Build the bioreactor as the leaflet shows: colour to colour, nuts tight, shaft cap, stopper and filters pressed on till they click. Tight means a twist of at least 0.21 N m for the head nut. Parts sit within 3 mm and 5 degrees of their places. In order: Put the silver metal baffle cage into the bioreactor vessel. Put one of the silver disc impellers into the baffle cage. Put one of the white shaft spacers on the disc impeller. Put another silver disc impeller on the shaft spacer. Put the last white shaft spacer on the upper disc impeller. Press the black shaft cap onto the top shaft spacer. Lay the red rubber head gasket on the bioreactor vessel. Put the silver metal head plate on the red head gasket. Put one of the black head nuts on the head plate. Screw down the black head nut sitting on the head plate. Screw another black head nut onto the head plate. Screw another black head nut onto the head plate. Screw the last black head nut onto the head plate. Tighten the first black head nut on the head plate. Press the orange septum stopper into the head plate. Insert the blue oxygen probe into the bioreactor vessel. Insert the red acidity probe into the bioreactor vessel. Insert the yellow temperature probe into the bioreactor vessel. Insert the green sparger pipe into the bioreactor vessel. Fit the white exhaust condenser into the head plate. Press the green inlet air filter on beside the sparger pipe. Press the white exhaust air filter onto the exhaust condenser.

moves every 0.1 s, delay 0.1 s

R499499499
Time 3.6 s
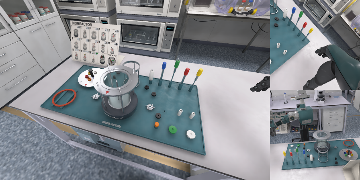C547 R602567295500600499502501600096t515488623i521606624m504606625r487607622l472604602e622583226 E501547

R499496499
R498489499e500492500
R498481499e500484500
R498476499e500479500
R499477499e500480500
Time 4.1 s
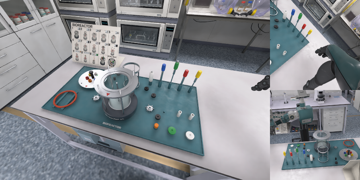C547 R602565295500600499502501600096t515488623i521606624m504606625r487607622l472604602e622582227 E501547

R499480499e499483500
R499487500e497489498
hold
hold
hold
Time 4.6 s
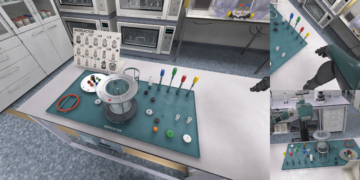C547 R602567295500600499502501600096t515488623i521606624m504606625r487607622l472604602e621584226 E501547

hold
hold
B500502500
B501508500
B503517499
B506527498
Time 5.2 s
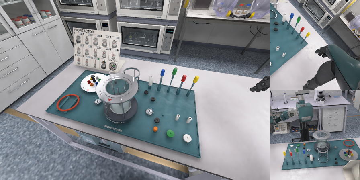C547 R601567295500600499502501600096t515488623i521606624m504606625r487607622l472604602e620583227 E501547

B507536498
R497499500 B508544498
B509551498
B511557497
B512563497
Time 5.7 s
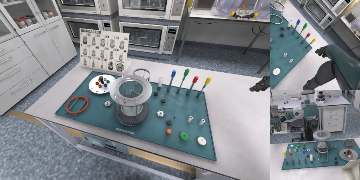C547 R601567295500600499502501600096t515488623i521606624m504606625r487607622l472604602e618583227 E501547

B513567497
B513570497
B514571496
B514572496
B514572497
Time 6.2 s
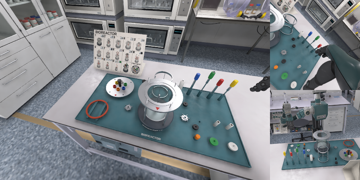C547 R602567295500600499502501600096t515488623i521606624m504606625r487607622l472604602e618583227 E501547

B513570497
B512566497
B511562497
B511557497
B510551497
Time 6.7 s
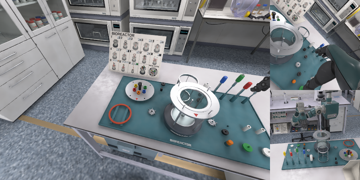C547 R602567295500600499502501600096t515488623i521606624m504606625r487607622l472604602e619583227 E501547

B508543498
B506535499
B505526499
B504517499
B502508499
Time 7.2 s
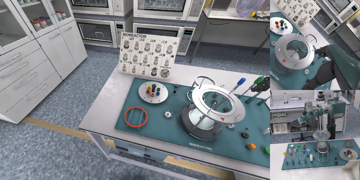C547 R603567295500600499502501600096t515488623i521606624m504606625r487607622l472604602e622584226 E501547

hold
hold
hold
hold
hold
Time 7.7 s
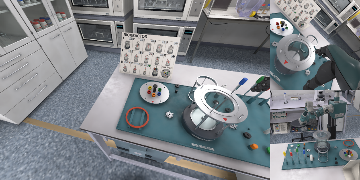C547 R602567295500600499503501600096t515488623i521606624m504606625r487607622l472604602e621583226 E501547

hold
hold
hold
E495500
E475499
E444497
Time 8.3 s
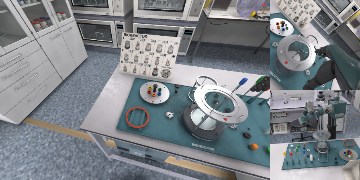C547 R600567297500600499500501600096t515488623i521606624m504606625r487607622l472604602e621583229 E500547

E409496
E381494
E367494
E369494
E388495
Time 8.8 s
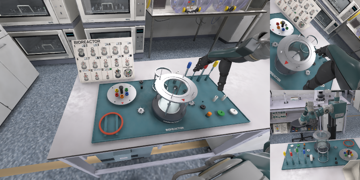C546 R555568335500600499452501588096t515488623i521606624m504606625r487607622l472604602e606584286 E472546

E421496
hold
hold
hold
hold
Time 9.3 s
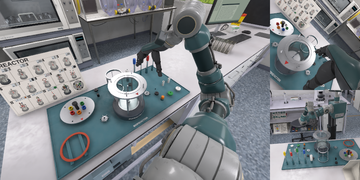C545 R515568347501600500426501567096t515488623i521606624m504606625r487607622l472604602e579584317 E452545

hold
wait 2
R500501498
R500507498e500510499
R499515498e500518500
R499522499e500525499
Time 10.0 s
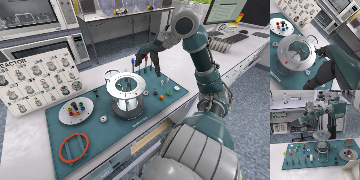C545 R514568347501600500425501567096t515488623i521606624m504606625r487607622l472604602e579586317 E452545

R500527499e499529497
R500525498e500528497
R500523498e500525498
R500519499e500522500
R500521499e500523500
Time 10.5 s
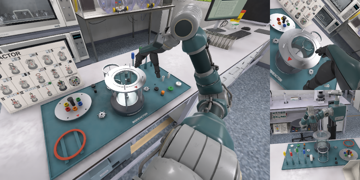C545 R514570347501600500425501567096t515488623i521606624m504606625r487607622l472604602e579587317 E452545

R500522499e500525499
R499521498e500523499
R499514498e500517502
R499512499
hold
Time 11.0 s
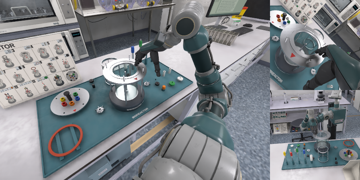C545 R514566347498600503426497567096t515488623i521606624m503609623r487607622l472604602e579585319 E452545

Rm501496503
hold
Rm501496503
Rm501496503
R498507500m501496503
R498503500m501495504e501493500
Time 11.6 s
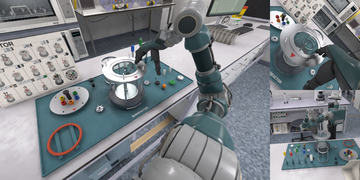C545 R514566348498600504426496567096t515488623i521606624m504608624r487607622l472604602e579585318 E452545

R498497500e501487499
R498490499e501482499
R499482498e501478500
R500474498m500501498e501474502
R500473498m499503498e500475502
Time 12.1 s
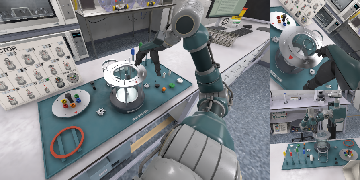C545 R514567347500600500425500567096t515488623i521606624m505603628r487607622l472604602e579583318 E452545

R499477498m499503498e500479500
R499478499e500480499
R500478499e500480499
R500478498e500482499
R500478498e500482499
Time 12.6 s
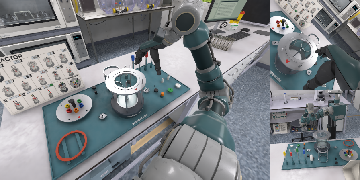C545 R514566347501600500425501567096t515488623i521606624m504606626r487607622l472604602e579582318 E452545

R500479498e500482499
R500480499e500482499
R500480499e500483499
R499480499e499483499
R499478498e499481499
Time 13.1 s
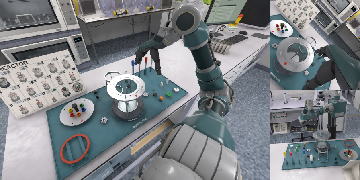C545 R514566347501600500425501567096t515488623i521606624m504606626r487607622l472604602e579582318 E452545

R500477498e500480499
R500478498e500481499
R500479498e500482499
R500478498e500481499
R500478498e500481499
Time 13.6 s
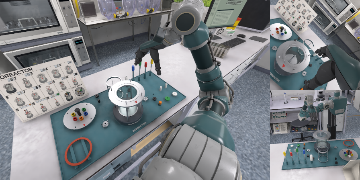C545 R514566347501600500425501567096t515488623i521606624m504606626r487607622l472604602e579582318 E452545

R499479498e500482499
R499479498e500482499
R500479499e500482499
R500479499e500482499
R500479498e500482499
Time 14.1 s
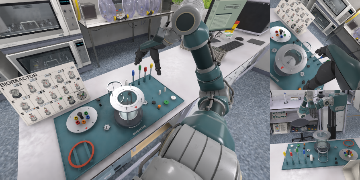C545 R514566347501600500425501567096t515488623i521606624m504606626r487607622l472604602e579582318 E452545

R499481498e499483498
R500484498e499487496
R500489498e499492497
hold
hold
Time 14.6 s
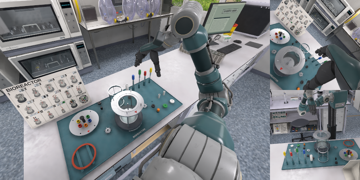C545 R514568347501600500425501567096t515488623i521606624m504606626r487607622l472604602e579585317 E452545

hold
hold
hold
B500498500
B499492500
R500499499 B497482500
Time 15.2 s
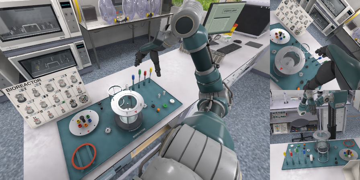C545 R514568347501600500425501567096t515488623i521606624m504606626r487607622l472604602e580584318 E452545

B496472500
B495465500
B495462500
B495465500
B496472500
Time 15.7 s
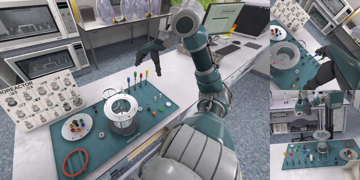C545 R515568347500600499425501567096t515488623i521606624m504606626r487607622l472604602e580584318 E452545

B497483500
B499493500
hold
hold
hold
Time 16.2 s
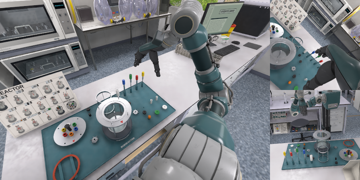C545 R514568346501600500425501567096t515488623i521606624m504606626r487607622l472604602e579584317 E452545

hold
hold
hold
hold
hold
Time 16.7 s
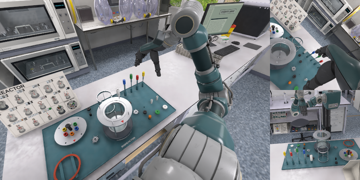C545 R514568347501600500425501567096t515488623i521606624m504606626r487607622l472604602e579584317 E452545

E503502
E520512
E547528
E572542
E578545
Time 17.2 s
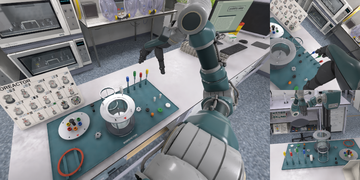C548 R526566345501600500433501574096t515488623i521606624m504606626r487607622l472604602e588583310 E458548

E561535
hold
hold
hold
hold
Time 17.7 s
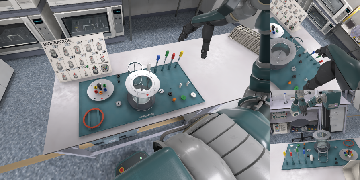C557 R556563337500600499453501588096t515488623i521606624m504606626r487607622l472604602e606579287 E472557

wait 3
R499500499
R499500500500500501500
R497501501499500501500
R495503503498499502500e497504503
R494504506498499503500e495506504
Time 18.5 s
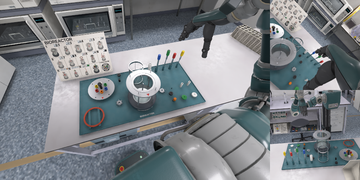C557 R555564338499600498453501588096t515488623i521606624m504606626r487607622l472604602e606579288 E472557

R492505508497499504500e494508505
R490506510497499504500e493507507
R488508512496498505500e492508508
R486509514496498505500e491508509
R484510515495498505500e490508511
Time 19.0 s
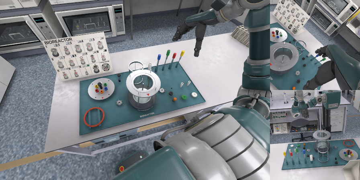C557 R549568345490599490450504586096t515488623i521606624m504606626r487607622l472604602e602582292 E472557

R481510516495498506500e488507513
R479511517495498506500e487507513
R476512518495497505500e486507514
R473513518495497505500e485506516
R471514519494497505500e484504517
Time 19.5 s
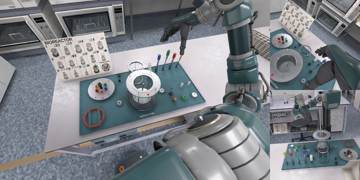C557 R538574354483596480446507584096t515488623i521606624m504606626r487607622l472604602e596584299 E472557

R469514519494497504500e483503518
R467514519495497503500e482500519
R466514518495497502500e482498519
R465513518495497501500e482495519
R465513517496498500500e482493519
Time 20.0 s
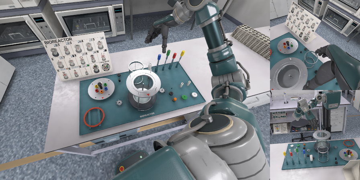C557 R521582364480593468440514579096t515488623i521606624m504606626r487607622l472604602e586583310 E472557

R466513517497498499500e482491518
R467513516498498498500e482489518
R469512516498499497500e483485518
R471512515499499496500e483485517
R474510516500500495500e483483516
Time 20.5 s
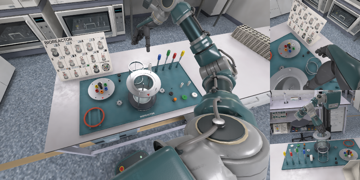C557 R505588372486592463438521576096t515488623i521606624m504606626r487607622l472604602e576577319 E472557

R478509516501500494500e484481515
R482508516502501493500e486480513
R486507516503502493500e487479512
R489504516503502493500e487480510
R493503516504502493500e487480510
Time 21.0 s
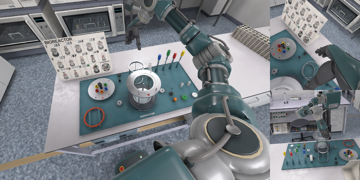C557 R496593382496593465442527577096t515488623i521606624m504606626r487607622l472604602e569567326 E472557

R496501516504502493500e489480508
R499500516505503493500e490481507
R501498515505503493500e491483505
R503497514504503494500e492484504
R504496513504503495500e494485503
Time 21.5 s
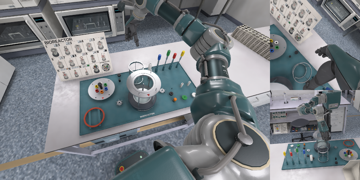C557 R496594391506595471449528581096t515488623i521606624m504606626r487607622l472604602e564557329 E472557

R505496511504502495500e494487503
R504496509504502496500e496488502
R504496507503502496500e496490502
R503497504502502497500e496495501
R502497502e497497500
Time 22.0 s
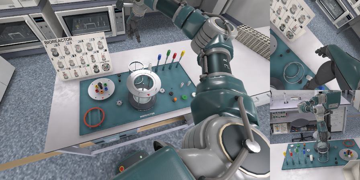C557 R498592396512596476454527584096t515488623i521606624m504606626r487607622l472604602e562551330 E472557

R501498501501500499500
hold
hold
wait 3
R499499496
hold
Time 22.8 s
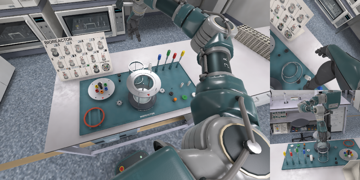C557 R499591397513596476454527585096t515488623i521606624m504606626r487607622l472604602e562551330 E472557

R499499496
hold
hold
R500493498t500502501i500499501m500499500r500498500l500499501
R499491498t500507501i500493501m500493499r500493500l500495503
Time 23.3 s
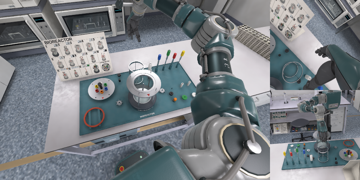C557 R499591396513596476454527585096t515488623i521606624m504606626r487607622l472604602e562550330 E472557

R497507498500498500500t500512501i500488501m500488500r500488500l500492504
R496532497500497500500t500514501i500486501m500488500r500488500l500492504
R495550497500495500500i500488500m500488500r500488500l501492504
R495554496500494500500i500489500m500488500r500488500l501493503
R494554496500493500500i500489500m500488500r500488500l501490502e497521499
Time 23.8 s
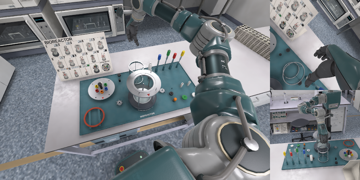C557 R497604396514596477450527582071t515504627i521588626m504591625r488590622l472594607e562557330 E472557

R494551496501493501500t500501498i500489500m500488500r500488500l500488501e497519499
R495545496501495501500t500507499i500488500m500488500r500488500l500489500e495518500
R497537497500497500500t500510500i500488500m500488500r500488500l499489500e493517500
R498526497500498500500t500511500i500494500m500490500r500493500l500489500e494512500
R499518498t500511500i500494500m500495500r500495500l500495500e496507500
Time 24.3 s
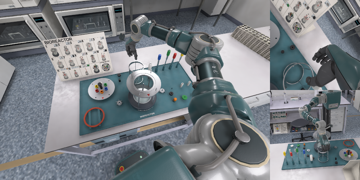C557 R495627395516596478442527577045t515511625i521571626m504572625r488572622l472576609e560566329 E472557

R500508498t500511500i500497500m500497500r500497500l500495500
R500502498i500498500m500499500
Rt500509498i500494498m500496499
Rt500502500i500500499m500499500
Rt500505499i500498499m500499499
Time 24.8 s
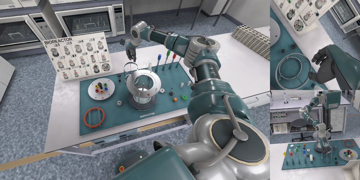C557 R495631395516596478442527577025t515526624i521564625m504566625r488568622l472570609e560566329 E472557

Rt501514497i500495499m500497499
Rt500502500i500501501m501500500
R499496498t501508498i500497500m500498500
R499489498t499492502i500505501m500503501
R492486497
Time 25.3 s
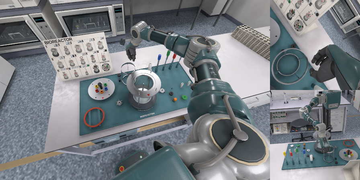C557 R495630395516596478442527577015t516533623i521563625m504565625r488568622l472569609e560566329 E472557

R478490494500498500500t499493502
R466496492500497500500
R465499493501496499500
R474502494
R487507496500499500500
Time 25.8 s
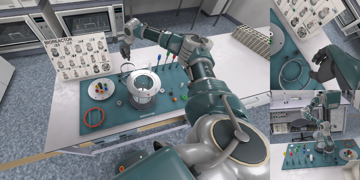C557 R483627393517596480439527575026t515526625i521567625m504567625r488568622l472569609e552566331 E472557

R498509497
R501505498
R500501498
hold
hold
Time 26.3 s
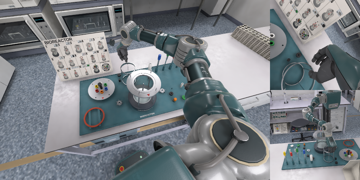C557 R481630392517596479439527574026t515526625i521567625m504567625r488568622l472569609e551567331 E472557

hold
R498506498
R497512498
R498515498
R499514498
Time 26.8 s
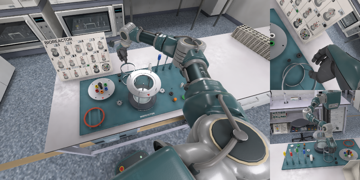C557 R480633392517596479439527574026t515526625i521567625m504567625r488568622l472569609e549569331 E472557

R500511498
R500508498
hold
hold
hold
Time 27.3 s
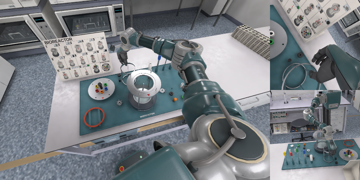C557 R480638392517596479439527574026t515526625i521567625m504567625r488568622l472569609e549571331 E472557

hold
Rt500504500i500498500m500497500r500497500l500497500
Rt500506500i500496500m500495500r500495500l500495500
Rt500506500i500496500r500495500l500494500
Rt500505500i500496500m500495500r500495500l500494500
Rt500505500i500496500m500495500r500495500l500494500
Rt500505500i500496500m500495500r500495500l501494500
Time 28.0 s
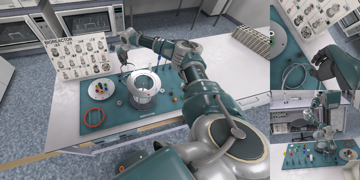C557 R480638392517596479439527574014t515533625i521562625m504561625r488561622l472562609e549571331 E472557

Rt500505500i500495500m500495500r500495500l501494500
Rt500505500i500495500m500495500r500495500l500494500
Rt500505500i500495500m500495500r500495500l500495500
Rt500505500i500495500m500495500r500495500
Rt500501499i500495500m500496500
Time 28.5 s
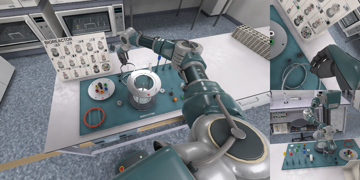C557 R480638392517596479439527574000t515539625i521555625m504554626r488554622l472554610e549571331 E472557

Rt501510497i500496499m500498499r500496500l500498500
Rt503525489i499489495m500495496
Rt505538480i498483491m501492495
Rt506539477i498480489m501490494
Rt505538478m501488494r500499500l500499500
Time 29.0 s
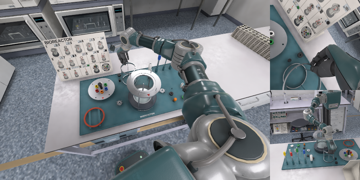C557 R480638392517596479439527574000t516543624i526553625m504553625r488549622l472551610e549571331 E472557

hold
R499497498r501494497
R500494498i497479489
R500490498
R500487498i497478489r500499499
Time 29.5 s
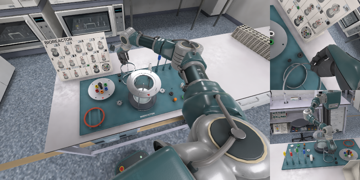C557 R480637392517596479439527574000t515544624i521554625m504552625r488546620l472550610e550570330 E472557

R499486498e499492502
R499486498
R500490499
R500495498
hold
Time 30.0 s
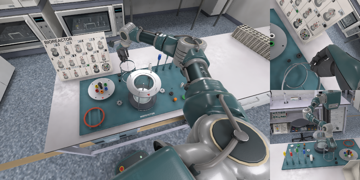C557 R480631392516596479439526574000t515543624i522554625m504552625r488546620l472550610e550567331 E472557

hold
R499492498
R499485498500499500500
R499476498500497500500i497477488m501488493r500500501
R500470498500495500500
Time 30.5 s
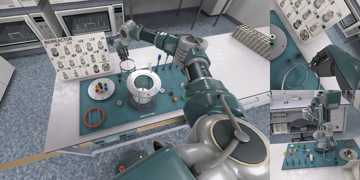C557 R480627392517597480437526573000t515543624i522554625m503552625r488546620l472550610e551565331 E472557

R500461498500492500500
R500455497500490500500
R500448494500488501500e503479501
R501444492501487501500
R502442490501485501500
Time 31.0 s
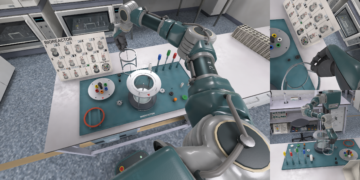C557 R481603391518597484424524561000t515543624i521555625m502551624r488546621l472550610e554556332 E472557

R503444486500484501500
R506446481500483501500
R508448475500483501500
R511453467500483502500e518486494
R514460460499483502500e523488492
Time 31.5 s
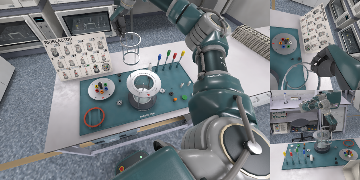C557 R485577381519598492409520536000t515543624i521555625m502551624r488546621l472550610e560548330 E472557

R517471453499483501500e527494490
R518479448499483501500t504536479i498476488e530499488
R519489446499484501500e532503486
R519495445498485501500e533505484
R519502446498487501500e533506482
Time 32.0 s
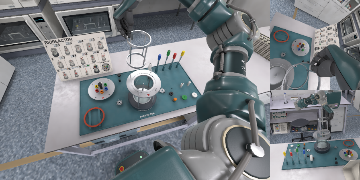C557 R494567357517598497402518508000t515543624i521554625m502551624r488546621l472550610e576547324 E472557

R517506450498488501500
R514515460498490501500
R509522471499493501500
R504526484499497500500
R501525493
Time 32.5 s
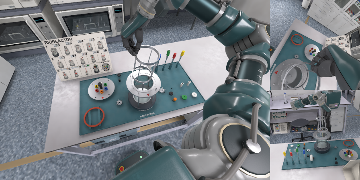C557 R501575340516599499402516492000t515543624i521554625m502551624r488546621l472550610e587551317 E472557

R499520498
R499514498
R500506498
hold
hold
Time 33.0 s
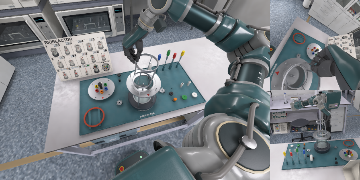C557 R501582340516599499402516493000t515543624i521554625m502551624r488546621l472550610e589553315 E472557

hold
hold
hold
R501501501497498500500
R502504504495497500500
R502506504496498499500t504536479i498475487m503488494r500500499
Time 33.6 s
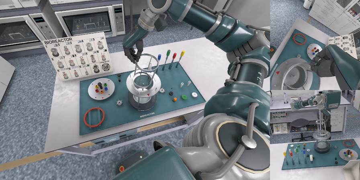C557 R502583341516599495402515490000t515543624i521554625m502551624r488546621l472550610e588553316 E472557

R501507501
R501506498
R503504497r501497499
R505502497
R505501498
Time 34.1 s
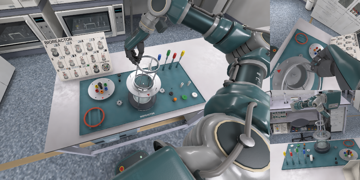C557 R503586341516598494402516489000t515543624i521554625m501551624r488545620l472550610e589554315 E472557

R499502498500500497500t504536479r500499500
R493504499500500494500
R488506499500500492500r500501500
R488506499500500492500
R492506498500500494500
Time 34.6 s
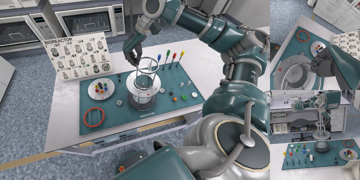C557 R501589341525597494404524489000t515543624i521554625m501551624r488546620l472550610e584555319 E472557

R496506498t503536479m504488493r500498499
hold
hold
Rr501500500
R499499498
R499500498
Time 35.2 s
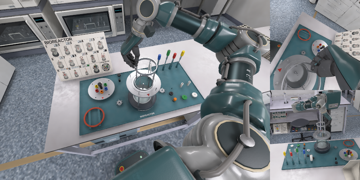C557 R500591341527596494404526489000t514543624i521554625m501551624r489545620l472550610e583555320 E472557

R499506498501500500500r500498499
R499514498502500500500
R499525498504500500500
R499533498505500500500e506506495
R499539498505500500500e506507495
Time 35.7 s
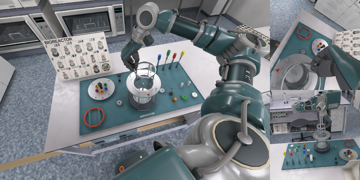C557 R500601341527596498404526490000t514543624i521554625m501551624r488545620l472550610e585558318 E472557

R499540499505500500500e506509495
R499536499e505510496
R500529499
R500521499
R499514498
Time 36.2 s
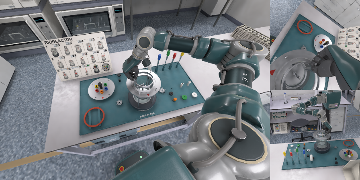C557 R499618342526596502404526491000t514543624i521554625m501551624r488545620l472550610e586562317 E472557

R499506498t503536480i499475486r500499500
Rr499503501
hold
Rt504536479r499504502
R499501500500500500500t502529486i500481491m503490495r499503502
Rt500510497i500493498m501497499r500501501
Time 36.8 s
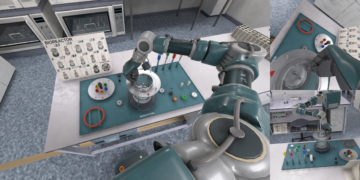C557 R499620342526597502404526492000t514543624i520554625m502550624r488543619l472550610e586562317 E472557

R499500500t500499500i500501500m500501500r500501500l500501500
Rt500499500i501501500m500502500r500502500l500502500
Rt500499499i500502499m500503499r499504500l500503500
Rt500499499i500502499r499505501l500503500
Rt500494500i500506500m499507500r499511502l500507500
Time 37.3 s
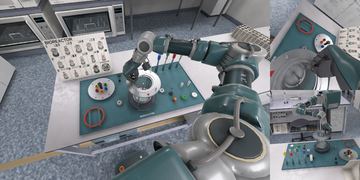C557 R499620342526597502404526491000t514541624i520556625m502552624r489541617l472553610e586562317 E472557

Rt500489500i501511501m500512501r498523504l500511500
Rt501490500i501508501m501510501r498524505
Ri501504500m502506501r499529505
Rm501503501r500518501l501504500
R499500498i500502501m501504502r500512500l501505500
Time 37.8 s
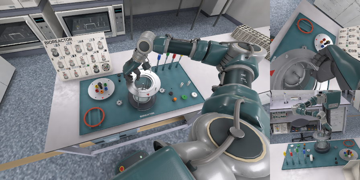C557 R499620342526597502404526492018t515529624i521563625m503562624r488571621l472564609e585562317 E472557

Rm501505502r500506500l501506499
Ri500503501m502505502r500496501l501505499
R499499497m501506502r500491501
R499494497i501504501m501506502r500490500
R499489497r500492500
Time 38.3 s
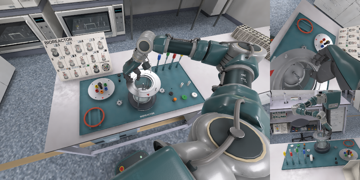C557 R499619342526597502404526492020t515529624i521564625m505564625r488571622l472570609e585562317 E472557

R500483498i500501500m500502501r500494499
R500481498i500499499m499498499l500498501
R500486498i500498499m499497499r499499500l500497501
Ri500499500r500501500
hold
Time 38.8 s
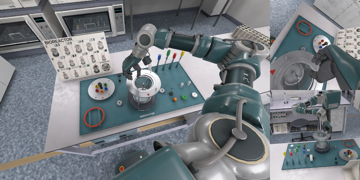C557 R499612342526597502404526492022t515529624i521565625m504566625r487564621l473568609e586560317 E472557

Rr500501500
hold
Rt500496501i500506501m500502500
Rt499484502i501519502m500513502r501489493l501495498
Rt500469501i502531501m501527502r502475473l505480487
R499499499t500467499i502531499m502531502r502476457l507471468
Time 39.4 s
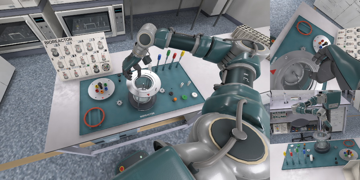C557 R499612342526597502404526491051t514514626i522583628m504577627r489552613l474560606e586561317 E472557

Rt501473497m502529498r501488458l505477459
Ri501512497l501493466
Rt500494498r500501487l500500483
Ri500503499l500502492
Rr500500496l500501497
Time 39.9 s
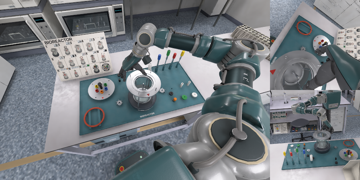C557 R499612342526597502404526491096t515488623i524606624m506606625r490540568l479539562e586561317 E472557

R501495498t500510501i500495501m500495500l500500497
R502488499t500515501i500489501m500489500
R512484503t500516501i500488501m500488500
R528486508500502501500t500514500i500488500m500488500
R544489512500504502500t500514500i500489500m500488500
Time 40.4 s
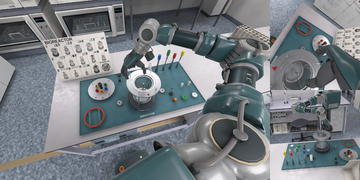C557 R505607344526597502404526492073t515505624i524592626m506594625r490540566l478539559e590558314 E472557

R552490515500505503500t500514500i500489500m500488500
R554489516500505503500t500507500i500489500m500488500
R554490516499506502500t500504500i500489500m500488500
R553496516500506502500t500502500i500495500m500495500
R553504517500506503500i500495500m500495500
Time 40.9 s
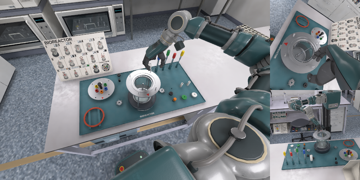C557 R532603353521598499402521501044t515517624i524576626m506576625r490540566l478539559e604553299 E472557

R549518515500507503500t500503500i500497500m500497500
R541533512501507503500t500502500m500498500
R528546507501507502500t501514498i499492499m500492498r500500498l501501498
R515552503501506502500t500501500i500498500m500499500r501500500l501500500
R506556500501506502500i500501500
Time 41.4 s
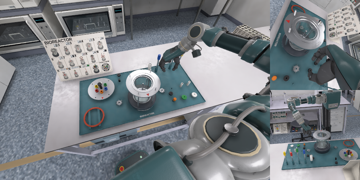C557 R550621359515599497402515513028t516527623i523569625m506570624r490540565l479539558e608552293 E472557

R501557498501506503500r500500501
R499557497501506503500
R497555496501505502500
R493549494501504501500
R488541492501503501500
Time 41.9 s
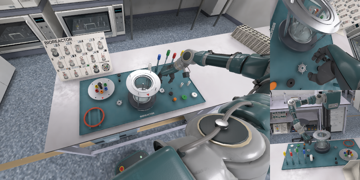C557 R549650358511599497403511522037t515521624i523573626m506572625r490540566l479539559e605558297 E472557

R488530492501502501500e492509511
R494521494
R498512498
hold
hold
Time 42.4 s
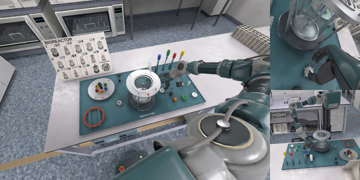C557 R546660356510599497403510524037t515521624i523573626m506572625r490540566l479539559e602561300 E472557

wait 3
R499499499
hold
R499498499
R499498499
hold
hold
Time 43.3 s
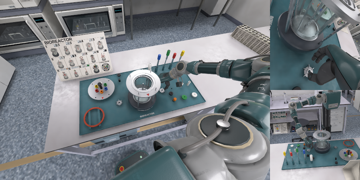C557 R546660356510599497403510524037t515521624i523573626m506572625r490540566l479539559e602561301 E472557

R501505500
R503510502500501500500
R504514503
R504515503
R503515501
R501512500
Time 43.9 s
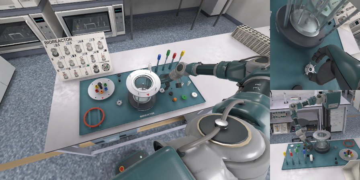C557 R548667358509600497404510525037t515521624i523573626m506572625r490540566l479539559e600564303 E472557

R500509499
R499506498
R500504498
hold
Rm501501500
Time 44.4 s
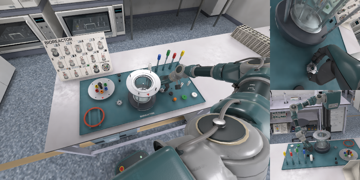C557 R548669359508600497404509525037t515520624i523572625m506572625r490540566l479539559e599566304 E472557

Rm501502500
R501503498i500499500m500498500
R501502498i500496500m500496500
R501500498
Rm500495500
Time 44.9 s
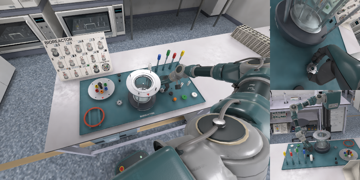C557 R548669359508600497404509525036t515520624i524571625m506570625r490540566l479539559e599566304 E472557

Ri500495500m500496500
Ri500496500m500501500
Ri500495500
Rt500502500i500499500m500499500
Rt500508499i499496499m500495499r500500499l500500499
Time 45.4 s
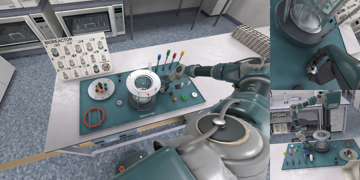C557 R548669359509600497404509525034t515520624i524568626m506569625r490540566l479539559e599566303 E472557

Rr500500498l500501498
Rt500508499i499496499m500495499r500500497
Rt500507499i500496499m499495499l500501498
Rt501508499i500495499m499494499r500501498l500500498
Rt501509498i500494499m499494498r500501498
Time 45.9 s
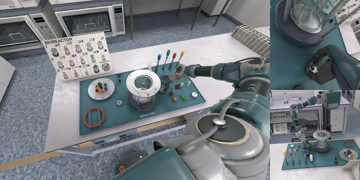C557 R548669359509600497404510525027t515524624i523567625m506566625r490540563l478540556e599566304 E472557

Rt501510498i500493499m500493498r500501498
Rt501511497r500501498l500500499
Rt501512497i499492498m500492497
Rt501513497r500500498l501501499
R501499498t501514497i499491498m499491497l501501499
R500497498t501515497r500500498
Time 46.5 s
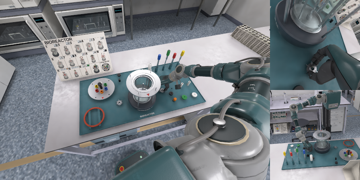C557 R548669359509600497404510525025t515525624i523566625m507565625r490541560l479540555e599566303 E472557

R500495498t501516496i499490497m499491497l500500499
R500493498t501517495m499491496l500500499
R500490498
R500489498t502519495i500490497m499490496r500501499l500500499
R500488498t502522493i500488496m499487495
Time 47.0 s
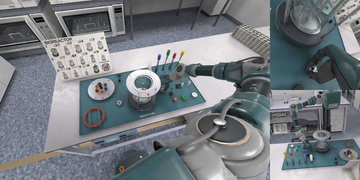C557 R548666358509600497404510525024t515526624i522565625m507564625r490541559l478541553e601564302 E472557

R499489498
R499492499t502525492i499487496m498487495r500501499l500501499
hold
Rt503527491i499487496m498486494r499501498l500501499
hold
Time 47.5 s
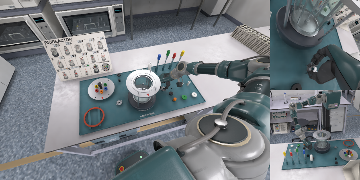C557 R548663358509600497404510525023t515525624i523563625m507563625r490543557l478541552e601563301 E472557

R499498498
R499493498
R499486499
R499478499
R499471498
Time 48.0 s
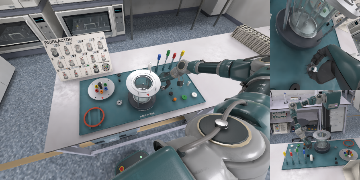C557 R548658358509600497404510525023t515526624i523563625m507563625r489543556l478542552e603560300 E472557

R499463498500501500500
R499455498
R499449498500501500500
R498445499500501500500
R498443499500502500500
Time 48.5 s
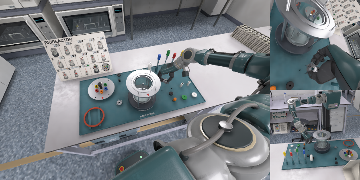C557 R548635358510599498404510526023t515526624i523563625m507563625r489543556l478542552e608553293 E472557

R497442498
R495443497499501500500
R491445496499501500500
R481454491
R469467485500502500500
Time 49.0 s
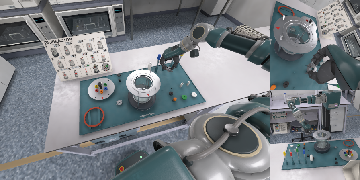C557 R544607357510599497405510529023t515526624i523563625m507563625r489543556l478542552e611549288 E472557

R458489480
R453507479499501500500
R452518478499501500500
R455521479
R460520481
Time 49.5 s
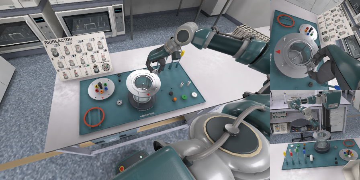C557 R522610347510599496406511531023t515526624i523563625m507563625r489543556l478542552e607553296 E472557

R466517483
R474515486e491505514
R481513489
R489511494
R496511496
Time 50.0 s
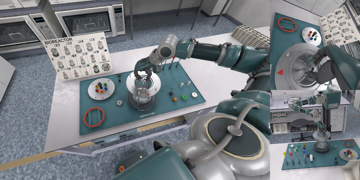C557 R510618341510599496406511531023t515526624i523563625m507563625r489543556l478542552e602557302 E472557

R500507498
hold
hold
hold
R498502499500501499500
R498504500501501498500
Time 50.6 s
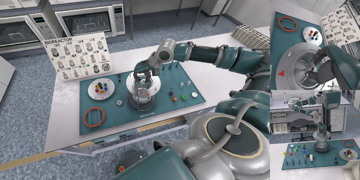C557 R510620341510599496406511531023t515526624i523563625m507563625r489543556l478542552e601557303 E472557

R498505499
R499503498
R499503498
R500503498
R500504498
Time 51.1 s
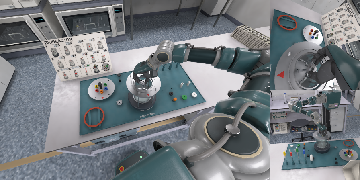C557 R510623342512599497406512532023t515526624i523563625m507563625r489543556l478542552e601558303 E472557

R499504498
R499506499
R499507499
R499506498
R499503498
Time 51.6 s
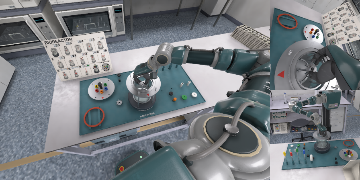C557 R510626342512599497406512532023t515525624i523563625m507563625r489543556l478542552e600559304 E472557

hold
hold
hold
Rt503525492i499489496m499488495
R499499498t501514497i500496499m499496498r500500502l501498502
Rt500501500i501505500m499505500r500499505l501497504
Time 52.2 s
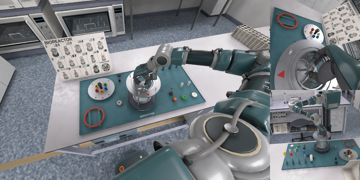C557 R510626342512599497406512532023t515525624i523563625m507563625r489543557l478541552e600559304 E472557

Rt500497500i501508500m499508500r500498505l501497505
Rt501497500i501508500m499508500r500499504l501499506
Rt501497500i500505500m499509501
Ri500502500m500509501r500500502
Rt500499500i500499500m500509501r500500502
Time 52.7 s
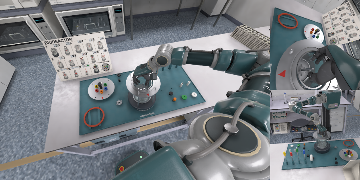C557 R510626342512599497406512532034t515522624i524572625m506569624r490542564l479539559e600559304 E472557

R498499500m500509501
Rm500509502
R497495500m500509502r500499501
R497488500m500509502
R497477500
R498464499r500499501
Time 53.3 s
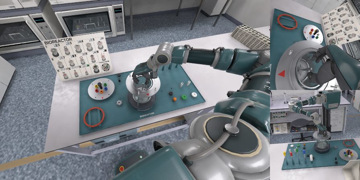C557 R510621342511599497406512532038t515522624i524571625m506577626r490541565l479539559e601558303 E472557

R511466502m500497500
R533481508500502501500m500494499
R550495514500504501500m500494499
R555499516500505502500t500501500
R553500516500505502500
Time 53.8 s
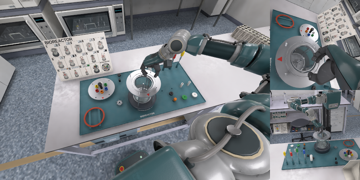C557 R529612348509600496408510537035t515522624i524571625m506572625r490540566l479539559e608551292 E472557

R552501516501505502500
R552503516501505501500
R553506516501506501500e509494480
R552512515501506502500e507497483
R550518514502506502500e504500490
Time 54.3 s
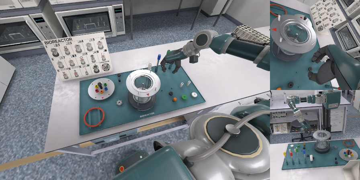C557 R553615356505600497411506545034t515522624i524571625m506572625r490540566l479539559e614547281 E472557

R547526513501506501500
R542532512501506501500
R538538510501506501500
R533542509502505501500
R529544507502505501500
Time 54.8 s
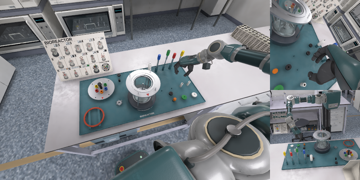C557 R574633363502600498416503554034t515522624i524571625m506572625r490540566l479539559e614548282 E472557

R527544507502504501500
R524541506501504500500
R520534505501503500500
R514526503
R507519500
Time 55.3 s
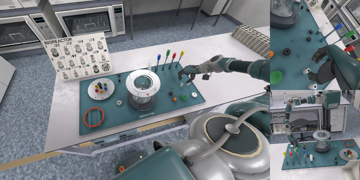C557 R586652367499600500419500558034t515522624i524571625m506572625r490540566l479539559e609554290 E472557

R501512499
R499505498
hold
hold
R498504502t500502500i500498500m500497500
R498509505t500503499i500499500m500498499
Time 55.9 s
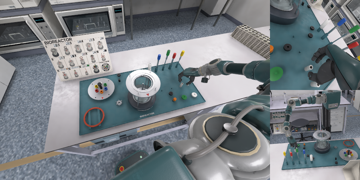C557 R586656367500600500419500558034t515522624i524571625m506572625r490540566l479539559e608555293 E472557

R498513504t501512497i499495499m500494498r500500498l500501498
R498512501t500501500i500501500m500499500r500500501l500501500
R499511497t500509498i499496499m500496499r500500499l500500499
R500508497t499495502i500502501m500502501r500500501l500499501
R500506498t500506499i500496500m500497499r500500499l500500499
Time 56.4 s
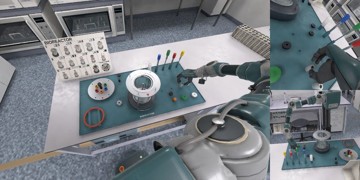C557 R586663368500600500419500559022t516530623i523568624m506567624r490540565l479539559e606560296 E472557

Rt499494502i501501501m500502501r500500501l500500501
hold
hold
Ri500501500
Rt500506500i500495500m500496500
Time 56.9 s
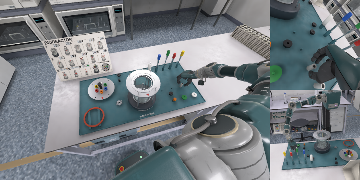C557 R586664368499600500419500559028t515525625i524568625m506569625r490540566l478539560e605561296 E472557

hold
Rt500506500i500495500m500496500
Rt500505500i500495500m500496500
Rt500505500i500495500m500496500
Rt500505500i500495500m500496500
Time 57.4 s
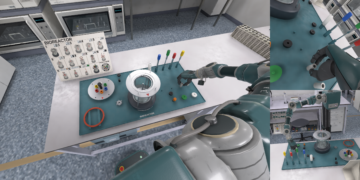C557 R586664368499600500419500559013t515534625i524561626m506563625r490540566l478539560e605561296 E472557

Rt500504500i500495500m500496500
Rt500501500m500496500
Rt501504498i499498499m500499499
Rt502511496i499496498m500498498r500500498l501500499
Rt502518493i498494497m500495497r500500497l501500497
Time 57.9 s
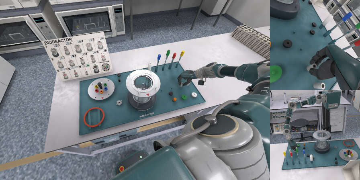C557 R586664368499600500419500559009t515536624i524558625m506560625r490540566l478539559e605561296 E472557

Rt502518494i498492497m500493497
R499497498i498491497r500500497
R499494498t503515495r500500497l501501498
R499489499l501501498
R499485499m499492497r500500497l500501498
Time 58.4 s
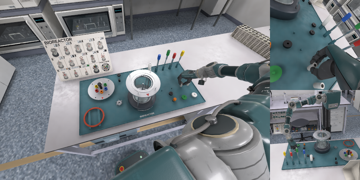C557 R586662368500600500419500559006t514538624i524558625m506560625r490540561l479540555e606559295 E472557

R499486499
R499491498r500501497l500500498
hold
Rr500501498l500501498
hold
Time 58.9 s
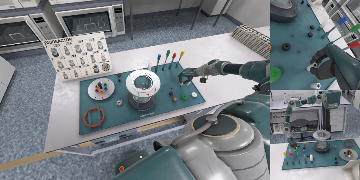C557 R586658369500600500419500559006t514538624i524558625m505559625r490541558l478541553e607557294 E472557

R499496498
R497488498r500501499l500501498
R492478496
R483468492
R473461489r500501499
R465458486
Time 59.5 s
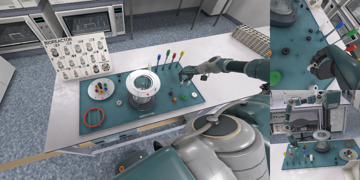C557 R580646366500600500419500558006t514538624i524558625m505559625r490542556l478542551e610549289 E472557

R460458485500500501500
R458459484
R458460484
R457461484e500477492
R456461483e498478495
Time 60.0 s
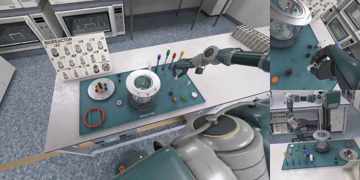C557 R562628359500600500419500558006t514538624i524558625m505559625r490542556l478542550e612537282 E472557

R456462483
R455462483
R454465483499500502500
R452468482
R449474480
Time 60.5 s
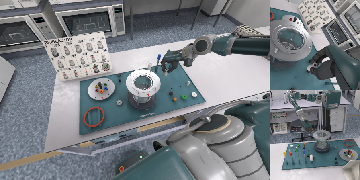C557 R539609351500600500419500558006t514538624i524558625m505559625r490542556l478542550e611530282 E472557

R446483479
R446496479
R452509482
R466521487
R481526492500499500500
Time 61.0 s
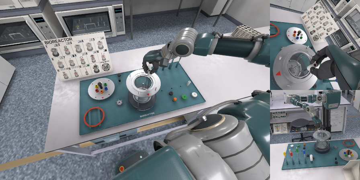C557 R515606342499600500419500559006t514538624i524558625m505559625r490542556l478542550e608550293 E472557

R492524495i498490496r499501500
R497517497
hold
R500502498
hold
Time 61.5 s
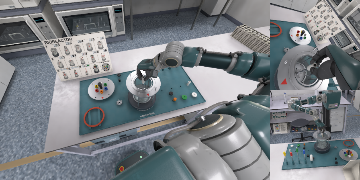C557 R512615341500600500419500558006t514538624i524557625m505559625r490543556l478542550e607556295 E472557

hold
hold
R499502499
R499504500
R499504500
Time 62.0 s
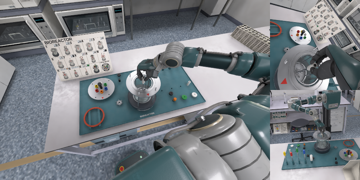C557 R512616341500600500419500558006t514538624i524557625m505559625r490543556l478542550e607556295 E472557

R499503499
R499503499
R499503498
R499504498
R499504498
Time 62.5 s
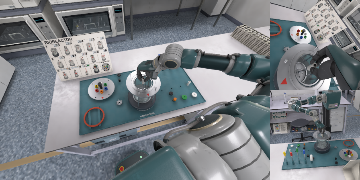C557 R512618341500600500419500558006t514538624i524557625m505559625r490543556l478542550e607557295 E472557

R499506499
R499509499
R499514498
R499517498
R499518498
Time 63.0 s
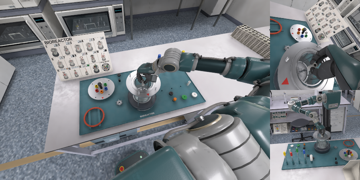C557 R512624341500600500419500558006t514538624i524557625m505559624r490543556l478542550e606560295 E472557

R499518499
R499514499
R499509499
hold
hold
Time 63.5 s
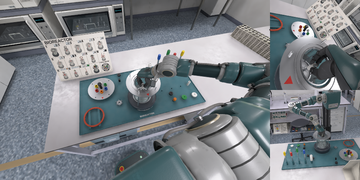C557 R512630341500600500419500558006t514537624i524557625m505559624r490543556l478542550e606563296 E472557

hold
Rt501508498i499496499m500497499
Rt499500500i500499500m500499500
Rt500499500i500501500m500501500
Rt500499500i500502500m500502500
Rt501499500i500503500m500503500
Rt501498500i500503500m500503500
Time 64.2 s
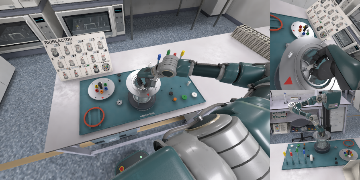C557 R512630341500600500419500559010t514534625i524559625m505560625r490543556l478542550e606563295 E472557

Rt501494499i500505500m500505500r500498503l500498503
Ri500505500m501503500r500499503l500499503
Rt500496500r500498507l501498506
Rr500500504l501499503
Rl501498504
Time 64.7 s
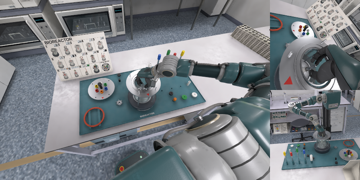C557 R512630341500600500419500559021t515528624i524565625m506565625r490541561l478540555e606563295 E472557

Rr500500502l501499503
R499495498m500501501
R499487498r500500502
R499474499r500500502l500500501
R499461499
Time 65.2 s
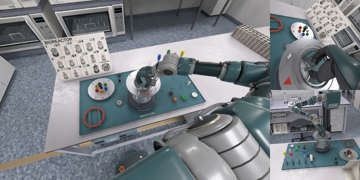C557 R512625341500600500419500558022t514528625i524565625m506566626r490541565l479539559e606561295 E472557

R490460497500503500500r500499501
R473471494500508499500
R458487493500513498500e467565526
R452498493500517498500
R452505494501519498500
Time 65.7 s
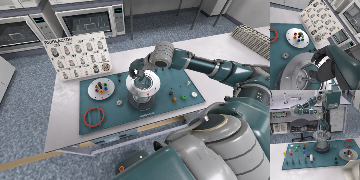C557 R499613339501600499430501571022t514528625i524565625m506566626r490540566l479539559e594579304 E472557

R456510493501520498500
R461514493500520497500
R464517493500520497500
R466519493501520498500
R469521494501520498500
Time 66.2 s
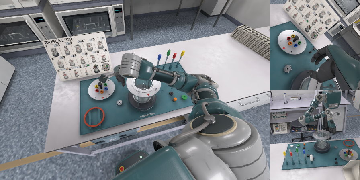C557 R480620336504600498460503592022t514528625i524565625m506566626r490540566l479539559e565600312 E472557

R472524495500520498500
R476528496500519498500
R481532496500519499500e470516493
R488536497500520499500
R495540498499520499500
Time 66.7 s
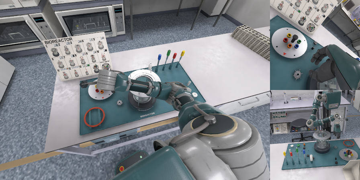C557 R469636335506600495495505600022t514528625i524565625m506566626r490540566l479539559e547611310 E472557

R501544498499519499500
R507542497499518499500
R512537495499515499500
R512530496500510499500e506507490
R507522497500505500500
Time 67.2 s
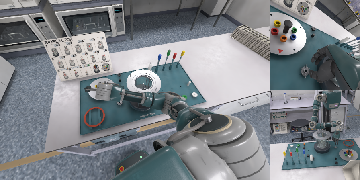C557 R473656334506599492524507597022t514528625i524565625m506566626r490540566l479539559e545618301 E472557

R502513499
R500506499
hold
hold
hold
Rt501495500i500506500m500505500
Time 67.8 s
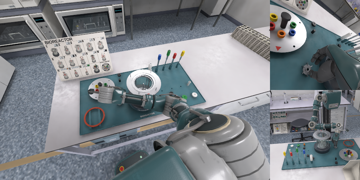C557 R474660334506599491525507597022t514528625i524565625m506566626r490540566l479539559e546619301 E472557

Rt501492500i500508500m500507500
hold
Rt500496500
hold
hold
R500502498
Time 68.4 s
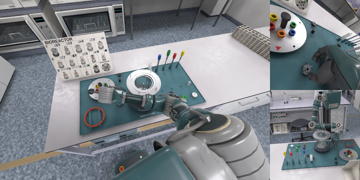C557 R474660334506599491525507597037t515521625i524573625m506573626r490540566l479539559e546619301 E472557

R500507498500501500500
R501513498500502500500
R502516498500502500500
R501516498
R500514498
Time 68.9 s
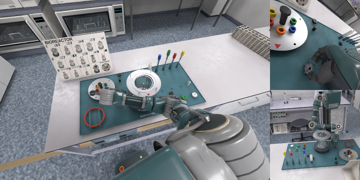C557 R474666333506599491527507596037t515521625i524573625m506573626r490540566l479539559e547620298 E472557

R500512499
R500508499
R499504499
hold
hold
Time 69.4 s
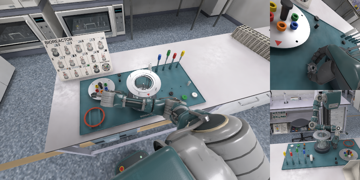C557 R474670333506599491527507596037t515521625i524573625m506573626r490540566l479539559e546621297 E472557

Rt500505500i500498501m500496500
Rt500507500i500496501m500494500
Rt500502500i500495500
R500500498t500502499i500497499m500499499
Rt500509498i499494499m500497499
Rt501511498m500498499r500500498l500501499
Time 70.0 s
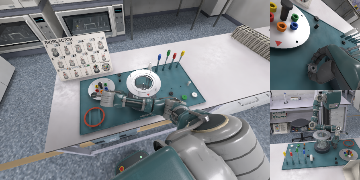C557 R474670333505599491527507596032t515523624i524571626m506568625r490540566l479539559e546621297 E472557

Ri499495499m500497499r500500497l501501498
Ri500494499m500497499
Rt502507499i500493498m500496499r500500498l500500498
Rt502508498i500492498r500501498
Rt502510498i499492498m499496499l500500498
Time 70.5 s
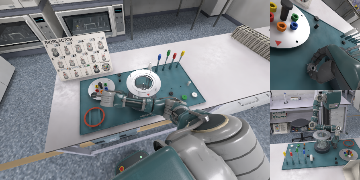C557 R474670333505599491527507596026t514527624i524569625m507566625r490541562l478539556e546621297 E472557

Rt502512497m499496498
hold
Rt503514496i499491498m500495498r500500499l500501499
hold
Rt503516496i499490498m499494498r500500498l500501499
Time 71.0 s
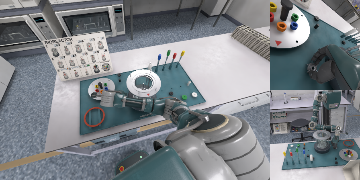C557 R474670333505599491527507596026t514527624i523569625m507566624r490541561l478540555e546621297 E472557

Rt503517495i499489497m499493498
R499499499
R500497499t504519495i499488497m499492498r500501499l501500499
R500495499t504521494i499488497m499492497r500501499
R500493499
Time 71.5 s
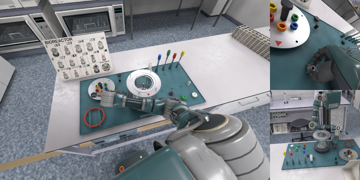C557 R474669333506599491527507596025t515527624i523569625m506565625r490542559l479541553e547621298 E472557

R499491499t504524492i499487496r500500498l500501499
R499489499
R500489499t504526491i499486496m499492497r500501498l500501499
R500489499
Rt504528490i499486496m499491497l500500499
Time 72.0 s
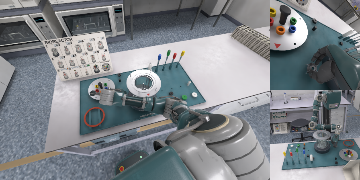C557 R474664333505599491527507596025t514527624i523568625m506564624r490543557l478542552e547620299 E472557

R499497498
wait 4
R500500499
hold
hold
Rt506528489r500500499
hold
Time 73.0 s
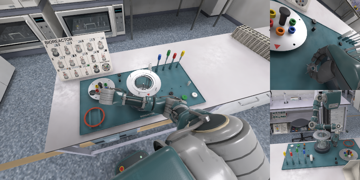C557 R474664333506599491527507596024t514527624i523568625m506564625r490543557l478542551e546620299 E472557

hold
R498495499e499497505
R496489500
R488484502
R481481504
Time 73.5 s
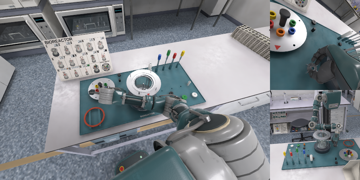C557 R473661334505599491527507596024t514527624i523569625m506565625r490543556l478542551e544619301 E472557

R479473504
R482465504
R488460502e487479524
R494460500e499453547
R502458500499500500500e507432558
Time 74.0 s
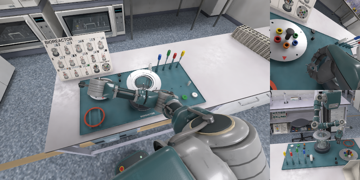C557 R465645336505599491527507596024t514527624i523569625m506565625r490543556l478542551e537609312 E472557

R510454501e510425552
R516450501498501499500e514430539
R523450501498501499500e521440526
R531455502498500500500e531448516
R540464504498500500500e543450509
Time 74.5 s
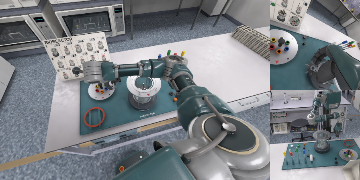C557 R471621337505599490526508596024t514527624i523569625m506564625r490543556l478542551e546577330 E472557

R548473505498500500500e551452501
R552483505498500500500e556461492
R553491505e557475484
R550497505498500500500
R546502505
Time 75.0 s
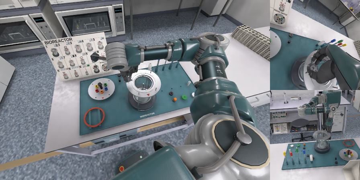C557 R496611340505599489526510596024t514527624i523569625m506565625r490543556l478542551e572560325 E472557

R539507504
R531512502
R519516501
R510518500
R503515499
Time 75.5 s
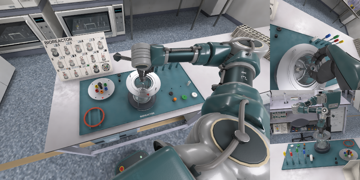C557 R512617343505599488525511596024t514527624i523569625m506565625r490543556l478542551e586560317 E472557

R500510499500500500500
R499505498
hold
hold
hold
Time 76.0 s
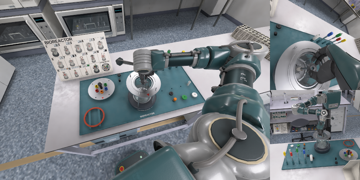C557 R512621343505599488525511596024t514527624i523569625m506565625r490543556l478542551e586561317 E472557

R498500499t507528490i499485496
R497502499
R498503499
R499503498
R500503498
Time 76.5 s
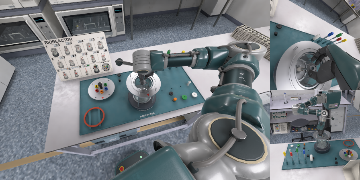C557 R512622343505599488526511596024t516527624i524569625m506563624r490543556l478542551e586562317 E472557

R499503498t504529489m500493497
R499503499t500520494i498488498m500494498l500500499
R500505500i499495499m501494498
R500508500i499494498m500493497l501500500
R500509500t499515494m500492497r500500501
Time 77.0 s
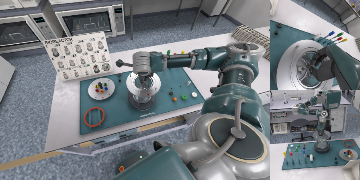C557 R512624343505599487525511596009t518537623i523559624m506561624r490543556l478542551e586563318 E472557

Rt500517493i499494498
Rt501518493m500492496
Rt501519492i499493498m500491495
hold
hold
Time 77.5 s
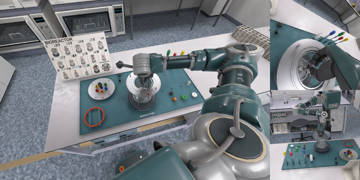C557 R512625343504599487525511596008t516537623i523559624m506561625r490543557l479542551e585563318 E472557

Rt501512495i499498499m500495497r500499502l500499501
Rt499497500i500506501m500504500r500498504l501499503
Rt499487502i500512502m501510501r500498508l501498507
Rt498484502i501513502m501511501l500499504
Rt499487502
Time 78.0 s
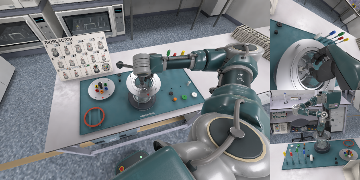C557 R512626343505599487526511596026t515527624i524569625m506568625r490540564l479540557e585563317 E472557

Rt500495500i500503500m500505500r500500502l500500502
Rt500499500m500505501
R499499499i500499500m500505501
Rl500500501
R500498499l500500501
hold
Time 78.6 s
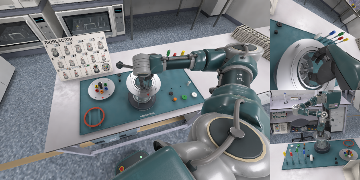C557 R512625343505599488526511596035t515522624i524571626m506571625r490540566l479539559e585563317 E472557

R500497500m500504500
R499492499
R499485499
R499479498e505490499
R499476498m500498500e505489499
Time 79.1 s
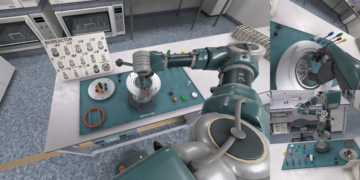C557 R512620343504599488525511596036t515522624i524571626m506575625r490540566l479539559e586561317 E472557

R499482498m500497500
hold
hold
R500500499
R500498498t500503500i500498500m500497500
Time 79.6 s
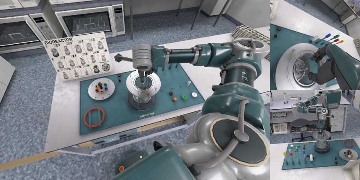C557 R512616343505599488525511596035t515522624i524571626m506572625r490540566l479539559e586560317 E472557

R500491498t500504499i499497499m500498499
R502483499t501513497i499493498m500494498r500500498l500500498
R513477503501499501500t500502500i500498500m500499500r499500500l500499500
R527477507t501509498i500496499m500496499r500500499l500500499
R541484511501498501500t499494501i500503501m500502501r500500502l500500501
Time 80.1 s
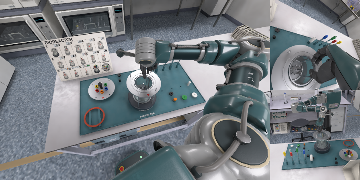C557 R518608345504599488525510596023t515529623i524566625m506568624r490540565l478539559e592557313 E472557

R549495514501498501500t500495501m500501501r500500501
R552506515502498501500i500503501
R551513515503498501500
R549520514
R547524513502498500500
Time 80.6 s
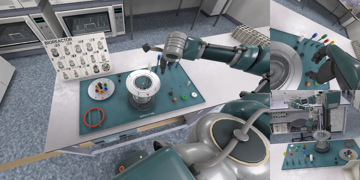C557 R543611353503600491521508597029t515525624i523569625m506569625r490540566l478539559e608552293 E472557

R546528513503497501500e517494469
R545529512503497501500
R545530512503498501500
R544532511503498501500
R543533512503498501500
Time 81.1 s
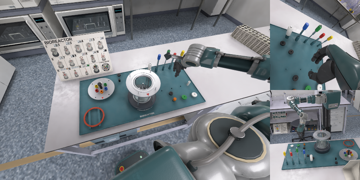C557 R566627361502600495516505599029t515524624i523569625m506569625r490540566l478539559e614548281 E472557

R543532512503498501500
R543532512503498501500
R543532512502498501500
R542531512502498501500
R540529512
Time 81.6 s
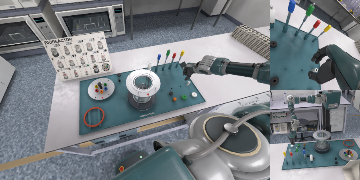C557 R591645369500600499512501599029t515524624i523569625m506569625r490540566l478539559e614548282 E472557

R536525510502499500500
R528521508502499500500
R516517504
R505513501
R500508498
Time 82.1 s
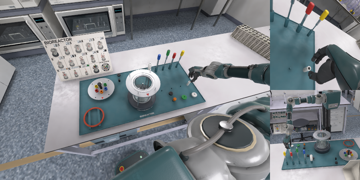C557 R601655373499600500511500599029t515524624i523569625m506569625r490540566l478539559e611551287 E472557

hold
hold
hold
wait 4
R499506498
R500512499
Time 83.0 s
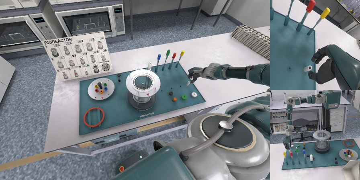C557 R601656373500600500511500599029t515524624i523569625m506569625r490540566l478539559e611552288 E472557

R500516499
R500516499
R499513498
R499508498
R499503498
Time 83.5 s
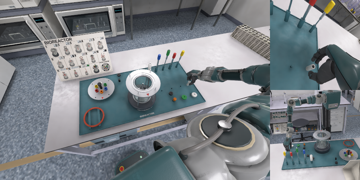C557 R601663373499600500511500599029t515524624i523569625m506569625r490540566l478539559e609555292 E472557

hold
hold
Rt500503500i500498500m500497500
Rt500505500i500495500m500495500
Rm500495500
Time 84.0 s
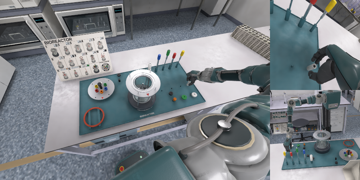C557 R601664373500600500511500599025t515527624i523567625m506566625r490540566l478539559e608555292 E472557

Rt500504500i500495500m500495500
Rt500504500i500495500m500495500
Ri500495500m500495500
Rt500504500i500495500m500495500
Rt500504500i500495500m500496500
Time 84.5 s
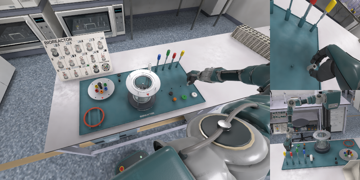C557 R601664373500600500511500599012t516532624i523559625m506559626r490540566l478539559e608555292 E472557

Rt499504500
Rt500503499i500498499m500498499
Rt501509497i499496498m500495497r500500498l501500498
Rt502516494i499494497m499492496r500500497
Rt502516494i499493497l501500497
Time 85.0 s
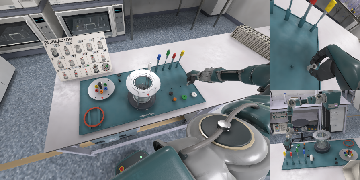C557 R601664373500600500511500599007t516535624i524557625m506557625r490540564l479539558e608555292 E472557

Rt501516494i499492497m499492496r500500497
Rt501515495r500500497l501500498
Rt500509497i498494498m500494497l501500498
Rm500494498r500500497l500500498
R499496498l500500498
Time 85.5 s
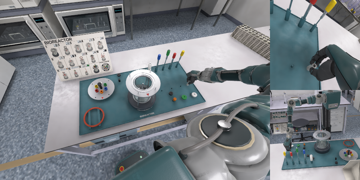C557 R601664373500600500511500599007t516535624i524557625m506557625r490540561l479539555e608555292 E472557

R499492498r500501497l500500498
R499487498
R499485498r500501498l500501498
R499489498
hold
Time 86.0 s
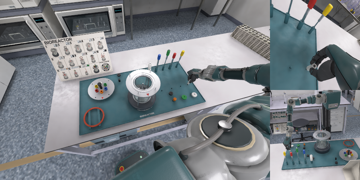C557 R601658373500600500511500599007t516535624i523557625m506557625r490541557l479540552e610553289 E472557

Rr499501499l500501499
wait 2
Rr500502499l500501500
R496496496
R492490495
R484482493
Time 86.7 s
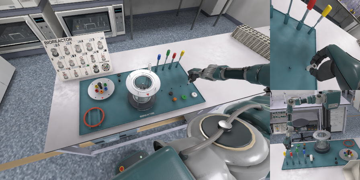C557 R600657373500600500511500599007t516535624i523557625m506557625r490543556l478542551e611552288 E472557

R473476489
R464471486e508494484
R458467484t500511497m500494497e508496482
R456465484t500513496i499493498m500493497
R456465484t500514495m500492496
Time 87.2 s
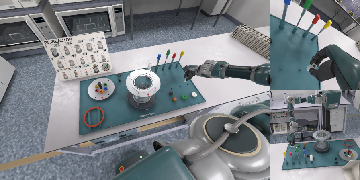C557 R585643367500600501511499599007t516535624i523556625m506556625r490543556l478542551e614549280 E472557

R456466485t501515495i499492497
R456465485
R456465485
R456465485
R455465485
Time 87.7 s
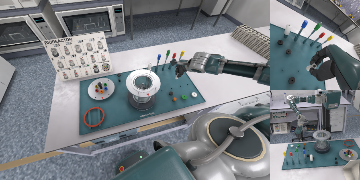C557 R563625359500600501511499599006t515535624i524556625m507556625r490543556l478542551e615548279 E472557

R454466484
R453469484
R452472483
R450476483
R448481482499499500500
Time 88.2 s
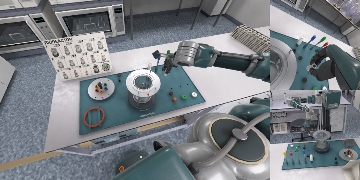C557 R539609351500600501511499599006t515535624i524555625m507556625r490543556l478542551e610551290 E472557

R447489482
R448498481e467510544
R455508483e469507538
R467517487e474508527
R481521491
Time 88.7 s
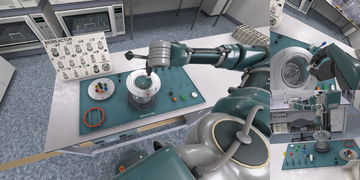C557 R514609342499600500510500599006t515535624i524555625m507556625r490543556l478542551e595556311 E472557

R493519495
R499513497
hold
R499501499
hold
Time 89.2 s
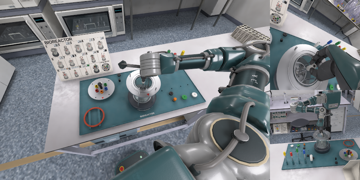C557 R512615341499600500510500599006t515535624i524555625m507556625r490543556l478542551e592558312 E472557

hold
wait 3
R500499498
Rt502515495
hold
hold
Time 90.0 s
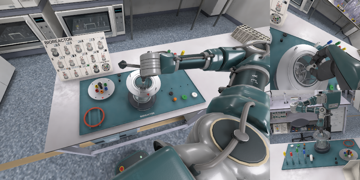C557 R512615341499600500510500599006t516535624i524556625m507556625r490543556l478542551e592558312 E472557

R500502499
R501504499
R501504499
R500503499
R499503498
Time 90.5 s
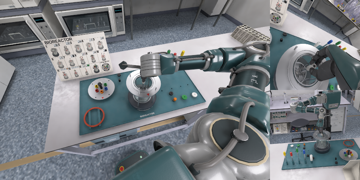C557 R512616342499600500510500599006t516535624i524556625m507556625r490543556l478542551e593559312 E472557

R499503498
R499504498
R499504499
R499506498
R500509498
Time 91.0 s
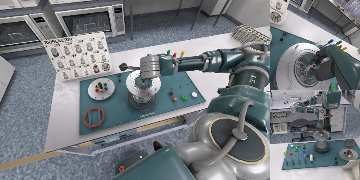C557 R512618342499600500510500599006t516535624i524556625m507556625r490543556l478542551e592560312 E472557

R500514498
R499517498
R499518498
R499517498
R499513498
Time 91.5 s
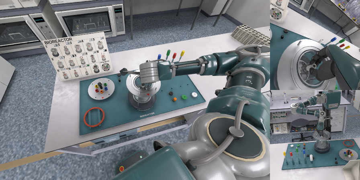C557 R512626342499600500510500599006t516535624i524556625m507556625r490543556l478542551e591563312 E472557

R499509498
hold
hold
hold
Rt501508498i499496499m500496498
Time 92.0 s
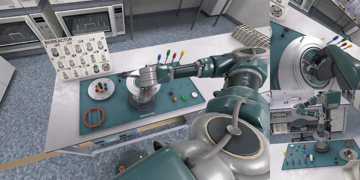C557 R512630341499600500510500599006t516535624i524556625m507556625r490543556l478542551e591563313 E472557

Rt500501500i500499500m500499500
Rt500499500i500501500m500501500
Rt500499500i500502500m500502500
Rt500498500i500502500m500502500
Rt500498500i500503500m500503500
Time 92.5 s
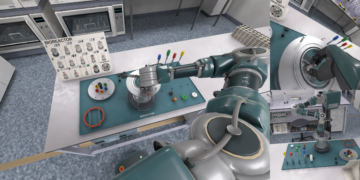C557 R512630341499600500510500599011t516533624i525558625m507559625r490543556l478542551e591563313 E472557

Rt500495500i500507500m500508500r500498504l501498502
Ri499506500m500506500r500499503l500499503
Rt499498500i499505500r500498507l501498506
Rr500500504l500499504
Rr500500504
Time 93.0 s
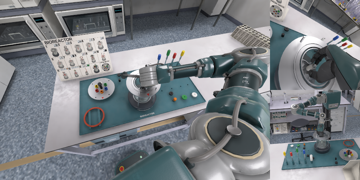C557 R512630341499600500510500599022t515528624i524565625m507565625r490541562l478540556e591563313 E472557

Rr500500502l500500502
R500495499r500500502
R500488499r500500502
R499476498r500500502l501500501
R499464498r500499501
R493462504501502499500r500499501
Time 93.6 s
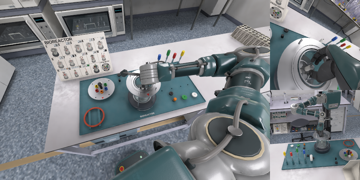C557 R512623341499600500510500599022t515529624i524565625m507565625r490541565l479540558e592561312 E472557

R484469513500504499500l500499501e484491515
R473480524500507500500
R465490532500510500500
R461499535500513499500
R459504536501515499500
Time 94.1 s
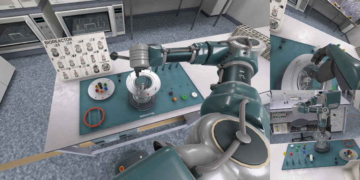C557 R501612352500600499522501598022t515529624i524565625m507565625r490540566l478539559e575561324 E472557

R461511534502516500500e447508522
R464520532502516500500
R469529529501517500500
R474539524501517500500
R479545519501517500500
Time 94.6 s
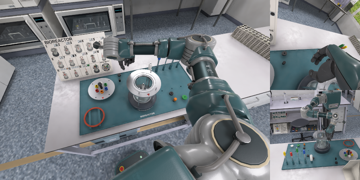C557 R482622369500600499549501587022t515529624i524565625m507565625r490540566l478539559e549568332 E472557

R483549516502516500500e462524498
R485549514502515501500e462523496
R486549512502514501500e463523493
R488544510501511500500
R490538509501508500500
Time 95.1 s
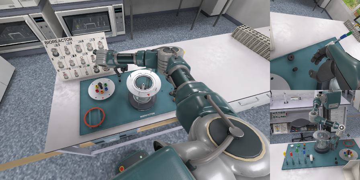C557 R474647377500600500571500570022t515529624i524565625m507565625r490540566l478539559e530580329 E472557

R494529506501505500500
R498521502
R500512500501501500500
R500505499
hold
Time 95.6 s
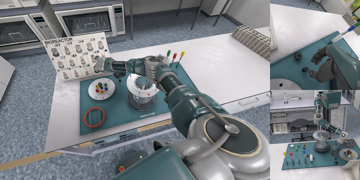C557 R472660379500600500576500565022t515529624i524565625m507565625r490540566l478539559e523585326 E472557

hold
R495505498t500497500i500503500m500503500
R492511498
R493516498t500497500
R497516499
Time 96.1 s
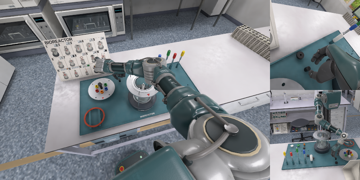C557 R470663379500600500576500565026t515526624i524568625m507568625r490540566l478539559e519587324 E472557

R499513498
R500508499
R500504499
hold
hold
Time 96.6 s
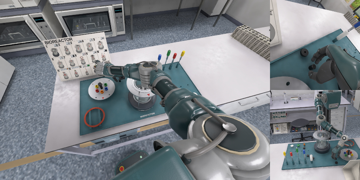C557 R469668379500600500576500565028t515525624i524568625m507568625r490540566l478539559e517589323 E472557

R500499498
Rt500503500i500498500m500497500
Rt500506500i500496500m500494500
Ri500496500
Rt500505500i500495500m500494500
Rt500504500i500495500m500494500
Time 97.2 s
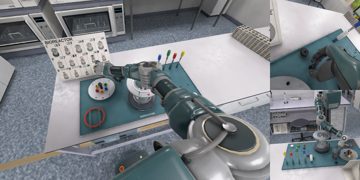C557 R469668379500600500576500565017t515531624i524564625m507562626r490540566l478539559e517589323 E472557

Rt500504500i500495500m500494500
Rt500504500i500495500m500498500
Rt500501500i500497500m499498499
Rt501508497i499498499m499494497r500500499l500501499
Rt501515494i499495497m499490495r500500497l501501498
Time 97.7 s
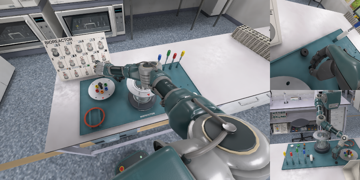C557 R469668379500600500576500565010t515533625i524558625m506559626r490540566l478539559e517589323 E472557

Rt502521492i498493497m499488495l501501497
Rt501516494m500490495r500500497
Rt500512496i499496499m500491496r500500497l501500498
Rr500500497l500500498
R500498498t499512496r500500497l500500498
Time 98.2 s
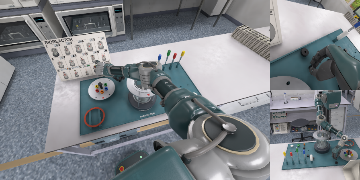C557 R469668379500600500576500565008t516535624i523557625m506559626r490540561l479540556e517589323 E472557

R500495498r500500497l500500498
R500492499
R500488499r500501497l500501498
R500486498
R500490498
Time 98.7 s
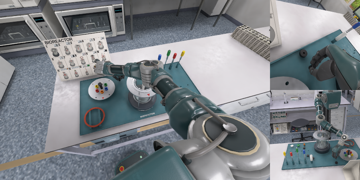C557 R469664379500600500576500566008t516535624i523557625m506559626r490541557l479541553e519587324 E472557

Rt498512496r499501499l500501499
hold
hold
R501491497r500502499l500500499e504495503
R503482495500499500500e511489507
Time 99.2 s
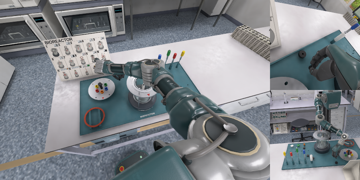C557 R470662379500600500576500566008t515535624i523557624m506559626r490542556l478542552e520586325 E472557

R508470491500498500500
R513463487500497500500
R516455484500497500500m499490496
R517451483499496500500t499515495i499495498m499489495
R516448483499495500500t499517494i499494498m499488494e531477507
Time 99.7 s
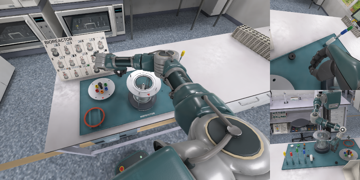C557 R476642373500600501572500570008t515535624i523557624m506559626r490543556l478541551e535578330 E472557

R516448483499495500500t499518494m500487494e529474506
R517449482499495499500
R518450481499495499500
R521451479499494499500e530467501
R525455477499494500500e533457499
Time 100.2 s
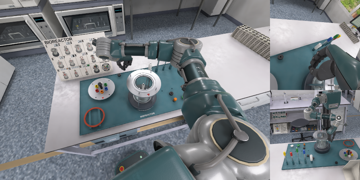C557 R485616365500600501565500576007t515535624i523556624m508559626r490543556l478541551e551564332 E472557

R530461473499495500500
R534469468499495500500
R538482464499495500500
R539495463499495499500
R536511465499496499500
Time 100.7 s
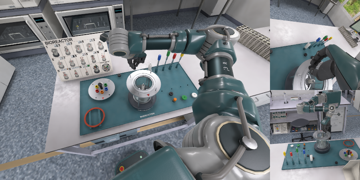C557 R503604350499600501557499582007t515535624i523556624m508559626r490543556l478541551e571556326 E472557

R530524470499496499500
R520531480499497500500t500515495i499496499m498488494
R510532489499498500500t499512496i500498499m498489495e511486495
R503526495
R500517498t500513496
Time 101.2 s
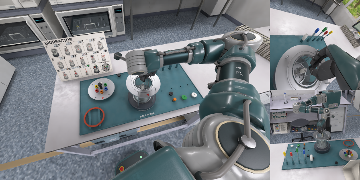C557 R512617342500600501553500585008t515535624i523556624m506559626r490543556l478541551e580554322 E472557

R499510498t500512496
hold
Rt499512496
hold
hold
R499501498
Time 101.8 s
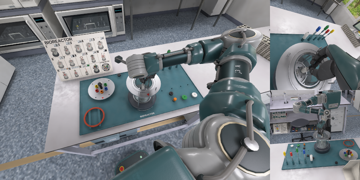C557 R512619342500600500553500585008t515535624i524557624m506559626r490543556l478541551e580555322 E472557

R498502497
R499503497
R499503498
R500503499
R499503499
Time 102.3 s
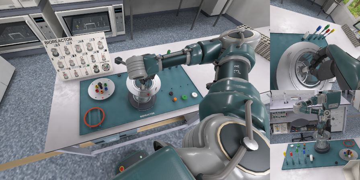C557 R512621341500600500553500585008t515535624i524557624m506559626r490543556l478541551e579556322 E472557

R500504498
R500505498m500489494
R500506499t500515495i499496499m499488494
R500506499t499512496i499498499m499489494
R500507498t500514495i499497499m499488494
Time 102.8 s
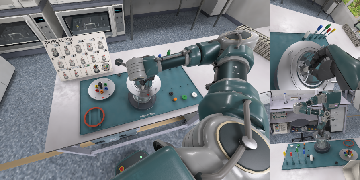C557 R512623342500600500553500585007t515535624i523556624m505558625r490543556l478541551e579557323 E472557

R501508498t500516494i499496499m500488494
R501509498t500519493i499496499m500488494
hold
Rt502520493i499495498m500490496
R501508499
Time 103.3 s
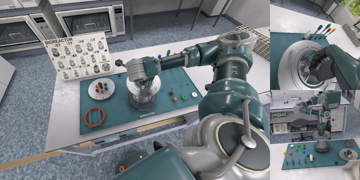C557 R512624342500600501553499585007t515535624i523555624m506558625r490543556l478541551e579557323 E472557

hold
hold
R501505498
R501502498
R501499499
R501497498
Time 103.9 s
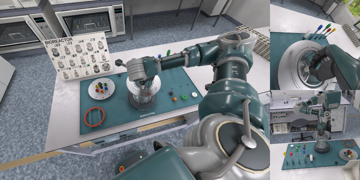C557 R512624342500600500553500585007t516535624i523555624m507558625r490543556l478541551e579557323 E472557

R501497498
hold
hold
R501497499
hold
R501496499
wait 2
R501497499501500500500t501515495i499495498m499491496
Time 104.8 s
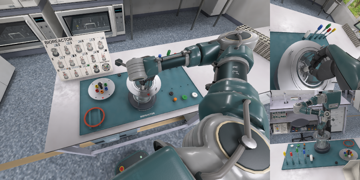C557 R512623341500600500553500585007t516535624i523556624m507558625r490543556l478541551e579557322 E472557

Rt500505499i500498500m500497499
Rt500499500i500501500m500501500
Rt500499500i500502500m500502500
Rt500499500i500502500m500502500
Rt499499499i500503500m500503500
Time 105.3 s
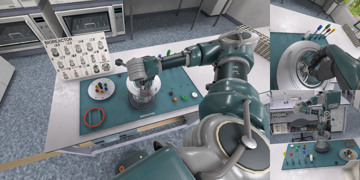C557 R512623341500600500553500585013t517531625i523558625m507560625r490543556l478541551e579557322 E472557

Rt499496499i500506500m500507500r500499501l500499501
Rt499496499r500500503
R499500498t499497500i500505501m500504500r500499505l501498505
Rr500497505l501499504
Rt499500501r500498506
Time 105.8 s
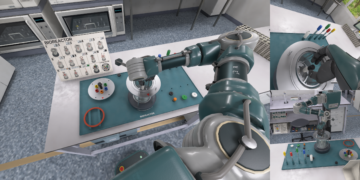C557 R512623341500600500553500585024t515527624i524565625m507566625r490542560l478539555e579557322 E472557

Rr500500503l500501503
Rt500501500r500501503l500500503
R499500499r500500502
R499499499
R499491498r500499501l501500501
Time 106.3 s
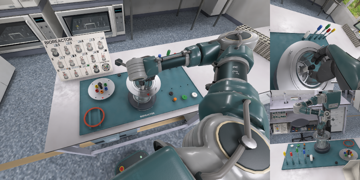C557 R512623342500600500553500585023t515528624i524565626m507566625r490541565l478539558e579557322 E472557

R498482497
R492477495500499500500e498490502
R483478491500498500500l500500501e487488508
R467486485500495500500e472495515
R455494479500493499500e458498521
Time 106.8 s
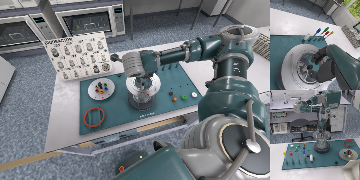C557 R502614337499600500549500587023t515528624i524565626m507566625r490540566l479539559e573553326 E472557

R449499476500492500500
R450500476500491500500
R452504476500490500500
R453510477500489500500e440468509
R455520479500489500500e442472506
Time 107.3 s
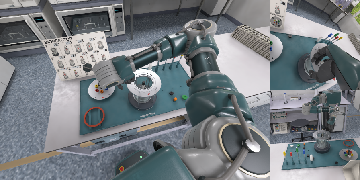C557 R477616325500600501533500595023t515528624i524565626m507566625r490540566l478540560e544550334 E472557

R458526482501489500500e450494502
R462535480500488500500
R465536483500488500500
R466538483500489500500
R464538483500489501500e465523493
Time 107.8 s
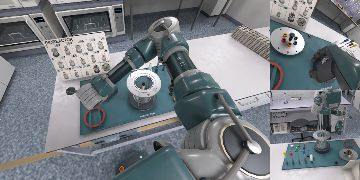C557 R460633317501600500515500599023t515528624i524565626m507566625r490540566l478540560e522556333 E472557

R463538482500489501500e465525490
R464538482500489500500e469530488
R466537483500491500500e471530486
R467535485501492501500e472525485
R471530487501494501500
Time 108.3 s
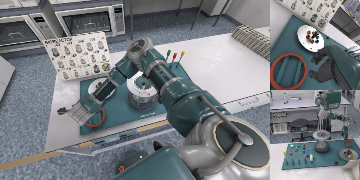C557 R442652309500600500498500600023t515528624i524565626m507566625r490540566l478540560e505569326 E472557

R477525489500495501500
R487519493
R495515496e499515495
R499508498e502511497
R501503499
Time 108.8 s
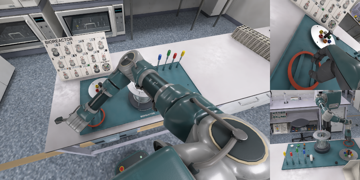C557 R436662306500600500494500600023t515528624i524565626m507566625r490540566l478540560e500577322 E472557

hold
R500500499
Rt500497500i500503500m499502500
Rt500492500i500509500m499508500
Rt500487500i500514500m500513500
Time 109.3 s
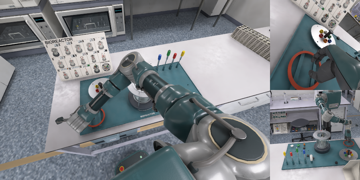C557 R436662306499600500494500600028t515525624i524568626m506568626r490540566l478540560e501578322 E472557

Rt500483500i500517500m500517500
Rt500484500i500515500m500516500
Ri500510500
hold
hold
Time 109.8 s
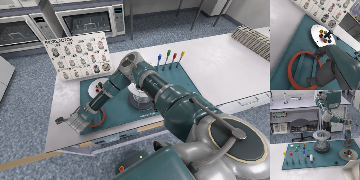C557 R436662306499600500494500600068t515506624i524588626m506589626r490540566l478540560e501578322 E472557

R500501498
R498506498
R496512497e500514495
R496515497e502521493
R498515497e503518494
R499512499
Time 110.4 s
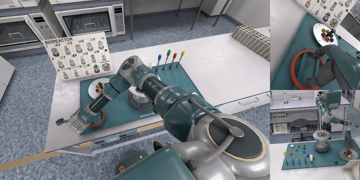C557 R435667305500600500494500600068t515505624i524588626m506589626r490540566l478540560e501584320 E472557

R499508499501499500500
R500505498
hold
hold
R500500499t500493500i500506500m500505500
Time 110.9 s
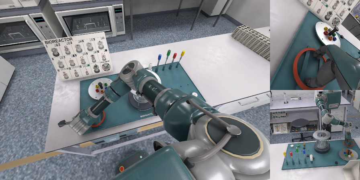C557 R435670305500600500493500600068t515506624i524588626m506589626r490540566l478540560e501585319 E472557

Rt500489500i500508500m500509500
Rt500488500
Rt500495500m500507500
Rt500494499m500508499
Rt500494498
R500498499t500493498m500509499
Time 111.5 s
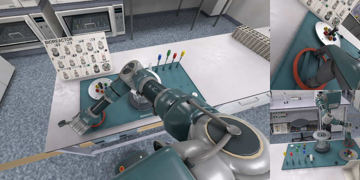C557 R435670305500600500493500600080t515500626i524596626m506593626r490540566l478540560e501585319 E472557

R500495499
R500491499t500492498m500509499
R500487499t501492498
R500488499t501492498
Rt501491498
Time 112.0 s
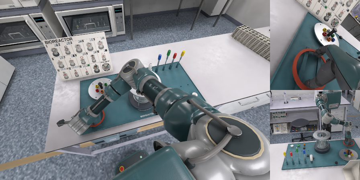C557 R435666305500600500493500600082t515499624i524596626m506596625r490540566l478540560e502583320 E472557

Rm500508499
Rt500491498
Rt500490498
R499495498i500501499
R500487498i500502499
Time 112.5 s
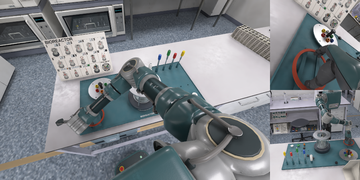C557 R435665305500600500493500600082t515498624i524595626m506595625r490540566l478540560e502583320 E472557

R503476500m501509500e504485508
R507466502t500490498m501510500e508478512
R514458505500499500500t500489498e516473516
R521455508i500502500m500510499e524471518
R528455511500499500500t501490498e531471518
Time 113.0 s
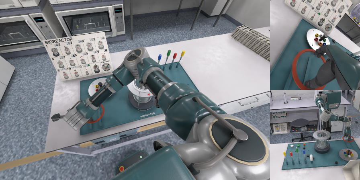C557 R440647308499600501492499600083t514498625i524596625m507595626r490540566l478540560e508572327 E472557

R533458513501499499500m499511499e536471517
R536462515501498499500i500503500e541471515
R538464516e545472512
R538466516500498500500t502490498e551474509
R539466516500498500500t502489497i501502499e554473505
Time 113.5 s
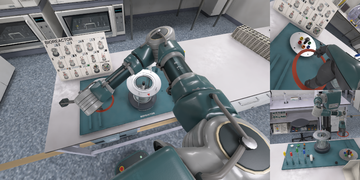C557 R461626318499600502488498599083t515499625i523597626m507596626r490540566l478540560e529558334 E472557

R540467516501498500500
R539467516501498500500m499511498
R540468516
R541469517501498500500t501490498
R542472518501498500500i501502500e565485478
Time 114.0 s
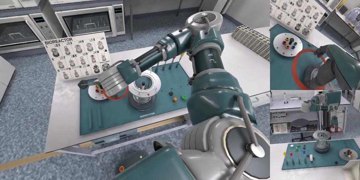C557 R480611326498600504485496599083t516499624i523597625m507596625r490540566l478540560e560547331 E472557

R544476518t500491498m499512499e566489472
R545482519500499500500e567498465
R546489520501498500500e566506459
R545502519501498500500t500489497e556512458
R539517517i501501500
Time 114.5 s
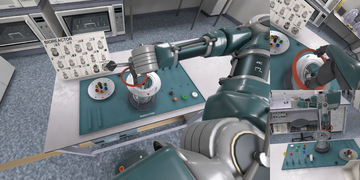C557 R503603338498600505482495598082t515500624i524597625m506597625r490540566l478540560e591546313 E472557

R528528512500499500500t501488497
R515533506m499511498
R506529501501499500500
R501522499t501487497
R500513498t501487497
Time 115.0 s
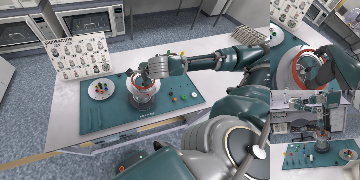C557 R511618342498600505480495598082t515499623i524597626m506596625r490540566l478540560e598552307 E472557

R499505498i501501499
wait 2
Rm499512499
hold
R501500499500500503500
R502501498500500505500m499513499
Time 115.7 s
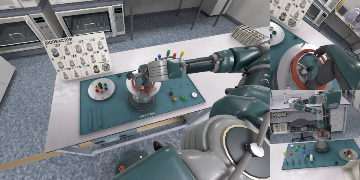C557 R511620342498600505480494598082t515499623i524596625m506596625r490540566l478540560e598552307 E472557

R502502498500500505500i500502500
R500502498
R499503499
R498503499
R499503498
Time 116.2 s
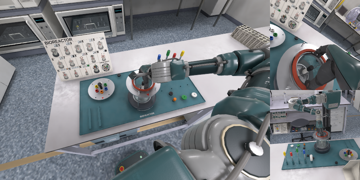C557 R512621342493600505481494598082t515499623i524597625m506596625r490540566l478540560e600553305 E472557

R500502498t501487497m500513499
hold
Rt502487497
Ri500502500
hold
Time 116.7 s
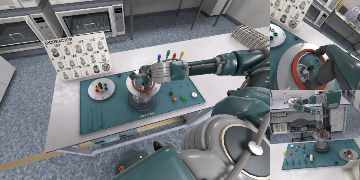C557 R512621342493600505481494598082t516499623i524597625m506596626r490540566l478540560e600553305 E472557

Rt500496499i500498500m500505499
Rt499503501i500496500m500498500
R499499498t499504502m500496500
R499492498i500495500m500495500
R500484498
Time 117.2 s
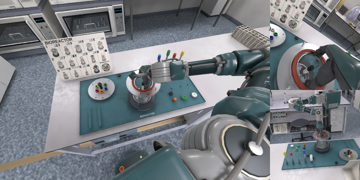C557 R512620342493600505481494598076t515502624i524592626m506593626r490540566l478540560e600553305 E472557

R500476498t500504500i500499500m500499500
R499473498t500513500i500495501m500495500r500500498l500500498
R499481498t500499500i500499500m500499500r500500501l500499500
Rt500506500i500495500m500494499r500500499l501500499
Rt500494500i500502500m500501500r500500501l501500501
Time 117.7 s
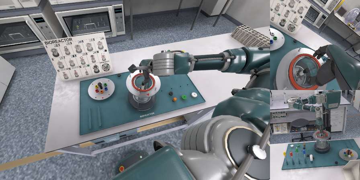C557 R512611342493600505481494598066t515508625i524588626m506589625r490540566l478539559e602552303 E472557

R499500499i500502500
Rl500500501
hold
R499496499t500504500i500496500m500494500
R498489499t500510500i500491500m500488500
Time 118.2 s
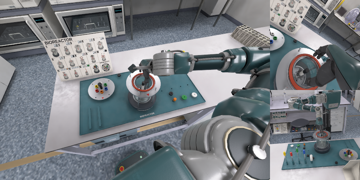C557 R512611342493600505481494598069t515505625i524589626m506589626r490540566l479539560e602552303 E472557

R488487502i500490500m500488500
R471492506500500499500t500509500i500490500m500495500e474491528
R456499510t500502500i500496500m500497500e459488541
R448506512499500498500t500502500i500497500
R447512512t500500499i500497499m500497499
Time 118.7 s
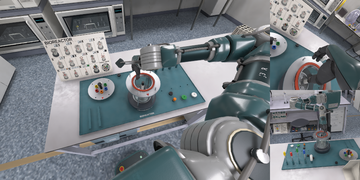C557 R496608346494600504481495598047t515515625i524577626m506577626r490540566l479539560e586547317 E472557

R449518511500500498500t500508499i500494499m500495499r500500499l500500499
R452522510500500498500t500502500i500499500m500499500r500500501l500499500
R453525510i500502500r500500501l501500500e448508522
R453528510500500499500r500500501l500500501e448510519
R454530510500500499500e448513515
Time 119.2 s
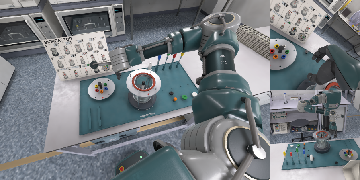C557 R471620351497600502481497598042t515518625i524576625m506575625r490540567l479539560e558549331 E472557

R454530510499500499500
R455532510499500499500
R455529510500500499500
R456529510
R460526509e456519496
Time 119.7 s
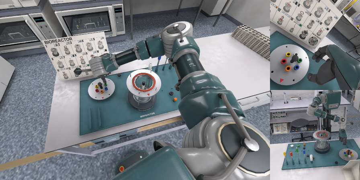C557 R448636356499600500481500598043t515518625i524576625m506575625r490540567l478539560e532559334 E472557

R466523508501500500500e462514495
R477519505e473511495
R489516502e486512496
R498510500500500500500
hold
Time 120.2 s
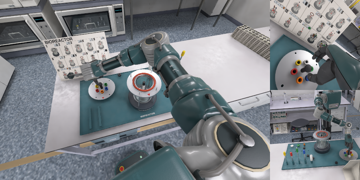C557 R438647359500600500481500598043t515518625i524576625m506575625r490540567l478539560e521565331 E472557

hold
R499500498
hold
R499503498
R500507499
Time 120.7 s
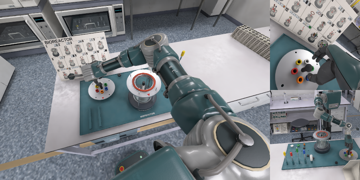C557 R438647359500600500481500598043t515518625i524576625m506575625r490540567l478539560e520566331 E472557

R500513499
R499516499
R499516499
R499514498
R500510499
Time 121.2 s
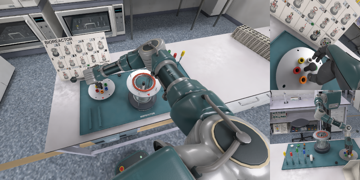C557 R438655359500600500481500598043t515518625i524576625m506575625r490540567l478539560e519570330 E472557

R500507499
R500504499
hold
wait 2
Rt500507500i500496500m500495500
hold
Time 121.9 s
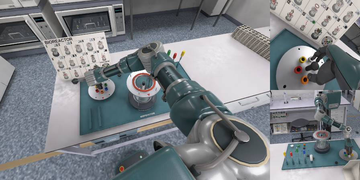C557 R438657359500600500481500598043t515518625i524576625m506575625r490540567l478539560e518572330 E472557

Ri500495501m500495500
Rt500505500i500496501m500495500
Rt500505500i500495500m500495500
Rt500505500i500493500m500495500
Rt500505500i500493500m500495500
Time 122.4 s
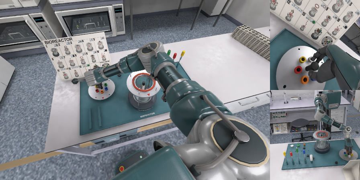C557 R438657359500600500481500598025t515528625i524569626m506567625r490540567l478539560e518572330 E472557

Rt500505500i500494500m500495500
Rt500500499i500493500m500497500
Rm500500499
Rt501514496i499493498m500494497r500500498l501500498
Rt502526492i498490496m500490496r500500497l501500497
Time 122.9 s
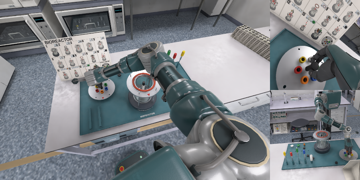C557 R438657359500600500481500598019t515528624i524561627m506564625r490540567l478539560e518572329 E472557

Rt502526492m500489496
Rt502523492i498490496r500500497l501500497
R499497499t502524491i497487495m500490496r500500497
R499495499t503527489i497485494m499489495l501500497
R499491499t503529487i497484494m499488494r500500497
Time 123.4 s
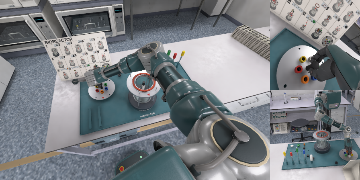C557 R438658359500600500481500598013t515533624i524561625m506561625r490540562l479539556e518572330 E472557

R500486499l500500498
R499482499m500487494r500500497l500500498e501488503
R499480498t503528488
R499479498
Ri497483493r499501498l500501499
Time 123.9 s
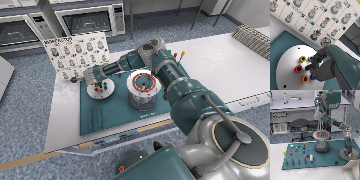C557 R438652358500600500481500598012t515535624i524562626m505561625r491540558l479539553e520568330 E472557

hold
hold
Rr500502499l500501499
R500492498
R501487497
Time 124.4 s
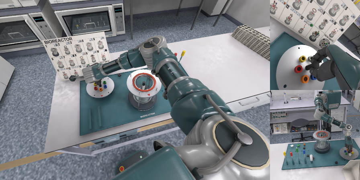C557 R438651358500600500481500598012t515535624i524562625m505561625r490541557l478541551e520567330 E472557

R504481497
R506476497
R509471496
R511467495
R513462495e516480504
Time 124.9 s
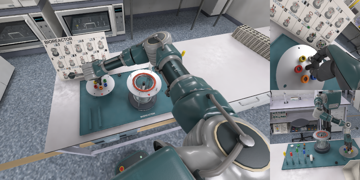C557 R441640357500600500481500598012t515535624i523562625m505561625r490542556l478541551e526562332 E472557

R515457494e518475504
R515454494e520475503
R516455493e520476502
R516454494500501500500e519474500
R516455494
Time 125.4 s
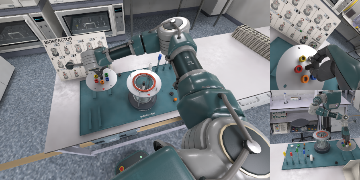C557 R449622356499600500481500598012t515535624i524562625m505561625r490542556l478541551e536550333 E472557

R518456493
R521456493
R525460491
R529463491e530484494
R532467490e533485492
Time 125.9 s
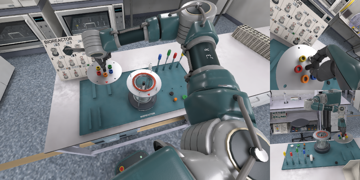C557 R460602353499600500481499598012t515535624i523562625m505561625r490542556l478541551e550540332 E472557

R535472489e536489490
R538478488499501500500e539494488
R540482487e541498486
R541487487e541503484
R541492487e543504481
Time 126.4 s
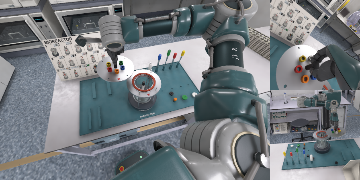C557 R481592348499600500482500598012t515535624i523562625m505561625r490542556l478541551e570538325 E472557

R540495488e541507479
R538496488e540508477
R536497488e539509475
R533499489e534510475
R529500490e530510476
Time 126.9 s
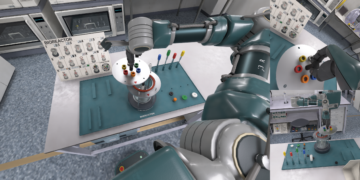C557 R499592344500600500482500598012t515535624i523562625m505561625r490542556l478541551e589542314 E472557

R526501491e528509476
R521504492t504526489m500486493r500501499l500501500e522509479
R517506493e519508481
R512508495
R506508496
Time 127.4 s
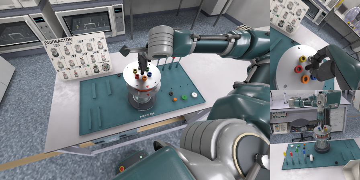C557 R511596341500600500482500598012t515534624i523562625m505561625r490543556l478542551e599547305 E472557

R501508497
R499506498
R499502498
R500498498500500501500
hold
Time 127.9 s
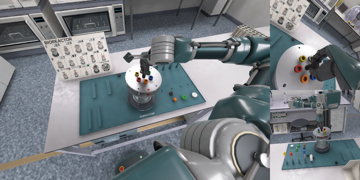C557 R512601341500600500482500598012t516534624i523562625m506561625r490543556l478542551e600548304 E472557

hold
hold
R499494498500499500500
R499493498500498500500
R500494497
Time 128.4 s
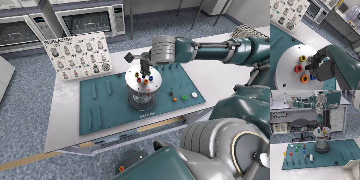C557 R513601341500600500481500598012t516534624i523562625m506561625r490543556l478542551e600548304 E472557

R500497497
R499498497501502500500
R499498497501504500500
R499498498500502500500t502526489
R499498498500499500500
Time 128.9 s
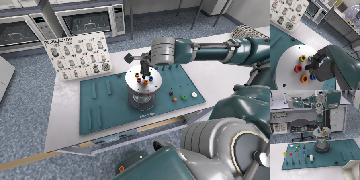C557 R513602340500600500484500599012t516534624i523562625m506561625r490543556l478542551e600548304 E472557

R499498498500495500500
R498498498500493500500
R498499498
R498498497
R498498497500502501500
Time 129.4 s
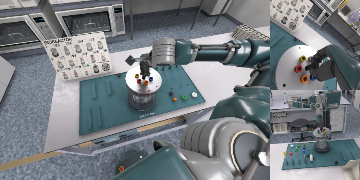C557 R512604340500600500477500597012t516534624i523562625m505561625r490543556l478542551e600549303 E472557

R498499497500503501500
R499498497500503500500
hold
hold
R500494499
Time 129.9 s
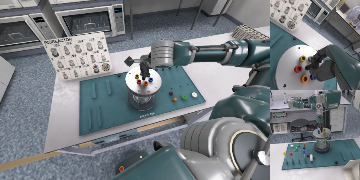C557 R512605340500600500481500598012t515534624i523562625m505561625r490543556l478542551e600549304 E472557

hold
R500494500
hold
R500496499
hold
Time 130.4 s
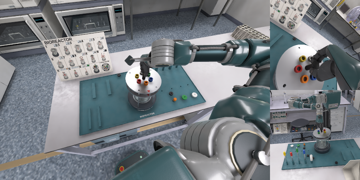C557 R513604341500600500481500598012t515534624i523562625m506561625r490543556l478542551e600549304 E472557

R499497498
R499497498
R499498498
R499498497
hold
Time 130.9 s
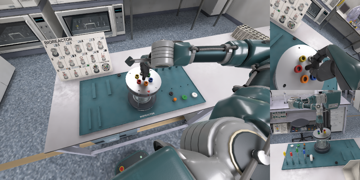C557 R513605341500600500481500598012t515534624i523562625m506561625r490543556l478542551e600549304 E472557

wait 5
Rt501526489m500486492
hold
hold
R498499497
R497504496
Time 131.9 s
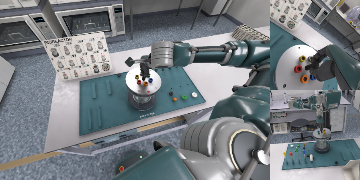C557 R513606341500600500481500598012t515534624i523562625m506561625r490543556l478542551e600549304 E472557

R496506496
R497504497
R498501497
hold
hold
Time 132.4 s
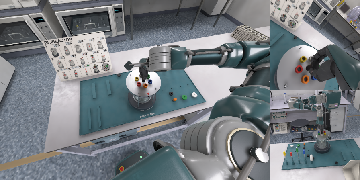C557 R512609340500600500481500598013t515534624i523561625m506561624r490543556l478542551e599550306 E472557

R499501498t501520493i498487496m500489495
Rt500507498i500496499m500496499
Rt500499500i500501500m500501500
Rt500499500i500502500m500502500
Rt500498500i499502500m500502500
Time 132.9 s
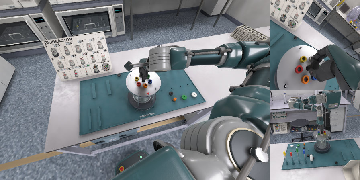C557 R511610341500600500481500598015t515532624i524562625m506562625r490543556l478542551e598550306 E472557

Rt500498500i500503500m500502500
Rt500493500i500506500m500505500r500499501l500499501
Rt500489500i500511500m500512500r500499502l500500503
Rt500490500i500508500r500498506l500499504
Ri500505500m500505500r500499504l501497504
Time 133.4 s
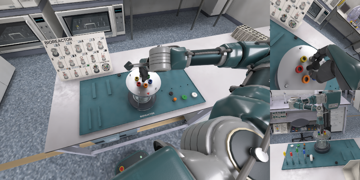C557 R511610340500600500481500598033t515524624i524571625m506572625r490542557l478541553e599550306 E472557

Rl501498505
Rr500498503l500500503
Rr500498503l500500503
Rr500499503
Rr500500502
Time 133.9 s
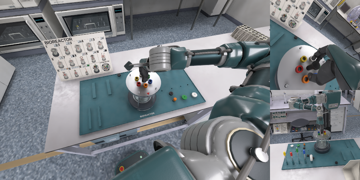C557 R511610340500600500481500598039t515520624i524574625m506574625r490539564l478539559e599550306 E472557

Rl501500501
R500497499r500501501
R500491498r500501501
R500483499501499500500
R501473504501496500500r500500501
R504468512500492499500
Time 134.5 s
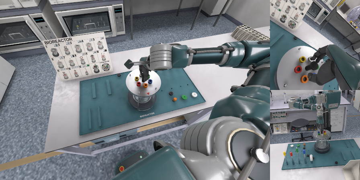C557 R512603341500600500478500598039t515520624i524574625m506574625r490540565l479539560e600549305 E472557

R508475525500487499500
R512488535501483498500
R514502537502481498500
R513511533502481499500
R511518528502482499500
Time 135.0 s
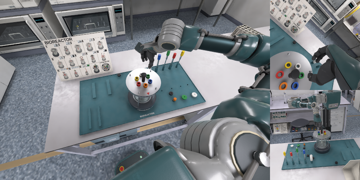C557 R518599358503600501451500587039t515520624i524574625m506574625r490540566l479539560e604550300 E472557

R509522524502482498500
R508524521502481498500
R507525518502481499500
R507526517502481499500
R506526516503482499500
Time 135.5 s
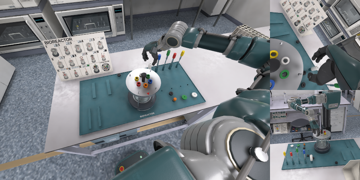C557 R522610368504600504428500569039t515520624i524574625m506574625r490540566l479539560e603551301 E472557

R506527515503482499500
R506528514503481498500
R506528513502481498500
R506528513502481499500e487501516
R506529513503482499500
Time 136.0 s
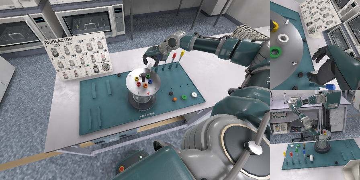C557 R525625377504600508409500541039t515520624i524574625m506574625r490540566l479539560e597553307 E472557

R506530513503481499500
R505534511502481499500
R505535511503481499500
R504538509503481499500
R504539508503482499500e475524516
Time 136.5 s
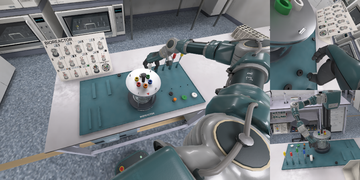C557 R527643384501599513400500509039t515520624i524574625m506574625r490540566l479539560e588561315 E472557

R502537505502484500500e474524515
R501532503502488500500e477522511
R500524500501493500500
R500516498501497499500
R500508498
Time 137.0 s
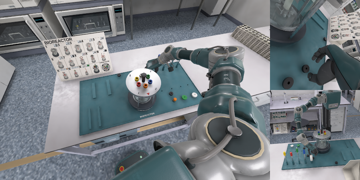C557 R528660386497599515401499488039t515520624i524574625m506574625r490540566l479539560e578570320 E472557

R500502498
hold
hold
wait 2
R500504500
R500510501
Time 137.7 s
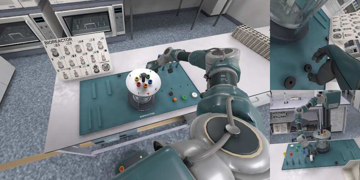C557 R529663387498599515401500488039t515520624i524574625m506574625r490540566l479539560e578571320 E472557

R500514500
R499513499
R500510498e494514499
R499506499e495513498
R500503498
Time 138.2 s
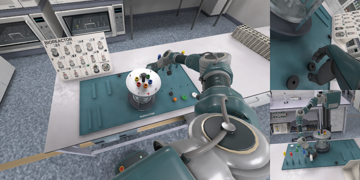C557 R529669387498599515401500488039t515520624i524574625m506574625r490540566l479539560e575577320 E472557

hold
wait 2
Rt500505500i500495500m500495500
Rt500511500i500489500m500490500
Rt500509500i500492500m500492500
Rt500505499i500498499m500499499r500501499l500500499
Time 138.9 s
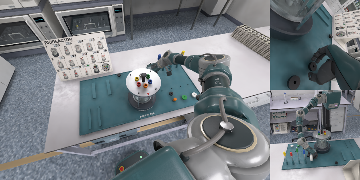C557 R529669387498599515401500488026t515526624i524567625m506567625r490540566l479539560e575577320 E472557

Rt501511497i499496498m500496498r500500498l500500497
Rt502518494i499492497m500492497r500500497
Ri499490498r500500497
Rr500500497l501501498
Rt501515496r500500497l501501498
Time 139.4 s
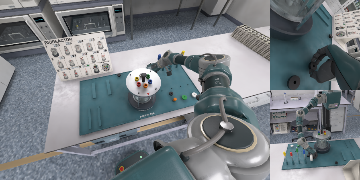C557 R529669387498599515401500488020t515531623i524565625m506566624r491540563l479539557e575577320 E472557

Rm500492497l501501498
R500497498r499500497l500500498
R500494498
R499489498t501516495r500501497l500500498
R499486498
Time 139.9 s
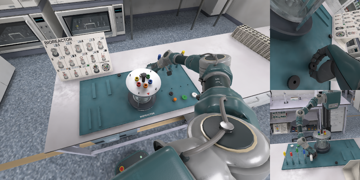C557 R529667387498599515401500488020t515530624i524565625m506565624r490540559l479540554e576576320 E472557

R499487498r500501498l500501498
hold
hold
Rr500501499l500501499
hold
R499494498
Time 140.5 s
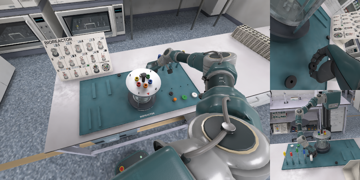C557 R529664387498599515401500488020t515530624i524565625m506565624r490541556l478542551e577574320 E472557

R500486498500502500500r499502500
R500473498500505500500
R500461498500509501500
R499450497500513501500e524471489
R498444495500516500500e525470487
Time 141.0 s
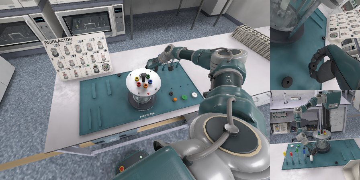C557 R529651387499599515400500497020t515530624i524565625m506565624r490543556l478542551e586565316 E472557

R496442491500518500500e525471484
R495443486500519501500
R494447478500520501500
R492451469499520501500
R490457461499519501500
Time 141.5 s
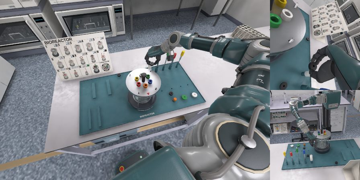C557 R527623381505599516404500529020t515530624i524565625m506565624r490543556l478542551e599553305 E472557

R489465455499518501500
R489473455499515500500
R490480461499511500500
R493490473499507500500
R496503486
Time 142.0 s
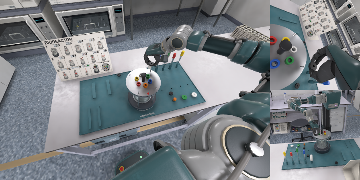C557 R523608361508599514415500553020t515530624i524565625m506565624r490543556l478542551e607552295 E472557

R499509495
hold
hold
hold
R500502497t503519494i498490497m499490496
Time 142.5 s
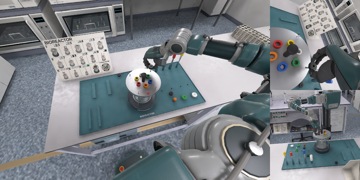C557 R523610359508599513416500554020t515530624i524565625m506565624r490543556l478542551e607552295 E472557

R500504496t503523492i498488496m499488495
R501504496
R500503498t503525491i498486496m500487495
R499503499
R499503499
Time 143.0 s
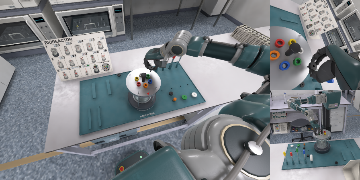C557 R523612359508599513416500554019t516530624i524564625m506564624r490543556l478542551e607552295 E472557

R499503498
R500504498
R499505498
R499506498
R499506498
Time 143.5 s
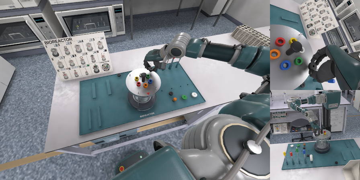C557 R523615359508599513416500554019t516530624i524564625m506564624r490543556l478542551e607553295 E472557

R500504498
hold
Rt502526491
hold
R499501498
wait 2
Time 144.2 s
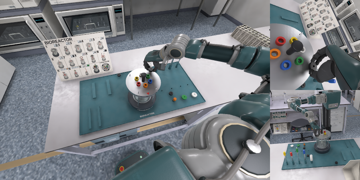C557 R523615359508599513416500555019t515530624i524564625m506564624r490543556l478542551e607553295 E472557

Rt501520493i499490497m500491496
Rt500507498i499497499m500497499
Rt500499500i500501500m500501500
Rt500499500i500501500m500501500
Rt500498500i500502500m500502500
Rt500498500i500502500m500502500
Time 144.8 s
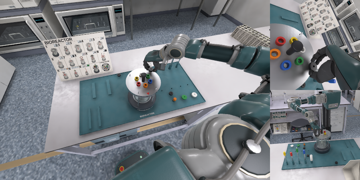C557 R523615359508599513416500554023t515528624i524565625m506566624r490543556l478542551e607553295 E472557

Rt500496500i500504500m500504500
hold
R500499498m500502500r500498503l501498502
Ri500501500r500499503l500499503
Rm500500501r500498506l501498506
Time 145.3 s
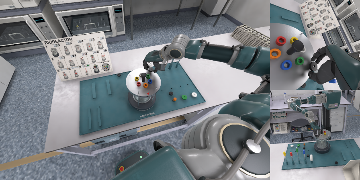C557 R523616359508599513416500554031t515524624i524570625m506570625r490542558l478541553e607553295 E472557

Ri500501500l500499504
hold
R499499499497500502500r500500502l500500502
R500499500493500505500r500500502
R501499501491500506500m501501500
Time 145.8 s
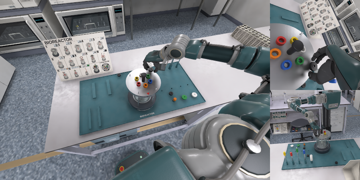C557 R523616359506599510416500554032t515524624i524570625m506570625r490541563l478540557e607553295 E472557

R501499500492500506500r500500502l501500501
R500499499495500504500
Rl501500501
Rr500499501
Rl500499501
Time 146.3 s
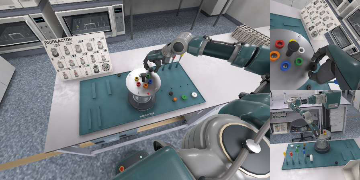C557 R523616359499600500416499554032t515524624i524571625m507571626r490540566l479540559e607553295 E472557

hold
R501500502
R503500506
R501500513
R497499515
R490499504
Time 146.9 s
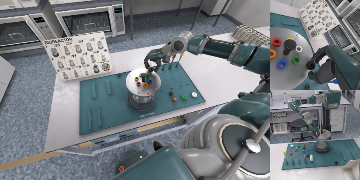C557 R524616363499600500416499554032t515524624i524571625m507571626r490540566l478539560e605553298 E472557

R484500488
R483499476
R486499471t506502500
R499499471t510507500
R515500479
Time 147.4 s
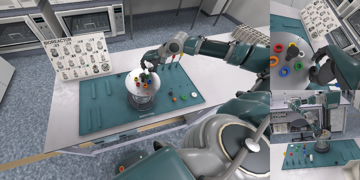C557 R518616356499600500416499554035t514521624i524571625m507571626r490540566l478539560e606553296 E472557

R524500495t501502500
R522500511t499500500
R518501522m499496499
R515502526m497489498
R502501524m498488497
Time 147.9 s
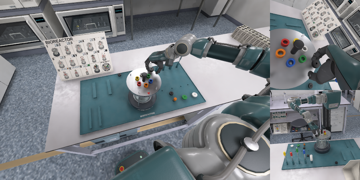C557 R528616359499600500416499554038t516524624i526577626m507576626r490540566l479539560e609552293 E472557

R486500518500501499500i497492499m499496499
R475499501m500501500
R475499486i500499500
R481498475
R487498472
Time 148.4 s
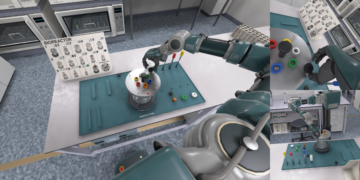C557 R520616361500600500416500554037t509518624i523570625m506570625r490540566l479539560e604553298 E472557

R500499473500500501500t508508500
R516500481t503504500
R524500496t500501500
R522500511
R518501522
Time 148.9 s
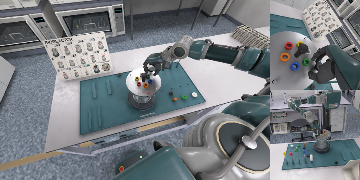C557 R525616354499600500416499554035t516524624i524570625m508577627r490540566l479539560e609552292 E472557

R515501526m498489498
R502501524m499488497
R486500517i497492499m500496499
R475499501m500501500
R476498486i500499500
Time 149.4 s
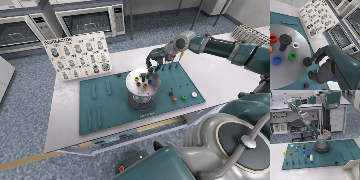C557 R523616364499600499416500554030t515524624i523570625m506568624r490540566l479539560e604553298 E472557

R481498476i501501500
R487499472
R500499473t508507500i500501500
R516500480
R524500496t501501500
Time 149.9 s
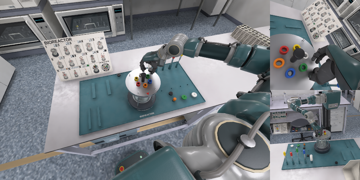C557 R522616353500600500416500554032t516524624i524570625m506570625r490540566l479539560e608553294 E472557

R522500511t499500500
R519500523
R515502526m498489498
R501501524m499488498
R485500517i498491499m500496500
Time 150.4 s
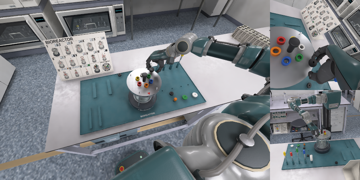C557 R529616361499600500416500554035t515524624i525576626m506571625r490540566l479539560e608553295 E472557

R475498501m500501500
R476499486i500499500
R482499476i500501500
R487499472
R500499473t509507500
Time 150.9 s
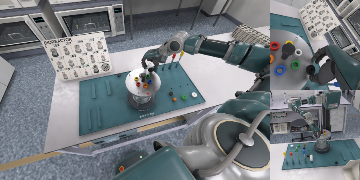C557 R519616358500600500416500554038t510517625i524570625m506570625r490540566l479539560e605553297 E472557

R516500480
R524500495t501501500
R522500510
R519501522
R515502527t499499500m498489498
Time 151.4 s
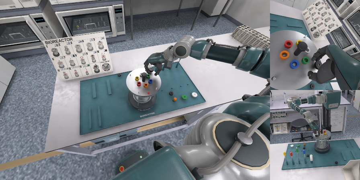C557 R526616356499600500416499554037t516524625i524571625m508581627r490540566l479539560e610552293 E472557

R502501525m499488498
R486500518i498491499m500496499
R476499501m500501500
R475498485i500499500
R481498475i500501500
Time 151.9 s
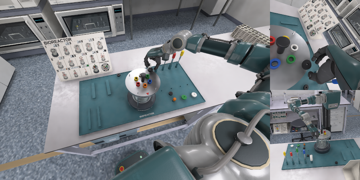C557 R522617363499600499416500554032t514522625i523569625m506569625r490540566l479539560e604554298 E472557

R487499472t504503500e504497496
R500499474t507508499e509497486
R516500481e514497478
R524501496t501501500e512500480
R522500510t499499500
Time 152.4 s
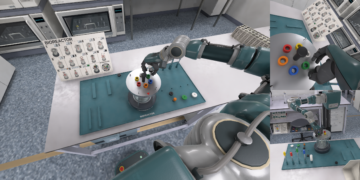C557 R524616353499600500416499554033t516524624i523570625m507575626r490540566l479539560e609552292 E472557

R519500522
R515501526m498489498
R502501525m499488498e491499516
R486500518i498491499m500496499
R476499501m501500500
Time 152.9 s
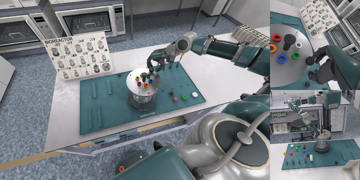C557 R527617363499600499416500554032t515523624i524572625m506569625r490540566l479539560e606553297 E472557

R476499485i500499500m500502500
R481498476i500501500
R486499472
R500499474t507507500
R516500480
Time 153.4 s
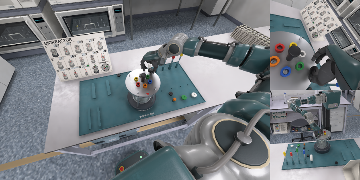C557 R519617355500600500416500554033t515522624i523570625m506570625r490540566l479539560e606553296 E472557

R524500496t501501500e512499480
R521500509e505502491
R514500512t499499500e501502497
R509500507m498489498e501500498
Rm499486498
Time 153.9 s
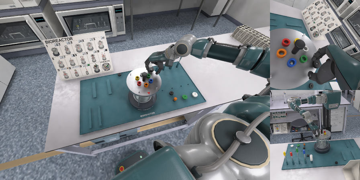C557 R527616356499600500416499554038t515523624i524572625m507580627r490540566l479539560e610552292 E472557

Rm499485497
Ri499495500m499484497
R507501504i499493499m499482495
R512501514m500481495
R506502520i498491498m500481494
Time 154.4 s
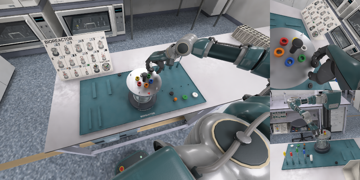C557 R528615358499600500416499554038t515523624i525577626m505574626r490540566l479539560e610552292 E472557

R491501520500501499500i497487498
R478500509i498488498m500505502
R474499493i500498500m501510503
R478499480i501503501m501510503
R484498473i501505501
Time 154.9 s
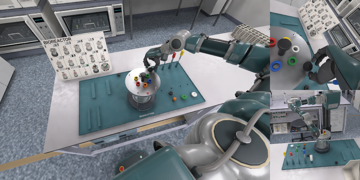C557 R521616362500600500416500555031t511520624i523566624m506567624r490540566l479539560e605554298 E472557

R495499472t507506500
R511499476t506508500
R523500489t501502500
R523500505
R519501519
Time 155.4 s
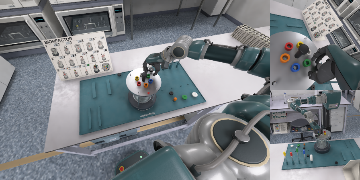C557 R524616353499600500416499554033t516524624i524570625m508575626r490540566l479539560e609552292 E472557

R518502527
R510502520m497488498
R497501509i498493499m498492498
R486499496i498491499m500499500
R484498489
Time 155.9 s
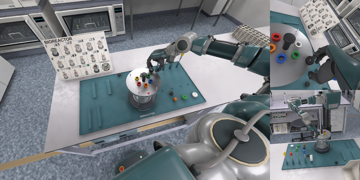C557 R527616361499600500416500555032t515523624i524572625m505568624r490540566l479539560e607553295 E472557

R490498489i499495500m501503501
hold
Ri501500500
R500500499i501501500
Ri501502500
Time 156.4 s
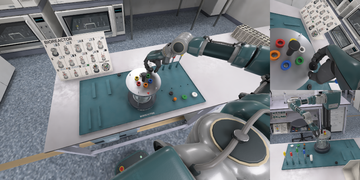C557 R524616359500600500416500555031t515524624i524569625m506571625r490540566l479539560e607553295 E472557

R499494498t500496500i500505500m500504500
R499486498i500505500
R507484507m500503500
R520490520
R530502530500501500500
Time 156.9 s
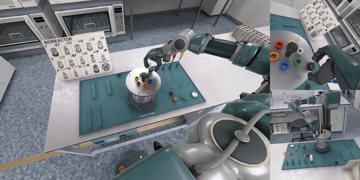C557 R526612361500600500416500555039t515520624i524574625m507574625r490540566l479539560e607552295 E472557

R534515533
R530530529500502500500
R523542522
R516551514501502499500
R512554509
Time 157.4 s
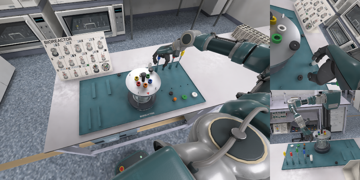C557 R540625376499600499417500556039t515520624i524574625m507574625r490540566l479539560e604555299 E472557

R509555507501502499500e487512517
R507554506e485513517
R505548505
R504542501
R502531500501501499500
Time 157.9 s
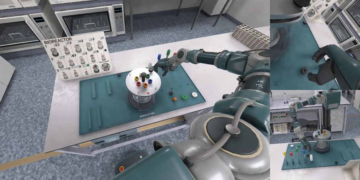C557 R544653380499600499419500558039t515520624i524574625m507574625r490540566l479539560e597563306 E472557

R501521499
R499511498
R499504498
hold
hold
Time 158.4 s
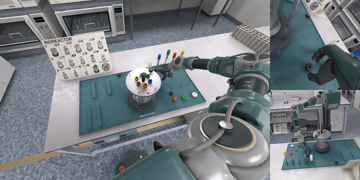C557 R545661380500600500419500559039t515520624i524574625m507574625r490540566l479539560e596566307 E472557

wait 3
R499498499
hold
hold
R498499498
R497504499
R497509500
R498513500
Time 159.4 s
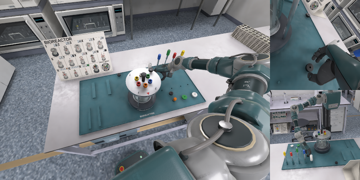C557 R544663381500600500419500559039t515520624i524574625m507574625r490540566l479539560e594567308 E472557

R499513499
R499509498
R499505498
R499502498
hold
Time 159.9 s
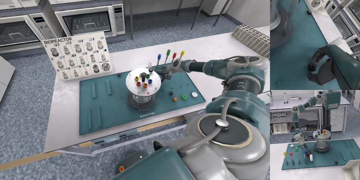C557 R544668381500600500419500559039t515520624i524574625m507574625r490540566l479539560e593570309 E472557

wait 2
Rt500506500i500494500m500494500
Rt500512500i500489500m500489500
Rt500504500i500499500m500499500
Rt500510498i499496499m500496498r500501498l500501498
Rt500499500i500496500m500496500r500501500l501500500
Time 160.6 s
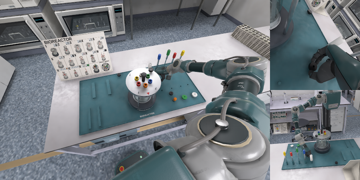C557 R544668381500600500419500559026t515527624i524568625m507568625r490540566l479539560e593570309 E472557

Rt500505499i500495499m500495499
Rt501511498i499494499m499494499r500500498l501500498
Rt502521494i499493498m499493497
Rr500500497
Ri499490498m500491497r500500497l501500497
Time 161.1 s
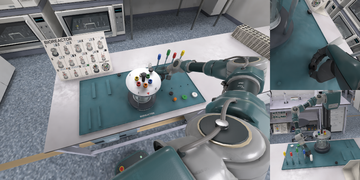C557 R544668381500600500419500559020t516530624i524565625m506566625r490541563l479539557e593570309 E472557

Rt501518494m500490496
Ri498490497r500500497
R499497498r500500497l500500498
R499494498
R499489498
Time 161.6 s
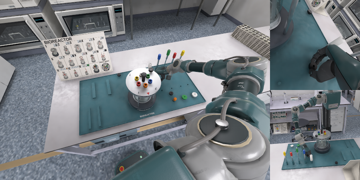C557 R544667380500600500419500559020t516531624i523565625m506565625r490540560l479539554e593569309 E472557

R499486499m500491497r500501498l500501498
R499487499
hold
Rr500501499l500501499
R499498499
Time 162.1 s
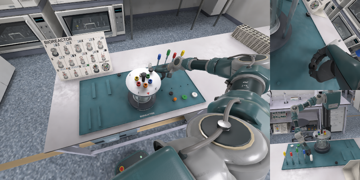C557 R544663381500600500419500559020t516531624i523565625m506565625r490541557l479540552e594567308 E472557

hold
R499494498t500518494r499501499l500501500
R499486498500499500500
R499474497500498500500
R498462497500497500500e509482494
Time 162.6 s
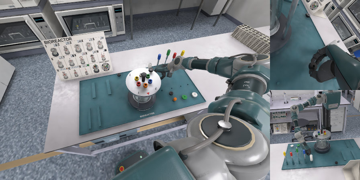C557 R544660380500600500419500558020t515531624i523565625m506566625r490542556l478542551e596565307 E472557

R496453495500495501500
R494447492500494501500
R492446488499493500500
R490446485499492500500
R488447481499491500500
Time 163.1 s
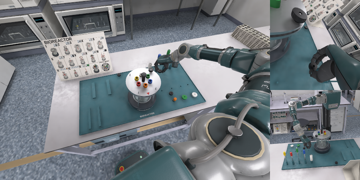C557 R541632377500600500412500548020t515531624i523565625m506566625r490542556l478542551e603556301 E472557

R485449478500491500500
R482451475500491500500
R481453472499491501500
R479456469499491501500
R477459466499491500500
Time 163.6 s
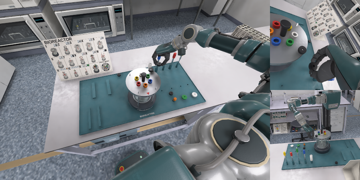C557 R534609366500600500406500535020t515531624i523565625m506566625r490542556l478542551e607552294 E472557

R475464462500490500500
R473469459500490500500
R471475457499491500500
R470482455499491500500
R469491453499491501500
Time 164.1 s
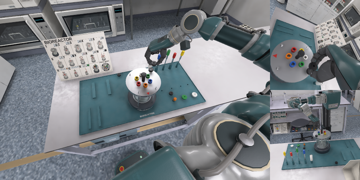C557 R521593346500600500402500519020t515531624i523565625m506566625r490542556l478542551e608551293 E472557

R469499452499492501500
R470509454499493500500
R474521459500493500500
R480530469500494500500
R489533482500496501500
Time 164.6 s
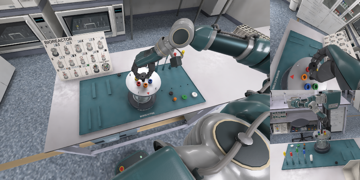C557 R508598324500600500400500506020t515531624i523565625m506566625r490542556l478542551e607552296 E472557

R495530492499497501500
R499523496
R499514498500500500500
hold
hold
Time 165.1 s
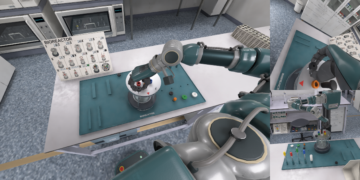C557 R505610321500600499400500503020t515531624i523565625m506566625r490542556l478542551e606553297 E472557

hold
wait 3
R500500498
R500501498
hold
hold
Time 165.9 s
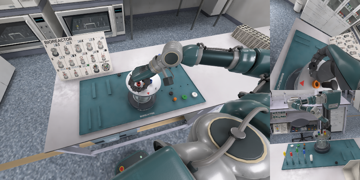C557 R506610321500600499400500503020t515531624i523565625m506566625r490542556l478542551e606553296 E472557

hold
R499500499t503524491i498487496m500487495
R499500500t503526490m500486494
R499501499i498486496
R499502499r500501499
R499503498
R499503498
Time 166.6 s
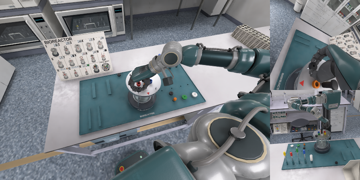C557 R506611322500600499400500503019t515531624i523565626m506565625r490543556l478542551e606553297 E472557

R499504498t503524491
R499505498
R500506498t502523492i498488496m499488495
R500506499
R499505499
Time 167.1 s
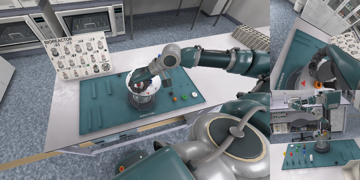C557 R506614321500600499400500503019t516531624i523565626m506565625r490543556l478542551e606554297 E472557

R499504498
Rt501522492i499489496m500490496
hold
R499500499t502524491i499489496m500489496
Rt502526490i498488496m500488495
hold
R499499498
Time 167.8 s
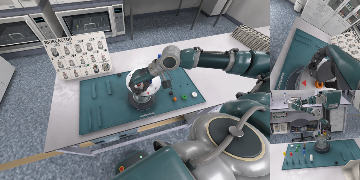C557 R506615321500600499400500503019t516530624i523564625m506564624r490543556l478542551e606554297 E472557

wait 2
R499500502t501521493i499490497m500491497
R498500507t500507498i500497499m500497499
R493500513t500499500i500501500m500501500
R488501516501500500500t499499500i499501500m500502500
R486501504t498500500i499501500m500504501
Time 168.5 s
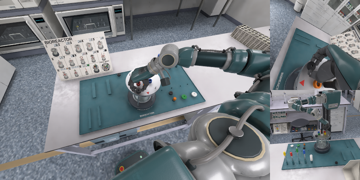C557 R503615326500600499400500503023t516527625i524565625m506564624r490543556l478542551e603555301 E472557

R489500484t499500499i500503500m500504500
R496498470t501498499i500504500m500504500
R502499466t506501499i500502500m500502500
R513499473t512506500i500501500
R522499490t508507499r500500501
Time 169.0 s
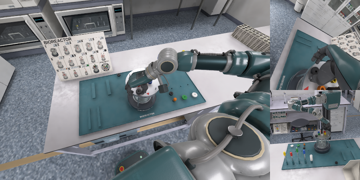C557 R504615316500600500400500502032t515522624i524569625m506569625r490543556l478542551e606554297 E472557

R521500509t501501500i500501500m500501500r500499502l500500503
R512501521t498499500r500498506l501498505
R504501530l500499503
R499502531m498490498r500499504
R488502522m499488498r500500502l500500502
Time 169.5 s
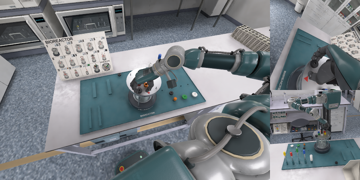C557 R509615325499600499400499502037t516523624i525578626m506572625r490541562l478541555e608553296 E472557

R477501508i498491499m500496499l500500501
R477499489m501500500r500499501l500500501
R485498476i500499500m501502500r500500502l500500501
R495499469i500501500m500502501r500500502
R502499468r500500502
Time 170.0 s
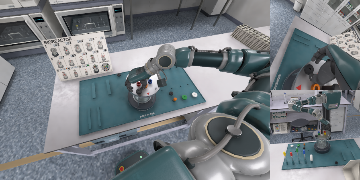C557 R502615320500600500400500503039t508516624i524569625m506570625r490541564l478541557e603556299 E472557

R513499477t508509500l501500501
R523500492
R522501509t501501500
R513501521t499499500r500500501l500499501
R504501529
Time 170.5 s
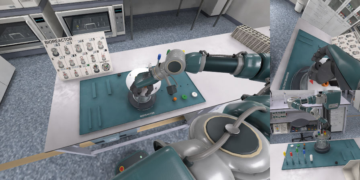C556 R509615319499600500400499502036t516524624i524570625m508580627r490541565l478540558e609552294 E472557

R498502531m498489497
R487502522m499488497l501500501
R477501508i498491499m500496499l501500501
R477499489m500501501
R486498476i500499500
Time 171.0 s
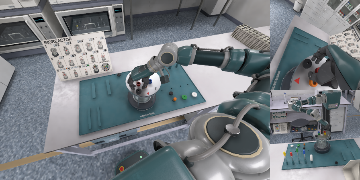C557 R502615324500600499400500503032t513522624i523569625m506569625r490541566l479540559e603556300 E472557

R496498469i500501500
R502499469t505503500
R513499477t509508500
R523500492t504505500
R521500509t501501500
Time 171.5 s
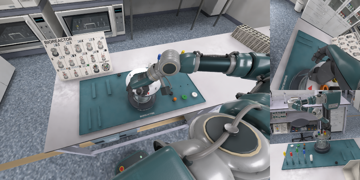C557 R507615316500600500400500503032t516523624i524570625m506570625r490541566l479539559e608553294 E472557

R512501521t499500500
R504501530
R499502531m498490497
R488502522m499488497
R477501508i498491499m500496499
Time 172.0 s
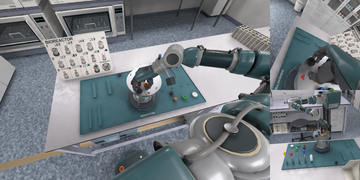C557 R508616327499600499400499502033t515523624i524573625m506570625r490541566l479539559e606554297 E472557

R477499489m500500501
R485498476i500499500m500502501
R495498469
R502499468
R513500477t508508500
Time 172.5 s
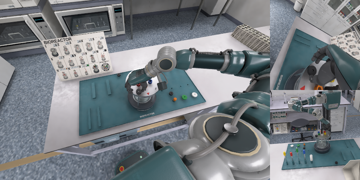C557 R502615317500600500400500503036t513519625i524570625m506570625r490541566l479539559e604555298 E472557

R523500492
R521500509t501501500
R512501521
R504501530t499499500
R499502531m499490498
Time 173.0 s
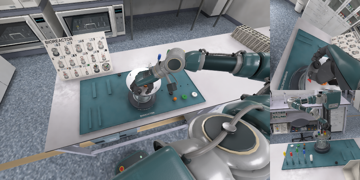C557 R510615322499600499400499502038t516523624i525574626m507579627r490541566l479539559e609553295 E472557

R488502522m499488497
R477501508i498491499m500496499e485508523
R477499489m500501500
R486498476i500499500
R496499469i500501500
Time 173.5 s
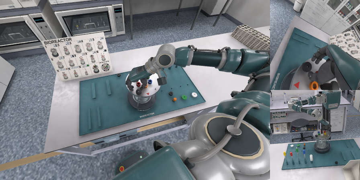C557 R502616323500600500400500503034t510520624i524569625m506570625r490541566l479539559e603556300 E472557

R502499469t505503500
R513499477t508508500
R523500492
R522501509t501501500
R512501521t499500500
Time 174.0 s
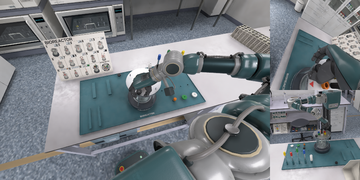C557 R509616317499600499400499502034t516524624i524570625m507575626r490541566l479539559e609552293 E472557

R503500530t499499500
R498501531m498489498
R488501522m498487498
R477501508i498491499m499495499
R477499489m500501500
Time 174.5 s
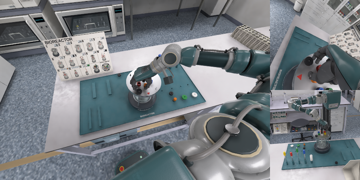C557 R505617327499600499400499502031t515523624i524571625m506568625r490541566l479539559e604556299 E472557

R486498476i500499500
R495498470
R502499469t505503500
R513500477t508508499i500501500
R523500492t504506499
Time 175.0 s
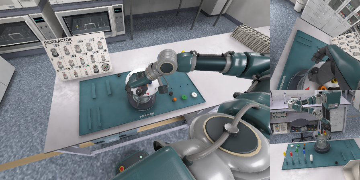C557 R504616316500600500400500503033t515522624i524570625m506570625r490541566l479539559e606554297 E472557

R521501509t501501500
R512500519t499499500
R505500518
R503501512m498490498
Rm498486498
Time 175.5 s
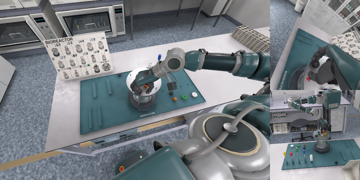C557 R510616321499600499400499502039t515523624i525574626m507580627r490541566l479539559e609552294 E472557

Ri499496500m499485497
Ri499494500m499484497
R503501506i498492499m499483496
R502502516m499482496
R495502519i498490499m500482495
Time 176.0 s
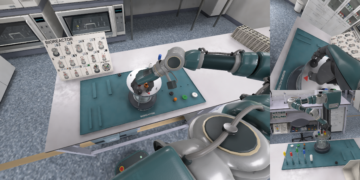C557 R510616324499600499400499502036t515523624i525578626m505569625r490541566l479539559e609553295 E472557

R482501513i497486498
R476500498i498487498m501505501
R480499482i500498499m501510503
R490498472i501504501m501510503
R498499469i501506501
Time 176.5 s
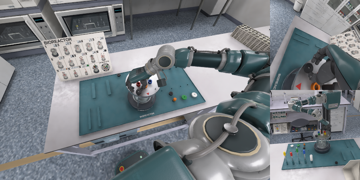C557 R502616322500600500400500503034t509518624i523566625m506568625r490541566l479539559e603556300 E472557

R508499472t507506501
R519499484t506509500
R523500501t502503500
R517501515t499500500
R507501525t499499500m499499500
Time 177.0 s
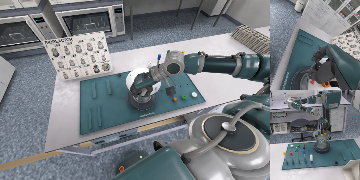C557 R509616318499600499400499502034t516524624i523570625m508577627r490541566l479539559e609552294 E472557

R502501532
R493502528m497487497
R481502517i498492499m499490497
R476500498i499491499m500498499
R481498481i500498500m500502501
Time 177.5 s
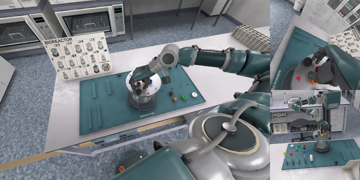C557 R503617326499600499400500503030t515523624i524570625m506568624r490541566l479539559e603557300 E472557

R491498472
R499499468i500502500
R508500472t507505500
R519499484t507508499i500501500
R523500501t502502500
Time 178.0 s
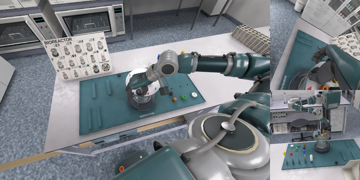C557 R506616316500600500400500503033t515523624i524570625m506570625r490541566l479539559e607554296 E472557

R517501515t500501500
R507501525t499499500m500498499
R502501532m499492498
R493501527m499487497
R481501516i498492499m500490497
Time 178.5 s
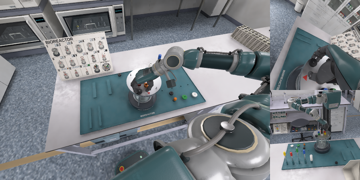C557 R509617326499600499400499502036t515523624i525577626m506571625r490541566l479539559e607554297 E472557

R476500498i498491499m500499500e487508520
R481499482i500498500e494502509
R491498472m500503501e502498497
R499499468i500501500e507496492
R508499472t507506500i500501500
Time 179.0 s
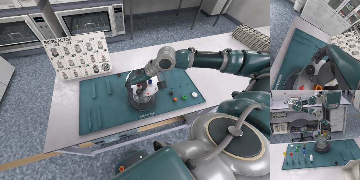C557 R502616319500600500400500503038t511517624i524570625m506570625r490541566l479539559e604555299 E472557

R519499485t506508500
R524501501t501503500
R517501515t499500500
R506500525t499499500
R501501532m498492499
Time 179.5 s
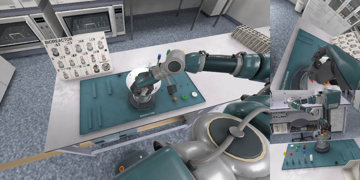C556 R510616321499600499400499502037t515524624i524570625m509581627r490541566l479539559e609553295 E472557

R493501528m497487498
R482501518i497493499m498488498
R476500499i498491499m500497499
R481499482i500498500m501501500
R491498472m501503500
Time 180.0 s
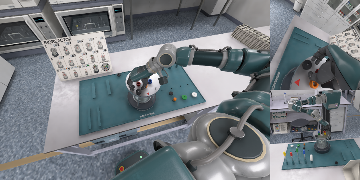C557 R502616323500600500400500503033t511521624i524569625m506569625r490541566l479539559e603556300 E472557

R498499468i500501500
R507499472t507505500i500501500
R519499484t506508500
R524500501t501503500
R517501516t500501500
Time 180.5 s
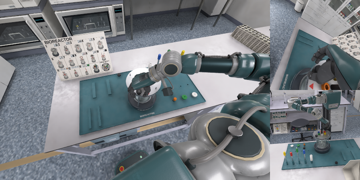C557 R509616317499600499400500502033t516524625i524570625m507574626r490541566l479539559e609552294 E472557

R507501526t499499500
R502501533m498493499
R497501525m497487498
R491501511i497494499m498488498
R489500494i497490499m499497500
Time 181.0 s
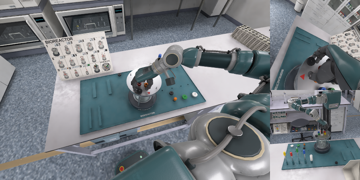C557 R508617326499600499400499502034t515523625i524575626m506569625r490541566l479539559e607554296 E472557

R491499485i498492499m500501500
R495498485m501503500
R498499491i500496499
hold
hold
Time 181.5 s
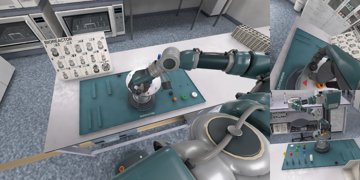C557 R506616322500600500400500503031t515523625i523568625m507570625r490541566l479539559e606554297 E472557

Ri501500500
Rt500499500i501502500m500502500
Ri501503500
Ri500503500
Rt500499500
Ri500502501
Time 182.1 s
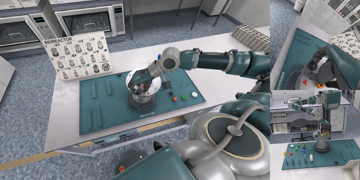C557 R506617322500600499400500503035t515522625i524571625m507572625r490541566l479539559e606554297 E472557

hold
R499500498500490500500
R499500498500473500500
R499500500501459500500
R499500500501450500500
R499500499500445499500e470509534
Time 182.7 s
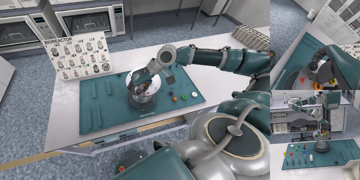C557 R506617322500600500407500462036t515522625i524572626m507572625r490541566l479539559e599558305 E472557

R499499498500443499500
R499499498500442499500
R499500498500442499500
R500500498500446499500
R500499499500465499500e475501516
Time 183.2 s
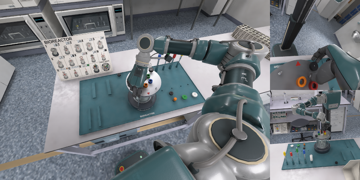C557 R506616321500600499483499401036t515522625i524572626m507572625r490541566l479539559e580562321 E472557

R500499499501486499500
hold
hold
hold
hold
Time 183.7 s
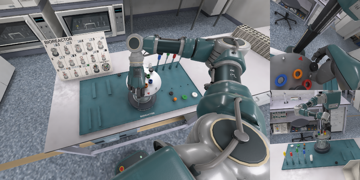C557 R506616322500600500504500400036t515522625i524572626m507572625r490541566l479539559e577562323 E472557

R498499498500500500500t500506500i500493500m500495501
R498498498t500512500i500488500m500489501
R498498498i500493500m500488500
Rt500505499i500493499m500494499
Rt501508497i499494498m499496497r500500499
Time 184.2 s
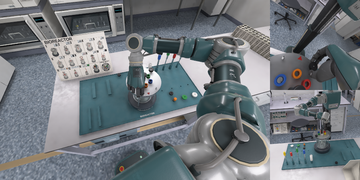C557 R506616321500600500504500400022t515528625i524565626m507565627r490541566l479539559e577562323 E472557

Rt502522492i498487496m499489495r500500497l500500498
Rt504534485i497482493m499483492
Rt505538482i496480492m499481491r500500497l501500497
Rt505538482i496479492m499480491r500500497
Rl501501498
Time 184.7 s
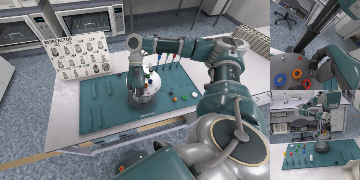C557 R506616321500600500504500400018t514530624i525563626m506565625r490540563l479540556e576562323 E472557

Rr500500497l500500498
Rt505536483i495481492m499481491l500500498
Rt505533485i495483493m499483492r500500497l500500498
Rt505530487i496484494m500484493l500501498
R498499498t505528489i497485495m501485494r500501497l500501498
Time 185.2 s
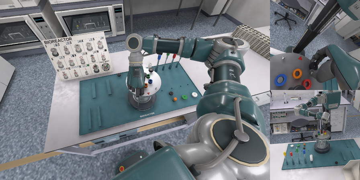C557 R506616321500600500504500400018t514530624i524562626m505564625r490540559l479540553e576562323 E472557

R496499499l500501498
R496499499500512500500t504528490m499486494
R497499500500534500500t503527490r500501499l500501499
R498499500500547501500t503526490m499487494
R498499500501544501500t503524491i496485495r500501499
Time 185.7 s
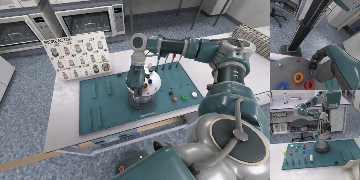C557 R505616322501600499467499405019t514530624i525563626m506565626r490542557l478542551e583562319 E472557

R497499500501531501500r499501499
R496499501500516500500t505526491m499485494
hold
hold
R496499502501501501500
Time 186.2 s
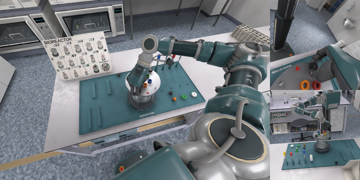C557 R505616322501600499443500418019t514530624i525562626m507566626r490542556l478542551e589561315 E472557

R496499502501513501500
R496499502501535501500
R497499503501540501500
R497499503501524501500t505526490i497487495r500501500
hold
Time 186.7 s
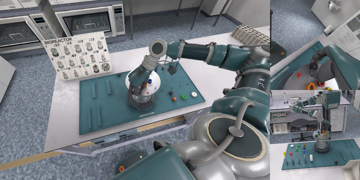C557 R505616322501600499416500446018t512530624i524561625m507566626r490543556l478542551e596559308 E472557

Rt508524491i497489496
R496499505501502501500
Rt508525491
hold
R496499505500508500500t507526490
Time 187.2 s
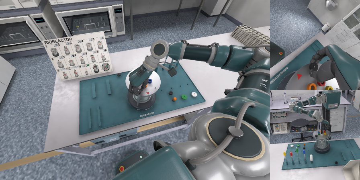C557 R505616322500600499415500447019t514530624i524561625m507566626r490543556l478542551e597558308 E472557

R497499505500520500500
R497499504501523501500
hold
R498499503501505500500t507527490i497485495
hold
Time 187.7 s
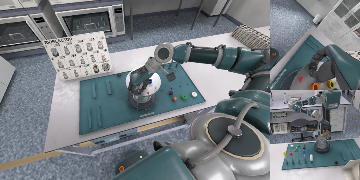C557 R505616322500600499406500467019t514530624i524563626m507565626r490543556l478542551e601557304 E472557

hold
hold
R499499503500519500500
R499499502500536500500t507526490
R499499501501537501500
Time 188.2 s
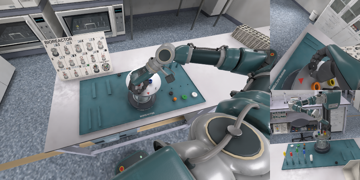C557 R505616322501600499401500490019t513530624i525563626m507564626r490543556l478542551e604555300 E472557

R499498502501521501500t509525491i496486495m498487495
hold
Rt513525491m499487494
R499499502501502500500
R499499499t510525491i497484494m500493497
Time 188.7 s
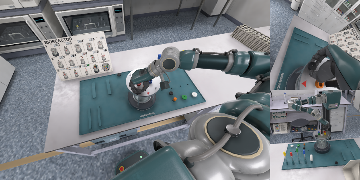C557 R505616322499600499400500508018t515529624i524564626m506560624r490543556l478542551e606554297 E472557

Rt509526491i497483494
Rt505515496i498490497m500497499
Rt501501500i500499500m500499500
Rt500499500i500501500m500501500
Rt500499500i500502500m500501500
Rt501499500i500502500m500502500
Rt501498500i500503500m500503500
Rt501493499i499507499m500508500r500499502l500499501
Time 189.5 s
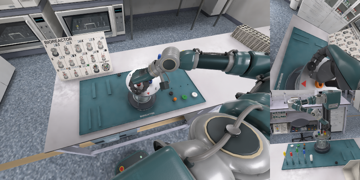C557 R505616323499600500400500509024t515526625i524567626m506563625r490543556l478542551e606554297 E472557

Rm500508500r500500504l501498505
Rt500497499i500504499r500499504l500499503
Rm500503501r501497504l501498505
Rt500501501i500499500r500497504l501499504
Rr500499504l501499504
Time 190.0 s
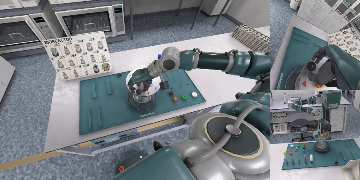C557 R505616323500600500400500509036t515521624i524573625m506572625r490540562l479539557e606554297 E472557

Rr500501504
R499500496r500500502
R499500496500492500500r500500502l500500501
R500500497500476499500
R500500499500462499500
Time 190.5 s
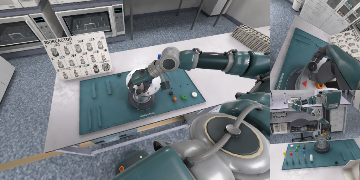C557 R505616322500600500400500494036t515521625i523572625m506572626r490540566l479539559e604555299 E472557

R498500499500452500500e479507527
R498500499500446500500
R499499499501443500500
R499499498500444500500
R499499498500461500500
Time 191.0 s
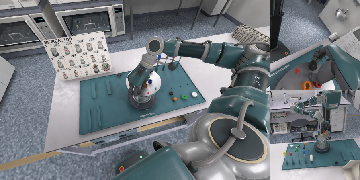C557 R505616322500600500445500417035t515521625i523572625m506572626r490540566l479539560e590560314 E472557

R499499498500482499500
hold
hold
hold
hold
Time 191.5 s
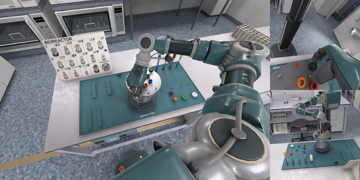C557 R505616322500600499459500409035t515521625i523572625m506572626r490540566l479539560e586561317 E472557

hold
R499501499
hold
hold
hold
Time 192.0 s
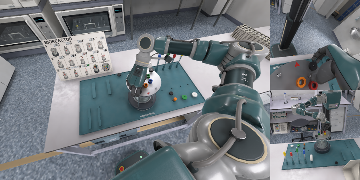C557 R505616322501600499459500409035t515521625i523572625m506572626r490540566l479539560e586561317 E472557

R500498498t500506500i500495500m500495500
R500498497t500511500i500490500m500489500
Rt500506499i500498500m500497499
R500499498t501518495i499492498m500491497r500500498l500500498
Rt503531487i498486495m500486493r500500497l501500497
Rt505539482i498480493m499481491
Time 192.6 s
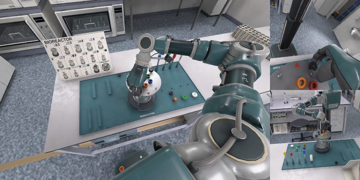C557 R506616321501600499459500409021t514530624i523566625m506565625r490540564l479539558e586561317 E472557

Rt505537483r500500497l501501497
Ri497480493m499480491r500500497
Rt506537482i497482493l500500498
Rt507537482r500500497l500500498
hold
Rr500501497l500501498
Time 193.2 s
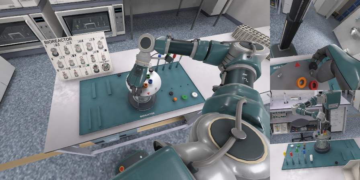C557 R506616321501600499459500409018t514531624i525564625m505564625r490540559l479540554e586561316 E472557

hold
R498499498
R497499499500503500500i496482493r500501498l500501498
R497499500500518500500
R498499500500533501500
R499499500501537501500m501484492r499501499
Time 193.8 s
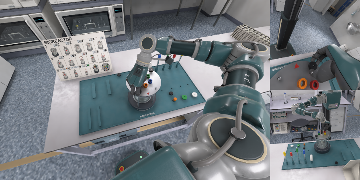C557 R505616322501600499439500421017t512531624i525565625m505563624r490542556l478542551e591560313 E472557

R499498499501530501500
R499498500500518500500t512535483r499501500
hold
R498499500
Rt513534484
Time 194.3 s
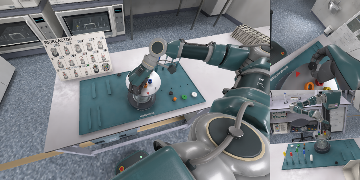C557 R505616322500600499419500441018t510532623i525564625m507564625r490543556l478542551e596559309 E472557

R499499500501503501500
R499499500501518500500
R499499500500532500500t514534484m498483492
R499498500500526500500
Rt515534484i496480492m499489495
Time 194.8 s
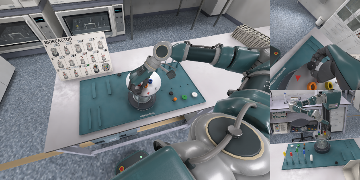C557 R505616323500600499405500468015t511532623i525565625m506559623r490543556l478542551e601557303 E472557

R501499497501502500500t515533484m500491496
R501499495500500500500t514531485m500498500
Rt512529486m500502502
R500499493t512528488i496477492m500504503
Rt509521492i496483495m500503502
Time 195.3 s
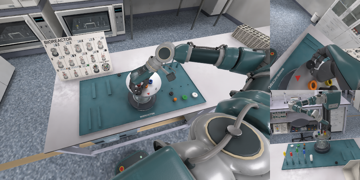C557 R505616323499600500405499470011t514534623i525567625m506554621r490543556l478542551e602556301 E472557

Rt503507498i499494499m500500499
Rt500499500i500501500
R500499494m500499499
Rt502499499i500502499m500501499
Rt502499500i500502500
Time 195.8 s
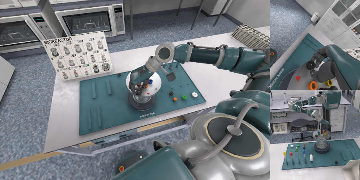C557 R505616323499600500405499470016t513531623i525568625m505555621r490543556l478542551e602556302 E472557

Rt502494500i500506500m500508501r500499501l500499501
Rt502487501i500509500m501517503r500499504
Rt502486501i499506500m501520504l501498505
Rt501492501i499502500m502519503r500499507l501499504
Rt500499500i499498500m500506501l501498504
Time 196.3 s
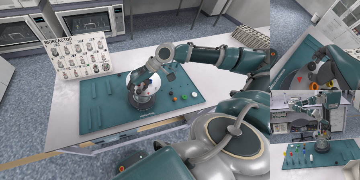C557 R505616322500600499405499470044t515517624i524577625m506576625r490541561l478540555e602557303 E472557

Rm500498500r500499505l500500504
Ri500498500r500500502l500500504
Rr500500502l501500502
Rl501500501
hold
R499497498
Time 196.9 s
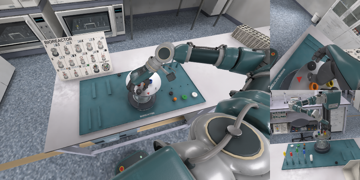C557 R505616322500600499405499469040t515519624i524574625m506574625r490540566l479539559e602557303 E472557

R499490498
R501482499
R512476504500503500500
R525474511500506500500
R540481517500509500500
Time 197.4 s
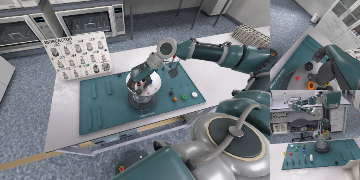C557 R509608324500600499404500472040t515519624i524574625m506574625r490540566l479539559e605554298 E472557

R548489521500511500500
R552497523500513500500e519490466
R552503524500514499500e516493469
R550511523500514499500e512495473
R548518522500515499500
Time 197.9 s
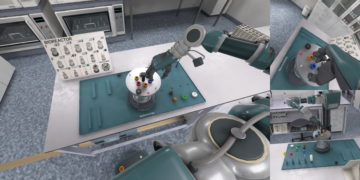C557 R533605336500600499400499493040t515519624i524574625m506574625r490540566l479539559e614549282 E472557

R545528519500515499500
R540536517501516499500
R534544514501515500500
R528548511501515500500
R523552509500515499500
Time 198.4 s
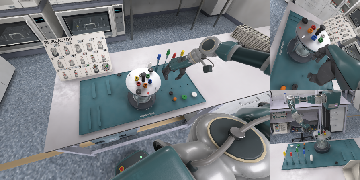C557 R554623346499600499402499520040t515519624i524574625m506574625r490540566l479539559e615547278 E472557

R520553508500514499500
R517553507501512499500
R515552506501511499500
R511546504501509499500
R507538501501507499500
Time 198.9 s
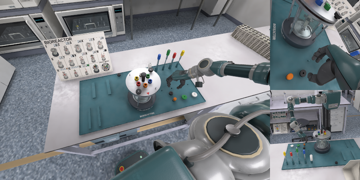C557 R564650350499600499409500541040t515519624i524574625m506574625r490540566l479539559e612551286 E472557

R502527499
R500518499
R499509499
hold
hold
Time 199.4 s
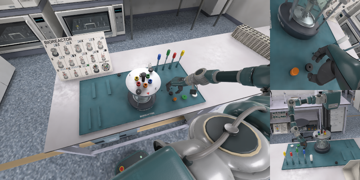C557 R565662351500600500411500545040t515519624i524574625m506574625r490540566l479539559e609554290 E472557

hold
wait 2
R498497498
hold
R499497499
hold
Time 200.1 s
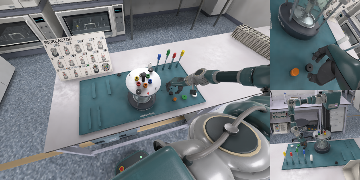C557 R565661351500600500411500545040t515519624i524574625m506574625r490540566l479539559e610554290 E472557

hold
R499505499
R499510499
R498513499
R499512499500501499500
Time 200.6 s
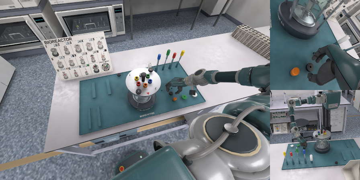C557 R564664351499600500411499545040t515519624i524574625m506574625r490540566l479539559e608555293 E472557

R499510499
R499506498500500500500
R499502498
hold
hold
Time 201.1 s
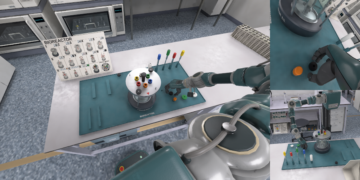C557 R564668351499600500411500546040t515519624i524574625m506574625r490540566l479539559e607557294 E472557

Rt500502500i500497500m500498500
Rt500508500i500492500m500492500
Rt500511500i500489500m500489500
Rt500510500i500495500m500490500
Rt500503500i500495500m500496500
Rt500502499i500497499m500500499
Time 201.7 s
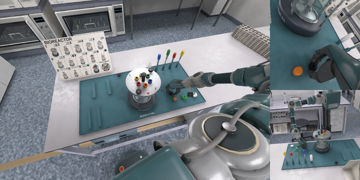C557 R564668351499600500411500546023t515527625i524566626m506565626r490540566l479539559e607557294 E472557

Rt501509497i499494498m500497498r500500498l500500498
Rt501514496i499493498m500495498r500500497
Ri499494498l501500497
Ri499493498m500494498r500500497
Ri499492498m499493498r500500497l501501497
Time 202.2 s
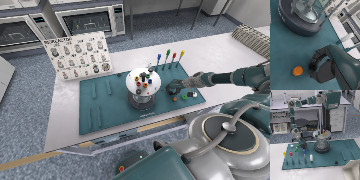C557 R564668351499600500411500546021t515529624i524564625m507565625r490540563l479539557e607557294 E472557

Rt501513497
Rr500500497l500500498
R499495499t501514496l500500498
R499491499t501515496r500501497l500500498
R499487499i498492498m500493497l500501498
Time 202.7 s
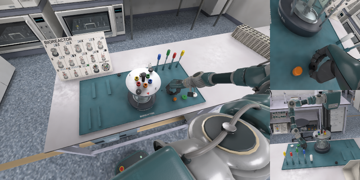C557 R564667351500600500411500546020t515529624i524563625m506564625r490540559l479540553e607556294 E472557

R500486498r500501498
R500489499t501515495r500501498l500501499
R499495499t501516495l500501499
Rr500501499
hold
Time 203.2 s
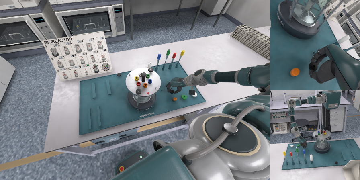C557 R564663351500600500411500546020t515529624i524564626m506564625r490542557l478541551e609555292 E472557

R499497499t501517495i498490497m500492497r500501499
R499490498500499500500
R498481499500498500500t501518495
R496470498500494500500
R494460499500491501500
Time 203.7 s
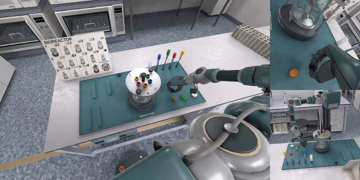C557 R564656351500600500409500542020t515529624i523564626m506564625r490543556l478541551e611553288 E472557

R490452499500488501500
R486448499500485500500
R482448499500483500500
R478450499499482500500
R474453500499481500500
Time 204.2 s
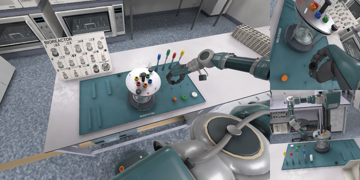C557 R557631351500600500401500517020t515529624i523564626m506564625r490543556l478541551e613549283 E472557

R471455500500481500500
R469458499500481500500
R467461499500481500500
R465464499499481500500
R463467499499482500500
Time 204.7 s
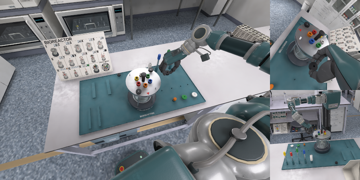C557 R542610351500600500402500483020t515529624i523564626m506564625r490543556l478541551e609551292 E472557

R460470499500482500500
R457474499500481500500
R453479499500481500500e472503537
R450485498500481500500e467500538
R447491498500482500500e463501537
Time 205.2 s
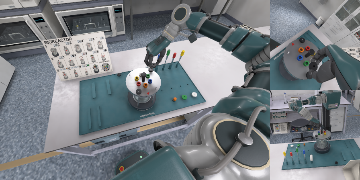C557 R519598351500600500413500451020t515529624i523564626m506564625r490543556l478541551e596553309 E472557

R446498498500483500500
R448507498500485500500
R454514499500486500500
R468522498500489500500
R481525498501492500500
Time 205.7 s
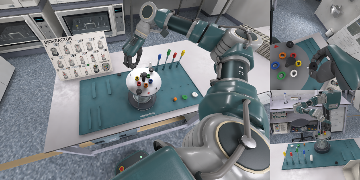C557 R495604350501600499430500429020t515529624i523564626m506564625r490543556l478541551e576556324 E472557

R493523498
R498516498
R500509498
Rt500517495
hold
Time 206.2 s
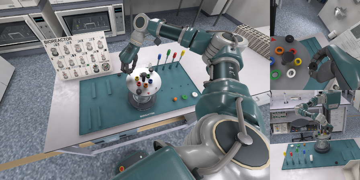C557 R494610350500600500431500428020t515529624i523564626m506564625r490543556l478541551e574559325 E472557

hold
R499499497t501521493i499488496m500490496
R498499495t502525491i498487495m500488495
R499501495i498486495
R499502497t503527490i497485495m500486494
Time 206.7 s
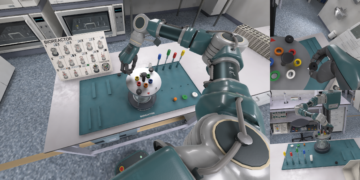C557 R493610349500600500431500428019t514529624i524563625m506564625r490543556l478541551e574559324 E472557

R500503499
R499503499
R499504498t503526491i498486495m500487495
R499504498t503525491m500488495
R500505498t503523492i498487496m500489496
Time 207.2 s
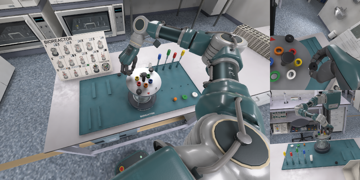C557 R493612350500600500431500428019t514529624i524562625m506564625r490543556l478541551e574560324 E472557

R500507498t503522492i498489496
R499507498t502521493m499490496
R499504498
Rt502520494i498490497
R499500498t503521493i498490497
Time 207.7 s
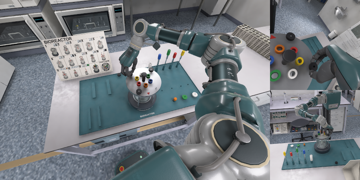C557 R493615350500600500431500428019t514528624i524562625m506563625r490543556l478541551e574561324 E472557

R499499498t503523493
R499498498
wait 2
R497498502t501512497i499494498m500495498e496498502
R493498505t500500499i500499500m500499500e492497504
R485498505t499499500i500501500m500501500
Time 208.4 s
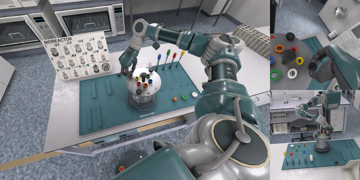C557 R492615351501600499431500428021t516528624i525564626m506563625r490543556l478541551e572561325 E472557

R479498502t498498500i499501500m500502500
R489499492t499499500i499501499m500504500
R507500482500500500500t500498500i500503500m500504500r500500501
R521499478t501497500i500506500m500505500r500497503l501498503
R525500480t506499500r500498506l501498505
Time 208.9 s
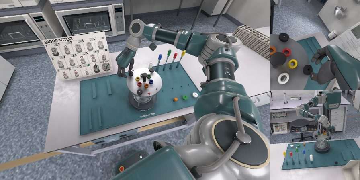C557 R492615347500600500431500428033t503519624i524567625m506568625r490542557l478541552e575561323 E472557

R527500493t514504500r500499504l500499504
R521499509t511507500r500500503l500499502
R506500522t502502500m501501500r500500502l500500502
R490501524t499501500e481499511
R480500523t497500500m500496500r500500502
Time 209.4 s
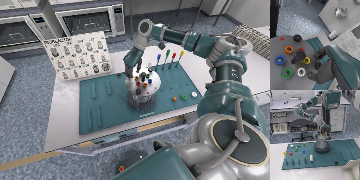C557 R497614352500600499431499427037t517523624i524570625m508579626r490540562l478539557e574561325 E472557

R477501519m498490499r500500502l500500502
R477501504i498494499m498490498
R480500486i498491499m499498499r500500502
R493499474i500497500m500501500r500500502l501500501
R508498473i501500500
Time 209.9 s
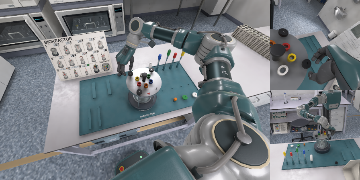C557 R488615350500600499431500428031t515523624i523569625m506569625r490540565l478539559e570561326 E472557

R518499477i500501500
R522500481t506504500i500501500
R523500495t509509500
R520499512e506496497
R506500522t501501500
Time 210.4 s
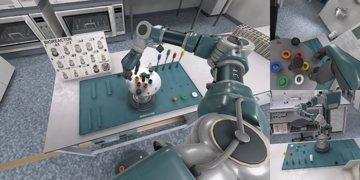C557 R498615348500600500431500428031t516524624i524570625m506570625r490540566l479539559e578560322 E472557

R491500523t499499500
R480500522
R477501519m498490498
R477501505m499490498
R479500487i498491499m500497500
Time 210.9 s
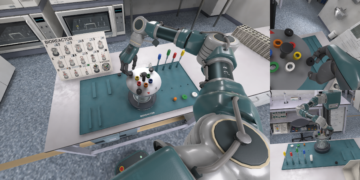C557 R491615355500600499431499428033t515523624i524573626m506570625r490540566l479539559e569561327 E472557

R492499474i499497499m500501500
R507498473
R518499477i500501500e523496489
R522500481
R523499494t509509500
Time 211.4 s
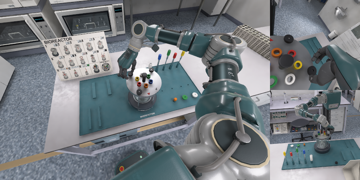C557 R494615345500600500431500428037t513519625i523570625m506571625r490540566l479539559e577561322 E472557

R520499512
R506500522t501502500
R491501523t499499500
R480500522
R478501519m498490499
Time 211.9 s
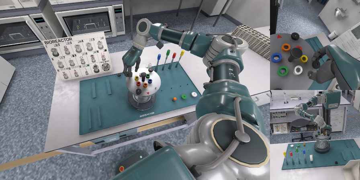C557 R495615354500600498431499427038t516523625i525576626m507577626r490540566l479539559e572562326 E472557

R477501504t499500500m499490499e485499507
R479500487i498491499m500498500e494497503
R492498474i500497500
R507498473
R518499477i500501500m500501500
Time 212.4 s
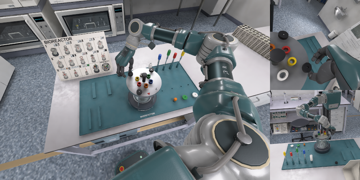C557 R490615348500600500431500428034t509520624i524570625m506570625r490540566l479539559e572561325 E472557

R522500481t506503500i500501500
R523500494t510509500
R520499512
R507500523t501501500
R491501523
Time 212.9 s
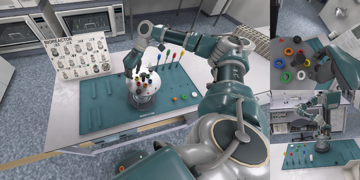C557 R499615350500600499431499428033t517524625i524570625m507575626r490540566l479539559e577561323 E472557

R480500522
R477501519t499499500m498490498e477499511
R477501505i498494499m499490498
R479500487t499500500i498491499m500498500
R492499474i499497500
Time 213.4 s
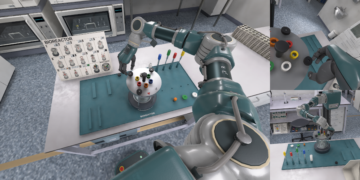C557 R489616353500600499431499428031t515523625i523570625m506568625r490540566l479539559e568561326 E472557

R507498472m501502500
R518499477i500501500
R522500481t506503500m500501500
R524499494t510509500
R520499512
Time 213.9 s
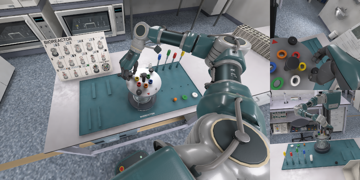C557 R496615345500600500431500428033t515522625i523570625m506570625r490540566l479539559e578561322 E472557

R506500523t501502500e492497505
R491501523t499500500e481499511
R480500522
R477501519t499499500m498490498
R477500505m499490498
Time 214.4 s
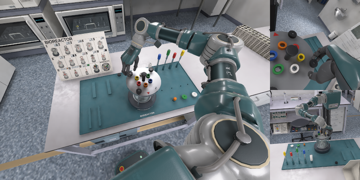C557 R493615356500600499431499427036t515524625i525577626m506572626r490540566l479539559e570561327 E472557

R480500487i499491499m500498500
R493499474i500497500
R507498472i500499500m500502500
R518499477i500501500
R522500481m500501500
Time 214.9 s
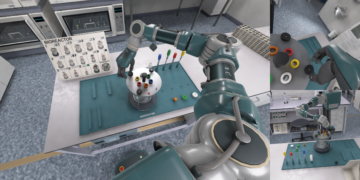C557 R492615347500600500431500428039t508516625i524569625m506570625r490540566l479539559e575561324 E472557

R523500495t509509499e515497492
R520499512e506496497
R506500523t501501500
R492501522t499499500
R489500515
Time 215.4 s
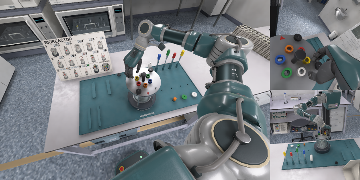C557 R497615352500600499431499427036t516524624i524570625m508579627r490540566l479539559e575561325 E472557

Rm498489498
R501500504m499488497
Ri499495499m499488497
Ri498493499m500487496
R497501506i498492499m500486496
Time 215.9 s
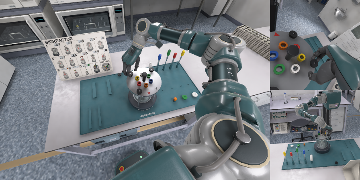C557 R496615353500600499431499427038t515523624i525575626m506577627r490540566l479539559e574561325 E472557

R489501512i498491499m500485496
R481500509i498489499m500485496
R478500495i498486498m500493498
R485500480i498488498m500505502
R499499472i500499500m500508503
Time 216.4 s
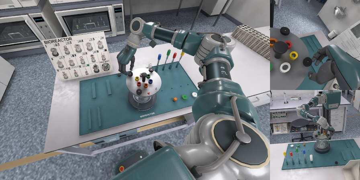C557 R488616352500600499431499428025t515523624i523565624m506562623r490540566l479539559e569562326 E472557

R513498474i501505501m500508502e520497491
R520499478i501506501e523495489
R523500487t508507500
R522499504t506509500
R514499519t501503500
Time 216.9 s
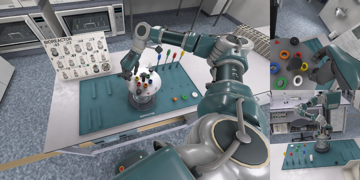C557 R497615346500600500431500428032t516523624i524570625m506570625r490540566l479539559e578560322 E472557

R498500523t499500500
R485501522
R478501522m499492499
R477501512m499489498
R477500495i498492499e489497505
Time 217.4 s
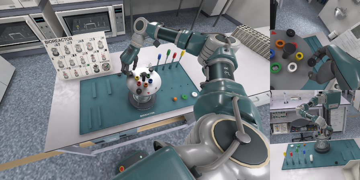C557 R492616356500600499431499428034t515524624i524574626m506570625r490540566l479539559e569562327 E472557

R486499480i499494499m500499500e501496500
R500498472i500499500m500502501
R514499474
R520500478
R523500487t509506500
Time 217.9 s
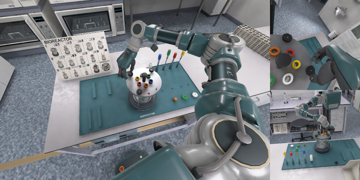C557 R494616344500600500431500428037t512519625i524570625m506571626r490540566l479539559e576560323 E472557

R523499503t509510500
R514499519t503503500
R498501524t500501500
R484501522t498499500
R478501522m498492498
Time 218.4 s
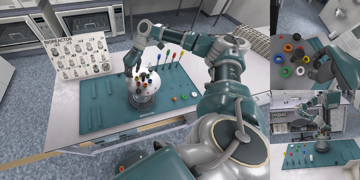C557 R496615353500600499432499427037t516524624i524571626m508580627r490540566l479539559e573561326 E472557

R477501513m498488497
R476501496m499492498e489498505
R485500480i498493499m500499500
R500498472i500499500m500502501
R514498474
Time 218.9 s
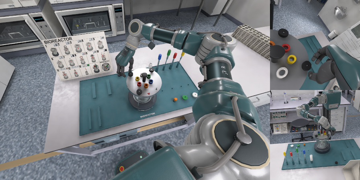C557 R489616349500600500431500428032t512522624i523569625m506569625r490540566l479539559e571561325 E472557

R521499478
R523500487t510506500
R523499503t510510500
R514500518t503504500
R498501524t499501500
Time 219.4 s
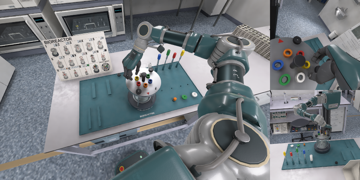C557 R499616349500600500431500428031t517524625i524570626m506571626r490540566l479539559e578561323 E472557

R484501522t498499500
R478499522m499493498e476499512
R477499512m498489497e481498509
R475499496i497493499m499492498e487499506
R484500481i498493499m500499500
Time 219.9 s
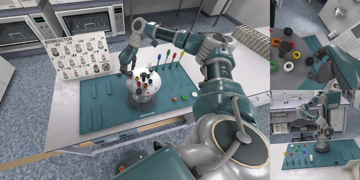C557 R490616354500600499431499428032t516524625i524571626m506569625r490540566l479539559e568562327 E472557

R500499473i499498500
R515498474i500501500m501502501
R521499477
R524500487t510505500m500501500
R524500502t512509500
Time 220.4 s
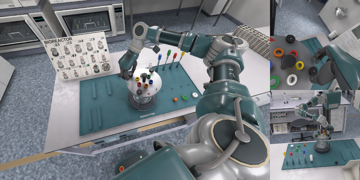C557 R495616344500600500431500428035t513520625i524571626m507570625r490540566l479539559e578561322 E472557

R514499517t504504499
R498500523t500501500
R484500523e478500512
R478500522t498499500m498493499e475499513
R481500513i500499500m498488498
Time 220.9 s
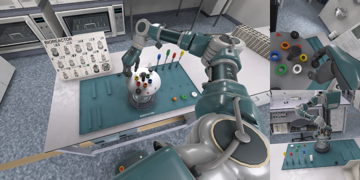C557 R494616355500600498432499427038t516524624i526577626m507576626r490540566l479539559e571561327 E472557

R488500498i497493499m499492498
R498500486i498492499m500499500
R505498482i499495499m500502500
R506498487i500499500
R503499493i501501500
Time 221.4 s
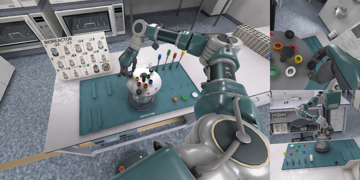C557 R493616350500600500431500428031t515523624i523568625m506570625r490540566l479539559e573561325 E472557

hold
hold
hold
hold
hold
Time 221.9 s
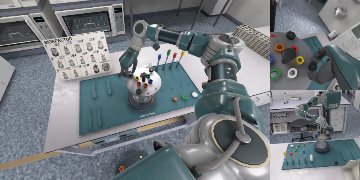C557 R493616350500600499431500428032t515523624i524570625m506571625r490540566l479539559e573561325 E472557

R501500498
hold
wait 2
R499499499t500505500i500495500m500495500
R499498499t500510500i500490500m500490500
R499497499t500509498i499496499m500496499r500500499
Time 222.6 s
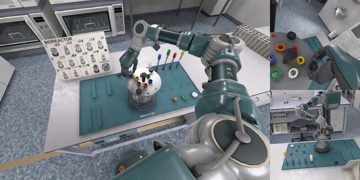C557 R494616350500600499431500428028t515525624i524568625m506568625r490540566l479539559e573561325 E472557

Rt502521493i498491497m500491496r500500497l500500498
Rt504534485i497485494m499485492
Rt504536484i498482494m499483492r500500497l500500497
Ri498481493m499482492r500500497
Rt503535484i497480493m500482492l501501498
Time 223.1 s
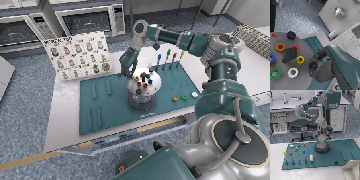C557 R494616350500600499431500428019t516531623i524565625m505565624r491540563l479539557e573561324 E472557

Rt503535483r500500497l501501498
Ri496482493l500501498
Rr499500497l500500498
hold
Ri498481493r500501498l500501498
R498498499
R498498500500503500500
R498499500501522500500r499501499l500501499
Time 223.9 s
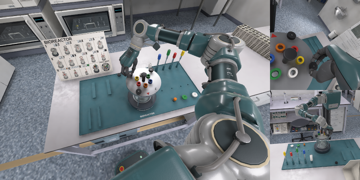C557 R493616350500600499431500428018t516531624i524564625m505564624r490541558l479541552e573561324 E472557

R499499500501542500500
R500498499500547501500e535492479
R499498500500539502500r500501499
R499498501501523501500
hold
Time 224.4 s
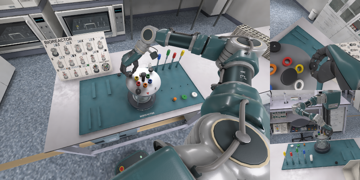C557 R493616351500600499402500481017t510532623i525562625m505565624r490542556l478542551e586559318 E472557

Rt511535484
hold
R499498502500504500500
R499498501500518500500
R500498501501533500500t512535483
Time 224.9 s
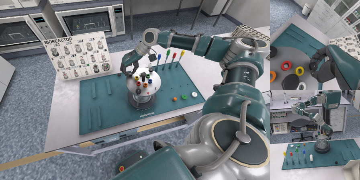C557 R493616351500600499401500487017t510531623i525562625m505565624r490542556l478542551e587558317 E472557

R500498501501535501500
R500498501501522501500t515533484
R500498500t517533485m500485493
hold
Rt516532485i495481492m500489495
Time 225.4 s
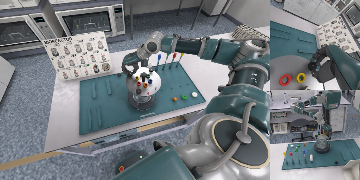C557 R494616351499600499403499525015t509532623i526564625m505562624r490542556l478542551e591557313 E472557

hold
Rt517531486
R500498497i495480492
Rt517531485
hold
Rt518532485i495479492
hold
R500498496500502499500
R500498496500511500500t518532485i494478491
R500498495500522500500
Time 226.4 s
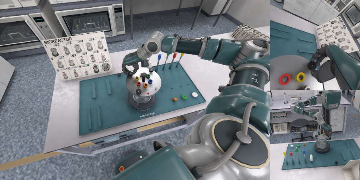C557 R494616351500600500403500526015t511533623i526565625m505561624r490542556l478542551e592557312 E472557

R500498495500520500500t519530485m500491496
R498498493499510500500t518528486m501497500
Rt517526487m501503502
Rt515523489i499477492m500499500
Rt511519492i499481494
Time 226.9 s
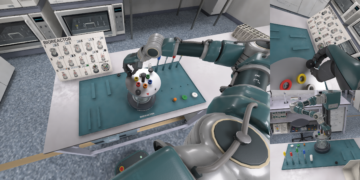C557 R494616351499600500412499547010t514536622i521567625m506555622r490542556l478542551e592557310 E472557

Rt506509497i499492498m500498499
Rt501500500i499500500m500501501
Rt501499500i500501500m500503501
Rt502499500i500501500m500503501
Rt502499499i500501499m500504500
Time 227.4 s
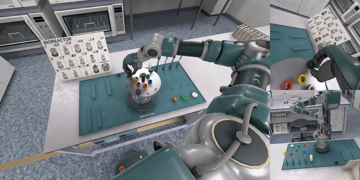C557 R494616351499600500412499547014t512533623i521570626m505554621r490542556l478542551e592557311 E472557

Rt502496500i500503500m501507501
Rt502489501i501507500m501516503r500498503l500500503
Rt501489501i502507499m502520504r500498506l501498505
Rt500492501i502503499m502519504r500499504l501497504
Rt500497501i501498500m501508502r500500503l501498504
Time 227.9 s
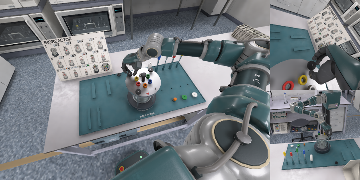C557 R493615351499600500411499546036t515523624i522577625m506571624r490540560l479541555e592557312 E472557

Ri501496501m500499501r500500502l500500502
Ri500496500m499495500l500500503
R500500498r500500502
R498499496i500498500r500500502
R498499495r500500502
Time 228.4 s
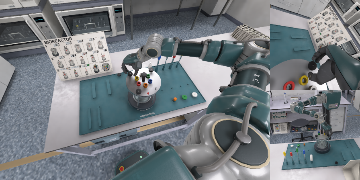C557 R494616351499600499411500546036t515521624i523572625m506572625r490541563l479539559e592557312 E472557

Rr500500502l500500501
hold
hold
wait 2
R498500499
hold
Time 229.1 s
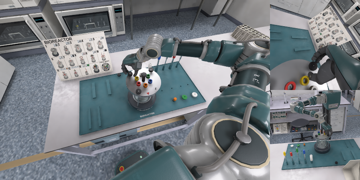C557 R493616350499600500411500546036t515521625i524572626m506572625r490540566l478539560e592557312 E472557

R499500499
hold
hold
Rt500502500i500497500m500498500
Rt500508500i500492500m500493500
R499499499t500509500i500491500m500491500
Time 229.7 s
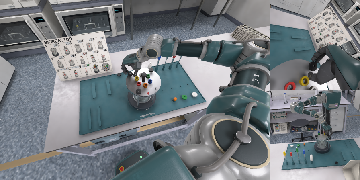C557 R493616351499600500411500546031t515524625i524569626m506570625r490540566l478539560e592557312 E472557

Rt501509498i500495499m500496499l501500499
Rt502520493i499490496m500491496r500500497l501500498
Rt504533486i498484494m499486493l501500497
R499499498t504536483i497482493m499483492r500500497
Rt504536483i497480493m499482492r500500497l500500497
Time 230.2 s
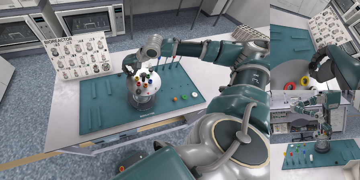C557 R493616351499600499411500546019t516531623i524565625m505565624r490540563l479540557e592557312 E472557

Rr500500497
Rl500500498
Rr500500497l501501498
hold
Rt503534484m501484493r500501497l500501498
Rt502527489i497485495m501488495l500500498
Rl500500498
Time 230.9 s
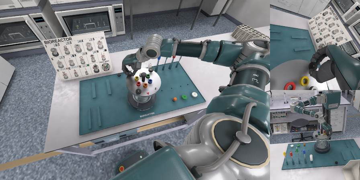C557 R493616351499600499411500546019t516530624i525564625m506564624r490541557l479541552e592557312 E472557

Rt502529488i496484495m500487495r499501499l500501498
Rt502533485i496482493m500485493
Rt503536483i496480492m500483492r500501499
R500499500r500502499
R501499501500501500500
R501499500500513499500
R501500499500528499500
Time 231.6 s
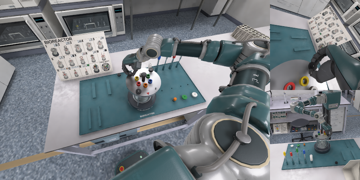C557 R494616351500600499415500552019t516531624i523564625m507565625r490543556l478542551e592557313 E472557

R501499499500534500500
R502499500501532500500
R502499501501523499500
Rt512535483i497482493m497481491
hold
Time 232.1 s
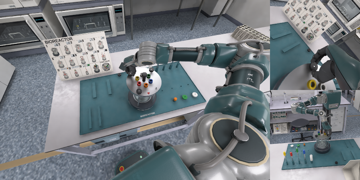C557 R494616351499600500445499583017t507532623i524562625m508566625r490543556l478542551e590559315 E472557

Rt515535483m497480491
hold
R503499501500512499500t516535483
R503499500500529499500
R503499499500531499500i496481492m501483492
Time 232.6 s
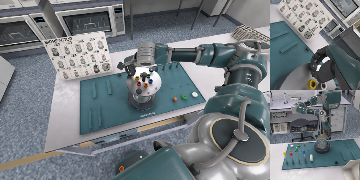C557 R494616351499600500460500592015t511533623i525566625m504559623r490543556l478542551e587560317 E472557

R499499497500517500500i496477491m501491496
Rt511532484i496475490m501502502
Rt511530486m501509506
Rt510527488i496477491
Rt505513495i499488496m500504502
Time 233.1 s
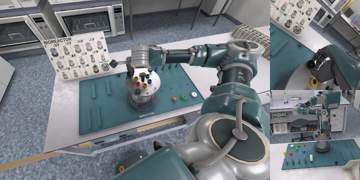C557 R494616351499600501475499597009t513535623i523567626m505551619r490543556l478542551e583562318 E472557

Rt500500499i501500500m500499499
Rt500499500i501501500m500500499
Rt500499500i501502500m500501500
Rt501500500i500502500m500503501
Rt501499499i500503500m500505501
Rt502490500i500508500m500519505r500499502l500499501
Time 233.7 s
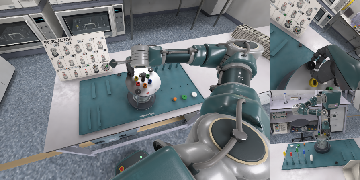C557 R494616351499600501475499597014t512531623i525569626m505550617r490543556l478542551e583561318 E472557

Rt503487501i500507500m501525507r500498506l500498505
Ri499503500m501530508r500498504l500498504
Rt501495501i499499500m501516504r500498506l501499506
R501500498t500500501m501502501r500499505
Rt500501501m500495500r500499505l501500504
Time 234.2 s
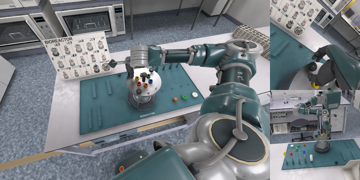C557 R494616351499600500475500597044t515518624i524575626m506580625r490541562l478539556e584561318 E472557

R501499498r500500502
Rr500500501
hold
hold
R499494498
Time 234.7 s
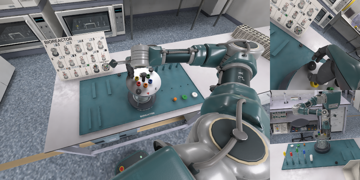C557 R494616351499600500474500597040t515519625i524574626m506574625r490540566l479539559e584561318 E472557

R500486498
R494484508500503499500
R484489522500507499500
R475502535500511500500
R472516540501515500500e461509520
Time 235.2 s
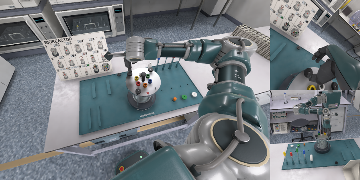C557 R489611359499600500483500599040t515519625i524574626m506574625r490540566l479539559e576562324 E472557

R474527539501518500500e457513518
R476532536501519500500e456515515
R479536532501520500500
R480537530502520500500
R480539530502520500500
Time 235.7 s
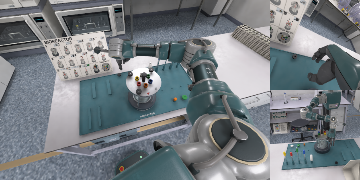C557 R477628377499600499517501599040t515520625i524574626m506574625r490540566l479539559e553570330 E472557

R480541530501520500500
R481543528501519500500
R483544526502518500500e445520494
R487542519502515500500
R492537513502511500500
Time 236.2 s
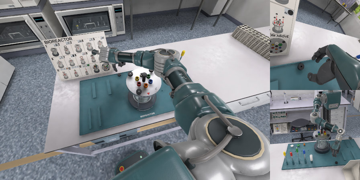C557 R468651391500600499547501588040t515520625i524574626m506574625r490540566l479539559e527580328 E472557

R496531506501507500500
R499522502
R500513499
hold
R500500498501500500500
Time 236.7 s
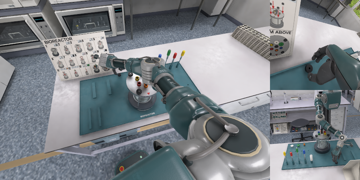C557 R467661393500600500553500585040t515520625i524574626m506574625r490540566l479539559e519585325 E472557

hold
hold
R499503498
R499508497
R499511497
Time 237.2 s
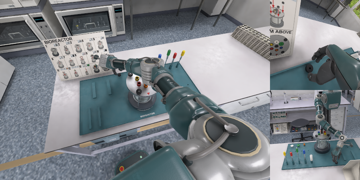C557 R467663393500600500553500585040t515520625i524574626m506574625r490540566l479539559e518586324 E472557

R500512498
R500510498
R500507498
R500504499
hold
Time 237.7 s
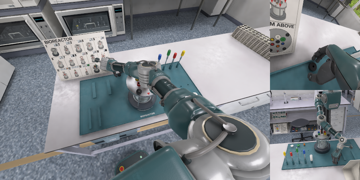C557 R467668393500600500553500585040t515520625i524574626m506574625r490540566l479539559e516588323 E472557

hold
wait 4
R501498498
hold
hold
hold
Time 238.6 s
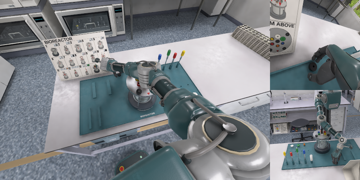C557 R467668393500600500553500585040t515520625i524574626m506574625r490540566l479539559e516588323 E472557

Rt500504500i500496500m500497500
Rt500510500i500490500m500491500
Rt500509500i500491500
Rt501507498i500497499m500497499
Rt501513496i499494498m500494498r500500497l500500498
Rt502517495i499492498m500492497
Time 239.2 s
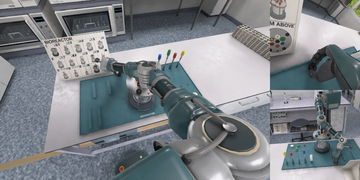C557 R467668393500600500553500585023t515529624i524566625m506567625r490540566l479539559e516588323 E472557

Rt500507499i499495499m500494499r500500497l501500497
Rt499501500i500499500r500500497
Rt499502500l500500498
Rt499505499i500498500m500493498r500500497l500500498
R500500497t500507498r500501498l500501498
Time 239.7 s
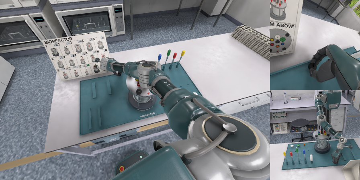C557 R467668393500600500553500585017t515532624i523562624m506566625r490540561l479540555e516588323 E472557

R500497497t500508498
R500493498t500509498i500498500m500492498
R500488498t501510497i500496499m500493498r500501499
R500486498t501511497i499495499m500492497l500500499
R500490498t501513496i499494498m499491496
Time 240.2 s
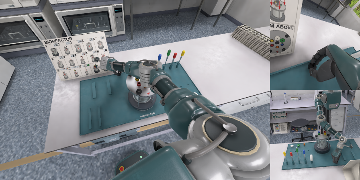C557 R467665392500600500553500585016t516533624i524561625m507566626r490541559l479541554e518587324 E472557

Rt501514496m499490496r499501499
Rt501515495i499493498r499501498l500501499
Rl500501499
Rt499487504i501506502m501505503r500497505l500499503
Rr500498508l501498507
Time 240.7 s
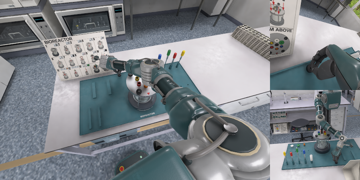C557 R467663393500600500553500585000t516546620i523556624m506556622r490542557l478541552e519587324 E472557

hold
Rt499491502i500506501m500505501
Rt500489500i500510500m500510500r500500502
Rt500488500i500512500m500512500
hold
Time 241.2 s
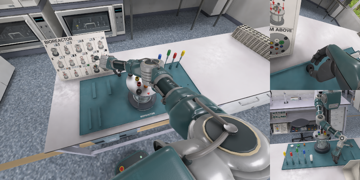C557 R467663393500600500553500585026t515526624i523568625m506568625r490540566l479539559e519587324 E472557

hold
Ri500501500
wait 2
R499497498
R499493498
R499491498
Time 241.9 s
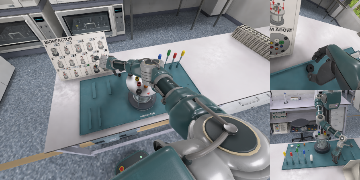C557 R467663393500600500553500585040t515520624i524574625m507574625r490540566l479539559e519586325 E472557

R499493498
Re497496501
R500499498
hold
hold
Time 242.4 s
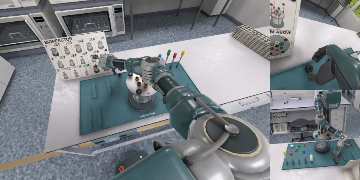C557 R467661393500600500553500585040t515520624i524574625m507574625r490540566l479539559e519585325 E472557

R500505497
R500511497
R500514497
R500513498
R501510498
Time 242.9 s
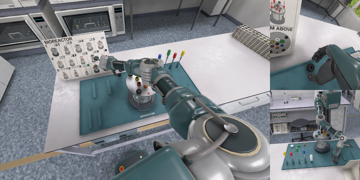C557 R467665392500600500553500585040t515520624i524574625m507574625r490540566l479539559e517587324 E472557

R500507498
hold
hold
hold
Rt500503500i500497500m500497500
Rt500508500i500492500m500491500
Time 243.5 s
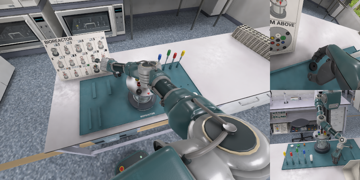C557 R467668392500600500553500585039t515520624i524574625m507574625r490540566l479539559e516588323 E472557

Rt500506500i500494500m500494500
Rt500506499i500497499m500497499r500500499
Rt501513497i499494499m499495498r500500497l500500498
Rt501519495i499491498m499491497l500500497
Rr500500497
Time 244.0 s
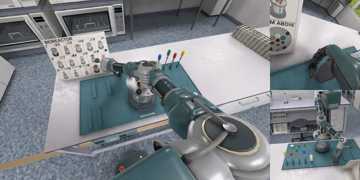C557 R467668392500600500553500585015t516534622i523563624m506565624r490540564l479539558e516588323 E472557

Rr500500497l501501497
Rt501513496i500495499m500492498r500500497
Rt502514495i499494498r500500497l501501498
Rt502515495m500491497r500501497l500500498
Rt502516495l500500498
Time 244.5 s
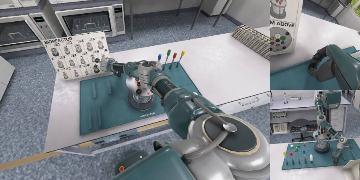C557 R467668392500600500553500585013t515534623i523561624m506564624r490540560l479540554e516588323 E472557

Rt501515495i499494498r500501497l500500498
R500496498l500501498
R500493498
R500488499r500501499
R500486498
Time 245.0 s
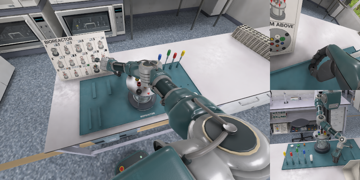C557 R467666392500600500553500585013t515534623i523560624m506564624r490541557l478541551e518587324 E472557

R500489498
Rr500501499l500501499
hold
hold
hold
R500490498500497500500
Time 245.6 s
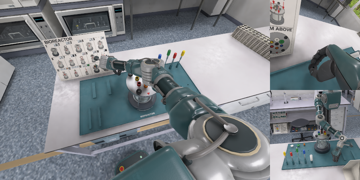C557 R467663392500600500553500585013t515534623i523560624m506564624r490542556l478542551e519586325 E472557

R501481497500494500500
R503471495500489500500e526485510
R505468492500484500500e534482511
R507466490500481500500
R509470488499480499500
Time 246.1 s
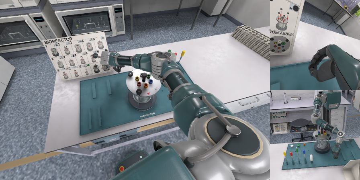C557 R469650390500600501533499594013t515534623i523560624m506564624r490542556l478542551e534579329 E472557

R509472487499480499500
R509474487499480500500
R511476486499480500500
R512478485499480500500
R512480485500480500500
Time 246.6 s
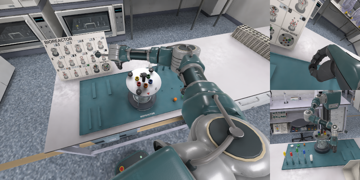C557 R475635384500600500494500600013t515534623i523560624m506564624r490542556l478542551e552572330 E472557

R512481485500480500500e532485495
R512482484499481500500
R512482485499481500500
R512483485500480501500
R512484485500480501500
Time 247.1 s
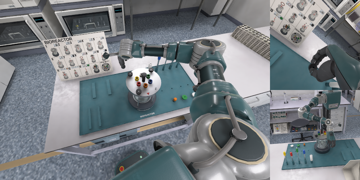C557 R481627378500600500463499593013t515534623i523560624m506564624r490542556l478542551e568566326 E472557

R512485485499481500500
R512485485499481500500
R512485485500480500500
R512485485500480500500
R512485485500481500500
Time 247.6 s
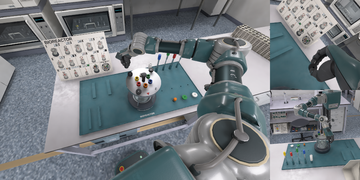C557 R487620371500600500433500574013t515534623i523560624m506564624r490542556l478542551e580561321 E472557

R512485485500481500500
R512485485500480500500
R511486486500480500500
R511485486500480500500
R511485486499480500500
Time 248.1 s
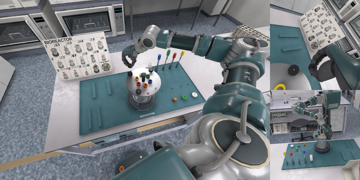C557 R493612364499600500411499546013t515534623i523560624m506564624r490542556l478542551e588558316 E472557

R512485486499480500500
R511486485500481500500
R512487485500481500500
R512486485500480499500
R513487485500480499500
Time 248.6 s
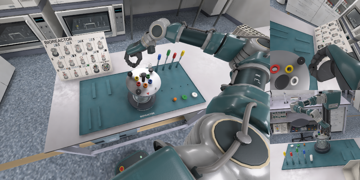C557 R500605357500600500401500512013t515534623i523560624m506564624r490542556l478542551e592556312 E472557

R512486485500480500500
R512487484499480500500
R513487483499480500500
R514488483500480499500e504495497
R514489483500481499500e505494496
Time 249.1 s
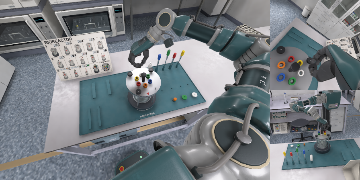C557 R507599349500600500403500476013t515534623i523560624m506564624r490542556l478542551e595555310 E472557

R514489482500481500500
R515490481499480500500
R516491480500480500500
R516493480500480499500
R517495478500480499500
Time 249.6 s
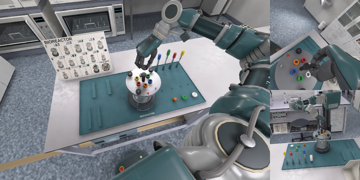C557 R515594341500600500417500444013t515534623i523560624m506564624r490542556l478542551e597553308 E472557

R518497478499480499500
R519501477499481500500
R519506477499481500500
R518515478500480500500
R515522481500480499500
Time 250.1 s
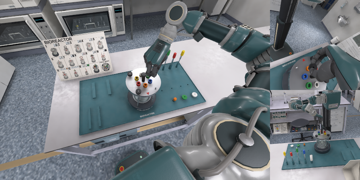C557 R525596330499600500442499419013t515534623i523560624m506564624r490542556l478542551e600553304 E472557

R510528486500482499500
R505531492500484500500
R502527496500490500500
R500519498
R500509498
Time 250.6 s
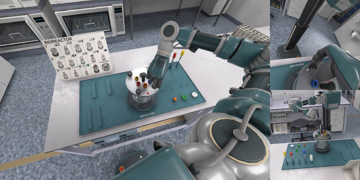C557 R528609327500600499461499408013t515534623i523560624m506564624r490542556l478542551e599556305 E472557

hold
hold
hold
hold
R498501499
R497502499t502517494i499494499m500491497r499501500
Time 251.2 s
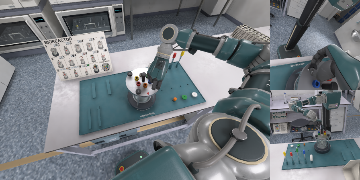C557 R528610327500600500461500408013t515534623i523560624m506564624r490542556l478542551e599556305 E472557

R498503498m500490497
R498504498
R499506498t502516494m500491497
R499507499t502514495i500496498m500492497
R499509499t502512496i500497499m499494498
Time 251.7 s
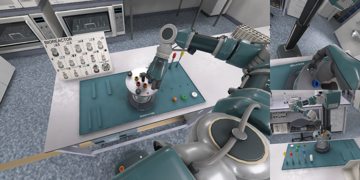C557 R527610327500600500461500408013t514534623i523559624m507563625r489543556l478542551e599556306 E472557

R499511499t502511497i500498499m499494498
R500513499t502512496
R500516498t502516495i499496499m500492497
R499516497499499499500t501518494i499494498m500493498
R497513496t500515495i499497499m500497499l501499501
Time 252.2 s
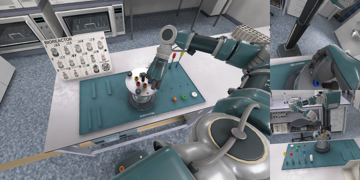C557 R528614327500600500461500408010t518532624i523557623m506557622r489543556l478542551e598557305 E472557

Rt498515496i500499500m500500501r500499501l501499502
Ri500497500r500499502
R497501495t498516495i500497499m500498499
R497499495t498517495m500497499
Rt497514496i500499500m500498500r500501499l500500499
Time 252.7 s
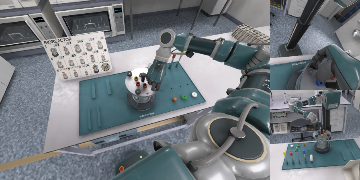C557 R528615327501600500461500408010t519532624i523557623m506557622r490542558l478541552e598557305 E472557

Rt497511497i500500501m500500501r500501498
Rt497509497i500501500m500501500
Rt497506498i500502500m500502500
Rt496504499i500504501m500503501
R498500497t497504499m500504501r500499502l501500501
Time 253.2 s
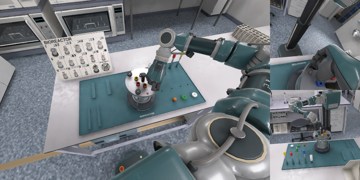C557 R528615327501600500461500408013t519530624i523558624m506558623r490543556l478541551e598557305 E472557

R499499498t496502500i501503501m500503502r500497510l501498508
R500498498t496503500
R500496498
R500489498t497505499
R501482500500501500500l500500501
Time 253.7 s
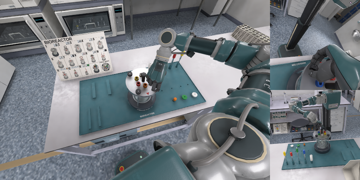C557 R528614327500600500461500408018t514529625i524562625m506562625r490540566l479539559e599557305 E472557

R509482511502504499500t499504499
R519488524504508498500t501501500
R528496535505512496500
R531504540506515494500t502500500m501500500
R530513539507517493500
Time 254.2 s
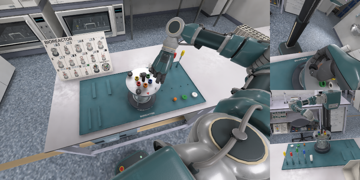C557 R537608339504600504450506414015t514532624i524562625m506562625r490540566l479539560e601555303 E472557

R527521535507518492500t501500500
R523527529507518492500t500499500e501500500
R520530526507517492500e498500503
R518532524507517491500
R517534523506518491500m499500500
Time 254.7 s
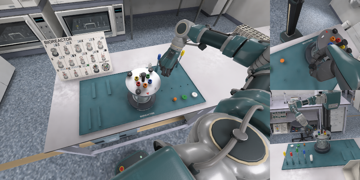C557 R551622357522597512426525437016t515531624i524562625m507562625r490540566l479539560e600556304 E472557

R516536521505518491500
R515537521504518491500
R514539521504518490500
R514542521504518490500
R514545520503518490500
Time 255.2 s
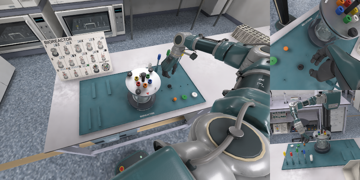C557 R559640368539592508416539463016t515531624i524562625m506562625r490540566l479539560e594561309 E472557

R513546519503517491500
R510543515502513493500
R506537509501510494500e478517513
R502528504501506496500e482512510
R500518501
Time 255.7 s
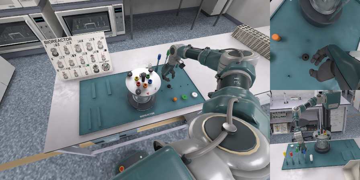C557 R565661375552585498416551485016t515531624i524562625m506562625r490540566l479539560e584570316 E472557

R500509498
R499503497501500500500
hold
R499499499
hold
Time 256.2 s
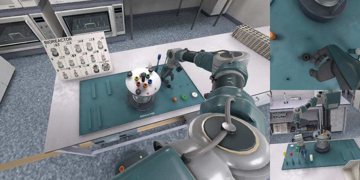C557 R565665376553585498416552486016t515531624i524562625m506562625r490540566l479539560e583571317 E472557

R499498499
R500494498
R500489498
R499485498
R499484498
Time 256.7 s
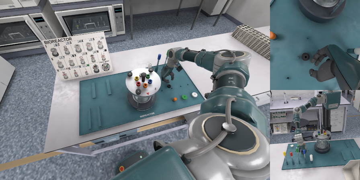C557 R565663376553585499416552486016t515531624i524562625m506562625r490540566l479539560e585569316 E472557

R499488498
hold
hold
hold
hold
hold
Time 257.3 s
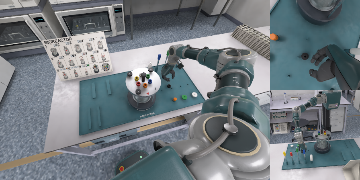C557 R565659376553585499416552486016t515531624i524562625m506562625r490540566l479539560e586568316 E472557

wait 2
R499499498t500499500i500502501m500499499
Rt500490502i499513503m500492494
Rt500475502i497526502m499482476
Rt500463500i494536499m500481459
Rt501469498i496529497m500491461
Rt500478496i494519496m501498476
Rt500490497m501500491
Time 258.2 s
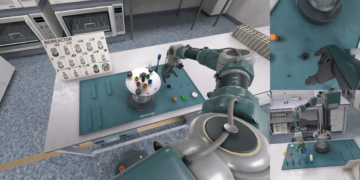C557 R565659376553585499416552486062t515495625i519601626m506543582r490540566l479539560e586568316 E472557

Rm501500495
Rm500501496
hold
R499498498t500509502i499497501
R499492498499501500500t500514502i499491501
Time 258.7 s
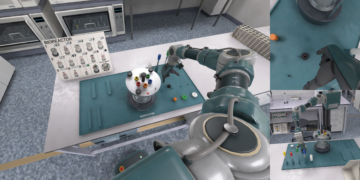C557 R565659376553585499416552486071t515488623i515604624m506544574r490540566l479539560e586568316 E472557

R500486498499503501500t500516501i500488501
R500489498499506502500t500512500i500488500
R500496498498509502500t500510500i500490500
R500500498498510502500t500512500i500489500
R500500497498510503500t500513500i500488500
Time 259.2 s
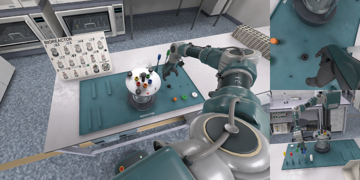C557 R565656376550586491414550493043t515508625i515587626m506544574r490540566l479539560e586567315 E472557

R500500497498510503500i500489500
R501500497498511503500t500503500i500496500r500500499
R500500498498511503500t501513498i501487498m500500497r500500497l500500498
R500500498498510503500t500501500i500498500m501500500r500501500l501500500
R500500497498510503500t501508498i501489498m500500499r500500499l500500499
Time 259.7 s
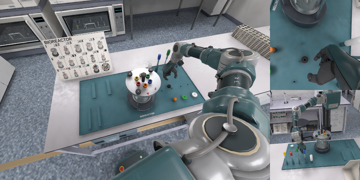C557 R565656375543588479411545508020t515523624i515572625m506544573r490540565l478539559e586568315 E472557

R500500497498510503500t499495501i499504501m500500502r500500502l500500501
R500500497498510503500r500500501
R500500498499510503500
R501499498499510503500t500497500
R501499497499510503500i500501500
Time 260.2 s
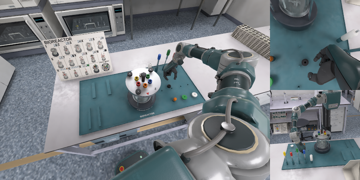C557 R565657374533589469411541522024t515520625i515574626m506544574r490540566l478539560e587569314 E472557

R500500497499510504500
R500500497499510504500
R501500498499510504500
R501500497499510503500
R500500497499510503500
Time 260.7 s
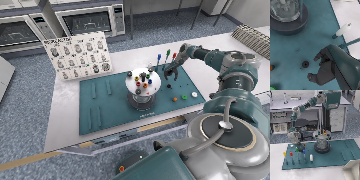C557 R565657373521590462414536537025t515519624i515575626m506544574r490540566l478539560e589570312 E472557

R500499497499510504500
R501500497500510504500e503499498
R501500497500510504500
R500499497500510504500
R500500497499510504500
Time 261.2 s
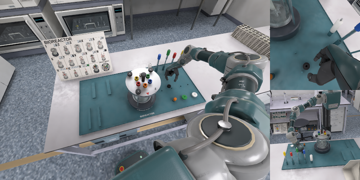C557 R565657372508590458420531551026t515519624i515575626m506544574r490540566l478539560e592569310 E472557

R501500497500510504500
R500500497500510504500
R501500496500510504500
R501500496500510504500
R501500495501514505500
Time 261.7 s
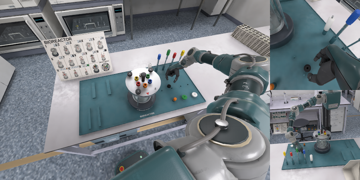C557 R565658372494590457428526565026t515519624i515575626m506544574r490540566l478539560e595568307 E472557

R501500495501517507500
R502501494501519508500
R502501494502520508500
R501501494503519507500
R502501494503518506500
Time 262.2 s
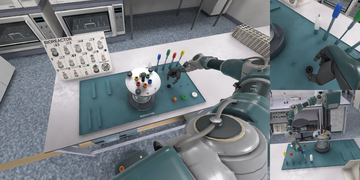C557 R565658370470589465449517585026t515519624i515575626m506544574r490540566l478539560e602565300 E472557

R501501494502515505500
R500501495502512505500
R499501496503511504500
R499501496502510504500
R500500496502508503500
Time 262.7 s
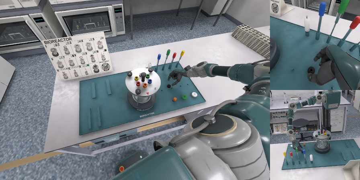C557 R565659369456587477470509595026t515519624i515575626m506544574r490540566l478539560e605562296 E472557

R500500496502506502500
R499500496502506502500
R499500496502507502500
R499501495501507503500
R500501495502508503500
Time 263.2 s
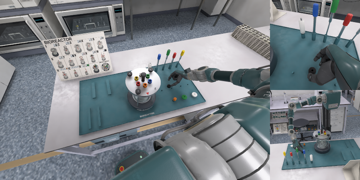C557 R564660369450585486482506598026t515519624i515575626m506544574r490540566l478539560e608564291 E472557

R499501495503510503500
R500501494504511503500
R500503494503509503500
R500508495502506502500
R499507498
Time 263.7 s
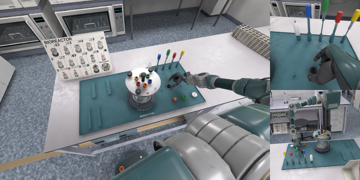C557 R565662367444583499498500600026t515519624i515575626m506544574r490540566l478539560e611570283 E472557

hold
hold
hold
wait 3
R500498499
hold
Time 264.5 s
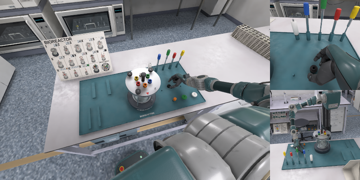C557 R565663367443582499499500600026t515519624i515575626m506544574r490540566l478539560e611571283 E472557

hold
hold
R500504499e498512497
R500510500
R499513500
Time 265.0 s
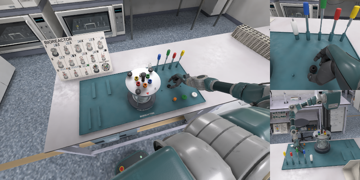C557 R565665368443582499499500600026t515519624i515575626m506544574r490540566l478539560e610575282 E472557

R499512500
R498509499
R499506498
Re498510497
hold
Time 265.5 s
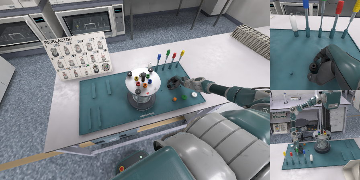C557 R565669368443582499499500600026t515519624i515575626m506544574r490540566l478539560e609580282 E472557

hold
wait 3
R499501499
R499502499
Rt500501500i500500499
hold
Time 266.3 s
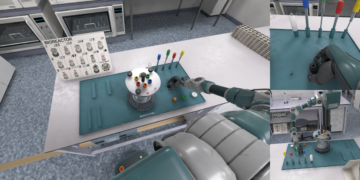C557 R565669368443582499499500600026t516519624i515574625m506544574r490540566l478539560e608581282 E472557

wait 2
R499500498t499507499i500494500m500500499r500500499l501500499
R499499498t500515497i501487498m500500497r500500497l501500497
R499499499t501522495i502480496
Rt501519495i502482495m500500497r500500497
Rt500512497i501487497m500500497r500500497l501500497
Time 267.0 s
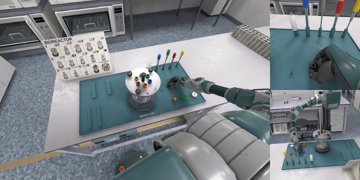C557 R565669368444583499499500600011t516529623i516566624m506544571r490540563l479539557e608580281 E472557

Rt500506499i500493499m500500497
Rt500504500i500496500m500500497r500500497
Rm500500497r500501497l500500498e499507496
R499498499t501507499i501493499m500500497l500500498
R499497498i501492498m500500497r500501497l500501498
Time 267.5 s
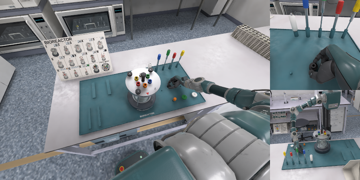C557 R565669368444583499499500600012t515528624i515567625m506544566r490540559l479539553e609581280 E472557

R499495499m500500497
R499493499t501508498i501491498r500501498l500501499
R499490499i501492498m500501498l500501499e502500496
R500489498r500501499e502500496
R500489498e502498497
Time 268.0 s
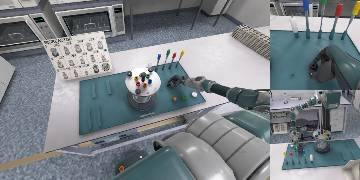C557 R565666368444583499499500600012t515528624i515566625m506545563r490542557l478541551e610579279 E472557

R499490499e502495498
R499492499r499501499l500501499
R499493499
hold
hold
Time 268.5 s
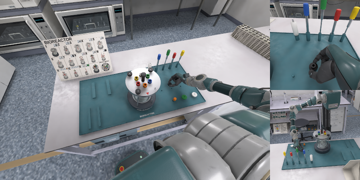C557 R565662368444583499499500600012t515528624i515566625m506545563r490543556l478542550e611576279 E472557

hold
R500490499500499499500
R501480499500498497500
R500471499501497495500e506474502
R499468498501497494500e506475499
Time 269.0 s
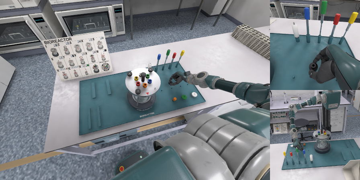C557 R565654368448585498496500600012t515528624i515566625m506545563r490543556l478542550e612569280 E472557

R497465498500496494500t501509498i502491498e505477498
R496461498500495493500t501511497i502489497e506485490
R495457498501494492500t501513496i502487496e506499484
R497453499501493490500t502517495i502484495e506508479
R496446499502492487500t502518495i502482494e503514483
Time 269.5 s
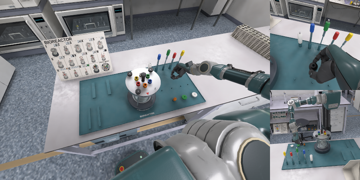C557 R565636368460591495488500599011t515529623i516566625m506545563r490543556l478542550e615563275 E472557

R496442500503491485500t502519495i503481494e500518489
R496441500503490484500e498518496
R495442499503490484500t502519494i503481494r500501500e495516506
R495443499504489483500e495507512
R496444499505489483500e496497515
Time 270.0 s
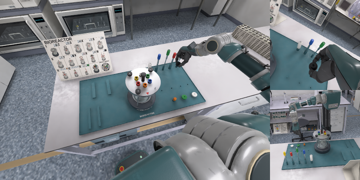C557 R565607368488599497472500596011t515529624i517566625m506545563r490543556l478542550e614570273 E472557

R496445498505489483500
R495451498506489484500
R494465498507490484500
R492487497507490484500t502517495i501482494
R491517497507490485500t502510497i501488497
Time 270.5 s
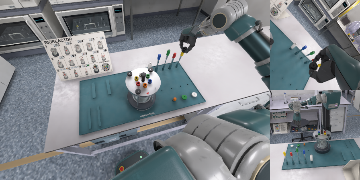C557 R564588368516598509455500589011t515529624i516566625m506545563r490543556l478542550e613566280 E472557

R491542497508489485500t501507498i500492498
R491554496509489486500t501508498e501513489
R491554496510490486500t501511497i502489497e501513490
R491555496510490487500t501513496i502487496e499515492
R491556496510490487500t501515495i502484495
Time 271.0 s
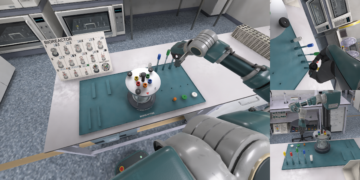C557 R561612368538588528440500580012t516529624i515566625m506545563r490543556l478542550e614570276 E472557

R490558496511490487500t501517495i502483495
R491559495511490488500t501519494i503481494
R492559496511490489500
R492558497511491490500
R492557497510492492500t502519494
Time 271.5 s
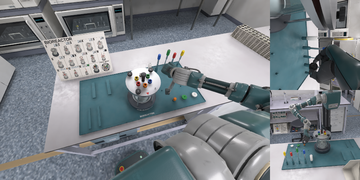C557 R557641368549571551427501569011t515529624i515565625m506545563r490543556l478542550e611578277 E472557

R491554497509492493500e482553482
R491547497508493494500e481547482
R493537498506495496500
R496527499504497498500
R498517499t502517495i503483494
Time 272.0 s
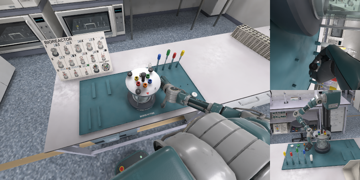C557 R555663368549560563421500561011t515529624i515565625m506545563r490543556l478542550e603600269 E472557

Rt501511497i502489497
R499501499t500507498i501492498
hold
Ri501492498
hold
hold
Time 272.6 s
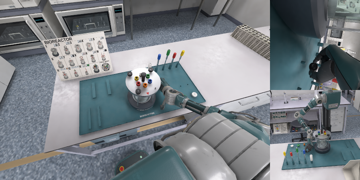C557 R554665368549560564421500561012t515528624i515566625m506545563r490543556l478542550e601602268 E472557

R500499500
hold
R500499500
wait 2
R499502499
R499504499
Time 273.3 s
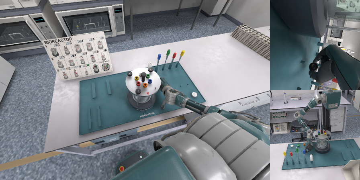C557 R555665368549560564421500561012t515528624i515566625m506545563r490543556l478542550e601602269 E472557

R499505499
R499505499
R499505499
R499505499
hold
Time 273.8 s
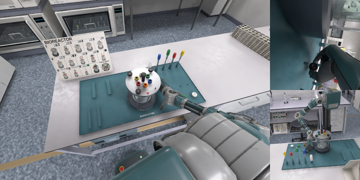C557 R554668368549560563421500561012t515528624i515566625m506545563r490543556l478542550e600604268 E472557

hold
hold
R500500499
R500501499
hold
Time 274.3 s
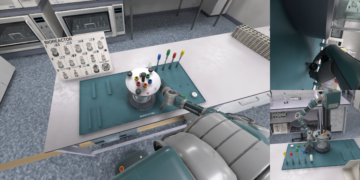C557 R554669369549560564421500561012t515528624i515566625m506545563r490543556l478542550e599604268 E472557

hold
hold
hold
R500501499
R500502499
Rt502509499i502491498
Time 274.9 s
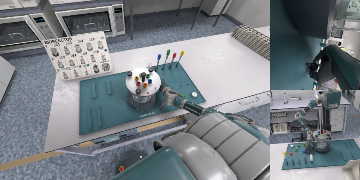C557 R555669369549559564421500561012t514528623i515566625m506545563r490543556l478542550e599605268 E472557

Rt503511498i502489497
Rt503513497i502486496
Rt504515495i502484495
Rt503512497i502487497
Rt501504499i501496499
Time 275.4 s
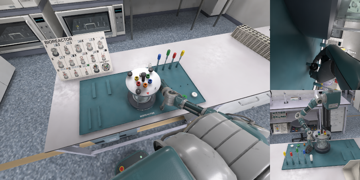C557 R555669369549559564421500561011t514529624i515566625m506545563r490543556l478542550e599605268 E472557

Rt500499500i501501500
Rt500498500i500501500
Rt500498500i500502500
R499499499t500497500i500502500
Rt500494500i500505500m500500502r500499501l500499501
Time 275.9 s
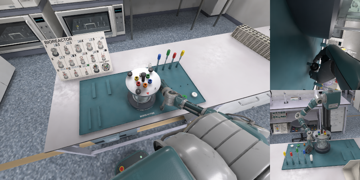C557 R555670368549560563421500561015t514527624i515568625m506545563r490543556l478542550e599605267 E472557

Rt501494500m500499506r500499502l501497503
Rr500498506l500499504
Rm500500506r500499504l501498504
Rt501499501i500501500m500500506r500499507l501499505
Rr500499505l500500503
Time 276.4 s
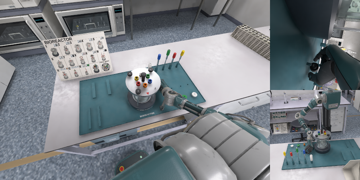C557 R555669368549560564421500561023t515521624i515573625m506544570r490541561l478540555e599605268 E472557

Rl500500503
Rm500500502
R499497499r500500501
R499491499l501500501
R500485499
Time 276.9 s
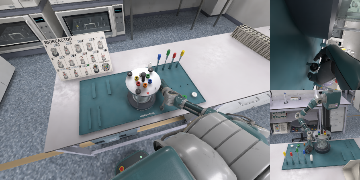C557 R554669368549560564421500561023t515520625i515574625m506544574r490540566l478539558e600604268 E472557

R501483499496500502500
R502485500492501506500
R502489501488501509500
R503494501486501511500
R503495501485500512500
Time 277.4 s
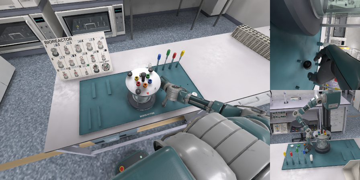C557 R555663369543571555421500562024t515520625i515574625m506544574r490540566l479539559e606590276 E472557

R503496501485500512500
R503496501485501511500
R503496502485501511500
R502496502485501512500
R503496502486501511500
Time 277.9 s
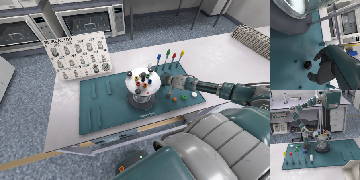C557 R555662369527590533421500562024t515520625i515574625m506544574r490540566l479539559e608571289 E472557

R504497501487501510500
R505497501489502509500
R503497500490502508500
R501498500489501509500
R500498500487501511500
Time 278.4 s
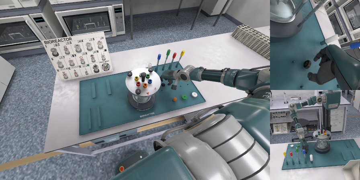C557 R556661370511599513422501563024t515520625i515574625m506544574r490540566l479539559e606566294 E472557

R499498501485501512500
R499498502485500513500
R499498502485500513500
R501498501485500513500
R501498501485501512500
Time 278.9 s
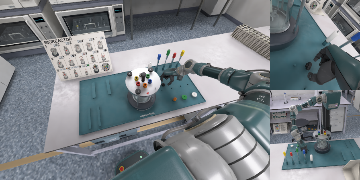C557 R556661370489598486423500563024t515520625i515574625m506544574r490540566l479539559e602576295 E472557

R501499501486501512500
R501499502486501512500
R502499502486500512500
R501500502487500510500
R500502500490500507500
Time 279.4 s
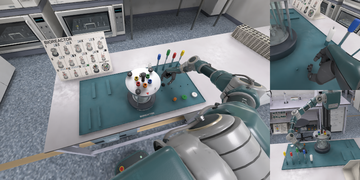C557 R556660371468587463423499564024t515520625i515574625m506544574r490540566l479539559e592588301 E472557

R500502498495500504500
hold
R500498498500500500500
hold
hold
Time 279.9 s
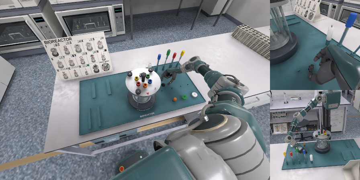C557 R556661370464582457423500564024t515520625i515574625m506544574r490540566l479539559e588590303 E472557

hold
hold
R499499497
R499499496
hold
hold
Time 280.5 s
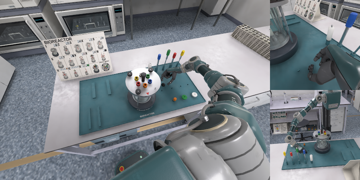C557 R556661370464582456423500564024t515520625i515574625m506544574r490540566l479539559e589590303 E472557

hold
R496504498498496502500
R492509498496493503500
R491512498497494502500
R495511498499497500500
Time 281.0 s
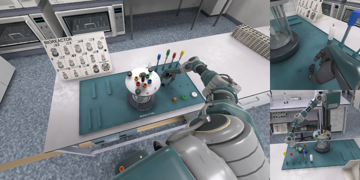C557 R554664370464580452420500560024t515520625i515574625m506544574r490540566l479539559e579593309 E472557

R500509497
R500506496
hold
R499500497
hold
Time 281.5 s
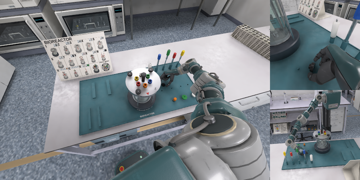C557 R554668370464579451419500558024t515520625i515574625m506544574r490540566l479539559e574594312 E472557

hold
Rt500504500i500498500
Rt500506500i500492500
Ri500490500
Rt500505500i500496500
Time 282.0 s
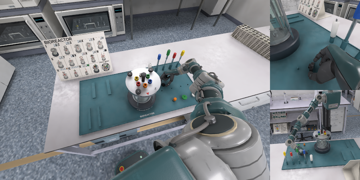C557 R554668370465579451419500558016t515525625i515568625m506544574r490540566l479539559e574594312 E472557

Rt500502500i500498500
Rt501508498i501493498m500500499r500500499
Rt501516495i502485495m500500497r500500497l500500498
Rt502521493i503480493
Rm500500497r500500497l501500497
Ri503481494m500500497r500500497
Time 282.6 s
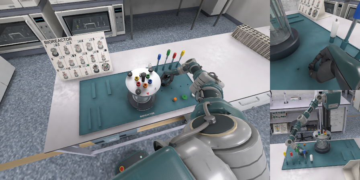C557 R554668370465579451419500558011t516529624i516565625m507544572r490540564l479539557e574594312 E472557

Rm500500497l501501498
Rm500500497r500500497l500500498
hold
R498495496i502480493m500500497r500501497l500500498
R498492496
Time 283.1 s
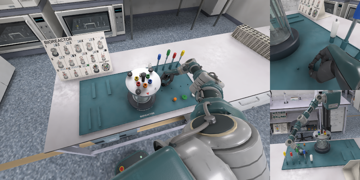C557 R554668370465579451419500558011t516529624i516565625m507544567r490540560l479539554e574594311 E472557

R499489496
R499488497m500500497r500501498l500501498
R499487497
R499486497
Rm500501499r499501499l500501499
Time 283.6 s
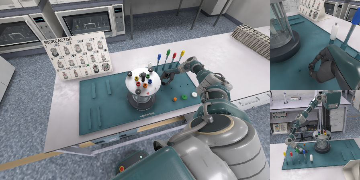C557 R554663370465580451419500558011t516529624i516565625m507544564r490542557l478541552e581592308 E472557

R499495497
hold
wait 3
R499499497
hold
hold
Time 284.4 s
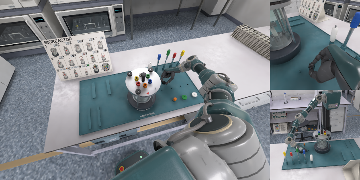C557 R554662370465580451419500558011t516529624i516565625m507545563r490542556l478542551e582592307 E472557

R499498497
hold
hold
R499500496506500496500
R499500495513500491500
R499499494516501488500
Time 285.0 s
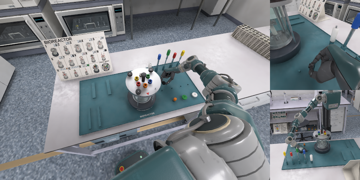C557 R554662369470585458419500558011t516529624i516565625m507545563r490542556l478542551e589590302 E472557

R499498494517501488500
R498499495516501489500
R498499496516500489500
R498500496516500488500
R499500496517501488500
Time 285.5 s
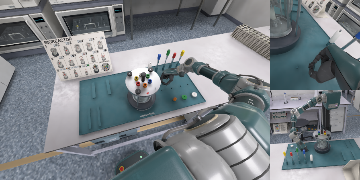C557 R554662369490598485419501559011t516529624i516565625m507545563r490542556l478542551e602579294 E472557

R499500495517501488500
R499500495516500489500
R498500496514500490500
R498500496513500491500
R497500497512500492500
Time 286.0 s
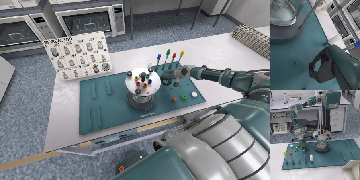C557 R555663369509599512420500560011t516529624i516565625m507545563r490542556l478542551e606568293 E472557

R496500496510500492500
R496501495509500493500
R496501495510500493500e503512490
R496502494512499491500e504525481
R496502495515500489500e503535474
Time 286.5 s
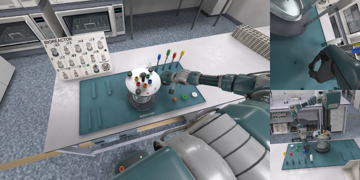C557 R554664369522593530420500560011t516529624i516565625m507545563r490542556l478542551e608572289 E472557

R498502496516500488500
R498502498517500487500
R498503498517500487500
R497503498517500488500
R497504498514500490500
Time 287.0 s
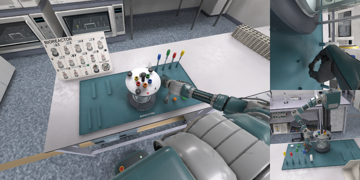C557 R555664369541574554421500561011t516529624i516565625m507545563r490542556l478542551e605594274 E472557

R498505498511500492500
R499504499506500495500
hold
hold
hold
hold
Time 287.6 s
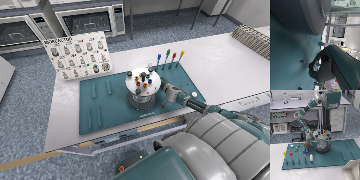C557 R555666369546565560421500561011t516529624i516565625m507545563r490542556l478542551e601602268 E472557

hold
R499499500
hold
R500500500
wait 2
R499501499
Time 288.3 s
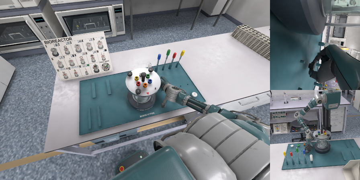C557 R555666369546565560421500561011t516529624i516565625m507545563r490542556l478542551e601602269 E472557

R499503499
R499505499
R499505499
R499505499
R499504499
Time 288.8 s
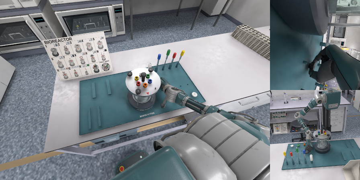C557 R555668370546565560421500561011t516529624i516565625m507545563r490542556l478542551e600603268 E472557

hold
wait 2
Rt501513497i502485496
Rt500504499i500496499
Rt500499500i500501500
Rt500499500i500502500
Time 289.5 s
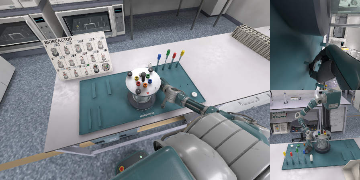C557 R555669370546565560421500561013t514528624i515566625m507545563r490542556l478542551e600604268 E472557

R500500499t501498500i501502500
Rt501498500i501502500
Rt500493500i500506500m500499502r500499502l500499501
Rt500493500i500507500m500499506l500499504
Rt500494500i499505500m500498507r500498506l500499503
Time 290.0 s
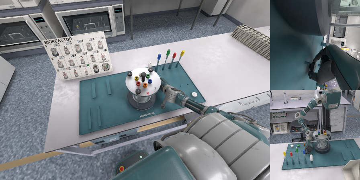C557 R555669369546565560421500561021t515522624i515573625m507544565r490541558l478541552e600604268 E472557

Rm500499507r500499504l501499505
Rm500500505l501500503
Rm500501504r500500502l500500503
R500499499r500500502l500500502
R500498499
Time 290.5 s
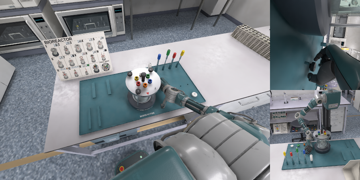C557 R555669370546565560421500561025t515519624i515575625m507544574r490540563l478540557e600604268 E472557

R500497499r500500502l501500501
R499494499r500500502l501500501
R499491499
R500486498
R500484498r500500501l500499501
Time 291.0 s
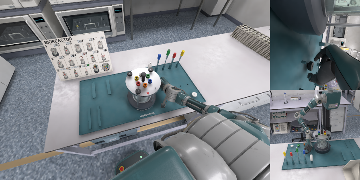C557 R555665370546565560421500561025t515519624i515575625m507544574r490540565l479540559e602601269 E472557

R500489499
hold
R499499499
hold
Ri500501500
Rt500496501i501506501m499500505
Rt500486502i503516502m498502523
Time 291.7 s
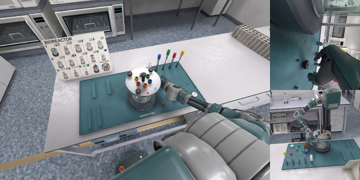C557 R555663370546565560421500561027t515518624i515576625m506544575r490540566l478539560e603599269 E472557

Rt500476501i505522501m498525544
Rt500474498i505523498m499558544
Rt500482497i503515497m501559528
Ri504509498m501539508
Rm501515500
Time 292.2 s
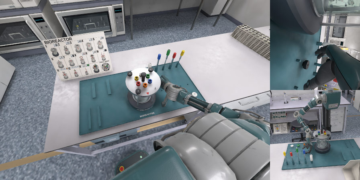C557 R555663369546565560421500561096t515489623i521605624m506602626r490540566l478539560e603599269 E472557

hold
hold
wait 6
R499499499e495509493
R498499500501500500500e489520483
Re483527477
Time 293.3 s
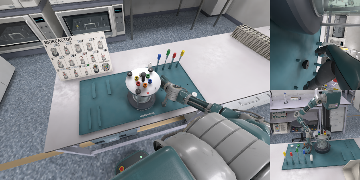C557 R555663370546565560421500561096t515488623i523606624m506606626r490540566l478539560e601603266 E472557

R499499499e480528477
R499498500e478527479
Re476526481
R498498500501500500500e474525482
R499498500e472524483
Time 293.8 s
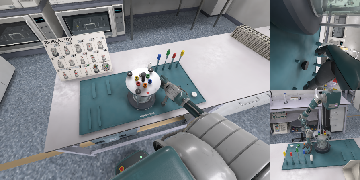C557 R555663370546565560421500561096t515488623i523606624m506606626r490540566l478539560e589617255 E472557

R499498500e470523485
R499498500t500507501i500494501m500498499e473519489
R500497499498497502500t500513501i500489501m500492499e496503499
R501496498494494504500t500515501i500486501m500488500
R504496498490490506500t500513500i500488500m500487500
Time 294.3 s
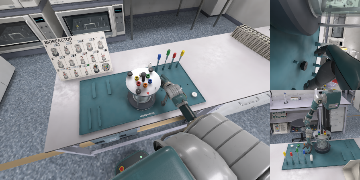C557 R556662370543567560419500559087t515497624i523597625m506601625r490540566l478539560e584622253 E472557

R504498498488488507500t500513500i500488500m501487501
R504498499487487507500t500514500i500488500m501488500
R503498498486487506500t500509500i500488500m500488500e541443539
R503498498486487506500t500506500i500490500m500488500
R503498499486488505500t500503500i500495500m500495500e521448539
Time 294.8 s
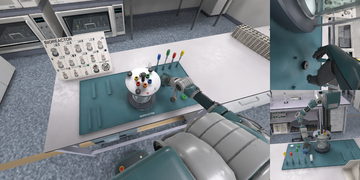C557 R555661369522583551408501539049t515516624i523579625m506581625r490540566l478539560e605596270 E472557

R504498501486488504500i500497500m500495500
R503498501485488504500t500503500
R501497501485487504500t500503500i500497500m500496500l501500499
R499497500485487504500t500501500i501500500m500499500l501500500
R499497500485487503500t501505499i500497499m500497499
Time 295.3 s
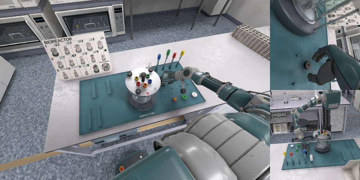C557 R556661369506595531402501517039t515519624i523573625m506574625r490540566l479539559e604588283 E472557

R500498500485487501500t501500500i500501500m500501500
R500498501485487500500t500499500m500501500
R500498501486487500500
R499500500488489500500
R500501499491492499500
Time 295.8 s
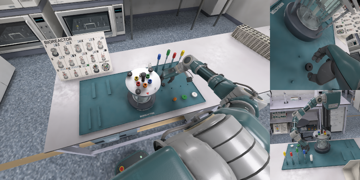C557 R555661369499600504400500492040t515519624i523574625m506574625r490540566l479539560e594592295 E472557

R500501498495496499500
hold
hold
hold
R498505501500499500500
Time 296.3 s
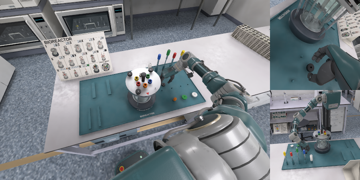C557 R556661369500600500401500489040t515519624i523574625m506574625r490540566l479539560e591593298 E472557

R496510503
R495513502
R498512500
R499509498
R500506498
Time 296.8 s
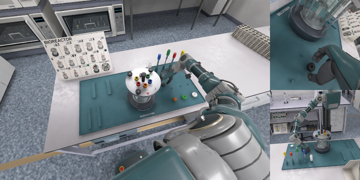C557 R554667370499600499401499488040t515519624i523574625m506574625r490540566l479539560e587596299 E472557

hold
hold
hold
Rt500503500i500497500m500498500
Rt500508500i500492500m500492500
Rt500512500i500488500m500488500
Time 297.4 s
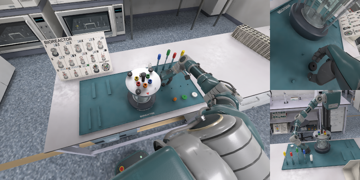C557 R554668370500600500401499488038t515521624i523573625m506574625r490540566l479539560e587597300 E472557

Rt500503500i500499500m500499500
Rt500509498i500496499m500497499r500500498l500500498
Rt501515495i499493497m500495497r500500497l500500497
Rt502520494i499489497m499490497l501500497
Rt502517495r500500497l501501497
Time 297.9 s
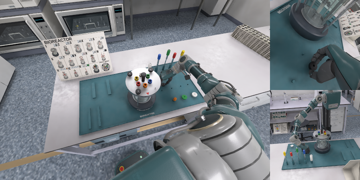C557 R554668370500600500401500488021t515530623i524566625m507567625r490540564l479539558e587597300 E472557

Rr500500497
Rl500500498
Ri498490497r500500497l500500498
R499496498
R499492498r500501497l500501498
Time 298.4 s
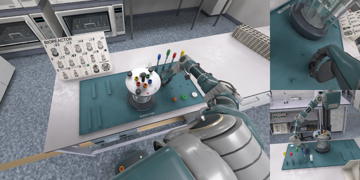C557 R554668370500600500401499488020t515530623i524566625m505565625r490540560l479540554e587597300 E472557

R500487498
R500486498
R500490498r500501498l500501498
hold
R499498499
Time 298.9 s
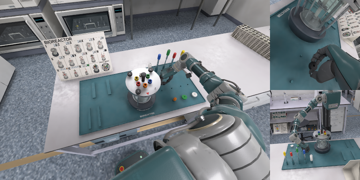C557 R555664370500600500401500488020t515530624i524565625m505565625r490541557l478541552e589595299 E472557

Rr500502499
R499497498
R499491498500498499500
R500480498500496499500
R499466497500493500500
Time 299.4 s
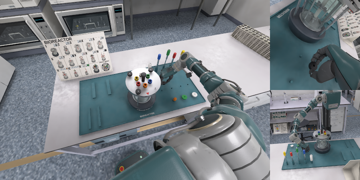C557 R554661370500600500401500486020t515530624i524565625m505565625r490543556l478541551e590593299 E472557

R498455495500489500500
R496448491500484500500
R493446488500481500500e506478508
R491447485499480500500
R489451483499480500500
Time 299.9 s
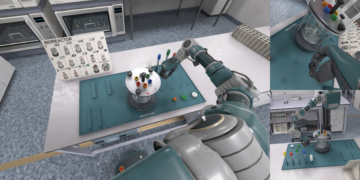C557 R552637366501600500408501462020t515530624i524565625m505565625r490543556l478541551e594583302 E472557

R487455480499480501500
R485459476500480500500
R483462472500480500500e503485504
R481465469499480500500e504482504
R477470464499480500500e504483503
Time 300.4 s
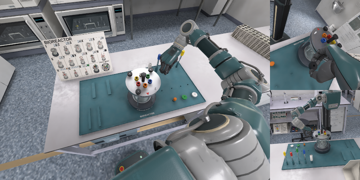C557 R545616355500600501427501431020t515530624i524565625m505565625r490543556l478541551e596575304 E472557

R474476460499480500500e503487502
R471484455499481501500
R470492453499482501500
R472498457499486501500
R477501465499490500500
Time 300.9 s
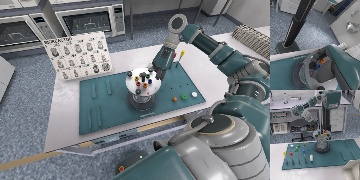C557 R532607335501600501455501411020t515530624i524565625m505565625r490543556l478541551e597573304 E472557

R486507479499495500500
R495512492
R500509498
R500504499
hold
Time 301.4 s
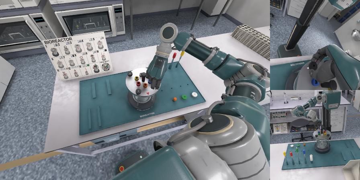C557 R528610328501600500460500408020t515530624i524565625m505565625r490543556l478541551e596575304 E472557

hold
hold
hold
Rt503522492i498487496m501490496
R499501498t503524491i498486495
R499502498t503525490i498485495m500488495
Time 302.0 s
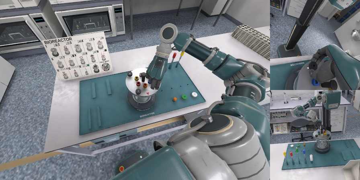C557 R528610328500600500460500408020t515530623i524565625m506565625r490543556l478541551e596575304 E472557

R500502498t503525491
R500502498
R500503498
R499504498
R499505498
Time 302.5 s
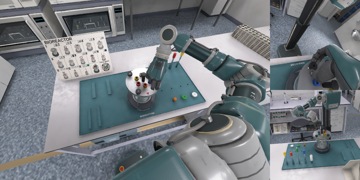C557 R528612328500600500460500408019t514531624i524565625m506565624r490543556l478541551e596575304 E472557

R499506498
R500506499
R500505499
R499504498
R499502498
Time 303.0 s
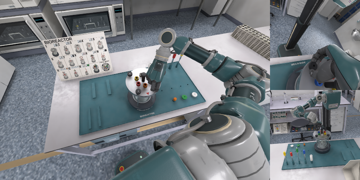C557 R528615328500600500460500408019t514530624i524565625m506564624r490543556l478541551e596576303 E472557

hold
R499499498500499500500
hold
R499499498
hold
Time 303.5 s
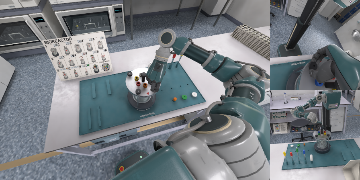C557 R528615328500600500461500408019t515530624i524564625m506564624r490543556l478541551e596576303 E472557

Rt504526490m500489496
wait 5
R496498500t504524491i497487496m500490496
R492498501t502511497i499494499m500496499
R485498498t499500500i500499500m499500500
R480499493t498499500i500500499m500502500
R491499488t497500499i500501499m500504500
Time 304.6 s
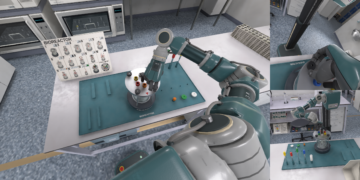C557 R523615327500600500461500408022t515527624i524564625m506564624r490543556l478541551e592579306 E472557

R510499484t500500499i500504500m500504500
R525499485t501497499i500504500m500504500
R530500489t506500500i500502500
R527500503t513505500m500501500
R516500517t510510499
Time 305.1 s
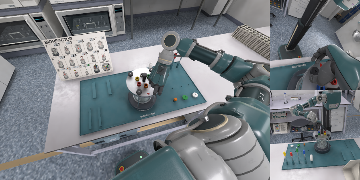C557 R533615324500600500461500408031t514522624i524569624m506569624r490543556l478541551e602569299 E472557

R497500524t502502500m500501500r500499502l501498502
R482500520t499499501i500501501m500501501r500498506l501498505
R472499514
R470501510m498490499e481510516
R475501497i498496499m499488498r500500502l500500502e493498508
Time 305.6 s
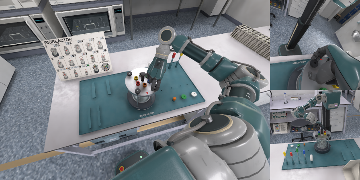C557 R526615332500600499462499408036t515523624i526577626m506572626r490541561l479539556e592579308 E472557

R484501482i497491499m500496499
R501500475m500500499r500500502
R516499477i499500500m500502500l500500502
R524498484i500501500r500500502
R526499490
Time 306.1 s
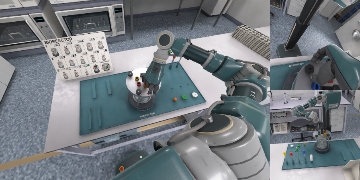C557 R528615324500600500461501408039t509516625i523570625m506570625r490541564l478539558e599571302 E472557

R523500504t508509499r500499501
R514500519m500501500r500499501
R497500524t500501500l500500501
R482500519r500500501
R473499514
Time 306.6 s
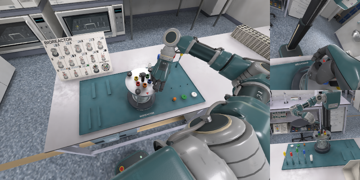C557 R531615331500600499462499408036t516524624i524570625m508580627r490540565l478539559e596573304 E472557

R471500509m498489498
R475501496m499488498
R484501482i498490499m500496500
R501500475i499496499m500500501
R516498478i500499500m500502501
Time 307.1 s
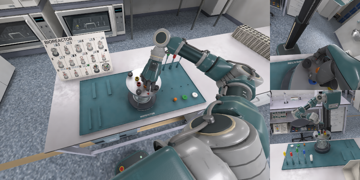C557 R523616326501600500461500408031t515523624i524569625m506569625r490540566l478539559e594577305 E472557

R524499484i500501500m500502500
R526500490
R522500504t508508500i500501500
R514499519
R497500524t501501500
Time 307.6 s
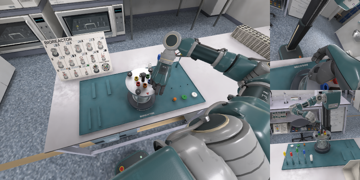C557 R534615327500600500461500408032t516524625i524570625m506570625r490540566l478539559e600569301 E472557

R483500519t499500500
R473500514
R471500509m498488498
R475501496m499487498
R484501481i498490499m500496499
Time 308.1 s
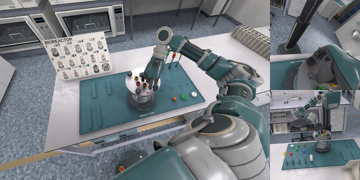C557 R524615332500600499461499408033t515524625i524573626m506569625r490540566l478539559e591579307 E472557

R500500475m500501500
R516498478i500499500
R525498484i500501500
R526500490
R522500504t508508499
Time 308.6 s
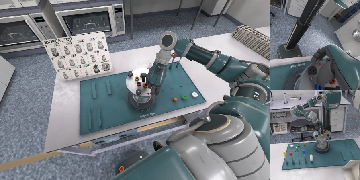C557 R530616323500600500461500408035t513520625i524570625m506570625r490540566l478539559e601570300 E472557

R514500519
R498500524t501501500
R483500519t499499500
R473499514
R471500509m498488498
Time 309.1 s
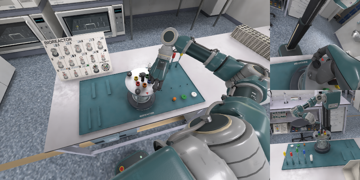C557 R529615332500600499462499408039t516523624i525575626m507579627r490540566l478539559e594577306 E472557

R475501496m499487497e491506507
R483501482i498490499m500496499
R500499475m500501500
R516499477i500499500
R525499484i500501500
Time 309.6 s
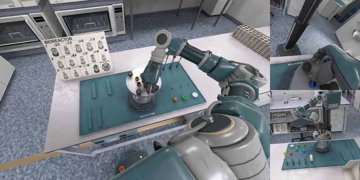C557 R525615325500600500461500408034t510520624i523569625m506569625r490540566l478539559e597575304 E472557

R527500491
R522500504t507509500
R514500519t503505500
R497500524t501501500
R483500519t500499500
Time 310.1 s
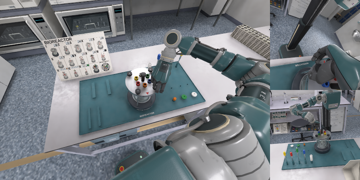C557 R533616329500600499461499408033t516524624i523570625m507575626r490540566l478539559e599572302 E472557

R473499514t499499500
R471500509m498488498
R474501496m499487498
R484501482i498490499m500496499
R501500475m500501500
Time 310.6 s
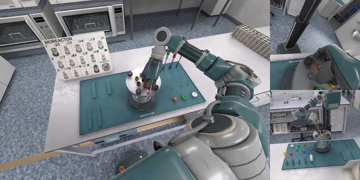C557 R523616329501600499461500408031t515523624i524570625m506568625r490540566l478539559e592579306 E472557

R516499478i500499500
R524499484i500501500
R526500490
R522500504t507508500
R514499519
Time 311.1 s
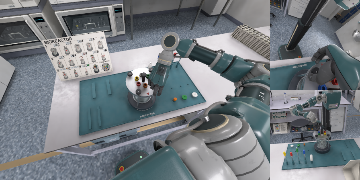C557 R532616324500600500461500408033t515522624i523570625m506570625r490540566l478539559e601569300 E472557

R497500524t501501500
R485500519
R484500511t499499500
Rm498488498
Rm498485498
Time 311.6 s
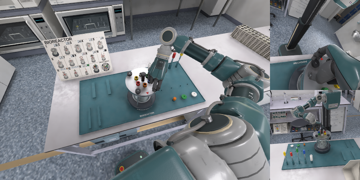C557 R530615332500600499462499408039t515523624i525575626m507581627r490540566l478539559e595576306 E472557

Rm498484497
R499501504i498494499m499483496
R492501506i498493499m499482495
R482501509i498492499m500481495
R477500502i498490499m500481495
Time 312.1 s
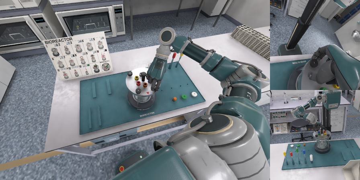C556 R527616333500600499462499408035t515523624i525579626m505568624r490540566l478539559e593579308 E472557

R480501487i498486498m501491497
R493500476i499488498m501506502
R510499475i500499500m501511503
R522498481i501504501m500510503
R526499487i501506501
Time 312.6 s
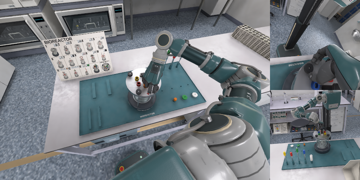C557 R527616324500600500461501408035t509517625i523567625m507569625r490540566l478539559e598575302 E472557

R524500498t507507500
R518500514t505508499
R504500523t501502500
R488500522
R476500515
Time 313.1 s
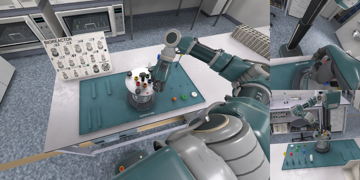C557 R532616330500600499462499408036t516524624i524571625m508579627r490540566l478539559e597574303 E472557

R470500513e478516517
R473501502i499498500m498486498e488503511
R479501487i497491499e500495502
R494500476i498492499m500499500
R510499476i500498500m500502500
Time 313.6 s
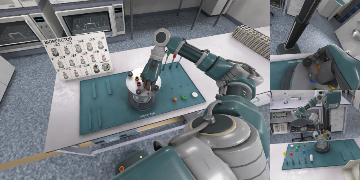C557 R523616327501600500461500408030t516523625i523570625m506568625r490540566l478539559e594577306 E472557

R522498481
R526499487i500501500
R524500498t507506499i500501500
R518500514t505508499
R504500523t501502500
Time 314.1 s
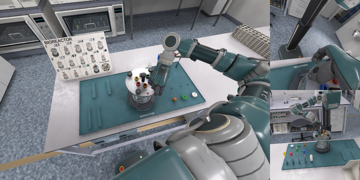C557 R533616326500600500461500408032t516523624i523570625m506570625r490540566l478539559e601568301 E472557

R488500522
R476500515t499499500m500498500
R470500513m498491499
R473501503m498487498
R479501487i498490499m499492498
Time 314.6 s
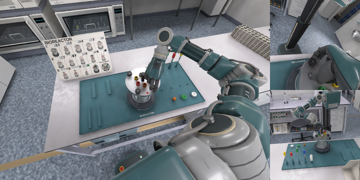C557 R524616332500600499461499408035t515523624i525576626m506571626r490540566l478539559e592578308 E472557

R494500476i498492498m500499499
R510499475i500498500m501502500
R522498481i500501500
R526499487
R525500499t508506500
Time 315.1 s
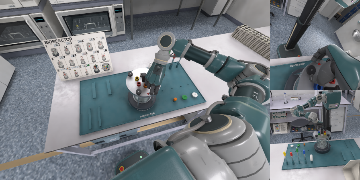C557 R529616323500600500461500408038t511517625i524570625m507570625r490540566l478539559e600570301 E472557

R519500514t506508500
R504500523t501502500
R487500521
R476500515
R469500512m498492499
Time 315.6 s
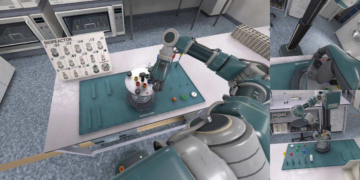C557 R530616331500600499462499408038t516524624i524571625m510582627r490540566l478539559e594575305 E472557

R471500503m497486497
R476500488i497493499m498488497
R492500478i498492499m499498499
R510499477i500498500m500502501
R523499481m500503501
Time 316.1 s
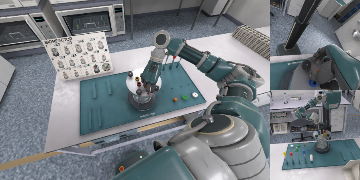C557 R524616325501600500461500408031t514522624i523569625m506569625r490540566l478539559e596577304 E472557

R527500486i500501500
R525500498i500501500
R518499514t506507499
R504500524t501502500
R488500522
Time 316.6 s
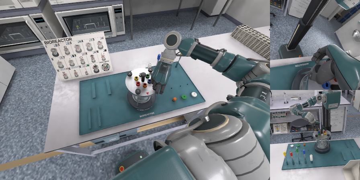C557 R534616329500600500461500408033t516524624i524570625m507573626r490540566l478539559e599571302 E472557

R476500515
R470500512m498490498
R476500505m497485497
R485500495m499486497
R500500488i497490499m500497499
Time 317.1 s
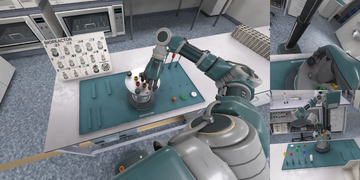C557 R525617331500600499461500408033t516524624i524574626m506568624r490540566l478539559e592579307 E472557

R510500487i498493499m500502501
R511499491i499497500
R505499495m500503501
hold
Ri501501500
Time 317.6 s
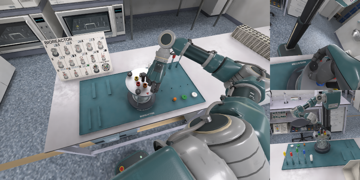C557 R528617328500600500461500408031t516524624i523569625m506570625r490540566l478539559e596576304 E472557

Ri501502500
hold
hold
R501500497
hold
hold
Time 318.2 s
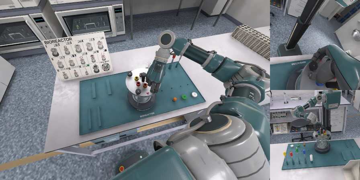C557 R528617328500600500461500408032t516524624i524570625m506571625r490540566l478539559e596575303 E472557

hold
R498498499t499504500i500497500m500496500
R498497498t499505500i500491500m500491500
Rt500505500i500492500m500495500
Rt500505500m500494500
Rt501507498i499496499m500496498
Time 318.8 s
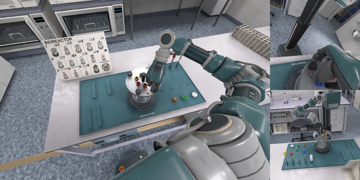C557 R528616328500600500461500408023t515527625i524565626m506565626r490540566l478539559e596576304 E472557

Rt502522492i498489496m500489495r500500498l501500498
Rt504535484i497482493m499483491r500500497
Rt505538482i497480492m499481491l501501497
Ri497479492m499481491r500500497
Rm500481491r500500497l501500498
Rl500500498
Rr500500497l500500498
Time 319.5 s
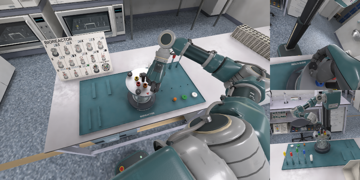C557 R528616328500600500461500408018t515530624i524563625m506563625r491540561l479540555e596576303 E472557

Rt504536483i496481492l500500498
Rt504535484i496481493m500482492r499500497l500501498
R498499499t504533485i497482493m500483492l500501498
R497499500r500501498l500501498
R497499500500513500500t503532486m498483492
R498499500500535500500m498484493l500501499
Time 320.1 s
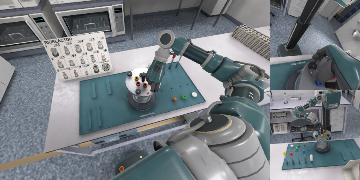C557 R527616328501600499456500410018t516530624i525564625m507564625r490541557l478541552e597575303 E472557

R499499500501546500500t503531487i496483494r499501499
R499499501501544501500
R499499502501531501500t509529488i496485494r499501499
R498499503501516500500t510529488r500502499
R498499503t511529488
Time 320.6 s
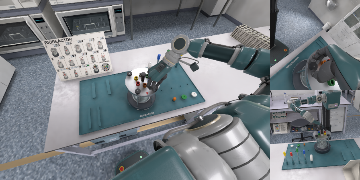C557 R527616328501600499414500450018t510531623i525563625m506565626r490542556l478542551e607553295 E472557

Ri496485495
hold
R498499502501506501500
R499499502501525500500t510529488i497483494e505458487
R500499502501541500500
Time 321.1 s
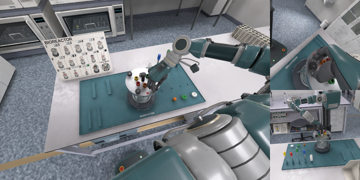C557 R527616328500600499408500462018t512531624i525563625m506565626r490543556l478542551e608546292 E472557

R501498502501533500500
R501498502501515500500
R500499503t513527489
Rt514527490m500484493
R500498502501505500500t514526490
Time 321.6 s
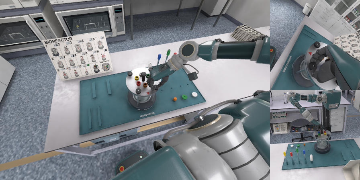C557 R527616329500600500401500489017t512531623i526564626m506562625r490543556l478542551e609534288 E472557

R501499500500523500500t512525490m499488494
R503498499500541500500t511524491m499489495
R503498498500534500500i495483494m499491496
R500498495500515500500t511522491i494477491m500498500
Rt512520492i494478492m500501501
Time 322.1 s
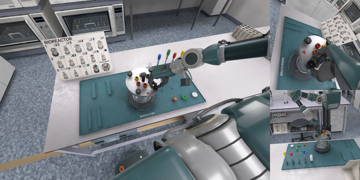C557 R528616329500600499404500529011t512535623i526567626m505554622r490543556l478542551e605519285 E472557

Rt513519492i495480493m500502501
Rt511515494i498484495
R499498494t503506499i501494499m501500500
Rt498499500i501501500m500499499
Rt498498500i501501500m500500499
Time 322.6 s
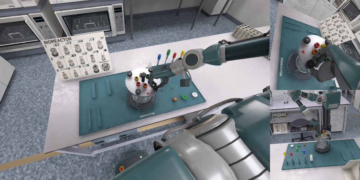C557 R528616329500600500405500530013t513534623i524569627m506556622r490543556l478542551e605518285 E472557

Rt499498500i501501500m499502500
Rt500497500i500501500m500502500
Rt501495500i500503499m500507500r500499501l500500501
Rt502491501i499505499m501514502r500498504l501498503
Rt502492501i499504499m501517503r500499503l501497504
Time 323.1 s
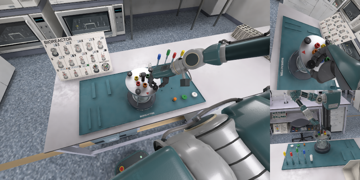C557 R528616329500600500405500530025t513528623i524573626m505563622r490542557l478541552e604518285 E472557

Rt502494501i499500499m501515503r500498506l500499504
Ri500497499m501505501r500499504l500499502
Rt501498500i500497500m500498500r500500504l500500502
Rm500496500r500500503
R498500498l501500502
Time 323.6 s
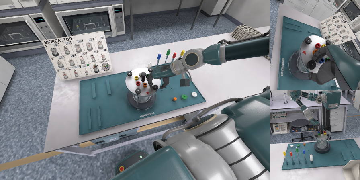C557 R528616329500600499405500530036t515522624i524573625m506573625r490541563l478539557e605518286 E472557

R498500496501498500500r500500502
R498500496501483499500r500500502l500500502e511525499
R497500497500464499500l500500502e517549504
R497500499499450500500
R497500499499444501500
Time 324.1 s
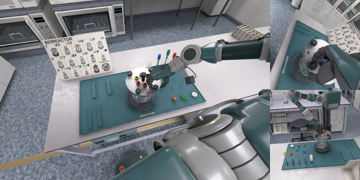C557 R527616328501600500401501488036t515522624i524572625m506572625r490541566l478539559e609534288 E472557

R497500499500443500500
R497500498500444500500
R498500498500456499500
R499499499500477499500
R500499498
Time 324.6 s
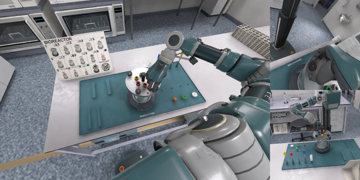C557 R527616328499600500439499421036t515522624i524572625m506572625r490541566l478539560e602569299 E472557

hold
hold
hold
hold
R498500500
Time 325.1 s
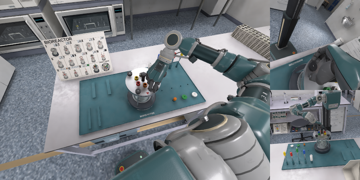C557 R527616328500600500439500420036t515522624i524572625m506572625r490541566l478539560e601569300 E472557

hold
hold
hold
R501499497t500505500i500494500m500495500
Rt500510500i500489500m500489500
R501499497t500511500i500489500m500489500
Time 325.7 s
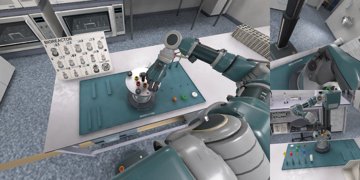C557 R528616328500600500439500420031t515524624i524570626m506570625r490541566l478539560e602569300 E472557

Rt500504499i500497499m500498499
R500500499t502515495i499494497m500494496r500500498l501500498
Rt504529488i498487495m499488493r500500497
Rt505536483i497482493m499483491l501500497
Rt505534484m499483492r500500497
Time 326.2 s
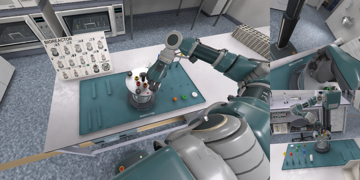C557 R528616328500600500439500420019t515531623i524564625m506565624r490541564l479539558e602569299 E472557

Rt505535484i497480493m499481492r500500497l500500498
Rl500500498
Rr500500497l500500498
Rt506535483i496482493l501501498
hold
Rr500501497l500501498
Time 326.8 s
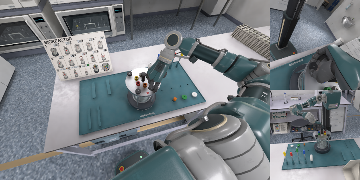C557 R528616328500600500439500420018t514531623i525563625m505564625r490541560l479540554e602569299 E472557

hold
R499498498
Rr499501498l500501499
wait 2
R498499499
R498499499500503500500
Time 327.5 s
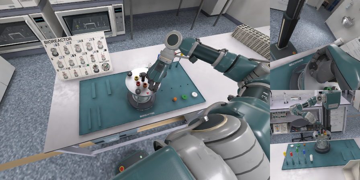C557 R528616328500600500440500420018t514531623i525563625m505564625r490542556l478542551e602569299 E472557

R498499499500518500500
R499499500500533500500
R500498500501537500500
R500498500501531500500t511535484i495481493m501481491r500501499l500500499
R500498501501518500500
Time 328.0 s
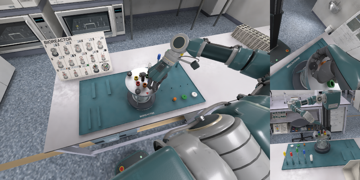C557 R527616328500600499413500451017t509532623i526561625m504566625r490542556l478542551e608548293 E472557

hold
R499499503500502500500t513533484i495484493m499478489
R499499503t513532485m499478490
Rt513531486m500479490
R499499503501504500500
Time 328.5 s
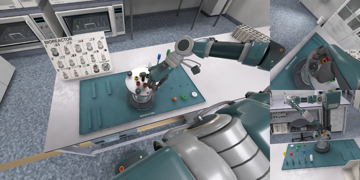C557 R528616328500600499408500460018t511532623i524563625m505566625r490543556l478542551e608545293 E472557

R500499502501518500500t513533485i496481492
R502499501501532500500
R502499501501526500500
R502499502501512500500
hold
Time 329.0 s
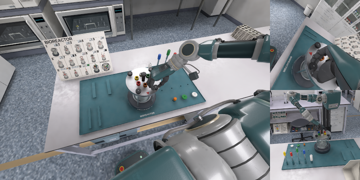C557 R528616328500600499401499489018t511532623i524563625m509567625r490543556l478542551e609531289 E472557

Rt515533484
R501499503501504499500
R502499503500519499500
R503498502500533499500t516534483i496479491m496478489
R503498502501527500500
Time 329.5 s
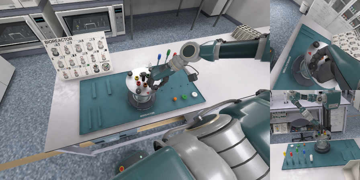C557 R528616328500600498400500506018t511532623i525564625m509567625r490543556l478542551e607524287 E472557

hold
Rt517535483m497476489
Rt510533484
Rt493522489i496484494m497480491
Rt494507496i497486494
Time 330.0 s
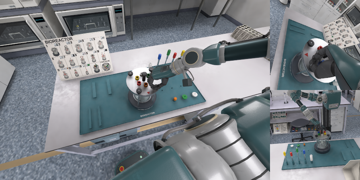C557 R528616328499600499403499522000t529554614i524560624m510562624r490543556l478542551e607520286 E472557

Rt494498501i498491497m496491495r500499502l500499501
Rt491481508i500502500m499503500r500499504l501499503
Rt490471509i500510501m500510502r500498508l501498507
Rt492470509i500510501m500511502r500499505l501499505
Rt492466507i500508500m499510501
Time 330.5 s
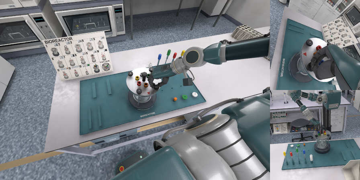C557 R528614329499600500403499523008t520545618i524569626m507567625r490541561l479540555e607520285 E472557

Rt493466505m500504500r500500502l500500502
R499504499500500499500t496480503i500500499
Rt500500501i500498500m500499500r500500502
Rt502509500m500499500r500500502l500500502
hold
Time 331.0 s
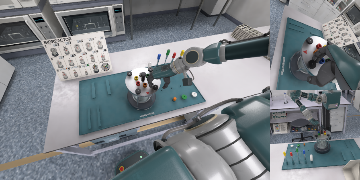C557 R528615328500600500403500523044t513514625i524573625m506573625r490541564l478539558e605519285 E472557

Rt501505499i500499500l501500501
R499498498
R499491499
R500485501
R506483513
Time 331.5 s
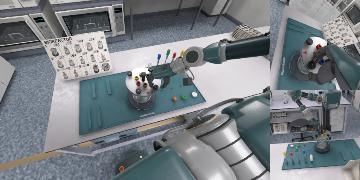C557 R528613328500600500403500523036t515522624i524572625m506572625r490541566l479539559e605518284 E472557

R513486527500501500500
R514489541500502500500
R509490547
R496492542
R483494532e500543523
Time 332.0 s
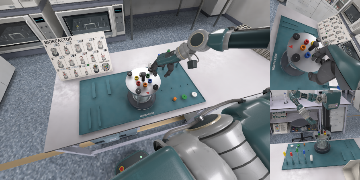C557 R533607346500600500403500525036t515522624i524572625m506572625r490541566l479539559e607529288 E472557

R476496525e501572522
R479501520500501500500e497596518
R484508517500502500500e489588514
R486511512e485557512
R490512506e490528506
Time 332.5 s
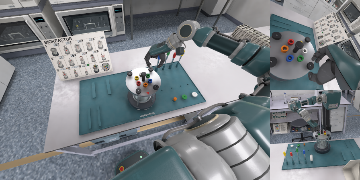C557 R525608358500600499404500527036t515522624i524572625m506572625r490541566l479539559e604567297 E472557

R495511500e497511501
R499506498e500503499
R500502498501500500500
hold
hold
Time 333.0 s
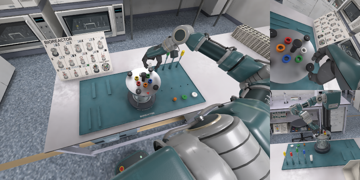C557 R523612360500600500404500527036t515522624i524572625m506572625r490541566l479539559e603570297 E472557

R498501498i500499500
R498503497t501507499i500496499m500496499l500500499
R499506497t500501500i500498500m500498500l500499500
R500507497t501506499i500496499m500496499
R500506498t500498501i500501501m500501501l500500501
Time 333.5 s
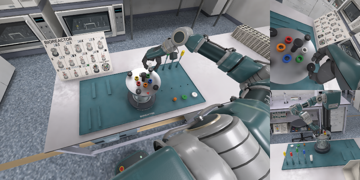C557 R523614359500600500404500527030t515525624i524569625m506570625r490541566l479539559e603570297 E472557

R499505499i500501500
R500503503
R500501507
R497499513
R491500514
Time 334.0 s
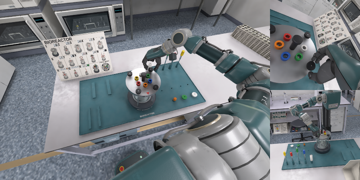C557 R523616362500600500404500527032t515523625i524570625m506571626r490541566l479539560e601574298 E472557

R488499501
R488499483
R492498472
R495499468
R505499474t511508500
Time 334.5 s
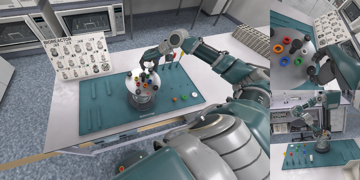C557 R519616356500600500404500527038t511518625i524570625m506571626r490541566l479539560e602572297 E472557

R518499484t506507499
R523500500t501502499
R518500514
R511500524t498499500m499497499
R508501530m498491497
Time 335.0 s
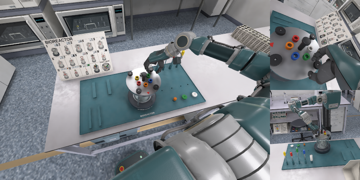C557 R528615359499600500404499526038t516524624i525576626m507577627r490541566l479539560e607564295 E472557

R498501526m498488497
R483501517i498491499
R474499500m500500501
R476498484i500499500
R486498473
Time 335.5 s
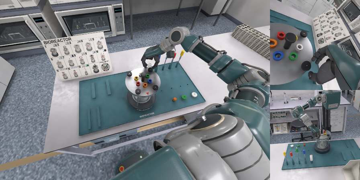C557 R520616363500600500404500527033t512522624i524569625m506569625r490541566l479539560e599577299 E472557

R493499469i500501500m500501500
R503499471t510506500e518470487
R517499480t509509500e521440487
R524499497500501500500t503503500e515449490
R520499514t499500500e503491497
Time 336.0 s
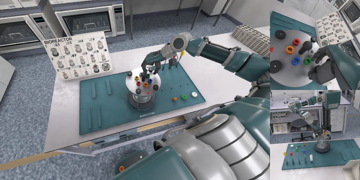C557 R525615354500600500404500527032t517524624i524570625m507573626r490541566l479539560e608557295 E472557

R512501524e494530503
R509501531m498491498e488540508
R498502526m499488497e482537514
R483500518500500499500i498492499m500494498
R474498500i499494499m500500501
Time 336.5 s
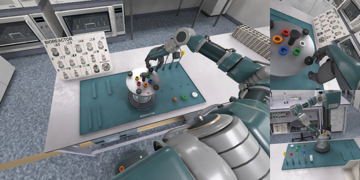C557 R525616365500600499404500527031t515523624i524571625m506568624r490541566l479539560e600574299 E472557

R477497484i500499500m500502501
R486498474
R492499470t504502500m500501500
R503500472t510506500
R516500479t511510500
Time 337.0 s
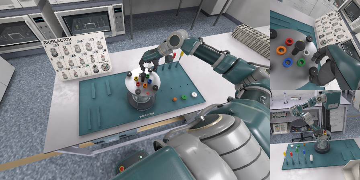C557 R519616355500600500404500527034t514521624i524570625m506570625r490541566l479539560e603570296 E472557

R524500495t503504500
R520499512t499500500
R512500524
R509500531m498492498
R502501524m498488497
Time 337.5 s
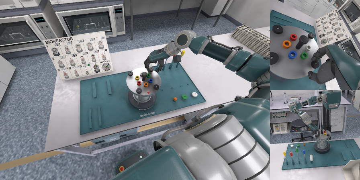C557 R528616361499600499404500526038t515523624i526577626m507575626r490541566l479539560e606568297 E472557

R492500510m499492498
R486500493i498493499m500499500
R487498485m500502501
R493498487i500499500
R497499493i500501500
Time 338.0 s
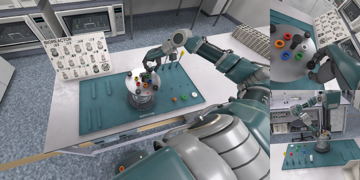C557 R523616360500600500404500527031t515523624i523569625m506570625r490541566l479539560e603571297 E472557

hold
Ri500501500
hold
Rt500505500i500496500m500495500
Rt500510500i500490500
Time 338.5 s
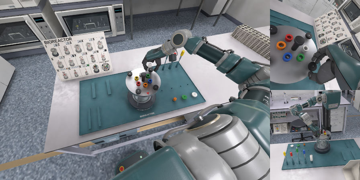C557 R523616359500600499404500527031t515524624i523570625m506569625r490541566l479539560e603571297 E472557

Rm500495500
Rt500499500i500496500m500495500
Ri500501500m500495500
R500500498t501516495i499491497m500494497r500500499l500500499
R500500498t503532488i498485495m500489494r500500497l501500497
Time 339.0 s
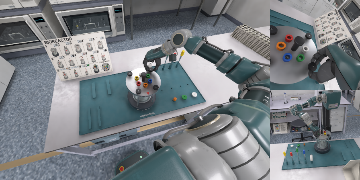C557 R523616359500600499404500527022t515527624i524565626m506563626r490541566l478539560e603571297 E472557

Rt504535486i498483494m500488493
Rt504529489i498485495m500488495r500500497
Ri497484495m499488495r500500497l501500497
hold
Rr500500497
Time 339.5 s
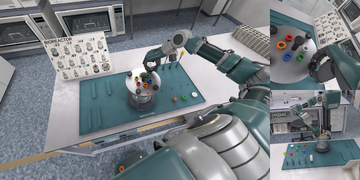C557 R523616359500600499404500527019t515529624i524564626m506563625r490541561l479539555e603571297 E472557

Rr500501497l500500498
hold
Rm500489495r500501497l500500498
hold
hold
R499499500r500501499l500501499
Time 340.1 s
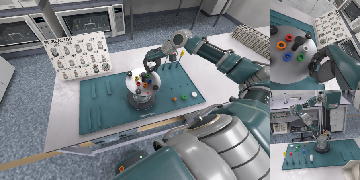C557 R523616359500600499404500527019t514529624i524564626m505563625r490541557l479539552e603571297 E472557

R500499501500503500500
R501499501500517500500
R502500500500531500500t504532487i497482493m500488495r499501499l500501499
R501499499501538500500t505536484i496479492m500487494
R500499499501538500500t508538482i496477491m500485493l500501499
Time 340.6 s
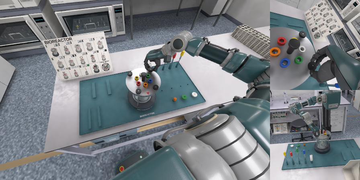C557 R524616360500600499419500559017t510531623i524564626m506563624r490543556l478541551e607562295 E472557

R500499499500532500500t511537483
R501499500500519500500t515535484i496479492
Rt517533486i495481492m499485493
Rt517525489i496482493m499493497
Rt516519492i497484494m500504502
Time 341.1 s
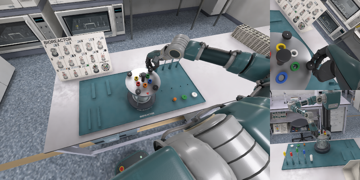C557 R524616360500600500441500581003t509540621i524564626m506551619r490543556l478541551e606559294 E472557

Rt509509497i498490497m500502501
Rt501502499i499497499m500499499
Rt499500500i499500500
Rt500499500i500501500m500499499
Rt502499500i500501500m500501500
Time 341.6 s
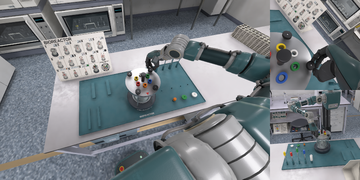C557 R524616360500600500441500581008t506537622i524566626m506553620r490543556l478541551e607560294 E472557

Rt502498500i500502500m500502500
Rt504492501i500506500m501510502r500499502l500499501
Rt507485502i500509499m501518503r501497503l501498505
Rt509484502i500505499m501522504r500498506l500499504
Ri500501500m500519504r500499504l501498504
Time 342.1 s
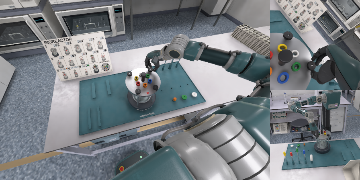C557 R524616360500600500440500580033t513524623i524574625m507569623r490540559l478540554e607560294 E472557

Rt502497501i500498500m500505502r500500503l501499504
Rt500501501m500497501r500500502l501499504
Rr500500502l500501503
Rr500500502l500500501
Rr500500502l500500501
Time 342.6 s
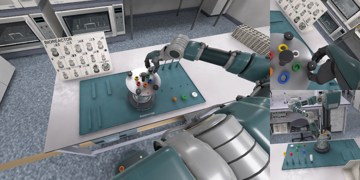C557 R524616360500600500440500580036t515521625i524572625m507572625r490540564l478539559e607560294 E472557

R497499497r500500502
Rr500500502
R497500497
hold
hold
hold
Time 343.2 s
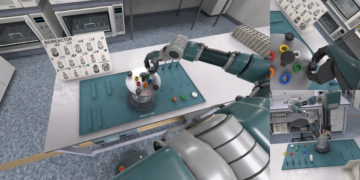C557 R523616359500600500440500580036t515521625i524572625m507572625r490540566l478539559e607561294 E472557

Rt500505500i500497500m500496500
Rt500510500i500491500m500491500
Rt499512500i500489500m500489500
Rt500508498i500497499m499497499
Rt501519493i499493497m499493496r500500498l501501498
R499499499t504533486i498486495m499487493r500500497
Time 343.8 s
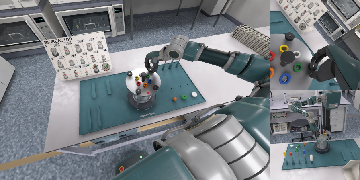C557 R523616359500600500440500580022t515528625i524565625m506565625r490540566l478539559e607561294 E472557

Rt504537482i497482494m499483492l501501497
Rt504536483r500500497
Rt504537482i497481493m500483492r500500497l500500498
Rm500483493l500500498
Rr500500497l500500498
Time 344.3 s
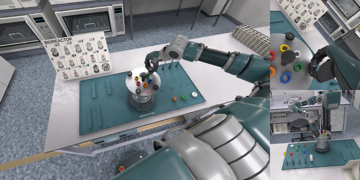C557 R523616359500600499440500580018t515531624i524564625m506564624r490540561l479540556e607561295 E472557

hold
Rr500501497l500501498
hold
hold
R500498500r500501498l500501498
R502498500500503500500
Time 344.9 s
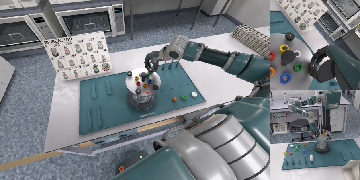C557 R523616359500600499440500580018t515531624i525564625m505563624r490541558l478541553e607561295 E472557

R502499499500518500500
R501499499500533499500i496481493r499501499
R500498499501536499500
R500498499501529500500e486534507
R501498500500517500500
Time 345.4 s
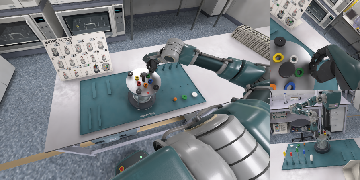C557 R524616359499600500477500597018t511531623i524564625m505565625r490542556l478542551e603573296 E472557

R502498500500507499500t511535484m500481491r500501500
R502498500
Rt513533485i496484494m500482492
R502498500500504499500t513532486m499483492
R502498499500518499500i497485494
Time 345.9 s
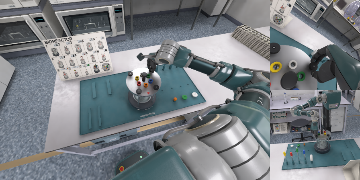C557 R524616359499600500488500599018t510531623i524564625m507565625r490543556l478542551e602576297 E472557

R501498499500531500500t513532486i497484494
R498498498500525500500i497482494m499489495
R497498498500511499500i496481493
Rt512531486m500495498
R496498499500500500500
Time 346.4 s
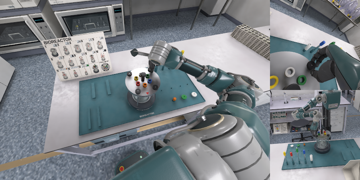C557 R525616359500600500519500598014t512533623i524565625m505557622r490543556l478542551e593586301 E472557

hold
Rt509523491i497485495m500497499
Rt503508498i499495499m500499500
Rt500499500i500501500m500501500
R496498499
Rt501499500i500502500m500502500
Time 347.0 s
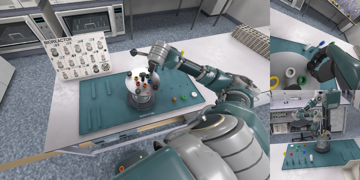C557 R524616359500600500520500598017t510530624i524567626m505559623r490543556l478542551e593586301 E472557

Rt502499500i500502500m500502500
Rt502494500i500506500m500506500r500499501l500499501
Rt504491500i500506500m501511501r500500503l500500503
Rt505491501i500503500m501512502r500499504l500499503
Rt503496501m501509502r500497505l501498506
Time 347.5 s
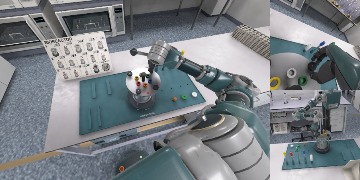C557 R524616359500600500520500598032t513523624i524573626m505568624r490543558l478541553e593586301 E472557

Ri500499500m501503501r500498506
Rt500502500m500499500l500500503
Rr500501503l500500502
Rm500499500r500500502
hold
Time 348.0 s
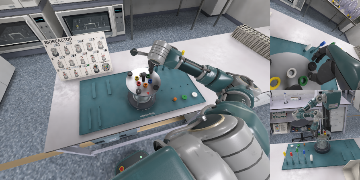C557 R524616359500600500519500598036t515522624i524572625m506572625r490540565l478539559e594586301 E472557

Rl501500501
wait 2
R498500499t500506500i500494500m500495500
R497500500t500511500i500488500m500489500
Rt500509500i500491500m500491500
Rt500510498i499495499m500496499r500500499l500500499
Rt503524491i498491496m499492495r500500497l500500497
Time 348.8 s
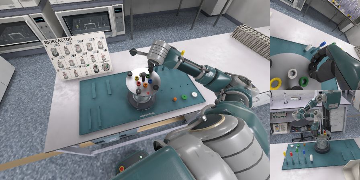C557 R524616359500600500519500598022t515527625i524564626m506565626r490540566l479539559e593586301 E472557

Rt505537483i497484493m499486492
Rt505537482i498483493m499484492r500500497
Rt505538482i497481492m500482492r500500497l501501498
Ri497481493l501501498
Rr500500497l501501498
Rr500501497l500500498
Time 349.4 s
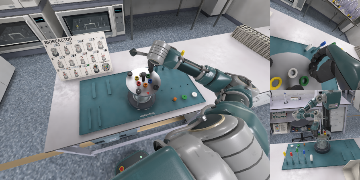C557 R524616359500600500519500598019t514530624i524563625m508564624r490540560l479540555e593586302 E472557

hold
Rt506538482r500501497l500500498
R499498499500503500500e499498502
R499498499500506500500
R499498499501505500500r500501499l500501499
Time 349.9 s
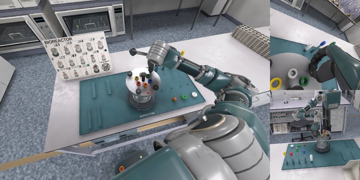C557 R524616359500600499523501597019t514530624i524563625m508564624r490541557l479540552e592587302 E472557

hold
hold
R500499499500484500500t507537482i497482493r499501499l500501499
R500499499500470500500
R500498498500475500500
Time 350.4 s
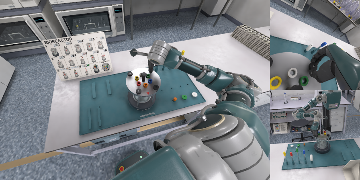C557 R524616359500600500505500600019t516530624i524563625m508564624r490542556l478542551e597582300 E472557

Rt505536483m498484493
hold
Rt503537482m498483492
R499499499501503500500
R499499499501518500500
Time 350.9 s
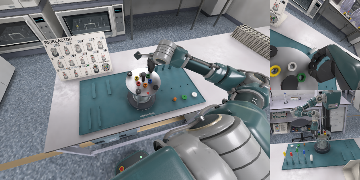C557 R524616359500600500497500600018t517530624i524564625m506564624r490543556l478542551e599579299 E472557

R498498499500533500500
R498498500500527500500
hold
hold
Rt508536483i497483494
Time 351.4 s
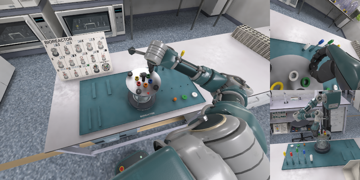C557 R524616359499600500528500596019t512530624i524563625m506565625r490543556l478542551e591589303 E472557

Rt506528489i498487495m499487494
Rt502510498i499496499m500495499
Rt500499500i500501500m500501500
Rt500499500i500502500
Rt500499500i500502500m500502500
Rt500499499i500502500m500503500
Rt501495499i500506500m500506500r500499502l500499501
Rt502493499i500507500m500506500r501497503l501498504
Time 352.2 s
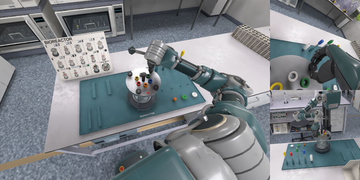C557 R524616359500600500529500596027t512526624i524567625m506569625r490542556l478542551e590588303 E472557

Rt502495500i499505500m500503500r500498506l500499503
Rt502498501r500499504l501498505
Rr500500503l500500503
Rr500500502l500500503
Rt500501500r500500502l500500502
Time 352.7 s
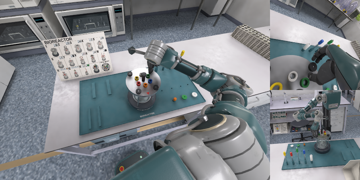C557 R524616359500600500528500596036t515521624i523572625m506572625r490540563l478540557e590588303 E472557

Rt500501500r500500502
R499500498500497500500r500500502
R500500498500478500500r500500502l501500501
R501500498500457500500r500500502
R503499497500445500500
R502499497500444501500l500499501e532426484
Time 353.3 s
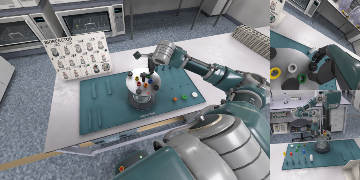C557 R524617359501600499479501598035t515522624i523572625m506572625r490540566l479540559e603574297 E472557

R499498499500450501500
R498497501501457502500
R498498501501460502500
R500498501501460501500
R499499500500460501500
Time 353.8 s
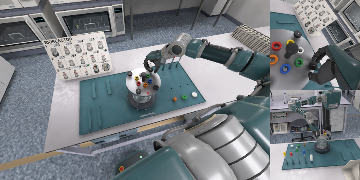C557 R524616359501600500415501552035t515522624i523572625m506572625r490540566l478539560e607561295 E472557

R498499499500465501500
R498499499500479500500
hold
R499499497501499500500
hold
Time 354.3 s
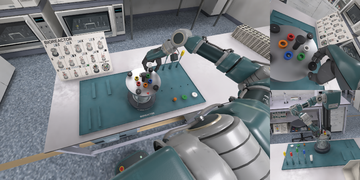C557 R524616359500600500402500522035t515522624i523572625m506572625r490540566l478539560e603570297 E472557

hold
Rt500505500i500496500m500496500
Rt500510500i500491500m500490500
Rt500511500i500489500m500489500
Rt501508498i500497499m500497499
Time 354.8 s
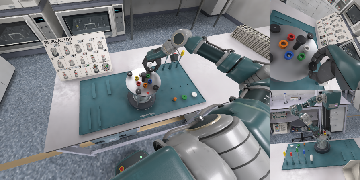C557 R524616359500600500403500522022t515528625i524566626m506565626r490540566l478539560e603570297 E472557

Rt502519493i499492497m499493496r500501498l501501498
R500500498t504533485i498486494m499487492r500500497
Rt505536483i497483494m499483492l501500497
Rt505536483i497481493m500482492r500500497l500500497
Rr500500497
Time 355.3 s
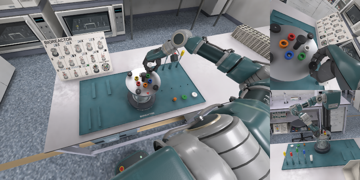C557 R524616359500600500402500522019t514532623i524566625m506565624r490540563l479539557e603570297 E472557

Rr500500497l500500498
Rr500500497l501501498
hold
Rr500501497l500501498
hold
Rt506535483l500500498
hold
Rr499501499l500501499
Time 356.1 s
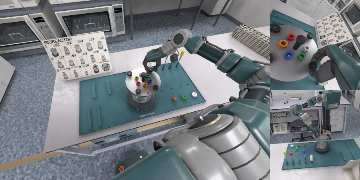C557 R524616359500600500403500522019t514531624i524565625m507565624r490541557l479541552e603570297 E472557

R499499499
R500499500
R501499501500507500500t506536483m498482492r500502499l500500499
R502499501500523499500
R502499500500535500500
R501499499500535501500t507535483i496480493
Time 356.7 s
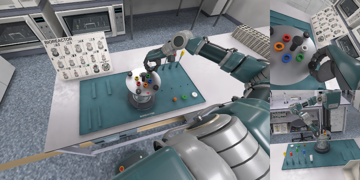C557 R524616360500600499412501547017t513532623i525566625m506563624r490543556l478542551e606563295 E472557

R501498499500526501500
R500498500500514500500
Rt513534484i496479493
R499498498t513532484i496477491m500488494
Ri497476491m500497499
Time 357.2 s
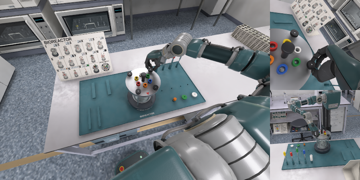C557 R524616360499600500426500567007t511537622i524568626m505550618r490543556l478541551e607557294 E472557

Rt511527486i497477491m500507504
Rt507517494i498486496m500504503
Rt501503500i498498500m500500499
Rt500499500i499501500
Rt500499500i499501500m500498498
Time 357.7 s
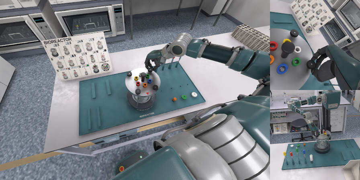C557 R524616360500600500426500567010t511535623i524569626m505552619r490543556l478541551e607557294 E472557

Rt501499499i500502500m500501500
Rt501499500i500503500m500503501
R498499496500500500500t502491500i500507499m501513503r500498502l500499502
Rt504487501i500505499m501520506r500499504l500499503
Ri500501500m501524507r500498507l501498506
Rt502494501i500497500m501519505l501500504
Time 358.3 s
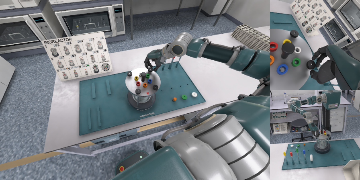C557 R524616360500600500426500567031t513525623i524575625m506566622r490542559l478540553e607557294 E472557

Rt501499501m500504502r500500504l501500502
Rm500497500r500500502l500500502
Rr500500502
Rm500497500
R499496498r500500502l500500502
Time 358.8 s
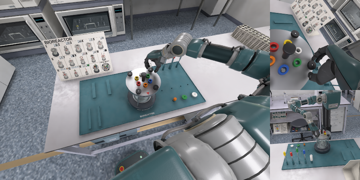C557 R524616360500600500426500567036t515522624i524572625m506573625r490541564l478540558e607557294 E472557

R499489498r500499501
R503484496r500499501
R515487490e502443491
R527493484500501500500l501499501e502429482
R539498479
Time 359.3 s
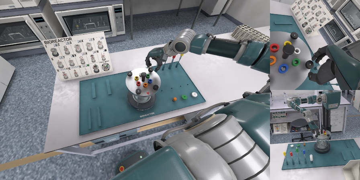C557 R528611357500600500425500567036t515522624i524572625m506572625r490540566l478540559e608537290 E472557

R546504475500502500500
R548514475500502500500
R546522475500502500500
R542530476
R538535478500501499500
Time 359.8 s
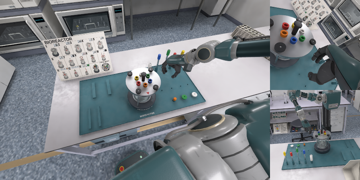C557 R551617347499600500427499569036t515522624i524572625m506572625r490540566l479539560e611522276 E472557

R532542480
R527546483499501499500
R520549486
R514550490
R507546494500500499500
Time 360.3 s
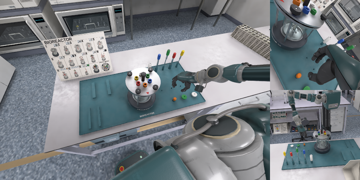C557 R566640339499600499428500570036t515522624i524572625m506572625r490540566l479539560e615536273 E472557

R503539497
R500528498
R499518498
R499509498
hold
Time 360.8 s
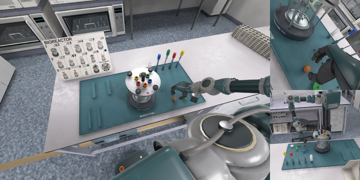C557 R568656337499600500428500570036t515522624i524572625m506572625r490540566l479539560e615546277 E472557

hold
hold
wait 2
R497498500
hold
hold
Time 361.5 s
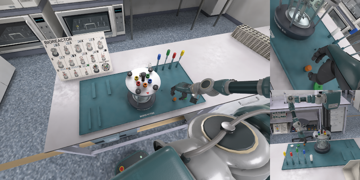C557 R568656338499600500428500570036t515522624i524572625m506572625r490540566l479539560e615546277 E472557

hold
R499505499t500502500m500499500
R499511499t501507499i500497500m500496499r500500499l500501499
R499515500t501502500i500499500m500499500r500501500
R498514500t500499500r500501500
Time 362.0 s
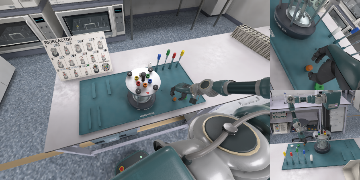C557 R568660338499600500428500570030t515525624i524571625m506570625r490540566l479539559e615550278 E472557

R499511500r500500501
R498506499500500499500l500499501
R499502499
R499500498
hold
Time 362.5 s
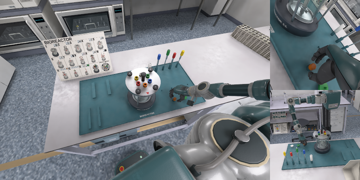C557 R568664338500600500428500570033t515523624i524571625m506571625r490540567l479539560e615552280 E472557

hold
Rt500502500i500498500m500497500
Rt500508500i500492500m500491500
Rt500512500i500489500m500488500
Rt500506500i500494500m500498500
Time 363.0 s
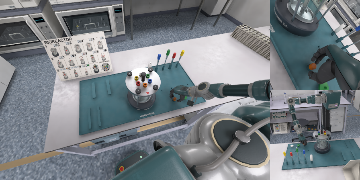C557 R568664338500600500428500570020t515529624i524565625m506563626r490540567l478539560e615552279 E472557

Rt500506499m500497499r500500499l500501499
Rt501512496i499495498m500494497r500500497l501500497
Rt502517494i498492497m499490496
Rr500500497l501501497
Ri499492497m499491496r500500497l501501497
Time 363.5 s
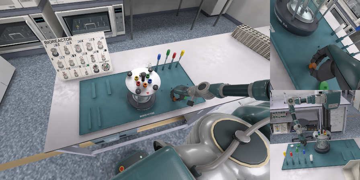C557 R568664338500600500428500570012t515534623i523562625m506561625r490540564l479539557e615552279 E472557

Ri499491497r500500497
Rt501515495r500500497l500500498
Ri499492498m500492497r500500497l500500498
hold
R498495499r500501497l500501498
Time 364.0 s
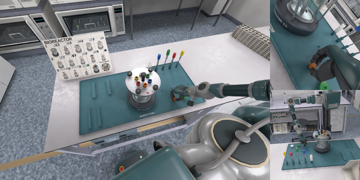C557 R568664338500600500428500570012t515534623i524561625m506561625r490540559l479540553e615552279 E472557

R499492499
R499489499
R498486500r499501499l500501499
R498485499
R498485499
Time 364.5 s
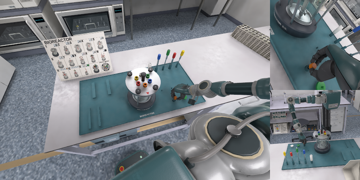C557 R568660338500600499428500570012t515534623i524561625m506561625r490541557l478542552e615548278 E472557

Rt501515495r500501499
R498495499
hold
hold
R498491499
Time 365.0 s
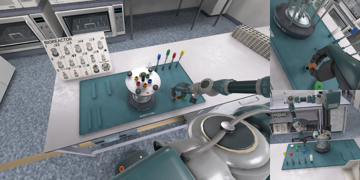C557 R568657338500600499428501570012t515534623i524561625m506561625r490542556l478542551e615547278 E472557

R497481499500499500500
R496468499500496500500
R494458499500494501500e502480485
R491451499500492501500t501516494i498492497m500491496r500501499e502478481
R486448498500490500500t501517494i498491497
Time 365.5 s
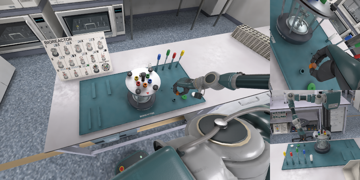C557 R566641338500600500423500564012t515534623i524561625m506561625r490542556l478542551e616537272 E472557

R480447498500488500500
R476449498500488500500
R470453498500487501500
R465456497500487501500
R459461496500487500500
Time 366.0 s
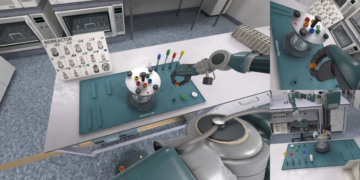C557 R554615337500600500411500545012t515534623i524561625m506561625r490543556l478542551e616530266 E472557

R455466495499487500500
R450474495499487500500
R447481495500488501500
R446490494500489501500
R448496494500491500500
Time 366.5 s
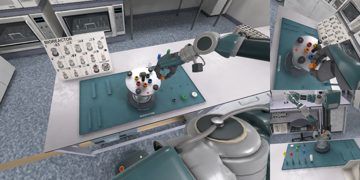C557 R529603334500600500403500525012t515534623i524561625m506561625r490543556l478542551e614537279 E472557

R454500495500493500500
R464502496500495501500
R479507496500497501500
R492510496
R499508497
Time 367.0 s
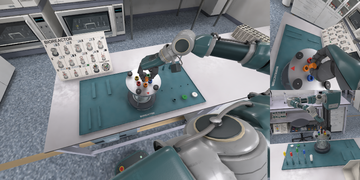C557 R515606332500600499402500518012t515534623i524561625m506561625r490543556l478542551e610548291 E472557

hold
hold
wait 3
R500500498
R500500497
hold
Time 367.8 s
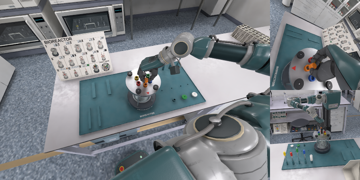C557 R515607332500600500402500518012t515534623i524561625m506561625r490543556l478542551e610548291 E472557

R499500498
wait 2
R499501499
R498503499
R498504499
R499503498
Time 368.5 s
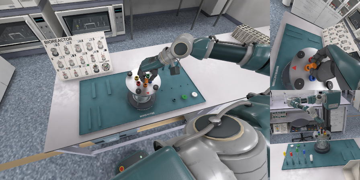C557 R515608332500600500402500518012t515534623i524561625m506561625r490543556l478542551e609549291 E472557

R499503498
R499503498
R499504498
R500504499
R499505499
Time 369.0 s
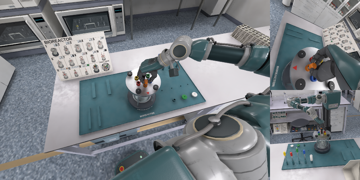C557 R515610332500600499402500518012t515534623i524561625m506561625r490543556l478542551e609549291 E472557

R499506498
R499507498
R500507498
R500506498
R500505498
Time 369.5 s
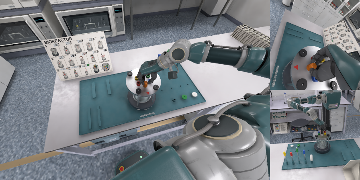C557 R515613332499600500402499518012t515534623i524561625m506561625r490543556l478542551e609550292 E472557

R500505498
hold
hold
R500503498
R500501498
R500499498
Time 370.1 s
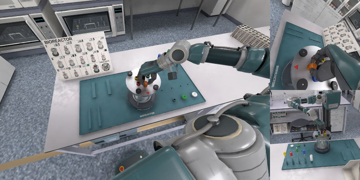C557 R515613333499600500402499518012t515534623i524561625m506561625r490543556l478542551e609550292 E472557

R500497498
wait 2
Rt501513496i499493498m500492497
Rt500504499i500498499m500497499
Rt500499500i500501500m500501500
R500499498t500499500i500501500m500501500
Rt500498500i500502500m500502500
Rt500498500i500502500m500502500
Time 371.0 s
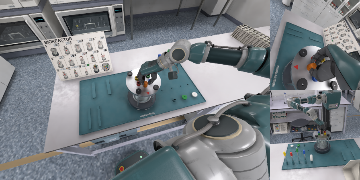C557 R515613332500600500402500518017t514532624i524564625m506564626r490543556l478542551e609549291 E472557

Rt500494500i499505500m500506499r500499501l500499501
Rt500493500i499506500m500507499r500499502l500498504
Ri500504500m500506500r500498506l500499503
Rm500502500r500499504l501498504
Rt501498500l501499504
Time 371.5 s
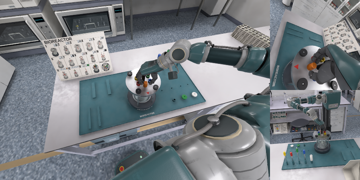C557 R515613332500600500402500518030t514525624i524570625m506571625r490541560l478540555e609550292 E472557

Rt501499501m500499500r500498503l501499504
R499500498r500498503
Rr500499503l500500502
R499499498r500500502
R499491498
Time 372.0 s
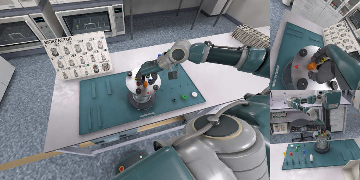C557 R515613332500600500402500518031t515524625i524570625m506570625r490539564l479539559e609550292 E472557

R499480500r500501501
R502468505500502500500r500501501
R505463514500504499500r500501501
R511470529500506499500
R516484543500507500500
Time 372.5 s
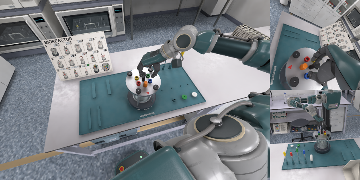C557 R517599339500600500403500523030t515524625i524570625m506570625r490540566l478539559e609549292 E472557

R520498551500508500500
R521507552500509500500
R520512551501509500500
R520515550501510499500
R520517549501510499500
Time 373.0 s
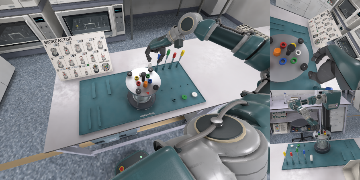C557 R528602365500600499407500538030t515524625i524570625m506570625r490540566l478539559e605556298 E472557

R520518549501510499500e486516517
R520519549501510499500e483516519
R519519549501509499500
R519520548501508499500
R518518547502508499500
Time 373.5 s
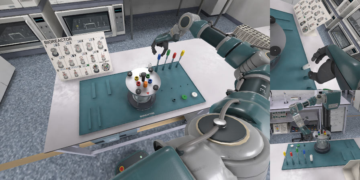C557 R538612391499600498415500552030t515524625i524570625m506570625r490540566l478539559e595565308 E472557

R516516540502506499500
R513513532502504499500
R508512518501503499500
R503512507
R500508499
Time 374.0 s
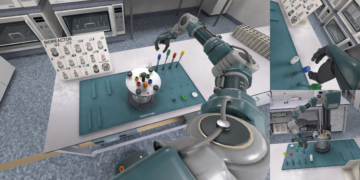C557 R544620406500600499419500559030t515524625i524570625m506570625r490540566l478539559e586571315 E472557

hold
R499499498
hold
R499500499
R499506498
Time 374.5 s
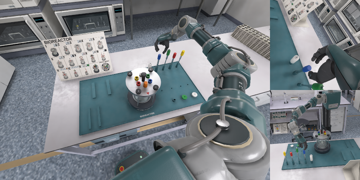C557 R544621406500600499419500559030t515524625i524570625m506570625r490540566l478539559e585571315 E472557

R499512498
R499516498
R500516498
R500513498
R500508498
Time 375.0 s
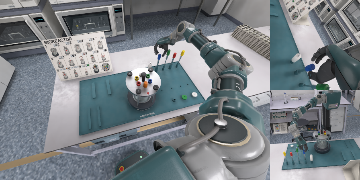C557 R544629406500600499419500559030t515524625i524570625m506570625r490540566l478539559e584574315 E472557

R499504497
hold
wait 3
Rt500504500i500498500m500498500
Rt500509500i500492500m500492500
Rt500506499i500493500m500494500
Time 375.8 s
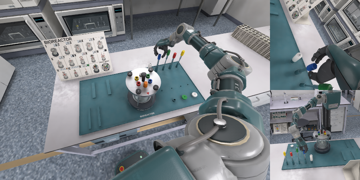C557 R544630406500600499419500559028t515526625i524569625m506569625r490540566l478539559e584575315 E472557

Rt500507498i499497499m500497499
Rt500501500i500498500m500499500
Rt500502500i500496500m500496500
Rt500496501i500497501m500496501
Rt500499500i500498500m500501500
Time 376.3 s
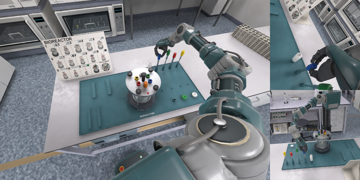C557 R544630406500600499419500559015t515531624i524561625m506562625r490540566l478539559e584575315 E472557

Rt501509498i499498499m500498499r500500499l500500499
Rt501518495i499494498m500494497r500500497l501500497
Rt501519494i499492497m499491497
R499495498t501513496i499493497m499493497r500500497l501501497
R499491498i499493497m499492497r500500497l501501497
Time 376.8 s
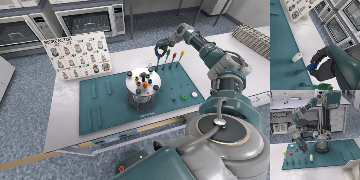C557 R544630405500600499419500559012t515534624i524559625m506562625r490540563l479539556e584574315 E472557

R500486498i499494498m500492497
R500482498r500500497l500500498
R500476498t501514496r500500497l500500498
R499473498t501516494i498492497m500491496l500500498e501489502
R499475498t501518493m500490495r499501498l500501498
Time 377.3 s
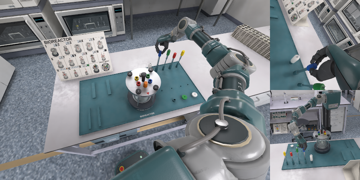C557 R544620406500600500419500559012t515534624i524559625m506562625r491540558l479540553e586571315 E472557

R499479498t502519493i498491497m500489495
R500488498
Rr500501499l500501499
R500499498
hold
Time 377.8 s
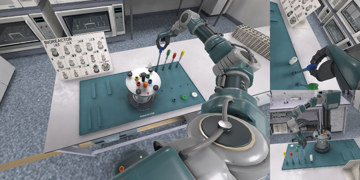C557 R544615406500600499419500559011t515534624i524559625m506562625r490542557l478542551e586569315 E472557

R499497497r500501499
R498491494500501500500
R496483490500503500500
R494472482500508500500
R491463475500513501500
R490458470500517501500
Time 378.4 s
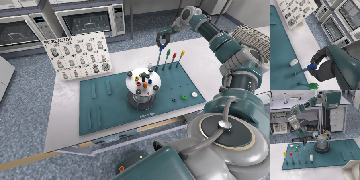C557 R542605399500600499426500567011t515534624i524559625m506562625r490542556l478542551e593564310 E472557

R489457469500519501500
R489458470500519500500
R489461472500520500500
R489464472499520500500
R489466470499520501500
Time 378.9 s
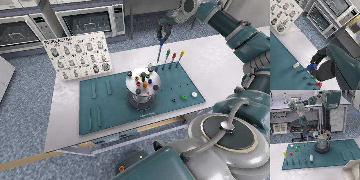C557 R537585386500600500453500588011t515534624i524559625m506562625r490542556l478542551e600557304 E472557

R489469468499520501500
R488472465500520500500
R486475463500520500500
R485480461499520500500
R484486457499520500500
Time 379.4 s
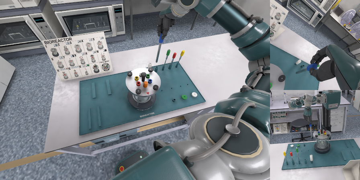C557 R531571368499600501488499599011t515534624i524559625m506562625r490542556l478542551e600555304 E472557

R483490454499519500500
R482495450499519500500e487500514
R481498449498518499500e484498518
R483500456498514499500e487491515
R487500466498510499500
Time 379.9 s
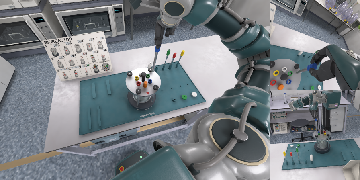C557 R523569345499600501520499598011t515534624i524559625m506562625r490542556l478542551e594553311 E472557

R492503476499506500500
R496509486499503500500
R499511494
R499507498
Re508488492
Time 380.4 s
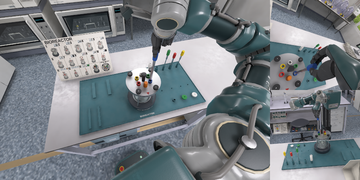C557 R521572339500600500526500597011t515534624i524559625m506562625r490542556l478542551e592552312 E472557

hold
Re508487492
hold
hold
hold
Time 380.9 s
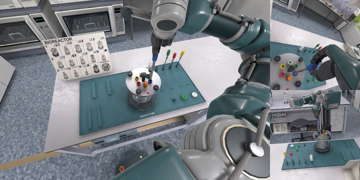C557 R521572339500600500525500597011t515534624i524559625m506562625r490542556l478542551e594548311 E472557

R499502498
R498504497
R498504497
R499503497
R500503498
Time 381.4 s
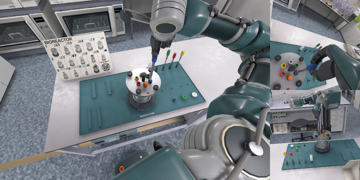C557 R521574339500600500525500597011t515534624i524559625m506562625r490542556l478542551e594549311 E472557

R500503498
R499503498
R499504498
R499506498
R499508498
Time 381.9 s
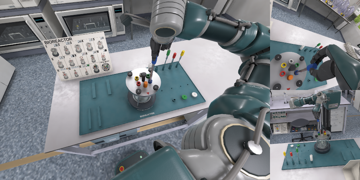C557 R521577339500600500525500597011t515534624i524559625m506562625r490542556l478542551e594550311 E472557

R499508498
R499507498
hold
hold
hold
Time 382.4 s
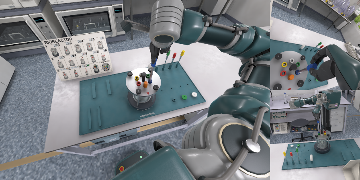C557 R521580339500600500525500597011t515534624i524559625m506562625r490542556l478542551e595550310 E472557

Rt501519493i499492497r500501500
hold
R500500498
R500504498
R500510498
R499519498
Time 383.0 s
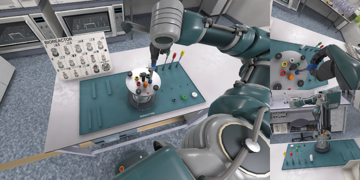C557 R521582339500600500525500597011t515534624i524559625m506562625r490543556l478542551e595551310 E472557

R499526498
R500532497
R500536497
R500535497
R499532498
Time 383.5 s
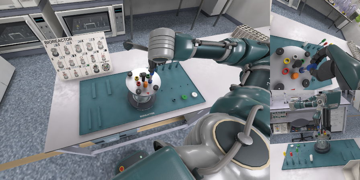C557 R521598338500600500525500597011t515534624i524559625m506562625r490543556l478542551e597555308 E472557

R499526498
R499521498
R500515498
R500510498
R500505498
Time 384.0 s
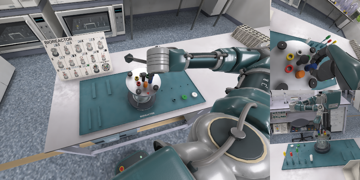C557 R521608339500600501525499597011t515534624i524559625m506562625r490543556l478542551e597557307 E472557

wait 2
Rt501516495i498494498m499490496
Rt500507498i499497499m500496498
Rt500499500i500501500m500501500
Rt500499500
Rt500498500i500502500m500502500
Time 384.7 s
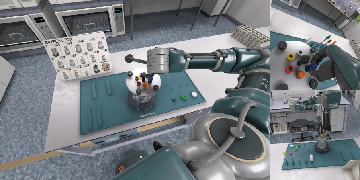C557 R521609339500600500525500597014t516532624i524560625m506563625r490543556l478542551e598558307 E472557

Rt500498500i500502500m500502500
R499499498t500496500i500505500m500505500
Rt500493500i500509500m500506500r500500503l501498503
Rr500499504l500498505
Ri499504500r500498507l500499504
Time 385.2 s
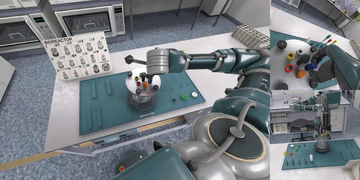C557 R521609339500600500525500597026t515527624i524567625m506568625r490543558l479540552e597558307 E472557

Ri499501501m500501501l500499502
Rr500500503l500500502
R499498498t500499500r500500502
R499492498r500500502
R500484499r500499503l500500502
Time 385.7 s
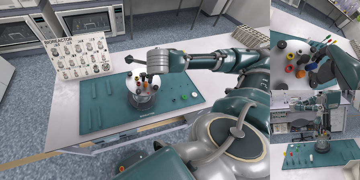C557 R521608339500600500525500597031t515524624i523570626m506570626r490541564l478540557e597557307 E472557

R505476506r500499501
R512471516r500499501
R521477529l501500502
R528486539l501500501
R533495545
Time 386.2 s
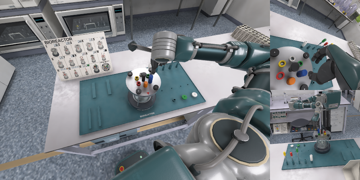C557 R527598348500600500525500597031t515524624i523570626m506570626r490540566l479539559e602554302 E472557

R534500546
R533505546
R532509545
R532512544
R532516543
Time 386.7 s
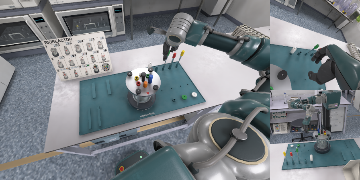C557 R544599372500600499525501597031t515524624i523570626m506570626r490540566l479539559e605553298 E472557

R532519543
R531522542
R530524542
R529525541e489505515
R529525540e486506517
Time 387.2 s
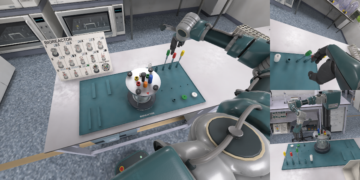C557 R560610395499600499525501597031t515524624i523570626m506570626r490540566l479539559e601556303 E472557

R528523539502500499500e483507520
R525522534
R520518529
R512516517
R504515506
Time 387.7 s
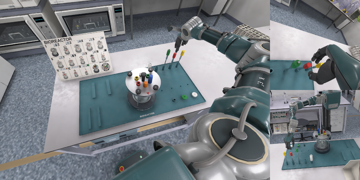C557 R573622413499600499525501597031t515524624i523570626m506570626r490540566l479539559e593559310 E472557

R500510499
hold
hold
hold
hold
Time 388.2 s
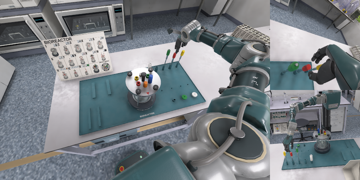C557 R574625414500600500525500597031t515524624i523570626m506570626r490540566l479539559e593560311 E472557

R498506500
R498513501
R498517500
R499516499
R500513498
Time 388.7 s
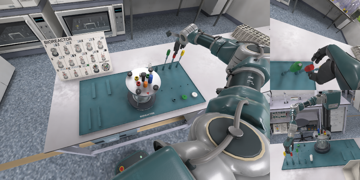C557 R573631414500600499525501597031t515524624i523570626m506570626r490540566l479539559e591562312 E472557

R499508498
hold
hold
hold
R500499498
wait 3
R500498498t500505501i500493500m500494500
Rt500510501i500488500m500488500
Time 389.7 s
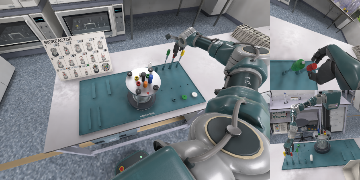C557 R573634414500600500525500597031t515524624i523570626m506570626r490540566l479539559e590563313 E472557

Rt500511500i500493499
Rt500506499i500494499m500494499
Rt500504499i500497499
Rt501512496i499493498m500495497r500501498l500500498
Rt502520493i498490497m499491496r500500497
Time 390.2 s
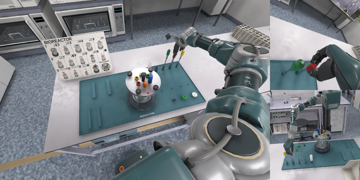C557 R574634414500600500525500597014t515531625i524560625m506561626r490540566l479539559e590563313 E472557

Rt502522492i498489496m499490495l501500497
Rt501514496i499492498m500493497r500500497
Rr500500497l501500498
Rl500500498
Rt501514495r500500497l500500498
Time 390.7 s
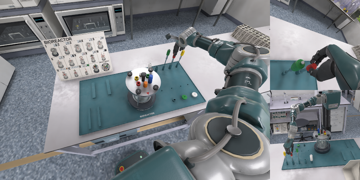C557 R574634414500600500525500597012t516532624i524559626m507560625r491540562l479540556e590563313 E472557

R499497497
R499494497r500500497l500501498
R499489498
R499484498
R499479498r499501498l500501498
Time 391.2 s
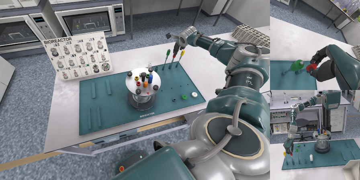C557 R574631414500600500525500597012t516532624i524559626m507560625r491540558l479540553e591562312 E472557

R499474498
R500474498
R499477498t501517495i498492497m499493497r500502499l500501499
R499484498t501519493i498491496m499492496
R499492498t502521493i498490496m499491496
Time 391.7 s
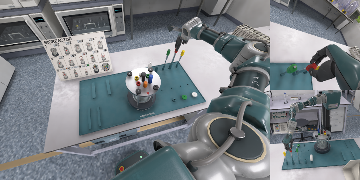C557 R573620414500600500525500597012t515533624i524559625m506560625r490542556l478542551e593559311 E472557

Rt502520493r500501500
hold
hold
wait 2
R498498498
hold
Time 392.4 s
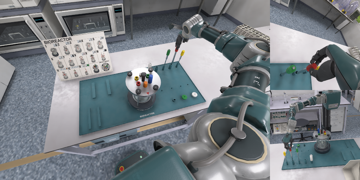C557 R573619414500600500525500597011t515533624i524559625m506560625r490543556l478542551e593559311 E472557

hold
hold
R497493493500499500500
R494487487500498500500
R488480477500497500500
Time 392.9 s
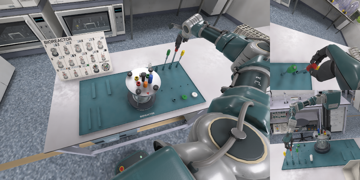C557 R572616412500600500524500597011t515533624i524559625m506560625r490543556l478542551e595558309 E472557

R482477467500495500500
R478473460500492500500
R476471457500491501500
R475470456499490501500
R474470455499489500500
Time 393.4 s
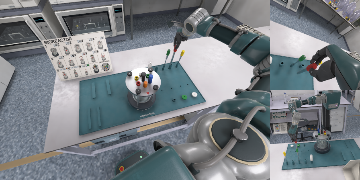C557 R562603394500600501511499599011t515533624i524559625m506560625r490543556l478542551e605553298 E472557

R474469456499488500500
R474469456499488501500
R474469456499488501500
R473469457499487500500
R469469460499487500500
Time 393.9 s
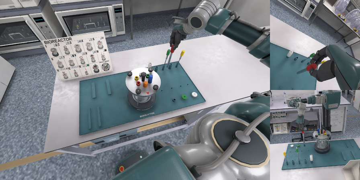C557 R549587372500600501490499599011t515533624i524559625m506560625r490543556l478542551e610550289 E472557

R465469464499487501500
R461469467499487501500
R460469469499487500500
R459468469500487500500
R459468470500487500500
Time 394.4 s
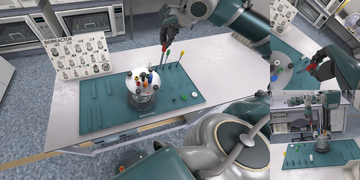C557 R531572355500600500468500595011t515533624i524559625m506560625r490543556l478542551e608550294 E472557

R459469469499487500500e482497525
R459470469499488500500e480493526
R459471469500489500500e478491527
R460477470500490500500t503517495m500492497e476492527
R468501475499490500500t503519493i497490496m500491496e485497515
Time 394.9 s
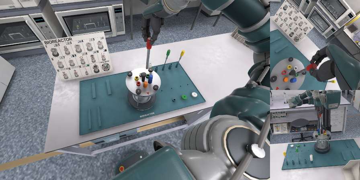C557 R511558340500600500449500586011t515533624i524559625m506560625r490543556l478542551e596546309 E472557

R478527482499491500500t503520493i497489496
R490539490500493500500t502518494i498490497m500492496
R498537495500495501500t502520493i498489496m500491496
R500528498
R499519498m499491496
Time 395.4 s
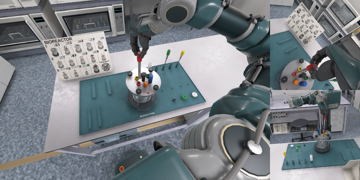C557 R505573336500600500440500580012t516533624i524559625m507560625r490543556l478542551e598550307 E472557

R498510498t502517494i498491496m499492496
Rt502514495i499492497m499494497
hold
Rt501514496
hold
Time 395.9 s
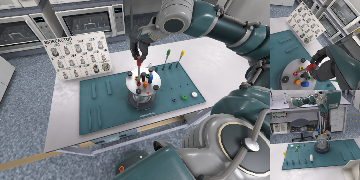C557 R505576336500600500440500580012t516533624i524559625m506560625r490543556l478542551e599550306 E472557

hold
R499501497
R498502495
R498503495
R499503497
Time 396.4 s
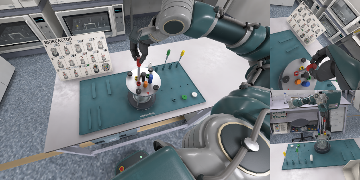C557 R505577335500600500440500580012t516533624i524559625m506560625r490543556l478542551e599550306 E472557

R499503498
R500503498
R499503498
R499504498
R499506498
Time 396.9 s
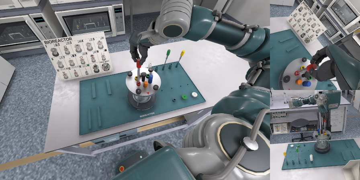C557 R504579335500600500440500580012t516533624i524559625m506560625r490543556l478542551e599551306 E472557

R500508498
R500508498
R499507498
R499504498
hold
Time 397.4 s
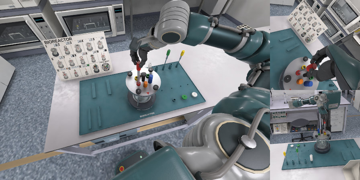C557 R505583335500600500440500580012t516533624i524559625m506560625r490543556l478542551e600552305 E472557

hold
R500506498
R500514498
R501525498
R501532498
R501536498
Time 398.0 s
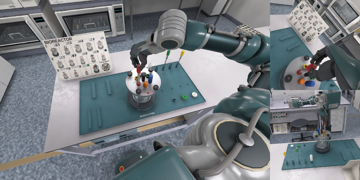C557 R505590335500600500440500580012t516533624i524559625m506560625r490543556l478542551e602553303 E472557

R501536497t501516494i498491497m500493497
R500531497t501518494i497490497m500492497
R500525498t502520492i497489496m500491496
R499517498t502520493
R499511498t501514496i499491497m500494498
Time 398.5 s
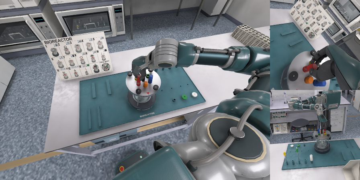C557 R505606335500600500440500580012t515533624i523559625m506560625r490543556l478542551e602555302 E472557

R500505498t501513496
hold
Rt501516495i498491497m500493497
Rt501518493i497490496m500492496
Rt501515495i498492497m500494497
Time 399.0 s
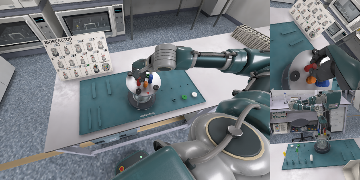C557 R505608335499600500440500580012t515533624i524559625m506560625r490543556l478542551e603556302 E472557

Rt500505499i500497499m500498499
Rt500499500i501500500m500501500
Rt500498500i500501500m500501500
Rt500498500i500502500m500502500
Rt500498500i500503500m500503500
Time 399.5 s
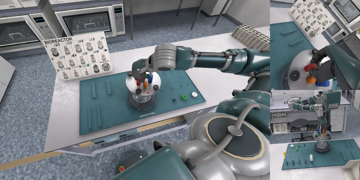C557 R506608335500600500440500580016t515530624i524561625m506562625r490543556l478542551e602556302 E472557

Rt500495500i500507500m500506500r500499501l500499501
Rt500493500i500509500m500508500r500497503
Rt500495500m500506500r500498506l501498505
Ri500503500r500499504l500499503
Rr500500503l501498506
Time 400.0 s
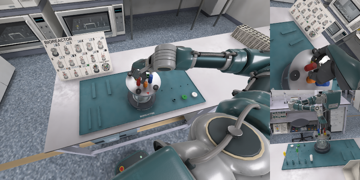C557 R506608335500600500440500580031t515524624i524570625m506570625r490540561l478540554e602556302 E472557

Rr500500502
R499498498l501499504
R499491498r500500502
R500482500r500500502
R507474507500501500500r500500502l500500501
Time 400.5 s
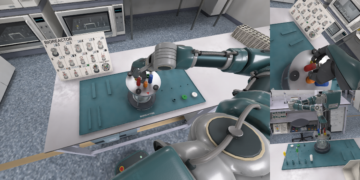C557 R505605335500600500440500580031t515524624i524570625m506570625r490540564l479539559e602555302 E472557

R517471516500503500500r500500502
R528478526500505500500
R536489534500507500500
R540497538500508500500
R541502539500508500500
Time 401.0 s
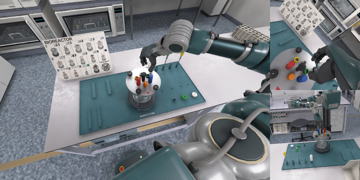C557 R520596350500600499448500585031t515524624i524570625m506570625r490540566l479539560e608551293 E472557

R541505539501508500500
R541508538501509500500
R540510538501510499500
R540511537500510499500
R539513537500509500500
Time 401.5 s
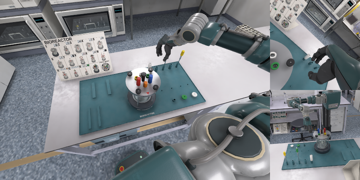C557 R541601370500600499462501592031t515524624i524570625m506570625r490540566l479539560e610550290 E472557

R539514537501509500500
R539515537501510499500
R540514537501510499500
R539514537501510499500
R539514537501509499500
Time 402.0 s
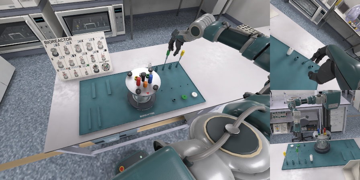C557 R562609390500600499478501598031t515524624i524570625m506570625r490540566l479539560e607552294 E472557

R539514537501509500500
R539514537501508500500e485508522
R538514536501507499500e482507524
R536512536502507499500
R532510531502506499500
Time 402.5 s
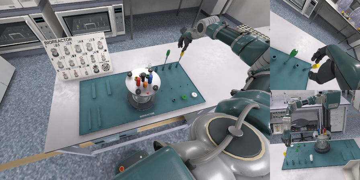C557 R583617412499600499493500600031t515524624i524570625m506570625r490540566l479539560e599557305 E472557

R526509524501504499500
R515509514501502499500
R505510504
R500507498
hold
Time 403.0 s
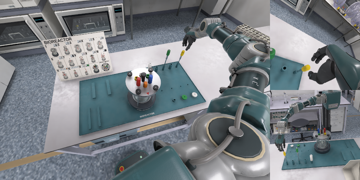C557 R589622417500600500495500600031t515524624i524570625m506570625r490540566l479539560e593560311 E472557

R498499498
hold
R498500499
R496505499
R495512499
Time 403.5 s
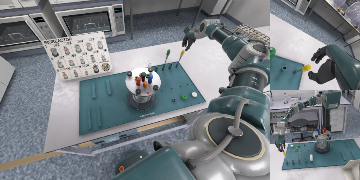C557 R589624418500600500495500600031t515524624i524570625m506570625r490540566l479539560e592561311 E472557

R496516499
R498516498
R498512498
R499508497
hold
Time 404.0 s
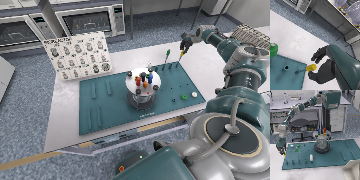C557 R588631418500600500495500600031t515524624i524570625m506570625r490540566l479539560e590564313 E472557

R499500497
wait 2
Rt500505500i499494500m500495500
Rt500511500i499489500m500489500
Rt500509500i500492500m500491500
Rt500506499i500497499m500498499l500500499
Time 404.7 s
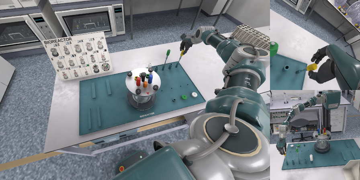C557 R588632418500600500495500600018t515530624i523563626m507563625r490540566l479539560e590564313 E472557

Rt501512496i499495498m499496497r500500497l500500498
Rt502519493i498492497m499492496l501500497
Rm499490496
Rt500513496i499494498m500491497r500500497l501501497
Rt500509497i500496499m500492498
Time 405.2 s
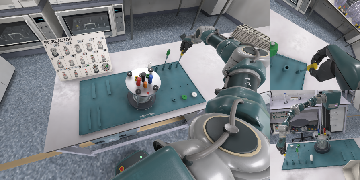C557 R588632418500600500495500600011t516535623i523559624m506563624r490540563l479539557e590564313 E472557

Rr500500497l500500498
R499496498t500510497r500500497l500500498
R499493498m500493497l500500498
R499489497
R499484497t499511497r499501498l500501498
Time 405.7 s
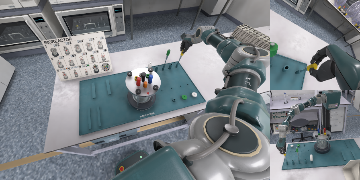C557 R588630418500600500495500600012t516534624i524559624m506562625r491540559l479540553e590563312 E472557

R499478497
R498474497
R498474498r500501499l500501499
R499477498
R499484498
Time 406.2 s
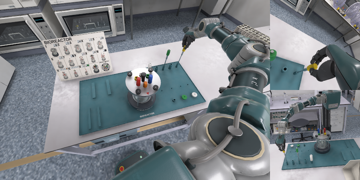C557 R588619418500600500495500600012t515534624i524558624m506563625r490541557l478541551e593560311 E472557

R499492497r500502499
R499497497
hold
hold
R495492495500501500500
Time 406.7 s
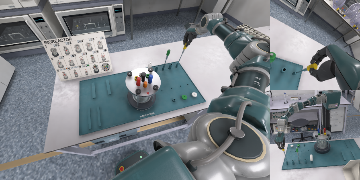C557 R588616418500600500495500600012t515534624i524558624m506563625r490543556l478541551e593559311 E472557

R490485490
R481478482500502500500
R473473475500504500500
R466468470500505501500t500513495i499496498m500492496
R463467468499506501500t500515495i499495498m500491496
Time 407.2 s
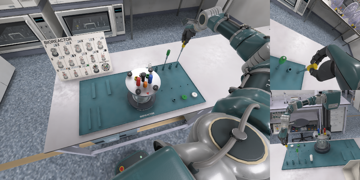C557 R578605409500600501501499600011t515534624i523558624m506563625r490543556l478541551e600555304 E472557

R463466468499506500500t500517494i499494498m500490496
R463466469499507500500t500516494
R463465469499507501500t500517494i499493498m500488496
R462465468499508501500m500488495
R462465468499508500500
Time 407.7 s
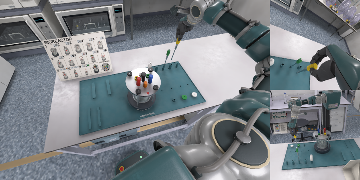C557 R560588394499600501514500599011t515535624i524557624m507563625r490543556l478541551e603552300 E472557

R462465468499508500500
R462465469499508500500
R462465469499508500500
R462465468499508500500
R462465468499508500500
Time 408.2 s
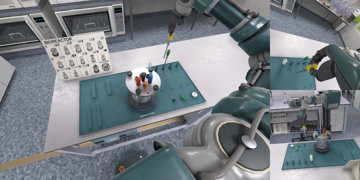C557 R540568376499600501530499595010t515535624i524557624m507563625r490543556l478541551e598551307 E472557

R461467467499508500500e477484521
R461470467499508500500e476481521
R462478467499507500500e476478518
R463488468499506500500e480472512
R463492468499506500500e482460506
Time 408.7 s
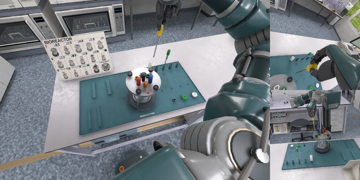C557 R523558362499600501541499591010t515535624i524557624m507563625r490543556l478541551e586541316 E472557

R460495465499507500500e478455505
R459502463499507500500e474458505
R461513465499506500500e473464504
R470524472499505500500e477473502
R483531484499504500500e486483500
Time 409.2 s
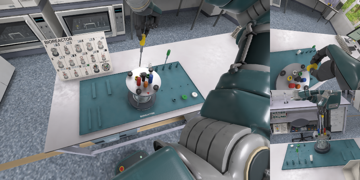C557 R504562346500600501550499586010t515535624i524557624m507563625r490543556l478541551e574521319 E472557

R494531493499503500500e494490499
R499524497e498495499
R499515498e500499500
Rt501514495i498495498
Rt501511497i499497499m499490496
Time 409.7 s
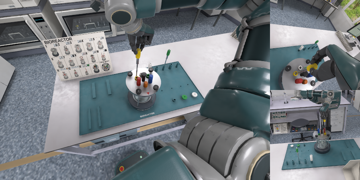C557 R502573344500600500553500585011t515535624i524557624m507563625r490543556l478541551e571518319 E472557

R499499498
Rm499491496
hold
hold
hold
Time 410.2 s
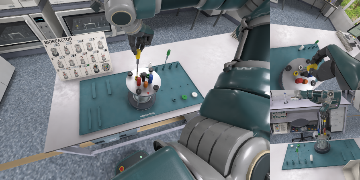C557 R502573344500600500552500585011t515534624i524557624m506562625r490543556l478541551e571518319 E472557

R500499498
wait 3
R499502497
R498505496
R498505496
R499503497
R500502498
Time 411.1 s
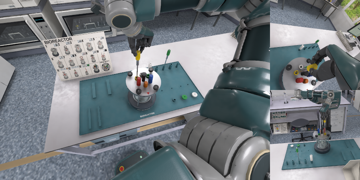C557 R502575343500600500552500585011t515534624i524557624m506562625r490543556l478541551e571518319 E472557

R500503498
R499504498
R499505498
R499506498
R500508498
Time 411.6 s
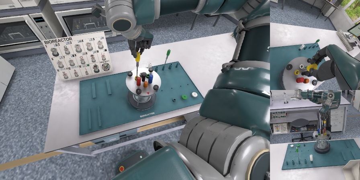C557 R502577343500600500552500585011t515534624i524557624m506562625r490543556l478541551e571519320 E472557

R500508498
R500506498
R499503499
hold
hold
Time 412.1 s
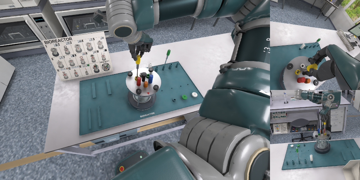C557 R502580344500600500552500585011t515534624i524557624m506562625r490543556l478541551e571521320 E472557

hold
R499505498
R499512498
R499520498
R499526499e498510505
R499532499e497511506
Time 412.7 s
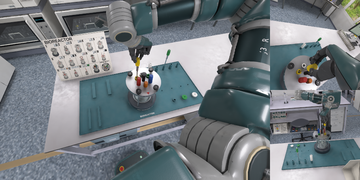C557 R502587344500600500552500585011t515534624i524557624m506562625r490543556l478541551e570524322 E472557

R499535499e496512506
R500533498t500512496i499497499
R500529498t500514495i499496499m500490496
R500524498t500512496i499497499m500491496
R500519498
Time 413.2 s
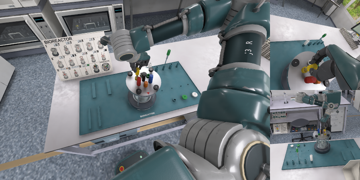C557 R502603344500600500552500585011t515534624i523558624m506562625r490543556l478541551e567529325 E472557

R500513498
R499508499
R500504498
Rt500514495
Rt500516494i499495498m499490496
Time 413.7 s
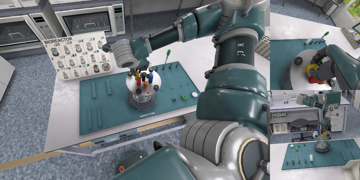C557 R502608344500600500553500585011t515534624i523557624m507562625r490543556l478541551e566531326 E472557

Rt500518494i499494498m499489496
Rt500514496i499496499m500492497
R500502498t500505499i500499500m500497499
Rt500499500i500501500m500501500
Rt500499500i500502500
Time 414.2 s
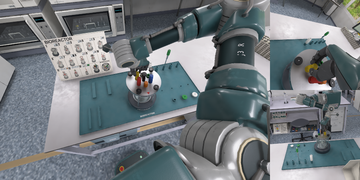C557 R502608344500600500553500585012t515533624i524558624m506563625r490543556l478541551e566531326 E472557

Rt500498500i500503500m500502500
R500500498t500498500i500503500m500502500
Rt500494500i500507500m501506500r500499501l500499501
Rt500493500i500508501m500506500r500499502l501498503
Ri500507501m500504500r500498506l500498505
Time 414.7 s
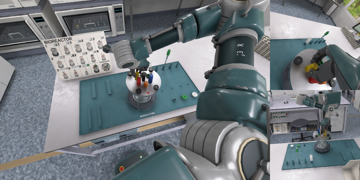C557 R502609344500600500553500585025t515527624i523565625m507568625r490542557l478540552e566532326 E472557

Ri500504500r500499504
Ri500502500r500497504l500500502
Rr500499505l501500502
R499498498
R499491498i500501500
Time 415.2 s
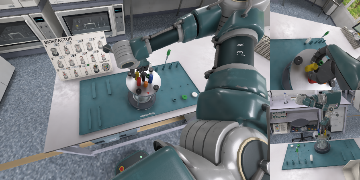C557 R502608344500600500553500585031t515524624i523569625m506570625r490540564l479539557e566532326 E472557

R500484500l500500502e505492496
R506478506r500500501e513491492
R514476515l500500502e522494488
R524484526e530502486
R532494534e533509485
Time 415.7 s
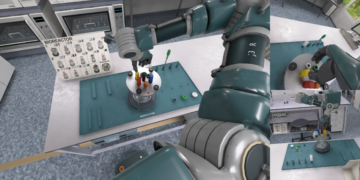C557 R507599350500600500552500585031t515524624i524570625m506570625r490540566l479539559e574529322 E472557

R535502538
R534505539e529521487
R534506538501500500500
R535507538
R535507538
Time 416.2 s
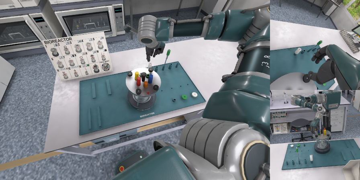C557 R525602371500600499553501585031t515524624i524570625m506570625r490540566l479539559e587537315 E472557

R535507539
R534507539
R535507539
R535506538
R535506538
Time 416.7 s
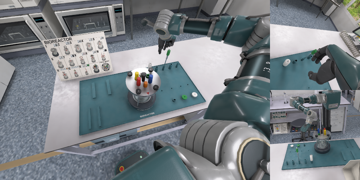C557 R543606392500600499553501585031t515524624i524570625m506570625r490540566l479539559e590542313 E472557

R533506537
R531506536
R526505531
R521504524502500500500
R511506513
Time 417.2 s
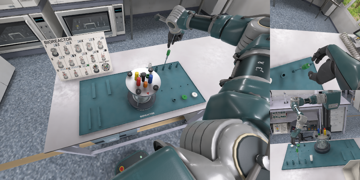C557 R559610409499600499553501585031t515524624i524570625m506570625r490540566l479539559e587544316 E472557

R503509503
R499507498
hold
hold
hold
R497505497
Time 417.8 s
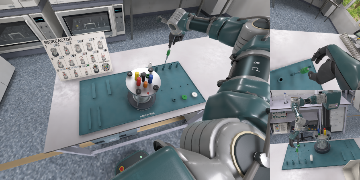C557 R560612411499600500553500585031t515524624i524570625m506570625r490540566l479539559e586545317 E472557

R495511495
R496516496
R498517497e494502505
R499517498
R499513498
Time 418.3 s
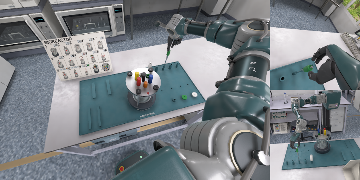C557 R559620410500600500553500585031t515524624i524570625m506570625r490540566l479539559e585546318 E472557

R499510498
R500506498
R500503498
hold
R499499498
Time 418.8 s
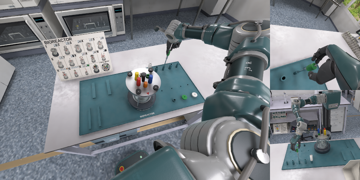C557 R559624410499600500553500585031t515524624i524570625m506570625r490540566l479539559e584547318 E472557

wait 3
Rt500505500i500496500m500495500
Rt500510500i500490500m500490500
Rt500511500i500489500m500489500
Rt500502500i500499500m500499500
Rt500507498i499499499m500498499r500501498l500500498
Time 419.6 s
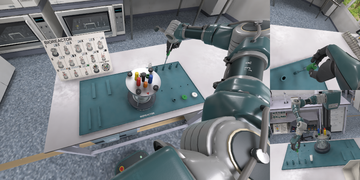C557 R558624410499600500553500585015t515531625i524561625m506561625r490540566l479539559e584547319 E472557

Rt501514495i499496498m500495497r500500497
Rt501517494i499493498m499492497l501500497
Rt501516495i499492498m499491497r500500497
Rt501512496i499493498m499492497r500500497l501501497
Rt500510497i499494498m500493497
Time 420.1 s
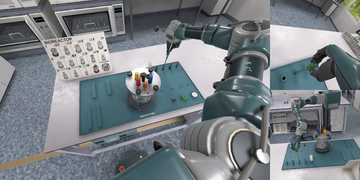C557 R558624410499600500553500585012t516535623i523562625m506562625r490540563l479539556e584547318 E472557

R500497498r500500497l500500498
R500494498r500500497l500500498
R499489498
R499484498r500501497l500501498
R499479498
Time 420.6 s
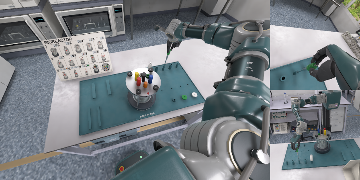C557 R558621410499600500553500585012t516534624i523561625m506561625r491540559l479540553e585547318 E472557

R499475498
R500474498r499501499l500501499
R500477498
R499484498
R499492498r500502499
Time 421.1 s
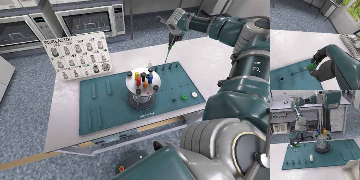C557 R558610410499600500553500585012t516534624i523561625m506561625r490542556l478541551e587544316 E472557

hold
hold
hold
R497492495500498500500
R495483491500495500500
R490473485500490500500
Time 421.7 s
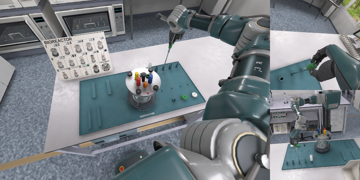C557 R558607409499600500551500586012t516534624i523561625m506561625r490543556l478542551e588544315 E472557

R487468479500486500500e515493486
R485466476500482500500
R485466477500481500500t500512496
R486469479499481500500
R486470480500481500500t500514495i499493498m500493497
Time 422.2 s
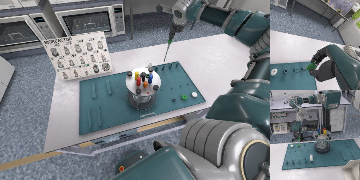C557 R552591400500600500525500597012t515534624i523561625m506561625r490543556l478542551e596542307 E472557

R487472480500480500500t500512496i499494498
R487472480500480500500t499511497i499495499m500494498
R487473480499480500500t500512496m500493497
R486475480500481500500t500511497m500494498
R486477479500481500500
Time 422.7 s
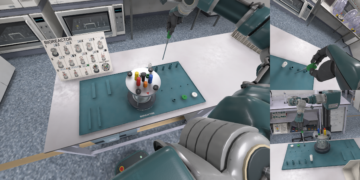C557 R545577390500600500490500600013t515534624i523561625m506561625r490543556l478542551e601543302 E472557

R485478478500481500500
R485480477499480500500t500512496i499494498m500493497
R484482476499480501500t500511496i500495498
R483484474500480501500t500513496i499494498m500492497
R482486473500481500500t500511496i499495498m500493497
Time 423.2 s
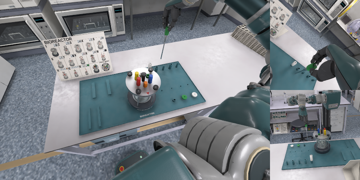C557 R538567379500600500456500590013t515534624i523561625m506562625r490543556l478542551e603544300 E472557

R481489472500481500500
R480491470500481500500t501513496i499494498
R479494468500480500500t501514495m500492496
R479497467499480500500t501516494i499493497m499491496
R477499465499481500500t501517494i499492498
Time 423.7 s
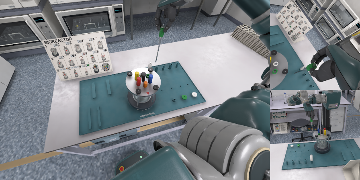C557 R527563363500600500426500567012t515534623i523561624m506561625r490543556l478542551e604545299 E472557

R475499463499482501500
R476500464500484501500t501514496i499494498m500492497
R480501469500487500500t501516495i499493497m500491496
R488506481500492500500t501514496i499494498m500492497
R495511492t501512496i499495498m500493497
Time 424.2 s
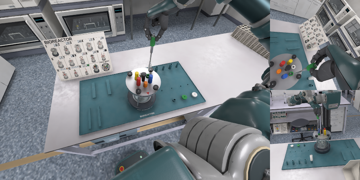C557 R518563349500600500412500547012t515534624i523561624m506561625r490543556l478542551e604545299 E472557

R499509498t501511497
hold
Rm500494497
hold
hold
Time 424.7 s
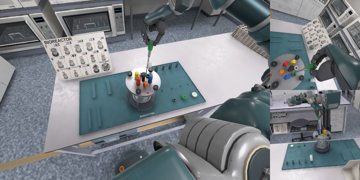C557 R517566348500600500411500546013t515534624i523561624m506561625r490543556l478542551e604546298 E472557

hold
R503500498
R506500497
R508500496
R506500496
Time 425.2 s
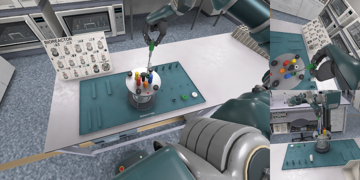C557 R519566348500600500411500546013t515534624i523561624m506561624r490543556l478542551e606547297 E472557

R503500497
hold
R499499499
hold
hold
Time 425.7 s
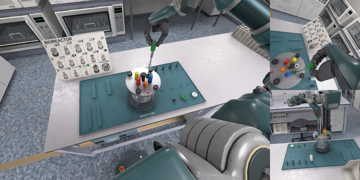C557 R520566348500600500411500546013t515534624i523561624m506561624r490543556l478542551e606547296 E472557

R500500498
R500501498
R500502498
R499503498
R499503498
R499503498
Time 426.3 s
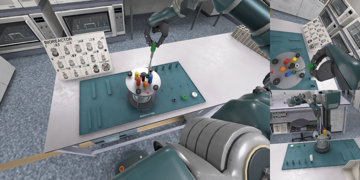C557 R520568348500600500411500546013t515534624i523561624m506561624r490543556l478542551e606548296 E472557

R499503498
R499504498
R499506498
R500508498500500500500
R500508498
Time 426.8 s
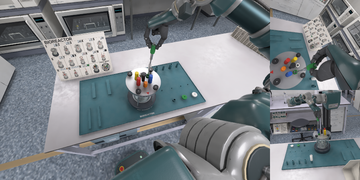C557 R520571348500600500411500546013t515534624i523561624m506561624r490543556l478542551e607548295 E472557

R499507498
hold
hold
R500499499
hold
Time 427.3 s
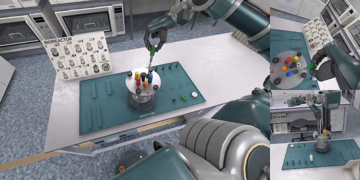C557 R520573348500600500411500546013t515534624i523561624m506561624r490543556l478542551e607549295 E472557

R500500498
R498506498
R497514498
R497525498
R497534498
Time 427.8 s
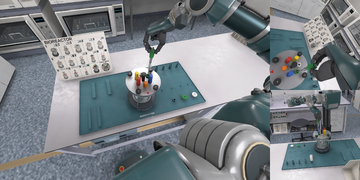C557 R520579348500600500411500546013t515534624i523561624m506561624r490543556l478542551e608550294 E472557

R498540498
R498542498
R499542498t501514495m500493498
R499538498t501516494i499493498m500492497
R500531498t501518493
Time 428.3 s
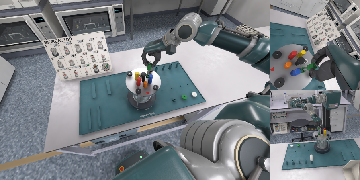C557 R519600348500600500411500546012t515534624i523561624m506562625r490543556l478542551e609552292 E472557

R500525498i499492498m500491496
R500518498i499491497
R499512498t500510496i499494498m500493497
Rt500510497
hold
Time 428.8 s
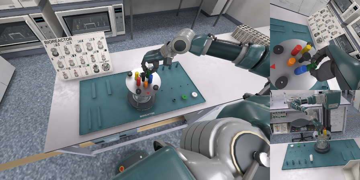C557 R519608348500600500411500546012t515534623i524561624m506561625r490543556l478542551e609552293 E472557

Rt501513496
Rt501516495i499493498m499492497
Rt501513496i499495499m500494498
Rt500504499i500498499m500498499
Rt500499500i500501500m501500500
Rt500498500m500501500
R500501498t500498500i500502500m500502500
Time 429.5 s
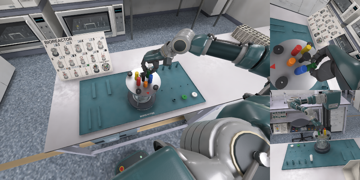C557 R519608348500600500411500546014t515533624i524562625m507562625r490543556l478542551e609553293 E472557

Rt500497500i500502500m500503500
Rt500493500i500506500m500506500r500499501l500499501
Rt500490500i500510500m500509500r500499502l500499504
Rr500498506l500499503
Ri500504501r500499504l501499506
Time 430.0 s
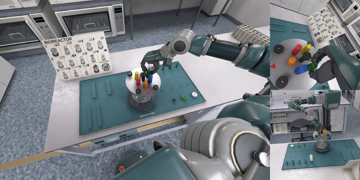C557 R519609348500600500411500546031t515524624i524570625m507570625r490542557l478541553e609553293 E472557

Ri500501501r500497504
Rt500499501r500499505
Rl500500502
hold
R499498498
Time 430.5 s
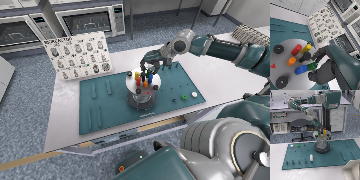C557 R519609348500600500411500546037t515521625i524573626m507573625r490540565l479540559e609552293 E472557

R499492498r500500501l500499501
R500485500
R501479507
R503480517500501500500
R505490532500502500500
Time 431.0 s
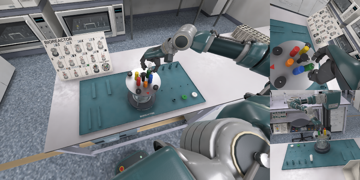C557 R520601351500600500411500546037t515521625i524573626m507573625r490540566l478539560e608552294 E472557

R507503543500503500500
R508516548500504500500
R509525546500504499500
R509530543501504499500
R508531540502504499500
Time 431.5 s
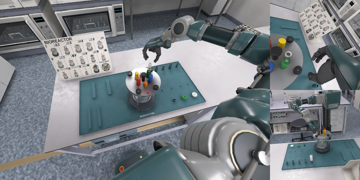C557 R523608372500600499414501551037t515521625i524573626m507573625r490540566l478539560e600550304 E472557

R508533539502505500500
R508534539501504500500
R508534538501504500500
R506531536501504499500e471502525
R505526530e471503523
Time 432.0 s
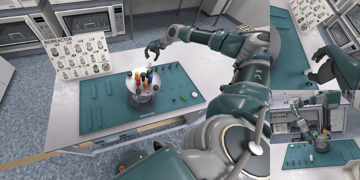C557 R527626393499600499418500557037t515521625i524573626m507573625r490540566l478539560e588553316 E472557

R504520524502502499500
R503518512
R502513503
R500507498
R499502497
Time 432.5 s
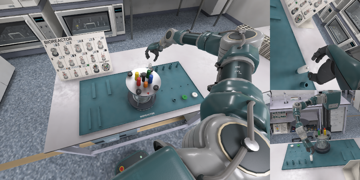C557 R529636402500600500419500558037t515521625i524573626m507573625r490540566l478539560e581556320 E472557

hold
hold
hold
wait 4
R498505497
R498511496
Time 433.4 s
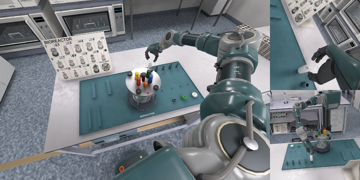C557 R528637402500600500419500559037t515521625i524573626m507573625r490540566l478539560e581556321 E472557

R498516496
R499517497
R499517498
R499515498
R499511498
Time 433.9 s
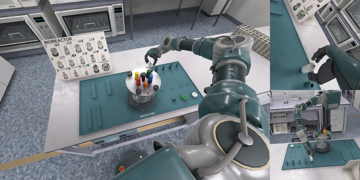C557 R528646401500600500419500559037t515521625i524573626m507573625r490540566l478539560e579561321 E472557

R499507498
hold
hold
hold
Rt500507500i500493500m500495501
R500499498t500512500i500488500m500490501
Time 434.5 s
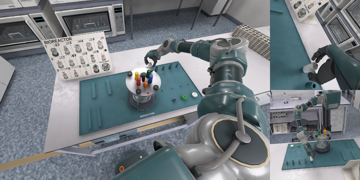C557 R528648401500600500419500559035t515522625i524572626m507572625r490540566l478539560e578562322 E472557

Rt500506500i500494500m500489501
Rt500506500i500494500m500494500
Rt501505498i499497499m500498498
Rt501514496i499493498m499496497r500501498l501501498
Rt502520493i498491497m499492496r500500497
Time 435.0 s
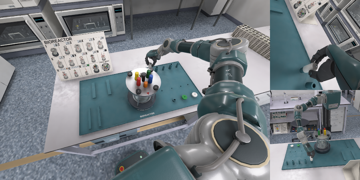C557 R528648401500600500419500559020t515529625i524563626m506565625r490540566l478539560e578562322 E472557

Rt501515495i499493497m500493497l501501497
Ri499492498r500500497
Rt501514496m500492497r500500497l500500498
Rr500500497l500500498
hold
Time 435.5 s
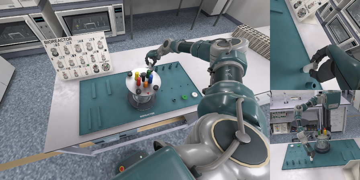C557 R528648401500600500419500559018t515530624i524562626m506565625r490540561l479540556e578562322 E472557

R499497498r500500497l500501498
R499494498
R499491498r500501497l500501498
R500487498
R500484498l500501498e501492501
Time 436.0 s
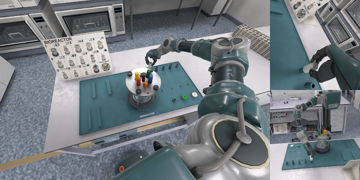C557 R528645401500600500419500559018t515530624i524562626m506565625r490541558l478541553e579561321 E472557

R500480498t502516495i498492497r499501499l500501498
R499479498t502518495i498491497m500491497
R499482497t502520493i498490496m500490496r499501499
R499487497t502521493r500501499
R499493498r500502499
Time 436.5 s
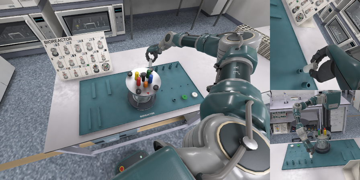C557 R528637401500600500419500559018t515531624i524562625m506565625r490542556l478542551e581556320 E472557

hold
hold
hold
R499491497500499500500
R499482497500497500500
R498469495500494500500
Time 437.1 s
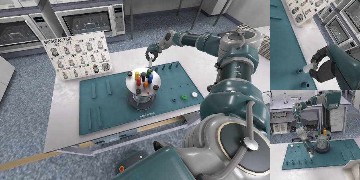C557 R528635401500600500418500558018t515531624i524562625m506565625r490543556l478542551e582555320 E472557

R496461491500491500500
R494455484500487500500
R492454478500484500500e508486493
R489455472499482500500e509486492
R488459469499482500500e508489493
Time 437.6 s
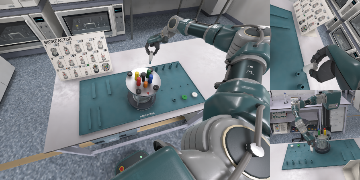C557 R525614395500600500408500539018t514531624i524562625m506565625r490543556l478542551e587548316 E472557

R487464466499481500500e507492494
R486468465499481500500
R486470463499481500500
R485470462499482500500
R484471459499482500500
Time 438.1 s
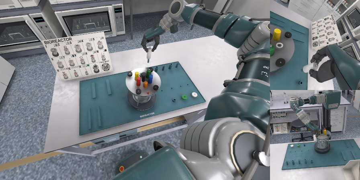C557 R520597378501600500400501507018t514531624i524562625m507565625r490543556l478542551e592545312 E472557

R483473457499482501500
R483480455499483501500
R483486455499485500500
R485494460499488500500
R488500468499492500500
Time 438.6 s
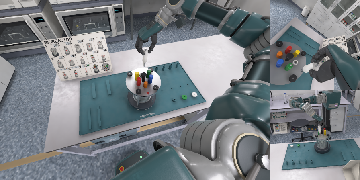C557 R512587356500600500402500478018t514531624i524562625m507565625r490543556l478542551e594545310 E472557

R493507482499496500500
R497510492e502500498
R500508498e501500499
Re501500499
hold
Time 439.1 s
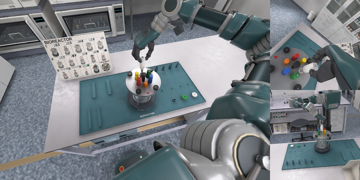C557 R510590350500600499404500473018t514531624i524562625m507565625r490543556l478542551e595545309 E472557

hold
R498501498
R497503499
R498504499
R499503498
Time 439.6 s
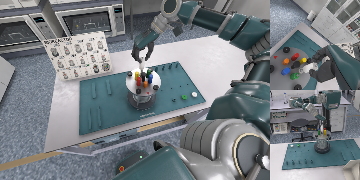C557 R509591351500600499404500473018t514531624i524562625m507565625r490543556l478542551e595545310 E472557

R499503498
R499503498
R499503498
R500504497
R500506497
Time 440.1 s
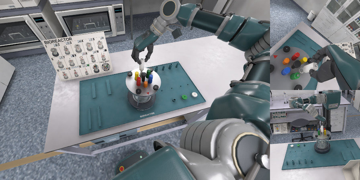C557 R509593350500600499404500473018t514531624i524562625m507565625r490543556l478542551e595546310 E472557

R500508497
R499511497
R499513497501500500500
R499513497
R500512497
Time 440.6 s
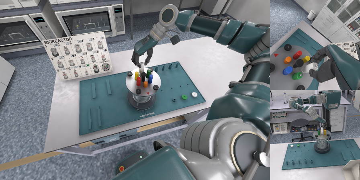C557 R509599350500600500404500473018t514531624i524562625m507565625r490543556l478542551e595547309 E472557

R500508497
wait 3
Rt502511497i499495499m500495498
Rt499500500i500499500m500499500
R499501499t500499500i500501500m500501500
Rt500498500i500502500m500502500
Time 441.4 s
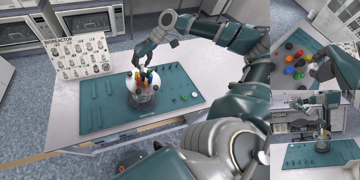C557 R509601350500600500404500473020t514529624i524562625m507565625r490543556l478542551e595548310 E472557

Rt500499500i500503500m500502500
Rt500498500i500503500m500503500
Rt500492500i500509500m500508500r500498504l501498502
Rt501488500i500513500m500511500r500499503l500499503
Rr500498507l501498506
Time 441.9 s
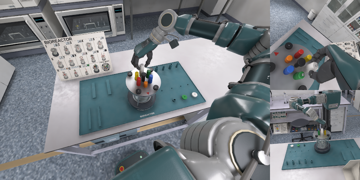C557 R509602350500600500404500473032t514524624i524569625m507572625r490542558l478541552e595548310 E472557

Rr500500504l500499504
Ri499502500r500500504
Rr500500502l500500502
Rr500500502
hold
R500494498r500500502l500500501
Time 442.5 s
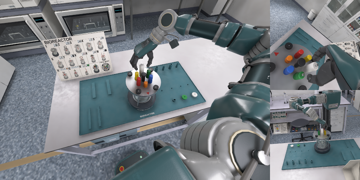C557 R509601350500600500404500473048t515515624i523578625m507579625r490541564l478540558e595548310 E472557

R500486498r500499501
R502475498r500499501
R507464497500501500500r500499501l501500501
R520465496500502500500
R539477494500503500500
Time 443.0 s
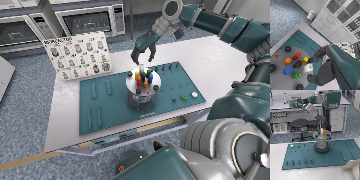C557 R513589349500600500403500474048t515515624i523578625m507579625r490540566l479540559e598546307 E472557

R551497492499503500500
R554514492499504500500
R549527493500504500500
R544535493500505500500
R540540493500505499500e515512470
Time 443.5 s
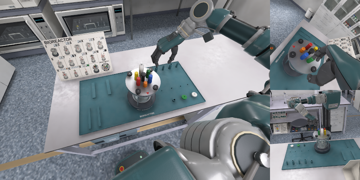C557 R538596347499600500402499481048t515515624i523578625m507579625r490540566l479540559e610552290 E472557

R539543494500505499500e512512473
R537544495500505500500e510509475
R536544495500506500500e508506479
R536545494500506499500e506504483
R536546493500505499500e505503485
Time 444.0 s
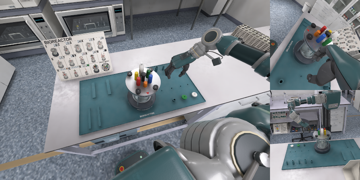C557 R558619345500600499400500491048t515515624i523578625m507579625r490540566l479540559e615556278 E472557

R536545494501505500500e503503490
R536545494501505500500
R536544495501505499500
R535544495500504499500
R532540495500503499500
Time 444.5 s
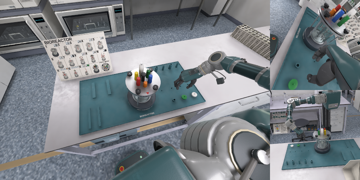C557 R577643343500600499400500500048t515515624i523578625m507579625r490540566l479540559e615557276 E472557

R528534496500503499500e495496515
R520526497e494494517
R510519497e493494519
R503512498e494496514
hold
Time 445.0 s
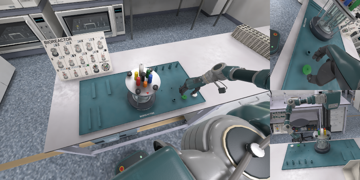C557 R586656342500600499400500502048t515515624i523578625m507579625r490540566l479540559e613555283 E472557

R499500499
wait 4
R498499499
hold
hold
hold
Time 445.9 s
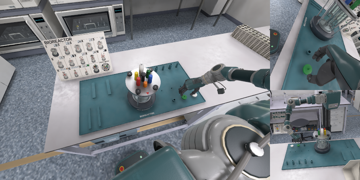C557 R585657342500600499400500502048t515515624i523578625m507579625r490540566l479540559e613555284 E472557

R500504499
R501510500
R501515500
R501516500501500499500
R500514499
R499511498
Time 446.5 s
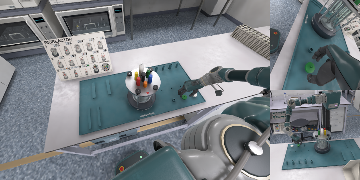C557 R586663343500600500400500502048t515515624i523578625m507579625r490540566l479540559e609555291 E472557

R499508498
R499505498e496504506
R499503498e497503505
Re498504501
hold
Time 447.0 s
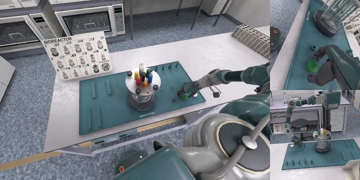C557 R586667343500600500400500502048t515515624i523578625m507579625r490540566l479540559e608556293 E472557

hold
hold
Rt500504500i500496500m500495500
Rt500510500i500490500m500490500
Rt500508500i500491500
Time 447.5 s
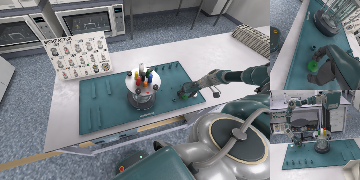C557 R586666343500600500400500502041t515519624i523574625m507574625r490540566l479540559e608556293 E472557

Rt500505499i500498499m500498499r500500499
Rt501511498i500496499m500496499r500500497l500500498
Rt501517496i499493499m499494498
Rt501517496i499491498m499492497r500500497l501500497
Rt501516496i499490498m499491497r500500497
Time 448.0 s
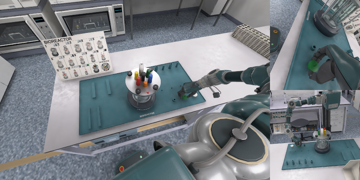C557 R586666343500600500400500502030t515526624i523570625m506570625r490540563l479540557e608556293 E472557

Ri499489497m500490497r500500497l501500498
Rt501516496i499490498m500491498r500500497l500500498
R499497498m500492498r500500497l500500498
R499494498
R499490498r500501497l500501498
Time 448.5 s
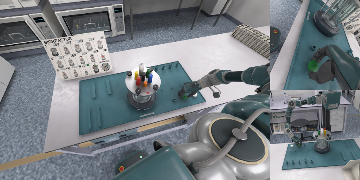C557 R586666343500600500400500502029t515525624i524569625m506569625r490540559l479540554e608556292 E472557

R498486499
R498485498
R499490498r499501499l500501498
hold
hold
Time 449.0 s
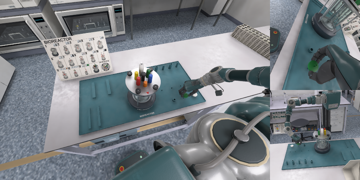C557 R586661343500600500400500502029t515525624i524569625m506569625r490541557l478541551e610554289 E472557

Rr500501499
hold
R498496499
R495489499501502500500
R488479499501505500500
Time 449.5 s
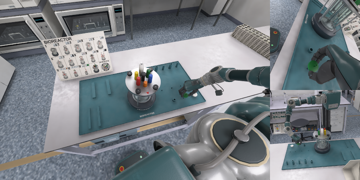C557 R585658343500600501400500504029t515525624i524569625m506569625r490542556l478542551e611554287 E472557

R479469499500510501500
R472461500500514501500
R469457501500518501500
R468456502500519501500
R469458502500520501500
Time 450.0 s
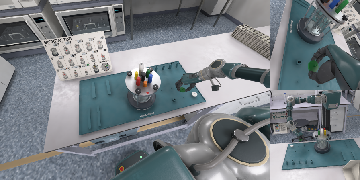C557 R572640344500600501404500528029t515525624i524569625m506569625r490542556l478542551e616549274 E472557

R471460501500520501500
R472462501500521501500
R473463501499521501500
R473463501499520501500
R473464501500520501500
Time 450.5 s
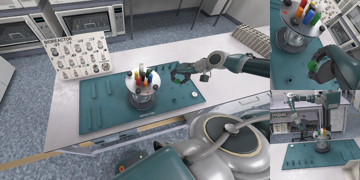C557 R557619345500600500422500563029t515525624i524569625m506569625r490542556l478542551e617539267 E472557

R473464501500520500500
R472464501499520500500
R470464502499520501500
R467466502499520501500
R464467502499520500500
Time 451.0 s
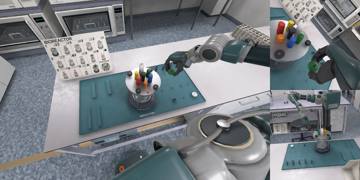C557 R545603346500600500446500584029t515525624i524569625m506569625r490542556l478542551e616536270 E472557

R460470502499520500500
R454477503500520500500
R451485503500518500500
R454493503500514499500
R464500502500510499500
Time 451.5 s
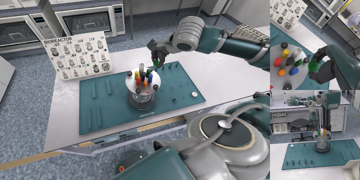C557 R521592347500600500478500597029t515525624i524569625m506569625r490542556l478542551e607552295 E472557

R481508500
R495511497
R501508496
hold
hold
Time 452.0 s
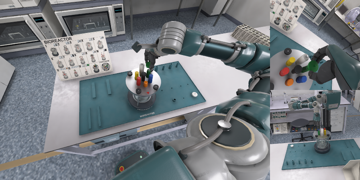C557 R518596348500600500480500598029t515525624i524569625m506569625r490542556l478542551e603556301 E472557

hold
hold
hold
hold
R500499498t500517496m501492498r500501499
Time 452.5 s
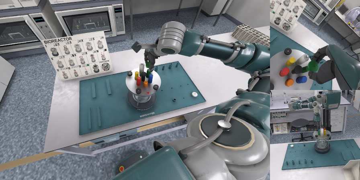C557 R518596348500600500480500598029t515525624i524569625m506569625r490542556l478542551e603556301 E472557

hold
hold
hold
R500502499t502520494i498489497m499490496
R501505499t503526491i498486496m499488495
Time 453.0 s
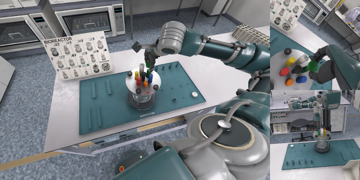C557 R518596348500600500480500598029t514525624i524569625m507569625r490543556l478542551e603556301 E472557

R501505499
R500503499t503528491i498484496m500486495
R499502499t503527491
R499503498
R499504498
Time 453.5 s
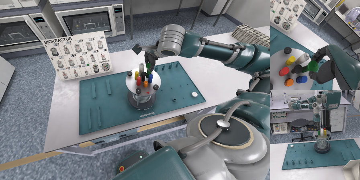C557 R519598348500600500480500598028t514525624i524569625m507569625r490543556l478542551e603556300 E472557

R499505498
R499505499
R499506499t504526492i498485496m499487496
R499506499
R499506499
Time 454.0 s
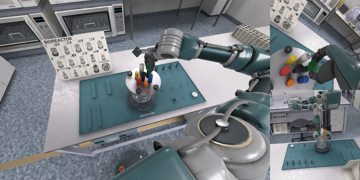C557 R519601348500600500480500598028t514525624i524569625m506569625r490543556l478542551e603557300 E472557

R500506499
Rt504525492i498487496m500489496
hold
hold
R499503499t504527492i498485496m500488496
R499501499t504528491m500487496
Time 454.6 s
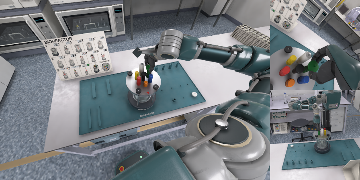C557 R519601349500600500480500598028t515525624i523569625m507569625r490543556l478542551e604557301 E472557

R499500499
hold
R499501498
Rt503526491m499488495
Rt502520495i498489497m499491497
Rt501507499i499496499m500497499
Rt500499500i500501500m501500500
Rt500499500i500501500m501501500
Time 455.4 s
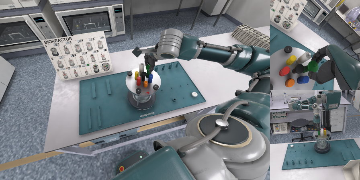C557 R519601349500600500480500598031t515524624i523570625m507569625r490543556l478542551e603557300 E472557

Rt500499500i500502500m500502500
R499500498t500498500i500502500m500503500
Rt500495500i500506500m500506500r500499501l500499501
Rt500492500i500508500m500508500r500499502
Ri500506500m500506500r500499505l501498505
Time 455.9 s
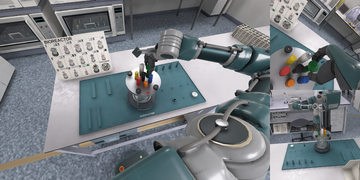C557 R519601348500600500480500598042t515519624i523576626m507576626r490542557l478541551e603557300 E472557

Rt500496500r500499504l501499504
Rt500499500m499500500r500499507l501498504
Rl500500504
Rr500499505l500500504
Rr500500502
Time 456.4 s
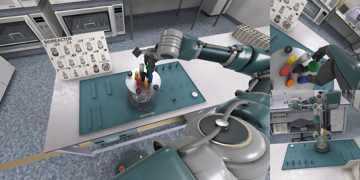C557 R519601348500600500480500598048t515515624i523579626m506578626r490540565l479539558e603557300 E472557

R499498498r500500501
R499491498
R501485499
R509487501
R520496503
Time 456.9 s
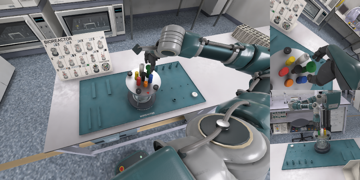C557 R520597349500600500480500598048t515515624i523579626m506578626r490540566l479539559e604555299 E472557

R533511506500499500500
R541524508
R546531509500498500500
R546531509500498501500e513476468
R545531508500498501500e509480474
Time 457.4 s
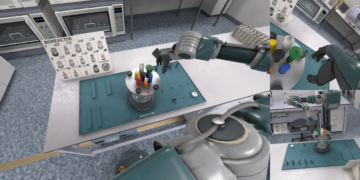C557 R540609354501600499477501597048t515515624i523579626m506578626r490540566l479539559e613543283 E472557

R545530507501498500500
R546531504501497499500
R546531502501497500500
R546531498500498500500
R546531496500498500500
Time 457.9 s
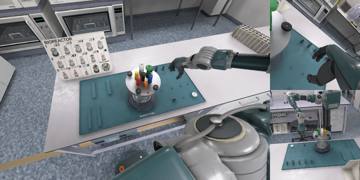C557 R564625357500600500472500596048t515515624i523579626m506578626r490540566l479539559e614536276 E472557

R546531493501498500500
R545530491501498500500
R537525491500498500500
R529520492
R524517492501499499500
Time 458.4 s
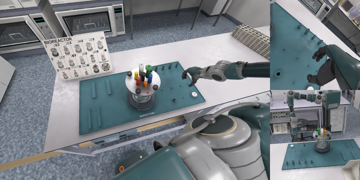C557 R585639354500600500469500595048t515515624i523579626m506578626r490540566l479539559e613531278 E472557

R525517491501499499500e489492521
R528519490e486493528
R532523489500498499500e487499528
R530523489e494510519
R527520490e499515511
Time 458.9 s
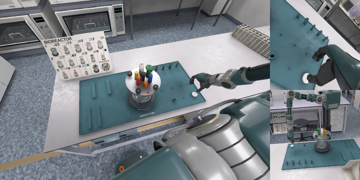C557 R600650350501600500466500594048t515515624i523579626m506578626r490540566l479539559e608530287 E472557

R517517493500500500500
R506515495
R500509497
R499503499
hold
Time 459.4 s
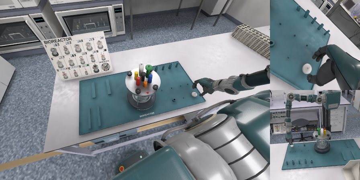C557 R605656348500600500466500594048t515515624i523579626m506578626r490540566l479539559e609535288 E472557

hold
R498505498
R498511498
R498515498
R499516499
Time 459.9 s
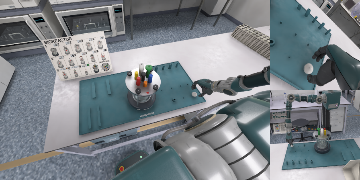C557 R605660348500600500466500594048t515515624i523579626m506578626r490540566l479539559e609539289 E472557

R499515498
R499513498
R499509498
R498506498
R499502498
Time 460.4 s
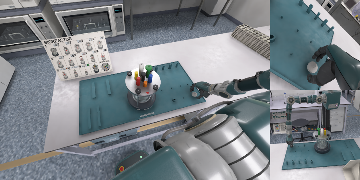C557 R605666348500600500466500594048t515515624i523579626m506578626r490540566l479539559e609545290 E472557

hold
hold
R498500498
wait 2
Rt500503500i500497500m500497500
Rt500509500i500491500m500491500
Ri500491500
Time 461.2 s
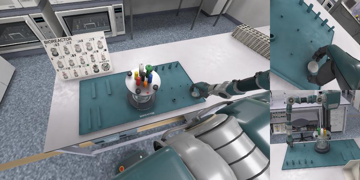C557 R605667348500600500466500594046t515516624i523577626m506577626r490540566l479539559e609545290 E472557

Rt500506499i500497499m500497499
Rt500501500i500498500m500498500
Ri500499500
Rt501507499i500494500m500494499r500500499l500500499
Rt501515496i499492498m500492497r500500497l501500497
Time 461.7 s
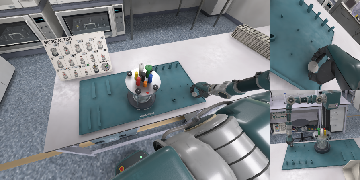C557 R605667348500600500466500594033t515522624i523570625m506570626r490540566l479539559e609545290 E472557

Rt501516496
Rt501516496i499492498m500491497r500500497
Rr500500497l501500498
Rt501516496l500500498
R499498498t501517496i499492498r500500497l500500498
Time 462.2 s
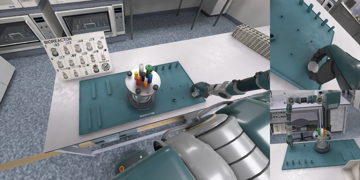C557 R605667348500600500466500594029t515524624i524568625m506569625r490540561l479539555e609545290 E472557

R499495498r500500497l500500498
R499491498i499491498l500501498
R499487498t501518495m500491497r500501497l500501498
R498485498l500501498
R498489498
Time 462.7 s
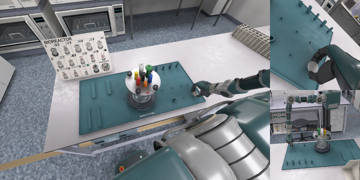C557 R605662348501600500466500594029t515524624i524568625m506569625r491541557l479540552e609541289 E472557

Rr499501499l500501499
hold
hold
R495493499500499500500r500502499
R489484499
R480473499500498500500
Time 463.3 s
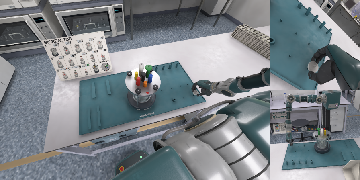C557 R604659348500600500465500594029t515524624i524568625m506569625r490542556l478541551e609537288 E472557

R471467499500497500500
R464461500500496500500
R461459499500495500500
R460457500500494501500
R460457500500494501500
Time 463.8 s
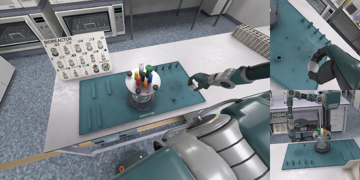C557 R588641349501600500459500591029t515524624i524568625m506569625r490543556l478541551e607521283 E472557

R459457500500494500500
R460457500500494500500
R461457500500494500500
R461457500500493501500
R461456500500493501500
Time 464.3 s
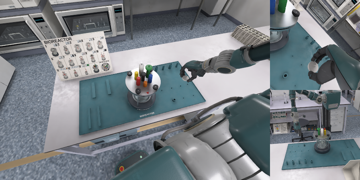C557 R568618349501600500449500586029t515524624i524568625m506569625r490543556l478541551e594501284 E472557

R461457500500493500500
R460458500500493500500e452463501
R460459500500493501500e462471494
R461464499500494501500e481483487
R464470499499495501500e499492485
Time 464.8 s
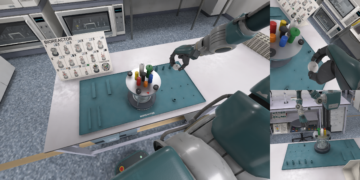C557 R548597350501600500438500579029t515524624i524568625m506569625r490543556l478541551e574483282 E472557

R464474499499495500500e505498489
R457476501500495500500e503499496
R449481501500495500500e498501505
R445489501500496500500e493502514
R449496502500497500500e491504519
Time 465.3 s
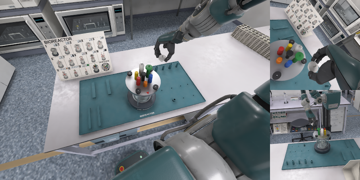C557 R525585350500600500431500572029t515524624i524568625m506569625r490543556l478541551e571481281 E472557

R457499502500497500500e492506520
R470503501e495507517
R485509499e497506514
R496510498e499505510
R500506498e502504506
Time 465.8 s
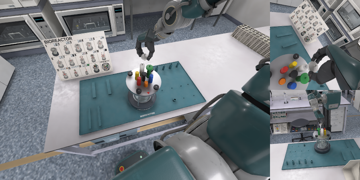C557 R509587351500600500428500570029t515524624i524568625m506569625r490543556l478541551e567483289 E472557

Re503503503
hold
hold
R497500498
R495501498e500503504
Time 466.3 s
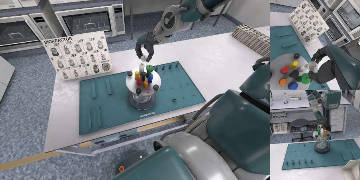C557 R509588351500600500429500570029t515524624i524568625m506569625r490543556l478541551e567483290 E472557

R494502498e501503505
R495502498500499500500
hold
hold
R499499498
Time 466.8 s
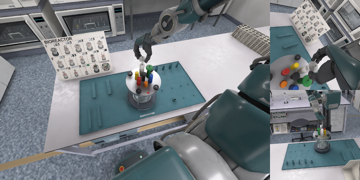C557 R507589351500600500428500569029t515524624i524568625m506569625r490543556l478541551e567484291 E472557

hold
hold
hold
R499501499t502525492i498487496m499487496
R499502499t502527492i498486496
R499502498t502528491m499486495
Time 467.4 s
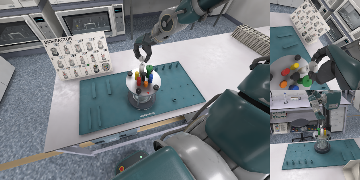C557 R507590351500600500428500569028t515525624i524568625m506569625r490543556l478541551e566484291 E472557

R499502498m500486495
R499503498
R499503498
R500503499
R500504499t502527491m500487495
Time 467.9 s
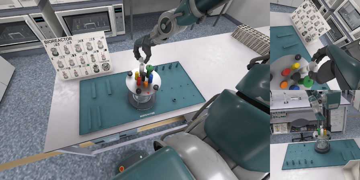C557 R507591351500600500428500569028t515525624i524567625m506568625r490543556l478541551e565484292 E472557

R500506499
R499507499t502526492
R499507499
R500507498
hold
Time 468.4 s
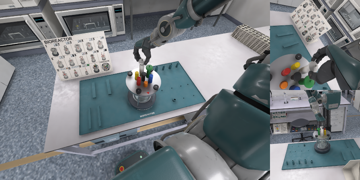C557 R507594351500600500428500569028t515525624i524567625m506568625r490543556l478541551e564485295 E472557

R500506499
R500506500
hold
hold
hold
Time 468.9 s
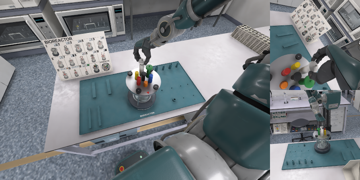C557 R507594352499600500428500569028t515525624i524567625m506568625r490543556l478541551e564485295 E472557

R500503499
R500500499
hold
hold
R499500498
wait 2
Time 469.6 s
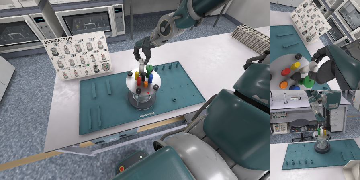C557 R507593351500600499428500569028t515525624i524567625m506568625r490543556l478541551e564485294 E472557

R500502497
hold
R500504497
R500506498
R500507498
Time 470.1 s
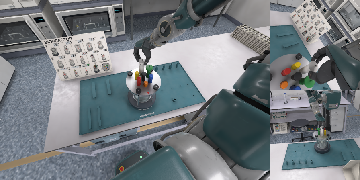C557 R507594351499600500428500569028t515525624i524567625m506568625r490543556l478541551e564485295 E472557

R500508498
hold
hold
R500505499t502528491
R500504499
R500502499
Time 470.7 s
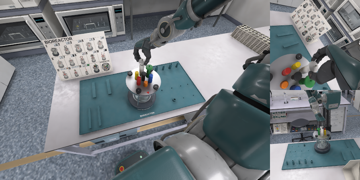C557 R507594351499600500428500569028t515525624i524567625m506568625r490543556l478541551e564485295 E472557

R500501498
R500501498
hold
hold
Rt501514496i499493498m500493498
Rt500499500i500499500m500499500
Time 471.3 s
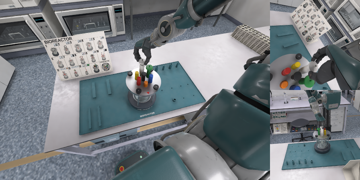C557 R507594351500600500428500569028t515524624i524567625m506568625r490543556l478541551e564485294 E472557

Ri500501500m500501500
Rt500499500i500502500m500502500
Rt500499500i500503500m500503500
Rt500498500i500503500m500503500
Rt500494500i500507500m500506500r500498504l500499501
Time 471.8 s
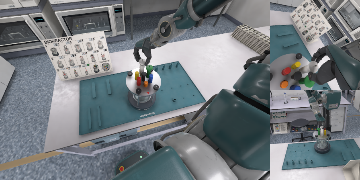C557 R507594351500600500428500569035t515521624i524570625m506571625r490543556l478541551e564485294 E472557

R499499498t500496500l501498505
Ri500504500r500498507l500499504
Rr500500504l500499503
Rr500500504l500500502
Rr500500502
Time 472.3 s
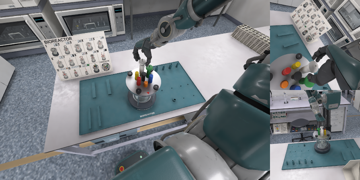C557 R507594351500600500428500569044t515517624i524576625m506576625r490541563l478540556e564485294 E472557

R499496498r500500502l501500502
R499491498r500500502
R499484498l500500502
R499480498r500499501l500500502
R499483498r500499501
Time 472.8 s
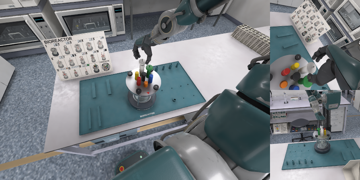C557 R507588351500600500428500569044t515517624i524576625m506576625r490541565l478540559e566484290 E472557

R499491498
hold
hold
hold
hold
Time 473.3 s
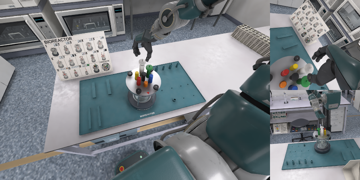C557 R507586351500600500428500569044t515517624i524576625m506576625r490540566l479540559e567483289 E472557

R500491497t500495500i500506500m500506500
R502482498t500489500i500512500m500511500
R513476499501495500500t500484500i500516500m500516500
R527475500500488500500t500482500i500516500m500517500e560531487
R540480502499483500500i500512500e572548490
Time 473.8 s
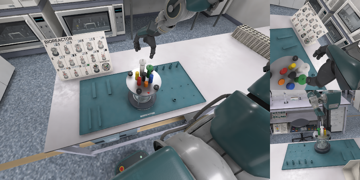C557 R513578351500600500423500564075t515502625i524592625m506592626r490540566l479540559e581487284 E472557

R546487504499481500500e564556493
R546491504500480500500i500502500e551554494
R542491503500480500500e538548495
R538491502500483500500e526537497
R534492501499486499500e516527498
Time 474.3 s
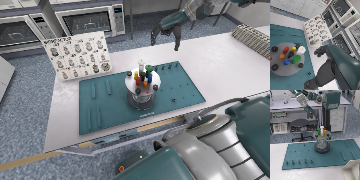C557 R535572354499600501407499536089t515495624i524599625m506598625r490540566l479540559e604512280 E472557

R527494501499491499500
R519496500500494499500
R509497499
hold
R499499499
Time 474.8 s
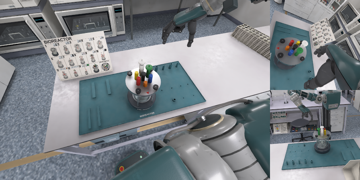C557 R544570355500600501404500527089t515495624i524599625m506598625r490540566l479540559e606516279 E472557

hold
hold
hold
hold
hold
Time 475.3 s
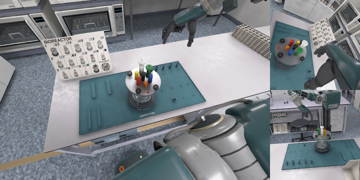C557 R544570355500600501404500527089t515495624i524599625m506598625r490540566l479540559e606516279 E472557

hold
hold
hold
hold
hold
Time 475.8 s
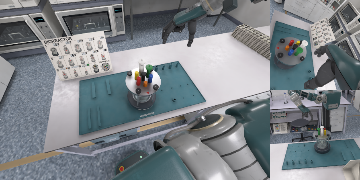C557 R544570355500600501404500527089t515495624i524599625m506598625r490540566l479540559e606516279 E472557

done
